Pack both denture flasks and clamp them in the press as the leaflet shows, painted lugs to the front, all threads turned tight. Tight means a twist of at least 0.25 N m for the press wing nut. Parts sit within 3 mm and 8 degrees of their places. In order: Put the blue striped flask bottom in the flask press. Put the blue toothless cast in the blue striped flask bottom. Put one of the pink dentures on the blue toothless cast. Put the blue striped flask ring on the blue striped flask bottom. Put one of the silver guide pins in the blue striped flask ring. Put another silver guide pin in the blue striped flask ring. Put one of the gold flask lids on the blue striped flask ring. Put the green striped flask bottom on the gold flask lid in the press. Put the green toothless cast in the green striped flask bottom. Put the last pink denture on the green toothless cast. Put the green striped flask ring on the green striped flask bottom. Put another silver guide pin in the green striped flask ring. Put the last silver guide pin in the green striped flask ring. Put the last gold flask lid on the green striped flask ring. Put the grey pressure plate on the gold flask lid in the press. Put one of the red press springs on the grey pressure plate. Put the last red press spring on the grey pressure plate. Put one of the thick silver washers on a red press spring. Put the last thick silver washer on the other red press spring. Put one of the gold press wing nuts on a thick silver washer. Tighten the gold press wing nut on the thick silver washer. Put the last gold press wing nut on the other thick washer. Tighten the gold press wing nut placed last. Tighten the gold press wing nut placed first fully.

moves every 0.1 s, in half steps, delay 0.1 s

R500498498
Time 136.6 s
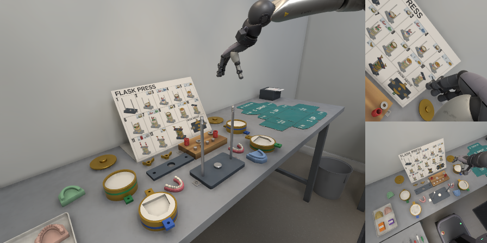C521 R541525417500600500441500581081t513490603i518589604m503590605r489590602e630476387

R498498498
R492494503502500504500
R479490508507500509500
R464480516514500517500
R448470522519498526500e484506504
R432458525524496534500e481508506
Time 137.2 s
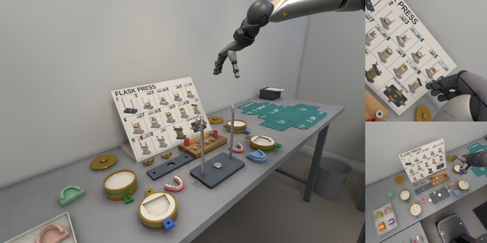C521 R536523420492600506441491580081t513490603i518589604m503590605r489590602e628476387

R418448527529492541500e477510509
R406436522531486547500e471510507
R395426513532480553500e466514506
R387418498532472555500e462516506
R383416478530464557500e458518506
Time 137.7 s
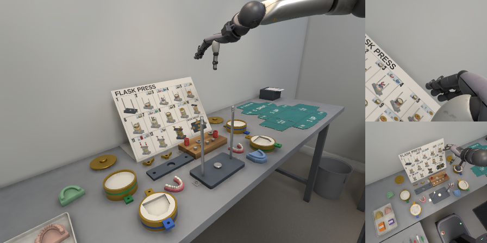C521 R516510425460589523442456569081t513490603i518589604m503590605r489590602e622478389

R385418458528454555500e456520507
R388426436525444550500e454522507
R396440417522438540500e452526505
R409460401521432530500e450530505
R422486390518428516500e450534505
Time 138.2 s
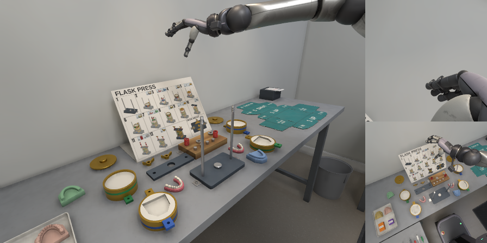C521 R492495413426566514442427536081t513490603i518589604m503590605r489590602e612482389

R437514386516428502500e450536505
R454542390515430488500e450538505
R469566401513436474500e452540503
R483586417514446462500e454540501
R495602438513456452500e456538499
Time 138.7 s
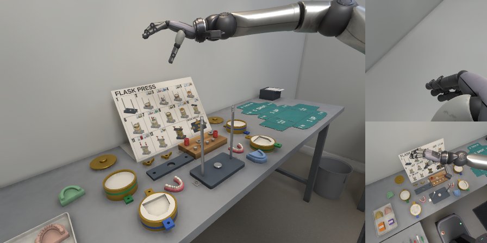C521 R483503391432572486428431498081t513490603i518589604m503590605r489590602e603489390

R506610459514468446500e457536497
R514612478516478442500e459534494
R520608496518490440500e463534494
R523600510518498442500e465532494
R526592521516506446500e469528493
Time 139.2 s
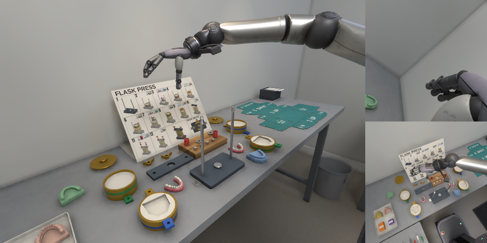C521 R486526386467593486409465480081t513490603i518589604m503590605r489590602e595497389

R527580527517512452500e475524493
R525566529516514458500e477522492
R523552528514514466500e481518494
R519538524511514473500e485514496
R514528517510510481500e487508495
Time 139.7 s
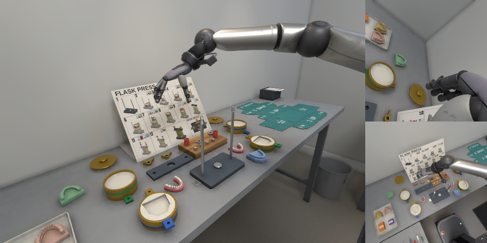C521 R492540392494600497401494486081t513490603i518589604m503590605r489590602e590501388

R509514511507508487500e494506497
hold
R504502500
R502500498
hold
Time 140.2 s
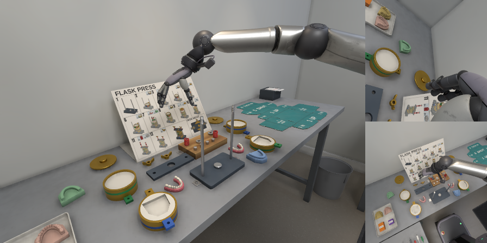C521 R493542394500600500401500490081t513490603i518589604m503590605r489590602e589502388

hold
hold
hold
hold
R502496496
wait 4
Rt500499500i500502500
Rt500493497i500508496m500504498r500502499
Rt499487492i500515491m500512493r500508496
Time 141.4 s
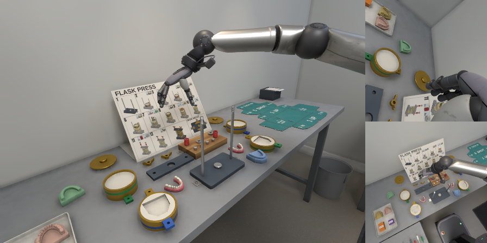C521 R493542394500600500401500490081t513489603i518590604m503590605r489590602e590502388

Rt500483488i500518488m500514491r500515490
Rt500486489i500515488m500513490r500516489
Rm500511492r500510492
Ri500504494r500507494
Rt500498498
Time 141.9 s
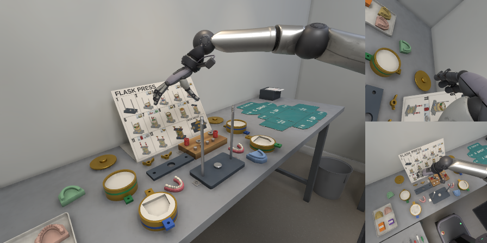C521 R493542394500600500401500490081t512470590i518608591m503609593r489608590e590502388

Ri500501499m500501499
B496503506
B485509521
B470516539
B460521552
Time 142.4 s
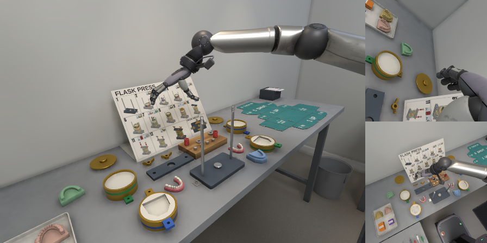C521 R490542386500600499401500486081t512469589i518610590m503611591r489611588e585501379

R500494486 B457523556
B461521552
B471516539
B485508520
hold
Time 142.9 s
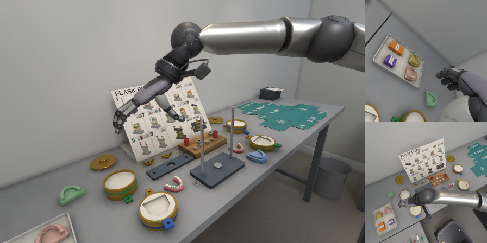C521 R481541338500600500405500468081t512469589i518610590m503611591r489611588e576502354

hold
hold
hold
hold
hold
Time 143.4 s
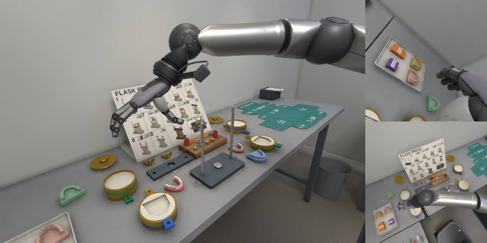C521 R481542340500600500405500468081t512469589i518610590m503611591r489611588e576502355

hold
R500532498502512500500
R500566498504524500500
R502602496506536499500
R502620496506542499500
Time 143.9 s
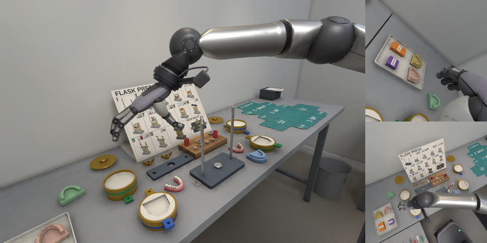C521 R481548340500600501403501476081t512469589i518610590m503611591r489611588e576502355

R502632496506546499500e484504480
R502634496506548499500e470510465
R502636496508548499500e461518452
R500634496508548499500
R500626496506544499500
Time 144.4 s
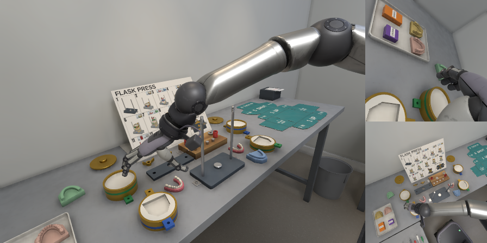C521 R481575339503600505400502508081t512469589i518610590m503611591r489611588e570504348

R500608496506540499500
R500574496504528500500
hold
hold
hold
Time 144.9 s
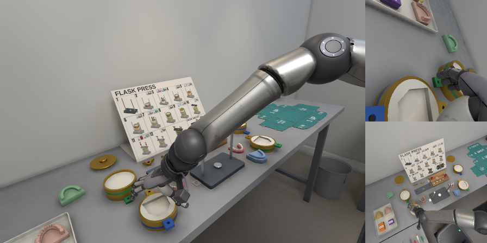C521 R480593339505600507404503529081t512469589i518610590m503611591r489611588e565510340

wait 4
R502498500
R502500502
hold
hold
hold
R500510498
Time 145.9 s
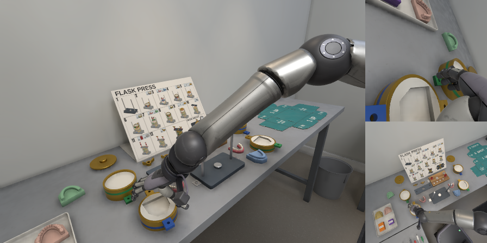C521 R481593339505600507404502529081t512469589i518610590m503611591r489611588e565510340

R502520498
R502526498
R502524498
R500516498
hold
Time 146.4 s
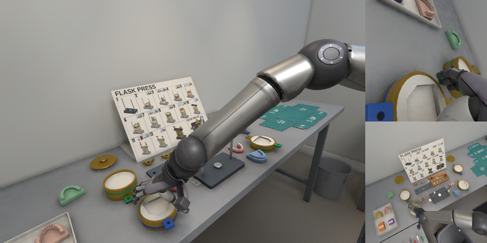C521 R481597339505600507404502529081t512469589i518610590m503611591r489611588e564513339

hold
hold
R502498500
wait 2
Rt500505504i500495504m500495504r500495504
hold
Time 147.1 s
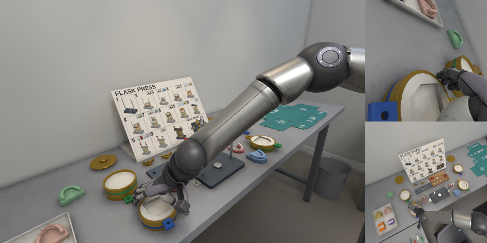C521 R481598339505600507404502529081t512470590i518609591m503609592r489610589e564513339

Rm500495504r500496504
Rt500502502i500496503m500495504r500496504
Ri500496503m500495504r500495504
Rt500502502i500497503m500495504r500494504
Rt500503502i500501500m500494504r500494504
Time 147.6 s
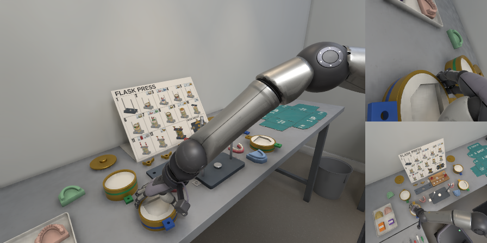C521 R481598339505600507404502529081t512475594i518603595m503602599r489602595e564513339

Rt500503502m500498501r500494503
Rt500503503i500501499r500495503
Rt500504502m500500499r500495503
Rt500504502r500501500
Rt500504502
Rt500503502
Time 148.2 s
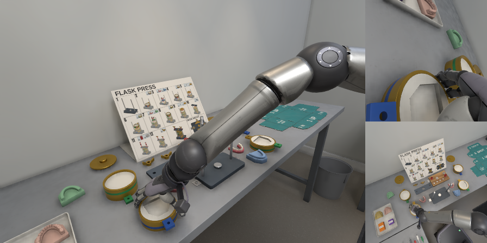C521 R481598339505600507404502529081t512482599i518604595m503601599r489598598e564513339

hold
Rt500502501
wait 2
Rt500501500i500497502m500498501r500498501
Rt501513504i500491505m500494502r500497501
Rt501529505i499483507m500489503r500495502
Rt502539503i499479507m500487503
Rm501487502
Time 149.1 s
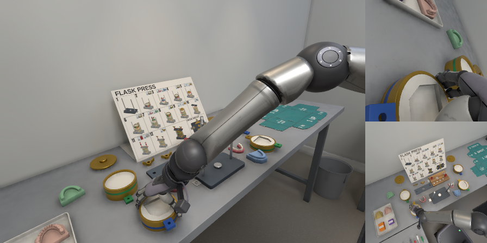C521 R481597339505600507404502529081t513491602i518599598m503598600r489595599e564513339

Rt501535501i499480506m501486503r501493502
Rm501485503
Rt500534501
Rt499535501
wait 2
R500466498
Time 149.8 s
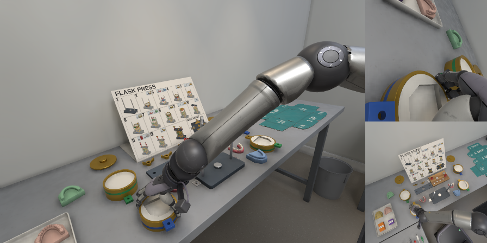C521 R481597339504600507404502529081t513492603i518598598m502597600r489594600e564513339

R500428498e514460515
R500386500
R502362498
R504350498t498536500i499482505m502486502
R504348500
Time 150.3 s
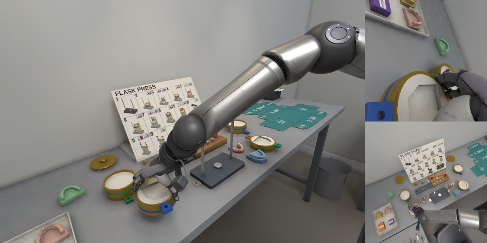C521 R481578339505600508404502529081t514491603i518598598m503597600r489594600e568501341

R504348504e534440514
R509352511
R521362528500498500500
R533374549
R550402573
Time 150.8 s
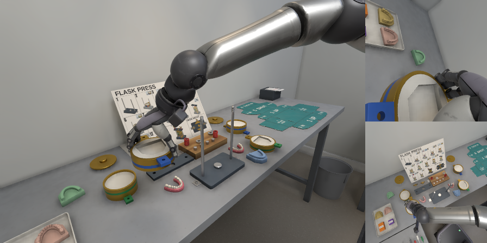C521 R483550343505600508404502529081t513492603i519598598m503597600r489594600e576490345

R564428594500496500500e571468565
R577450602500494500500e583476576
R586458605500494500500e591482577
R593460601500492500500e596484570
R599458594500492500500e602490566
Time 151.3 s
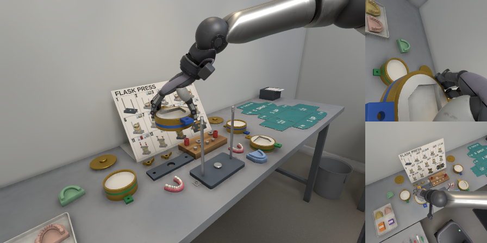C521 R498539364504600508403502525081t513492603i519598598m503597600r489594600e593484359

R606458585500490500500t498535500i498482505r501493502
R609460579502488500500
R612474568502486500500
R607496557500486500500
R583542539500488498500e579532540
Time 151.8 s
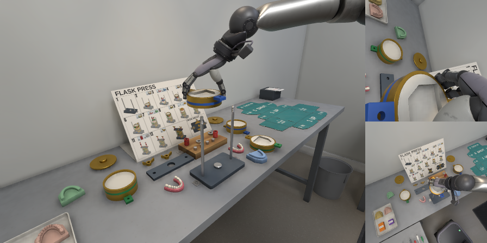C521 R520534380504600508401502517081t513492603i518598598m503597600r489594600e616484370

R553586524
R529618511
R512632503
R508636497e484538518
R504638496
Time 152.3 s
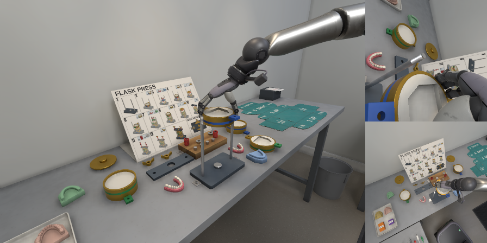C521 R527556384504600508401503514081t513492603i518598598m503597600r489594600e620491375

R504638496
R502636496
R502626496e459546510
R502610496
R502578496
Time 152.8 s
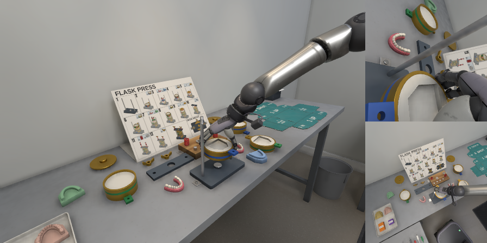C521 R527584384504600508401503514081t513492603i518598598m503597600r489594600e612500378

R502544498t497535500i497482505m503485502r502492502
R500516496
hold
hold
hold
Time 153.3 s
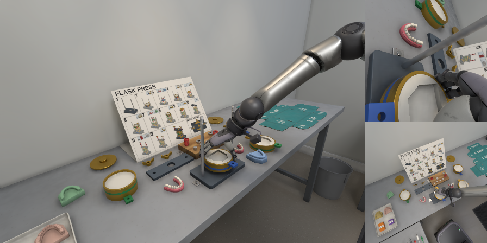C521 R527590384504600508401503514081t512492603i518598598m504598600r490594600e610503378

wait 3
R501492494
hold
hold
Rt498534501i497483505m502485503
hold
hold
R498496498500500502500
R498498498498502504500
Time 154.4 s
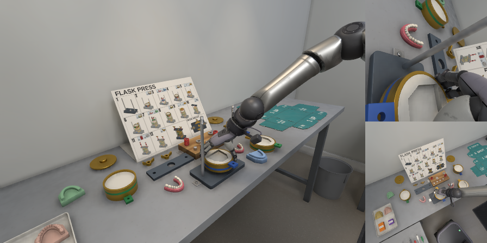C521 R527590383504600508401503514081t512491603i518598598m504597601r490594600e610503378

hold
hold
R500496496
Rt499534501r501492503
hold
hold
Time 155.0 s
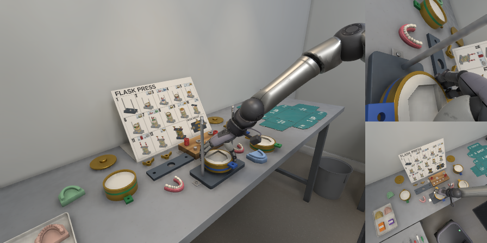C521 R526591384503600507401502515081t512491603i518598598m504597601r490594600e610504378

Rt500534501r501497501
R500496496500502500500
R500502496
R500508496
R500512496
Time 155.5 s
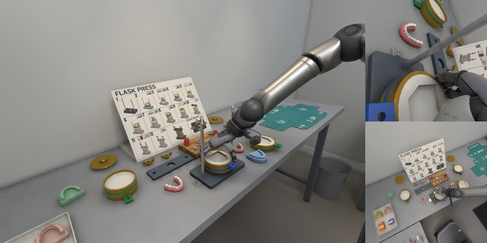C521 R526592383503600507401502516081t512491603i518598598m504597601r490594600e609504378

R500512496
hold
hold
hold
R500498498
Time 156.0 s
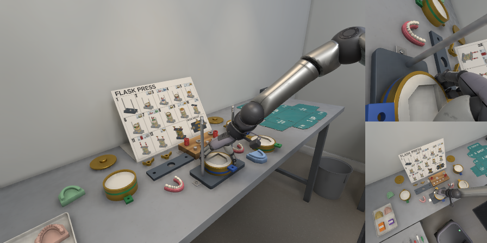C521 R526594383502600507401501516081t512490603i518598598m503598601r489595600e609506379

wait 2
R500502498t500517503i498492503m501493502r500498501
Rt499500500i500500501m500500501r500500501
Rt500499499i500502499m500501499r500502499
Rt500498499i500502498m500503498r500503498
Rt499497499i500503497m500504497r500504497
Rt500493497i500507494m500508494r500509493
Rt500485491i500508495m500510492r500511491
Rt500485489
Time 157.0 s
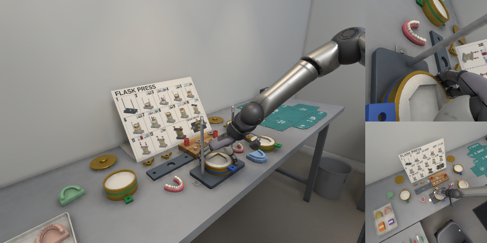C521 R526594383503600507401501516081t512483600i518605593m503605596r489602595e609506379

Rt500489491i499503498r500507495
Rt501496496i499502499r500504497
Rt501498498
hold
R500478496
R500446496
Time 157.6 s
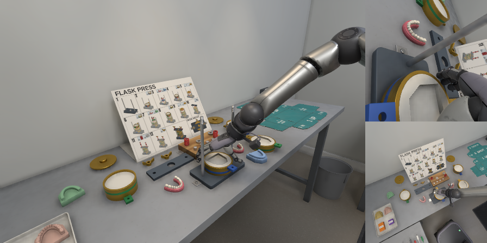C521 R526594383503600507401502516081t513469589i517610590m503611591r489611588e609505379

R500408498
R502380498e541444490
R510366501500506502500e555444490
R527364505498518502500e567444489
R543374511498530502500e573446486
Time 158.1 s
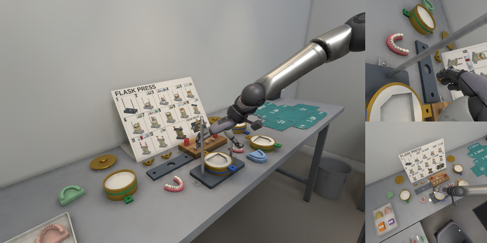C521 R527574384502600507402501517081t513469589i517610590m503611591r489611588e617495377

R558392516496540500500
R567412521496546500500
R571428523496548500500
R571440525496550502500
R571450525498550502500
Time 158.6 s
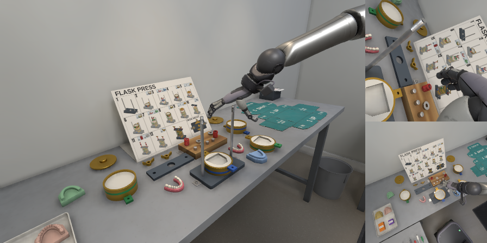C521 R539555388503600504411500545081t513469589i517610590m503611591r489611588e632486373

R571460525498550502500
R573468524498550502500e559496488
R573478524498550502500e557504490
R571492527498550502500
R569518525498548502500
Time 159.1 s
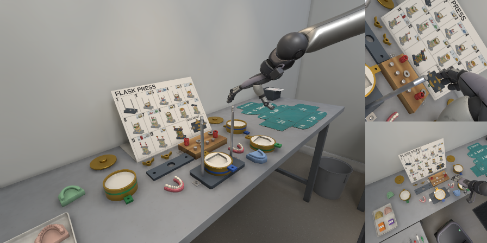C521 R554548393501600502432500573081t513469589i517610590m503611591r489611588e644485370

R565552523498544502500
R552588519498536502500
R536616512500524500500e493536525
R519634504500514500500e473542533
R508642499e460546537
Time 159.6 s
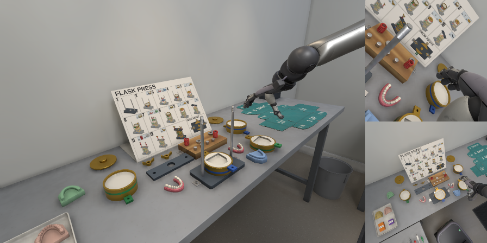C521 R565562398500600500453500588081t513469589i517610590m503611591r489611588e646491373

R502638498e453548535
R500628498e453550531
R500600496
R500562496
hold
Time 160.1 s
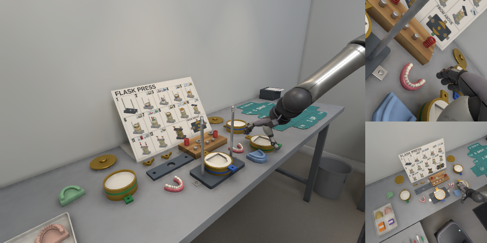C521 R566587398500600500455500589081t513469589i517610590m503611591r489611588e638500379

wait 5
R500498500
hold
R498500500
hold
hold
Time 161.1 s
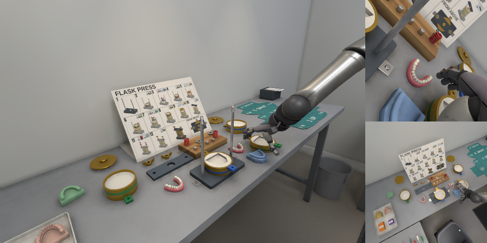C521 R566590398500600500455500589081t513469589i517610590m503611591r489611588e637500379

hold
hold
Rt500502502i501497503m500499501r500498501
Rt500507507i502491508m501494505r500479509
Rt502513510i502486510m502487510r500443503
Rt500516511i502486510m502482512r501432480
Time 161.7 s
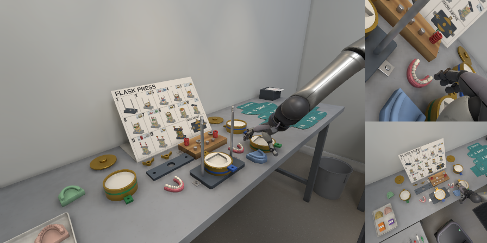C521 R566590398500600500455500589081t513476596i519602597m504605596r489584597e637500379

Rt500514508i501487507m501485509r503450459
Rr502479466
Rt499504501
hold
R500500498t499504501i500493501m500495500
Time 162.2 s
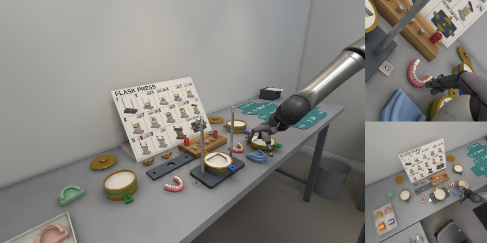C521 R566590398500600500455500589081t513490603i520589604m505590605r492534556e637500379

R500516498t500506501m500495500r500500499
R502532498m500495500
R500540498t500506501m500499500
R500538498t500501500m500498500
R500524498m500498500
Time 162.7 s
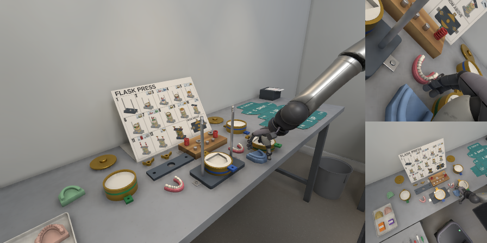C521 R566595398500600500455500589074t513497604i520583605m505584605r492534555e635503381

R500512498t500499500
hold
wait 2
Rt500505500i500494500m500495500
hold
Rt500505500i500494500m500495500
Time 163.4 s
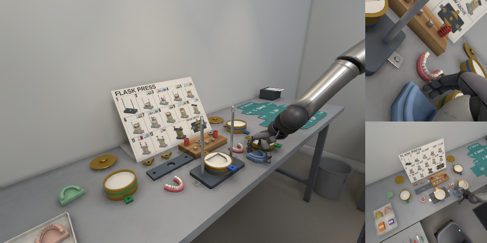C521 R566597398500600500455500589068t513499605i520579605m505580605r492534555e634504381

Rt500505500i500494500m500495500
Rt500505500i500494500m500495500
Rt500505500i500494500m500495500
Rt500501500i500499500m500495500
Rt500499500m500495500
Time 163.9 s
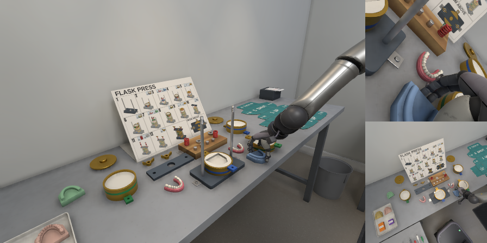C521 R566597398500600500455500589056t513504604i520572605m505572605r492534555e634504381

Rt500504500i500498500m500499500
Rt500511500i499495500m500498499r500500498
Rt501517499i499493500m500496499
Rt501516499i499492500m500494499r500500497
Rt501516499i500491500m500492499
Rr500500498
Rr500500498
Rr500500498
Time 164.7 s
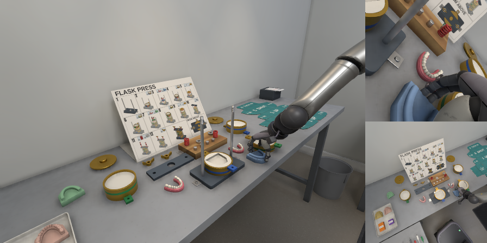C521 R566597398500600500455500589053t513506604i520571605m505572605r492534551e634504381

hold
Rr500500498
R500492498
R498462496
R491430489500498500500r500501498
R470416463500494500500
R445420434500488498500
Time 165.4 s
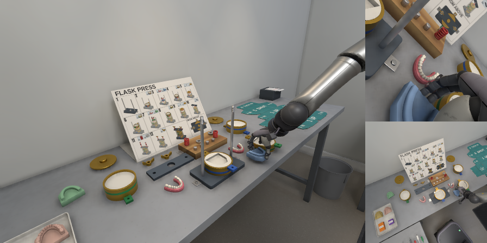C521 R565591397500600500454500589053t513506604i520571605m505572605r492535548e636500379

R424440408500484498500
R410458395500480498500r500501500
R400474394500480500500
R391484405500480500500
R386496446500484500500
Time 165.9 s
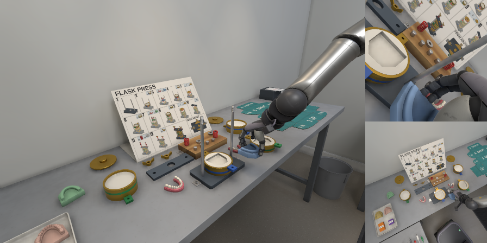C521 R549581379500600500444500583053t513506604i520571605m505572605r492536547e619492375

R383508493500486500500
R393516538e425532492
R412520562
R445518552
R471516531
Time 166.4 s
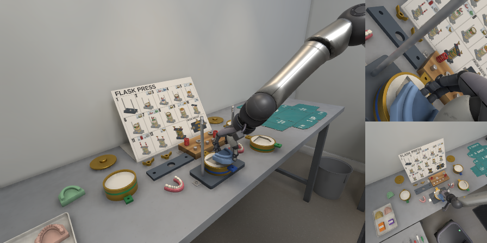C521 R528583381501600500438501579053t513506604i520571605m505572605r492536547e603496373

R491508511500500502500
hold
hold
hold
hold
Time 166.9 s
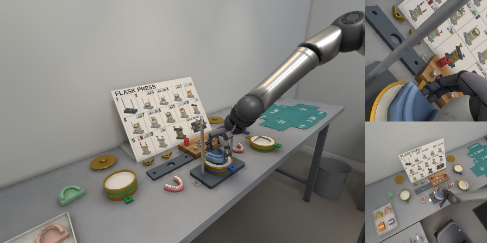C521 R525585384500600500438500579053t513506604i520571605m505572605r492536547e602498373

R502502498498500502500
R502506498498500504500
R502506500498500504500
R502506498
R500502498
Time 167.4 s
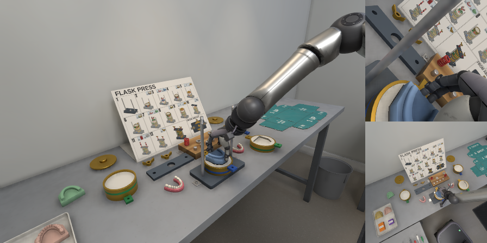C521 R526586384498600499438500579053t513506604i520571605m505572605r492536547e603499374

hold
R500500500500498500500
R500500502500496500500
R504500500
R504500496
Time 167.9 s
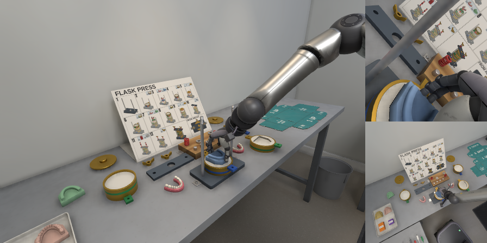C521 R526587385498600499437500578053t513506604i520571605m505571605r492536547e603499374

R501500494500502500500
R499500494500504500500
R498500496500506500500
hold
hold
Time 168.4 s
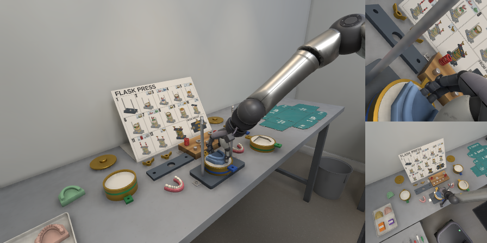C521 R526587384498600499439500579053t513506604i520571605m505571605r492536547e602499374

R500500498500498500500
R500504498
R502506500
R502506498
hold
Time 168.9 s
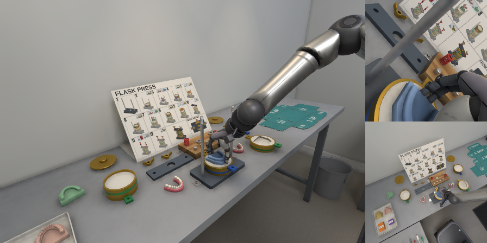C521 R526588384498600499438500579053t513506604i520571605m505571605r492536547e602500374

hold
R500500498
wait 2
Rt500508500i499496500m500497500
Rt500501500i500500501m500500501
Rt500499500i500502500m500502500
Rt500498500i500503500m500503500
Rt500497500i500504500m500504500
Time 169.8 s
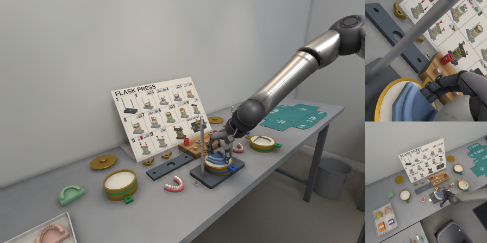C521 R526588384498600499438500579057t513503604i520573606m505573605r492536547e602500374

Rt500493500i500508500m500509500r500499502
Rt500493500i500508500m500512500r500499504
Ri500505499m500511500r500498505
Rm500508500r500499505
R500500498r500499504
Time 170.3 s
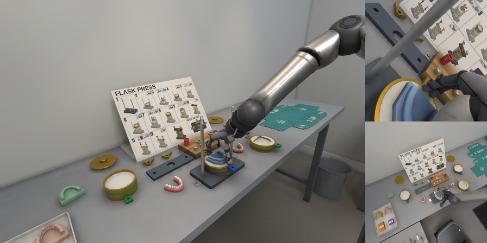C521 R526588384498600499438500579076t513496604i520582605m505586605r492534552e602500374

R500484498m501500500
R500454498m500498500
R500418498m500497500r500500501
R500388498m500497500e539446490
R502370498e545444487
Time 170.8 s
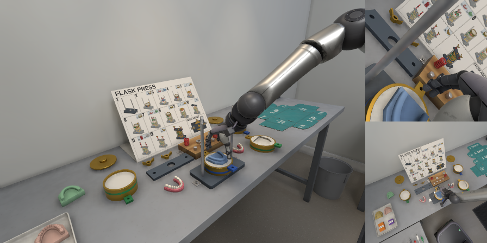C521 R526578384498600499438500579075t513495604i520582605m505584605r492534555e606494373

R504362500e549444485
R513364511500504500500e553450486
R529372527500508500500e561458489
R550396551502514500500e568474499
R570432573502520498500e573490506
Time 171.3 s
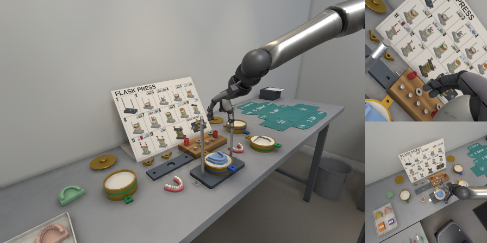C521 R530552388498600499441499581075t513495604i520582605m506583605r492534555e617485371

R582472588502524498500e570506513
R587508595502526498500e564518517
R584540592502524498500e554528520
R575568582500522498500e541534522
R561594564500518498500e520540522
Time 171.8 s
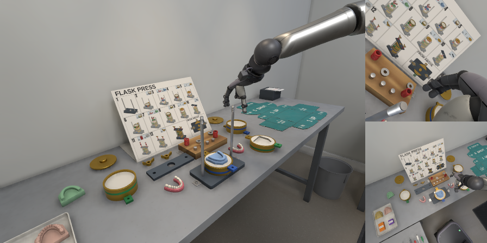C521 R546553407499600500455500590075t513495604i520582605m506583605r492534555e630488374

R543614546502512498500e501544524
R525628527502508498500e482548524
R513636513
R504634504
R502624498
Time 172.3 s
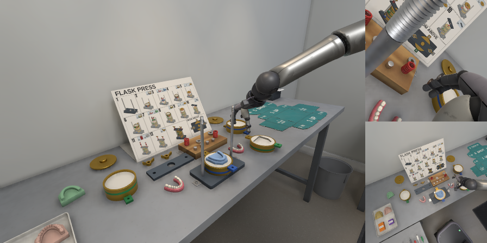C521 R552579413500600500461500592075t513495604i520582605m506583605r492534555e626497379

R502596496
R502558496
hold
hold
hold
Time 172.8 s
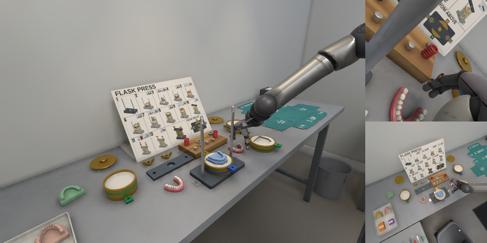C521 R552592413500600500461500592075t513495604i520582605m506583605r492534555e622503380

hold
Rt500505500i500495500m500495500
Rt500512500i500487500m500488500
Rt500512500i500487500m500488500
Rt500511500i500494500m500489500
Rt500504500i500496500m500495500
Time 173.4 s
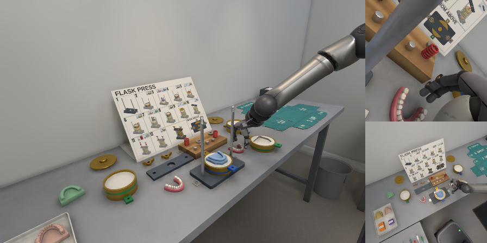C521 R552592413500600500461500592049t513508605i520570605m505570605r492534555e622503380

Rt499500500i500499500m500499500
Rt500504500i499496500m500498500
Rt500502500i500498500m500499500
Rt500504500i500498500m500497500
Rt500501500i500501500m500499500
R498500498
R498516498500498500500t500499500m500501500
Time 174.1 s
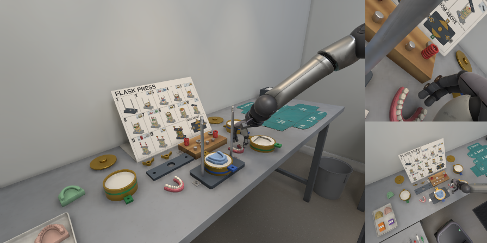C521 R552591413500600500461500592041t513513605i520567605m505566605r492534555e622503380

R498532498500496500500
R500540498
R500536498i500499500
R500524498
hold
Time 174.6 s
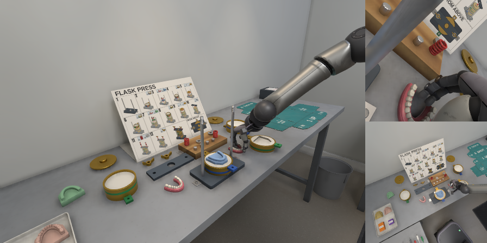C521 R552598413500600500459500591043t513512605i520567605m505567605r492534555e620506381

hold
hold
hold
Rt500504500i500496500m500496500
Rt500505500i500495500m500495500
Rt500505500i500495500m500495500
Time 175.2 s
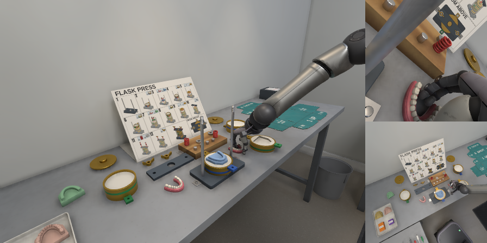C521 R552599413500600500459500591039t513513605i520564605m505565605r492534555e619507381

Rt500505500i500495500m500495500
Rt500505500i500495500m500495500
Rt500505500i500495500m500495500
Rt500505500i500495500m500495500
Rt500503500i500495500m500495500
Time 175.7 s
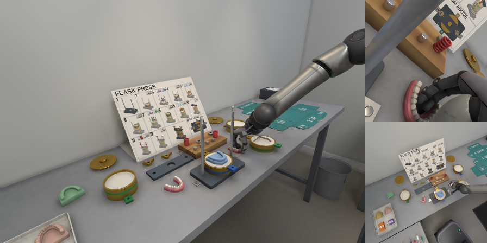C521 R552599413500600500459500591024t513520605i520557605m505557605r492534555e619507381

Rt500500499i500495500m500495500
Ri500494500m500494500
Ri500494500m500494500
Ri500493500m500493500
Rt500502500i500493499m499493499
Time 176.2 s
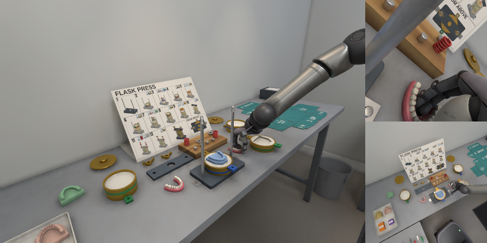C521 R552599413500600500459500591021t512517604i520551606m506551606r492534555e619507381

Rt500502500i500492499m499492499
Rt500505499i499496498m499496498
Rt501511498i499495498m500496497r500500499
Rt502516497i498494497m500495496r500500497
Rt502517497m499494497
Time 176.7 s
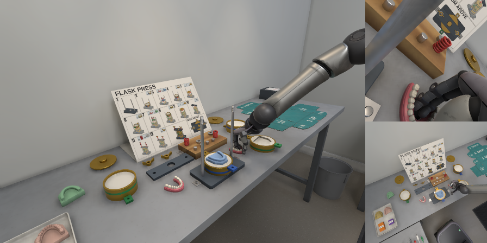C521 R552599413500600500459500591019t512515605i520546606m506547606r492534555e619507381

Rr500500498
Rr500500498
Rt501514497r500500498
hold
Rm500494497r500500498
hold
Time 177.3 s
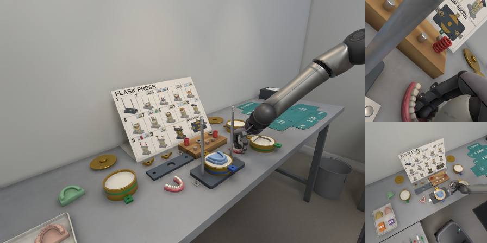C521 R552599413500600500459500591017t512517604i519546605m505547605r492534551e619507381

Rr500500498
R500480498
R500446498
R500410498r500501499e533456490
R500380496e545444485
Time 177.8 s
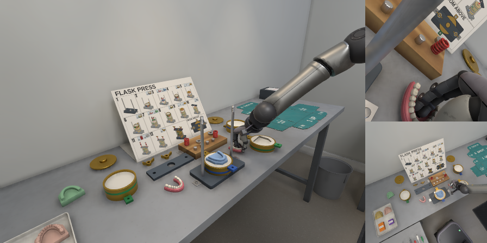C521 R552594413500600500459500591017t512517604i519546605m506547605r492534548e622503381

R500366496e548444483
R500358496
R497356494t500513497r500501499
R495356492500498500500
R490358485500496500500e527456475
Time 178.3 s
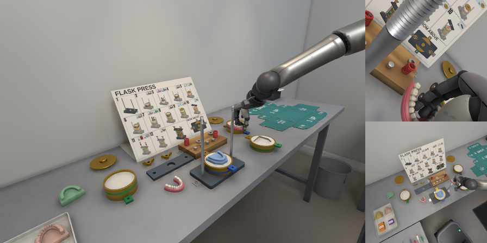C521 R552567413500600500459500591017t512517604i519546605m506547605r492535547e630492376

R481360474500494500500e518458476
R469368457500492500500e501460476
R453382441500488500500
R439406422500484498500
R426432407500480498500
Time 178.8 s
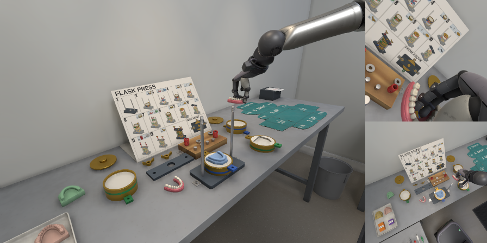C521 R546541406499600500455499589017t512517604i519546605m506547605r492536547e630483371

R419466398500478500500e443472476
R418504394500478500500e436484481
R427546405500480500500
R442584426500484500500
R458612448
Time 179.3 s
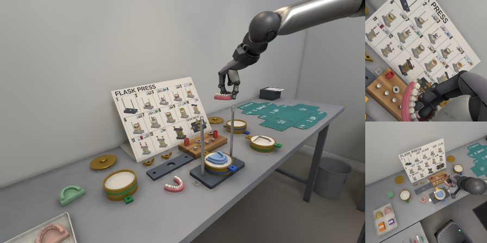C521 R531539387500600501442500582017t511517604i519546605m506547605r492536547e618480367

R476630468498494500500e447534512
R488636483e454544519
R497640492
R500636496
R502626496
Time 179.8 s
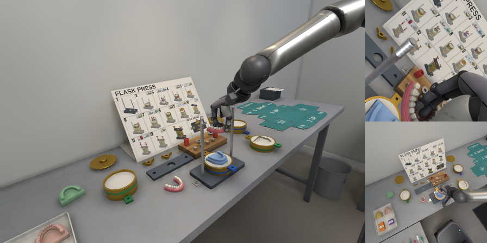C521 R527566382500600500439500580017t511517604i519546605m506547605r492536547e607488370

R502600496
R500566496
R500534498
Rt502513498m499493497r500501500
hold
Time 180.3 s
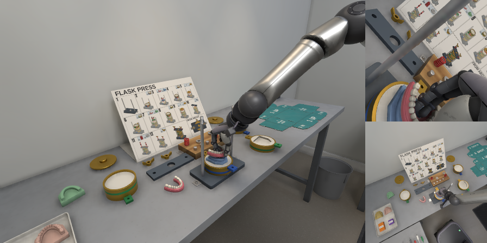C521 R527582382500600500439501580017t511517604i519546605m506547605r492536547e602494371

hold
hold
R502502498502502502500
R504504498502506502500
R504504498502506502500
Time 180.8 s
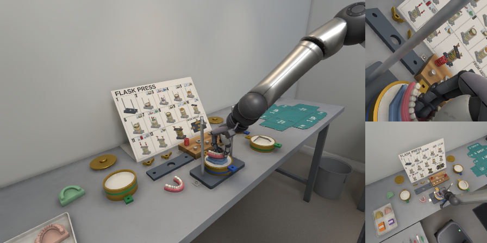C521 R527583382500600500440500580017t512517605i519546605m505547605r492536547e602494371

hold
hold
R500498498
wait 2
R498498498500498498500
R498500498498498496500
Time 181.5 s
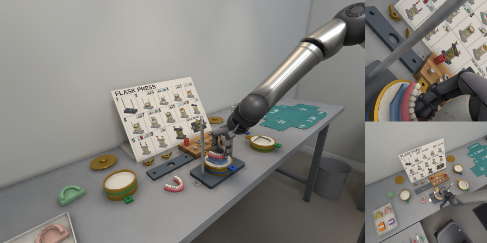C521 R527583382499600501441499581017t512517605i519546605m505547605r492536547e601494371

hold
R500502498
R498502498
R498502498500498500500
R500500500500496500500
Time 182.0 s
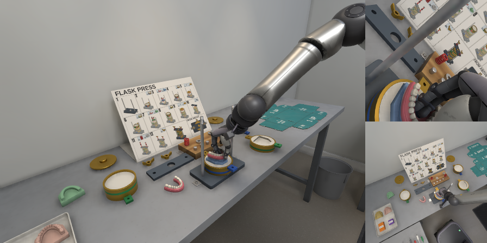C521 R527584382501600499441501581017t512517605i519546605m505547605r492536547e601494371

hold
R504498500
R504500496t500514497m499494497e507504505
R501500494500502500500
R499500492500504500500
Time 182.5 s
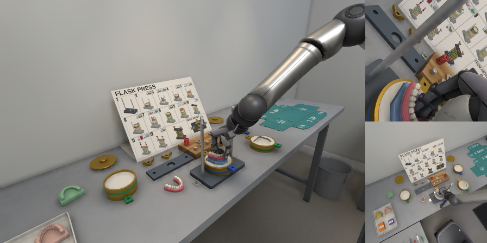C521 R527584382501600499440501580017t512517605i519546605m505547605r492536547e602495372

R496500496500506500500
R494500499
R498500502500504500500
R502500504
R504500500500500500500
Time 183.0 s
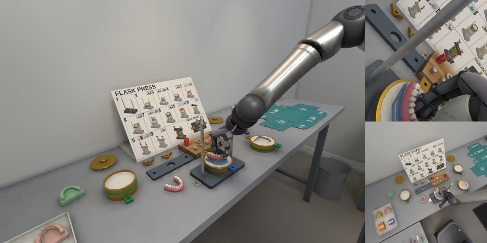C521 R527584382501600499442501582017t511517605i519546605m505547605r492536547e601495371

R504500498500498500500
R502500496500496500500
hold
hold
hold
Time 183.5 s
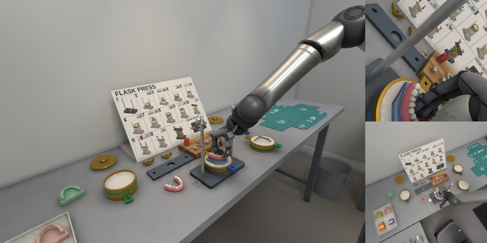C521 R527585382501600499441501581017t511517605i519546605m505547605r492536547e601495372

R500502498
R500506498
R500506498
R500504498
hold
hold
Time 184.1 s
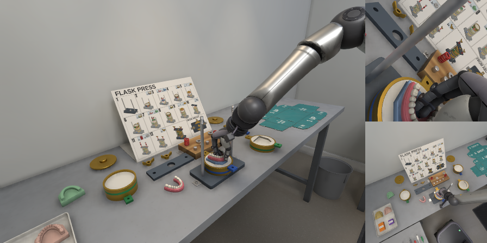C521 R527586382501600499441501581017t511517605i519546605m505547605r492536547e601496372

Rt501511498i500496498m500495497
Rt500504499i500499499m500498499
Rt500499500i500501500m500501500
Rt500498500i500502500m499502500
Rt500497500i500503500m499503500
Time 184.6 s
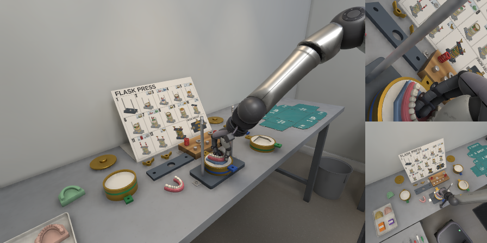C521 R527586382501600499441501581020t511515605i519547605m505548605r492536547e601496372

Rt500496500i500505500m500504500
Rt501493500i501518500m500517500r500499504
Rt501497500i500520500m500519500r500497505
Rt501502500i500515500m500515499r500498506
Rt501504500i500503500m500503500r500499504
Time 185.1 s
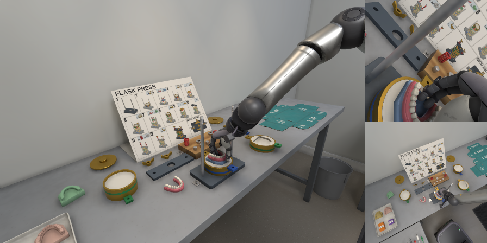C521 R527586382501600499441501581044t512511605i519567605m505567605r492534552e601496372

R500496498t501504500i501497500m500497500r500500503
R500488498r500500502
R500478498t500501500
R500470498
R500466498
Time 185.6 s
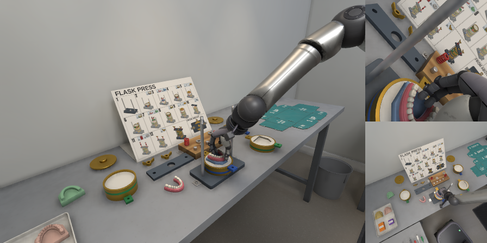C521 R527583382501600499441501581038t513514605i520564605m505564605r492534555e602494371

R500472498
hold
hold
hold
hold
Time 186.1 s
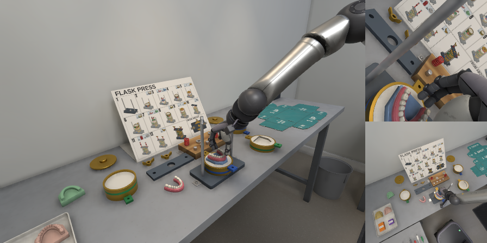C521 R527580382501600499441501581038t513514604i520564605m505564605r492534555e603493371

hold
Rt500495501i500507500m500503500r500500501
Rt500480500i499523497m500515499r499501513
Rt499466493i498533492m499532494r498521536
Rt499465487i498535486m499538488r497553539
Rt499474486i498524487m499527489r499574516
Rt501487490m499515491
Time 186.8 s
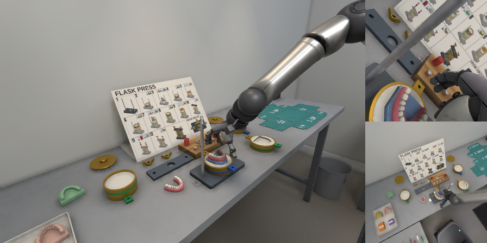C521 R527580382501600499441501581081t512474595i518605593m504604596r489583599e603493371

Rt501495494m499507495
Rt501498497r500508494
R500494498
R500466498
R502434500r500501500
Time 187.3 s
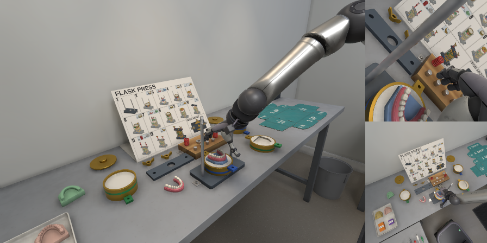C521 R527579382501600499441501581081t513469589i518610590m503610591r490610587e603492371

R508402501500498500500e544460493
R517382506e560456494
R534380518500494500500e578462500
R552390531500490498500e595472506
R574426548500484498500
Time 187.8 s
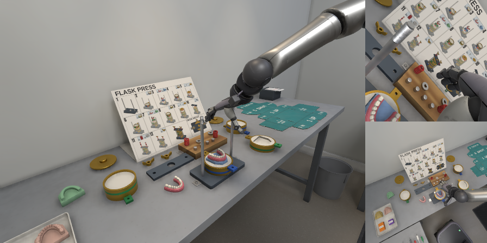C521 R531558385501600499439501579081t513469589i518610590m503610591r490611588e616484370

R591462561500482498500
R595492562500480500500
R586504555500482500500
R558508536
R530504517
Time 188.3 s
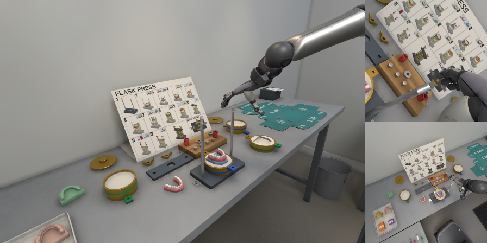C521 R549554397501600499429501571081t513469589i517610590m503610591r490611588e637488374

R511502505500498498500
hold
hold
hold
B501497501
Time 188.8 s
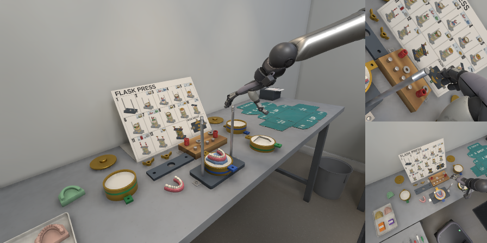C521 R550554398502600499429502570081t513469589i517610590m503610591r490611588e638489374

B504489505
B509477509
B514465514
B518455518
B521448521
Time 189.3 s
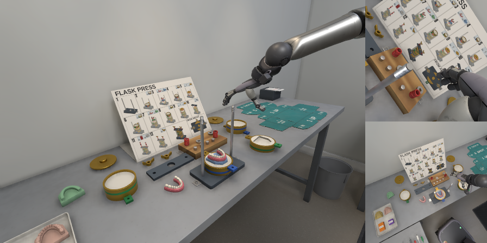C521 R550554409502600499426502567081t513469589i517610590m503610591r490611588e639489389

B523444523
B524442524
B523443524
B522446522
B520452520
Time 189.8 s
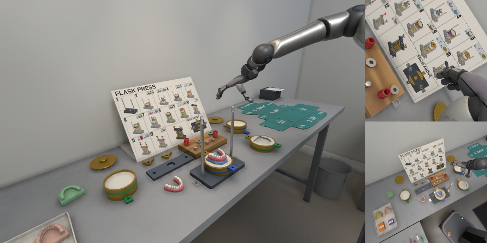C521 R549554435502600499420502561081t513469589i517610590m503610591r490611588e639489422

B517459517
B512469513
B507481508
B503493503
hold
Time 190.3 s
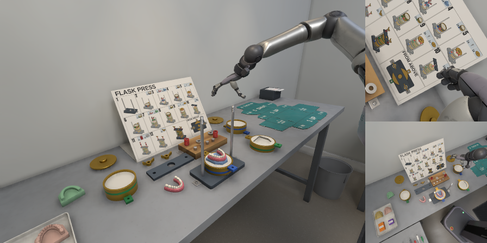C521 R547554447502600499418502557081t513469589i517610590m503610591r490611588e638488438

hold
hold
hold
hold
hold
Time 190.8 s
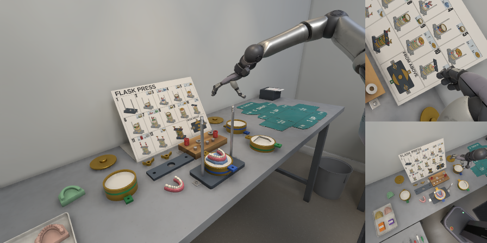C521 R547554447502600499418502557081t513469589i517610590m503610591r490611588e638489438

hold
R515518512500496500500
R531540529500492500500
R547564545500488500500
R554576553500484500500
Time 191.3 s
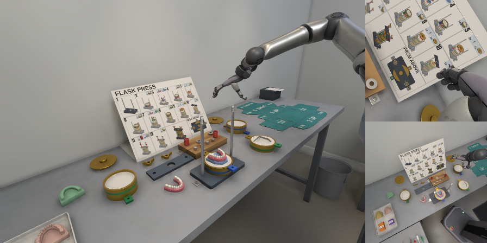C521 R551559450502600499416502554081t513469589i517610590m503610591r490611588e642492440

R558586554500482500500
R558590554500482500500e550564519
R554596553500484500500e542562516
R549598547500486498500e528556513
R534598533e505544512
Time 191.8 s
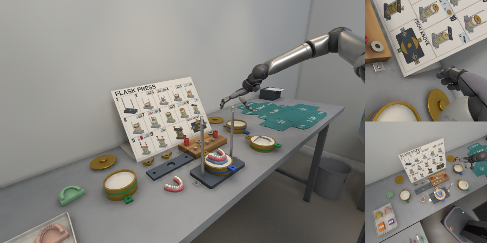C521 R562578462502600499410502544081t513469589i517610590m503610591r490611588e651504443

R520590518
R507562505500498500500
R502532500
hold
hold
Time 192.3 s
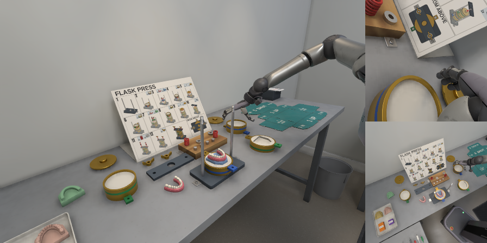C521 R564590464503600499409503542081t513469589i517610590m503610591r490611588e649508445

R500500498
hold
R500506496
R500516496
R499524494
R498526496
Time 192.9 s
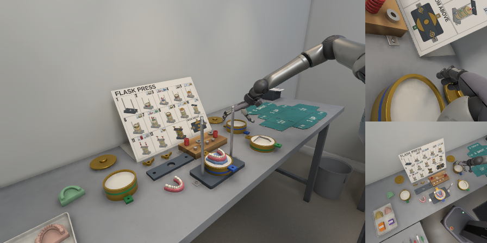C521 R564592464503600499409503542081t513469589i517610590m503610591r490611588e648509445

R500520498
R500512498
hold
hold
hold
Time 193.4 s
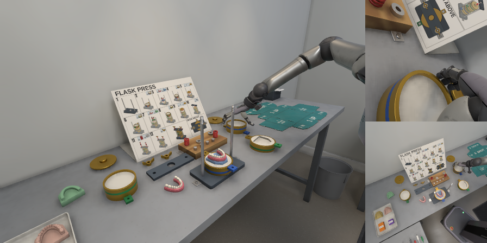C521 R564595463503600499409503542081t513469589i517610590m503610591r490611588e647510445

hold
hold
R500498498
R500496498502500502500
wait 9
Rt500504504i500495504m500495504r500495504
hold
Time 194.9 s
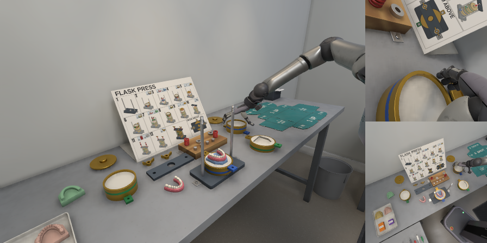C521 R564595463502600500409502542081t513469589i517610590m503610591r490611588e647510445

Rt500504504m500496504r500495504
Ri500497503m500496504r500495504
Rt500502502i500497503m500495504r500495504
Rt500502501i500496503m500494504r500495504
Rt500503502i500499501m500494504r500495504
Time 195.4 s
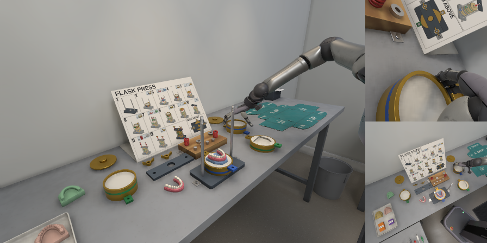C521 R564595463502600500409502542081t513474595i517604595m503602598r490602595e647510445

Rt500503502m500499500r500494504
Rt500503502m500500499r500493504
Rt500503502r500493503
Rt500504502r500499500
Rt500504503
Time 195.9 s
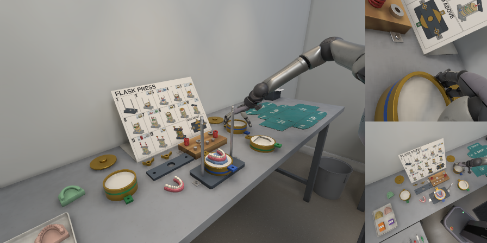C521 R564595464502600500409502542081t513479598i517603596m503601598r490595600e647510445

hold
Rt500503501i500500499
Rt500502501
hold
Ri500501500
Ri501500500r500502499
Rt500516504i500490505m500493503r500497501
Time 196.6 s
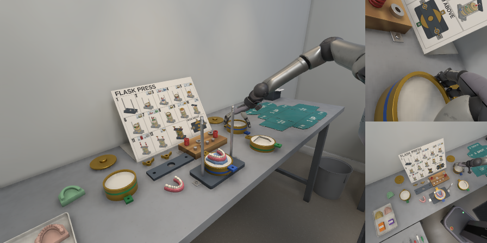C521 R564595463502600500409502542081t513484601i517603595m503601598r490596599e647510445

Rt501532504i500482507m500488504r500495502
Rt502542501i499477507m500485504r500494502
Rm500485503r500494502
Rt501536500i499479506r501493502
Rt500536500
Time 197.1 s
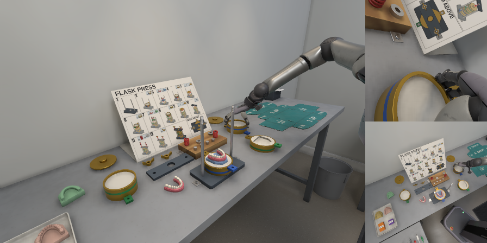C521 R564595464501600500409501542081t514493603i517598598m503598600r489595599e647510445

Rt499537500
Ri500480506r501495502
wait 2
R495470488
R489438475t499538500r501493502
R477410452
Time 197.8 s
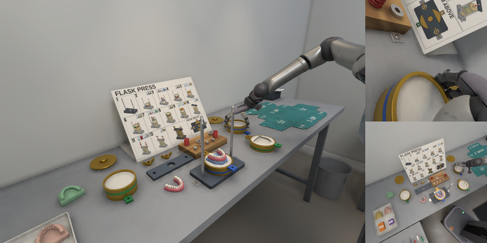C521 R564593463502600500409502542081t513492603i518598598m503598600r489594600e648509445

R468398429500500500500
R461392414
R458394408
R457396404
R457400404e468444481
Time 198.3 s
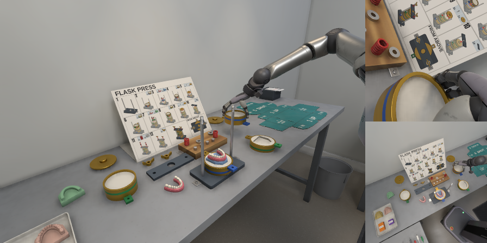C521 R557574449502600499409502542081t513491603i518598598m503598600r489594600e647499442

R457402402t498539500i500481506m501486503e461442478
R455402402e457440474
R455402402
R455402400
R457402400
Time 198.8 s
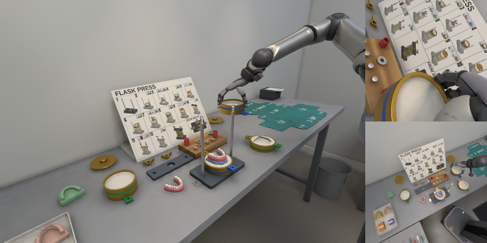C521 R548554430502600500409502542081t512491603i518598598m504598600r490594600e638487437

R457404400
R457404400e450446451
R455408398e448450447
R452414394e446454443
R452422391e441456436
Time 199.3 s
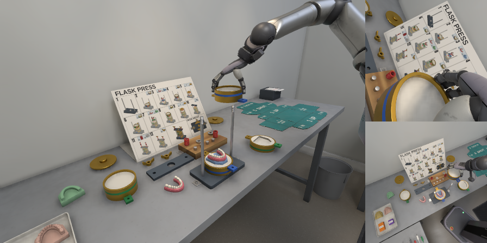C521 R539536410502600500409502542081t512491603i518598598m504598600r490594600e627475426

R449438385e434462431
R447464381e428468427
R452514392e425482436
R463562414e428496447
R476602444e436508465
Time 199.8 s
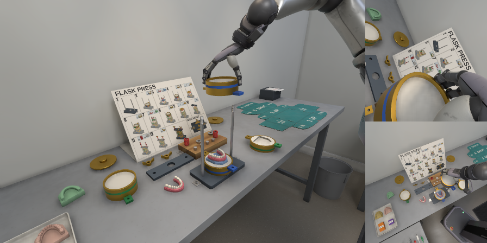C521 R528529388502600500409502542081t512491603i518598598m504598600r490594600e613469413

R487622469e441516476
R497632486e444524484
R501636494t500539499i499482505m500486502e442530486
R502638498e438536487
R502636498e436544487
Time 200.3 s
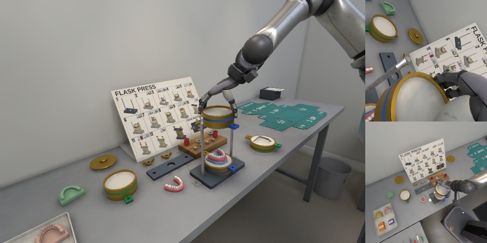C521 R526555383502600500409502542081t512491603i518598598m504598600r490594600e600474409

R502626498e438550489
R504610498e445552494
R504578498e459540496
R504544500
R502518498
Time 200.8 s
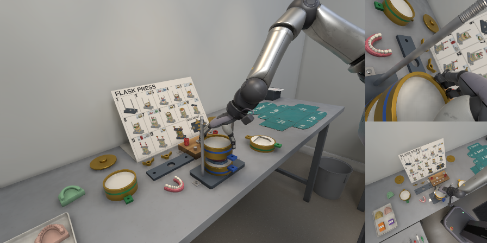C521 R526578383502600499409502542081t513492603i518598598m504598600r489594599e590483408

hold
Rr501492503
hold
hold
R504496502500502502500
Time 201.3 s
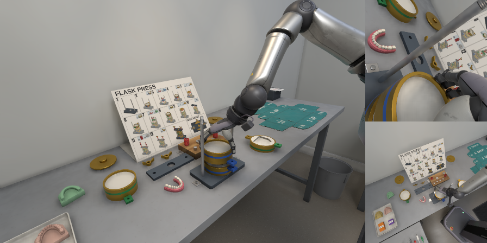C521 R526580383502600499409502542081t513492603i518598598m504598600r489595600e590484408

R506496501498502502500
R506496501498502502500
hold
hold
hold
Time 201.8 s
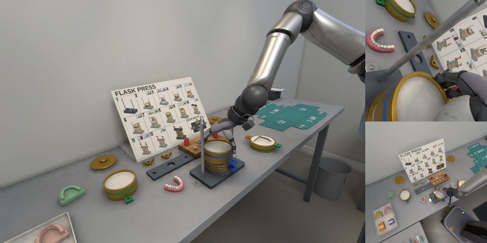C521 R526580383501600498410502543081t513492603i518598598m504598600r489595600e590484409

R502498500
R502500500
R504508500
R502512498
R502518498
R502518498
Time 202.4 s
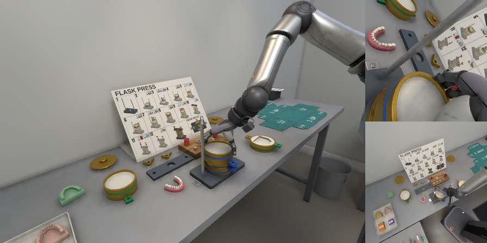C521 R527582383501600498410502543081t513492603i518598598m504598600r489595600e589485409

R502512498
hold
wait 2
R502504498t499519502i499491504m500493502r501496501
Rt501500500i500500501m500500501r500500501
Rt500498499i500501499m500501499r500501499
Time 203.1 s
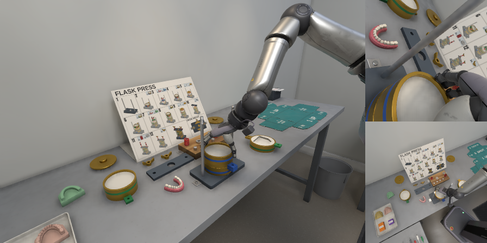C521 R527584383501600498410501543081t513492603i518599597m503599600r489595600e588486409

R500502498500500500500t500497499i500501499m500502498r500502498
R500502498t498497499i500502498m500503497r500503497
Rt499493497i500507494m500508494r500511493
Rt500483490i500508494m500509493r500514490
Rt500483489
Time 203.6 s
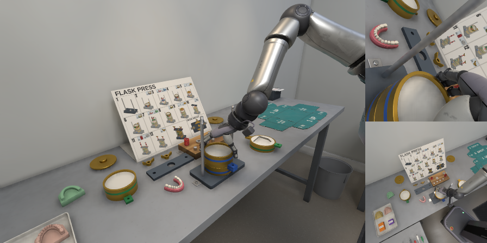C521 R527584383501600499410501543081t512484600i518605593m503605595r489604594e588487409

Rt499489490
Rt500496495
hold
Rt501499499
R502492500
R502482500
R502468500
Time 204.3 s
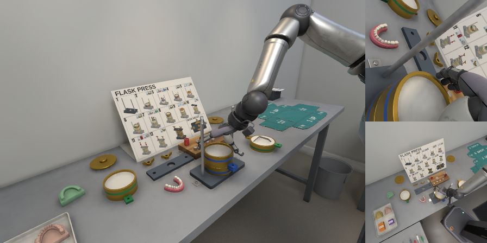C521 R527584383501600498410501543081t513469589i518609590m503610591r489611588e589486409

R500458498
R500462498
R500474498
hold
hold
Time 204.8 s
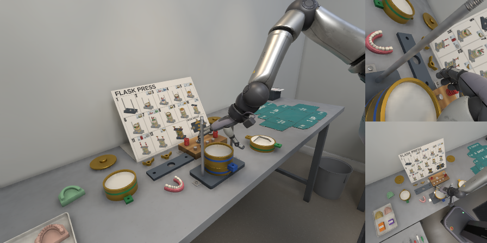C521 R527578383501600498410501543081t513469589i518609590m503610591r489611588e591482408

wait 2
Rt500500501i499500501
Rt500504504i498495505m500484506r500492504
Rt501511509i496487510m500450502r500461509
Rt502516512i496482512m501434481r501431490
Rt501516510i497485509m502449467r502437470
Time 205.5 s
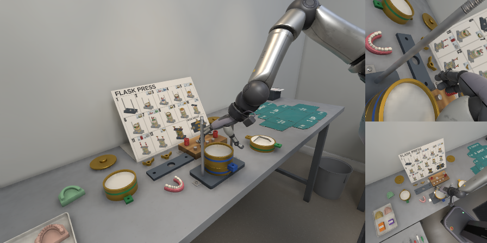C521 R527577383501600498410501543081t513475595i515602597m503574597r489584597e592482408

Rr503465463
Rt498506502
Rm500498495
Rt499501500r500500495
hold
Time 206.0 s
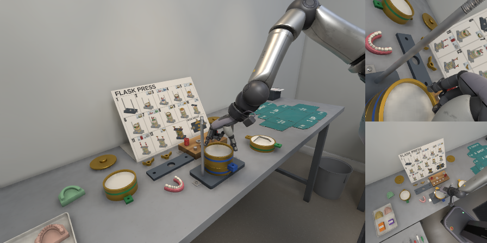C521 R527577383501600498410501543060t513490603i513588604m505537564r492534559e592482408

hold
hold
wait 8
R500464500t500512501i500493501
R500426502t500517501i500488501
R501390506t500515501i500488500
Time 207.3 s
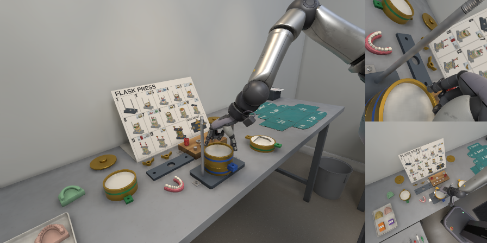C521 R527575383501600499410501543051t513496604i513583606m505537563r491534556e594479408

R501370512502498500500t500513500i500493499e572450514
R503362526504494500500t500514500i500492499e577458524
R502364540506492497500t500513500i500488500e578470534
R501376562508488497500i500488500
R501396584510484495500t500501500i500493500
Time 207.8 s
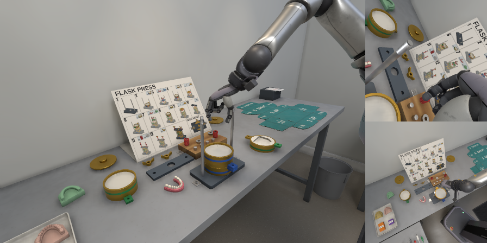C521 R527549389501600501409501541021t513518605i513565605m505537563r491534556e609471413

R502428608514480497500t500502500i500495500
R501462625516476496500t500503499i500495499m500500499e549528561
R502504629518476496500t501517495i502483495m500500497r500500498e535538563
R501542625518478496500t500504499i500496499m501500500r500500499e522546558
R501580602516482496500t501511497i501489497m500500499r500500498e505546548
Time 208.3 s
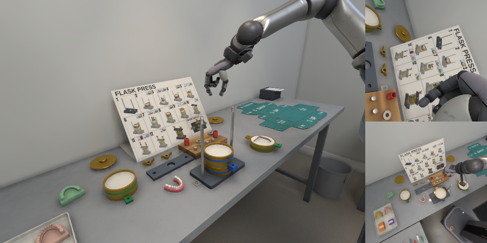C521 R527539412503599510404500527003t513528602i514550603m505537561r491534555e618476425

R502608576512486497500t499492503i498508503m500500502r500500501
R501626548i499508502m500500501
R501638526504494500500t499491502m500500501e462546520
R501642510e454554517
R502642500e452562517
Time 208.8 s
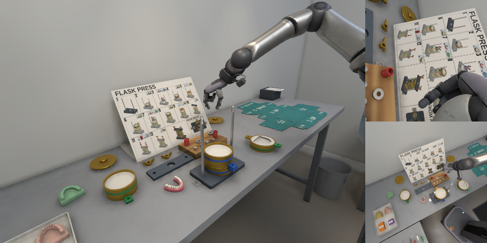C521 R527562425503599517402500520013t512522605i513557605m505537562r491534555e613486430

R502634496e454568517
R502618496
R502580496
R502542498
hold
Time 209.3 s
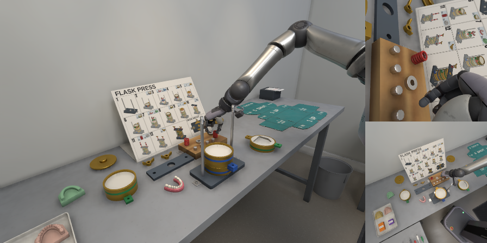C521 R527586425503599517402500519014t512521604i513558605m505537562r491534555e606497433

hold
hold
hold
R500512496
R499524494502502500500
R499530494
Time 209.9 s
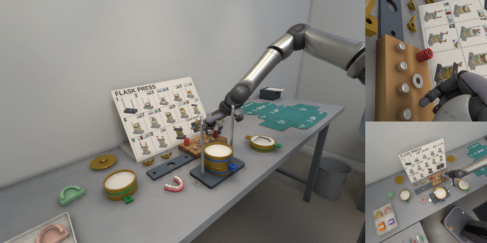C521 R527588425503599517402500519014t512521604i513558605m505537562r491534555e605499433

R500526496
R500516496500500500500
hold
hold
hold
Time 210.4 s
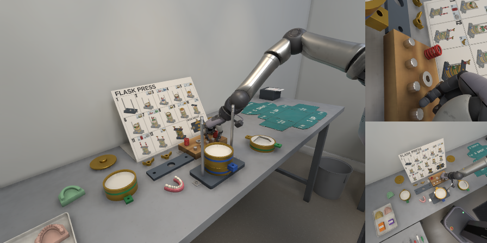C521 R527592425503598517402500519014t512521604i513558605m505537562r491534555e604501434

R502500498
R504500498
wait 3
Rt501504500i500497500
Rt501505500i500496500
Rt500505500
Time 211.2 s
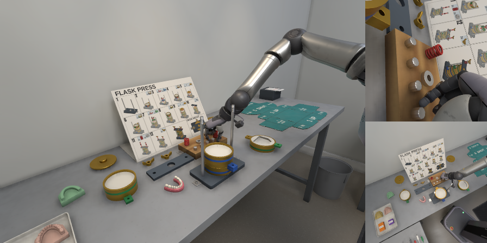C521 R528592425503598517402500520011t513523604i513556605m505537562r491534555e604501434

Rt500504500i500496500
Rt500504500i500496500
Rt500504500i500496500
Rt500504500i501496500
Rt500502499i500497499
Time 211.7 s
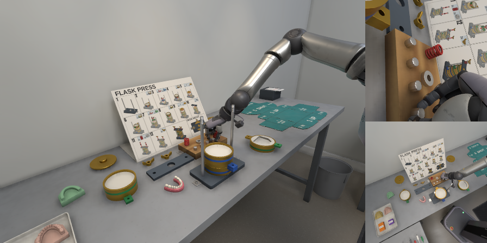C521 R528592425503598517402500520004t513528605i513552606m505537562r491534555e604501434

Rt500506498i501493498m500500498r500500498
Rt501508497i501492497m500500497
Rt501509497i502491497r500500498
Rm500500497r500500498
Rt501509497r500500498
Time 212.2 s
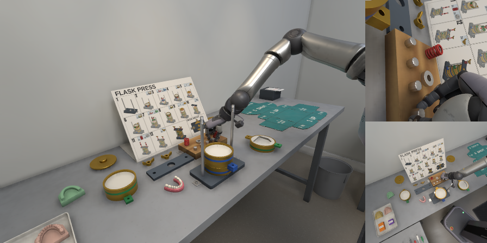C521 R528592425503598517402500520002t513529604i514550605m505537560r491534553e604501434

Rm500500497r500500498
hold
Rm500500497r500500498
Rt501506499i500494499r500500498
R500482498t500504499i499496499r500501498
R500456498i500496499m500500501
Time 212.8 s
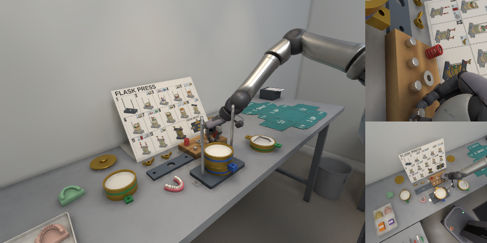C521 R528592425503598517402500520003t513529604i514551606m505537555r491534550e604501434

R500420498r500501500
R502390496r500500501
R502368496500498500500
R501356492
R504354481500494500500e554432480
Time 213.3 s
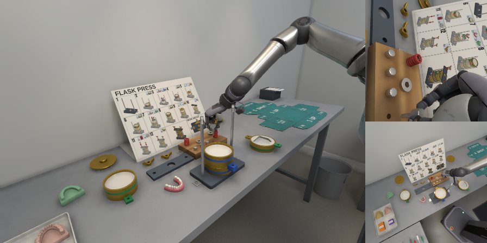C521 R528574425503598517402500519003t513529604i513551606m505537556r491535550e611487430

R506358461500486500500e555446484
R511372434500476498500e549456487
R516390408500466498500e541464486
R518410387500458498500e529472487
R521432375500454500500e519478488
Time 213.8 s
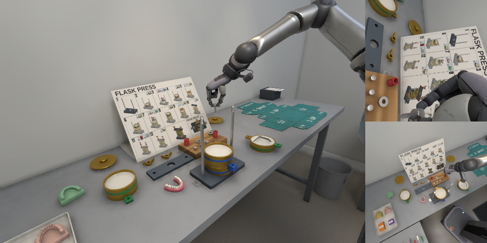C521 R529548414501598518400500505003t513529604i513551606m505537556r491535550e620478427

R522452369500450500500t501505499i500494498m500500501e507484487
R524468365500450500500t501506499e497488486
R524488365500448500500t501506498i501494498m500500499
R522510365500450500500t501507498i501494498r500500499
R519544379500454498500t501507498i501493498
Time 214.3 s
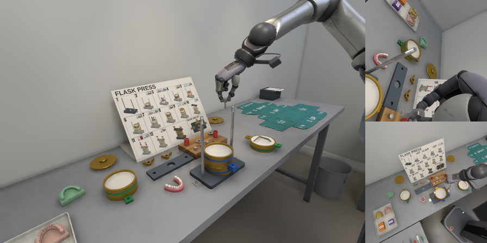C521 R533540388495598517404500471003t513529604i513551605m506537556r491535550e619475424

R516580402500464498500t501508498i501492498m500501499r500501498e445506478
R511612434498476500500i501492497m500501498e435514479
R506634463498486500500e430530487
R504638483r500500499e430548500
R503632494t501507498i501494498e433570515
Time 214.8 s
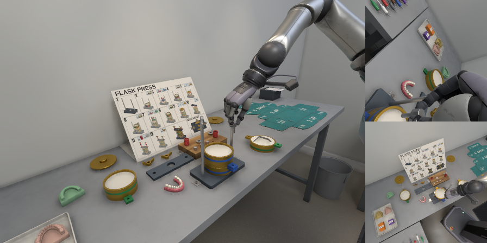C521 R536559372492598516412500452003t513529605i513550605m506538553r491536548e606479420

R502604496t501504498i501497499r500500501
R502570498t501504499m500499502
R500536498i500496499r500499502
Rt500504499m500499502r500499502
hold
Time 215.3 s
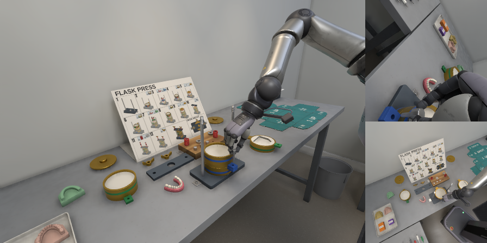C521 R536576372492598515413500451003t513528604i513551605m506537555r491535549e599489423

hold
hold
R500506500502500498500
R500514500502500496500
R500520500
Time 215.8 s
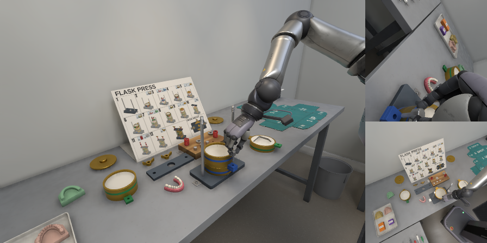C521 R536577372492598516413501451003t513529604i513551605m506536556r491535550e598489423

R500518500502500498500
R500512498
R500506498
R500502498
hold
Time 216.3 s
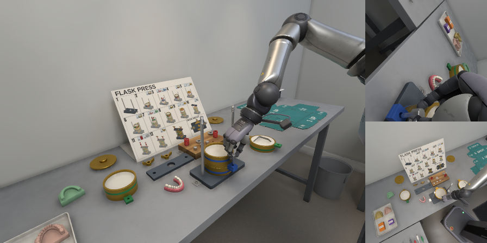C521 R536580372493598516413502451003t513529604i513551605m506536556r491535550e597491423

hold
R500506498498500502500
R500512498
R502516498498502502500
R504514500
R504512500
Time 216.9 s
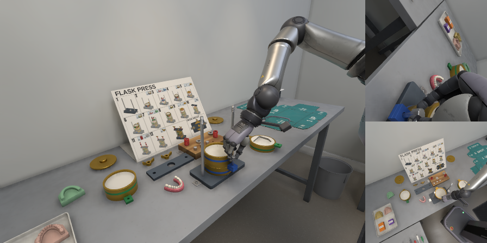C521 R536582372492598515412501452003t513529604i513551605m506536556r491535550e597494424

R504510498
hold
R502504498
hold
hold
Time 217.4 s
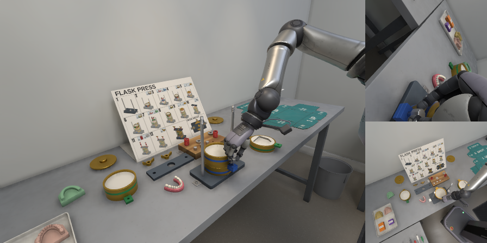C521 R536583372492598515412501452003t513529604i513551605m506536556r491535550e596495425

hold
hold
hold
R498504498
R496510498
R496514498
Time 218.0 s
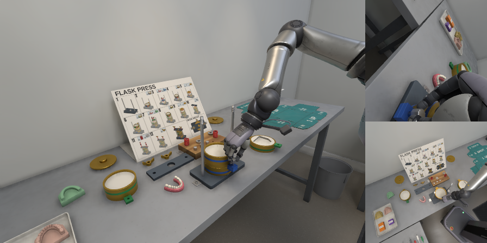C521 R536584372492599515412501452003t513529604i513551605m506536556r491535550e596496425

R498514498
hold
R500504498
hold
hold
hold
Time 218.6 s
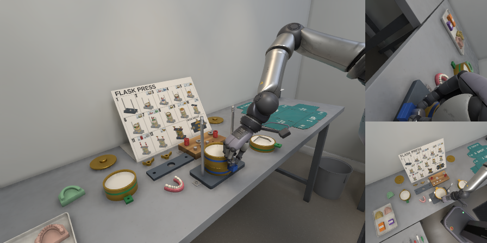C521 R536586372492598515412501452003t513528604i513551605m506536556r491535550e595497425

Rt500503499i501497499m500500501
Rt500501500i500499500
Rt500499500i500501500m500500499
Rt500498500i500502500m500500499
Rt500497500i500503500
Rt500496500i500505500
Rt500495500m500499502r500499502
Rt500496500m500500505r500499504
Rm500500505r500499504
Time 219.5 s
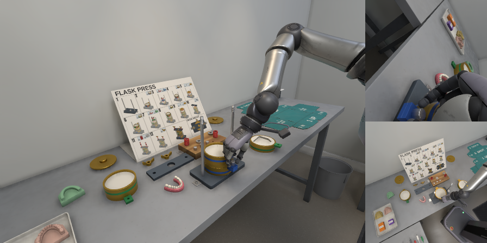C521 R536586372492598515412501452011t513522604i513557605m506536558r491534552e595498425

Rt500498500m500501504r500500503
R500494498i500501500m500500502
R500466498m499500502
R502432498
R502396498
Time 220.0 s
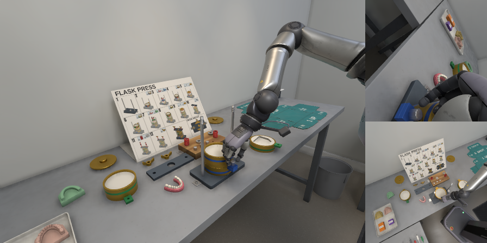C521 R535582372492598515412501452014t513521604i513558605m505536562r491534555e596494424

R502372498
R498358504500502500500
R495356513498504498500i499500500e576420480
R486362536492508497500e574464516
R480376560485514494500e565506547
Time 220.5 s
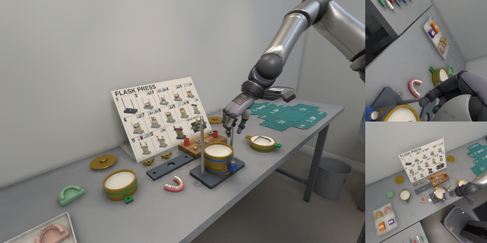C521 R535555374493599515411501454014t513521604i513558605m505536562r491534555e610476420

R472400592481518492500e553534563
R466426614477522490500e539550564
R462452629475524489500e527558560
R458474637473526491500e514560551
R459502639473528491500e505562544
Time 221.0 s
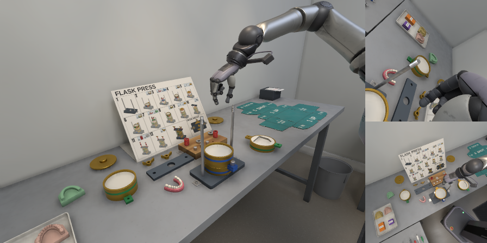C521 R528540396500600500405500468014t513521604i513558605m505536562r491534555e618485432

R460528635475528493500e496564537
R466564614479524494500
R474596591483518496500
R482620560490512499500
R490636533494508499500
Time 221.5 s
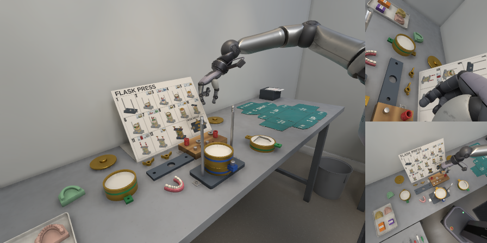C521 R521553418503599484402500483014t513521604i513558605m505536562r491534555e616498438

R496642515
R498644502e477562511
R500636498
R502620498
R502582498
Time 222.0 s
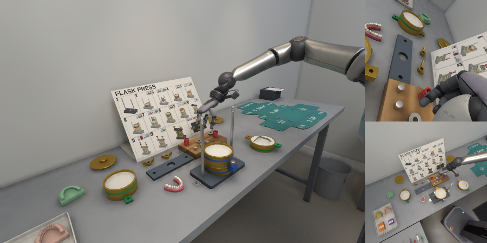C521 R521581420503598483401500485014t513521604i513558605m505536562r491534555e610510440

hold
hold
hold
hold
R500512496
R500526496502500502500
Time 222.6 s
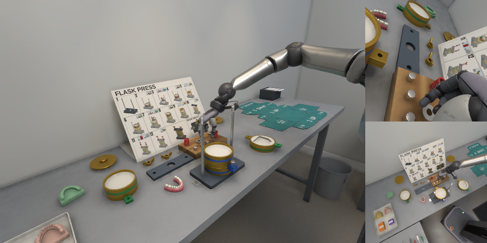C521 R521587420503598483401500485014t513521604i513558605m505536562r491534555e609513440

R500532496
R500528496
R500518498
hold
hold
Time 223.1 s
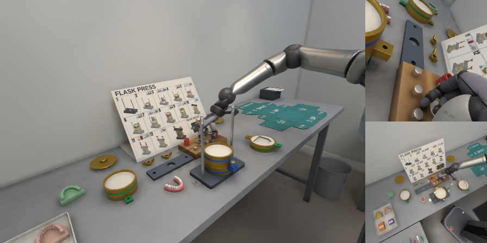C521 R521592420502599484401500485014t513521604i513558605m505536562r491534555e608515440

hold
hold
Rt500505500i500495500
hold
Ri500495500
Rt500504500i501495500
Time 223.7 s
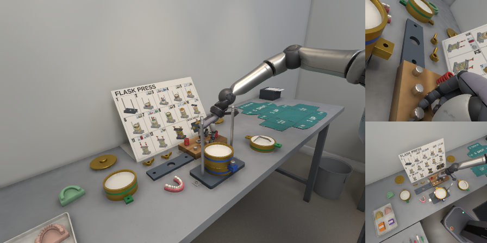C521 R521592420502599484401500485007t513525604i513554605m505536562r491534555e608515440

Rt500504500i501495500
Rt500504500i501495500
Rt499500500i500498500
Rt500504498i500495498m500500499
Rt501509497i501491496m501500497r500500498
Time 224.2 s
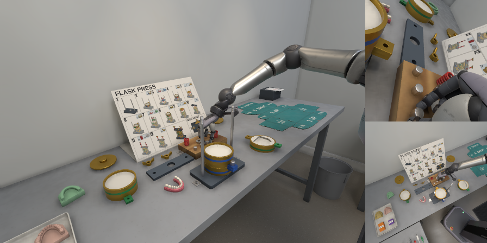C521 R521592420502599484401500485004t513527605i513550606m505536562r491534555e608515440

Rt501510497i501491497
Rt501510497m500500497r500500498
Rm500500497r500500498
Rr500500498
Rm500500497r500500498
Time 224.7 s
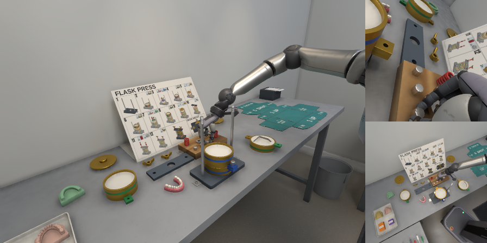C521 R521592420502599484401500485002t513528604i513550605m506536557r491534551e608515440

hold
Ri502491497m500500497r500500498
R502494498
R500474498
R500450496500498500500m500501499r500501498
R498432484500490500500
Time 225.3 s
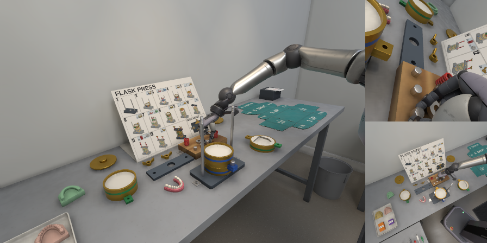C521 R521589420502599484401500484002t513528604i514550605m506537554r491534549e609513440

R497428472500480500500
R494440458500468500500
R490458449500460500500m500501499r500501499
R488472445500456500500
R488480443500456500500
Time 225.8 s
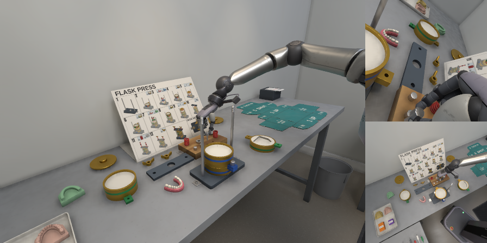C521 R519578413506599485407500464003t513528604i514550605m506538553r491536547e608512439

R490484443500456500500
R490486443500454500500e464526484
R490488443500454500500
R490488443498454500500
R490490447498458500500t502509498
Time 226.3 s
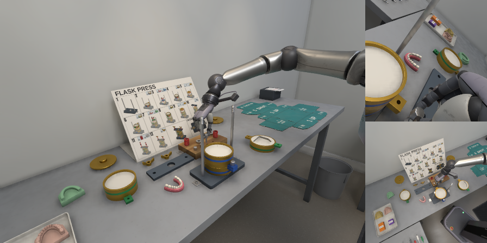C521 R517576402510599487423500437003t513528604i514550605m506538553r491536547e600517436

R493492452500464500500
R494498466500476500500
R498504482
R499506492
hold
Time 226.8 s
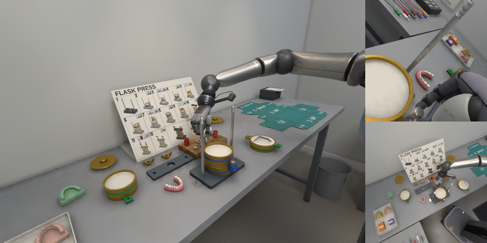C521 R516576396512599489434500425003t513528604i514550605m506538553r491536547e595519432

R502500498
hold
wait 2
R500510500500500502500
R502522502500500504500
R502522502
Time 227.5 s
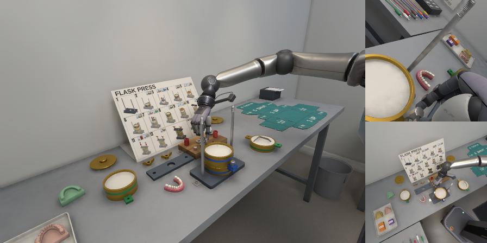C521 R516577396512599489434499425003t513528604i514550605m506538553r491536547e596519433

hold
hold
hold
hold
R500502498
R500506498498500500500
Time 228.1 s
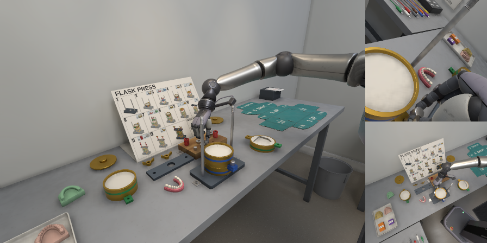C521 R516579397511599489434498425003t513528604i514550605m506538553r491536547e596520433

R500510496
R500512496t503509497
R502510498
R504510500
R506508499
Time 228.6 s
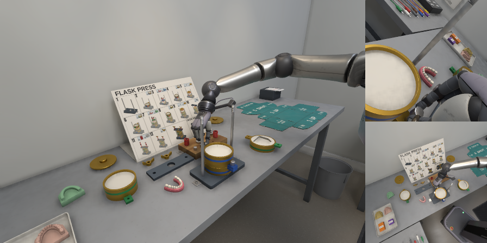C521 R516582396511599488434498425003t515528604i514550605m506538553r491536547e596522433

R504510500
hold
hold
Rt500508497
hold
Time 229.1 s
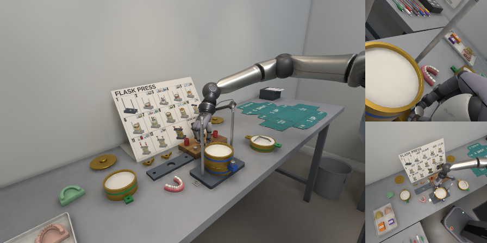C521 R516583397510599487434497425003t515528604i514550605m506538553r491536547e596522433

hold
R498500496
R493498495
R491498495
R492498497
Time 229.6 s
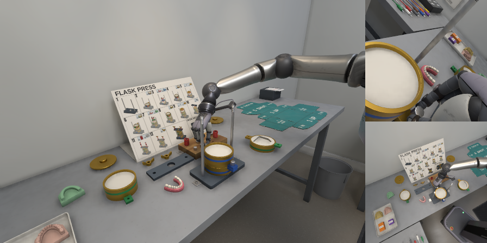C521 R516583396511599488434498425003t515528604i514549605m506538553r491536547e595522432

hold
hold
R502498496
R504498496
hold
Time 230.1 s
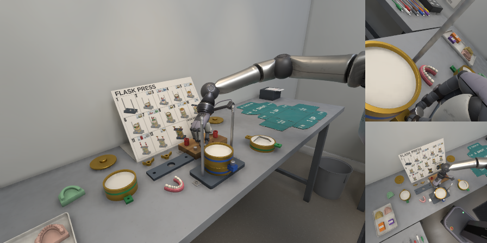C521 R515583396511599488434498425003t515528604i514549605m506538553r491536547e595522432

hold
hold
R504500502
R504502504
R502502502
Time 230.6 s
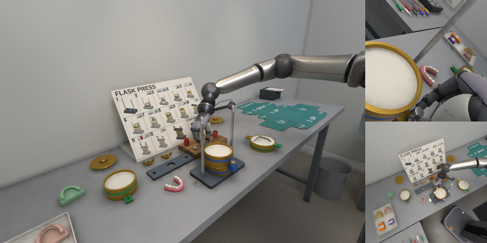C521 R516583396511599488434498425003t515528604i514549605m506538553r491536547e595522432

R498502500
R496500496500500498500
R497500492t499509498
R499500490
R503500490
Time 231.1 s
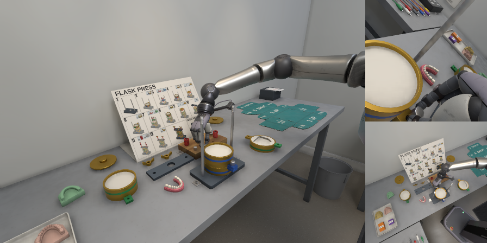C521 R515583396511599487434498425003t513528604i514549605m506538553r491536547e594523432

R505498491
R508498495
R508498499
R506500503
R502500504
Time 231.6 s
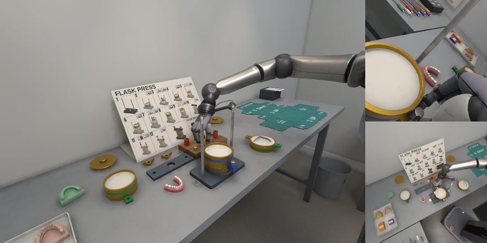C521 R516583396511599487434498425003t512528604i514549605m506538553r491536547e595522432

R498500504t503509497
R494500503
R494500501
hold
R498498498
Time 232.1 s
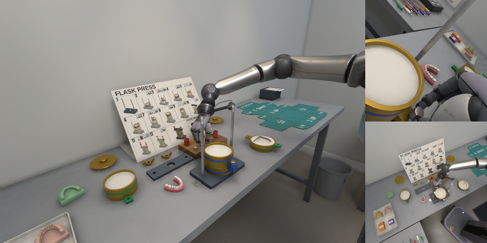C521 R516584397511599487434498425003t514528604i514549605m506538553r491536547e595523432

hold
hold
hold
R502504496
R501508494
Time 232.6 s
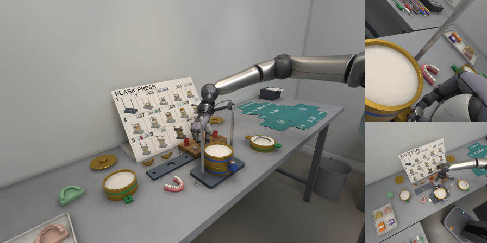C521 R515584397511599487434498425003t514528604i514549605m506538553r491536547e594523432

R503512494
R502512496
hold
hold
hold
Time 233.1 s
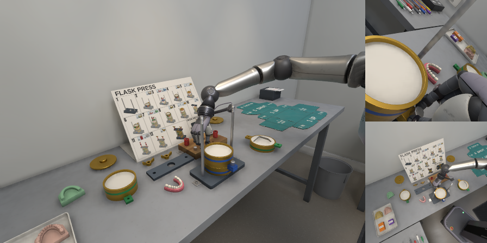C521 R516586396511599487434498425003t514528604i514549605m506538553r491536547e594524432

hold
Rt500507498i500493497
Rt500502499i500498499
Rt500499500i500501500
Rt500498500i500502500
Rt500497500i500503500
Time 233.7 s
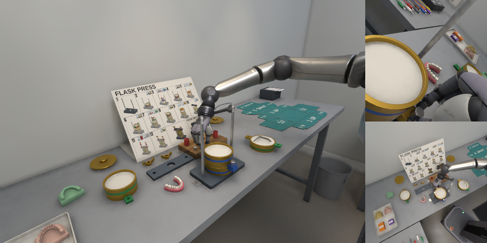C521 R516586396511599487434498425005t514527604i514551605m506538553r491536547e594524432

Rt500496500i500504500
Rt500495500i500506500m500498503r500499504
Rt499497500m500500505r500498505
Rt499498500i499503500m500500505r500498506
Rm500500505r500499504
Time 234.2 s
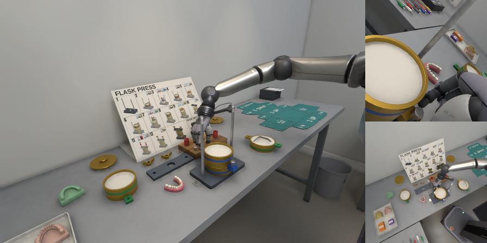C521 R516586396511599487434498425013t513522604i513557605m506537556r492534551e594524432

R502496498m500499504r500500503
R502480498m500499503r500500502e502498504
R500464498m500500502
R500464498
Rm500500501
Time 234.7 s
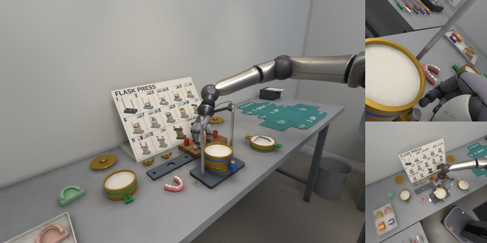C521 R516583396511599487434498425014t513521604i513558605m506537561r492534555e595523432

hold
hold
hold
hold
Rt500496501i500504501
Rt499487502i499515502
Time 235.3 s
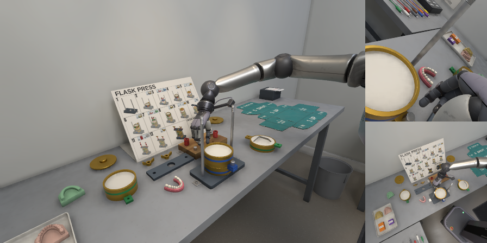C521 R515581396511599487434498425015t513520605i513559606m506536562r492534555e595522432

Rt500477501i500524500
Rt500474498i500524497
Rt500481497i501516497
hold
hold
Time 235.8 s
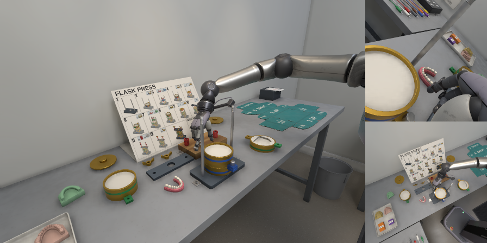C521 R515581396511599487434498425059t512491604i513588604m506537562r492534555e595522432

hold
R508492521500512500500t500504501i500493501
R515486547502524502500t500509500i499486495
R520478576502536502500t501513496i500485489
R526474590504544504500t500513488i500488487
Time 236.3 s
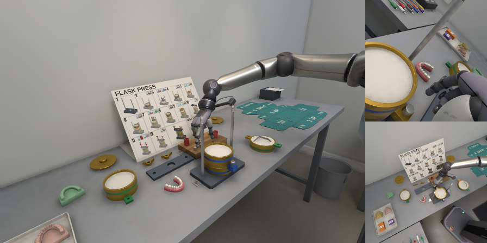C521 R517579402510599487427498432044t513499603i512574599m506537562r492534555e600520435

R527472598504548502500t500511487i501492492
R527472598504550502500t500509491i500497497
R527472598504550502500t500504496i500498499e565474527
R527472600504550502500t500503499
R527472600506550501500t500503499i500498499
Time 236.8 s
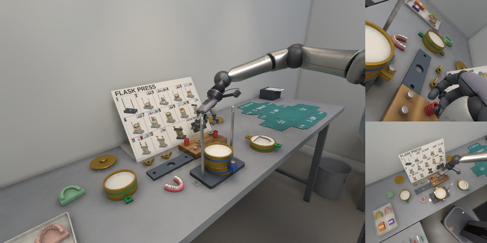C521 R522574423504599487408498461027t513512591i513566591m506537562r492534555e613514442

R527472600506550501500t500505499i500496499m500500498r500500498
R527472600506550501500t500501500i500499500m499500500r500500501
R527472600506550501500t500499500i500501501r500500501
R527472600506550499500
R527472600506550499500m500500501e532480503
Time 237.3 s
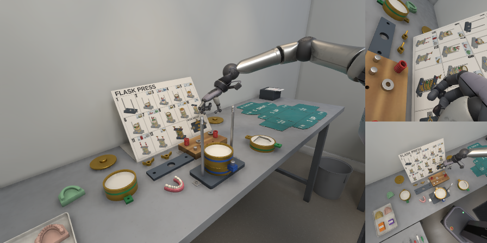C521 R528569444499600491400499495024t513514590i513565591m505536562r492534556e623507444

R527472600506550499500
R527472600506550499500
R527472600506550497500
R525472600506550497500
R525476598504550498500
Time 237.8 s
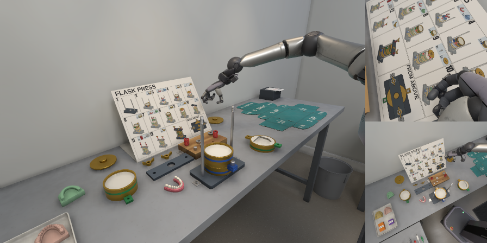C521 R533564465498600494405499530025t513514590i513565592m505536562r492534556e627503443

R525478600504550498500
R525484600506550497500e490494497
R525492600506550497500
R525506600506548495500
R525524598504548496500
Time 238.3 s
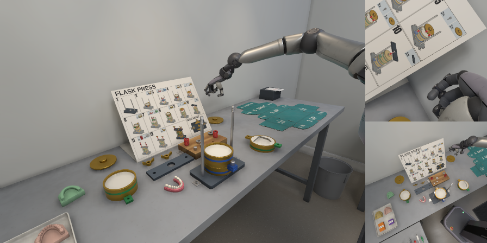C521 R538561485498600498421500561025t513514590i513565592m505536562r492534556e624502442

R523554586504544498500
R518586571504536498500
R513614545504524498500
R507630523
R503630506e470570501
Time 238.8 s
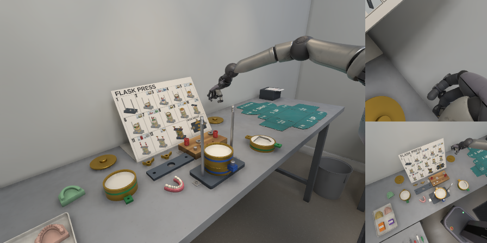C521 R541579499500600499437501578025t513514590i513565592m505536562r492534556e616510442

R502616500
R502578498
R502540498
hold
hold
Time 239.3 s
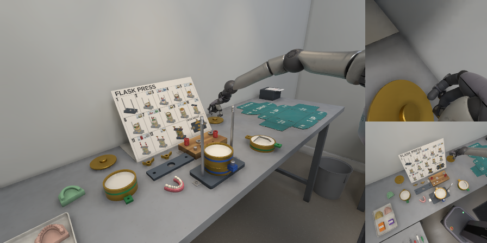C521 R542595499500600500437500578025t513514590i513565592m505536562r492534556e612519442

hold
hold
R499512494
R501524492
R501532492
R499528494
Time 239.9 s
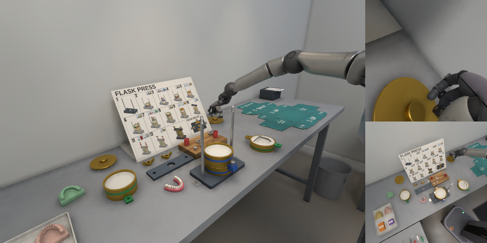C521 R542598499500600500437500578025t513514590i513565592m505536562r492534556e611521442

hold
hold
R502502498
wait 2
Rt500504500i500496500
hold
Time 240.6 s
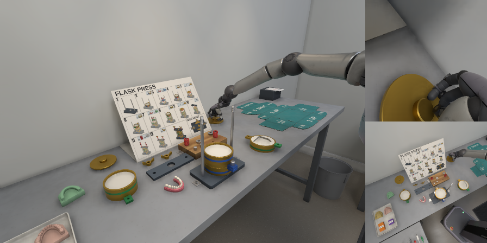C521 R541600499500600500437500578024t513514590i514565591m505536562r492534556e611522442

Rt501503500i501496500
Rt501502500i501496501
Rt501502500i501496501
Ri500496501
Rt500503500i500496500
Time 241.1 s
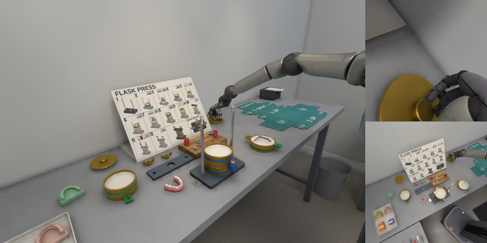C521 R542600499500600500437500578017t514518590i515558591m505536562r492534556e611522442

Rt500501500i500496500
Rt500501500i500499500
Rt501507498i501494498m500500498r500500498
Rt501513496i502489495m500500497
Rt501514495i502487494r500500497
Rt501514495i502486494m500500497
Rr500500498
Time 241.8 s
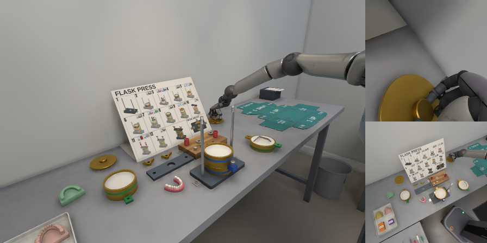C521 R542600499500600500437500578013t514521590i514556591m505536559r492534553e611522442

Rm500500497r500500498
Rr500500498
Rm501500497r500500498
hold
R500496498t501514494m500500498r500501498
R500466498
R500428498
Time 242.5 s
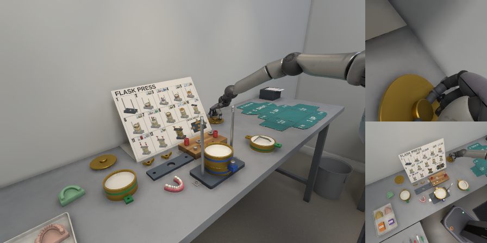C521 R542600499500600500437500578013t514521591i514556591m505537554r492534549e611521442

R500386498m500501499r500501499
R501362494
R501352492e538430500
R500352486500498500500e538436498
R497358468500496500500
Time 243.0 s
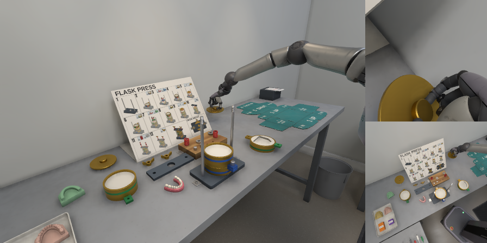C521 R541578498500600500437500578013t514521591i514556592m505538553r491536548e617508442

R494366446500494500500
R491380420500494500500
R490394403500492500500
R486412387500490500500e532440480
R485424377500490500500e528446479
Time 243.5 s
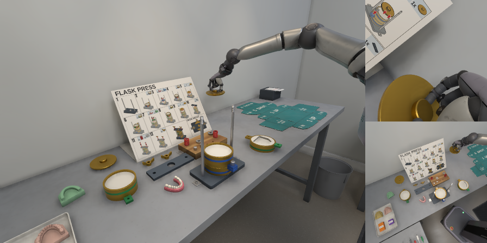C521 R540553486500600500434500575013t514521591i514556592m505538553r491536548e624493439

R484436369500488500500
R483444365500488500500
R483454361500488500500
R483460359500488500500e501458470
R483466359500488500500e495460470
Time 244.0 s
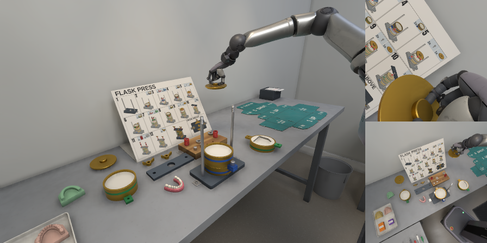C521 R536542460500600500428500569013t514521591i514556592m505538553r491536548e627483433

R483468359500488500500e488462467
R483468357500488500500e484460464
R483470357500488500500e478462460
R483472357500488500500e473464457
R483478357500488500500
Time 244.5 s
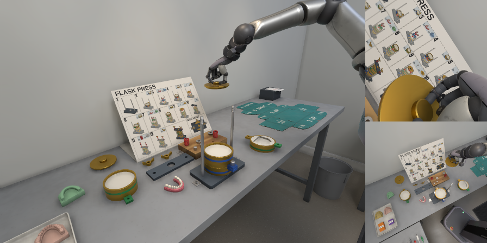C521 R532536431500600501423499563013t514521591i514556592m505538553r491536548e624475426

R483484357500486500500
R480492355500486500500
R481506357500486500500e452476445
R481520361498488500500e446484445
R484546373498490500500e440492446
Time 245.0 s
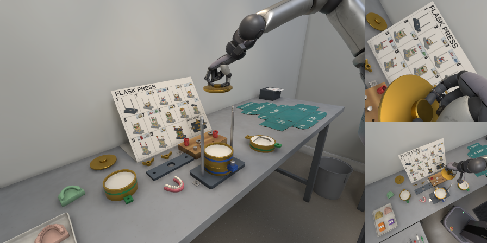C521 R528535403500600501417499556013t514521591i514556592m505538553r491536548e615469414

R486574389498490500500e436500447
R491602420e433512455
R495620452e432524465
R500632478500498500500e431534475
R501636492e429542479
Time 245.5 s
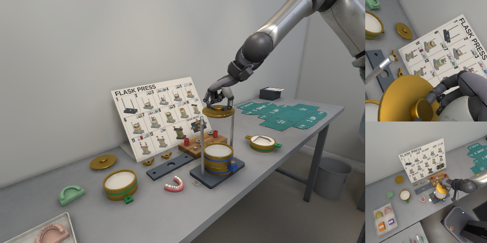C521 R525553385500600500414499552013t514521591i514556592m505538553r491536548e601472406

R502630496e432548485
R502614498
R502580498
R502546498
R502520498
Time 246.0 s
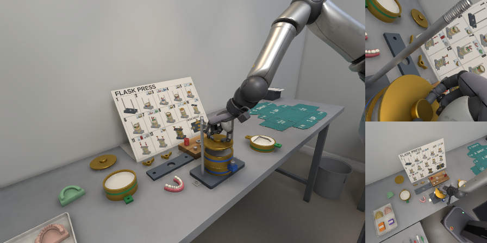C521 R525576385500600500414500551013t514521591i514556592m505538553r491536548e590480403

hold
hold
hold
hold
R502496502498500498500
hold
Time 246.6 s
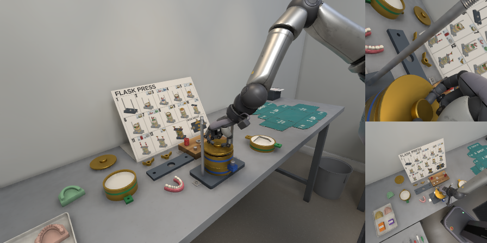C521 R525578384500600500414500551013t514521591i514556592m505538553r491536548e590481403

R502496502
hold
hold
R502498500498500500500
R502500500
R502502500
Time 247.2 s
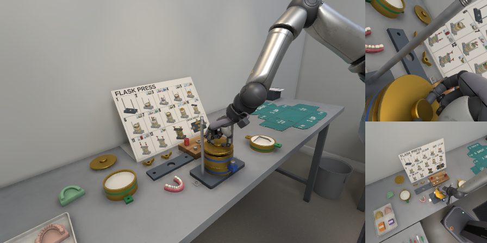C521 R526578385500600499414501551013t514521591i514556592m505538553r491536548e590481404

R502502498
R500502498500502500500
hold
R500500500
R502498502
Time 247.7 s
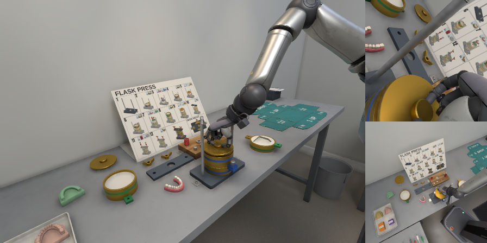C521 R526579385500600498414501552013t514521591i514556592m505538553r491536548e590481404

R504500502
R506500499
R504500496
R500500496
hold
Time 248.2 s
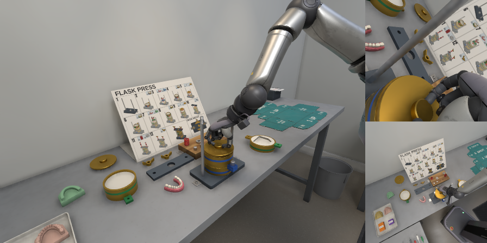C521 R526579385500600498415501552013t514521591i514556592m505538553r491536548e589481404

R500500498
R500502500
R500504500
hold
hold
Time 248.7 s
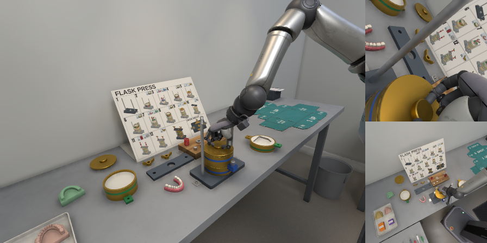C521 R526580385500600498415501552013t514521591i514556592m505538553r491536548e589482404

hold
R502500500t500507497i501492497
Rt500500501i500499500
Rt500498500i500501500
Rt500497500i500503500
Rt499496500i499504500
Rt499492500i499508500m500499502r500499502
R500500498t499493500i499509500m500500505r500499504
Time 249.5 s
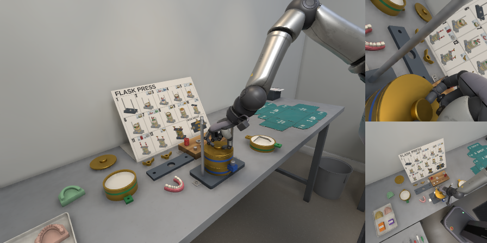C521 R526580385500600498415501552019t514517591i514559591m505537553r491535548e589482404

Rt499495499i499508500m500499506r500499505
Ri499505500m500500505r500499505
Rt500501500m500500504
R500482498t501502500m500500503r500500502
R500450498
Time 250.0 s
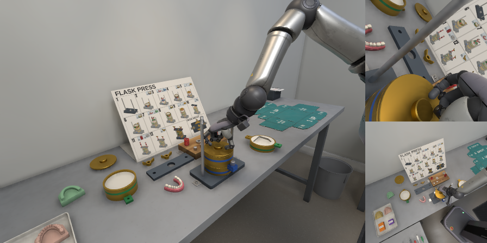C521 R526580385500600498415501552028t513512591i513568591m505537561r492534554e589482404

R502412500t500501500i500499500r500500501
R504382500i500497500e563446509
R513368509e579446522
R529368523500496498500i500498500
R549380543500494498500
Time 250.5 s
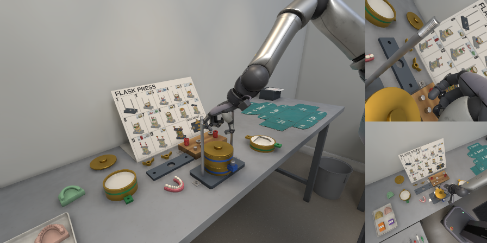C521 R527561386500600498415501552026t513513591i513566591m505536562r492534555e602472407

R569398563502492498500
R585418575502490498500e632488568
R594434586504488498500e639506574
R598448590504488498500e642534587
R600458592504488498500e641570599
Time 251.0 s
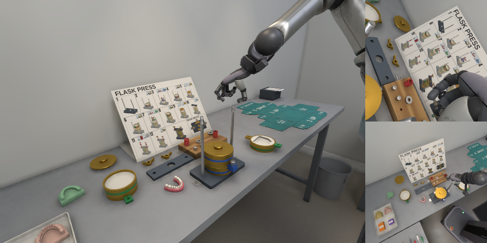C521 R542542400501600500412501547026t513513591i513566591m505536562r492534555e629470420

R603466594502488496500e638606606
R603470596504486496500e633636600
R594486586504488496500e613646580
R578510572504490498500e589638557
R554522551e560606534
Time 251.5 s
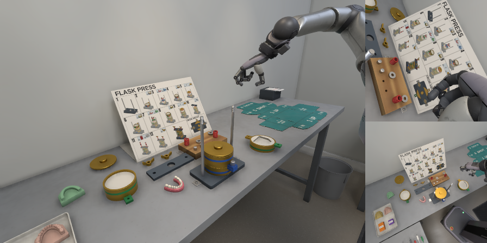C521 R562536419502600501408502538026t513513591i513566591m505536562r492534555e654494439

R529520527e534558514
R511510511e515524504
Re504508502
hold
hold
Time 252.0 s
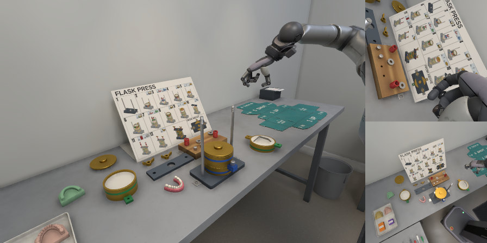C521 R567539424503600503407502537026t513513591i513566591m505536562r492534555e658502441

hold
hold
Rt501497503i500506502m500501504r500500501
Rt501486510i500520505m499509519r499501513
Rt501473509i503535502m498539534r498521536
Rt499465498i504533496m498566524r498553539
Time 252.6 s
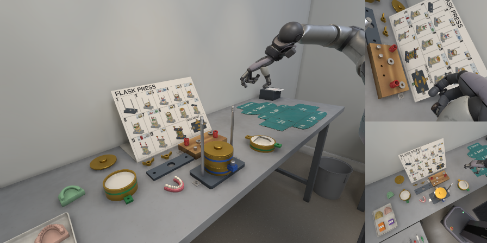C521 R567539424503600503407502537055t514499600i513587597m504547585r491536573e658502441

Rt498470489i504521494m499563506r499574515
Rt499483489i503511495
Rt500493494
Rt500498497r500509495
B500501501
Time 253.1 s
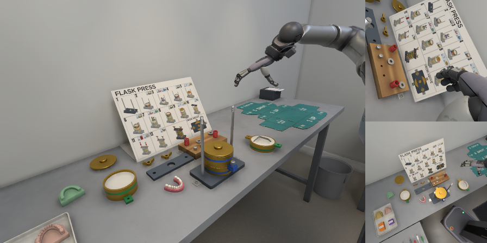C521 R567539424503600503407502537081t513469590i518610590m503610591r490610588e658502441

B497508506
B492522516
B487536526
B484547534
B482552538
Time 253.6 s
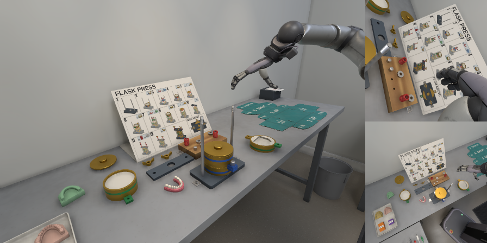C521 R558539404503600503405502530081t513469589i518610590m503610591r490611588e647501428

B482551538
B484544534
B488534526
B492521516
hold
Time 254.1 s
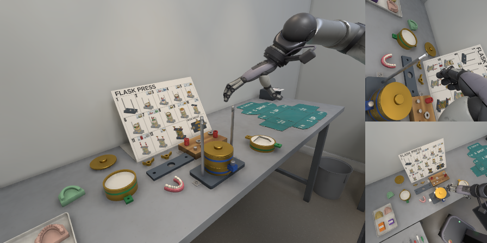C521 R546539372503600503402502519081t513469589i518610590m503610591r490611588e633502407

hold
hold
hold
hold
hold
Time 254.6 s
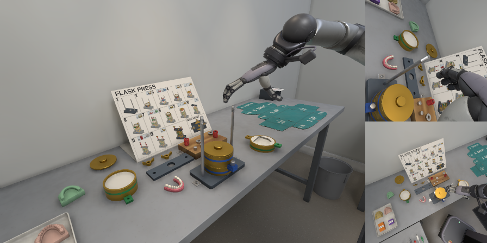C521 R547539373503600503402502519081t513469589i518610590m503610591r490611588e633502407

hold
hold
R519502524500496500500e525544509
R538502550502494500500e548580513
R559506580504492500500
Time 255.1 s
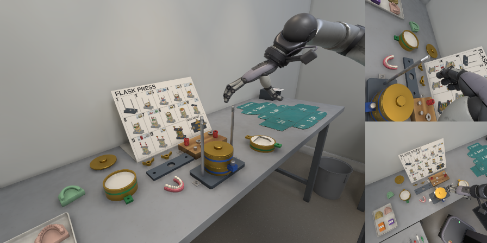C521 R549539376502600503402502518081t513469589i518610590m503610591r490611588e636507408

R571510597504490500500
R578514604504488498500
R578520606504488498500e572626476
R578528606504488498500
R578538606506488497500
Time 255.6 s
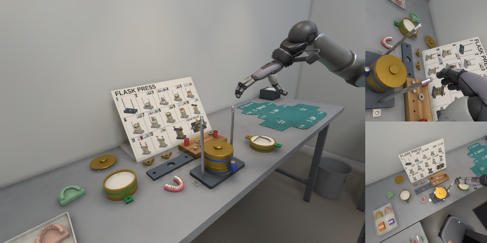C521 R564543397502600505401502510081t513469589i518610590m503610591r490611588e651533405

R575550603506488497500
R571564595506490497500
R561582582504490498500
R551600567e538568446
R535616545502494500500e534560446
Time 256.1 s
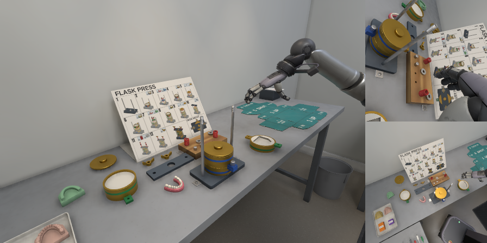C521 R578556416503600508400502503081t513469589i518610590m503610591r490611588e660549396

R519626526e531552448
R507634511502498500500e527544453
R502634502e522538457
R500626498e518532462
R500610498e513524470
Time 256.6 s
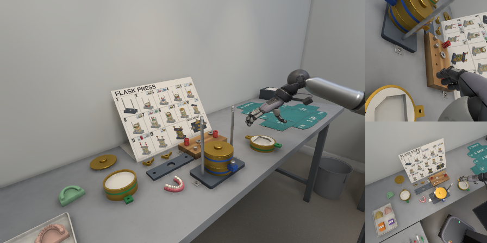C521 R580583420503600509400502501081t513469589i518610590m503610591r490611588e666559386

R500574498e506516481
R500540498
hold
hold
hold
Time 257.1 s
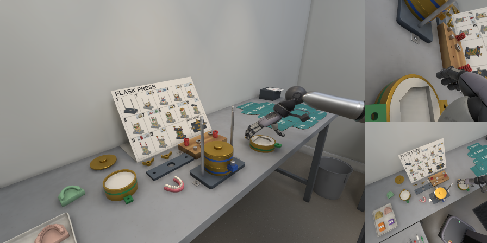C521 R580592420502600509400502501081t513469589i518610590m503610591r490611588e667561384

hold
hold
hold
R496498500
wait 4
R500510498
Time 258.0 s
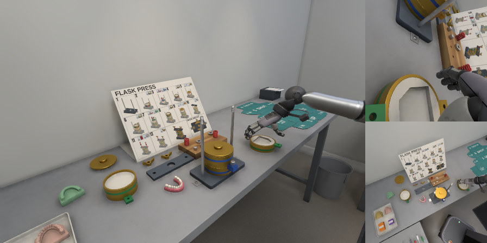C521 R580592420502600509400502501081t513469589i518610590m503610591r490611588e666561384

R500522496
R500528496500502498500
R498526496
R498516498
hold
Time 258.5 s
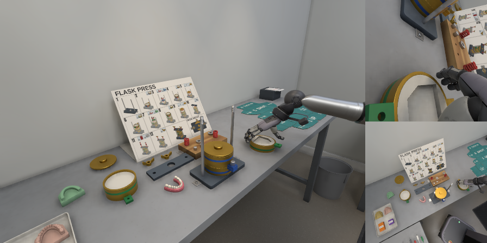C521 R580597420503600509400503502081t513469589i518610590m503610591r490611588e667561383

hold
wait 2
Rt500504505i500494504m500496504r500495504
hold
Rt500504504i500495504m500496504r500495504
Ri500497503m500495504r500495504
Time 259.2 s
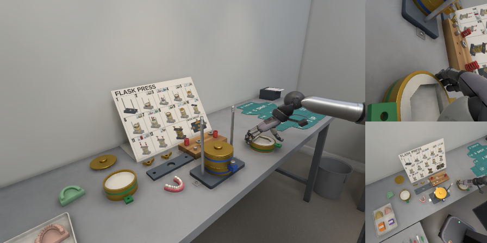C521 R580597420503600509400503502081t512472593i518605593m503607594r490607591e667561383

Rt500502501i500497503m500495504r500495504
Rt500502501i500495503m500495504r500495504
Rt500503502i500499501m500495504r500494504
Rt500503503m500494504r500494504
Rt500503503i500501500m500499500r500494503
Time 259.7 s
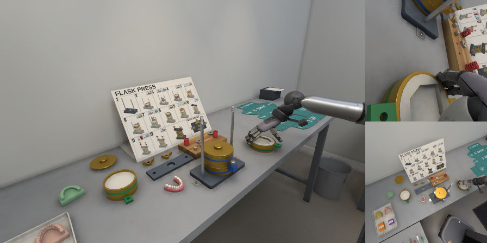C521 R580597420503600509400503502081t513476595i518603596m503601600r490599597e667561383

Rt500504502r500494503
Rt500504502r500500499
Rt500504502r500501499
Rt500503502
Rt500503502r500501500
Rt500502501
hold
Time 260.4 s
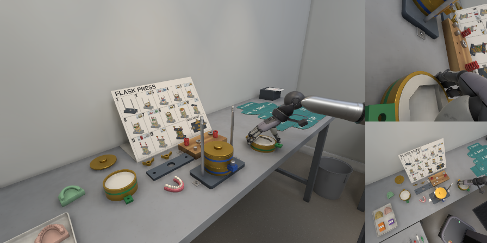C521 R580597420503600509400503502081t512484601i518603596m503600599r489597598e667561383

Rt500506503
Rt500501500
Rt500503501
Rt500517504i499489505m500495501r500497501
Rt501534504i499481507m500490502r500495502
Rt502547500i499474507m500485503r500493502
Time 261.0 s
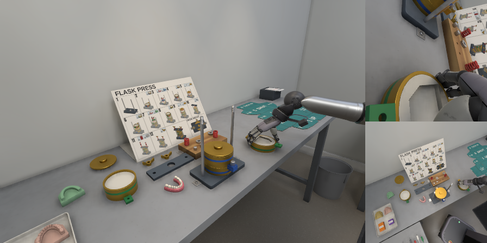C521 R580597420503600509400503502081t513492603i518599598m503599599r489596599e667561383

Rr501493502
Rt501542500m501485503r501493502
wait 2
R498468498e496498504
R498432498e495490513
R498392498e492482521
R498366496e487472532
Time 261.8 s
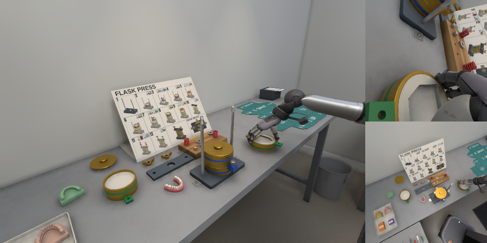C521 R580592420503600508400503502081t514492603i518598598m502598600r489595599e666560385

R493356493t499542499i499478507m502485503e482466540
R485356488e473460549
R469364475502502500500
R454372465
R439382454500504500500
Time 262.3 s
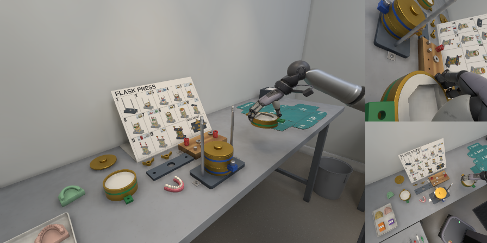C521 R577565418503600509400503503081t514493603i519599598m503598600r489595599e661551395

R426390446500506500500
R417400439
R411410435500506502500t498542499i498478506r502493502
R406416432500506502500
R404422430500508502500
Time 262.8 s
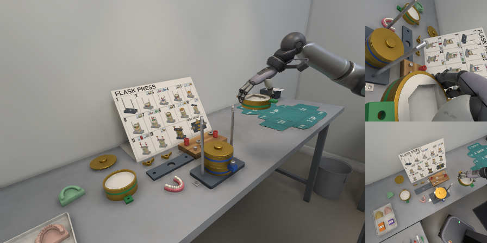C521 R561544407504600509400503506081t513492603i519599598m503598600r489595599e648529406

R402430428
R397436425500506502500
R393452423500508502500
R391472423500508502500
R402512428500506502500
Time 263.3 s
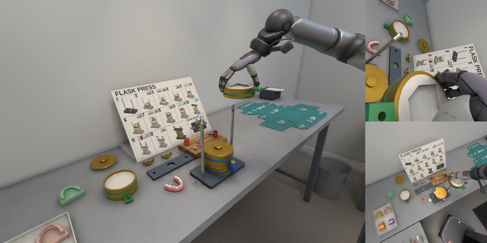C521 R541532393504600509401503511081t512492603i519598598m503598600r490595599e630502407

R415552439500506502500
R443592460
R467616477
R489630491i497479506m502484503r501492503e475534511
R498634496
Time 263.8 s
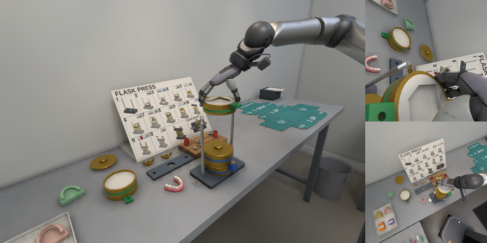C521 R527547384504600509401503515081t512492603i519598598m503598600r490595599e617497405

R502626498
R502610498i497480506r501491503
R504576498
R504544498
R504518496r502490503
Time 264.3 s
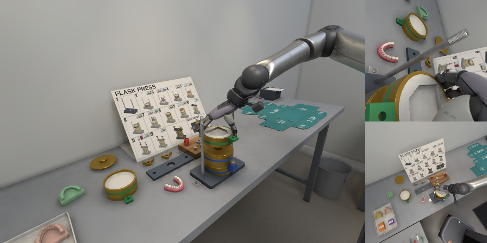C521 R527570384504600508401503515081t512492603i518598598m503598600r489595600e614503406

R502504496
hold
hold
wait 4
R504492496
hold
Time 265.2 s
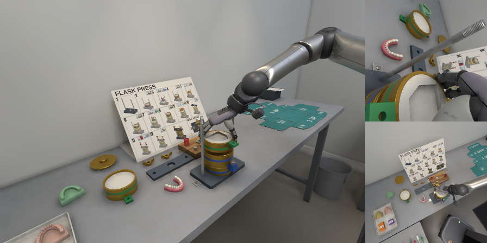C521 R527572383504600509401503514081t512492603i518598598m503598600r489595600e613504407

hold
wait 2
R500498498
R502500500
R502506500
R502508498
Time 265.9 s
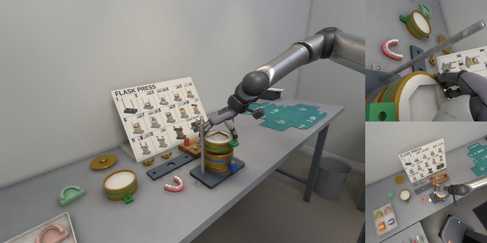C521 R527572384504600509401503514081t512492603i518598598m503598600r489595600e614504407

R502512498
R500512496
hold
hold
R502498498
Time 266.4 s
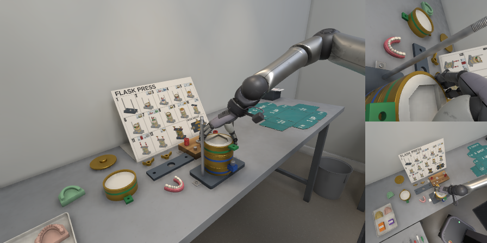C521 R527575384504600509401502514081t512492603i518598598m503598600r489595600e613504407

Rt500541500i497481506m502483503r502489503
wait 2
R502500498t499521503i498491504m501491502r501495502
Rt499500500i500500501m500501500r500501500
Rt500499499i500501499m500502499r500502499
Rt500498499i500502498m500503498r500503498
Rt498498499i500503498m500503497r500503497
Rt500492496i500508494m500507494r500510493
Rt499484491i499508494m500509493r500513490
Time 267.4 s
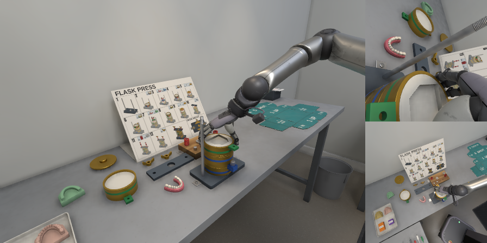C521 R527575384504600509401502514081t512486601i519605594m503604597r489601596e613505407

Rt501484489i499505495
Rt501489491
hold
Rt500498498
hold
R500480498t500499499
R500444498
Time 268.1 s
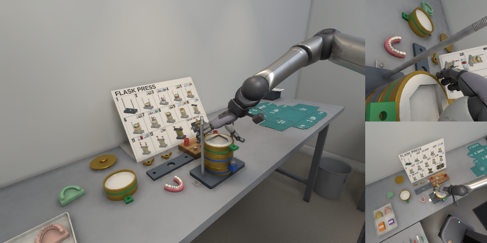C521 R527575384504600509401502514081t513470590i518610590m503611591r489611588e613504407

R500404496e524478497
R500374496e528472495
R502358496
R502350498
R502354498
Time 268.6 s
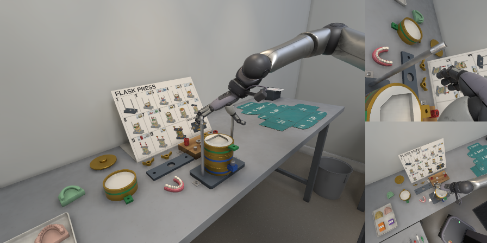C521 R527554384504600509401502515081t513469589i518610590m503611591r489611588e618498405

R502364496
R500394496
R500434496
hold
hold
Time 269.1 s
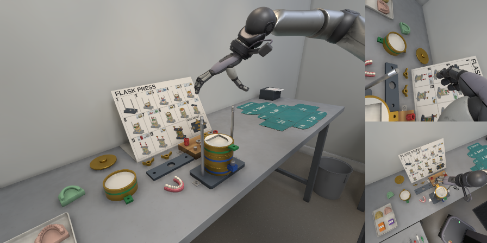C521 R527532383504600509401502514081t513469589i518610589m503611591r489611588e619492403

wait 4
R500500498
R498500498
hold
hold
R500500498
hold
hold
Ri500499501
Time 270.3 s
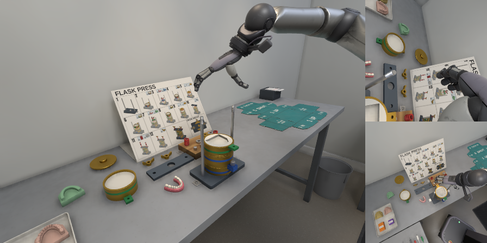C521 R527532383504600509401502514081t513469589i518610590m503611591r489611588e619492403

Rt500504504i501495505m501497502r500493504
Rt502510509i502490510m502491508r500461509
Rt501516512i502484512m502485511r501431490
Rt500516510i501484509m502484510r502437470
Ri500488506m501487507r507466463
Ri500495502m500493503r503491478
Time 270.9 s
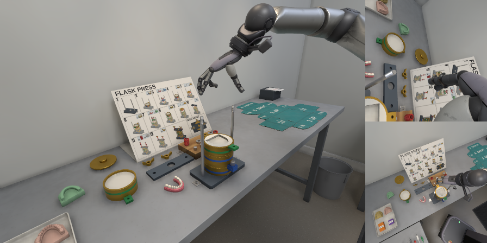C521 R527532383504600509401502514081t513486602i520592603m505594603r491538573e619492403

Rr500498489
Rr500499495
B501499503
B505498511
B510497523
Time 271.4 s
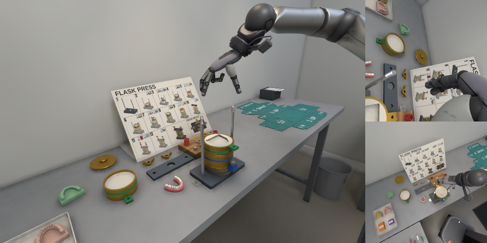C521 R526532383504600509401502514081t513489603i520589604m505590605r492534556e617492403

B516496536
B521495547
B525493557
B529493565
B531492570
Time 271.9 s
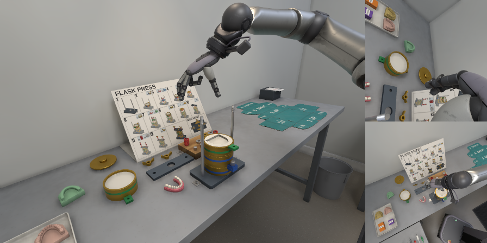C521 R504532371502600509400502497081t513489603i520589604m505590605r492534556e587492406

B533492574
B534492576
B534493576
B532493574
B530493570
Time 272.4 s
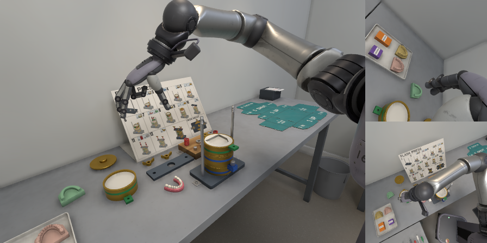C521 R472532343500600509405503469081t513489603i520589604m505590605r492534556e542492399

B527493563
B524494554
B520495544
B515496534
B509497522
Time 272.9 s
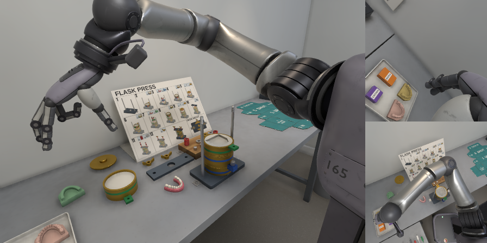C521 R454532316498600509413503450081t513489603i520589604m505590605r492534556e513492388

B504499509
hold
hold
hold
hold
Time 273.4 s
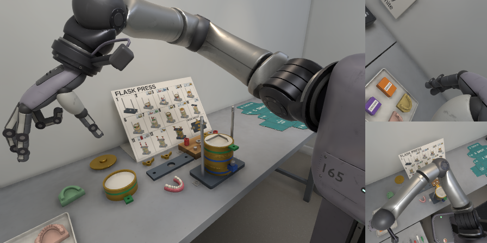C521 R453532313497600509415502448081t513489603i520589604m505590605r492534556e511492387

R483520514500512500500t499503501i500495501m500496500
R469540531498526500500t499505501i500493501m500494500
R453562549498538500500m500494500
R442572561496546500500t500504500
R439578565496548500500t500507502i500497501m500497501r500500499
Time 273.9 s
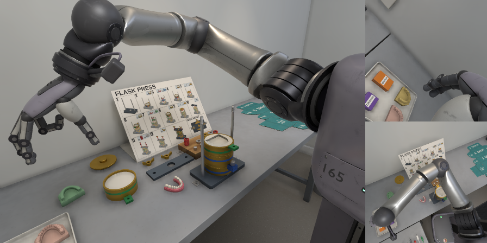C521 R447538318499600508408502460077t512494604i520582605m505584605r492534556e510494388

R437582565496550500500t500502500i500501500m500499500
R437582565498550500500i500501500e481526496
R437582565498552500500
R435582567498552502500
R435582567496552502500t500499500
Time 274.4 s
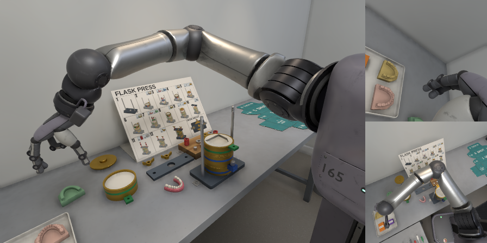C521 R434555332502600506400502495073t513497604i520583605m505582605r492534555e506499386

R437582567496550502500
R437582567496550502500
R437580567498550504500
R437580567498552504500
R437580565498552504500e459544456
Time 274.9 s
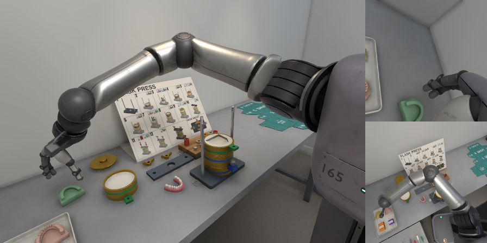C521 R421572346502600502405501530074t512496604i520583605m505582605r492534555e499504380

R439580565498550504500
R442576561498546504500
R449566554498542504500
R468544536
R484522518500516502500
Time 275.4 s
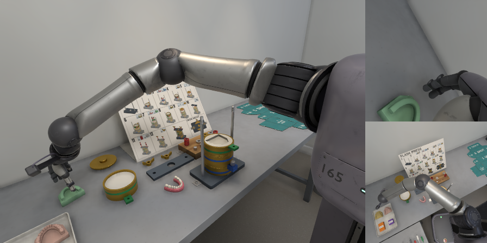C521 R409588358501600500420500560074t512496604i520583605m505582605r492534555e492514370

R495506507500506502500
hold
hold
hold
R506514501500502500500
R508530503
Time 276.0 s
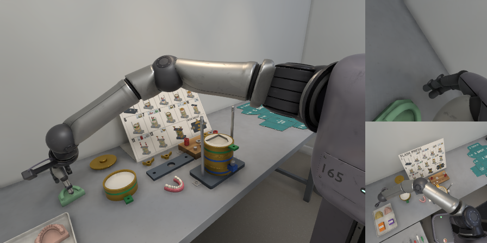C521 R407590360500600500422500563074t512496604i520583605m505582605r492534555e491515369

R508538503
R506536501
R504524502
hold
R502502500
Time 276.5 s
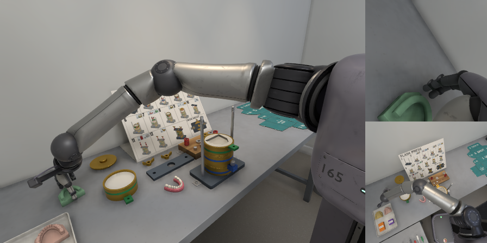C521 R408597360500600500423500564074t512496604i520583605m505582605r492534555e490518368

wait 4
R502496498
hold
hold
Rt500505500i500495500m500494500
hold
Rt500505500i500496500m500495500
Rt500505500i500496500m500495500
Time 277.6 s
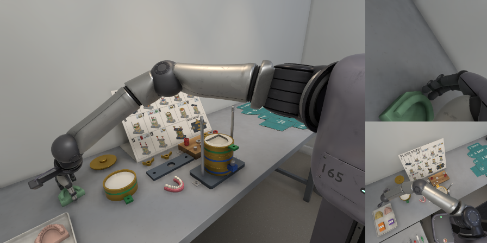C521 R408597360500600500423500564065t513500605i520578605m505577605r492534555e490518368

Rt500505500i500496500m500495500
Rt500505500i500496500m500495500
Rt500505500i500496500m500495500
Rt500499500i500496500m500501500
Rt500501500i501500500m501500500
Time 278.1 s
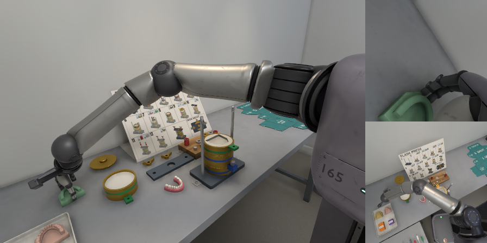C521 R408597360500600500423500564056t513504604i520573605m505573605r492534555e490518368

Rt500507500i500499500m500497500
Rt501514500i500496500m500494500r500500498
Rt501516499i499493500m500492499
Rr500500497
Ri499492500m500491499
Rr500500498
Rr500500498
hold
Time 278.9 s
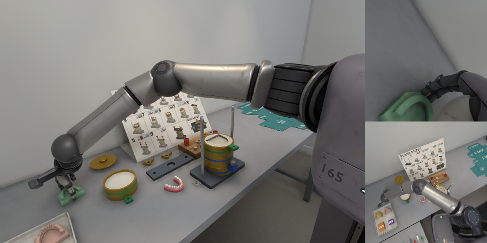C521 R408597360500600500423500564053t513506605i520572606m505572605r492534550e490518368

Rt500515499r500500498
R504492500
R504462498
R506430495500496500500r500501498
R514418484500482500500t501515498i500492499m500492498e524458540
R523426475500468500500t501515498i500492499m500492498
R529444467500456500500r500501499
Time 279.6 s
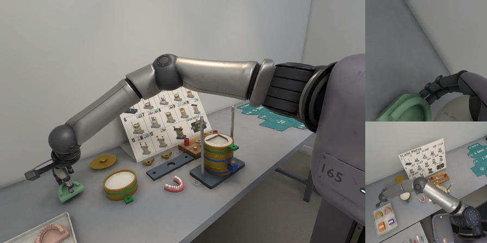C521 R409587359500600500420500560047t512510605i520569605m506569605r492535548e493512373

R530458463500452500500i500494500m499493499
R532470460500450500500r500501500
R534476460500450500500
R534480462500450500500
R532480462500450500500
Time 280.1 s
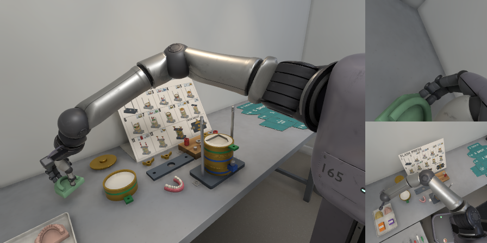C521 R415580352500600500405500530047t512510605i520569606m505569605r492536547e499508381

R532482462500450500500
R532482460500448500500
R532484460500448500500
R532484460500450500500e519508526
R532484462500450500500
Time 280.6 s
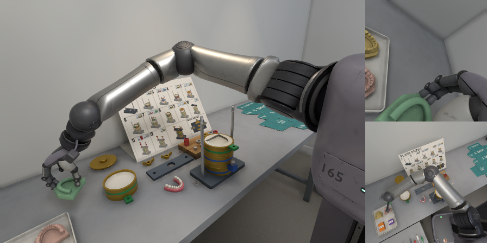C521 R421577344500600501400500494047t512510605i520569606m505569605r492536547e503508387

R532484462498450500500
R534484462500450500500
R532484460500450500500
R532484460500450500500
R532484460500450500500
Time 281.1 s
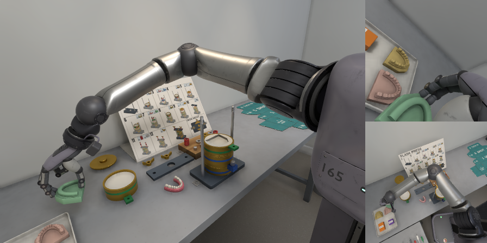C521 R427574337500600501408500460047t512510605i520569606m505569605r492536547e506509390

R532484462500450500500
R532484462500450500500
R532486462500448500500t502516498i499493499
R532484462500448500500
R532486462500448500500
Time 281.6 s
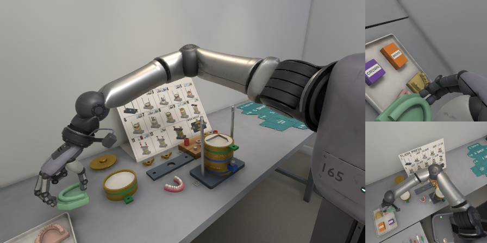C521 R433572329500600500428500431047t513510605i520569605m505569605r492536547e506510391

R532484462500450500500
R530484463500454500500
R527486467500460500500
R520490478500472500500
hold
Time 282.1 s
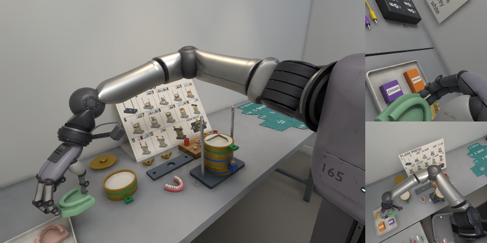C521 R439569322500600500453500412047t513509605i520569605m505569605r492536547e504511389

hold
hold
hold
hold
R502498498 B497499494
B492496482
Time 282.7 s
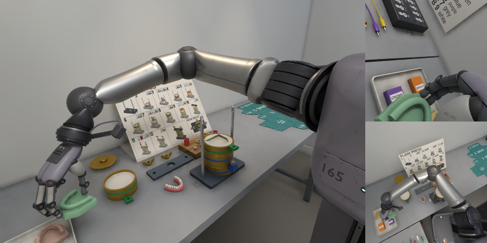C521 R440569322500600500457500410047t513509605i520569605m505569605r492536547e505511390

B486493470
B480491459
B475489448
B470488439
B467487432
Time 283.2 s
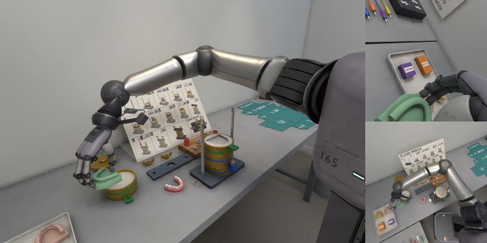C521 R451569350500600500444500417047t513509605i520569605m505569605r492536547e529511410

B465486428
B464485425
B463485424
B464485424
B466486428
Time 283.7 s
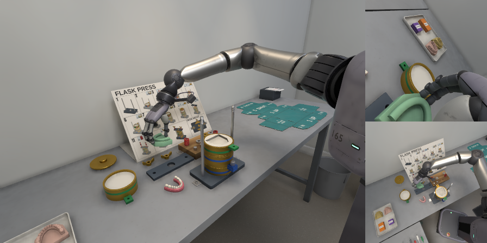C521 R484569398500600500423500436047t513509605i520569605m505569605r492536547e576511435

B469487434
B472489441
B476490450
B481492461
B487494473
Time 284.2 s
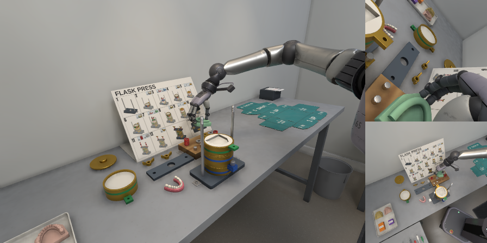C521 R520569429500600500411500455047t513509605i520569605m505569605r492536547e614511443

B493497485
hold
hold
hold
hold
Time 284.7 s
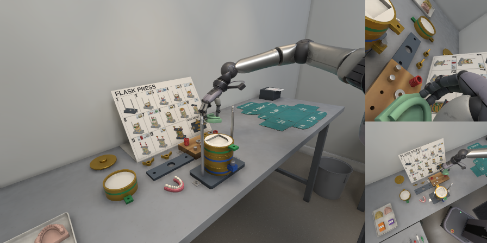C521 R526569433500600501409500458047t513509605i520569605m505569605r492536547e619511444

hold
hold
hold
R500494486500488500500t501516498m501493500
R501492476500476500500
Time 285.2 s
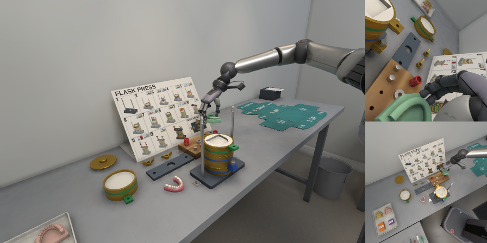C521 R526569433500600500410500457047t513509605i520569605m505569605r492536547e619511444

R500488464500464500500
R499488458500456500500
R499486452500452500500
R501486452500452500500
R501486452500452500500
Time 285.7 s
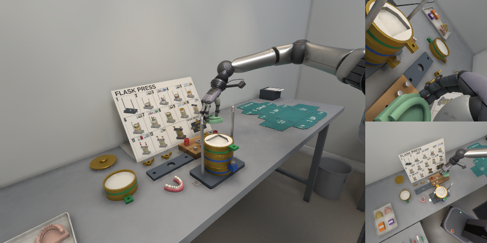C521 R526567425500600501426500433047t513509605i520568605m506569606r492536547e615511443

R501486452500452500500
R501486452500452500500
R501486452500450500500
R501486452500450500500
R501486452500450500500
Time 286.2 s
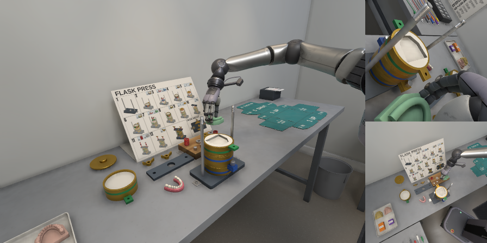C521 R526564416500600501453500412047t513509605i520568605m506569606r492536547e608510441

R501488452500452500500
R501486452500452500500
R501486452500452500500
R501486452500452500500e456502481
R501486452500452500500e458506480
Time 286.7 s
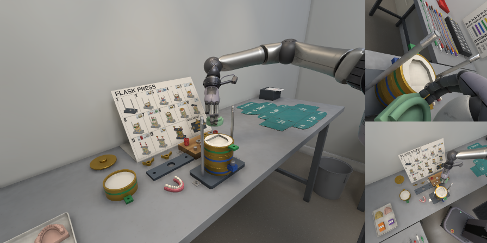C521 R526562406500600501486500401047t513509605i520568605m506569606r492536547e599510438

R501486452500450500500e455502477
R501486452500450500500e457498474
R501486452500452500500e455498473
R501486452500452500500
R503488451500452500500
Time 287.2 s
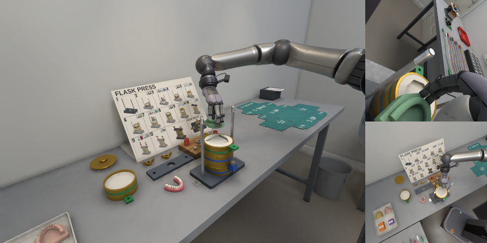C521 R526560397499600500520500402047t513509605i520568605m506569606r492536547e591510433

R503490451500450500500
R501490452502452500500
R501492452502452500500
R501496452502452500500
R502514460500458500500
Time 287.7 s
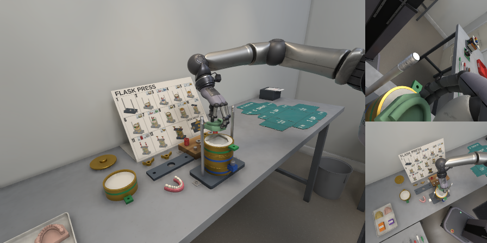C521 R526558388499600501552501415047t513509605i520568605m506569606r492536547e582509426

R501528468500468500500
R502532480
R501526488500490500500t502516498i499494500m499492498
hold
hold
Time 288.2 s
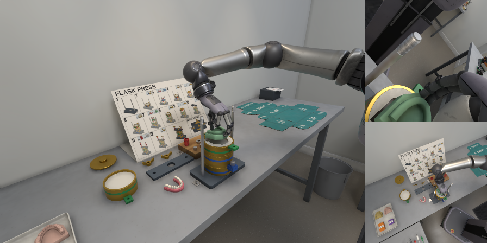C521 R526563384499600500564501423047t513509605i519569605m506568605r492536547e578511422

R502500498
hold
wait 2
R504500496502500502500
R504504496506500501500
R503506494508500503500
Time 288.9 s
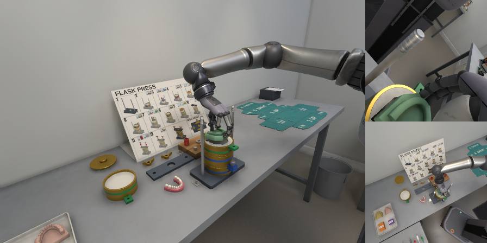C521 R526564384499600501564502423047t514509605i519569606m505568605r492536547e578511422

R503506494508500503500
R503506492509500505500
R505506493509500505500
hold
hold
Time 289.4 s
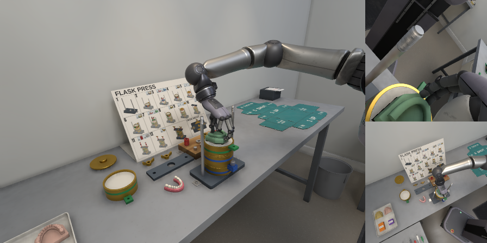C521 R527566383496600507564508424047t514509605i519569606m505568605r492536547e578510422

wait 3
R500498496t500516498
R500500496500500502500
hold
R502502496
R500502498
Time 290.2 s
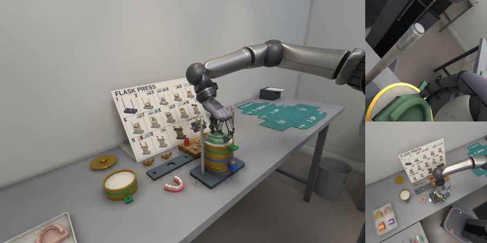C521 R527566383495600507564509424047t513509605i519569606m505568605r492536547e579510422

R500502498500498500500
R500500500500496500500
R502500500
R504500498
R506500495
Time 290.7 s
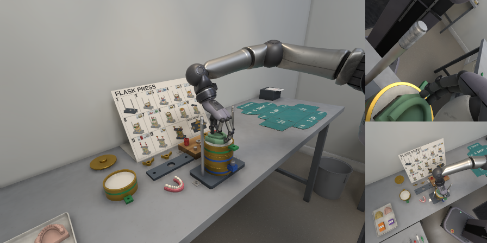C521 R527567383495600507565509425047t513509605i519569606m505568605r492536547e578510422

R503500494500502500500
R499500492500504500500
R497500494
R498502496500504500500
R500502498
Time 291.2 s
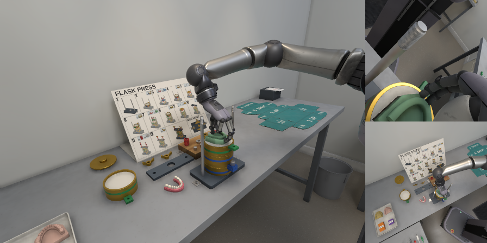C521 R527567383495600507564509424046t513509605i519568606m506568605r492536547e578510422

R500504498500500500500
R500506498
R500510496
hold
R500508496
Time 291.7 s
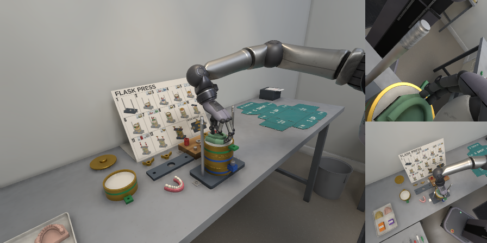C521 R527567383495600507564509424046t513509605i519568606m506567605r492536547e578510423

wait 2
R500492498
R500480498
R500478496
R502482496
hold
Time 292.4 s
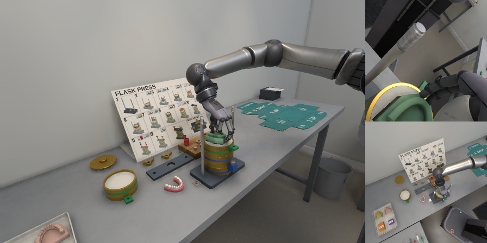C521 R527565383495600507564508424046t513509605i519568606m506568605r492536547e579509422

hold
hold
hold
R502498498504500500500
R500500498506500497500e496506496
R500500498508502495500
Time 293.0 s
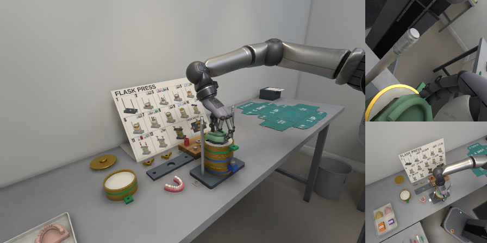C521 R527565383496600508564509424046t513509605i519568606m506568605r492536547e578509422

R500502496508502495500
R500502496508502495500
R502502496508502495500
R502502496510502495500
R502500496508502495500
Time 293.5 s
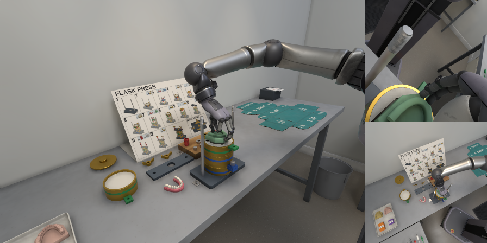C521 R527566383500599514563511423046t513509605i519568606m506568605r492536547e577509420

hold
hold
R502498498502500500500
hold
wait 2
R500500498
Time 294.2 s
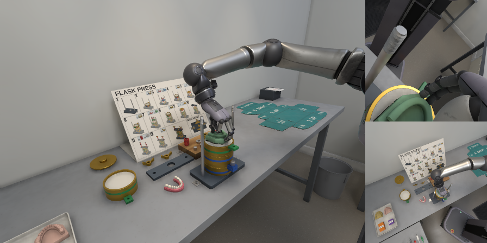C521 R527566383501599516563512423046t513509605i519568606m506568605r492536547e576509419

hold
R502500498
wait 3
R500498498498500498500
R500500498498500496500
R500502498498500496500
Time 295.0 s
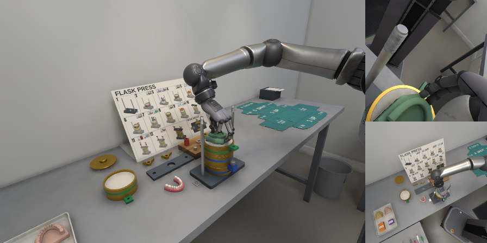C521 R527566383502599515563511423046t513509605i519568606m506568605r492536547e576509419

hold
R500502498500500498500
R500500498
R500500500500498500500
R502498502500496500500
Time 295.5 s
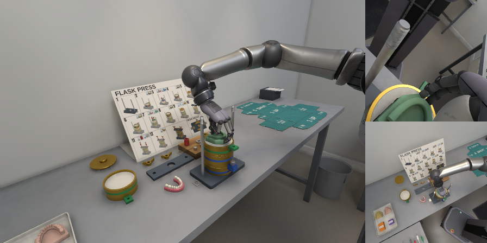C521 R527567383503599515563509423046t513509605i519568606m506568605r492536547e575510419

R506498499
R506498495
R503500494500502500500
R499500492500504500500
R497500494500506500500
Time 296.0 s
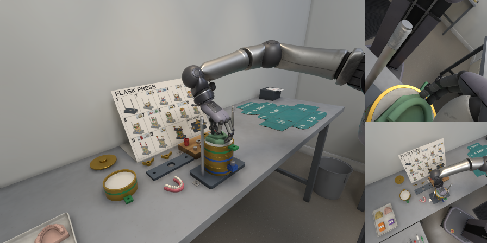C521 R527567383503599515564509423047t513509605i519568606m505568605r492536547e575510419

R498498498500506500500
R500498500
R502498502
R504500500
R506500497500498500500
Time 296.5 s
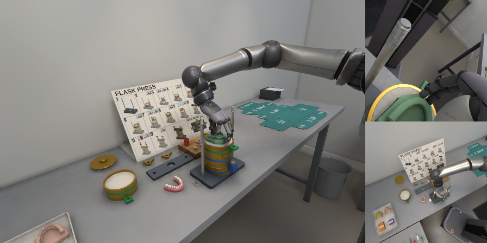C521 R527567383504599514562509422046t512509605i519568606m506568605r492536547e576510419

R504500496500496500500
hold
hold
R502498496
hold
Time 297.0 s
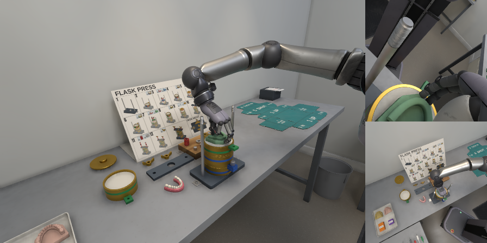C521 R527567383504599514563509423046t512509605i519568606m505568605r492536547e575510419

hold
R502502498
R502504498
R502504498
hold
hold
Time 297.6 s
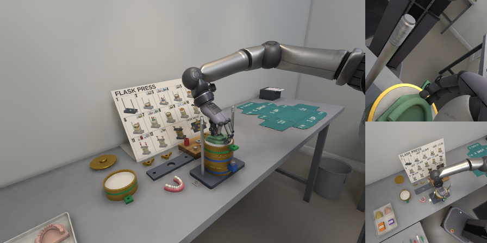C521 R527568383504599514563509423046t512509605i519568606m505568605r492536547e575511419

hold
Re498512502
Re501528508
Re499542510
Re499550510
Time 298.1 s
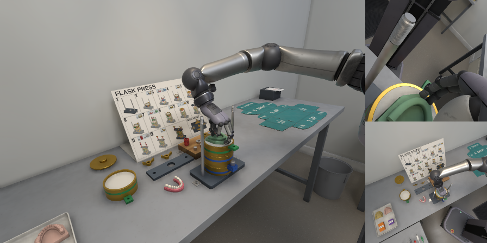C521 R527568383504599514563509423046t512509605i519568606m505568605r492536547e575514420

Re499552508
hold
hold
hold
hold
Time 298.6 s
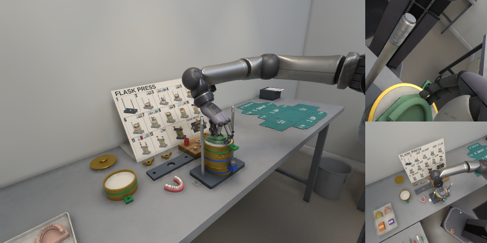C521 R527568383504599514563509423046t512509605i519568606m505568605r492536547e575520421

hold
Rt501511499i500496499m500495499
Rt500503500i500499500m500499500
Rt500499500i500501500m500501500
Rt500498500i500502500m500502500
Rt500496500i500504500m500504500
R500500498t500495500i500505500m500505500
Rt500486499i500512500m500512500r500499504
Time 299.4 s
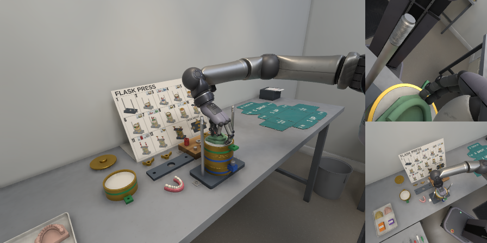C521 R527568383504599514563509423053t512506605i519571605m506571605r492536547e575520421

Rt500486499m500511500
R502500498t500492500m500511500r500499505
Rt501500500m499508500r500499504
R502494498t500503500m499507500r500499504
R502466498e500494500
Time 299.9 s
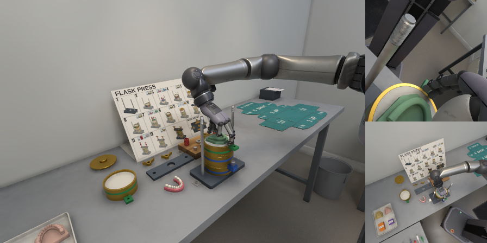C521 R527568383504599514563509423075t513495605i519582606m505582605r492534553e575520421

R500436496502502500500
R495416494500514500500m500497500
R489414493500526500500
R485430490498538500500m500496500
R481448488498544500500
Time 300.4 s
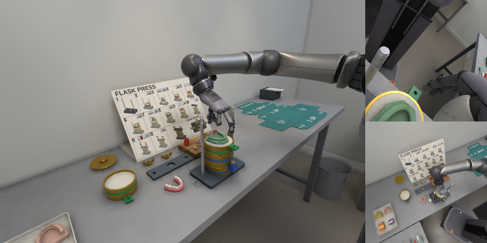C521 R526555382505599514556509418075t512496604i519582605m505584605r492534555e576515421

R481464488498548500500
R479474488498550502500
R479480488498550502500
R479482488498550502500e511500513
R478482486498550502500e513498513
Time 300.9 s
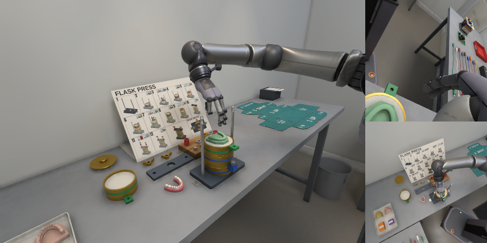C521 R521549380508599510526508404074t512496604i519582605m505583605r492534555e578512422

R478484486498550502500
R478486486498550502500
R481486488498550502500
R481486488498550502500
R481486488498550504500
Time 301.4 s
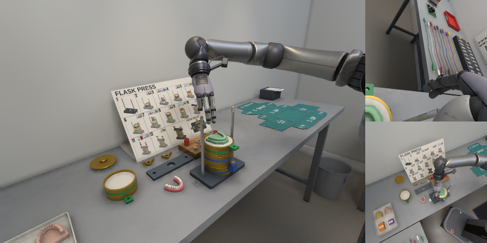C521 R517546378510599506490507401074t512496604i519582605m505583605r492534555e581511425

R480486486498550504500
R480486486498548504500
R478484486498548504500e513488509
R478486486498550502500e511490507
R478486486500550502500
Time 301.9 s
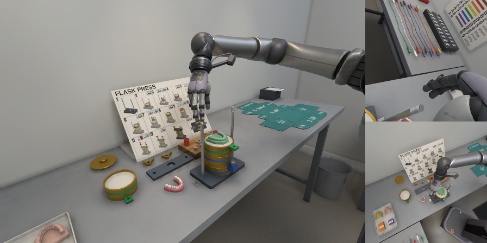C521 R513544376509600502457505410074t512496604i519582605m505583605r492534555e584508427

R480486486500550502500
R480486486500550504500
R483486488500546504500
R487490491500532502500
hold
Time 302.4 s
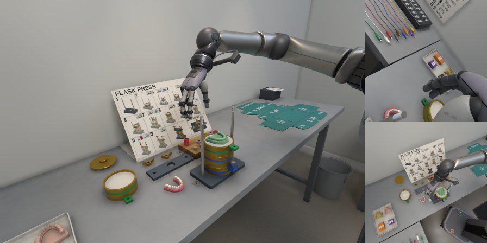C521 R508541373507600499429504430074t512496604i519582605m505583605r492534555e585503426

hold
hold
hold
R500498496500504502500
R495494492500516502500
R489490491500530502500
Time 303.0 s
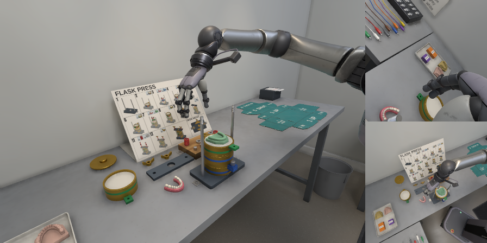C521 R507541373507600498425504434074t512496604i519582605m505583605r492534555e585502426

R485488488500542502500
R480486486500548502500e498468482
R480486486502550502500e498466478
R480486486502550504500e495466474
R480486486502550504500
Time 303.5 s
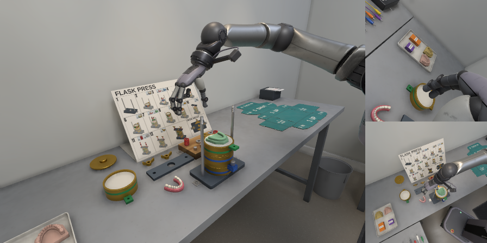C521 R504538371505600497409503459074t512496604i519582605m505583605r492534555e585495422

R478486486502550504500
R478486486502550502500
R478486486502550502500
R480486486502550504500
R480488486502550504500
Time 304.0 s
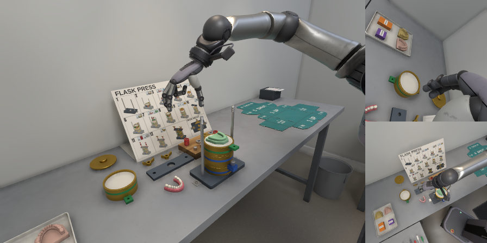C521 R499536369503600497400502493074t512496604i519582605m505583605r492534555e583487414

R480494486502550502500e481478452
R478502486502550502500
R478512486502550502500
R478526486502550502500
R480550486502550502500
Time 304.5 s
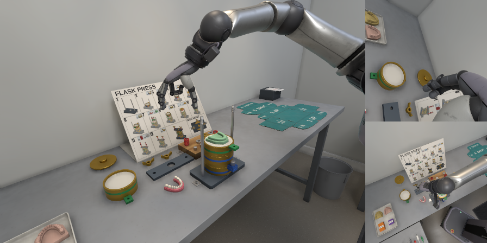C521 R495536366501600498404501528074t512496604i519582605m505583605r492534555e578484403

R482576486502548502500e460522444
R485604490502538502500e457536454
R489624493502528502500e456548466
R493638495502516500500e459554476
R498642496e462560482
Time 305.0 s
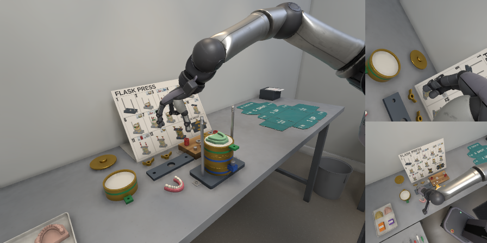C521 R491555364500600500415500553074t512496604i519582605m505583605r492534555e570491395

R500644498e464564484
R502642498e468568485
R502634498e470570485
R504618498
R504580500
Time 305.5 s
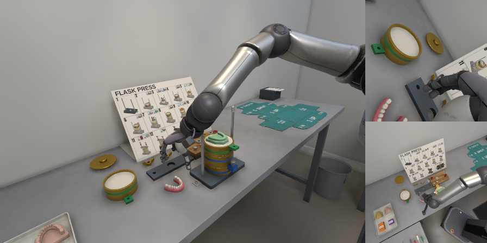C521 R491583364500600500417500555074t512496604i519582605m505583605r492534555e563504392

hold
hold
R502502498
hold
hold
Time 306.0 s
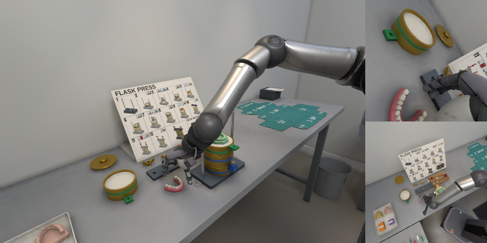C521 R491591364500600500416500555074t512496604i519582605m505583605r492534555e562507391

Rt500510500i500492500m500491500
Rt500513500i500489500m500488500
Rt500513500i501489500m500488500
Rt500502500i501500500m500499500
Rt500507500i500498500m500497500r500500499
Rt500503500i500496500m501496500r500500501
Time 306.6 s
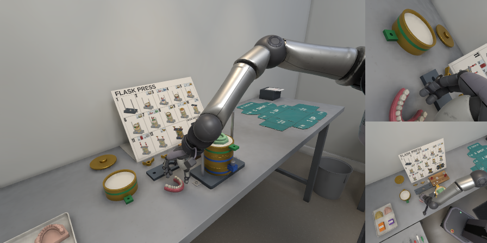C521 R491591364500600500416500555051t513508604i520572606m505572605r492534555e562507391

Rt500503500i500496500r500500501
Rt500499500i500500499m501500500
Rt500506500i500498500m500498500r500500499
Rt500499500i500499500m499500500r500500499
R502508500500504500500t500505500i500496500m499496500
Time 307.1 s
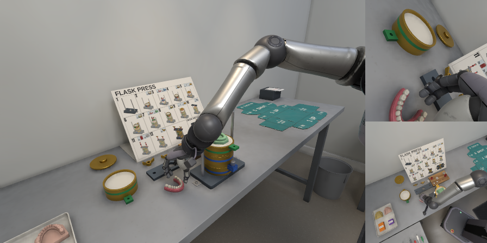C521 R491591364500600500416500555042t513513604i520568605m506567605r492534555e562507391

R502524498500508500500t500498500i500499500m500499500
R502536498502510500500
R502542498m500501500
R502536498m500501500
hold
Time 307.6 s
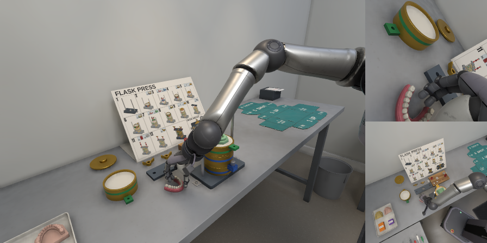C521 R491597364500600500419500559042t512512604i520567605m505566605r492534555e561511388

hold
hold
hold
Rt500504500i500496500m500496500
Rt500505500i500495500m500495500
Rt500505500i500495500m500495500
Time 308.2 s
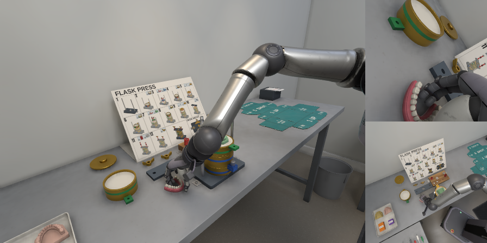C521 R491599364500600501419500559038t512514605i520565605m505564605r492534555e561512388

Rt500505500i500495500m500495500
Rt500504500i500495500m500495500
Rt500504500i500495500m500495500
Rt500504500i500494500m500495500
Rt500502500i500494500m500495500
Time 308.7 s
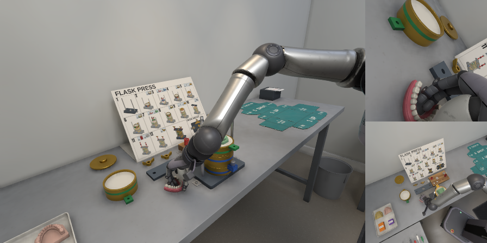C521 R492599364500600501419500559025t513519605i520557606m505557605r492534555e561512388

Rt500499500i500494500m500495500
Ri500493500m500494500
Ri500493499m500494499
Ri500492499m500493499
Ri500492499m500493499
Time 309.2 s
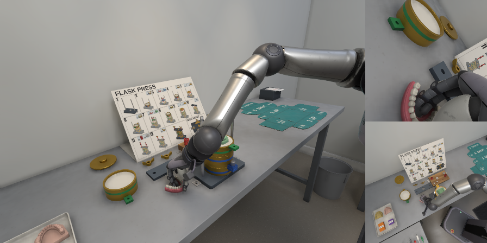C521 R491599364500600501419500559022t512516605i520549606m506551606r492534555e561512388

hold
Rm499493499
Rt501510499i498496499m499497499
Rt501515498i498495498m499496497r500500499
Rt502519496i498493497m499494496r500500497
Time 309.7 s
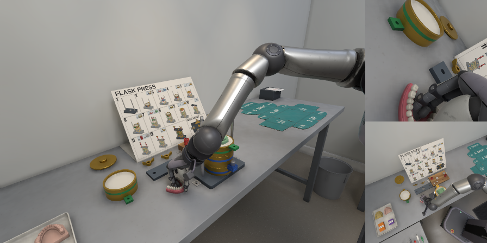C521 R491599364500600501419500559020t512513605i520545606m505547606r492534555e561512388

hold
Rr500500498
Rr500500498
hold
Rr500500498
hold
Rr500500498
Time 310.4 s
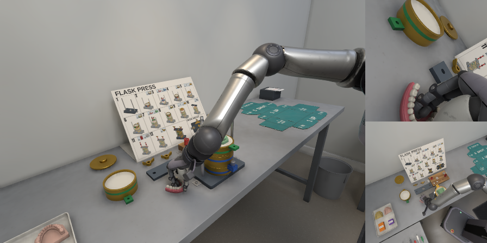C521 R492599364500600501419500559018t513515605i520545606m505547606r492534550e561512388

R500480500
R500444500
R500406500t501516497r500501499e518444520
R502374500e525430523
R504358498e529426523
R502350498e532426521
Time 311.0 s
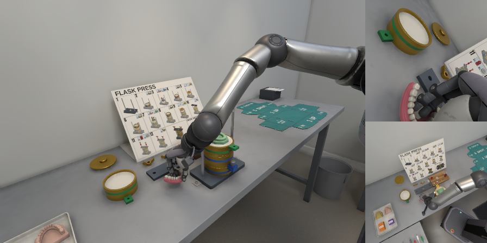C521 R491584364500600500419500559018t512515605i520545606m505548606r492535548e564502391

R506350499r500501499
R510350501500502500500
R521352508498506500500
R536356516500508500500e551432525
R557370528500512500500
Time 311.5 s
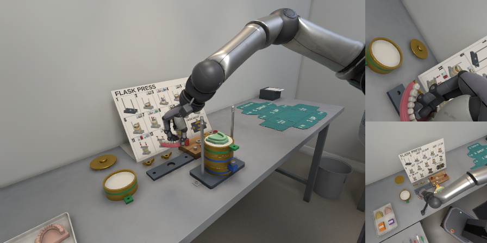C521 R493554365500600500420500560018t512515605i520545606m505548606r492536547e572487394

R581390540500518500500
R602418551500524500500
R619448560500528500500e587448561
R623486563500528498500e583464565
R619526564500528498500e571480563
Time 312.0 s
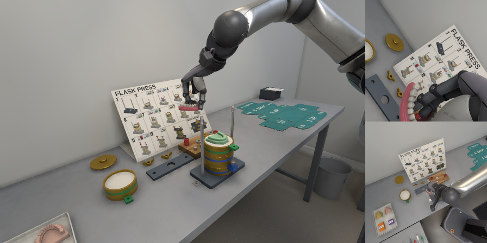C521 R511536374499600500429499571018t512515605i520545606m505548606r492536547e588475405

R598568552500522498500e546496549
R566604535502516500500e507514529
R536624516e475528513
R515628506
R506606499
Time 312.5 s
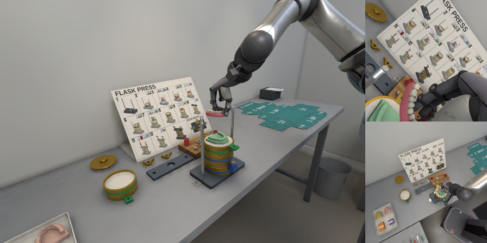C521 R527552383499600501439499579018t512515605i520545606m505548606r492536547e590477411

R504570500
R502536498
hold
R502504498
hold
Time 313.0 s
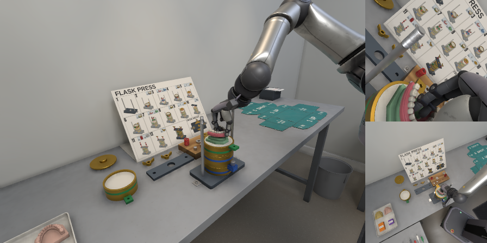C521 R527564383500600501439499579018t512515605i520545606m505548606r492536547e586480410

hold
hold
R500502498
R500506498500498498500
R500508498
R500506498
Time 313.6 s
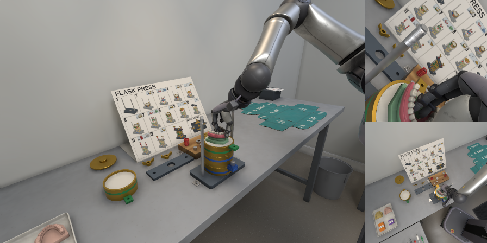C521 R527565383500600501438500579018t512515605i520545606m505548606r492536547e586480410

R500504498
R500502498
R500502500500498500500
R502500502500496500500
R504500500
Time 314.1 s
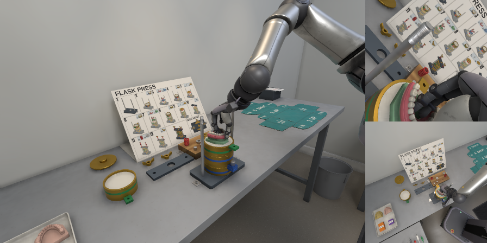C521 R527565383500600501438500578018t513515605i520544606m505548606r492536547e586480410

R506500495
R503500492500502500500
R499500492502504500500
R498500496500506500500
R496500498500506500500
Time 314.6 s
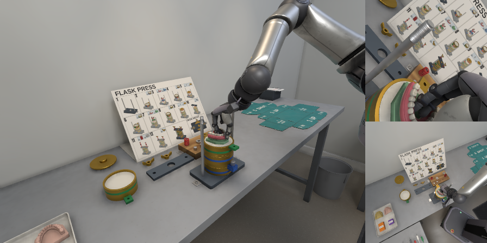C521 R527566382500600501438500579018t512516605i520544606m505548606r492536547e585480410

R498500502
R502500504
R504500502
R504500498500496500500
hold
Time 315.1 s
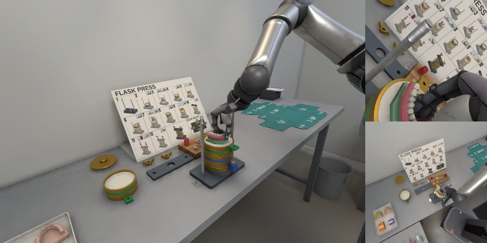C521 R527566383500600500439500580018t512516605i520544605m505548606r492536547e585480410

R502500496
R500500498
hold
R500500498
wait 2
R500502498
R500506498e497508506
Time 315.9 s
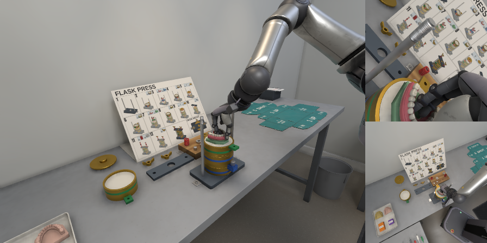C521 R527566383501600500438500579018t512516605i520544605m505548606r492536547e585481410

hold
R500504498
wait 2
Rt500512498i499496498m500495497
Rt500504499i500499499m500498499
Rt500499500i500501500m500501500
Rt500498500i500502500m499502500
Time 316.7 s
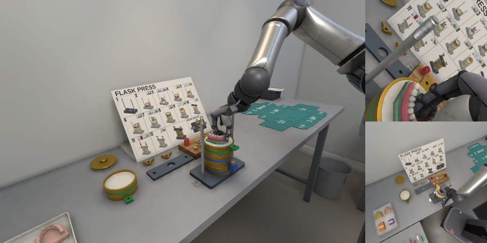C521 R527567383500600500438500579020t513514605i520545605m506548606r492536547e585482410

Rt500497500i500503500m499503500
Rt500496500i500505500m500504500
Rt500493500i501517500m500517500r500499504
Rt500497500i501521500m500519500
Rt500502500i500518499m500514499r500499505
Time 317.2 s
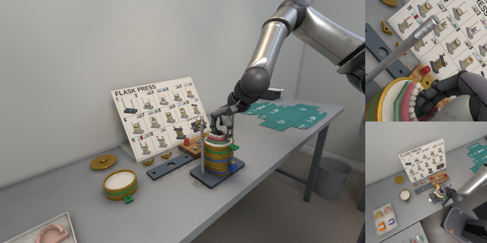C521 R527567383501600500438500579041t512508605i521560605m505563605r492535550e585482410

Rt500506500i499506500m500502500r500499505
R502496500i499499500m500497500
R502488498i500497501
R500478498m500498500
R500470498i500499500
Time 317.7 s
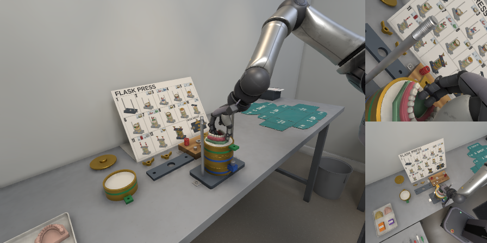C521 R527566383500600500438500579038t512514605i520565605m505565605r492534555e585481410

R500466498i500499500
R500474498
R500484498
hold
hold
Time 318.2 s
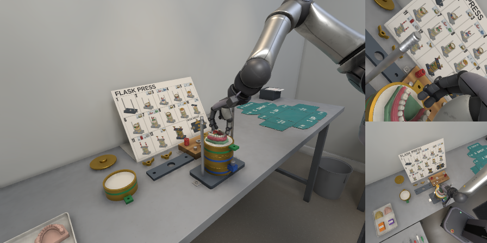C521 R527561383501600500438500579038t512514605i520564605m505564605r492534555e588479410

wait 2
Rt500495501i500507500m500503500r500500501
Rt500480499i500523496m500516499r499500512
Rt500466493i499534491m499529495r497521536
Rt500464486i498536485m498538488r496553539
Rt499475486i498524487r498575516
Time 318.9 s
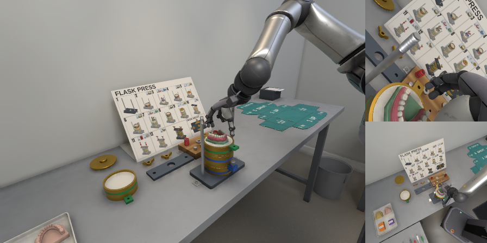C521 R527561383501600500438500579081t512482600i519598597m504593601r489553592e588479411

Rt500487489m499516491r500557496
Rm500508495
Rr501509495
R502494498
R502470498r500501499
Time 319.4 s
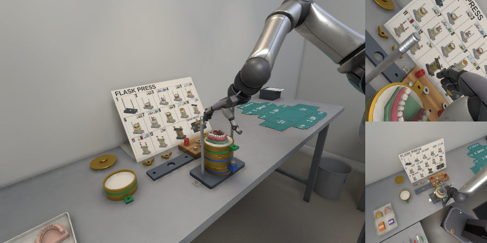C521 R527561383501600500438500579081t512469589i518610589m504611591r489611588e588479411

R502442498
R500420498e535478508
R502416498
R502438498
R502466498
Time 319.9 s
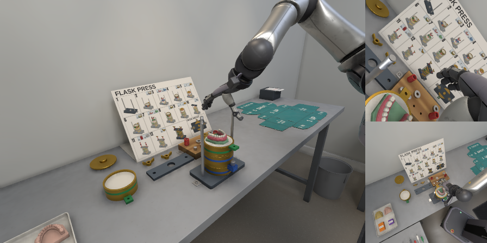C521 R527548383500600500438500579081t512469589i518610589m504611591r489611587e593475411

R500486498
hold
hold
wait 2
B501500501
B505502509
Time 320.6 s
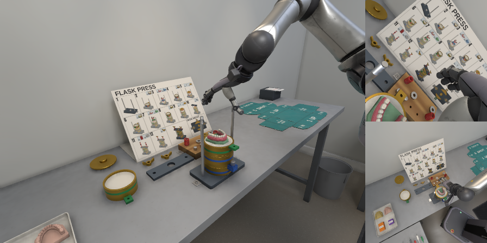C521 R527547383500600500438500579081t512469589i518610589m504611591r489611587e594475411

B512506525
B521510541
R491502495500500498500 B528513554
B532515562
B533516566
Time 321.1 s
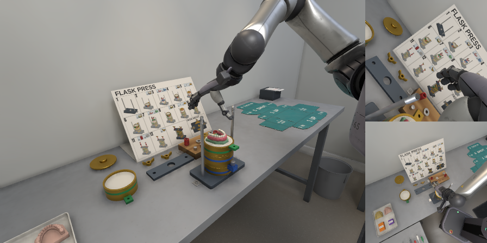C521 R510547367501600500428500570081t512469589i518610589m504611591r489611587e569475403

B532515563
B527513554
B521510541
B513506526
hold
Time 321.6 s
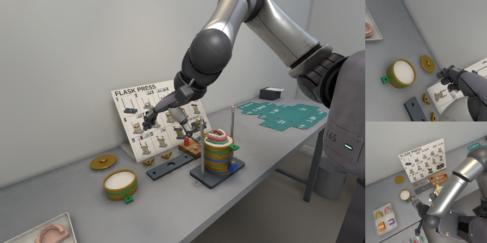C521 R489547340501600501416501554081t512469589i518610589m504611591r489611587e542475389

hold
hold
hold
hold
hold
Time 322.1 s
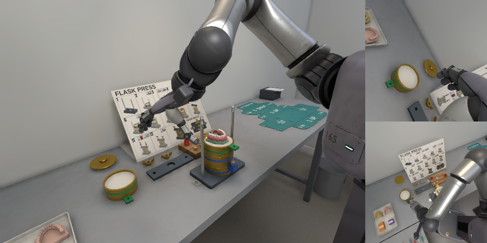C521 R489547339501600500415500553081t512469589i518610589m504611591r489611587e542475389

hold
hold
R479522512500496500500
R455548527500490500500
R430572542500486500500
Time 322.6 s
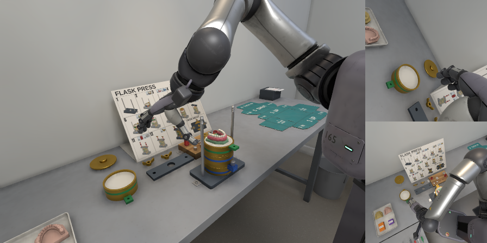C521 R488548340501600500415500552081t512469589i518610589m504611591r489611587e541476389

R419586551500482500500e463556526
R413592556500480500500
R411596556498480498500
R410596558498480500500
R409596556500480500500
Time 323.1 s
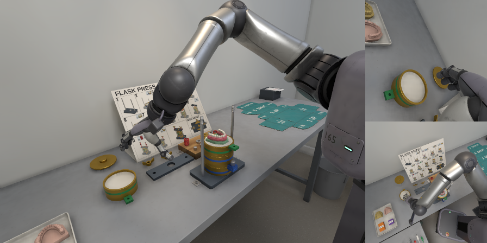C521 R471566350502600500409502541081t512469589i518610589m504611591r489611587e533488394

R410596558500480500500
R409594556500480500500e464580506
R415588553500482500500
R425578546500484502500
R449552532
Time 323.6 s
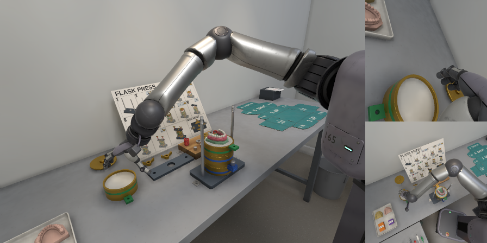C521 R453585362503600500404503529081t512469589i518610589m504611591r489611587e526504394

R473526515500494502500
hold
R500500500
hold
hold
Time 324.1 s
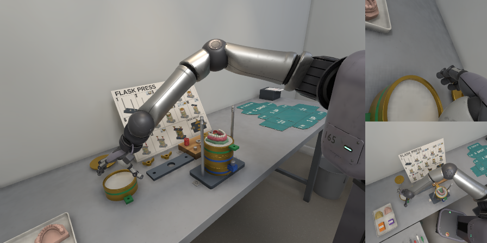C521 R448590365503600500403503525081t512469589i518610589m504611591r489611587e525507394

R502510496498500500500
R503520494
R503526494
R502522496
R502514498
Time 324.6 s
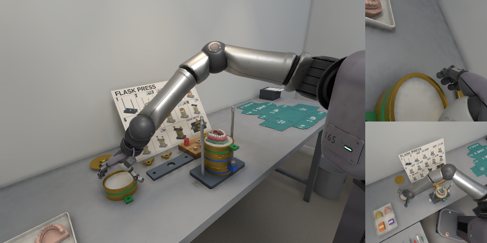C521 R448594364503600499403503525081t512469589i518610589m504611591r489611587e524509393

hold
hold
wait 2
Rt500505505i500495504m500494504r500495504
hold
Rm500495504r500496504
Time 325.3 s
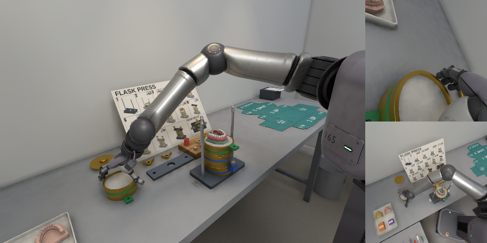C521 R448595365503600499403503525081t512471591i518607591m504608593r489608589e524509393

Ri500497503m500496504r500496504
Rm500496504r500496504
Rt500501501i500497503m500495504r500495504
Rt500503502i500496504m500494504r500494504
Ri500499500m500498501r500493504
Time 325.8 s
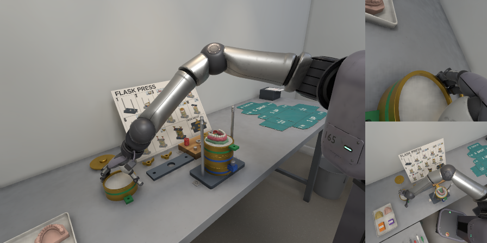C521 R448595365503600499403503525081t513475595i518603596m504601599r489602596e524509393

Rt500503502i500500499r500494504
Rt500503503m500500499r500494503
Rt500504502r500499500
Rt500504503i500501500
Rt500504502i500501500
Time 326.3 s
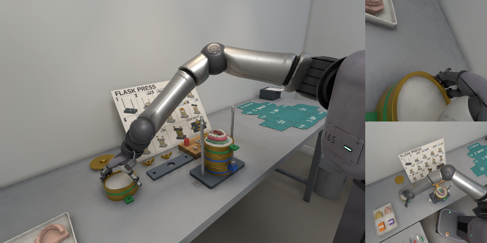C521 R448595365503600499403503525081t513481599i518604595m504600599r489596599e524509393

hold
Rt500502501
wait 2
Rt500501500
Rt500505501i500494503m500497501
Rt501520504i499487506m500492502r500497501
Rt502535504i499480507m500488503r500495502
Rt502537502i499479506m500487502r500494502
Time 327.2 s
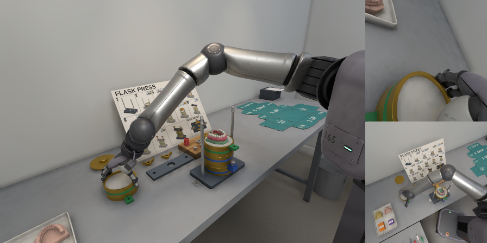C521 R448595365502600499403503525081t513491602i518598598m503598600r489595599e524509393

Rm500487503r501494502
Rm500487503r501494502
Rt500535501
Rt499536501m501487502
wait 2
R502466498
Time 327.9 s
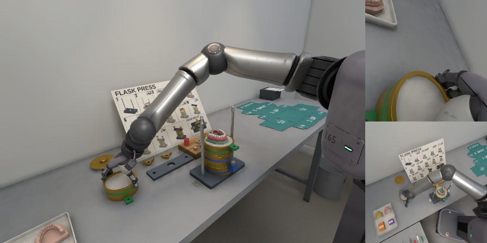C521 R448595365502600499403503525081t514491603i517597598m503597600r489594599e524509393

R502430498
R500388498e524446520
R502360498e531440523
R504350498t498536500e532440521
R504350498e534442516
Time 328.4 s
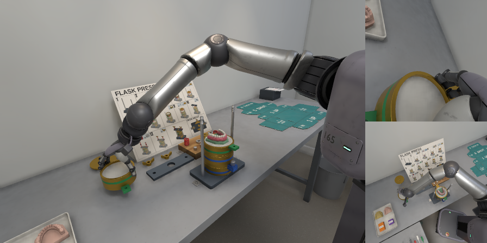C521 R448579365503600499403503525081t514491603i518597598m503597600r489594599e528500396

R504362496
R504380496
R504416496
hold
R502480498
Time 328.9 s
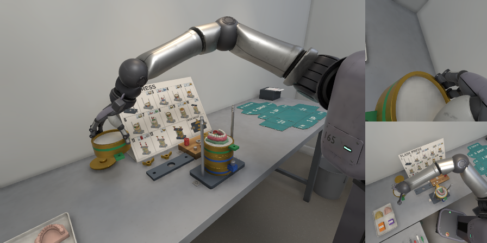C521 R448555364503600499403503525081t513492603i518598598m503598600r489594599e533492397

Rt497535501i500481506r502494502
hold
hold
hold
B499500499
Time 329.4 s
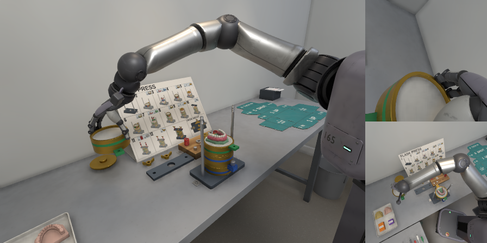C521 R448554364503600499403503525081t511491603i519597598m504597600r490595599e533492397

B493499491
Rt501536501i498482505r500493502 B482499475
B469499458
B459498445
B454498438
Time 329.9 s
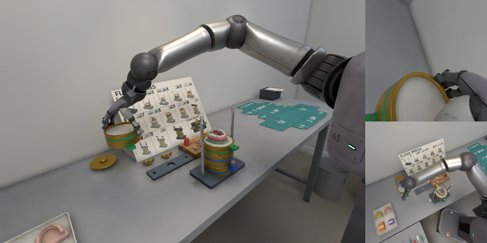C521 R461555379503600499406503534081t512491603i518597598m503597600r489594599e554491405

B452498435
B455499438
B461499446
B471499459
B483499476
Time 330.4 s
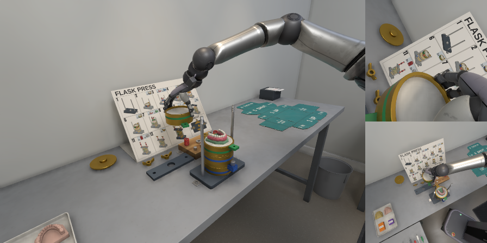C521 R501554408502600498416503554081t512491603i518597598m503597600r489594599e594492413

hold
hold
hold
hold
hold
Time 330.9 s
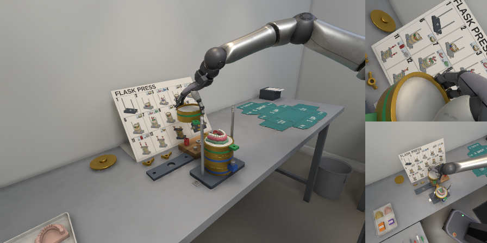C521 R504555411502600498417503556081t512491603i518597598m503597600r489594599e596492413

Rt502536501i498482505m501486503
hold
hold
R518490476500490500500
R537484454500480500500
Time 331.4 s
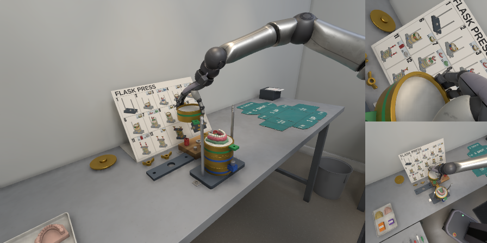C521 R505555411502600498417503556081t514491603i517597598m503597601r489594600e597491414

R555478432500468500500
R566478419500462500500t498536501i499483505r502494502
R571478412500460500500e551482523
R573484408500458500500
R573494408500458500500
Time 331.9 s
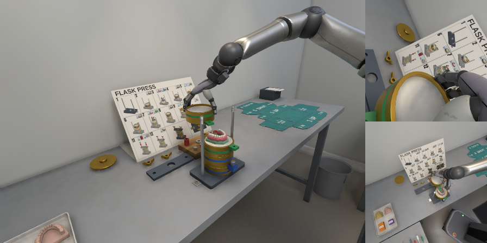C521 R516551397503600499407503536081t513491603i518597598m503597601r489594600e606487417

R569508412500460500500
R551534434500470500500
R530554461
R514554482
R505538493
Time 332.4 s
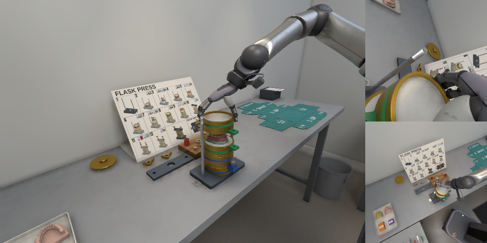C521 R527557384502600499401502515081t513491603i518597598m503597601r489594600e609487419

hold
hold
hold
hold
R500500498498500500500e501510506
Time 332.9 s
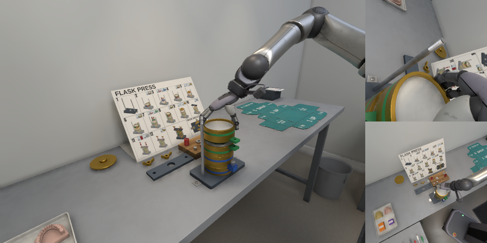C521 R527561384503600499401503514081t513491603i518597598m503597601r489594600e608488419

R500504498496502502500
R500510498
R500512496t498536501m502486502
R502516496
R502516496
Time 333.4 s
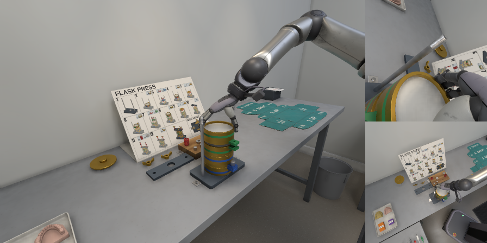C521 R527564384502600497401502515081t512491603i518597598m504597601r489594600e607490420

R502512498
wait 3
R502504498t500527502i498487504m501490502r501495502
Rt499509502i499496502m500496501r500498501
Rt500499500i500501500m500501500r500501500
Rt500498499i500502499m500502499r500502499
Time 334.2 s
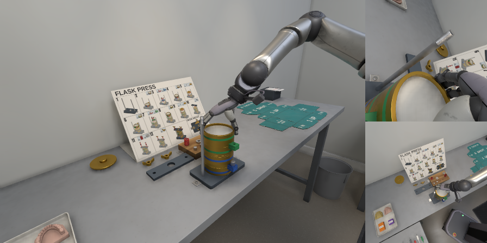C521 R527565383501600497401502515081t512489602i518599598m504598600r489595600e607490420

Rt500498499i500503498m500503498r500503498
Rt499497498i500503497m500504496r500504497
Rt502487493i500508493m500510491r500511491
Rt499483489m500509493
Rt499487491i499506496r500509493
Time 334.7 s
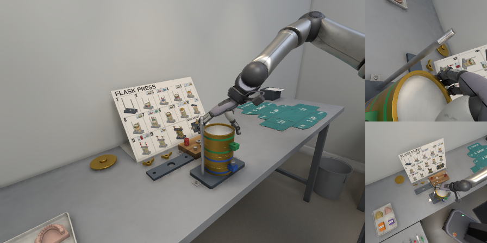C521 R527566383502600497401502515081t513476596i518607591m504608592r489605592e607491420

Rt500493493r500506496
Rm500501499
hold
R500496498
R500486496
R500474496
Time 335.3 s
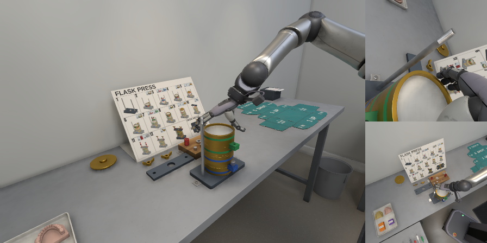C521 R527566384502600497401502515081t513469589i517610590m504610591r489611588e607490420

R500462496
R500458498
R500468498
R500480498
hold
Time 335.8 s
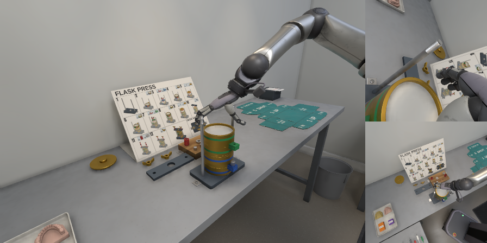C521 R527559383502600497401502515081t513469589i517610590m504610591r489611588e609488419

hold
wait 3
Ri500499501m500499501
Rt500504504i498495505m499487505r500493504
Rt501510509i497487510m500450502r500461509
Rt502515512i496482512m501434481r501431490
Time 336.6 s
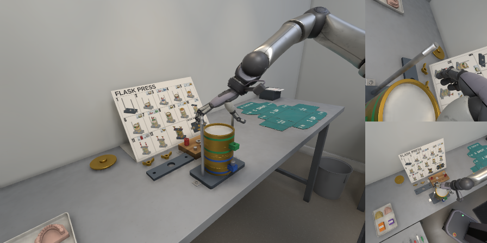C521 R527559383502600497401502515081t513471591i516607593m503601594r489606591e609488419

Rt501516510i497484509m502447468r502437470
Rr505465463
Rt498506503
Rm500498495r500498491
Rm500499497r500500495
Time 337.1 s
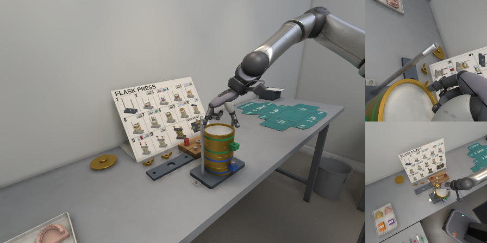C521 R527559383502600497401502515062t513488603i513589604m505537565r491534560e609488419

R500480498500498500500t500509502i500487502
R500446500500496500500t500514502i500483502
R497414506502490500500i500486501e529488507
R494396515504478500500i500490500
R490406523504466502500t500504499i500490500
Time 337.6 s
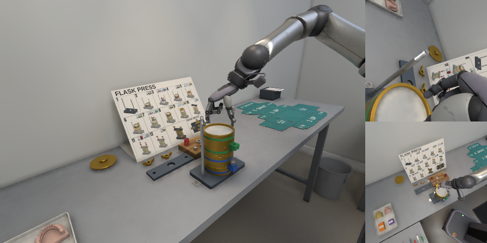C521 R526550384502600498401502512039t513502606i513572606m505536563r491534556e612486420

R487434530506458501500t500503498i500490499
R486466534506452501500t500507499i500493500
R486494536508450501500t500509500i500495500
R486512536506450501500t500511500i500496500
R486526536506450503500i500499500
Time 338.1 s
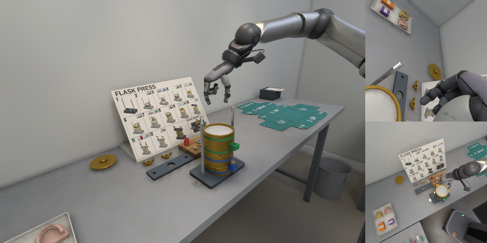C521 R524540391501600502402502482024t513511605i513560606m505536563r491534556e615491424

R486534538506450503500t500509498i501488497m500500499r500500499
R486540538507450505500t500502500i500499500m500501500
R486546538509450505500t500508499i500493499
R486548538507450505500t501519495i502484494m500500498r500500498
R486548536507450505500t500500501i500503500m500499500r500500501
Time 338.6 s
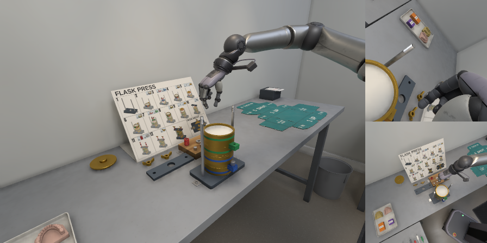C521 R521548399497600507414501449009t513523604i513552604m505537562r491534555e612501428

R486550536507450505500i499510502m500500501
R486552538507450505500t499490502e474556505
R486554538505450508500
R486560538505450508500
R486564538503450508500
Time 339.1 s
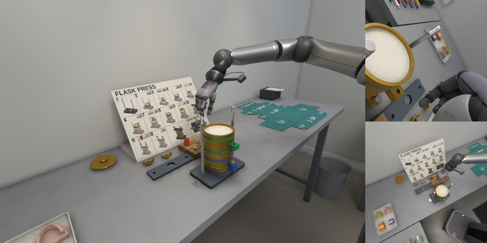C521 R517559407491599508436500423014t512521604i513558605m505537563r491534556e607511429

R488578536503452508500
R489596531503456506500
R492610523503466506500
R495614513
R499594506
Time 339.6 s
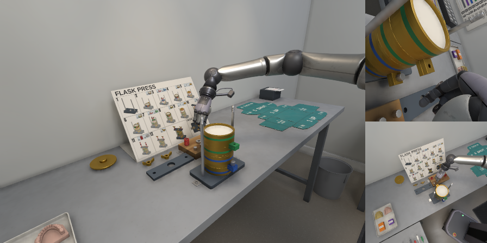C521 R515577414485599506462500407014t512521604i513558605m505537563r491534556e599523426

R500558500
hold
hold
R502500498
hold
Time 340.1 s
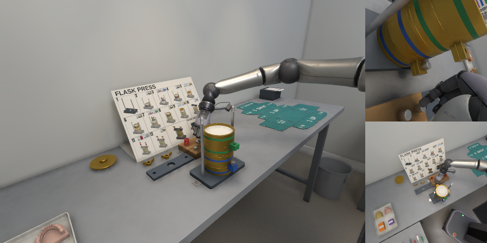C521 R514587414484599506464500407014t512521604i513558605m505537563r491534556e598526425

R502500498
R502512498502500500500
R502524500
R500528500
R500526498
hold
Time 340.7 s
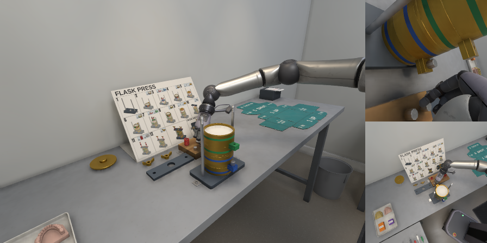C521 R515590415484598507464500407014t512521604i513558605m505537563r491534556e598528424

R502508498
hold
hold
hold
Rt500504500i500497500
Rt500505500i500496500
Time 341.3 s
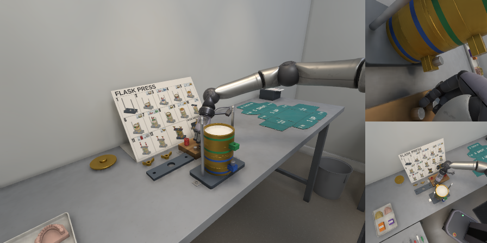C521 R515592415484598507464500407013t512521604i513557605m505537563r491534556e597528424

Ri500496500
Rt500504500i500496500
Rt500504500i500496500
Ri500496500
Rt500504500i500495500
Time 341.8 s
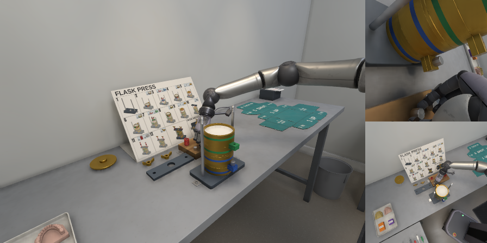C521 R515592415484598507464500407004t512527604i513552605m505537563r491534556e597528424

Rt500502499i500498499
Rt501506498i501494498m500500498r500500498
Rt501509497i502491497m500500497
Rr500500497
Rt501509497i501491497m500500497
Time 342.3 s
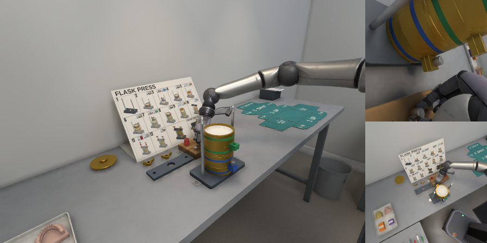C521 R515592415484598507464500407003t513529604i514550605m505537560r491534554e597528424

Rr500500498
Rm500500497r500500498
Rr500500498
hold
Rm500500498r500500498
R502482498
R502454498m500500498r500501498
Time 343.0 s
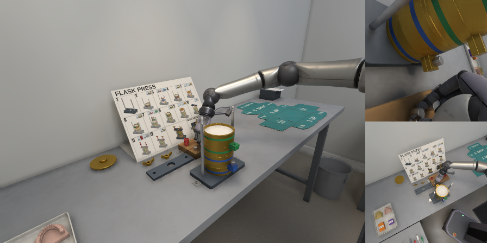C521 R515592415484598507464500407002t513529604i513550605m505537556r491534550e598528424

R502420498e511468511
R502390498m500500498r500501498e511454509
R503370492502502500500e519446510
R508360483502506500500
R518362464500514500500
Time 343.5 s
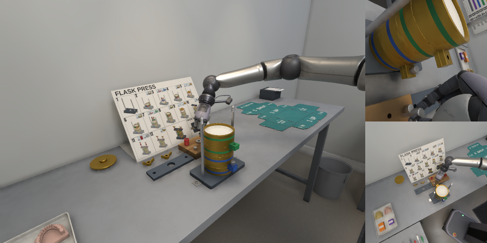C521 R515574414484598507464501407002t513529604i513550605m505537553r491535547e601519426

R530372440500526500500
R542388419500536500500
R548404404500544500500
R553422394498548500500
R556436389498550500500e550444501
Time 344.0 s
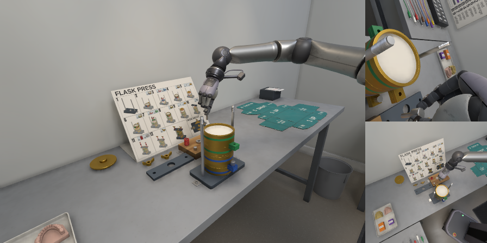C521 R521550401486598511445502417002t513529604i513550605m506537553r491535547e612505429

R556448387498550500500
R556460389498552498500
R553482394498550498500
R550516402498546500500
R538552423498536500500e488470479
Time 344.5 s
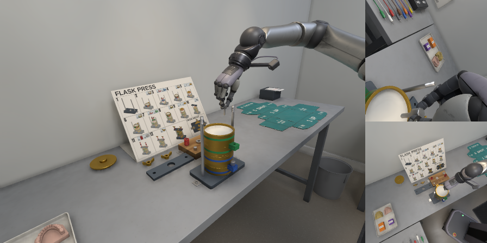C521 R532542380491598515419501441002t513529604i513550605m506537553r491535547e617493426

R523584453
R512584479
R503564492
R502534496
hold
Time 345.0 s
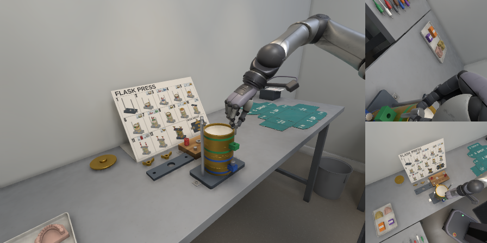C521 R536556372492599515413501451002t513529604i513550605m506537553r491535547e614493425

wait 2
R500500498
hold
R500500498
R500506498498500500500
R498512500494502503500
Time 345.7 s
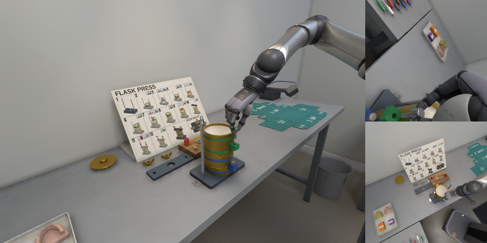C521 R536557372492599515413501451002t513529604i513550605m506537553r491535547e614493425

R498520500
R498522500
R500516498
hold
hold
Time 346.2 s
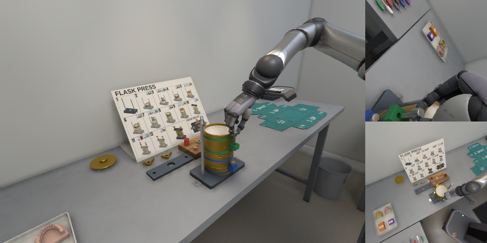C521 R536561373491599513412498452002t513529604i513550605m506537553r491535547e613495426

hold
R502506496500498500500
R502512496498498500500
R504516496
R504514496
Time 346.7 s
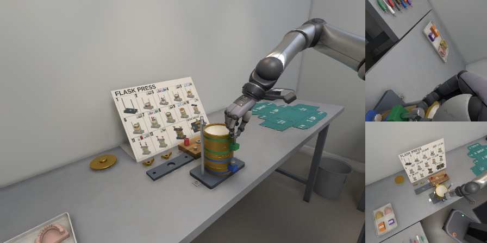C521 R536562372491599512413498451002t513529604i513550605m506537553r491535547e613496426

R504512496
R502510496
hold
R502504498
hold
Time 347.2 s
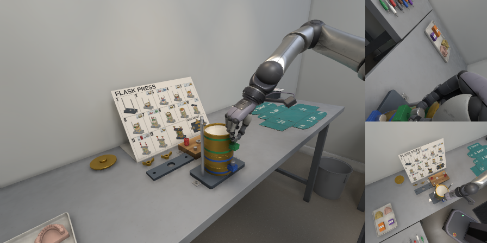C521 R536564372491599511413498451002t513529604i513550605m506537553r491535547e613496426

hold
hold
R498504498
R496510500
R496514500
R498514498
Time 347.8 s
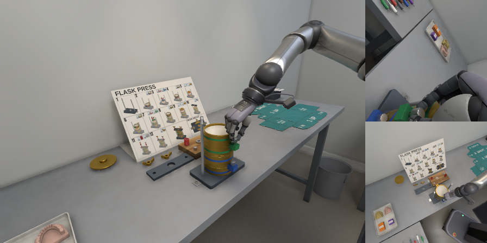C521 R536566372491599512413498451002t513529604i513550605m506537553r491535547e612497426

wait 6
R500500498
hold
hold
Rt500504499i501495498
Rt499500500i500500501
Rt500499500i500502500
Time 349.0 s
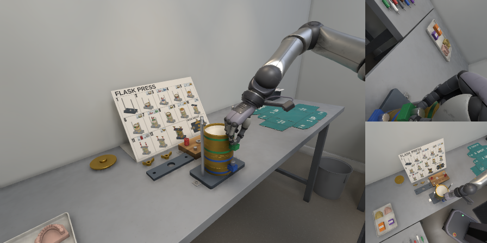C521 R536567372491599511413498451004t512528604i513552606m506537553r491535547e612497426

Rt500497500i500503500
Rt501496500i500503499
R500500498t500495500i499505500m500500502r500499502
Rt500496500m500499504r500499504
Rt500497500i500503500r500500505
Rm500500506r500499505
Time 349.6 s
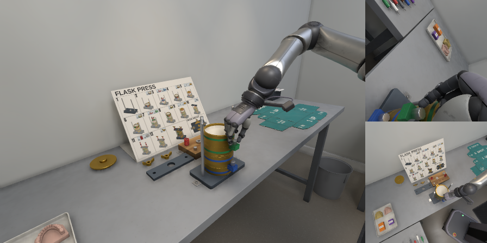C521 R536567372491599511413498451012t512522604i512557605m506536556r491534550e611497426

Rr500499504
R500482498m500500504
R500450498r500500502e516486500
R494416503498500500500e526480501
R485392514496498498500e530478501
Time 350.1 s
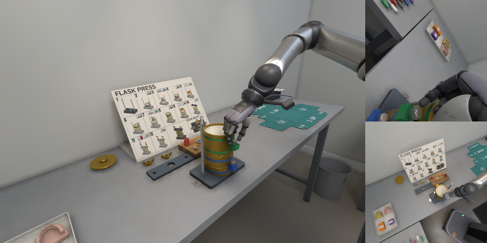C521 R536563373491599511413498451013t513521604i513558605m506536562r491533555e613496426

R468402540491498495500e521492504
R445432570485500490500e501516508
R426472594480500486500e481538510
R415506608476500484500e461556508
R413530612476500484500
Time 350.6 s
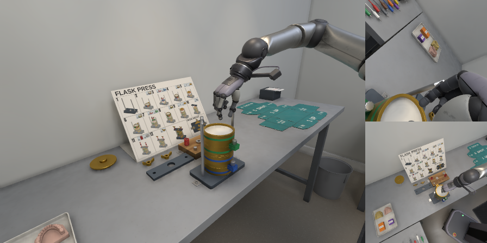C521 R527549384497600503413499451013t513521604i513558605m506536562r491534556e613499427

R415546610478500486500
R421564603481500488500
R429582592483500490500
R445604572485500494500
R465624546491500495500
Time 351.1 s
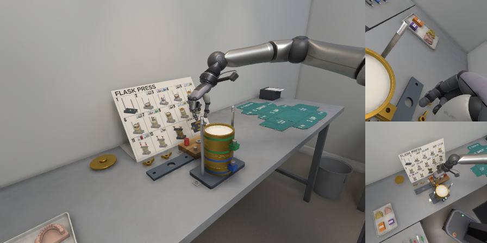C521 R511561405507599488413500451013t513521604i513558605m506536562r491534556e599513424

R482630524496500498500
R493626509
R498598504
R500560500
hold
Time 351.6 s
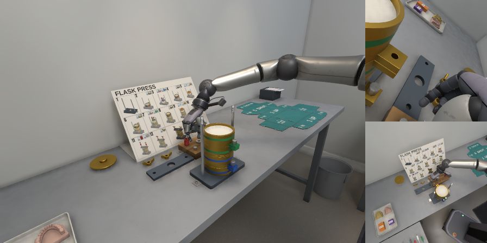C521 R507585410509598484413500451013t513521604i513558605m506536562r491534556e594525422

hold
hold
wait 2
R502498498
R502506498
R502518498e504516500
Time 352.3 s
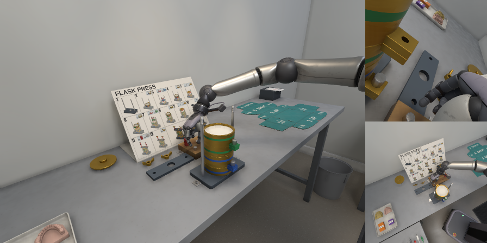C521 R507587410509598485413500451013t513521604i513558605m506536562r491534556e594525422

R502526496502502500500
R502526496
R502520498
R502512498
hold
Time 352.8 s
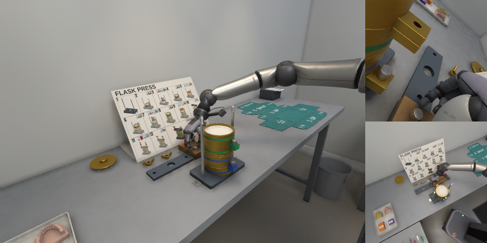C521 R507592409509599485412500452013t513521604i513558605m506536562r491534556e594528421

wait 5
R502496498
hold
hold
hold
Rt500503500i500496500
hold
Rt500503500i500496500
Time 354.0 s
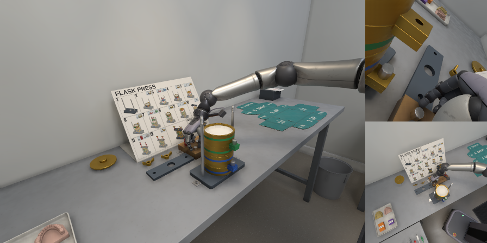C521 R508592409509599485412500452010t513523604i513555605m506536562r491534556e594528422

Rt500503500i500495500
hold
Rt500503500i500495500
Rt500503500i501495500
Ri500499500
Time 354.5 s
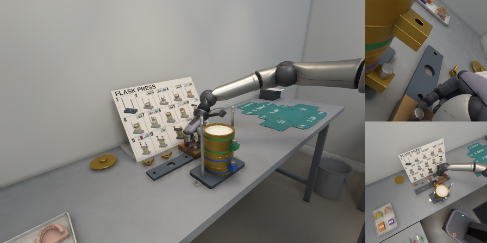C521 R508592409508599485412500452004t513526604i513550606m506536562r491534556e594528422

Ri501496498
Rt500506498i501491497m500500498r500500498
Rt501509497i502489496m500500497
Ri502491497r500500497
Rt501509497i502490497m500500497
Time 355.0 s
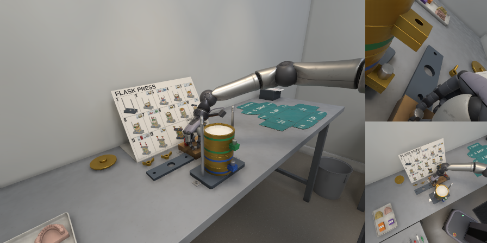C521 R507592409509599485412500452003t513527604i514549605m506536559r491534553e594528422

Rr500500498
Rm500500497r500500498
hold
Rm500500497r500500498
R502482498
R502456498m500500498r500501498
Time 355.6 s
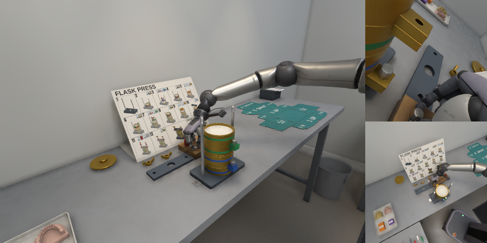C521 R507592409509599485412500452003t513528604i514549606m506536555r491534550e594528422

R504422496500498500500
R505394491500496500500
R512376479500486500500t502509498m500501499r500501498
R520370464500476500500
R529372449500464500500e512450503
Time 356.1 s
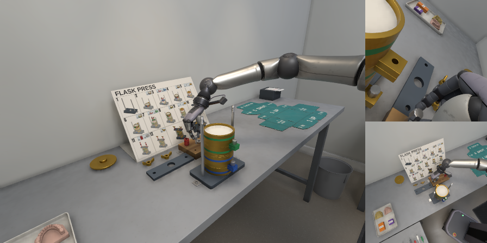C521 R508574408509599486414500448003t513527604i514549606m506537553r491535548e596517423

R536378440500458500500e508454499
R536404440500458500500e504468498
R530446446500464500500
R520484462500474500500
R512506479500484498500
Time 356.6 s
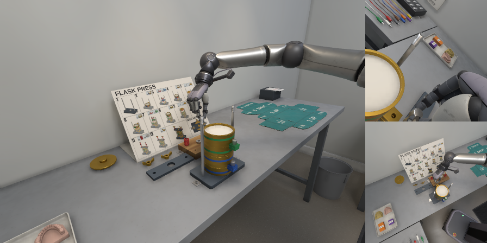C521 R515555397512599489431500428003t514527604i514549606m506537553r491535547e597511423

R505510489
hold
hold
hold
hold
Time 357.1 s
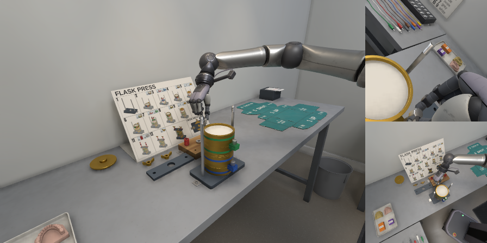C521 R516557396514598489435501424003t514527604i514549606m506537553r491535547e597512423

R502514500498500502500
R500526500496502504500
R500532500
R500528498
R502520496
R501512494
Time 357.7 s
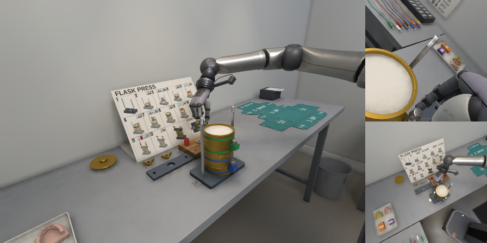C521 R515562396512598487434498425003t514527604i514549606m506537553r491535547e597515424

R504510496
R502510496
hold
hold
hold
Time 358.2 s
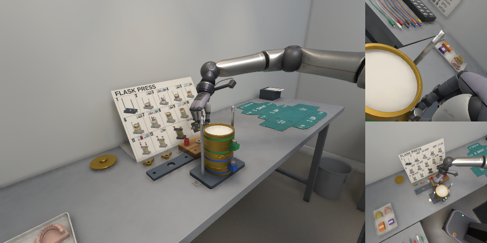C521 R516564395512599487434498425003t514527604i514549606m506537553r491535547e597515424

hold
R500506500
R500512500
R500514500
R500512500
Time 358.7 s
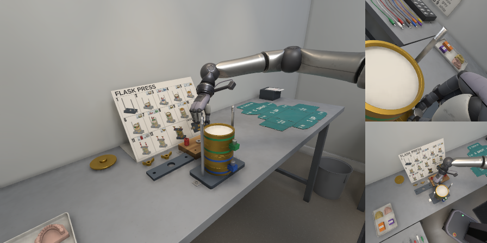C521 R515566396512599487434498425003t514527604i514549606m506537553r491535547e597516424

hold
hold
R502500498
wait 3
Rt500507498i500493498r500501500
Rt500502499i500498499r500501500
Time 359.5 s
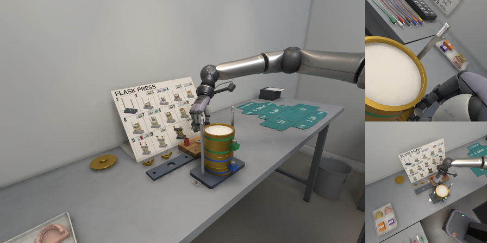C521 R515567396512599487434498425003t514527604i514549606m506537553r491535547e597516424

Rt500499500i500501500r500499500
Rt500498500i500502500r500499500
Rt500497500i500503500
Rt500495500i500504500
Ri500507500m500501503r500499504
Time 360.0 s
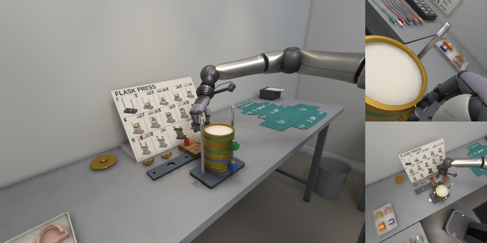C521 R515567396512598487434498425009t514524604i514553606m506537553r491535547e597516424

Rt499497500m500500505r500498505
Ri499503499m500500505r500498505
Rm500500505r500500505
R500494498i499500500m500499504
R502472502500502500500m499500502
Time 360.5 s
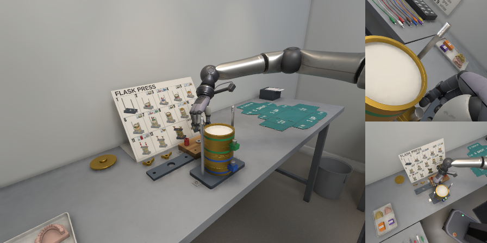C521 R515567396512599487434498425014t513521604i513558605m506537560r491534554e597516424

R505450510500506502500m499500502
R512456533502518502500
R519480560502530504500m500500501
R525506582504540504500e560502536
R526524592504546504500m500500501
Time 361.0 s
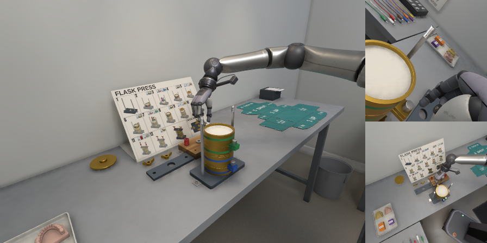C521 R518562404508599487424498435014t513521604i512558605m505537562r491534555e604513427

R528532594504548502500
R526536592504548502500
R526538592506548501500
R526538594506546501500
R528540594506546501500
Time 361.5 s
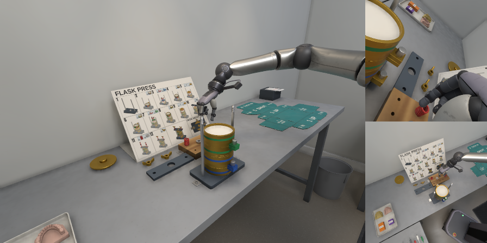C521 R523569424503599488407499463014t513521604i512558605m505537562r491534555e615515433

R528538594506546501500
R525536586506544501500
R522532574504538502500e527514509
R515520549504526500500
R509510525502514500500
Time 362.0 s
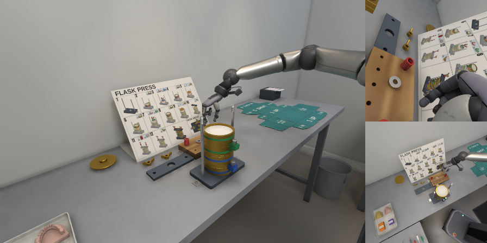C521 R527576440499600491400499491014t513521604i512558605m505537562r491534555e622517435

R503502508
hold
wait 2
R500498498t500497501i500504501
Rt499487502i499514502
Rt500477501i500524500
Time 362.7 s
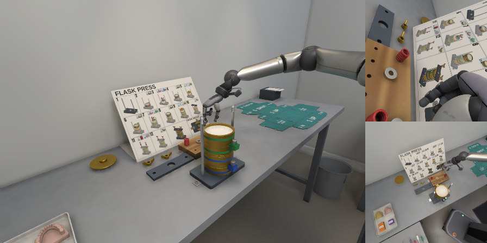C521 R528577442499600491400499493018t513519605i512561606m505537562r491534555e622517435

Rt500474498i500524497
Rt501481497
hold
Rt500496499i501503499
hold
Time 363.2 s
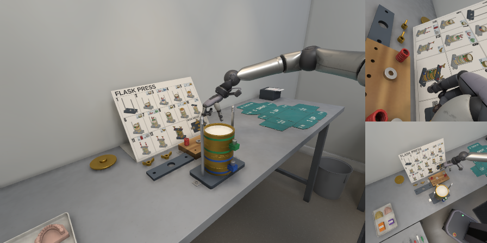C521 R528577442499600491400499493060t513490603i512588604m505537563r491534555e622517435

B501500501
B506502508
B515505520
B525509535
B534513548
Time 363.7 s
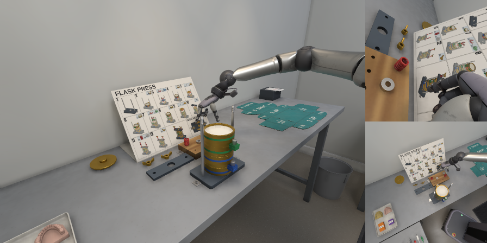C521 R516576435499600491401498487060t513490603i513588604m505537563r491534555e609517434

B542517559
B547519566
B550520571
B550521573
B549521571
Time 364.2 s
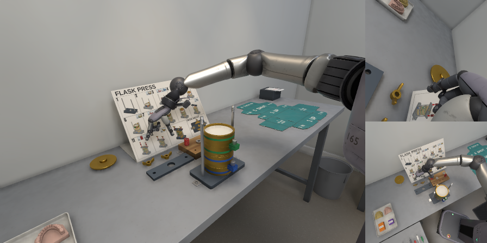C521 R463577398502600492407499463060t513490603i513588604m505537563r491534555e555517420

B546519565
B540516557
B532512547
B524509535
B514505520
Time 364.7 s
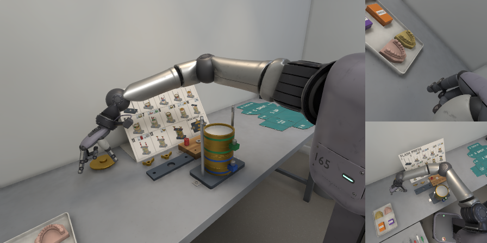C521 R430577360504600492416499445060t513490603i513588604m505537563r491534555e516517400

hold
hold
hold
hold
hold
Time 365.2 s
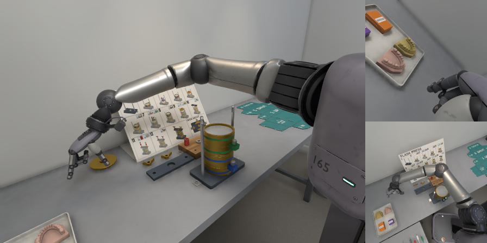C521 R429577358504600492417499444060t513490603i513588604m505537563r491534555e514517399

hold
hold
hold
R496502521502510500500t500506501i500494501
R490506541502522502500t500510499i500488494
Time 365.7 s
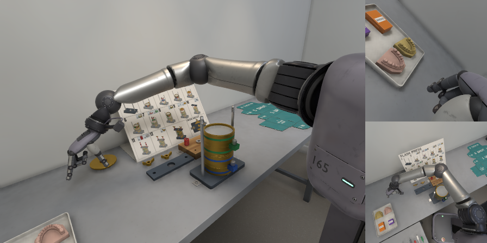C521 R429577358504600492416499445057t513491604i513585605m505537563r491534555e514517399

R483510566504532502500t500512494i500488491
R480512579504540502500t500512488i500491487
R477512587504542502500t500510488i500492490
R477512589504544502500t500508493i500497495
R477514589506544501500t500504497i500497498
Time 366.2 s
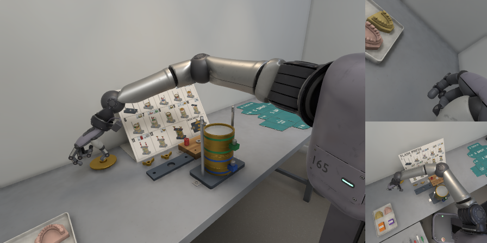C521 R424579374501600494405499469030t513510592i513567592m505537563r491534555e516516400

R475516589506546501500t500503499i500498500
R475516589506546501500t500503499i500498500e491504493
R475516589506546501500t500505499i500496499m500500498r500500499e489510491
R477520589506544499500t500501500i500499500m500499500r500500501
R477524587506542499500r500500501
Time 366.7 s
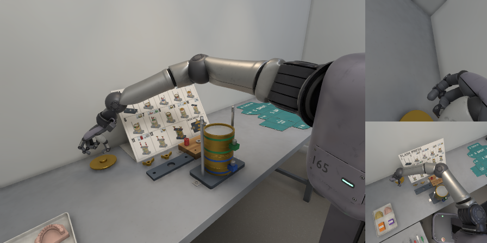C521 R419583393500600498400500500023t513515590i513564591m505537562r491534555e514517399

R480536573506536499500i500501500m500500501
R486544554504528500500i500501500
R493536533
R498520514502508502500
hold
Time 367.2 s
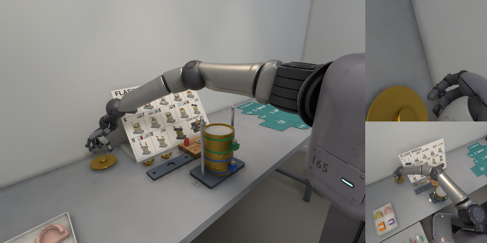C521 R416591404500600500402500518025t513514591i513565591m505537563r491534556e510521395

hold
hold
hold
R504520500
R504540500500502500500
R506552499
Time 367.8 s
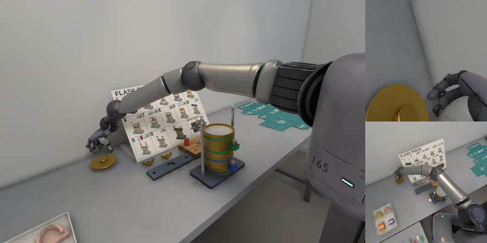C521 R416592404500600500402500518025t513514591i513565591m505537563r491534556e509522394

R504548500
R504532500
hold
R502504498
hold
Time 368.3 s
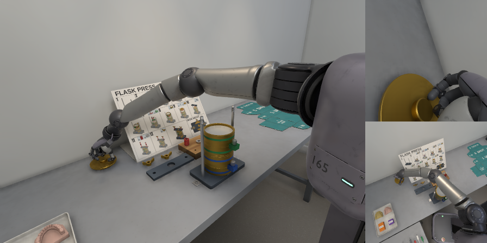C521 R417600404500600500402500519025t513514591i513565591m505537563r491534556e508525393

hold
Rt501504499i501496500
Rt501505500i501495500
hold
Ri500496500
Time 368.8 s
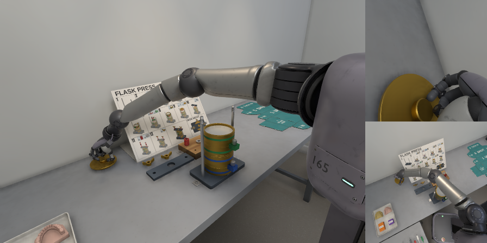C521 R417600404500600500402500519019t514518590i514561591m505537563r491534556e508526393

Ri500496501
Rt500501500i500496501
Rt500503500i500496501
Rt500504500i500495500
Rt500502499i500497499
Rt500507497i501493497m500500498r500500498
Rt501513495i502488494m500500497
Rt501514495i502487494r500500497
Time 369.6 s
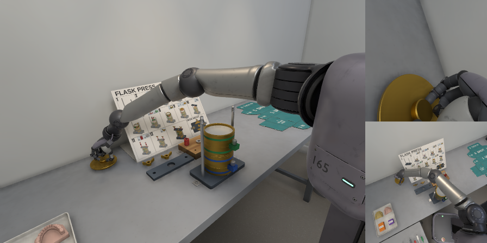C521 R417600404500600500402500519013t514520590i514556591m505537561r491534555e508526393

Rt502515495i503486494m500500497
Rr500500498
Rm500500497r500500498
Rr500500498
hold
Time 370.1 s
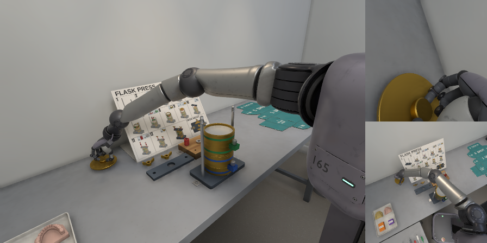C521 R417600404500600500402500520013t514521591i516556591m505537557r491534551e508526393

Rm500500498r500501498
hold
R502484498m500500498r500501498
R500458498
R500430498t502514494m500501498r500501498
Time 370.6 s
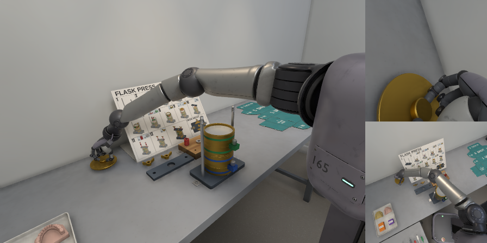C521 R417599404500600500402500519013t514521591i516556592m505537554r491535548e508524393

R502412498
R504420498500500500500
R504446498
R502472498
hold
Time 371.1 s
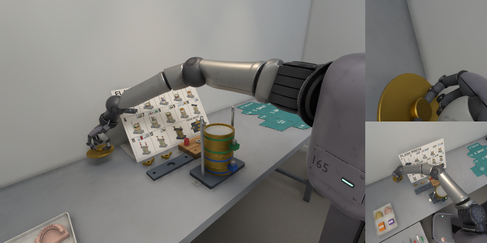C521 R417586404500600500402500519013t514521591i516556592m505538553r491536547e510518395

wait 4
R504494498
hold
hold
Rt504514494
hold
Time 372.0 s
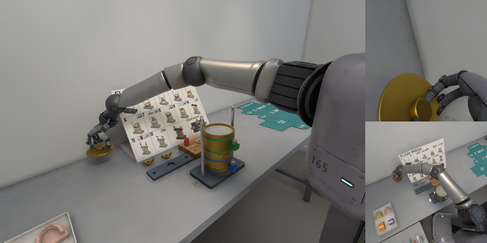C521 R417586404500600500402500519013t514521591i516556592m505538553r491536547e511518396

hold
R502490498
R502478498e502492504
R502462498e502474504
R504444498e500452502
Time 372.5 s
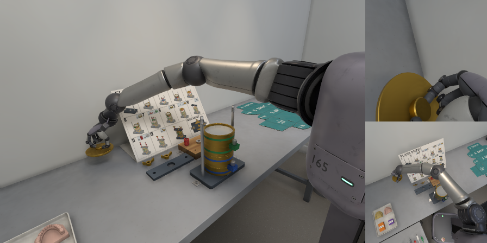C521 R416583404500600500402500519013t517521591i516556592m505538553r491536547e511516396

R504430498e502440502
R504426498e502436502
R504426498e502438502
R504440498e500448502
R502444498e500448500
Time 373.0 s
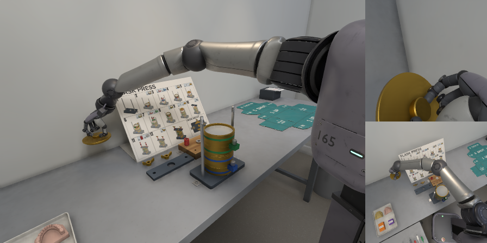C521 R417570404500600500402500519013t517521591i516556592m505538553r491536547e511504396

R502442498e500446500
R502444498e498446498
R504458498e498456498
hold
hold
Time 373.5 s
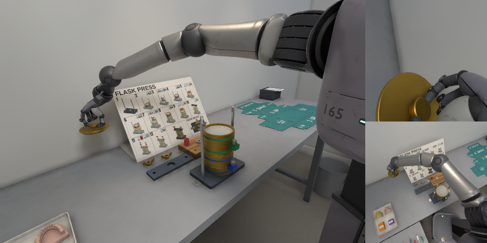C521 R417562404500600500402500519013t517521591i516556592m505538553r491536547e511495396

hold
R502492498
hold
hold
R535486492500488500500
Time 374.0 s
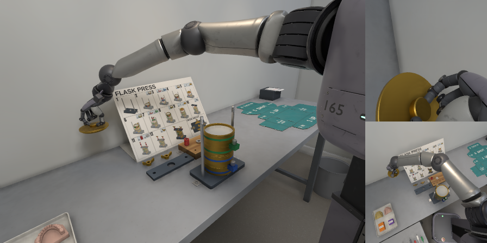C521 R417562404500600500402500519013t517521591i516556592m505538553r491536547e511494396

R569480487500476500500
R603472483500464500500
R622468477500456500500
R632468472500452500500
R634468470498450500500
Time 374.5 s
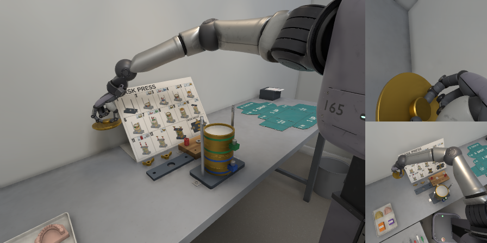C521 R435557401500600501400500496013t517521591i516556592m505538553r491536547e530494410

R633468468498450500500e634580552
R634466470498450500500e626588533
R636466471500450500500e621582517
R636466475500450500500e615580504
R636466475500450500500e606576493
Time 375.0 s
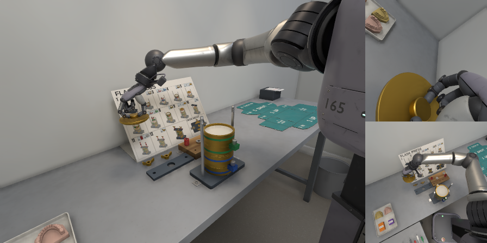C521 R461552395500600500407500463013t517521591i516556592m505538553r491536547e556510417

R636464475500450498500
R636466475500448498500t500514494
R636466475500448498500
R634468476500448498500
R634468474500450498500
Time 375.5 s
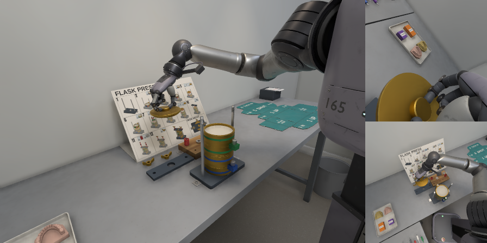C521 R488545391499600500426500433013t516521591i516556592m505538553r491536547e575522413

R634468474500450498500e575536466
R636468473500450498500e572534462
R634470476500450500500e570526460
R630480476500450498500e581500463
R606518479500460498500e588478462
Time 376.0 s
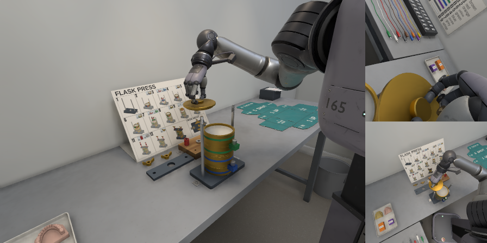C521 R515540386499600500452500412013t516521591i516556592m505538553r491536547e590528405

R579562483500470498500e586466463
R545592489500482498500e571456472
R522598496e549448487
R508576497e528450499
R504546500e511460505
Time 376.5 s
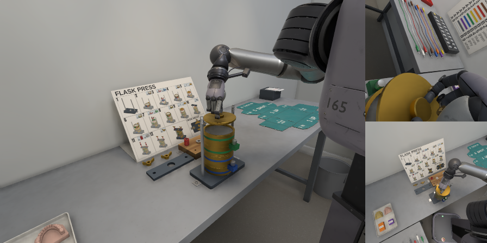C521 R525556384500600500465500406013t516521591i516556592m505538553r491536547e603520400

R502520498
R500506498
hold
hold
hold
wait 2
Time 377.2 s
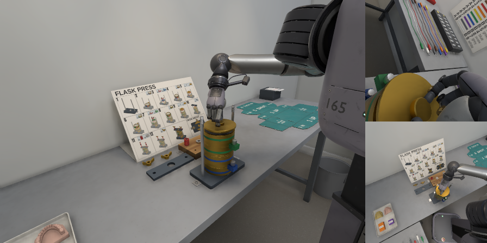C521 R525558384500600500465500406013t516521591i516556592m505538553r491536547e604517400

R498498496
R496498496
hold
R498498498
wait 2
R498498498500500502500
R498498498500502504500e504488500
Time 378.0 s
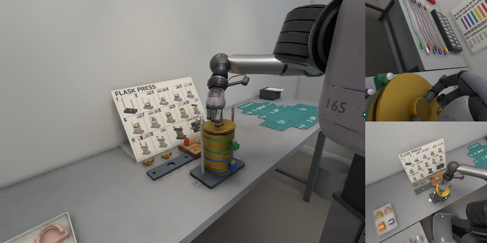C521 R525559384500600500465500406013t516521591i516556592m505538553r491536547e604517401

R496500498501502506500e508482499
R496500500501502506500e510482499
Re504484502
hold
hold
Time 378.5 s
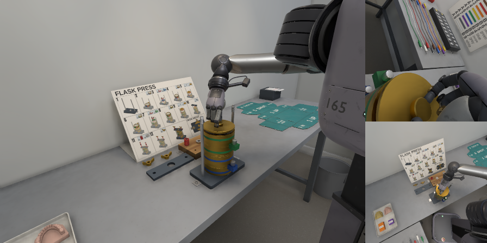C521 R525559385496600500464499407013t516521591i516556592m505538553r491536547e605514401

hold
hold
R498498496502500500500
Re500486504
R500500496e495476507
R500500496502498500500e497476506
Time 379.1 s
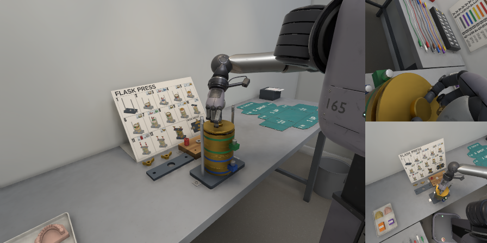C521 R524559384496600501464499407013t516521591i516556592m505538553r491536547e605512401

R498500498e497482506
R496500498
R498500500
R500500500
R504498498
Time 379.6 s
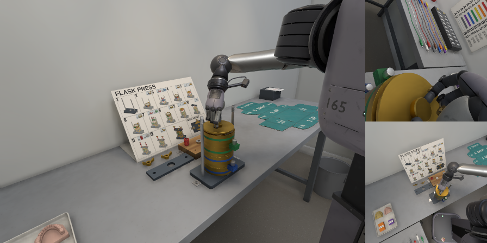C521 R524560385496600501465500406013t516521591i516556592m505538553r491536547e604510402

R504498496e502482502
R501498492e498478504
R497500492e497478506
R498500496e494486505
R498500498e496494502
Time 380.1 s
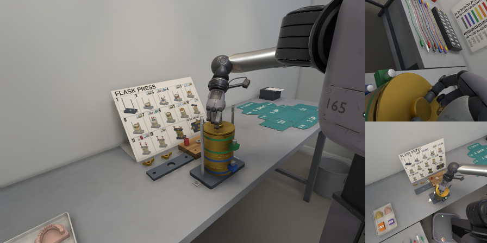C521 R524560384496600501465500406013t516521591i516556592m505538553r491536547e604507402

R498502498e498496502
R498504498
hold
hold
hold
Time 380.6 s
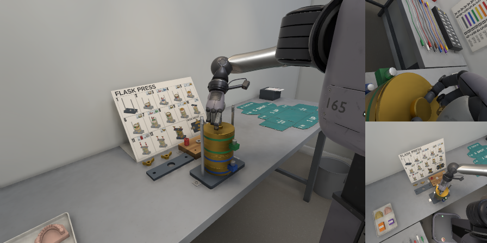C521 R524561384496600501465500406013t516521591i516556592m505538553r491536547e604506403

R500496500
R500496502
hold
Rt503514494i501485492
hold
hold
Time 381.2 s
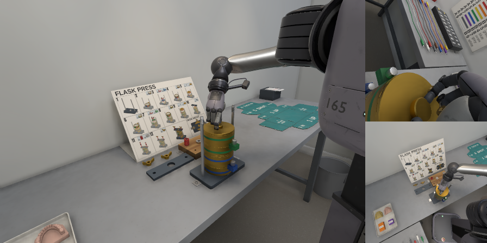C521 R524561385496600501465500406013t516521591i516556592m505538553r491536547e604506403

R500498498t500508498i501492497
Rt499500500i501500500
Rt498498500i501502500
R498498498t499497500i501503500
Rt499496500i500503499
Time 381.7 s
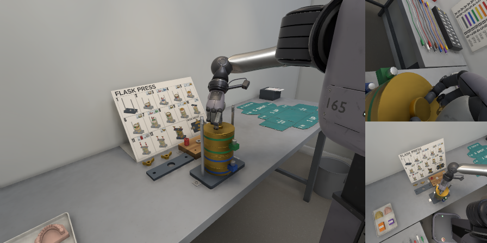C521 R525561385496600501465500407016t516519591i516558592m505538553r491536547e604506403

Rt498493500i499508500m500499502r500499502
Rt498495499i498506499m500499506r500499504
Ri498504500m500499506r500499504
Rm500500505r500499505
Rt499500500m500500504r500499504
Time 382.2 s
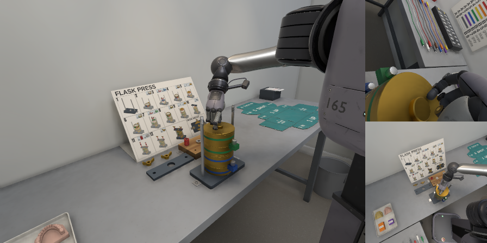C521 R524561385496600501465500407026t514513591i514565592m505536558r491535551e604506403

R500484496r500499504
R500454496m500500502
R500418496
R500390496500500502500
R496374496500496502500
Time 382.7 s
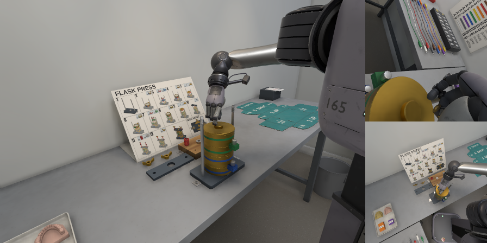C521 R524553385496600501465500407026t513513591i514565592m505536562r491533556e605505402

R490370499500492500500
R476394503500482498500
R458442504500470498500
R443494508500460498500
R435538509500454498500
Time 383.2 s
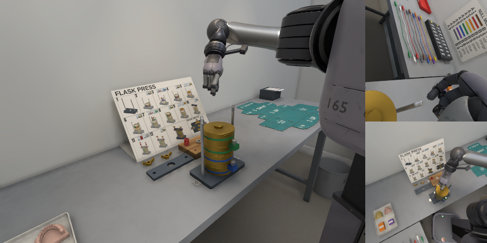C521 R521533386496600501475500403026t513513591i514565592m505536562r491533556e595502409

R433566509500454498500
R433582509502452498500
R435592509502452500500
R435600509502452500500
R435606509502452500500
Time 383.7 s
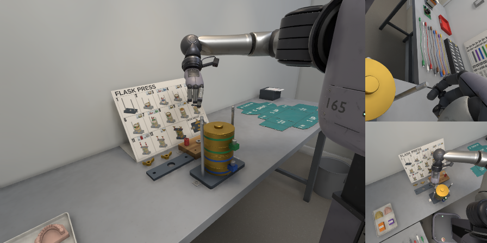C521 R507547388497600500508500400026t513513591i514565592m505536562r491533556e574502416

R435608509502452498500
R435610509502452498500
R435610511502452500500
R435612511502452500500
R437614511502454500500
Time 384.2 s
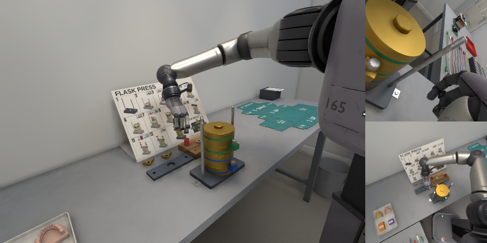C521 R494570391499600499541500409026t513513591i514565592m505536562r491533556e548502416

R443614508502458500500
R454608507502466502500
R470586503502478502500
R486552501502488502500
hold
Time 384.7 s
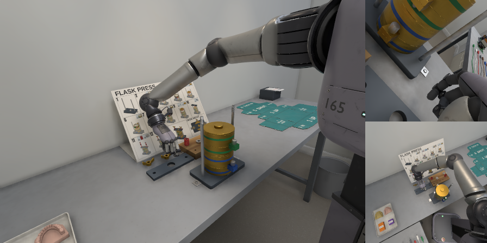C521 R484591392500600499562500422026t513513591i514565592m505536562r491533556e528507409

hold
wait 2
R500498498
hold
Rt500499503i500503504m500500504
Rt501493510i501510511m499503519
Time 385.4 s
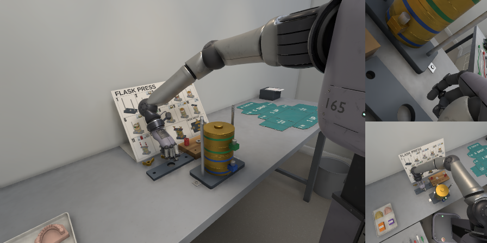C521 R483593392499600500563501422026t513513591i514566592m505536562r491533556e527507408

Rt501485513i502518512m499521536
Rt500480509i504519507m500541536
Rt500485503i504509502m501548522
Rt499493500i504504500m501529507
Rt499497499m501516500
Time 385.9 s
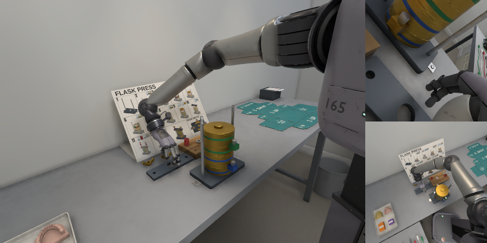C521 R483593392499600500563501422080t514491604i518588605m505580606r491533556e527507408

hold
R502500498t499503501i501496501m500497499
R502514498t500507501i500495501m500496500
R502528500t500507501i500495501m500495500
R502534500i500499499m500497500
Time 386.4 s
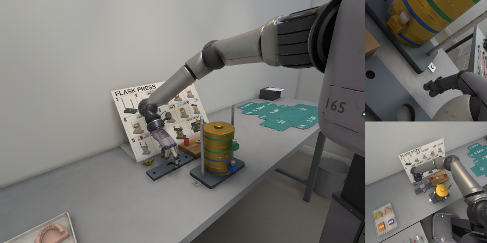C521 R484594392499600500563500422075t513495605i519582606m505584605r491533556e526508408

R502532498i501502499m500497500
R502520498i501503498
Ri500503498
Ri500503498
Rt500503500i500507498m500499500
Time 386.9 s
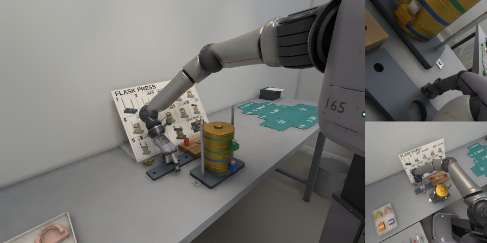C521 R484599392499600500563500422070t513498605i520579607m505581605r491533556e524510406

Rt500510501i500503499m500495500r500500499
Rt500518501i500498501m500491500r500500497
R500502500t500497500i500500499m500501500r500501500
R500502500502500500500t500491499i501502498r500500501
R500504500t500488499i501505497m500506500
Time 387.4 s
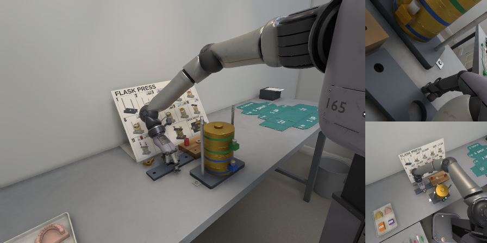C521 R484599392499600500563500422061t513505606i519579607m505577605r491534554e524510406

Rt500494499i501502498m500505500
Rt500499500i500499500
Rm500505501
Rt500502500m500506501
Rt500501500
R502502498502500500500t500503500i500495500m500497501
Rt500504500i500494500m500495500
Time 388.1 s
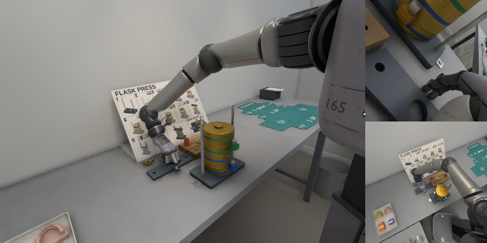C521 R484599393500600500563500422068t513498605i520579605m505579605r491534555e524510406

Ri500494500
Rt500503500i500494500m500495500
Rt500504499i500494500m500495500
Ri500494500
Rt500504500i500498500m500495500
Rt500506500i499500500m500495500
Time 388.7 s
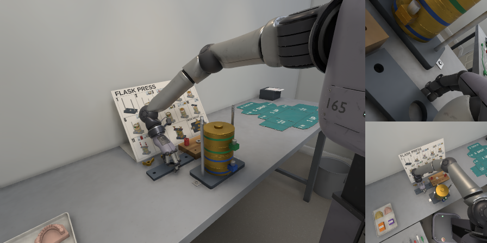C521 R484599392500600500563500422055t513505604i520571605m505575605r491534555e524510406

Rt500506500m500495500
Rt500501500m500495500
Ri500499500m500498500
Rt501517499i500491500m500493500r500500499
Rt502533493i499483499m500485498r500500498
Rt504544485i498477496m500479495r500500497
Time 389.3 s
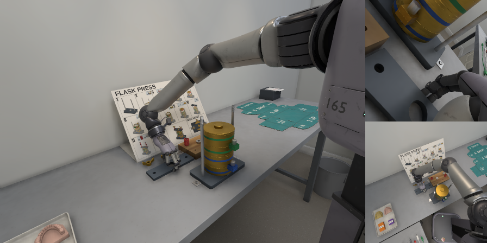C521 R484599393500600500563500422049t513509605i520571605m505571605r491534554e524510406

hold
Rt504543484i498475495m499478494r500500498
Rr500500498
Rr500500498
hold
Rr500501498
hold
R500490498500506500500
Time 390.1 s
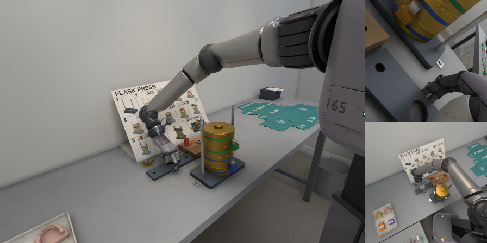C521 R484599393500600500563500422047t513511605i520571605m505571605r491534549e524510406

R497470494500516500500r500501498
R495446490500528500500
R492424485500538502500
R494410483500542502500
R494410483500546500500
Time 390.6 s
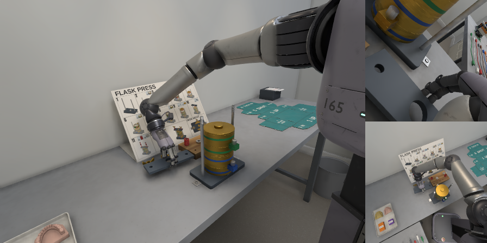C521 R482590391500600501548501412048t513511605i520571605m504571605r491535547e530506410

R492412483500546500500
R492414483500548500500
R490414483500548500500
R490416483498548500500
R492416483498546500500
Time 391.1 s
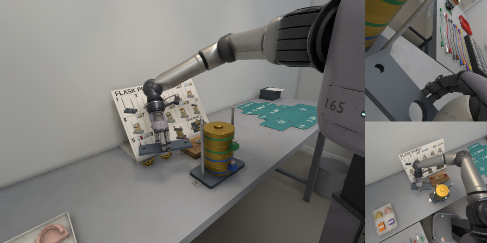C521 R480573388500600501516501401048t513511605i520571605m504571605r491535547e542502415

R492416483498546500500
R492416483500546500500
R492416483500548500500
R490416483500548500500
R490416483500548500500e535496506
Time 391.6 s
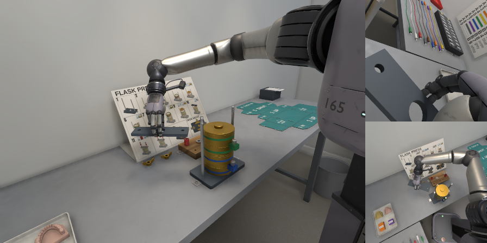C521 R478557385500600500483500401048t513511605i520571605m504571605r491535547e552502417

R490416483500548500500e531496505
R492416483498548500500e529492505
R492418483498546500500
R492416483498546500500
R492420483500546500500
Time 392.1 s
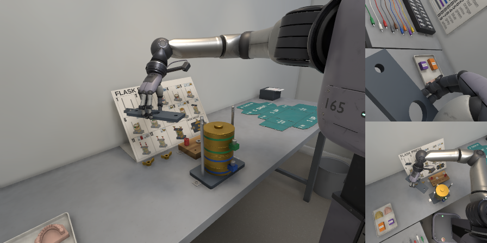C521 R476541382500600500452500412048t513511605i520571605m504571605r491535547e558501417

R492424485500542500500
R495442487500534500500
R497462492
hold
hold
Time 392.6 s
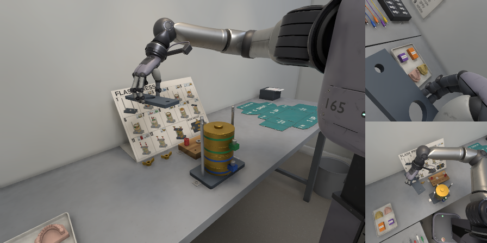C521 R475532380500600500435500424048t513511605i520571605m504571605r491535547e559501418

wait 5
R504496496
hold
hold
hold
Rt503543484r500501500
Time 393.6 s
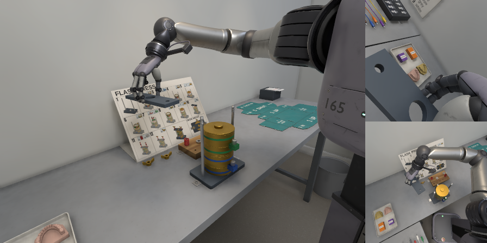C521 R475532380500600500435500424048t513511605i520571605m504571605r491535547e559501418

hold
B499500499
B494504491
B484511475
B473518458
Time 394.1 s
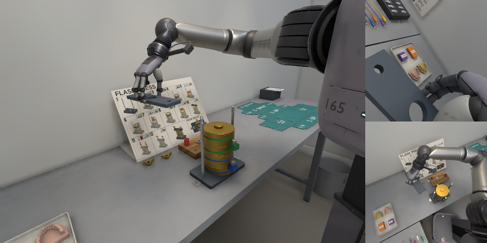C521 R479533383501600500432500427047t512511605i519571605m504571605r491536547e566501417

B464524445
B459528437
B457530434
B459528437
B465525445
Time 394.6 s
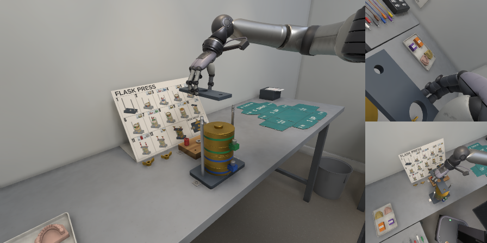C521 R523531392500600500417500444047t512511605i520571605m504571605r491536547e613501406

B473519457
B483512472
hold
hold
hold
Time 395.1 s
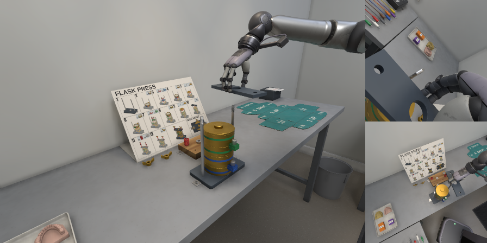C521 R539532393500600500412500452047t512511605i520571605m504571605r491536547e630501399

hold
hold
hold
hold
hold
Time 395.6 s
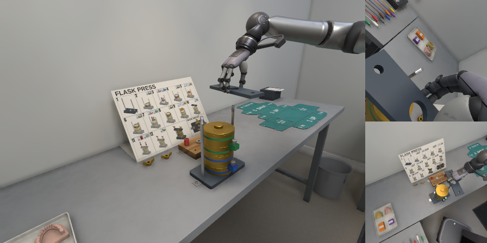C521 R539532393500600500412500452047t512511605i520571605m504571605r491536547e630501399

R495498494500512500500
R493500491500526500500
R489502487500538500500
R487502487500546500500
R484504486500550500500t506543484m500477494
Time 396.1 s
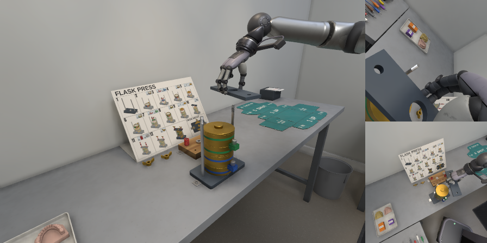C521 R537533392500600500405500468047t512511605i520571605m504571605r491536547e631501399

R484504486500550502500
R482504486500550502500
R482504486500552502500
R482504486500552500500
R482506486500552500500
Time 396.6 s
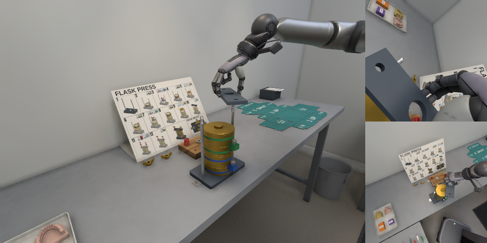C521 R534535390500600500400500503047t514510605i520571605m505570605r491536547e631501399

R484506486500552500500
R484506486500552502500
R484504486500552502500
R484504486500552502500
R484504486500552500500
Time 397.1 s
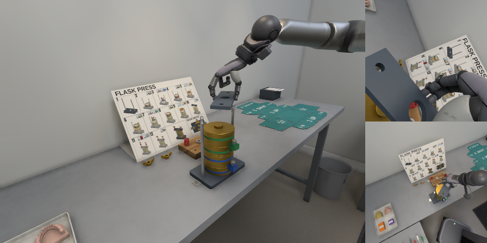C521 R531537387500600500408500539047t514510605i520571605m505570605r491536547e625500401

R482504486500552500500t502543483
R482504486500552500500
R482504486500550502500
R485504488500548502500
R489504487500542502500
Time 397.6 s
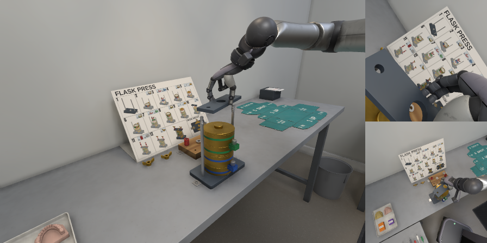C521 R527539385499600499427500568047t512510604i520570605m505571605r491536547e613499402

R493506491502530500500
R497506494
R500504496
hold
hold
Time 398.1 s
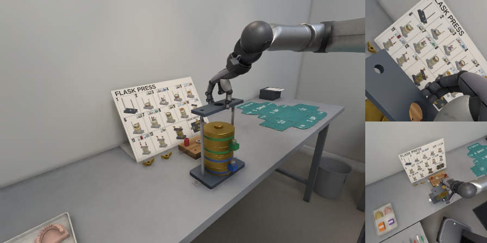C521 R526542384499600500437499577047t512510604i520570605m505571605r491536547e608499402

hold
R500498496498500500500
R500502496
R500502496498502500500t505543484
hold
hold
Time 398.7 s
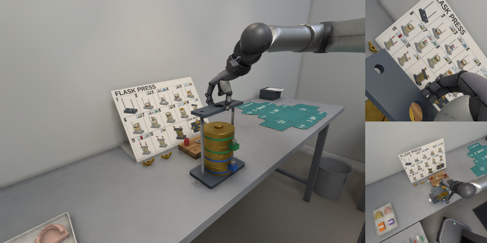C521 R526543384499600499437500578047t512510605i520570605m505571605r491536547e608499402

R502494498
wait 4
R502492498
hold
hold
hold
R502496496502500500500
R502502496
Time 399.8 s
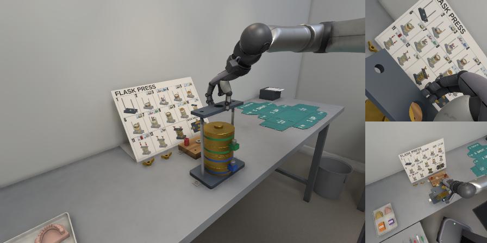C521 R526542384499600499437500578047t512510605i520570605m505570605r491536547e608499402

R502508496
R500508496
hold
hold
R502494498
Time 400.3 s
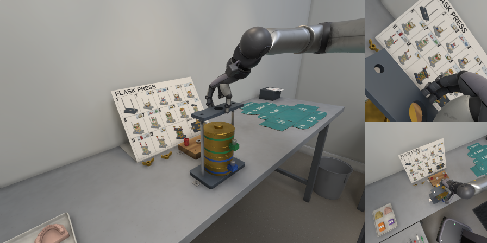C521 R526545384500600500437500578047t512510605i520570605m505570605r491536547e608500402

hold
hold
R502512498
R502532498
R502548498
R502552498t506543484m500477493
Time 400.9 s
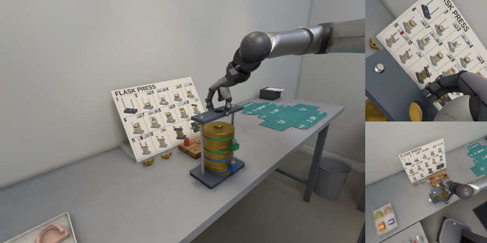C521 R526549384500600500437500578048t512510605i520570605m505570605r491536547e608500402

R502548498
R502540498
R502524498500500502500
hold
hold
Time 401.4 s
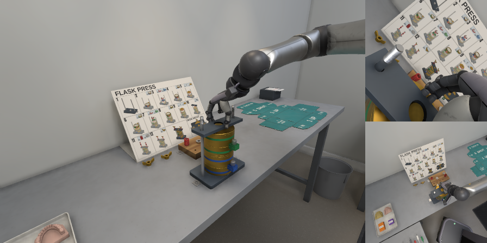C521 R526557384499600500437500578048t514510605i520570605m505570605r491536547e607502402

R502496498
hold
hold
R502498496t501524496i499487499m500488498
Rt500501500i500500501m500499500
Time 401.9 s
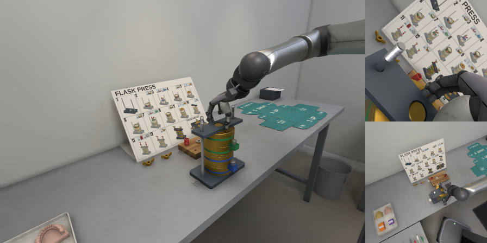C521 R526558384499600500437500578048t514510605i520570605m505570605r491536547e607502402

Rt500499500i500501500m500501500
Rt500498500i500503500m500503500
R500498498t500497500i500503500m500503500
Rt500491499i500508500m500507500r500499502
Rt500488499i500510500m500512500r500498505
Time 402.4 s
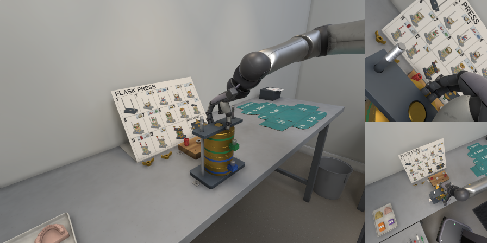C521 R526558384499600500437499578059t513504605i520576606m505576606r491536548e607502402

Rt500492500m500507500r500498506
Ri500501499m500501499
Rt499501500i500497499r500500503
R502484498m500499500r500500502
R502456498
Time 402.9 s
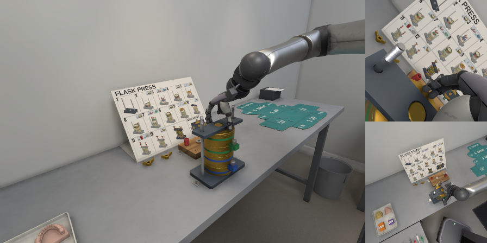C521 R526557384499600500437500578071t513497604i520580605m505581605r491534554e607502402

R500422498
R500394496
R500376498500498500500
R502366500500496500500
R504382516500488500500
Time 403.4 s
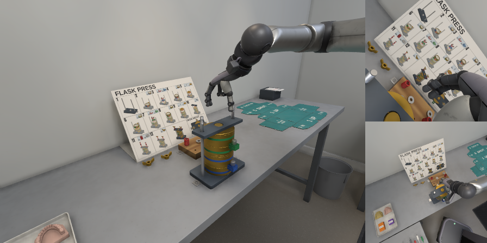C521 R526537385499600500437499577071t512498604i520580605m505581605r491534555e609498402

R504418538500476500500
R506466560500464500500
R508512572500458500500
R508548578500454500500
R509572580500452500500
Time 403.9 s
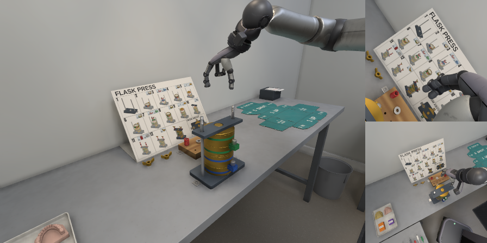C521 R527531396499600499421500561071t512498604i520580605m505581605r491534555e618499402

R509586580502452500500
R509596580502452500500
R509602580502454502500
R509606580502454502500e508496499
R509606580502454502500
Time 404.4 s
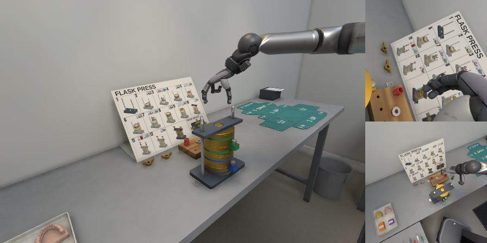C521 R529550412500600499405500531071t512498604i520580605m505581605r491534555e626501400

R509608580502452500500
R509608580502452500500
R509608582502452500500
R509602580502454502500e426516508
R508592574502458502500e416524503
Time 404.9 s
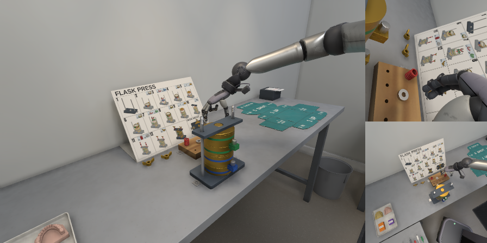C521 R531573428501600498400501498071t512498604i520580605m505581605r491534555e616502402

R504568556504468504500e430526502
R499538532502480504500
R499516512
hold
hold
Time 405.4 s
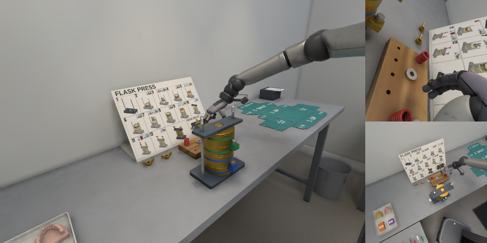C521 R531582436500600499401500484071t512498604i520580605m505581605r491534555e607505402

hold
Rt500506501i500494501m500496500
Rt500513501i500486501m500488500
Rt500512500i500487500m500488500
Rt500509500m500489500
Rt500502500i500497500m500495500
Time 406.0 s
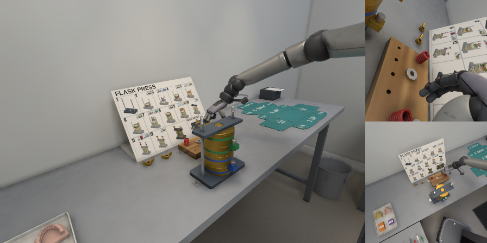C521 R531582436500600499401500484047t513509605i520567605m505570606r491534555e607505402

Rt500503500m500497500
Rt500503499i500498500m500498499
Rt501514498i499492499m500493498r500500499
R500500498t500501500i500500499m500499500r500500501
R500514498502500500500i500502500m500502501
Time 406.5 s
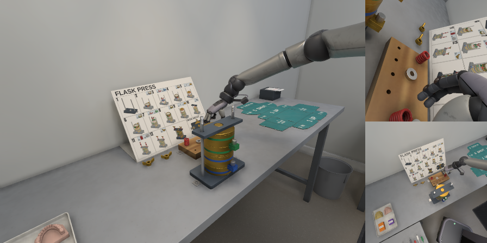C521 R531582436500600499401500484031t513519604i519561605m505562604r491534555e607505402

R500530498
R500538496
R500534498502500500500i500501500
R500522498
hold
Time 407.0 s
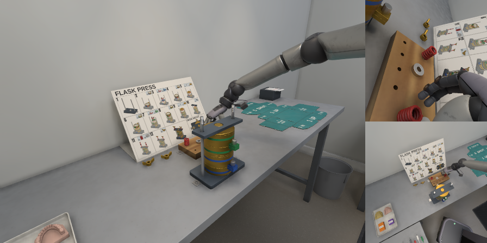C521 R531588436500600500401500484039t512514605i520565605m505565605r491534556e604507402

hold
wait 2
Rt500506500i500495500m500495500
hold
Ri500495500m500494500
Rt500505500i500495500m500494500
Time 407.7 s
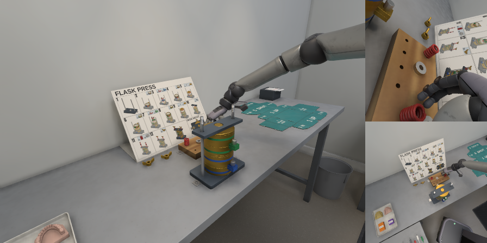C521 R531589436500600501401500484030t512518605i520561605m505561606r491534556e604507402

Rt500504500i500496500m500494500
Rt500505500i500495500m500494500
Rt500505500i500495500m500494500
Rt500505500i500495500m500494500
Ri500495500m500494500
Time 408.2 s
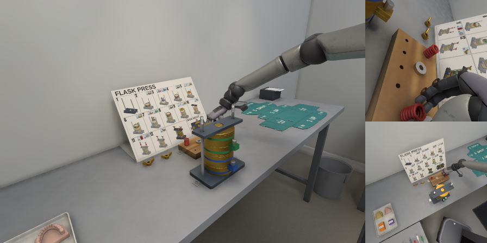C521 R531589436500600501401500484017t513524605i520554605m505552606r491534556e604507402

Rt500504499i500499500m500498499
Rt501509497i499498499m500498498r500500498
Rt501514496i499496498m500496497
Rt501512496i499495498r500500497
Ri499493498m499493497
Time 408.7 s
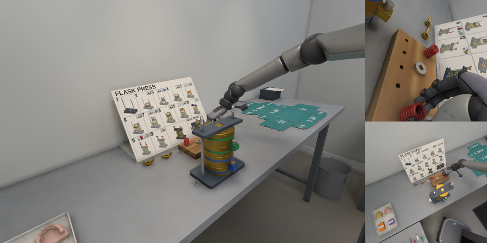C521 R531589436500600501401500484014t513526604i520554605m506551605r491534554e604507402

Rr500500498
Rt501511497r500500498
Rt501512497m500495498r500500498
hold
R500492496r500500498
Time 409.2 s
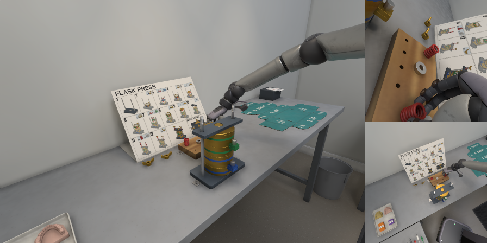C521 R531589436500600501401500484014t513526604i520553605m505550605r491534551e604507402

R500464496
R500428496
R503396488r500501498
R507378473
R511374451
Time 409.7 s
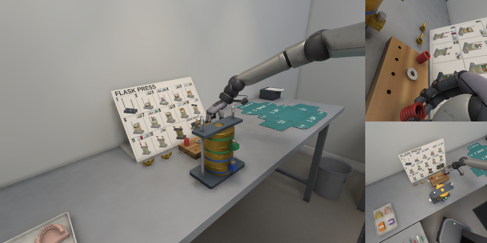C521 R531577435500600501401500484013t513526605i520553605m505550605r491535548e611503402

R515378432
R519384417500502500500r500501499
R520390407
R522396401
R521402397
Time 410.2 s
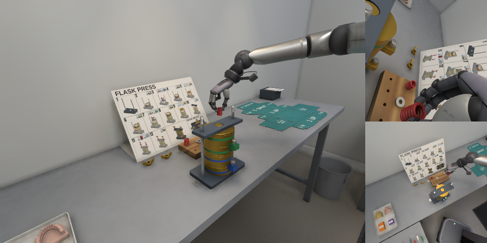C521 R534554420500600501401500484013t513526605i520553605m505550605r491536547e627502400

R523404395
R523412395e539494488
R520440407
R516474424
R509498451
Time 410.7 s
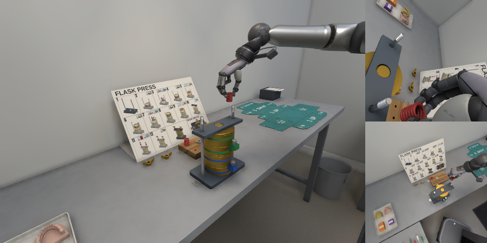C521 R539537400500600501401500485013t513526605i520553605m505550605r491536547e635501397

R503510474
hold
hold
hold
hold
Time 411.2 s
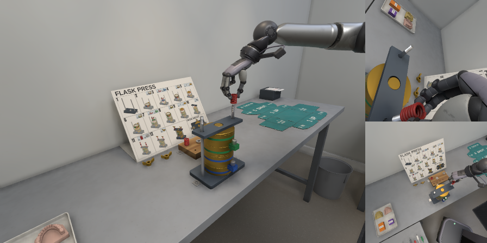C521 R540538396500600501401500485013t513526605i520553605m505550605r491536547e636501397

hold
hold
R498500500
R496502500
Rt500512496
R498500498
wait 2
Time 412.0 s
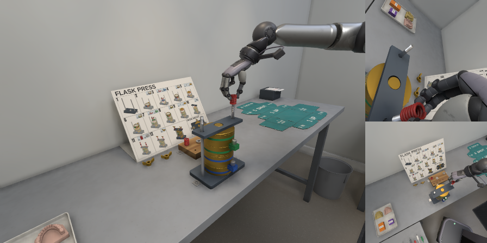C521 R539539396500600501401500484013t512526604i520553605m505550605r491536547e636501397

R500504498
R500510500498500500500
R500514500496500498500
R500514500
R500510500496500500500
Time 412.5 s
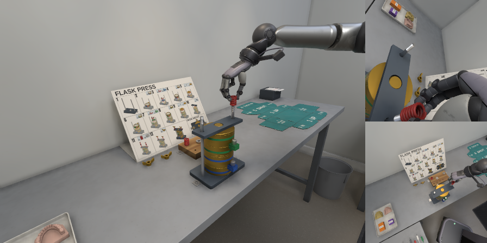C521 R539540396500600499401500484013t512526604i520553605m505550605r491536547e636501397

R500506498498500500500
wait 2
R500498498
hold
R500506498
R500522498
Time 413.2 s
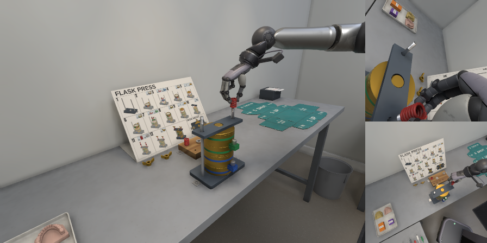C521 R540541396500600498401500484013t512526604i520553605m505550605r491536547e636501397

R500538496
R500546496
R500546498
R500538498
R500526498
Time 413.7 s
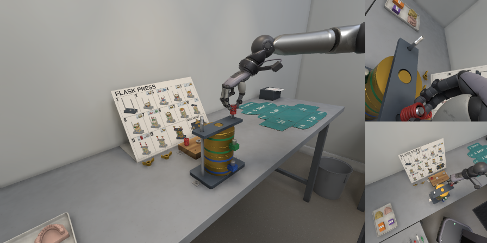C521 R540549396500600498401500484013t512526604i520553605m505551605r491536547e636501397

hold
hold
hold
hold
Rt501506499i500496499m500498499
Rt501500500i500499500m500499500
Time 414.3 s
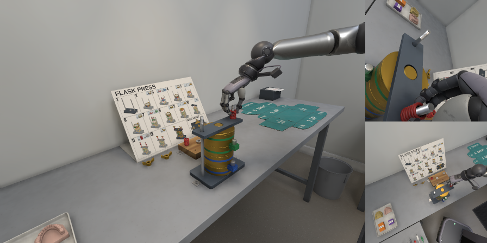C521 R540552396500600498401500484013t512526604i520553605m505551605r491536547e636501397

Rt500499500i500502500m500501500
Rt500498500i500503500m500503500
Rt500497500i500504500m500504500
Rt500493500i500508500m500510500r500499502
Rt500490500i500509500m500512500r500498505
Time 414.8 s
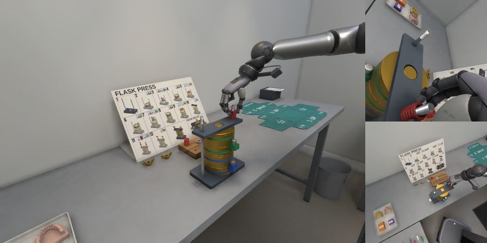C521 R540552396500600498401500484021t512522605i520557605m505555605r491536547e636501397

Rr500498505
Rr500499505
Rr500500504
hold
hold
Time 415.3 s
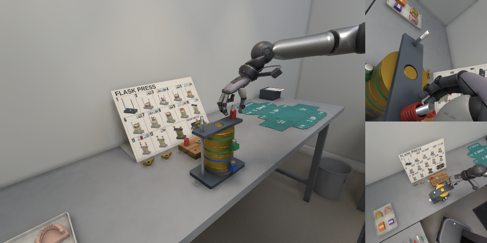C521 R540552396500600498401500484040t512513605i520565605m505566605r491534554e636501397

R500484498r500500501
R500458498
R494434501500504500500
R483418506500508500500
R462438520500518500500
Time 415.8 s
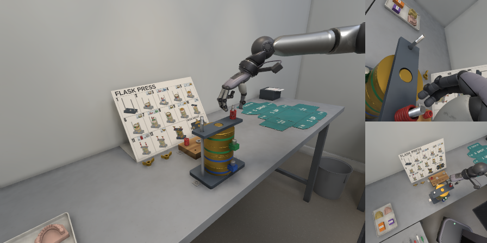C521 R539545396500600498401500485040t512513605i520566605m505566605r491534555e635501397

R436482537502530500500
R415528549502542500500
R403560555502546500500
R402576557502548502500
R404586557502548502500
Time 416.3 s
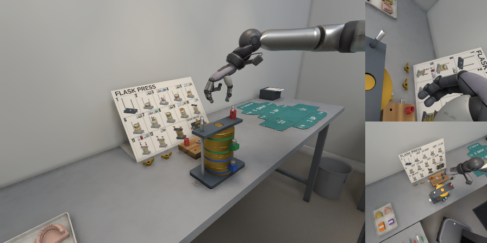C521 R525545405500600498400500509040t512513605i520566605m505566605r491534555e621500401

R405590556504546502500
R407594554504546500500e389516500
R411598552504544500500e387524494
R417604549502542500500e386532486
R432606540502534502500e399538481
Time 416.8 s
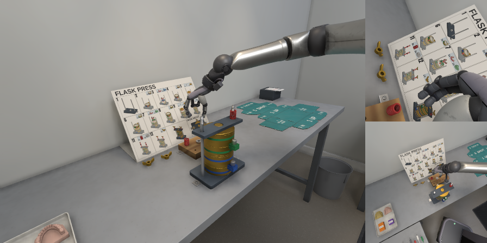C521 R506564417500600499408501540040t512513605i520566605m505566605r491534555e598503402

R457608527502522502500
R479590512
R494558505
R500526500502502500500
hold
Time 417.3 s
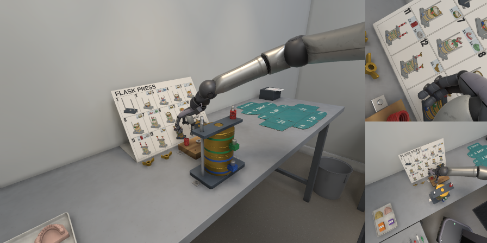C521 R499582421500600500414500551040t512513605i520566605m505566605r491534555e588509399

hold
hold
hold
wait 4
R502512498
R504526498
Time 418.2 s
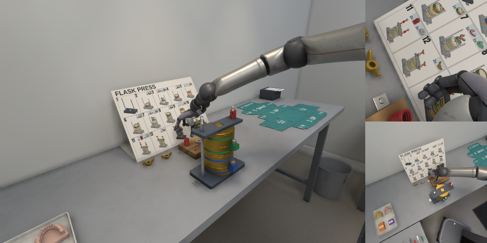C521 R499583421500600500414500552040t512513605i520566605m505566605r491534555e588509399

R504534498
R502532498
R502520498
hold
hold
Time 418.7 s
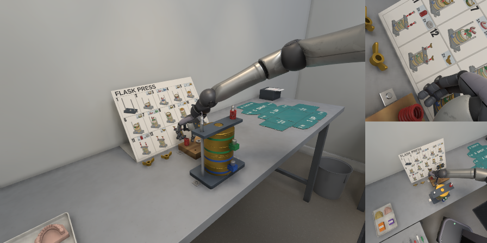C521 R499588421500600500414500552040t512513605i520566605m505566605r491534555e586511398

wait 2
Rt501505500i500495500m500495500
hold
Rt500505500i500495500m500495500
Rt500505500i500495500m500494500
R500498498t500505500i500495500m500495500
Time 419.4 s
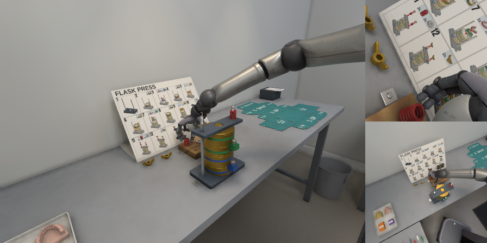C521 R499588421500600500414500552030t513518605i520560605m505560605r491534555e586511398

Rt500505500i500495500m500494500
Rt500505500i500494500m500494500
Rt500505500i500494500m500494500
Rt500503500i500496500m500494500
Rt500500499i500500499m500494500
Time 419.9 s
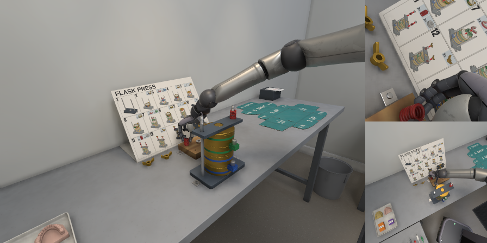C521 R499588421500600500414500552016t512524605i520553606m505551606r491534555e586511398

Rt500505499i499497499m500499499
Rt501510498i499495499m500498498r500500499
Rt501512497i499494499m500498498r500500497
Rm500496498
Rr500500498
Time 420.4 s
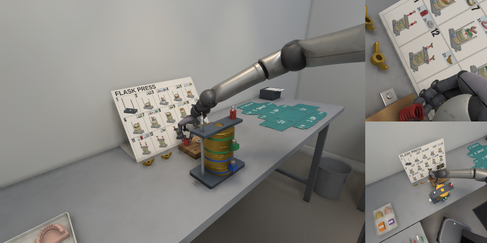C521 R499588421500600500414500552014t512525605i520553606m505550605r491534553e586511398

Ri499493498r500500498
Rr500500498
Rr500500498
Rr500500498
Rt501511497r500501498
R502494498r500501498
R502468498r500501498
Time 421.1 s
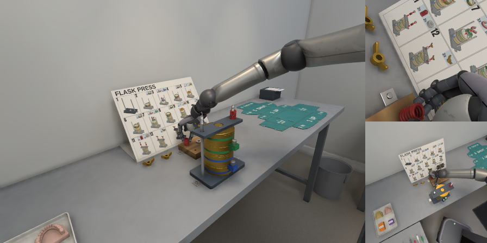C521 R499588421500600500414500552013t512525605i521552606m505550605r491535549e586511398

R502434496t502511497m500495498
R503402488t502512497r500501499
R507384473
R513382452i498492498
R519388434
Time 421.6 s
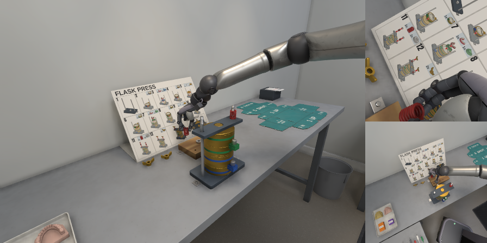C521 R500571418500600500414500552013t512525605i520552606m506550605r491536547e592504400

R523396417t502513496
R524402407i499492497
R526408401
R527412397
R529416394
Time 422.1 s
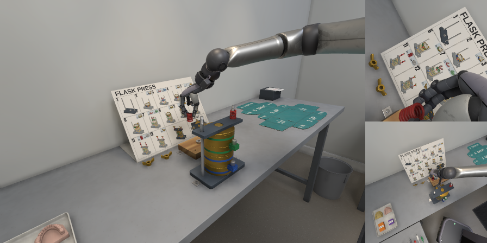C521 R505551400500600500414500552013t512525605i521552606m506550605r491536547e599500402

R529418392
R529422392e494492501
R529428392e484494498
R524456407
R520486427
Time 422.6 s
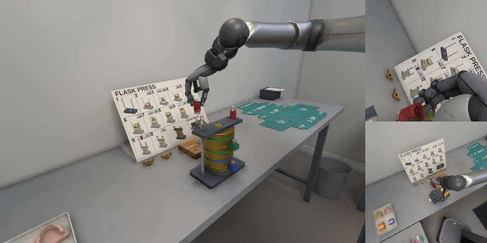C521 R510537379500600501414499552013t512525605i521552606m506550605r491536547e598498402

R513506454
R505512475
R501510490
hold
Rt503512497
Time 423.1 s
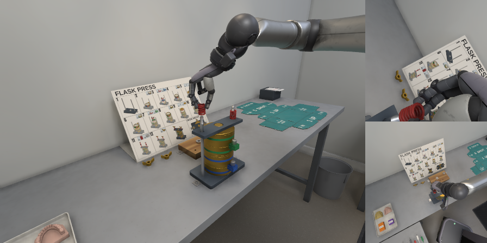C521 R512538373500600500414500552013t512525605i521552606m506550605r491536547e597498401

hold
hold
R502504498498500502500
R502510498498500504500
R504514498499500506500
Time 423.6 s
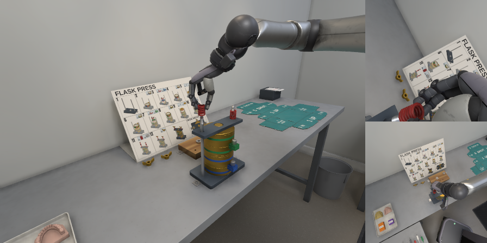C521 R512539373499600500414499551013t513525605i521552606m506549605r491536547e597498402

R504514498499500506500
R502510498
hold
hold
hold
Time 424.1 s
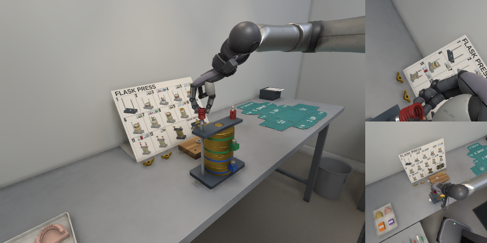C521 R512541373496600499414497551013t513525605i521552606m506549605r491536547e599499402

hold
R500516498
R500532498
R500544498
R502546498
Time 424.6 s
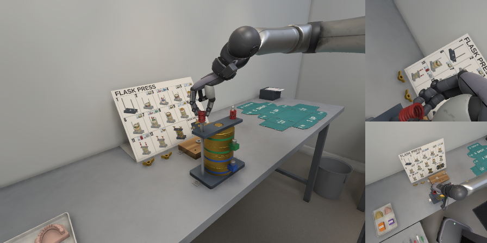C521 R512545374496600499414497552013t513525605i521552606m506549605r491536547e599499402

R502540496
R502532496
R502520496
hold
hold
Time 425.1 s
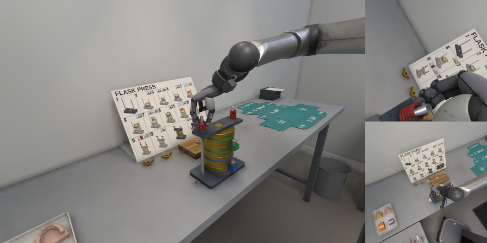C521 R512551374496600499414497552013t513525605i521552606m506549605r491536547e598501402

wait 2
Rt501506499i499496499m500498499
Rt500499500i500499500m500499500
Rt500498500i500501500m500501500
Rt500497500i500503500m500502500
Rt500497500i500504500m500504500
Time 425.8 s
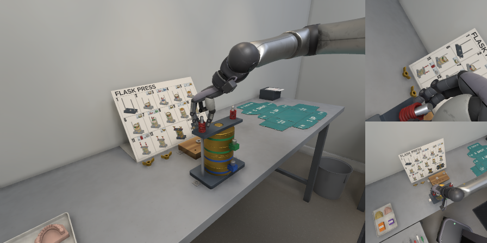C521 R512551373496600499414497551017t513523605i521554606m506551606r491536547e598501402

Rt500493500i500507500m500510500r500499502
Rt500491500i499510500m500516499r500499504
Ri499508499m500511499r500499504
Rm500505500r500499505
Rr500499504
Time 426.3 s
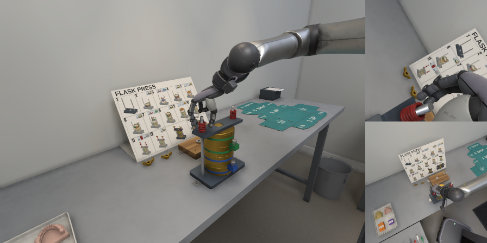C521 R512551373496600499414497551039t512514605i520565605m506566605r491535551e598501402

Rm499499500r500499503
Rr500500502
R500490498
R500478500
R500460500
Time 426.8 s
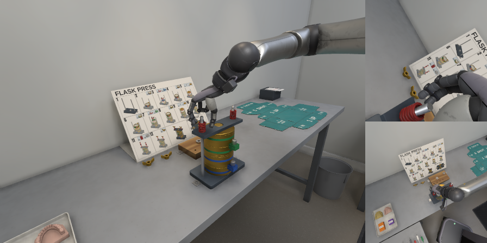C521 R512550373496600499414497552040t512513605i520566605m505566605r491534555e598500402

R500448498
R500450496
R502466496
hold
hold
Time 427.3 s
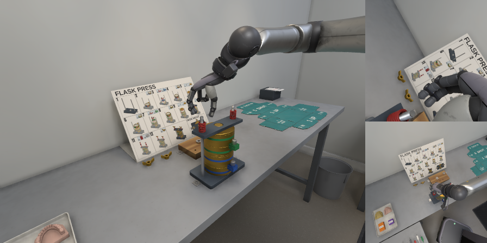C521 R512543373496600499414497551040t512513605i520566605m505566605r491534555e599499402

hold
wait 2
Rt500498500i499503501m500496499
Rt500491501i497511502m499483490
Rt500482500i495518500m500473473
Rt500480498i495518497m500478465
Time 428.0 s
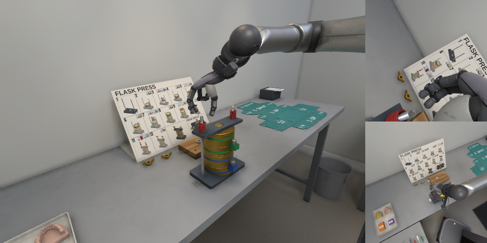C521 R512542373496600499414497551044t512507606i518574607m504553598r491534555e599499402

Rt500486497i495511497m501489473
Ri497505498
Rm500499494
Rm500500496
hold
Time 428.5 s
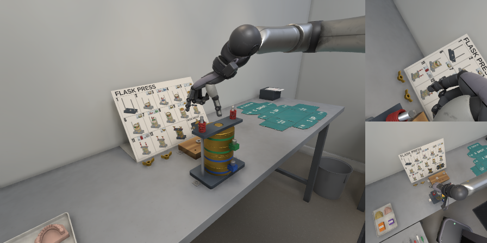C521 R512542373496600499414497551060t512490603i513588604m505536565r491534555e599499402

hold
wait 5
R505506532t500503501i500497501
R513514565t501509500i500489498
R521524598t500514495i500483489
R527528618t500515488i500486487
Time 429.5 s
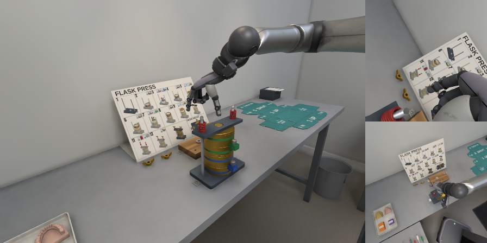C521 R513544379497600499414498551049t513496604i512579603m505536563r491534555e604499402

R530532626502500498500t500511488i501490490
R528532630t501510492i500497497
R528534632t501504497i501497500
R528536632i500497500
R530540632502500498500t500501499
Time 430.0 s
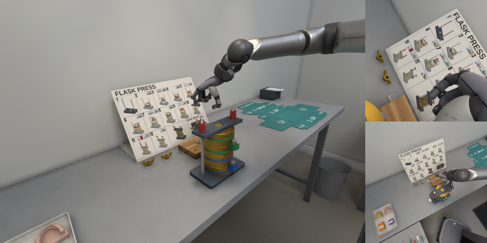C521 R519551405498600499414498551027t513512591i513566592m505536563r491534555e616501402

R530544630t500503499m500500499
R528550626t500506499i500497499m500500498r500500498
R525558622t500501500i500499500m501500500r501500500
R524568614502500500500i500501500m500500501
R521582602r500500501
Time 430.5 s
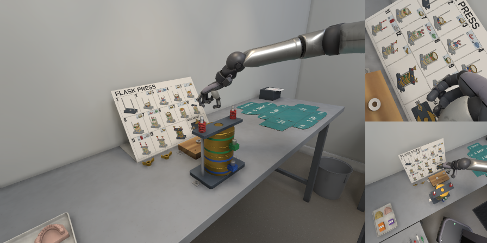C521 R524561431499600499414499551021t513516590i514563591m505536562r492534555e616502402

R518602574i500501500
R511616547
R506618521e445528498
R503608510e447532498
R502576502e465524496
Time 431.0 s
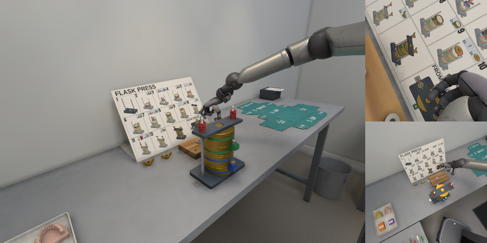C521 R527582444499600500414499551023t513514591i513564591m505536563r492534555e606505402

Re480516498
hold
hold
R500498496
hold
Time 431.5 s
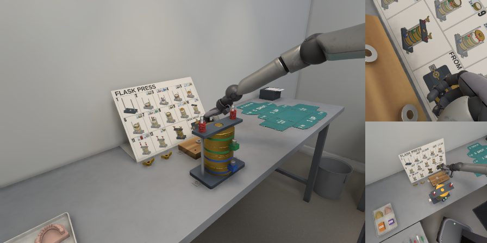C521 R527590444499600500414499551023t513514591i513564591m505536563r492534555e604507402

hold
R499514494500500498500
R499528492500500496500
R499536492
R500532496
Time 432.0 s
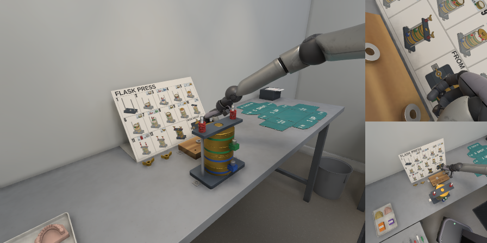C521 R527593444500600500414500551023t513514591i513564591m505536563r492534555e601508402

hold
R502510498
hold
hold
hold
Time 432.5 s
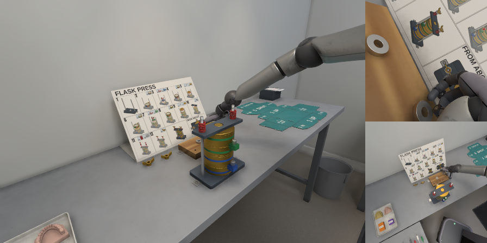C521 R527596444500600500414500551023t513514591i514564591m505536563r492534555e600510401

hold
R504500498
R504500498500502500500
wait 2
Ri500499501
hold
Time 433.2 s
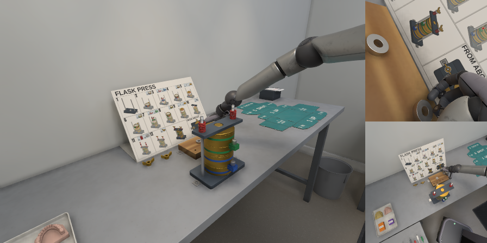C521 R527596444500600500414500552023t513514591i514564591m505536563r492534555e600509401

hold
Rt500505500i500495501
Ri500495500
Ri501495500
Ri501495500
R502500496t501502500i501495500
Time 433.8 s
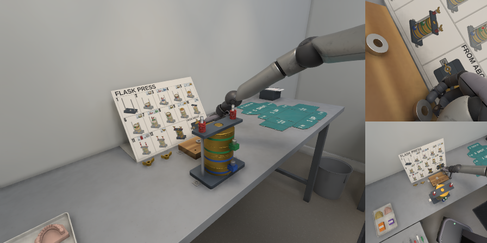C521 R527596444500600500415500552016t513519591i514558591m505536563r492534555e600509401

R502500496t501502500i500495501
Rt501503500i500496501
Rt500501500i499500500
Rt500501499i501498499m500500499
Rt500503498i501496498m500500497r500500497
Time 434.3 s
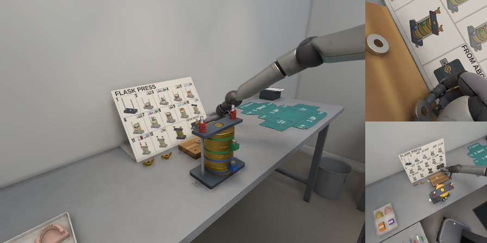C521 R527596444500600500415500552012t514521591i515555591m505536562r492534555e600509401

Rt500504498i501495498
Rt500505499i500494499m500500497
Rm500500497r500500498
Rr500500498
Ri501494498m501500497r500500498
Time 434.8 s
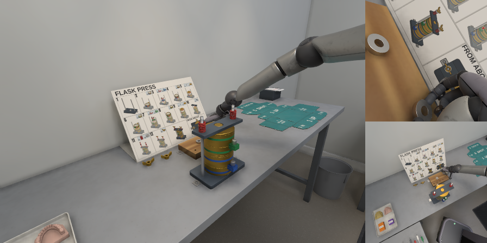C521 R527596443500600500415500552011t514522591i515555591m505536557r492534551e600509401

hold
R500494498m500500497r500500498
R500468498
R499434494502498500500
R500400486502494500500m500501499r500501498
R505382471500490500500
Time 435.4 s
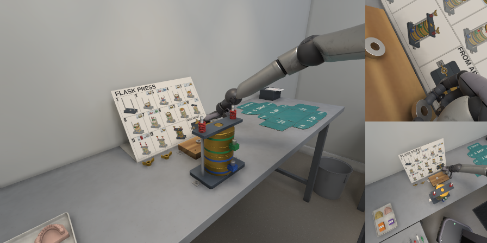C521 R527590443500600500414500551011t514522591i515555592m505536554r492534549e605506402

R511380451500482500500
R517386432500472500500
R521396417500466500500m500501499r500501499
R524402407500460500500
R525408399500458500500e569490489
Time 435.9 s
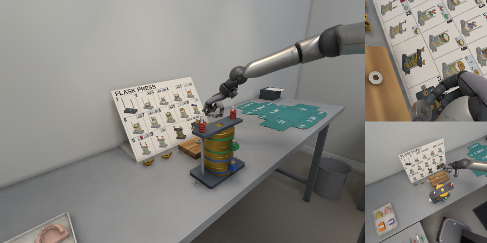C521 R530568432500600501407500537012t514522591i515555592m505538553r492536547e621502401

R525412395498456500500e561492487
R525416393498454500500e553492486
R524418391498454500500
R526422389500454500500
R524428391500454500500
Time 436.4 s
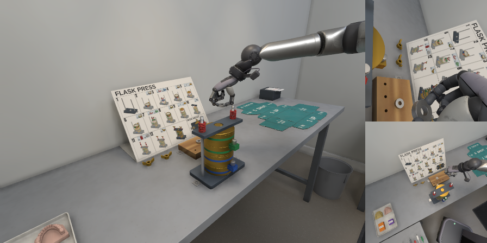C521 R535550412500600501400499507012t514522591i515555592m505538553r492536547e632501398

R522456407500460498500
R516486428498468498500
R509508455
R504514477
R501512490
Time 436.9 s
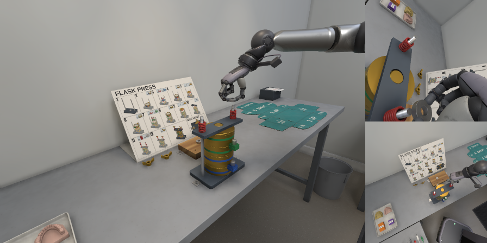C521 R539545396500600501401500485012t514522591i515555592m505538553r492536547e636501397

hold
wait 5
R498498498
hold
hold
R498504498
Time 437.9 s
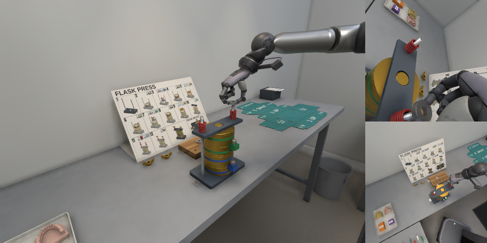C521 R539546396500600500401500484012t514522591i515555592m505538553r492536547e635501397

R498510500498500500500
R500514500
R500512500498500502500
R500508500
R500506498
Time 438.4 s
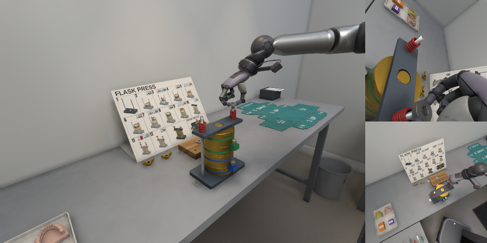C521 R539548396499600499401499484012t514522591i515554592m505538553r492536547e636501397

hold
hold
hold
R500512498
R498522498
R498522498
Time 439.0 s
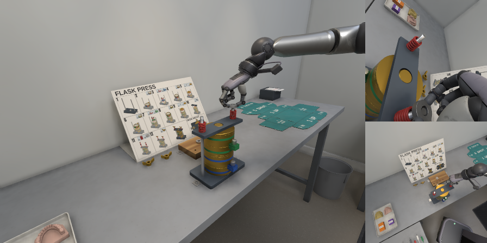C521 R539550396499600499401499484012t514522591i515554592m505538553r492536547e636501397

hold
hold
hold
Rt499503499i501495498
Rt500501499i501498499
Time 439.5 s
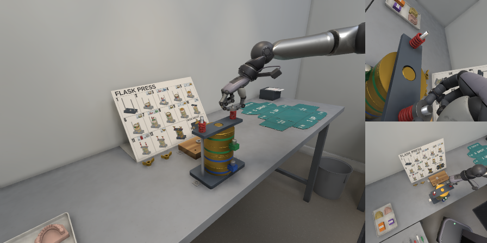C521 R539552396499600499401499484012t514522591i515554592m505538553r492536547e635501397

Rt500499500i500501500
Rt500498500i500502500
Rt500496500i499503500
Rt499495501i499504500
R500500498t499493500i499508500m500499504r500499504
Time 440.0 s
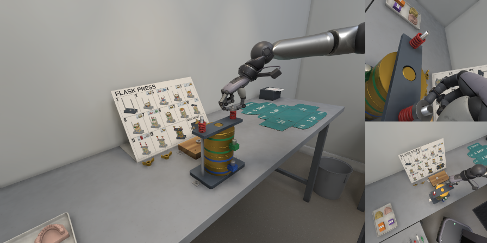C521 R539552396499600499401499484018t514518591i514558592m505538553r492536547e635501397

Rt499496500m500500505
Rm500500505r500499504
Rm500500505r500499505
R498496500m500499504
R491482507500502500500m500499504r500499503
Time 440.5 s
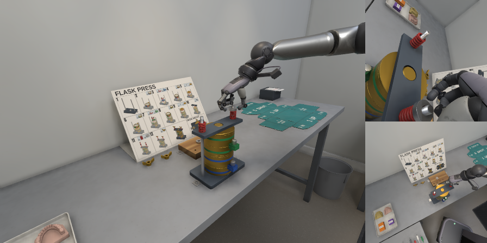C521 R539552396499600499401499484024t513514591i514564592m505537560r492534554e635501397

R480470518500506500500r500500502
R456478541502514500500
R437496565502524500500
R420514583502530500500
R413526592502532500500
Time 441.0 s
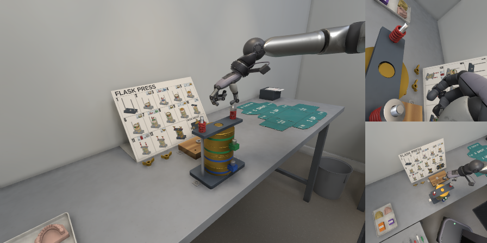C521 R530549405499600499400499495024t513514591i514565592m505537563r492534555e627501400

R413538592502532500500
R417550587502530500500
R428572576502528500500
R442592561502522500500
R462612540502516500500
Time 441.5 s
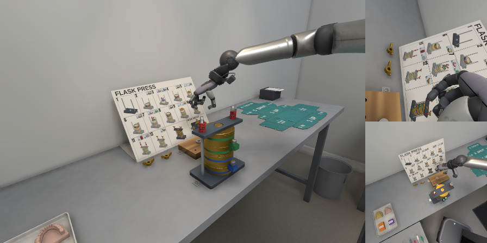C521 R514561423500600499401500515024t513514591i514565592m505537563r492534556e608501402

R480622522e445530494
R493620509
R500608502
R500572500502500502500
R502538498
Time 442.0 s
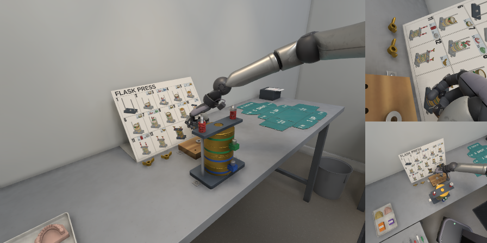C521 R512583426500600500402500519024t513514591i514565592m505537563r492534556e598507401

hold
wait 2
R500498498
hold
R500508498
R500524496
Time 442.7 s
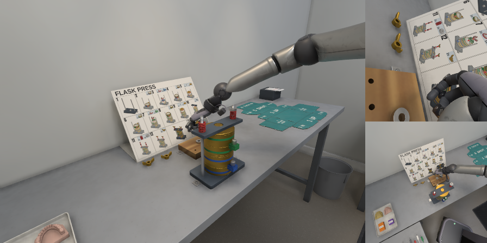C521 R512585426499600501402499519024t513514591i514565592m505537563r492534556e598508401

R502538496
R502548496500500498500
R502546496
R502540496
R502528498
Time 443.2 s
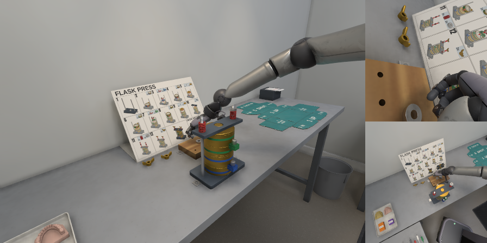C521 R512593425500600500402500519024t513514591i514565592m505537563r492534556e594511400

R502516498
hold
hold
Rt501501499
hold
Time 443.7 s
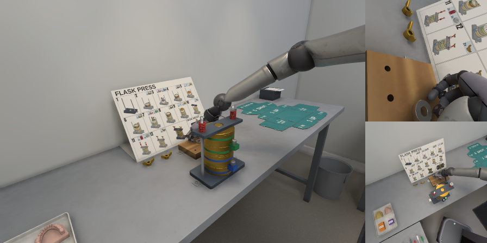C521 R512596425500600500402500519023t514515590i514564591m505537563r492534556e593512400

hold
hold
R504502496
hold
Ri499500501
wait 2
Rt500504500i500495500
Ri501495500
Ri501495500
Ri500495500
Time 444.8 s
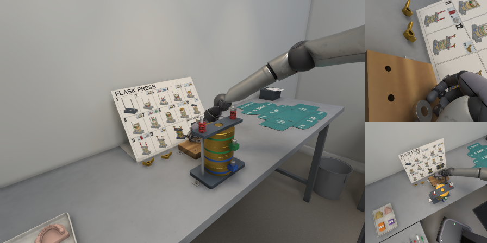C521 R512596425500600500402500519017t514518590i514560591m505537563r492534556e593512400

Rt500502500
Rt500502501i500496501
Rt500503501i500496501
Rt501503500i501496501
Rt500500499i500499500
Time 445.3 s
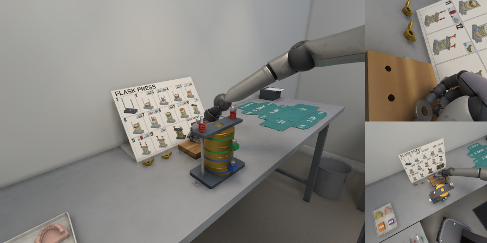C521 R512596425500600500402500519012t514521591i514555592m505537563r492534556e593512400

Rt500502499i500498499m500500499r500500499
Rt500504498i500496498m500500497r500500497
Rt501505498
Rt501505498i501494498m500500497r500500498
Rm500500497r500500498
Rr500500498
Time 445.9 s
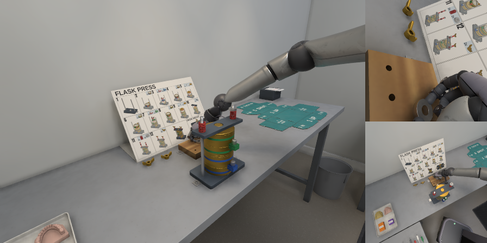C521 R512596425500600500402500519011t515522590i515555591m505537559r492534552e593512400

Rm500500497r500500498
hold
Rt500504499m500500498r500500498
R502494498500502500500m500500498
R500468498
R500434498m500501498r500501498
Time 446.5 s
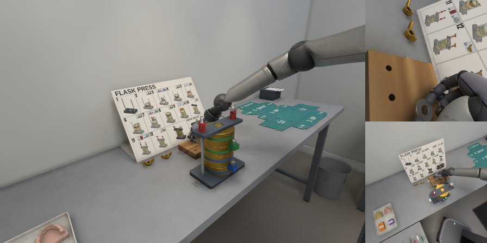C521 R512596425500600500402500519011t515522591i515555591m505537554r492534549e594511400

R498398498
R500378496
R501368492
R500368484r500501499
R500372464
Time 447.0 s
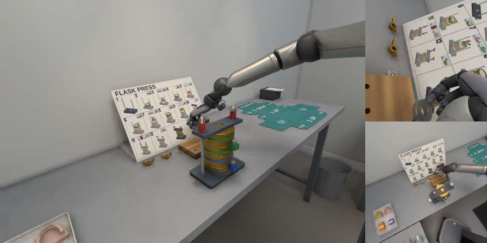C521 R512575425500600500402500520011t515522591i515555591m505538553r492535547e602503402

R500380444
R500394422
R500408405
R500424391
R499436381
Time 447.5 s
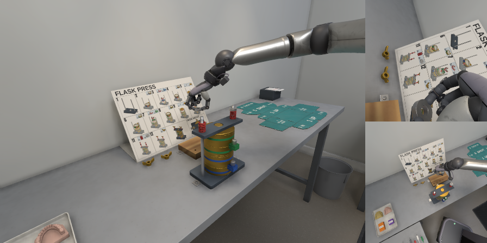C521 R512553412500600500402500520011t515522591i515555591m505538553r492536546e609500402

R499446375
R498454373
R498460369
R498468371
R500490391
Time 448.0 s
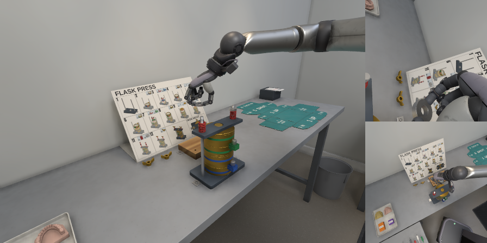C521 R511543387500600500402500520011t515522591i515555591m505538553r492536546e606498402

R501512417
R501524450
R499524474t499505498i501494498
hold
Re498514502
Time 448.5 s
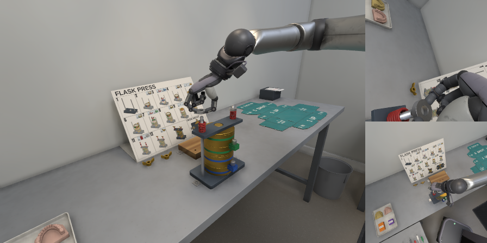C521 R511545374500600500402500520011t514522591i515555591m505538553r492536546e602497402

hold
R502500498
hold
hold
hold
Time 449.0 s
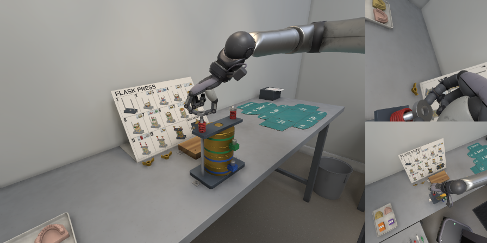C521 R511546373500600500402500520011t513523591i515555591m505538553r492536546e602499402

R500504498
R502510498502498502500
R502514498504498504500
R502514498
R502510498504500504500
R502504498502500502500
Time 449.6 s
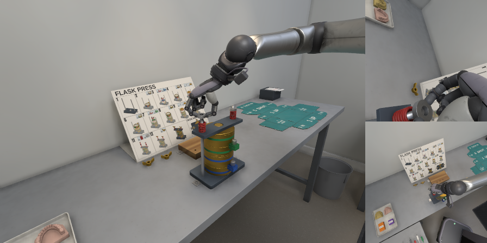C521 R511548373499600502402498519011t513523591i515555591m505538553r492536546e603500402

hold
hold
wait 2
R500510498
R500520498
R500520498
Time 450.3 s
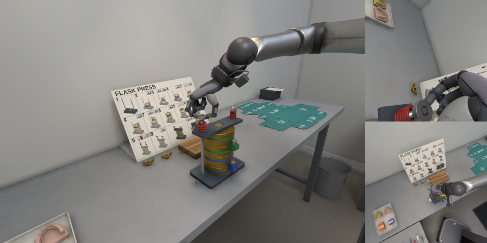C521 R512549373498600502402498519011t513523591i515555591m505538553r492536546e603500402

R500512498
hold
hold
Rt501503498i501495498
Rt500501500i500498500
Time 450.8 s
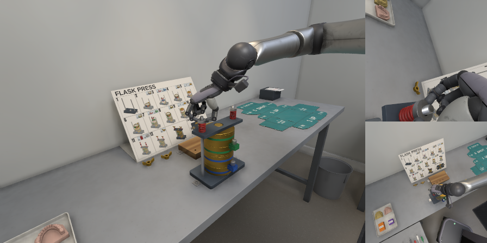C521 R511552373498600502402498519011t513523591i515555591m505538553r492536546e602500402

Rt500499500i500501500
Rt500497500i500502500
Rt500496501i500503500
Rt499495501i499504500
Rt499495500i499507500m500499504r500499504
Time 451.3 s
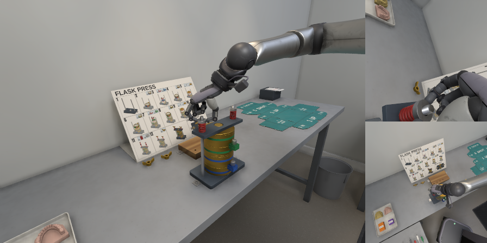C521 R511552373498600502402498519016t513519591i514558592m505538553r492536546e602500402

Rt500496499m500500505
Rm500500505r500499504
Rm500500505r500499505
Rm500499504
R500488498m500499503r500499503
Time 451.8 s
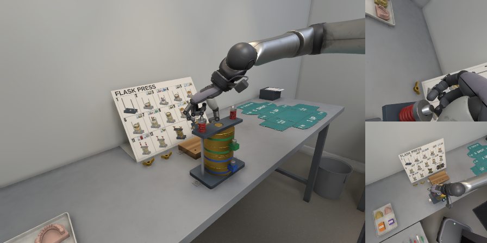C521 R511552373498600502402498519024t513514590i513564592m505537560r492534553e602500402

R500476498r500500502
R500464498m500500501
R500460498
R500468498
hold
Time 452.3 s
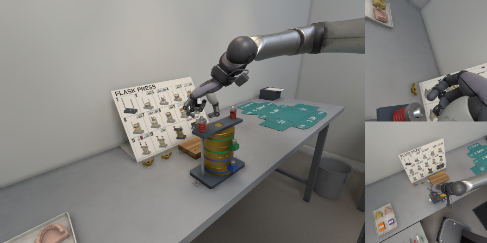C521 R511546373498600502402498519023t513514590i513564592m505536562r492534555e603499402

hold
hold
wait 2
Rt500499503i500503504m500500503
Rt501493510i501511511m499503518
Rt500484513i502519512m499521536
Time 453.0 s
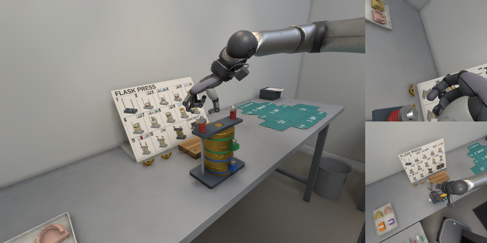C521 R511545374498600503402498519025t513513592i513567595m505536565r492534555e603499402

Rt501479509i504519507m500541536
Rt500484503i505510502m501548522
Rt499492500i505505500m501534507
Rt498496499
hold
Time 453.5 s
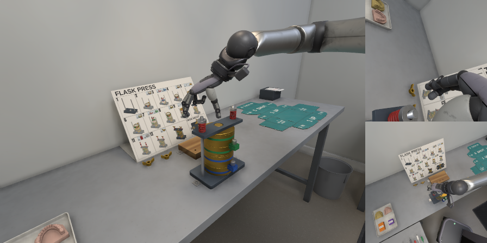C521 R511545374498600503402498519081t513491604i519589604m505587606r492534555e603499402

R498494498t500507501i500496501m500496500
R487472509500506500500t500516501i500488501m500489500
R473452527500514500500t500515501m500489500
R447458554500526500500t500511500i500493499m500489500
R426482576498538498500i500493499m500489500e441496492
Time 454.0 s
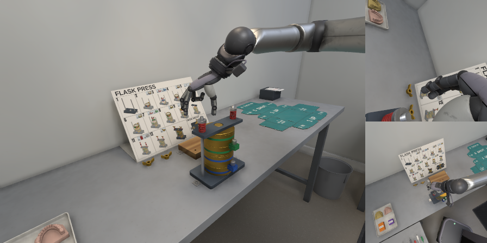C521 R509541376498600502403498523060t513505605i520576606m505578606r492534555e600497402

R411512590498544498500t500506500i500491500m500489500
R406536595498548498500t500505500i500496500m500495500
R408554594500546500500t500504500i500496500m500496500
R413568590500544500500i500499499m500498499
R422584581500540502500t500507499i500496499m500495499r500500498
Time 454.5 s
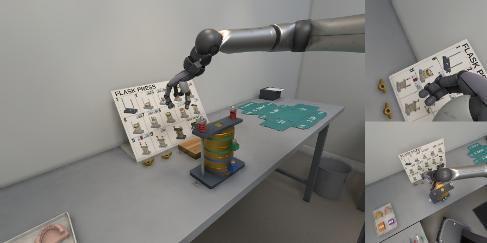C521 R491545394500600501414500551042t513512605i520568606m505566606r492534555e584498398

R431600572500536502500t500501500i500499500m500499500r500499500
R448616556500528502500i500499500e427550462
R464628538500520502500r500500501
R480638522
R493642509
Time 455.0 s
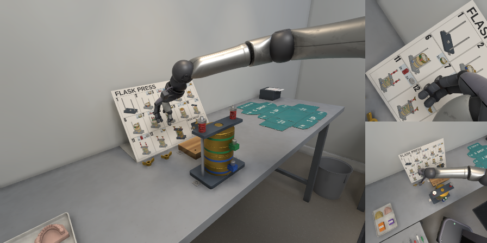C521 R479567407500600499427501568039t513514605i520565605m505565605r492533555e570507391

R498634502502502500500
R502618498
R502580498
hold
hold
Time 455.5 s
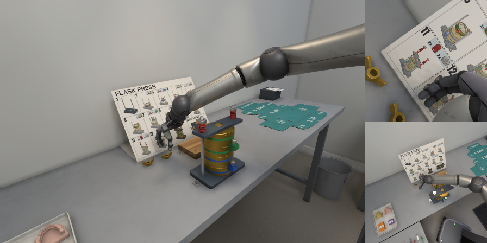C521 R478591408500600500428500569039t513514605i520565605m505565605r492534556e564516385

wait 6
R502496498
hold
hold
R502498498
hold
R502500498
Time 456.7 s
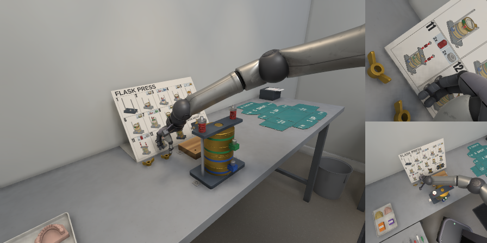C521 R478592408500600500428500569039t513514605i520565605m505565605r492534556e564516385

R502516498
R502532498500500502500
R502538498e494530485
R504536498
R502522498
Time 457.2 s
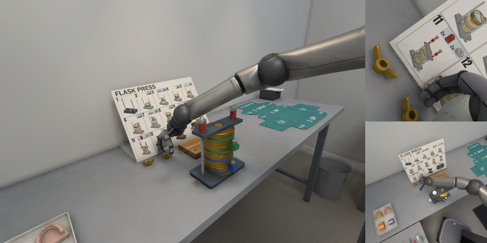C521 R479597408500600500428500569039t513514605i520565605m505565605r492534556e563520382

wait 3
R502498498
hold
Rt500505500i500495500m500495500
hold
Rt500505500m500495500
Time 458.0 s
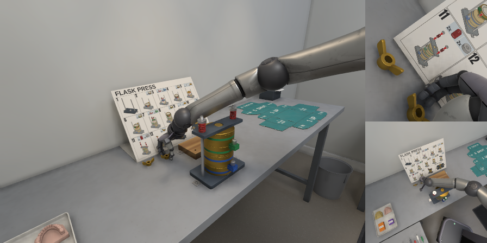C521 R479599408499600500428500569034t513516605i520563605m505562605r492534556e563521382

Rt500505500i500496500m500495500
Rt500505500i500496500m500495500
Rt500505500i500496500m500495500
Rt500505500i500496500m500495500
Rt500505500i500496501m500495500
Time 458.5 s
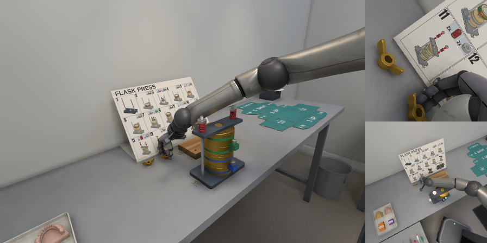C521 R479599408499600500428500569020t513523605i520557605m505555605r492534556e563521382

Rt500505500i500496501m500495500
Rt500505500i500495500m500495500
Rt500502499i500497499m500499499
Rt500507497i500496498m500498498r500500499
Rt501512496i499495498m500496497r500500497
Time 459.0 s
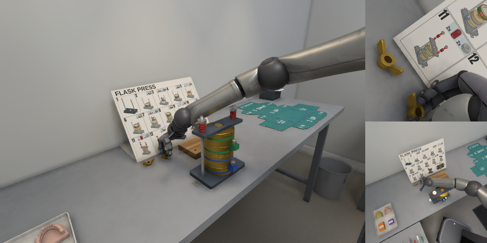C521 R479599408499600500428500569014t513525605i520553606m505551606r492534555e563521382

Rt501513496i499494498m500495498
Rr500500498
Rm500495498r500500498
Rr500500498
hold
Rr500500498
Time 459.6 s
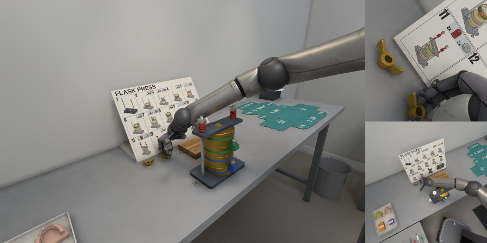C521 R479599408499600500428500569012t513527604i520553605m505550605r492534550e563521382

hold
R502492498r500500498
R502462498
R508428497500496500500
R528404495500484500500t502512496r500501499
R549394491500468500500
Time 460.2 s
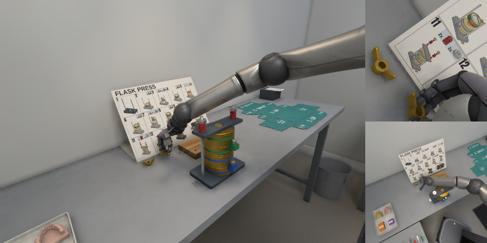C521 R480590408499600500426499567012t513527604i520553605m505550605r492534548e567516387

R565400485500458500500
R573406482500452500500
R574414482500450500500r500501499
R574420482500448500500
R574424482500448500500
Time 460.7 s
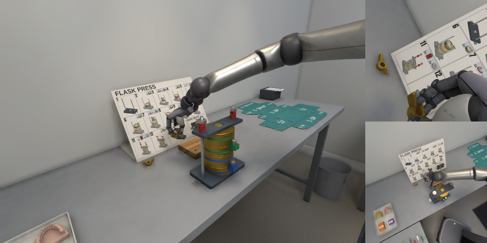C521 R493572405499600500409499541012t513527604i520553605m505550605r492536547e587505399

R574426482500448500500
R575426484500450500500
R575428484500450498500
R575428484500448498500
R574428482500448500500
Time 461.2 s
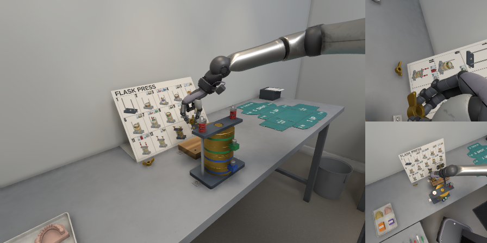C521 R508558402500600500400500507012t513527604i520553605m505550605r492536547e605501402

R573428482498448500500
R573430482498448500500
R573432484498448500500
R573432484500448500500
R573434484500448500500
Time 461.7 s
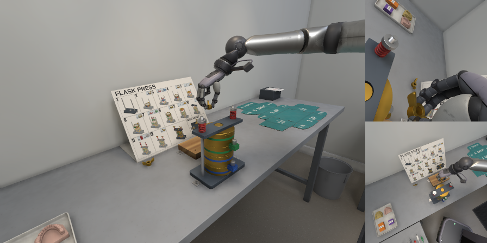C521 R523544399499600500404499472012t513527604i520553605m505550605r492536547e619501402

R573438484500448500500
R573446484500448500500
R569458487500452498500
R553498488500462498500
R535536492500474498500e522498496
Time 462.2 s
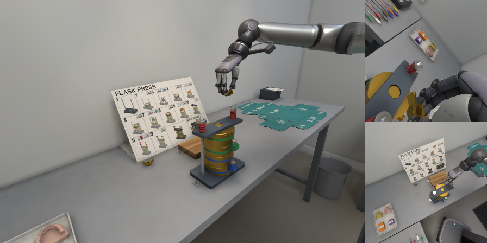C521 R537535396499600500419500442012t513527604i520553605m505550605r492536547e627502400

R517548494e514494499
R508538497
hold
hold
hold
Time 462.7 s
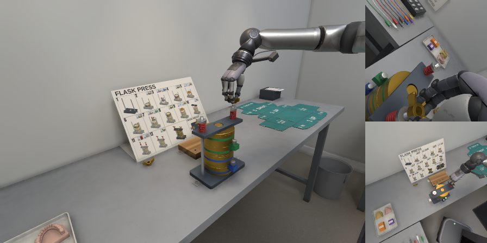C521 R540542396500600500422500437012t513527604i520553605m505550605r492536547e628501400

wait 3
R498500498
hold
hold
R498502498498500500500
R496504498496500500500
hold
R498502498
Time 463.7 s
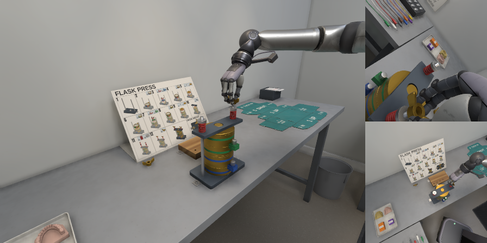C521 R539542396500600498422499437012t513527604i520553605m505550605r492536547e628501400

hold
R500500498
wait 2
R500500498
R502502498
R502508498t502511497i498492498
R502514498
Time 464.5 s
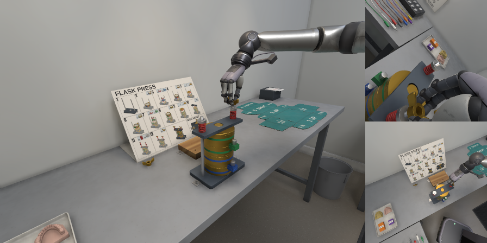C521 R539543396500600498422499437012t513527604i520553605m505550605r492536547e628501400

R500512498
R500508498
hold
hold
R500502498500518500500
R500502498500538500500
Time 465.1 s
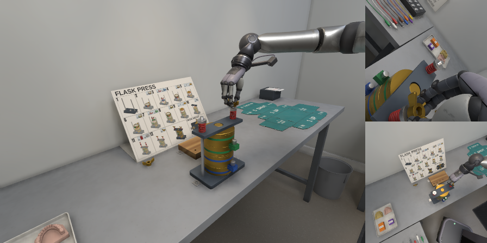C521 R539545396500600498422498437012t514527604i520553606m505550605r492536547e628501400

R502502498500560500500
R502502498500576500500
R502502498500590500500
R504504498500600502500
R504504498500606502500
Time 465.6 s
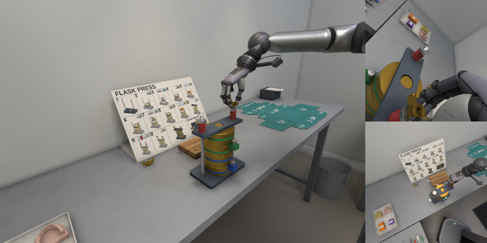C521 R540545396499600499402499479012t513527604i520552606m505550605r492536547e636501397

R504502498500608502500
R502502496500608502500
R502502496500608502500
R502502496500602502500
R502502496500594502500
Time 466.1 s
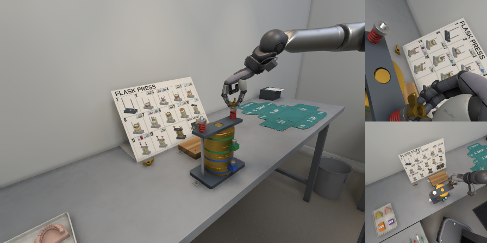C521 R540545396498600499413499550012t512528604i520553606m505551605r492536547e635500397

R502502496500578502500
R502502498502560502500
R502502498502538500500
hold
hold
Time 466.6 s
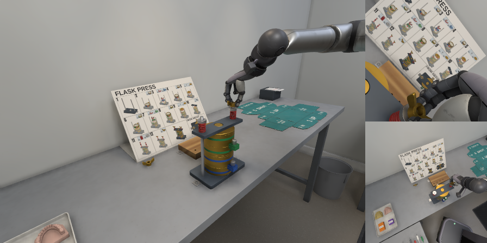C521 R540545396497600501444498582012t512527604i520553606m505551605r492536547e627500400

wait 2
Rt503508498i499494498m500496499
Rt501503499i500498499m500499499
Rt500499500i500501500m500501500
Rt500498500i500502500m500502500
R500502498t500497500i499503500m500503500
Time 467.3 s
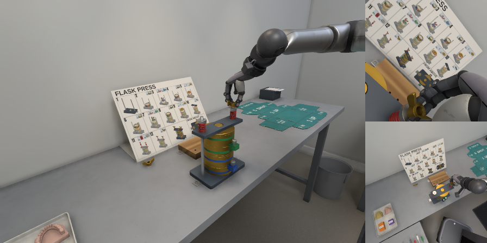C521 R540545396498600501445498584014t513526604i520554606m505552605r492536547e627500400

Rt500496500i500504500m500504500
Rt500489500i500511500m500512500r500499504
Rt500482500i500517500m500518500
Rm500515500r500499505
Rr500499505
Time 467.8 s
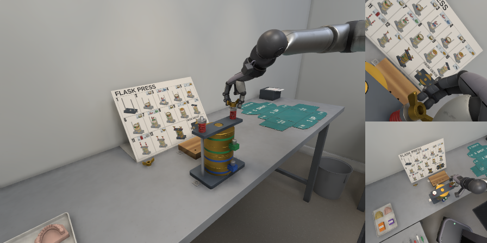C521 R540545396498600501445498584044t512512605i520569606m506568605r492535551e626500400

Ri500502500
hold
R496498498
R478492500500500498500r500500501
R456488505500500496500
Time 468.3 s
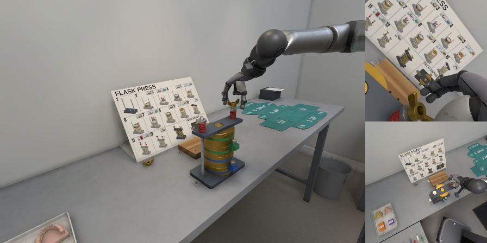C521 R540545396498600501445498584054t512506604i520573606m506572605r492534555e626500400

R437488517
R433494531
R455496551500500498500
R487498564
R527498560
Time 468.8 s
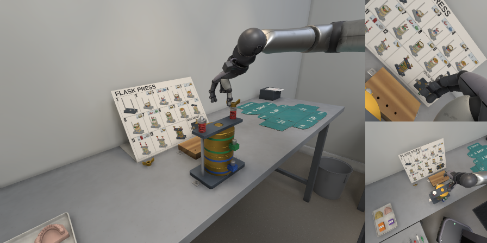C521 R530544403500600500445500584058t513502604i520573606m506572605r492534556e617500402

R557500540t500505500
R569500503t498506500
R565500467t494505500
R534500438t493501500
R498500428t493497500
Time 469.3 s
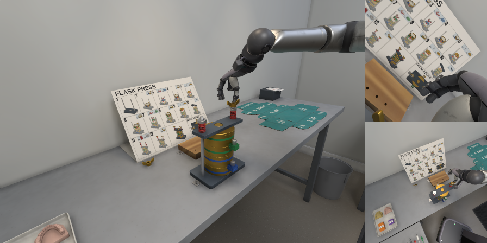C521 R540544404500600501446499584048t514512604i520573606m506572605r492534556e627501400

R460500442t495495500
R435500473t499493500
R433500513t502494500
R451500546t505496500
R487500564t507500501
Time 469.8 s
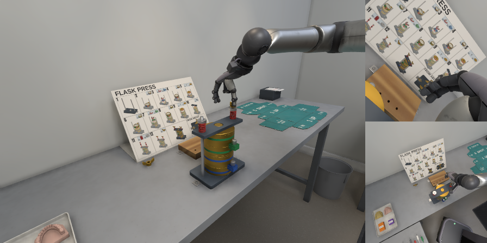C521 R531544400500600500445500584060t507500604i520573606m506572605r492534556e617500402

R525500564t507504501
R556500538t503506500
R573500506t497509500
R563502467t493507500
R538504438t491500500
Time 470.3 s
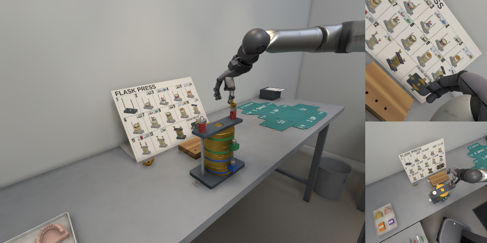C521 R538544406499600500446499584045t522515603i520573606m506572605r492534556e626501400

R496504428t489492501
R459504438t490485501
R435502473t496484501
R431502513t500488500
R455500549t504493500
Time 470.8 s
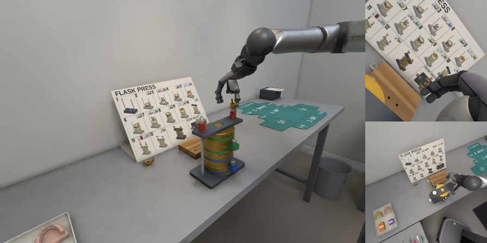C521 R532544398500600500445500584059t504501604i520573606m506572605r492534556e618500402

R489500568t507499500
R530500559t507504501
R560500538t502507501
R570502500t495508501
R567504467t487508501
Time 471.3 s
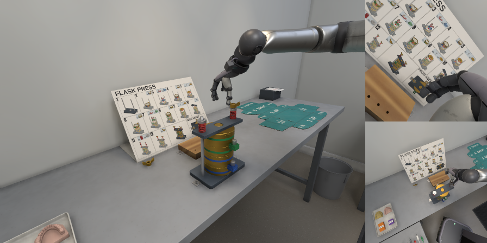C521 R535544407499600500446499584054t528507604i520573606m506572605r492534556e624501401

R538506442t484500500
R502506429t484491500
R462506442t485481500
R436506467t491474501
R435506509t501475500
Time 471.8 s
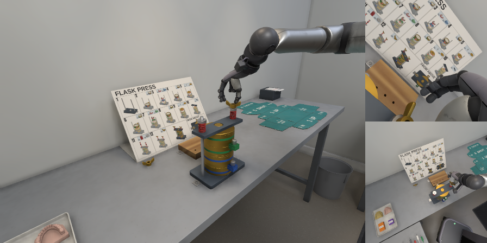C521 R535544399500600501446499584046t500514602i520573606m506572605r492534556e620500402

R453508545t506480500
R492506559t515487501
R528502555t517498503
R554502532t519507504
R564504501t513513503
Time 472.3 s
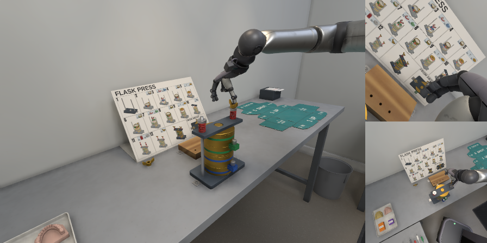C521 R534544406500600500445500584072t514488602i520573606m506572605r492534556e622501401

R549506467t505516502
R524508443t499515500
R494508442t498511500
R473500457t495504500
R473498475t494500501
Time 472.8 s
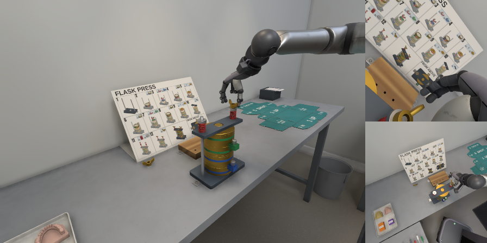C521 R538545399500600501445500584052t515508604i520573606m506572605r492534556e624501401

Rt497498501
hold
hold
Rt503500500
hold
R491500495t504500500
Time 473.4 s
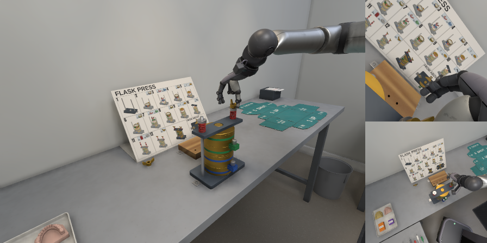C521 R536545398500600501445500584055t510505604i520573606m506572605r492534556e622501401

R479498494
R466498502t505500500
R456498519
R462498538t505502500
R482498554
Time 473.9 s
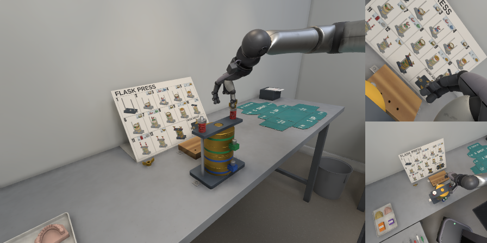C521 R531545400500600500445500584058t513502604i520573606m506572605r492534556e617500402

R510498557t503505501
R541500546t501506501
R558500520t499507501
R563502489t496506500
R550502464t493504500
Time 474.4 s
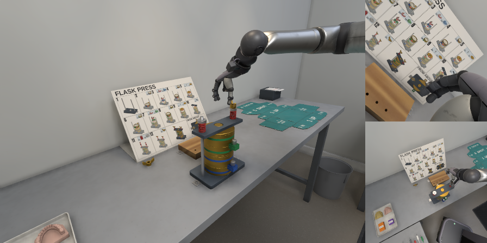C521 R536545407500600500445499584050t520510605i520573606m506572605r492534556e625502400

R526502445t491499500
R502502441t492495500
R481502450t494492499
R474500465t498490499
R480500480t501491500
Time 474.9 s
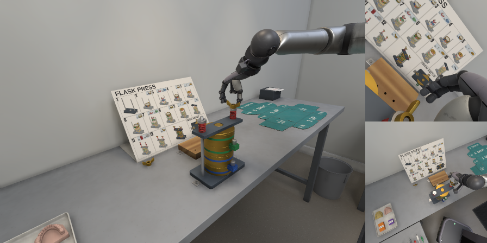C521 R538545399500600501445499584051t507510604i520573606m506572605r492534556e623501401

Rt503492500
Rt505495500
Rt507497500
Rt508498501
Rt508499501
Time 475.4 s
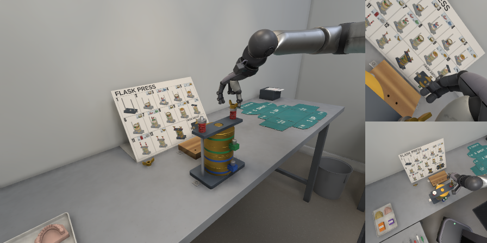C521 R537545398500600501445500584058t508503604i520573606m506572605r492534556e622501401

Rt508500501
Rt508501500
Rt507502500
Rt507502500
Rt506503500
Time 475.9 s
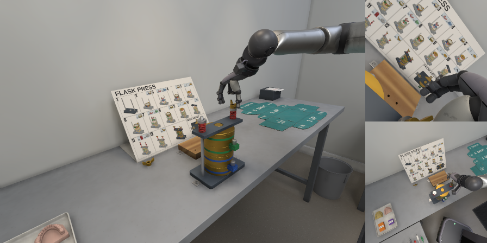C521 R537545398500600501445500584057t513503604i520573606m506572605r492534556e622501401

hold
hold
Rt505503500
Rt504503501
R506498499
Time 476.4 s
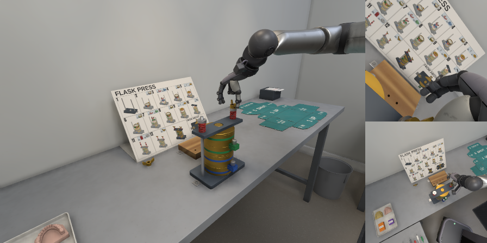C521 R537545398500600501445500584056t514504604i520573606m506572605r492534556e622501401

R515496506t504504501
R517478506
R513454505t501503500
R500432498t498500499
R485424492t496498499
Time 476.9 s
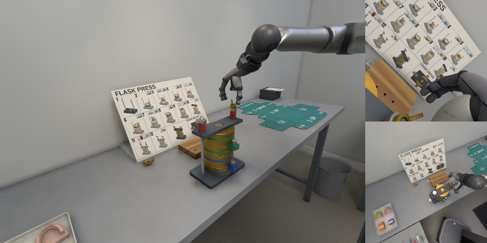C521 R539539399500600500445500584052t516508605i520573606m506572605r492534556e625501400

R483438490
R487464491
hold
hold
R500496498
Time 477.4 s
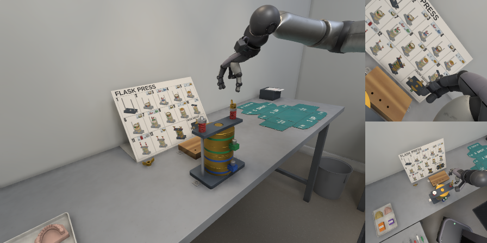C521 R537532398500600501445500584054t513506604i520573606m506572605r492534556e621500401

hold
B502498503
B510491514
B522480529
B531471541
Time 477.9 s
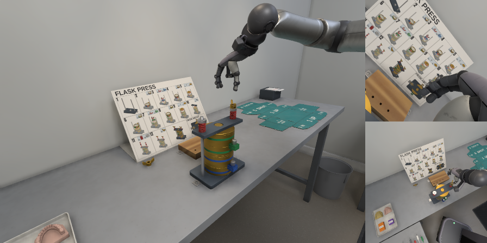C521 R530531398499600501442499581054t513506604i520573606m506572605r492534556e613500406

B535468546
B533471543
B524479533
B511490516
hold
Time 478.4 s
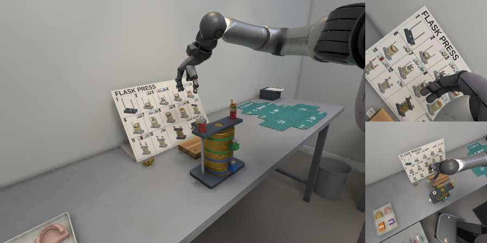C521 R501532402501600500432500573054t513506604i520573606m506572605r492534556e585500420

hold
hold
hold
hold
hold
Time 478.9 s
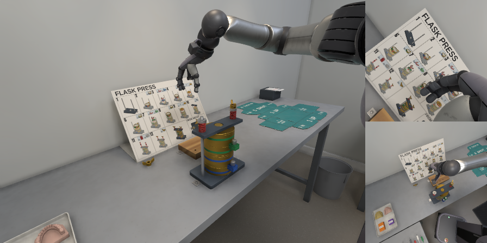C521 R503532402500600500432500573054t513506604i520573606m506572605r492534556e586500419

R502498496
hold
hold
hold
R475522497500502500500t499506500i500497499m500495500
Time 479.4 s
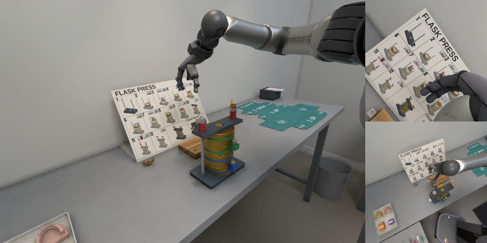C521 R503532402500600501432500573054t513506604i520573606m506572605r492534556e586500419

R451548493500504500500
R424574490500508500500t500506500i500496500m500495500
R410588490500508500500t500500501m500499500
R402596488500510500500t500504500i500497500m500498500r500500499
R402600488500508500500t500502500i500497500r499500500
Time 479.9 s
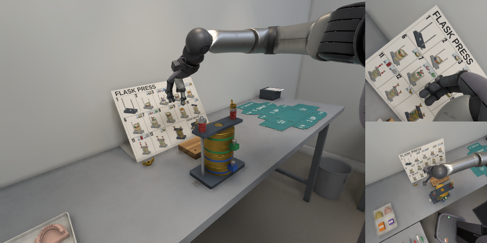C521 R489545401500600500435500576044t512512605i520568605m505567605r492534555e572499418

R404604488500508502500t500503500i500499500
R406606490500508502500t501507499i500496500m500496499r500500499
R408608490500508502500t500499500i500499500m500499500r501500500
R412610489500508502500t500498500e406534450
R424616490500508502500r500500501e412546445
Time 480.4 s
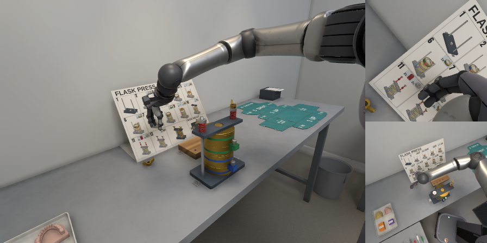C521 R470567399501600500440501580038t513515604i520565605m505565605r492534555e551501410

R441622492m500501500e428554447
R463620496
R483608496
R496574498
R500540498
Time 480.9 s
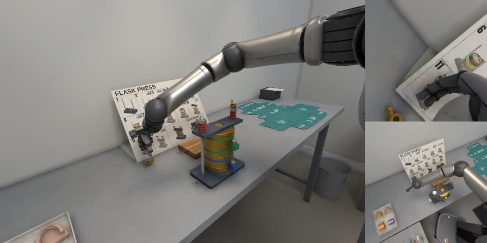C521 R462590398500600500442500581039t513514604i520565605m505565605r492534556e540511402

hold
hold
hold
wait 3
R504496500
hold
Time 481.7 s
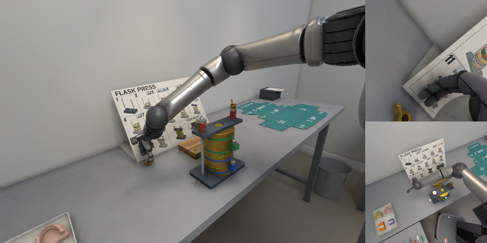C521 R462592398500600500442500581039t513514604i520565605m505565605r492534556e540512401

hold
hold
hold
R502516496502502500500
R502532496
R502540496
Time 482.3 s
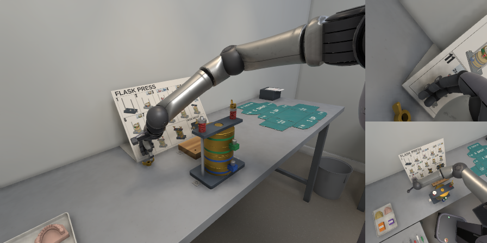C521 R462594398500600500442500582039t513514604i520565605m505565605r492534556e539513400

R502534498
R502522498
R502510498500502500500
hold
hold
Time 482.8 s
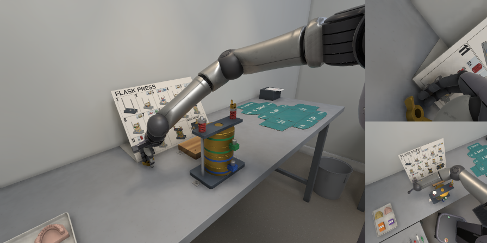C521 R462599398500600500443500582039t513514604i520565605m505565605r492534556e538515399

hold
Rt500504500i500496500m500496500
Rt500505500i500495500m500495500
Rt500505500i500495500
Rt500504500i500495500m500495500
Rt500504500i500495500m500495500
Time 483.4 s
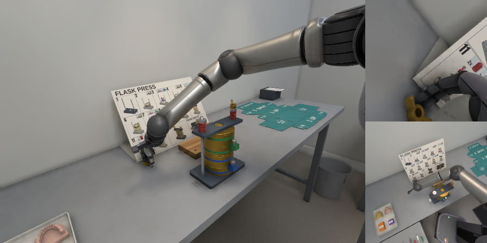C521 R463599398500600500443500582030t513518604i520560605m505561605r492534556e538515399

Rt500504500i500495500m500495500
Rt500504500i500495500m500495500
Rt500504500i500495500m500495500
Rt500504500i500495500m500495500
Rt500504500i500495500m500495500
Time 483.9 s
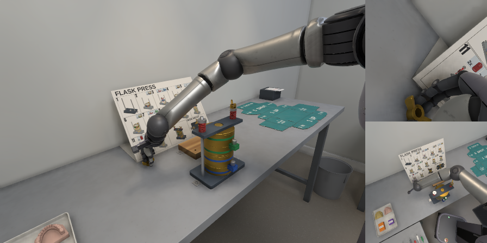C521 R463599398500600500443500582017t513524605i520553606m505553605r492534556e538515399

Rt499500500i500499500m500495500
Rt500504499i500498499m500499499
Rt501509498i500496499m500499499r500500498
Rt501511497i499496498
Rm500498499r500500497
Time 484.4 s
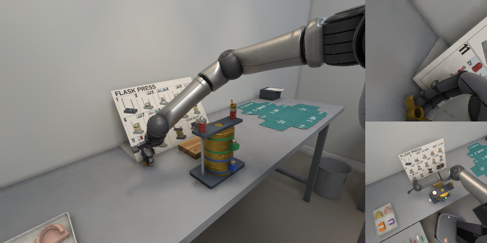C521 R463599398500600500443500582013t513525605i520551606m506550605r492534555e538515399

Ri499494498m499496498
Rr500500498
Rr500500498
hold
Rm500497499r500500498
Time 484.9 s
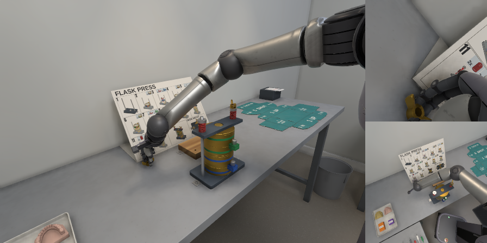C521 R463599398500600500443500582012t513526604i520551605m505550605r492534551e538515399

hold
R501486492500494500500r500500498
R502466484500484500500
R503442472500472500500
R504426461500464500500r500501499e527468531
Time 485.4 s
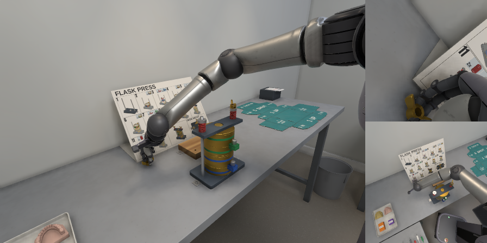C521 R462596397500600500439500579012t513526604i520552605m505550605r492534549e539512401

R505418455500458500500
R505414451500454500500
R503412451500452500500
R505412451500452500500t501510497i498492498m500496499r500501499
R505412451500452500500t501511497
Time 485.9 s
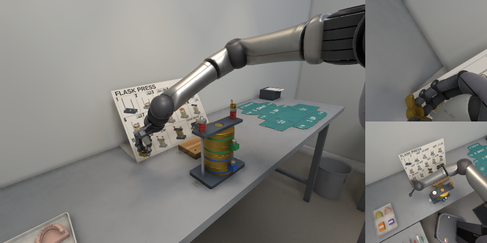C521 R463580388500600501418500557012t513526604i520551605m505550605r492535548e545505407

R505412451500452500500t501512497
R505414449500452500500m500496498
R505414449500454500500
R505414451500454500500i499491497e519480512
R505412451500452500500t501510497i499492497m500497499
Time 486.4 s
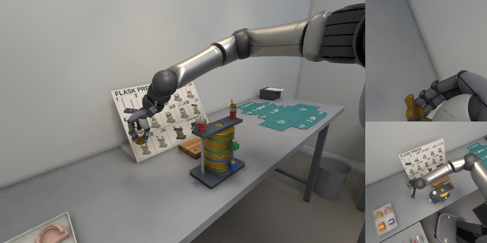C521 R464562378500600501404500527012t513526605i520551606m505549605r492536547e550499410

R505416453500454500500t501508498i499493498m500498499
R503422455500458500500
R504440465500468500500t501510497
R502462478500480500500t501511497i499492498m500497499
Rt501510497i499493497
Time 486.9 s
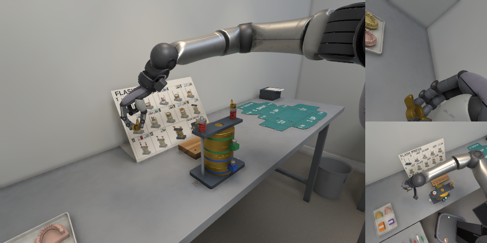C521 R464547370500600501400500499012t513526605i520551606m505549605r492536547e551495410

Rt501508498
Ri498493498
Rm500498499
Rt502509498 B499500499
B495501491
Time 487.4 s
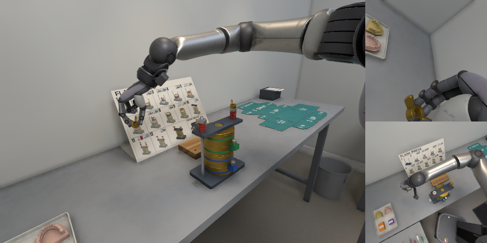C521 R464546369500600501400500496012t512525605i520551606m505549605r492536547e551495410

B486504475
B477507458
B470509446
B466510438
B464511435
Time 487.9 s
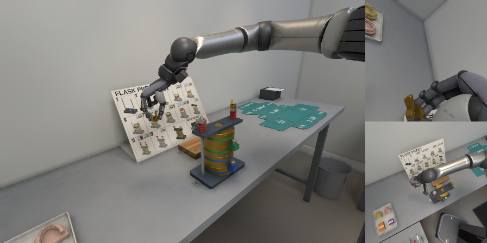C521 R485546384500600501401500510012t513525605i520551606m505549605r492536547e581495413

B466511438
B471509446
B478506459
B487503476
hold
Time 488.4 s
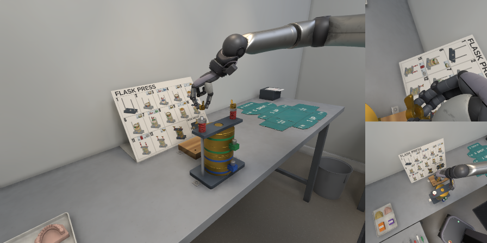C521 R518546399500600501405499530012t513525605i520551606m505549605r492536547e614495410

hold
hold
hold
hold
hold
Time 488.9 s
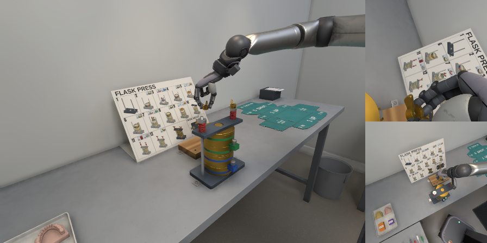C521 R517546400500600501405500530012t513525605i520551606m505549605r492536547e613495410

hold
hold
R497494486500488500500
R495488474500476500500
R492482463500464500500
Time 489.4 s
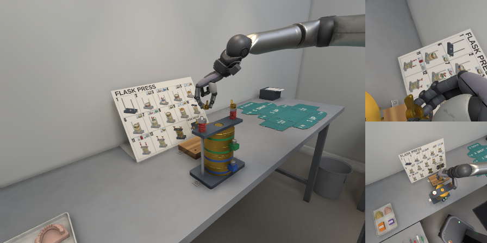C521 R517546399500600501404500527012t513525605i520551606m505549605r492536547e613495410

R491480457500458500500t500509497i499493497
R491478453500454500500
R491476453500452500500
R489476451500452500500
R489476451500452500500
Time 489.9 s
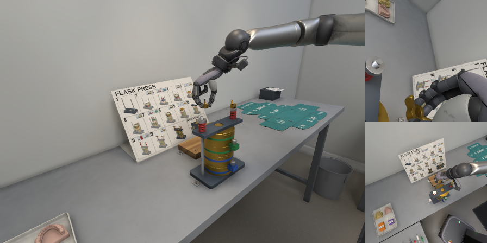C521 R516542391500600501400500497012t512525604i520551605m505549605r492536547e611493409

R489478451500452500500
R489480451500452502500
R491482453498450500500
R491482451498450500500e473504493
R491482451500452500500e469506491
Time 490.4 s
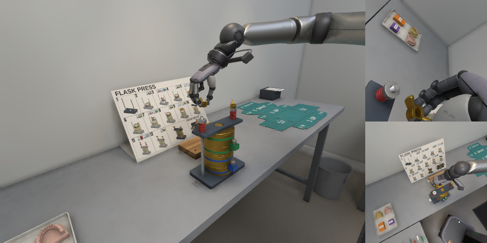C521 R513538382500600501407500464012t512525604i520551605m505549605r492536547e606493408

R491488453500454500500e465508490
R492506459500460500500t502509498e471512491
R493524469500468500500
R496530480500480500500
R499524490
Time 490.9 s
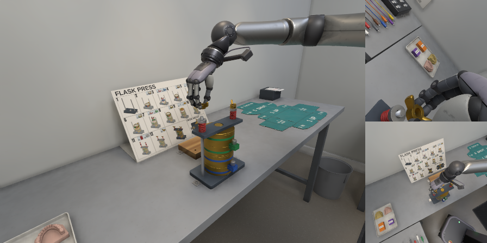C521 R511539374500600500421500439012t512525604i520551605m505549605r492536547e600495406

R501514494
hold
hold
hold
R500502498498500500500
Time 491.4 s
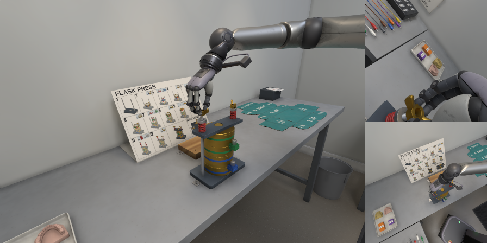C521 R511542373500600500422500437012t512525604i520551605m505549605r492536547e600496406

R498506498496500500500
R498512500
R500516498
R502512498498500500500
hold
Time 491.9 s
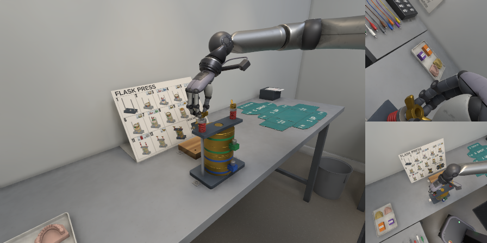C521 R511544373500600498422499437012t512525604i520551605m505549605r492536547e600497406

hold
hold
R500502498500518500500t503510497
R502502498500540500500t503511497
R502500498500562500500t503512497i499493498m500497499e519486506
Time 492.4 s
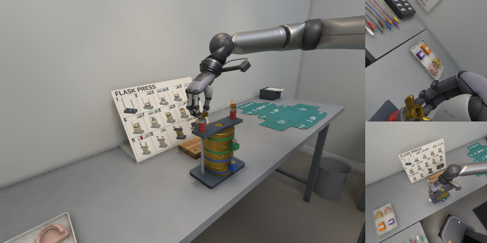C521 R511544373499600498418498443012t512525604i520551605m505549605r492536547e601496407

R502500498500578500500t503513497i498492498
R502500500500590500500
R502502498500598500500t505512497i498491497e500480498
R502502498500604502500
R502502498500608502500
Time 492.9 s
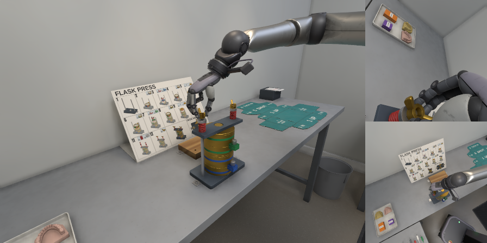C521 R511544373500600499400500500011t511526604i520551606m505549605r492536547e602492407

R502500498500610502500e454492481
R502500498500610502500
R502500498502602502500
R502500498502592502500
R502500498502576502500
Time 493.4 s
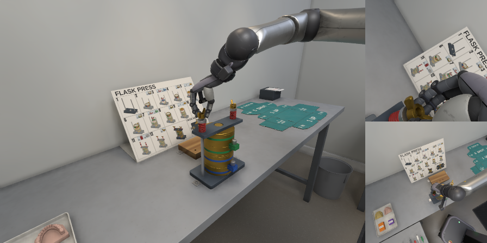C521 R512544373498600499425499566011t511526605i520551606m505549605r492536547e592490402

R502500498502560502500
R502500498502538500500
Re485508492
hold
Rt505510497i498492497
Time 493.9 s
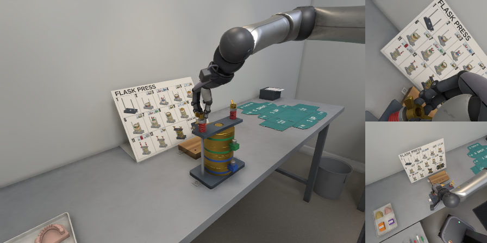C521 R512544373498600501445498584011t512526605i520551606m505549605r492536547e586490399

Rt505511497i498491497
Rt505512496
Rt502506499i499495499m500499500
Rt499500500i501500500m500501500
Rt500498500i500501500m500502500
Rt500497500i500503500m500503500
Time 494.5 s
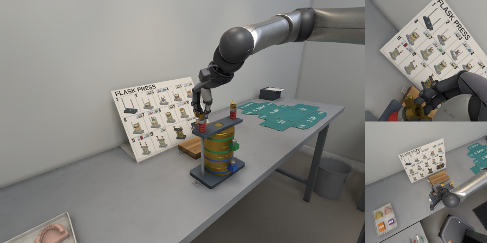C521 R512545373498600501446498584014t512524605i521552606m505550605r492536547e586490399

R500500498t500497500i499504500m500504500
Rt500493500i500508500m500509500r500499502
Rt500486499i500514499m500516500r500499504
Rt501484499i500516499m500518500r500499504
Rt501489500r500499505
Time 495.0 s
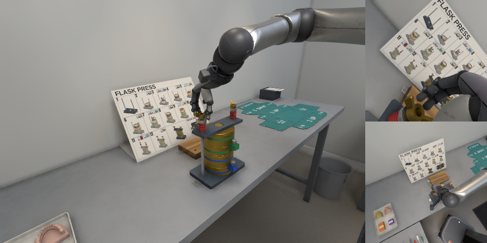C521 R512545374498600501446498584043t512511604i520567605m505567605r492535551e586490399

Rr500499504
Rt500498500i500502500r500500503
Rr500500502
R490496497500496500500
R468490499500492498500
R446488506500486496500
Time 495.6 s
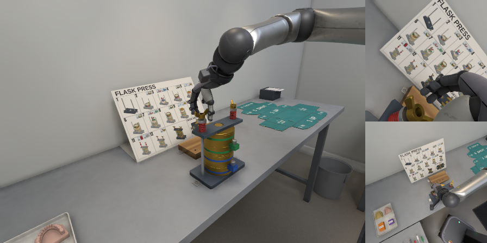C521 R511545374498600501445499583054t513506604i520573605m505572605r492534555e585490398

R433490517500482496500
R441496534500480498500
R468498556500480500500
R505498562500482502500
R540498552500482502500t500505500e561510542
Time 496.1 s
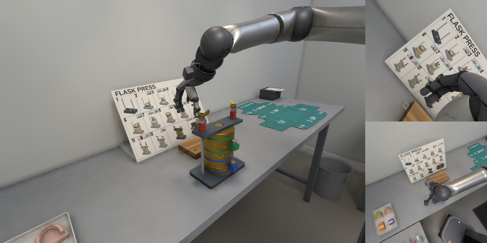C521 R501543380500600500435500576059t514501604i520573605m505572605r492534555e585490398

R560500520500482500500
R566500481502480500500t494505500
R549500447502480500500
R514500424500480500500t493499500
R474500428500480500500t495496500
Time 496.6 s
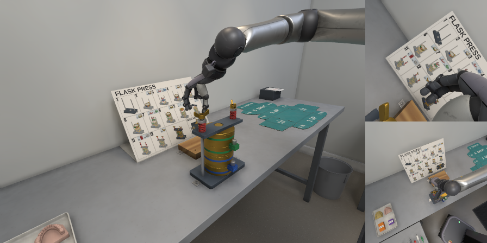C521 R510544380500600500426499567049t513511604i520573605m505572605r492534555e592490402

R440500450500480500500t498494500
R430500489500480500500t501494500
R439500527500480500500t505496501e481514490
R468498554500482500500t507501501
R507500566500482502500t506505501
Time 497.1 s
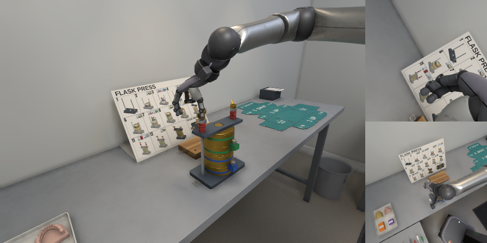C521 R500544375500600500417500555062t509499604i520573605m505572605r492534555e586491399

R542500550500482502500t502508501
R567502521502480500500t495510501
R569504485502480500500t488506500
R551506446500480500500t488498500
R514504426500480500500t488489500
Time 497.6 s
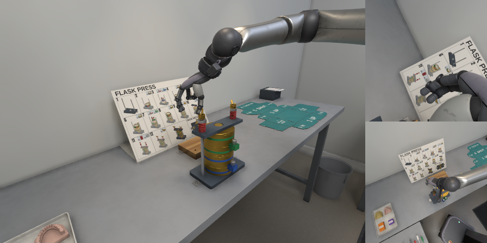C521 R507544380499600500411499545042t517519604i520573605m505572605r492534555e596491404

R472502427500480500500t493486500e457502478
R443500452500480500500t499487500e449506473
R428500490500480500500t504490500e457506476
R443500528500480500500t507496500e481508490
R472500557500480500500t508502501e511506507
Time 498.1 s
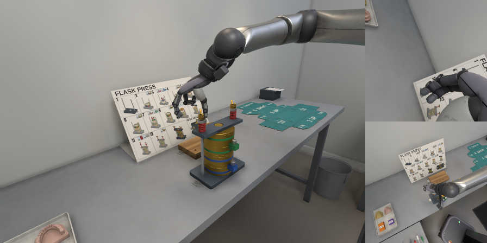C521 R501544371500600500405500532062t507498604i520573605m505572605r492534555e589491400

R511500561500480500500t504505501e541508524
R548500549502482502500t498508500e566508535
R566502519502480502500t490508500
R571504484502480500500t483502500
R551506452500478498500t482491501
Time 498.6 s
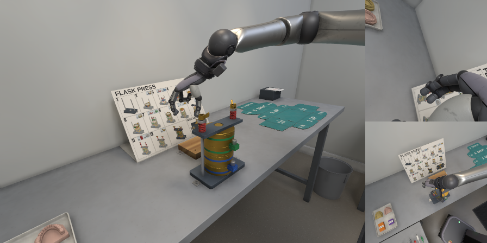C521 R504543378499600500402499519042t525518603i520573605m505572605r492534555e598492405

R517508430500478498500t485482502
R479510432502478498500t488472502
R445512458502480498500t494474500
R437512493500480498500t502475500e453512477
R451508531500482500500t508482500e479514490
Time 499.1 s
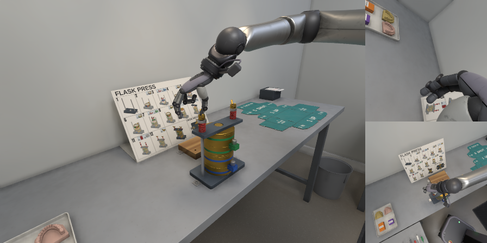C521 R502544369500600501400500505056t498504602i520573605m505572605r492534555e591492402

R483504552498482502500t513493501e509516507
R520502556500482502500t511502501e539514522
R543506542500482502500t505507501
R552508519500480500500t497508501
R547510503500482500500t493505501
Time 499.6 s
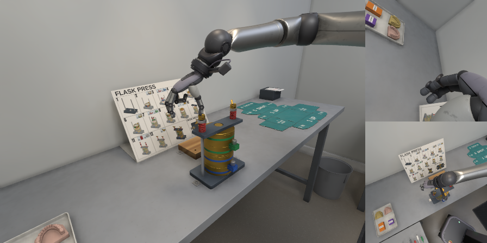C521 R501543375500600500400500492060t524500604i520573605m505572605r492534555e596494404

Rt490499500
Rt488493500
Rt488488500
Rt486486500
Rt484484500
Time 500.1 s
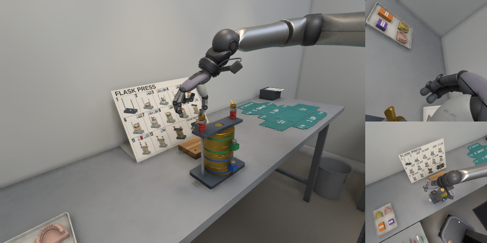C521 R505543375499600500401499486045t522515603i520573605m505572605r492534555e598494406

R509510507t482484499
R514510502502502500500t480483498
R520512496t479482498
R521512490502504500500t480482497
R521512486502506498500t482480497
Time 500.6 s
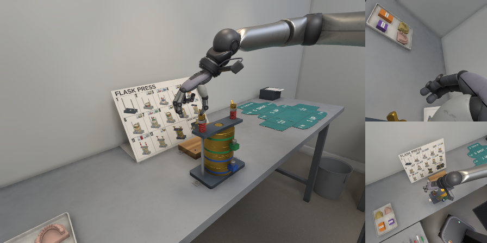C521 R506543373499600500401499487045t514516603i520573605m505572605r492534555e599493406

R514512482502506498500t485478497
R506512481502506498500t489477497
R498512480502506500500t493476497
R492510483500506500500t497476497
R487510487500506500500t504479498
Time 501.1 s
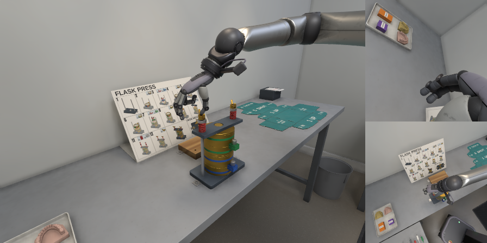C521 R505543369499600501400499491048t499512601i520573605m505572605r492534555e596492404

R483508490500506498500t509484499
R487508493500506498500t512487500
Rt514490501
Rt516492501
Rt518493501
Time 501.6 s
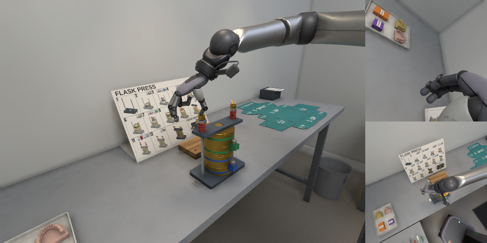C521 R502544368500600501400500493060t499500599i520573605m505572605r492534555e592492403

Rt521494501
Rt523494501
R505500491t525494501
R503492494500502500500t527494501
R504482496t528495500
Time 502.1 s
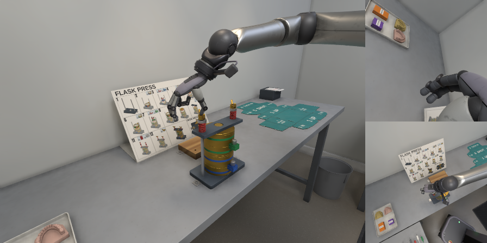C521 R502544369500600501400500493061t503499600i520573605m505572605r492534555e592492403

R510470495500506500500t528496499
R522464496498512502500e517494508
R539472504500520502500t514499499e534498516
R540488514498522502500t494506503
R528496515498516500500t487509504
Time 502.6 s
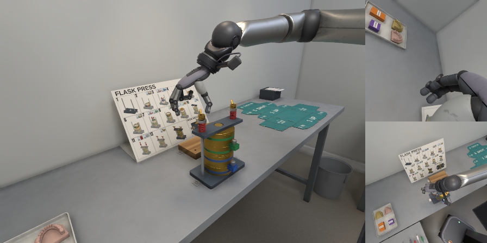C521 R505539369500600501400500498064t529496600i520573605m505572605r492534555e597491404

Rt486509503
Rt491505501
hold
hold
R502510496
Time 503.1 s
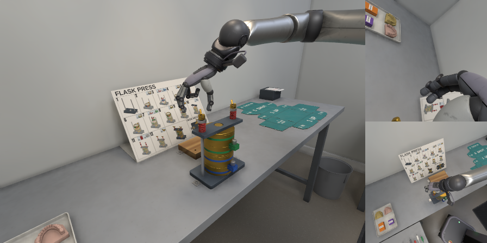C521 R508539371500600500400500504055t513505604i520573605m505572605r492534555e598491405

R504522496
R503530494
R502530496
R502522498
hold
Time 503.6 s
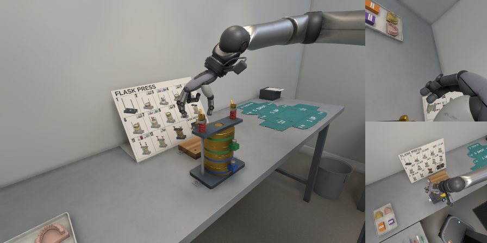C521 R508544371500600500400500504055t513505604i520573605m505572605r492534555e598492405

hold
hold
R500498496
hold
R496498496500506500500
R489496493500516500500
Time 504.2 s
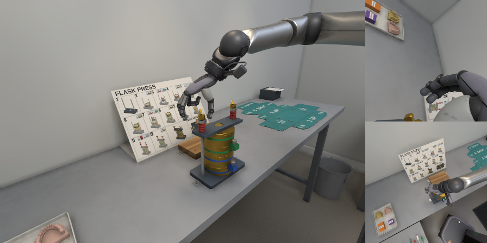C521 R508545371500600500400500505055t513505604i520573605m505572605r492534555e598493405

R483494492500526500500
R481496492502532500500
R479496494502534500500
R478498500500534500500
R477498507500534500500
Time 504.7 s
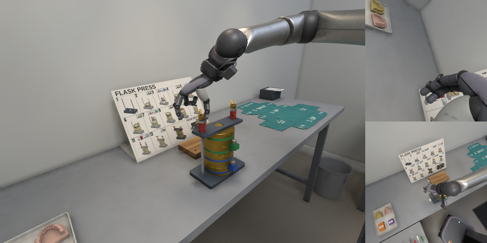C521 R504544370500600500403500525057t512503604i520573605m505572605r492534555e592491402

R477498511500534500500t501503501e470502483
R481498510500528500500t501504501
R488498505500518500500t501505501
R494498503t502506500
Rt502507500
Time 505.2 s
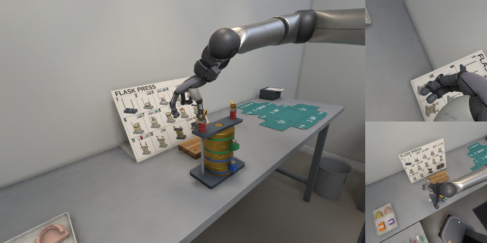C521 R501544372500600500409500541057t512503604i520573605m505572605r492534555e588491400

hold
Rt501506500
hold
Rt500506500
hold
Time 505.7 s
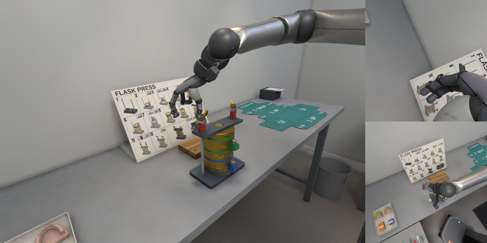C521 R501544372500600500409500541055t513506604i520573605m505572605r492534555e588491400

hold
hold
R499500510500528500500
R502500520500556500500
R503500528502580500500e465498476
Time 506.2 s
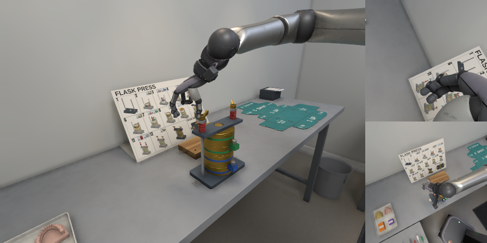C521 R501544373500600500415501552053t514507604i520573605m505572605r492534555e587491399

R507500529502588500500t499503501
R511500529502590500500
R515500529502590502500
R521500526502590502500t498503500e467502471
R522500522502586500500e467508471
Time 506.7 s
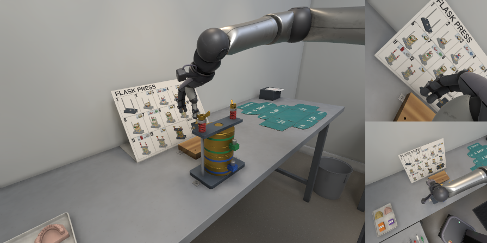C521 R503544379500600500461500592054t514506605i520573605m505572605r492534555e579490393

R518500514500562500500
hold
hold
hold
Rt498502499
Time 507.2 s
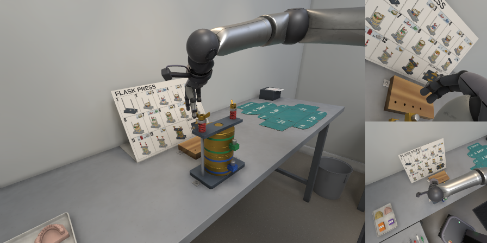C521 R505544381500600500487500599054t513506605i520573605m505572605r492534555e576491391

hold
R506498501502516500500
R517500506500544500500e486488483
R525500509500570500500e474474469
R531498509500584500500t497502500e474464463
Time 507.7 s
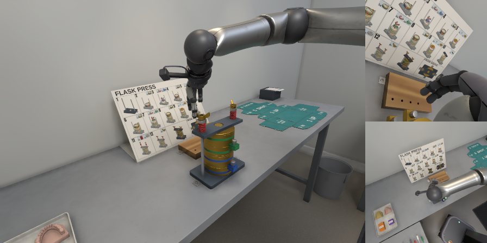C521 R507545382500600499506501600054t513506604i520573605m505572605r492534555e575490389

R535496504500590500500e473460459
R536496502502592500500e475464458
R536496498502592500500e477468458
R535496492502592500500e480472460
R529496491500576500500e484478467
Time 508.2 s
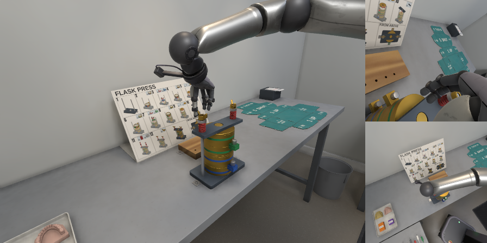C521 R514545383500600500565500576055t513505604i520573605m505572605r492534555e570483381

R519496492500548500500
Rt497504500
R506496497500508500500
hold
hold
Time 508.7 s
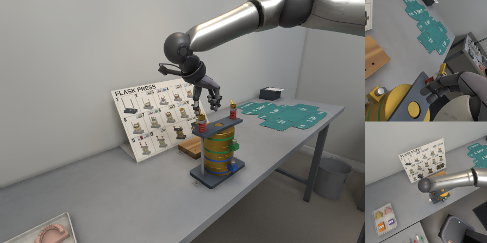C521 R516545382500600500580500560055t512506604i520573605m505572605r492534555e568481378

hold
R502486496t498503500
R500474496
R498466496500494500500e503476490
R498468496500486500500t499503500e503470488
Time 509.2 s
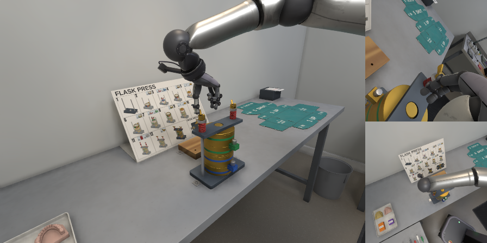C521 R516542382500600500580500560054t511506604i520573605m505572605r492534555e568480377

R495476494500476500500e504466485
R493486493500466500500t501499500e506466485
R493494493500462500500t502498500e508464485
R493496493500460500500e509466487
R493498493500458500500t501498500e509470491
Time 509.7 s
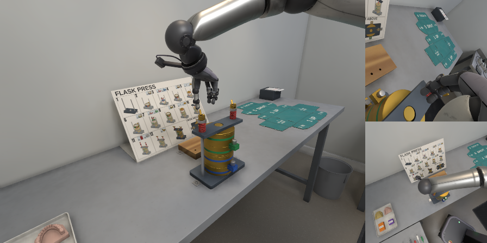C521 R514539381500600500565500576053t512507604i520573605m505572605r492534555e570473374

R493498493500458500500
R493498493500458500500
R493498495500458500500
R493498495500458500500
R493498493500458500500
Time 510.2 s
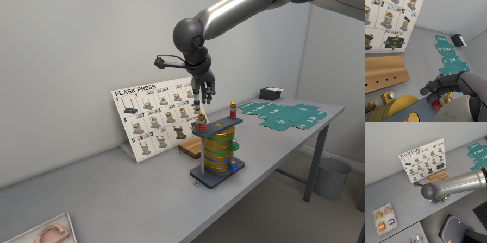C521 R513539381501600499540500592054t512506604i520573605m505572605r492534555e572468374

R493498493500458500500
R493498493500460500500e516490514
R493498493500460500500
R493498493500460502500
R493498493500458502500
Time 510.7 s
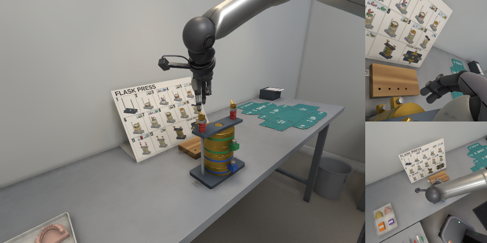C521 R511539380501600500512500599054t512506604i520573605m505572605r492534555e575466377

R493498493500458500500
R493498493500458500500
R493498493500458500500
R493498493500458500500e518498520
R493500493500458500500
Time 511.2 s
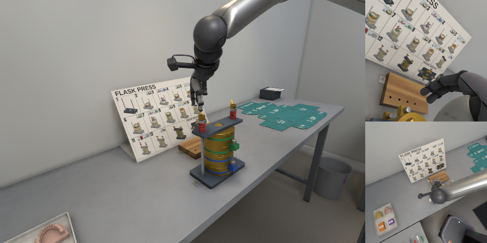C521 R509539379501600500482500598054t512506604i520573605m505572605r492534555e578464379

R493498493500458500500
R493498493500462502500
R495498494500472502500
hold
hold
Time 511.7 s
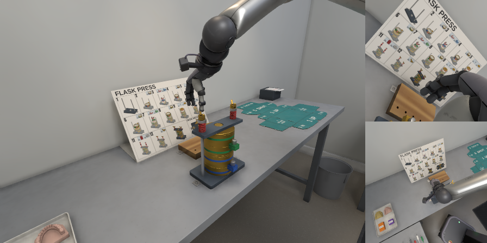C521 R508539378500600500460500592054t512506604i520573605m505572605r492534555e582463382

hold
hold
R498498496500488500500
R495498494500474500500
R493498493500464500500
R493498493500460500500
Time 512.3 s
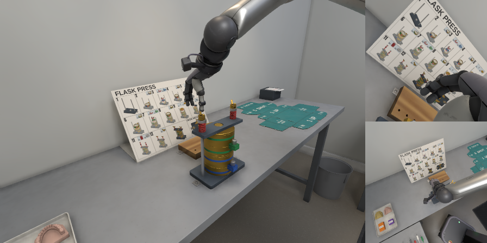C521 R507539378500600500452500588054t512506604i520573605m505572605r492534555e583463384

R493498493502458500500e518506522
R493498493502458500500
R493498493500458500500
R491498493500458500500
R491498493500458500500
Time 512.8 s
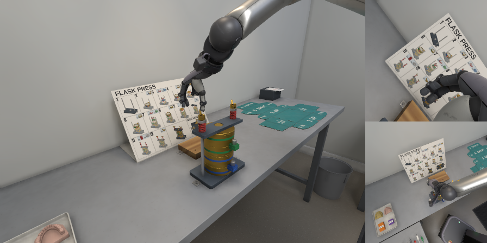C521 R506539377500600500429500570054t512506604i520573605m505572605r492534555e587464388

R493498493500458500500
R493498493500458500500
R493498493500458502500
R493498493500460502500e514516521
R493498493500460500500e514518521
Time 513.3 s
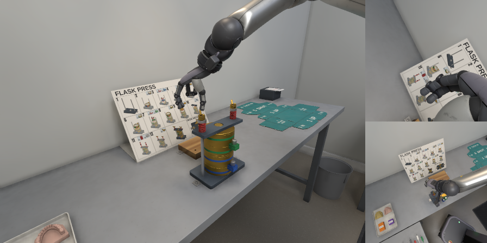C521 R504539376500600500411500546054t512506604i520573605m505572605r492534555e590466392

R491498493500458500500
R491500495500458500500
R491500493500458500500
R491498493500458500500
R493498493500458500500
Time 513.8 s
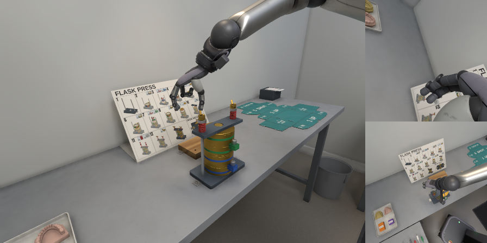C521 R502539375500600500402500518054t512506604i520573605m505572605r492534555e592470395

R493498493500458502500
R493498493500460502500
R493498493500458500500
R491498493500458500500
R491498493500458500500
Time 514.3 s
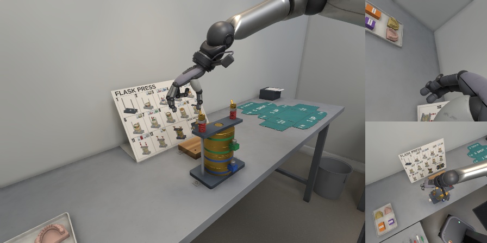C521 R501539374500600500401500489054t512506604i520573605m505572605r492534555e592475398

R493498493500460500500
R493498493500462502500
R497498494500474502500
hold
R500500498500494500500
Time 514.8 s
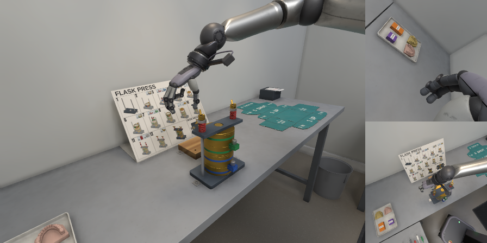C521 R499539373499600500406499465054t512506604i520573605m505572605r492534555e591480399

hold
hold
hold
hold
R504508496
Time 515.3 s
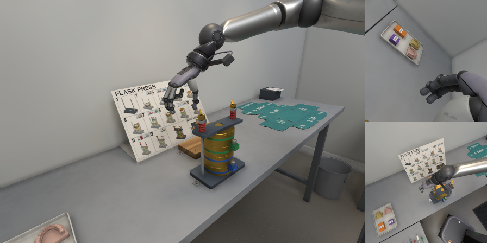C521 R499539373500600500407500464054t512506604i520573605m505572605r492534555e591480399

R504518496502500500500
R504526496
R502528496
R502520496
R502512498
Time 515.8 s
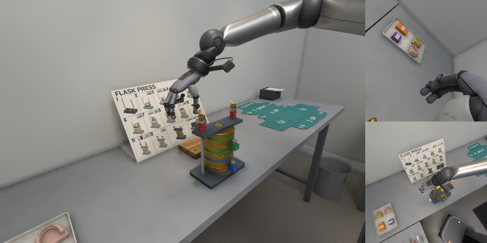C521 R499544373500600501407500464054t512506604i520573605m505572605r492534555e590481399

hold
R502500498
hold
hold
R500486498e502502502
R500476498e504498502
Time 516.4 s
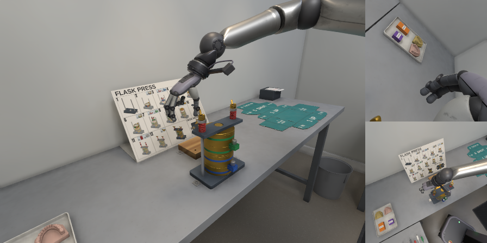C521 R499544373500600501407500464054t512506604i520573605m505572605r492534555e590482399

R500468498500502500500e506494501
R502468498
R502476498
hold
hold
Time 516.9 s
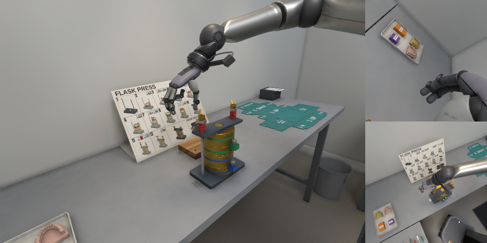C521 R499539373500600500407500464054t512506604i520573605m505572605r492534555e591480399

hold
hold
R500508496
R500518496500498500500
R500528498
R500530498
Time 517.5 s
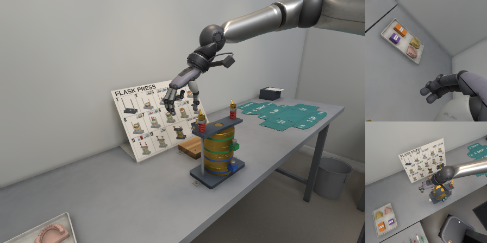C521 R499541373500600500407500464054t512506604i520573605m505572605r492534555e591481399

R502522498
hold
hold
hold
hold
R500488498
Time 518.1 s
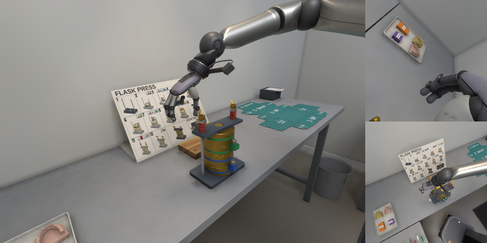C521 R499544373500600500407500464054t512506604i520573605m505572605r492534555e590482399

R500478498
R500470498
R502468498
R502476498498500500500
hold
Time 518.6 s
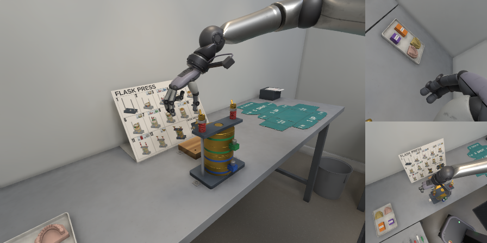C521 R499540373500600500407500464054t512506604i520573605m505572605r492534555e591481399

hold
hold
hold
R502508496502500500500
R502518496
R502526496
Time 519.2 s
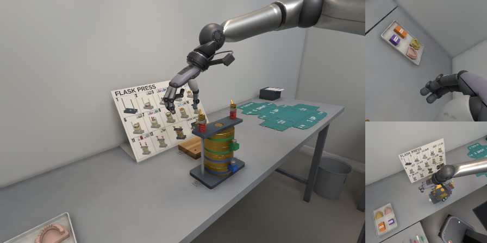C521 R499540373500600500407500464054t512506604i520573605m505572605r492534555e591481399

R502528498
R502522498
hold
hold
hold
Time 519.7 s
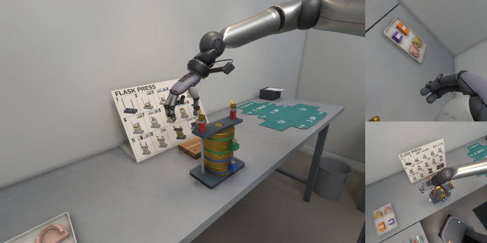C521 R499544373500600500407500464054t512506604i520573605m505572605r492534555e590482399

hold
R500488498
R500476498
R500468498500502502500
R500466498e504494502
R502476498
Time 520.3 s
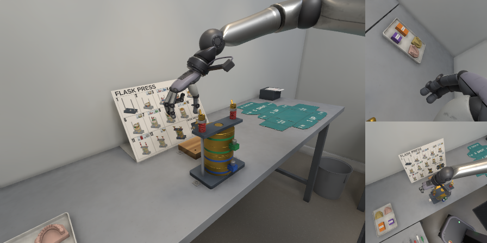C521 R499541373500600500407500464054t512506604i520573605m505572605r492534555e591480399

hold
hold
hold
hold
R500508496
R500520496502498500500
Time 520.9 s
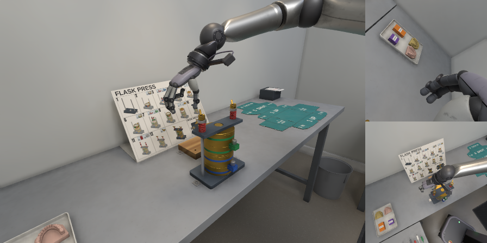C521 R499539373499600500407499464054t512506604i520573605m505572605r492534555e591481399

R502528496
R502530498
R502522498
hold
hold
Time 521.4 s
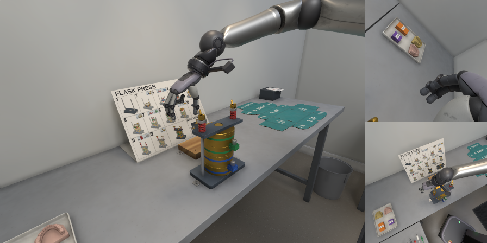C521 R499544373500600501407500464054t512506604i520573605m505572605r492534555e590482399

hold
hold
R502488498
R502476498
R502468498498500498500
R502468498
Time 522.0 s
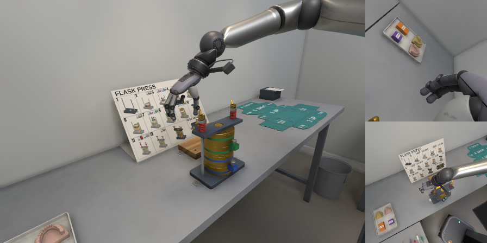C521 R499543373500600501407500464054t512506604i520573605m505572605r492534555e591481399

R500476498
hold
hold
hold
hold
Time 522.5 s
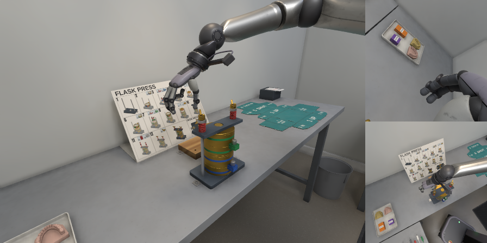C521 R499539373500600500407500464054t512506604i520573605m505572605r492534555e591480399

R502508496
R502520496
R502528496500500502500
R502530498
hold
R502512498
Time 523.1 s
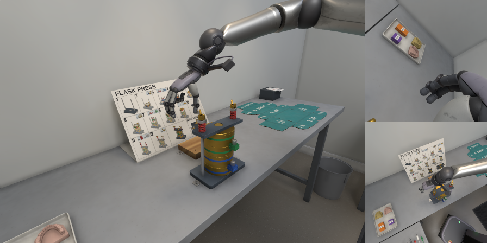C521 R499543373500600500407500464054t512506604i520573605m505572605r492534555e591482399

hold
hold
hold
R500486498
R500476498
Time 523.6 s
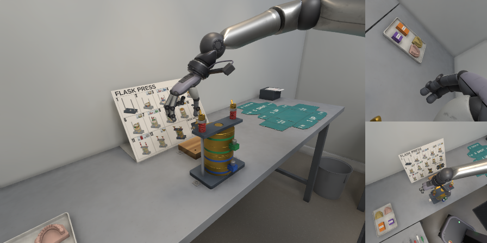C521 R499544373500600500407500464054t512506604i520573605m505572605r492534555e591482399

R500466498502502500500
R500466498e504492500
hold
R500486498
hold
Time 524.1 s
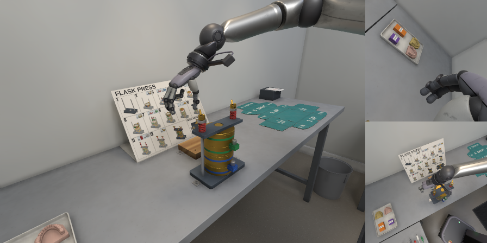C521 R499539373500600501407500464054t512506604i520573605m505572605r492534555e591480399

hold
hold
R502508496
R504520498500498500500
R504530498
R502530498
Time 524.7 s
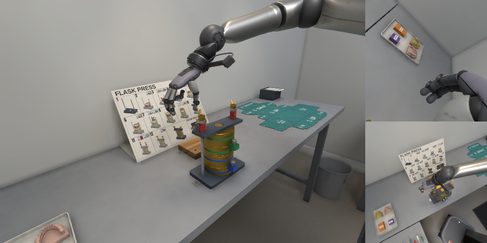C521 R499542373500600500407500464054t512506604i520573605m505572605r492534555e591481399

R502522498
hold
hold
hold
hold
R500488498
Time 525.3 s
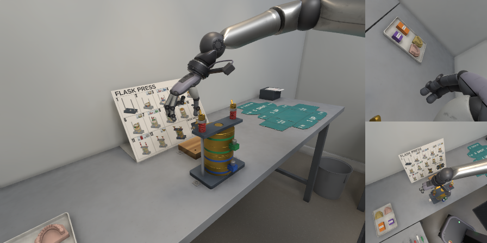C521 R499544373500600500407500464054t512506604i520573605m505572605r492534555e591482399

R500478498
R500468496
R500466496
hold
R502486498
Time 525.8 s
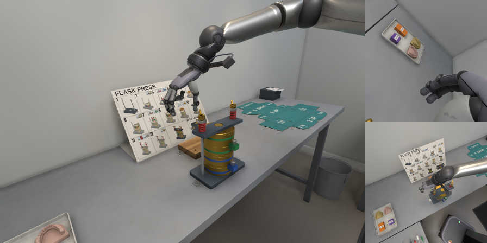C521 R499540373500600500407500464054t512506604i520573605m505572605r492534555e591480399

hold
hold
hold
R500508498
R500518498
R500528498
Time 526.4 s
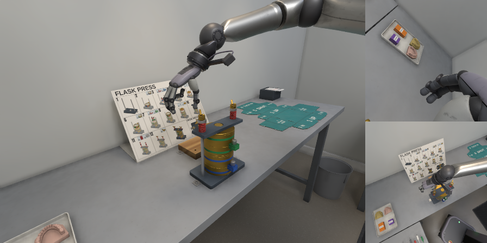C521 R499540373500600500407500464054t512506604i520573605m505572605r492534555e591481399

R502530498
R502522498
hold
hold
hold
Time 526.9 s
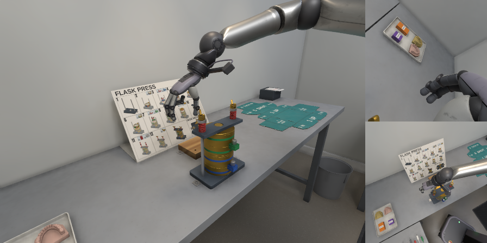C521 R499544373500600500407500464054t512506604i520573605m505572605r492534555e590482399

hold
R502488496
R502478496
R502468496498502500500
R502468496
R500476496
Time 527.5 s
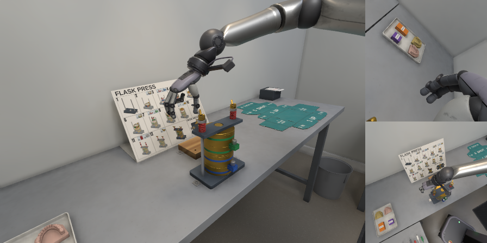C521 R499541373500600500407500464054t512506604i520573605m505572605r492534555e591480399

R500486498
hold
hold
hold
R502510498502498500500e500512504
R502520498
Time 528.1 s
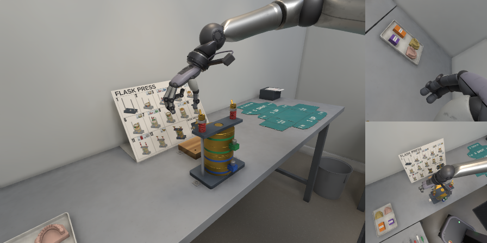C521 R499539373500600499407500464054t512506604i520573605m505572605r492534555e591480399

R502528498
R502528498
R502520498
hold
hold
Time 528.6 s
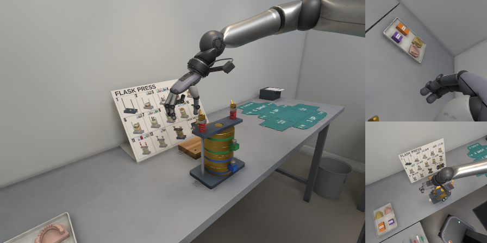C521 R499544373500600500407500464054t512506604i520573605m505572605r492534555e591483400

hold
hold
R507500505
R517500512
R534500514
R547498507
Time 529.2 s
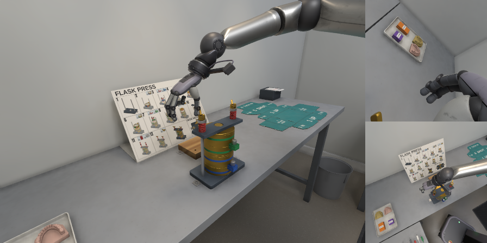C521 R501545374500600500407500463053t513507604i520573605m505572605r492534555e593483401

R551500490
R547500471t499496500
R529500453
R508498441t502496500
R482498444t503497500
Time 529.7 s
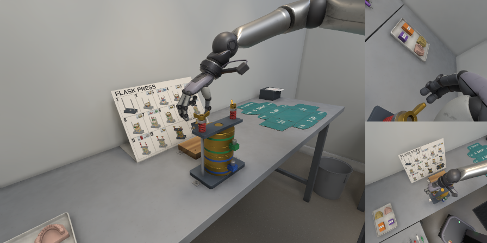C521 R509545371500600500407500464054t510506604i520573605m505572605r492534555e597480402

R463498456t504498500e457496476
R449498479t505501500e455510479
R446498500e460516482
R456498525t503505500e475522493
R470498541t501507500
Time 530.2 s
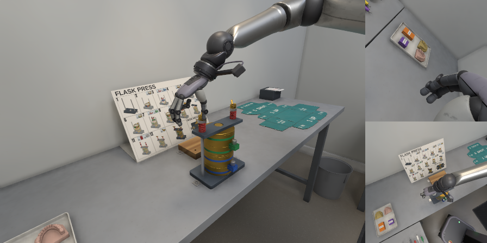C521 R501545366500600500407500464060t515500604i520573605m505572605r492534555e589481398

R489500545
R504498540t496507500
R507500527t493505501
Rt491502501
Rt489499500
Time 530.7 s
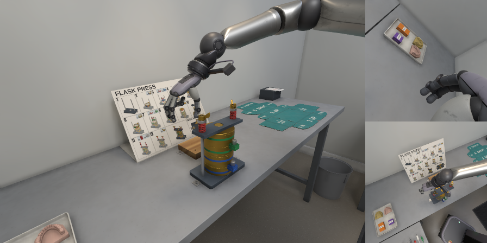C521 R500544372500600500407500464050t521510604i520573605m505572605r492534555e591483400

Rt487497500
Rt486496499
Rt487495499
R503502506t488494499
Rt490493499
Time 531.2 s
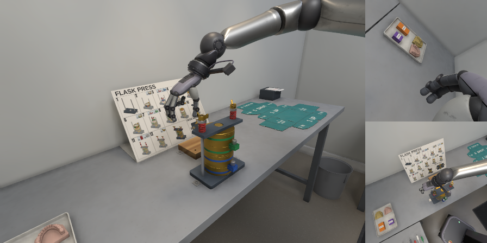C521 R500545372500600500407500464050t513511605i520573605m505572605r492534555e591483400

Rt492493499
Rt494493499
Rt497492499
R504496502t498491499
R502488498t499491499
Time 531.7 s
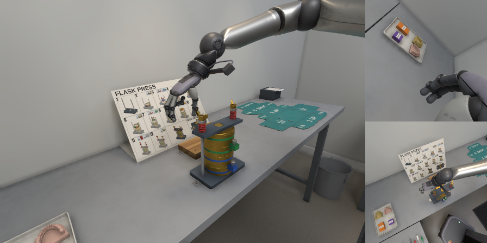C521 R499545372500600500407500464051t508509605i520573605m505572605r492534555e591483400

R505478493t500491499
R515468492t501491499
R533466488t502492499
R557476484t503492499
R565488483t503496500
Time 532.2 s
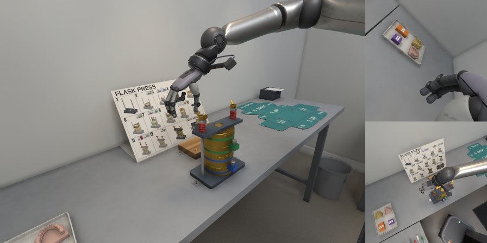C521 R502540371500600500407500464058t509502604i520573605m505572605r492534555e594480401

R547494487t503504501
Rt502506501
hold
R502500496
hold
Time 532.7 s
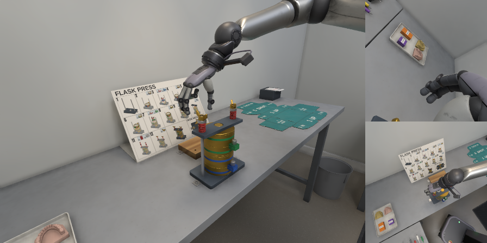C521 R509539370500600500407500464055t512505604i520573605m505572605r492534555e599478402

hold
R502508498e498508502
R500518498e496512502
R500528498e496512502
R500530498e494510501
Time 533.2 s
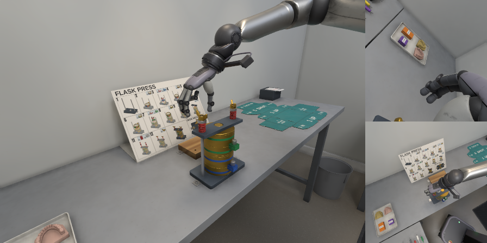C521 R509542370500600500407500464055t512505604i520573605m505572605r492534555e598479402

R502522498e496508500
Re496506500
hold
hold
hold
R495500492500510500500
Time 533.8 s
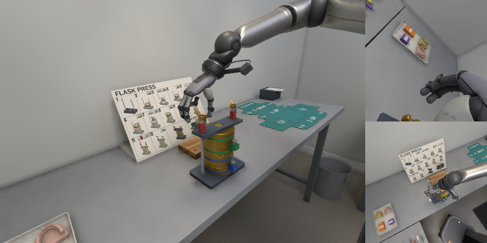C521 R509545370500600500407500464055t512505604i520573605m505572605r492534555e598480403

R491500487500518500500
R486498483502526500500
R484496482502528500500
R482498486500528500500
R479498490500528502500
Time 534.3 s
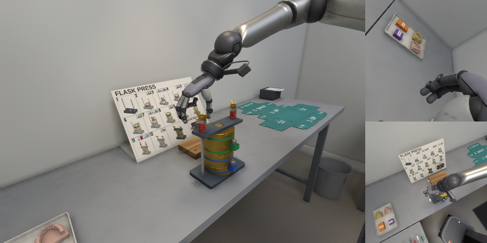C521 R507545368501600501403501477056t511504604i520573605m505572605r492534555e594476399

R475498495500528502500t502503500e478488482
R474498497500526502500t503506500
R477498496500520500500t504508501
Rt504510501
Rt504511500
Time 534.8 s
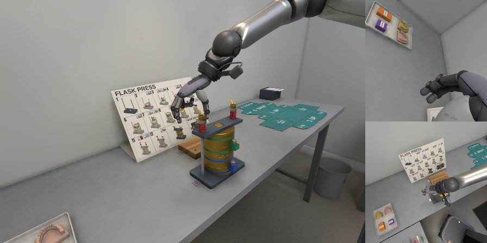C521 R504545368500600501400500494062t510498604i520573605m505572605r492534555e590474396

Rt505514500
Rt505515500
Rt505515500
Rt505516500
Rt505517500
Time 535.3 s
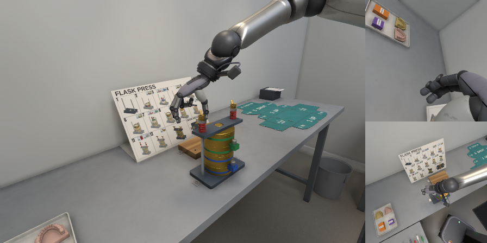C521 R503545368501600501400501495060t512500604i520573605m505572605r492534555e590474396

Rt505518500
R492496497500506502500t505519499
R488496505500528502500t505520499
R483496514500554502500t505520499
R482496520500572502500t505520499e475484475
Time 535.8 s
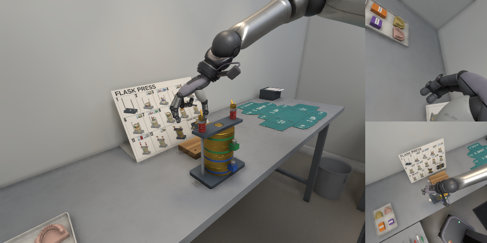C521 R503545369500600501400500503058t512502604i520573605m505572605r492534555e589472395

R482496522500576502500t505520499
R484496516500556502500t505521499
hold
Rt505522499
Rt506523499
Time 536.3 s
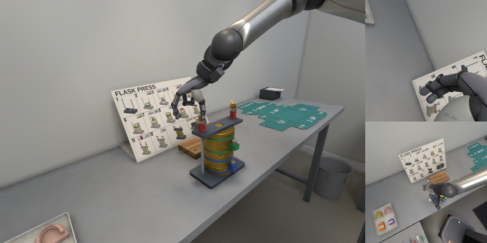C521 R503545372500600500408500540058t511502604i520573605m505572605r492534555e586470391

Rt506524498
Rt507525498
R485498506500510500500t507526498
R477498514500524500500t507527498
R476498517500526500500
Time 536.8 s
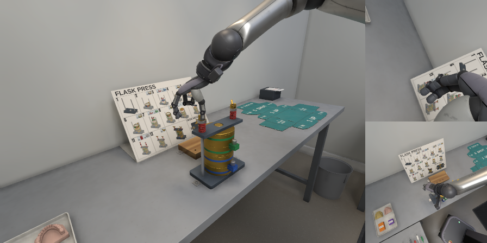C521 R503545372500600500410500543058t512502604i520573605m505572605r492534555e585470391

R477498513500520500500t507528497
Rt506529497
Rt507531497
hold
Rt507532496
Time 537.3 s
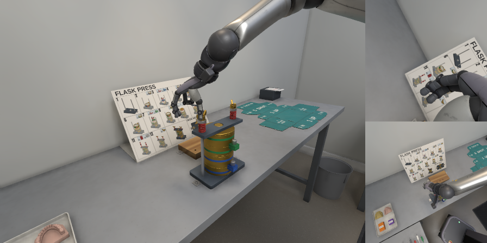C521 R502545373501600500415501552060t512501604i520573605m505572605r492534555e584470389

R485498508500504502500
R487498513500518502500t506533496
R490498521500534500500
R491498525502548500500
R489500525502550500500
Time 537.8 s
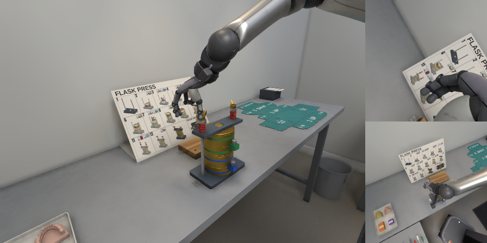C521 R502545375501600500421501561059t513501604i520573605m505572605r492534555e583470388

R486498522502536500500
hold
Rt505532496
R487498511500504502500
hold
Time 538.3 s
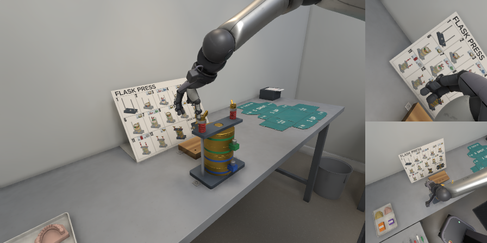C521 R502545376501600500433501574059t512501604i520573605m505572605r492534555e580469386

hold
R485498514500506500500
R488500521500518500500e494508499
R491500527500532500500e489508495
R491500527500530502500
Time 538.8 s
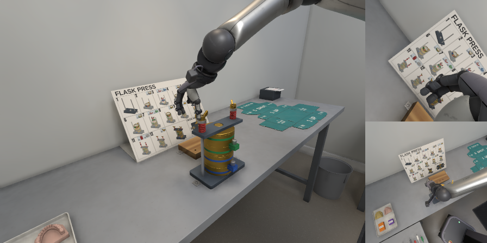C521 R503545376501600500437501577059t512501604i520573605m505572605r492534555e580470385

hold
hold
hold
hold
R495500509
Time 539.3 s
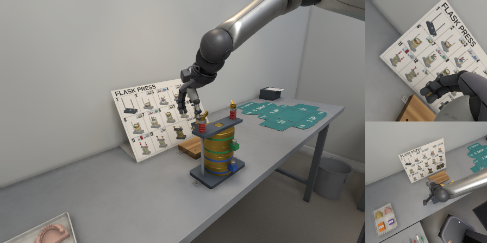C521 R503545377500600500445500583060t512501604i520573605m505572605r492534555e579470385

R504500500
R511500491
R517496486t506530496
R517482492502498498500t505526496
R519466504502492498500t504521496
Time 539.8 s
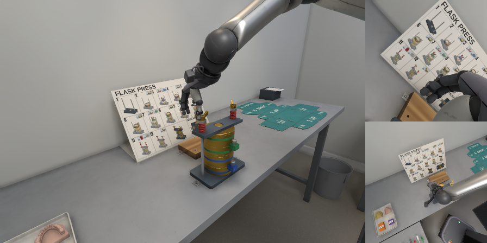C521 R506545375500600500445500584046t515514604i520573605m505572605r492534555e581467385

R530460521500480500500t502516497
R546464533500468500500t500512498e576488552
R559474540498460498500t498498500e591498565
R565480539500456498500t496483502
R566480537500456500500t496481502
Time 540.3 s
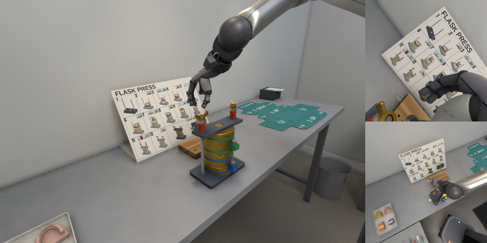C521 R515538381501600500429500571040t515521603i520573605m505572605r492534555e595465394

R566482537500454500500t497485501
R564484537500456500500
R565486539500454500500
R564490537500456500500t500499500
R562494536500456500500
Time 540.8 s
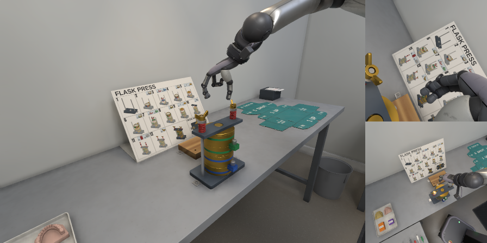C521 R528535390500600500411500545054t512506604i520573605m505572605r492534555e617471404

R551512529500462500500
R539530522500472500500
R523530512500482498500
hold
hold
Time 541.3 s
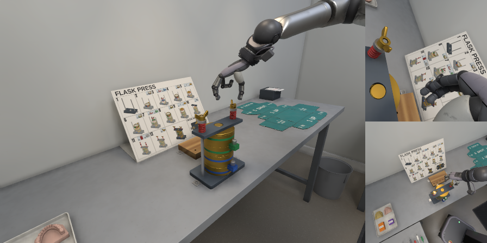C521 R536539394500600500404500527054t513506604i520573605m505572605r492534555e629480408

hold
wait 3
R498500498
R498500500
hold
hold
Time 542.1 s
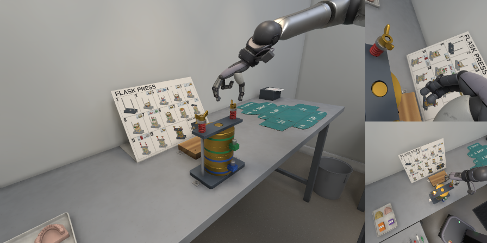C521 R535539394501600500404501527054t513506604i520573605m505572605r492534555e629480408

hold
R500510498502500502500
R500520498e500516504
R502528498500498502500e500518504
R500528498e498514504
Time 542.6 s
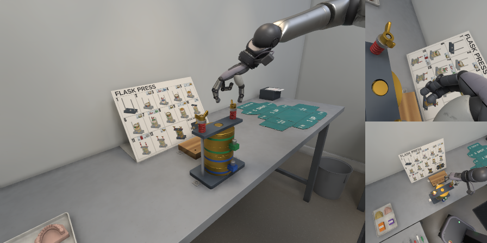C521 R535542395500600501404500527054t513506604i520573605m505572605r492534555e629481408

R500520498
hold
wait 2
R500500498
hold
R496500496502504500500
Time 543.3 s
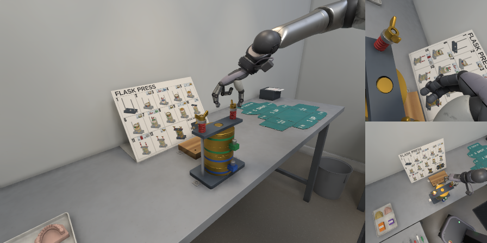C521 R535545395500600500403500526054t513506604i520573605m505572605r492534555e628482409

R487498493502512500500
R479498492502520500500
R473498495500526500500
R472498501500526500500
R473498509500528500500
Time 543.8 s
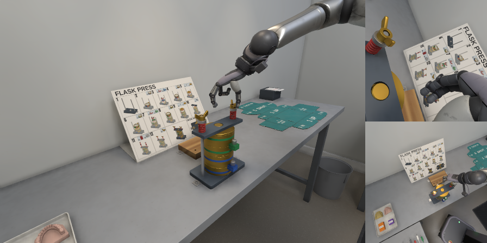C521 R532545394500600501408500538059t510501604i520573605m505572605r492534555e622478408

R475498511500522500500
Rt504508501
Rt505512501
Rt506515501
Rt507517500
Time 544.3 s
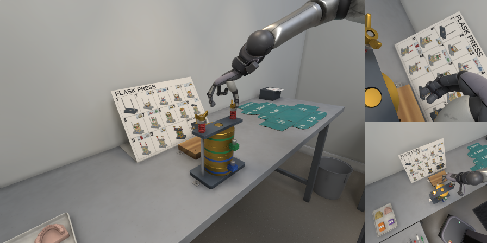C521 R531545395501600501412500547064t509496604i520573605m505572605r492534555e618476407

Rt507519500
Rt508520500
R484498502t508521499
R484498502t509522499
R492496499t509524498
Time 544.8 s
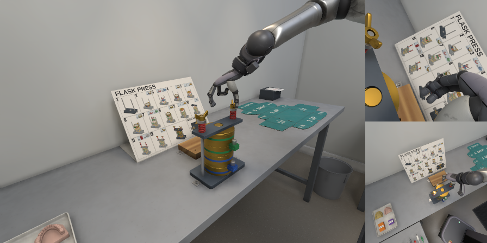C521 R531545395501600501412500547061t510499604i520573605m505572605r492534555e618476407

R498490498t509524498
R498476498t509524498
R494462499500498500500t509523497
R494460497500490500500t508523497
R493466495500480502500
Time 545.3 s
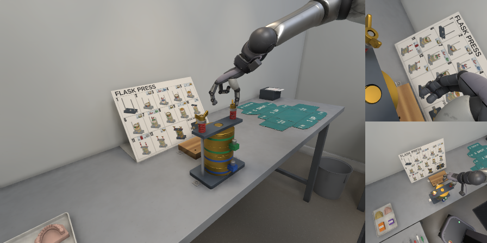C521 R532541395500600501411500545052t514508604i520573605m505572605r492534555e621476407

R497484494500470500500t505516498
R506496495500464500500t497493501
R512498495500462500500t494484502
R513498493500462500500t495485502
R511498491500462500500t497491501
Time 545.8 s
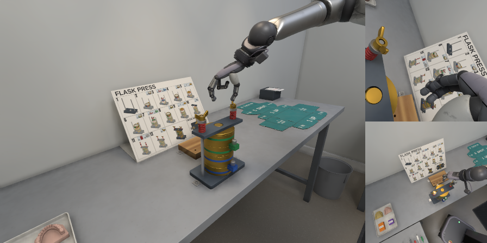C521 R533539394500600501403500523050t514510604i520573605m505572605r492534555e626479408

R509498491500460500500
R509500493500460500500
R509500493500460500500
R509500493500462500500
R509498493500462500500
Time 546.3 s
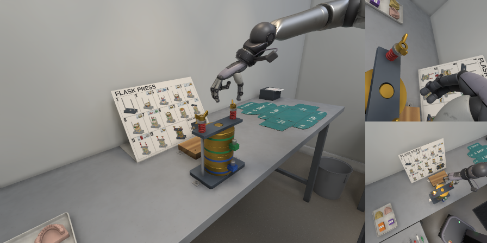C521 R535540393500600501400500496055t513506604i520573605m505572605r492534555e630482409

R509498493500460500500
R509498493500460500500
R509498493500462500500
R507498493500466500500
R506498495500476500500
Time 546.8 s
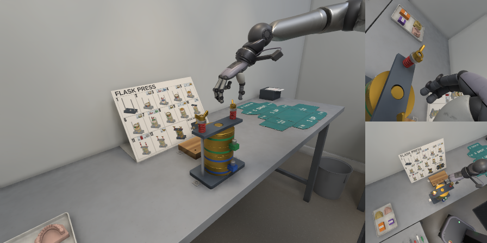C521 R537539392500600501405500470055t513506604i520573605m505572605r492534555e631485409

hold
hold
hold
hold
hold
R500510498
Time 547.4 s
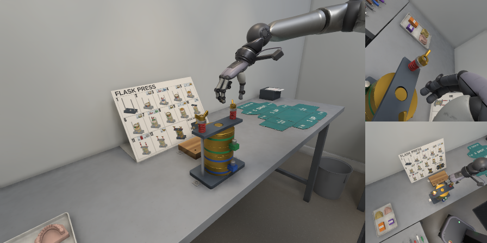C521 R537539392500600501407500464055t513506604i520573605m505572605r492534555e631485409

R498522498
R498530498
R500532498
R500522498
R500512498500498500500
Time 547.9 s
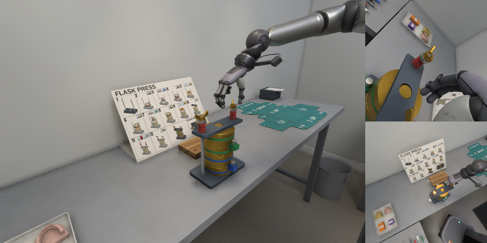C521 R537544392500600501407500464055t513506604i520573605m505572605r492534555e630486409

hold
R500500498
hold
hold
R495498490498510500500e498502500
R490496483498518500500e498498500
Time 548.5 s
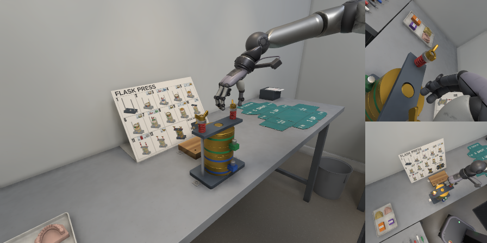C521 R537545392500600500407500464055t513506604i520573605m505572605r492534555e630486409

R484496480500524500500e486488498
R478498480500526502500
R472498487500526502500
R471498493500526500500
R479498496500518500500
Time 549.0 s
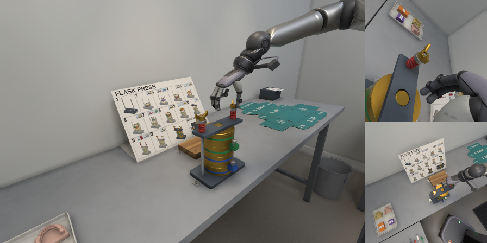C521 R532545389500600500402500481055t513505604i520573605m505572605r492534555e626482409

hold
hold
Rt500505500
Rt500506500
Rt500507500
R494498503500516500500
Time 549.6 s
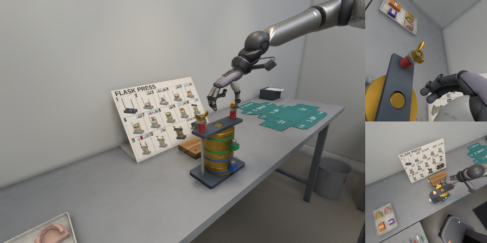C521 R531545389500600500401500486058t512502604i520573605m505572605r492534555e624480408

R489498511500542500500t500508500
R486498520502566500500t500509500
R484498524502580502500e475474491
R485498528502586502500t500511500e471478491
R485498532500588502500
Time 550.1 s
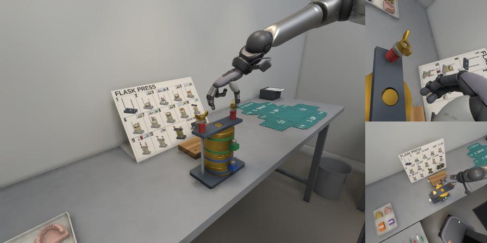C521 R531545392501600500402501521060t512500604i520573605m505572605r492534555e621476407

R487498528500574504500t501514500
R486496520502548504500t502516500
R485498512502524502500t503519500
R485498510t504521500
R485498508t505522500
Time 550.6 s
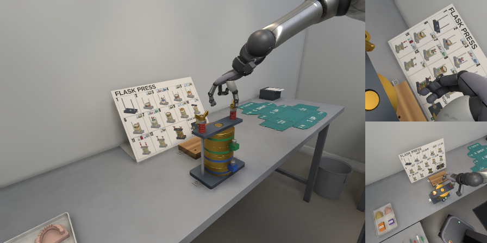C521 R531545396500600500417500556063t509498604i520573605m505572605r492534555e617474405

Rt505524499
R487498505t506526499
R492496501t506527499
R498492498t507528498
R500476498t507529498
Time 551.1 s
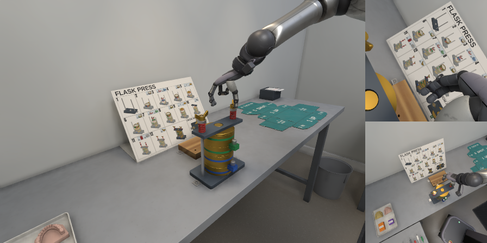C521 R531545395500600500418500557061t510499604i520573605m505572605r492534555e617474406

R496462498500498502500t507528497
R494460499500488502500t507527497
R494468497500478500500t507527497
R499486494500468498500t506519497
R507496493500464498500t498489502
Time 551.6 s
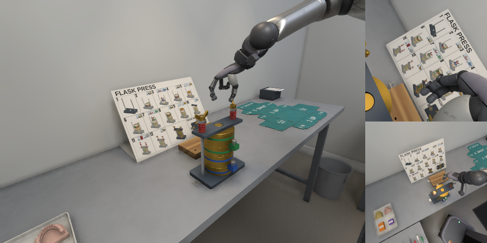C521 R531539395499600500414499550035t517526602i520573605m505572605r492534555e622474406

R511498493500460500500t496480503
R511498493500460500500t496482502
R509498493500460500500
R507498493500460500500
R507498493500460500500t499498500
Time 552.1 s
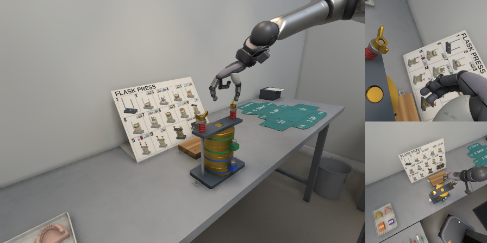C521 R533539394500600500403500525053t513507605i520573605m505572605r492534555e627478407

R509500493500460500500
R509500493500460500500
R509498493500460500500
R509498493500460500500
R507498493500460500500
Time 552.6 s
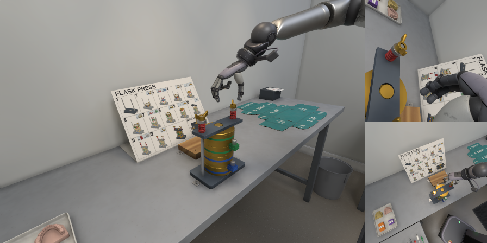C521 R535539393500600500400500497055t513505605i520573605m505572605r492534555e631482408

R507500491500460500500
R507498493500464500500
R505498493500474500500
hold
hold
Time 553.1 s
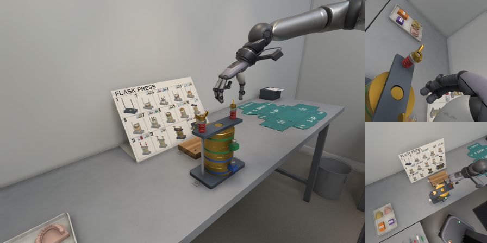C521 R537539392500600500404500473055t513505605i520573605m505572605r492534555e631484409

hold
R500500498
hold
R500506498
R500516500502500500500
R500526500
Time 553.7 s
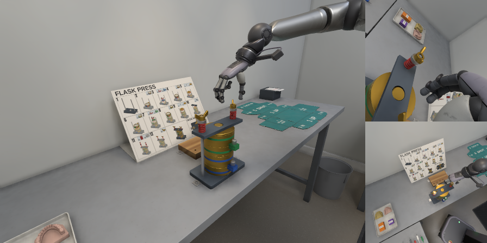C521 R537540392500600500404500472055t513505605i520573605m505572605r492534555e631484409

R500532500
R500528498e496510502
Re498510502
hold
hold
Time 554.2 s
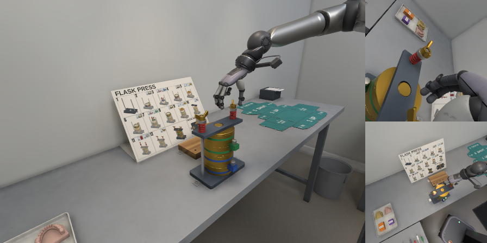C521 R537545393500600500404500472055t513505605i520573605m505572605r492534555e630485409

hold
hold
R495498490502508500500
R488498485502516500500
R480498482502522500500
R476498482500526500500
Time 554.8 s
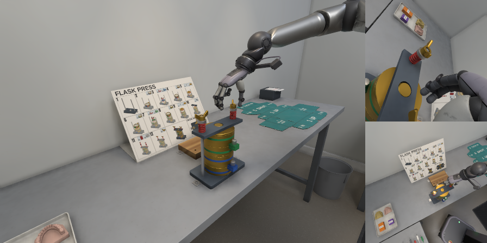C521 R536545391500600501403500477055t513505605i520573605m505572605r492534555e628483409

R473498489500526502500
R471500495500526502500
hold
R488498499500510500500
Rt500504500
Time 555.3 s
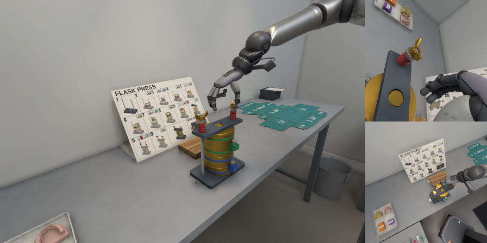C521 R531545390500600501400500493058t512502604i520573605m505572605r492534555e623478407

Rt501506500
hold
Rt501508500
R494498503500514500500t500509500
R489498511500540500500e489488495
R486498520500564500500t500510500e479482492
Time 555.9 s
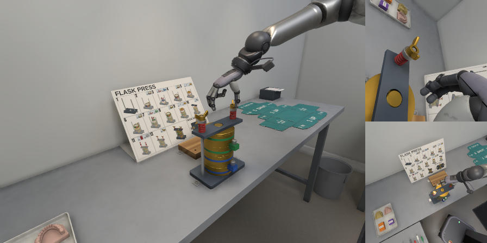C521 R531545391500600501400500498059t513502604i520573605m505572605r492534555e622477407

R487498526502578502500t500511500e473480491
R487498528502584502500t500512500e467480490
R487498532502584502500t500514500
R487496528502572504500t501515500
R486496522502546504500t502517500
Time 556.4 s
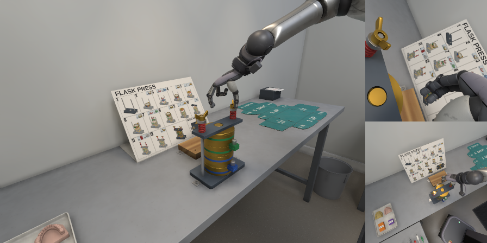C521 R531545395501600500413501549062t511499604i520573605m505572605r492534555e616473405

Rt503520500
R485498510t505522500
R485498508500504500500t505524500
Rt506525499
Rt506527499
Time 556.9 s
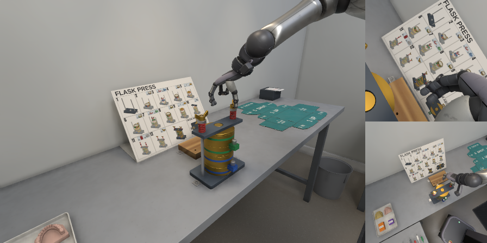C521 R531545396500600501421500561063t509497604i520573605m505572605r492534555e615472405

Rt507529498
Rt508530498
R483498508t508531497
Rt508531496
Rt508532496
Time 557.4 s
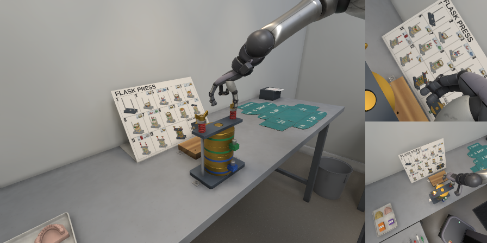C521 R531545396501600500421500561060t511500604i520573605m505572605r492534555e615472405

Rt508532495
Rt508532495
Rt508533495
Rt507533494
R481498508502498502500
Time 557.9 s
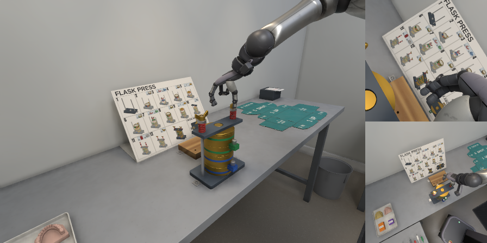C521 R531545396501600500421500561059t512502604i520573605m505572605r492534555e615472405

R476498503502480502500t507534494
R470498499500460502500
R470498499500460502500
R472498503t507533495
Rt506532495
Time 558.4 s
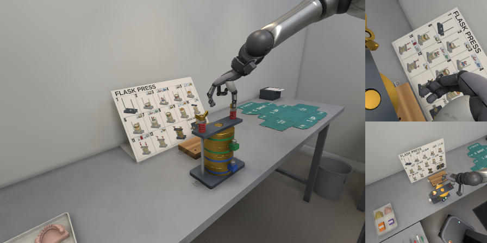C521 R530545395501600500411501546058t514502604i520573605m505572605r492534555e616473405

Rt505532495
Rt504532495
hold
R481498512500514502500t504532496
R484498522500544502500t503532496
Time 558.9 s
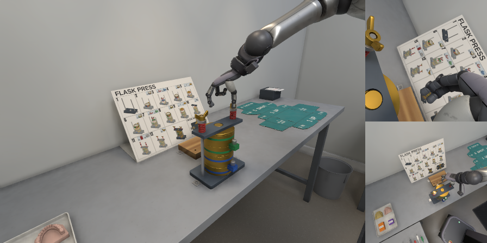C521 R530545395501600500411500545059t514501604i520573605m505572605r492534555e616473405

R485498528502558502500t503532496
R484496524502546502500t503532496
R482496520502526502500
hold
hold
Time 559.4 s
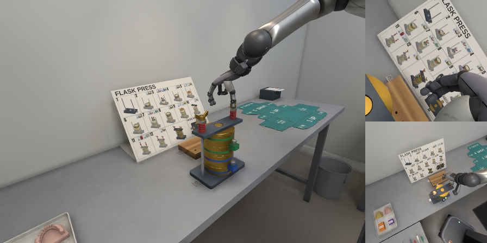C521 R530545397500600500425500566061t512500604i520573605m505572605r492534555e613471404

hold
R493498507t504529498i500505500m500506500
R504498500t504520503i500513500m500514500
R515498494t504513503i500515499m500516500e525508507
R523496489t503509503e529510509
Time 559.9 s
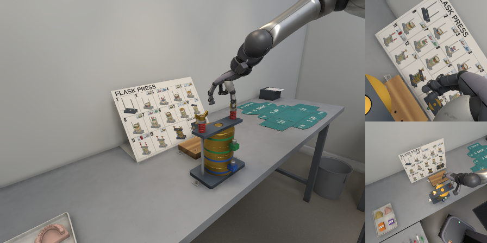C521 R531545397500600500425499566072t513501606i520586605m505585605r492534555e615471404

R525478485t502505501e533504507
R524454479t501500500e532494501
R532430462t499493499e538486496
R543418447500500498500t498486497e546484495
R551412436t498487497e548486495
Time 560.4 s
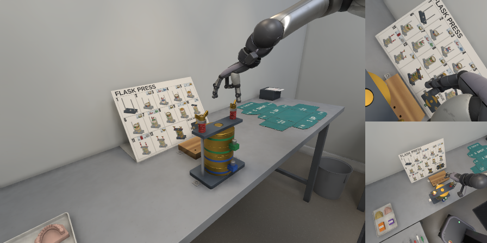C521 R537536392500600501425499567078t514499606i520589604m505590605r492534555e622470404

R557412432500498498500t498491497e544502501
R553418434t499495498e537516508
R548430443e525522509
R532452462e515516506
Re506508503
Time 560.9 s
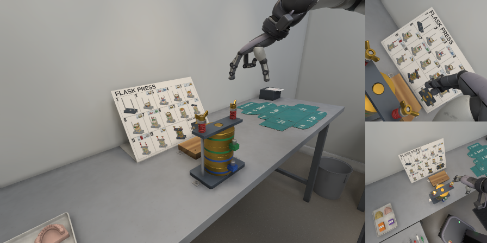C521 R547520380500600501425500566081t513490603i520589604m505590605r492534555e629472405

hold
hold
hold
hold
hold
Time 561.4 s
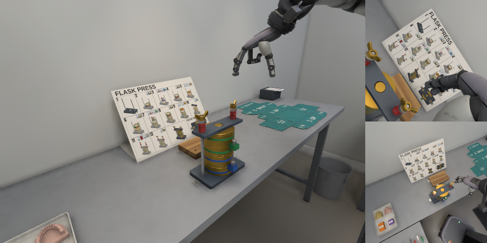C521 R548519379501600500425500566081t513489603i520589604m505590605r492534555e629472405

hold
hold
hold
hold
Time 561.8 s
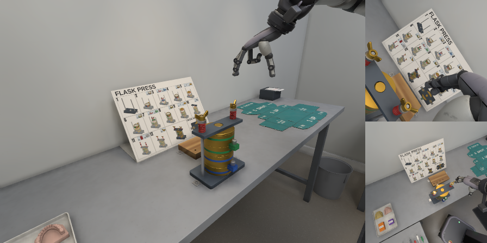C521 R548519379501600500425500566081t513489603i520589604m505590605r492534555e629472405

hold
hold
hold
hold
hold
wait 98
done
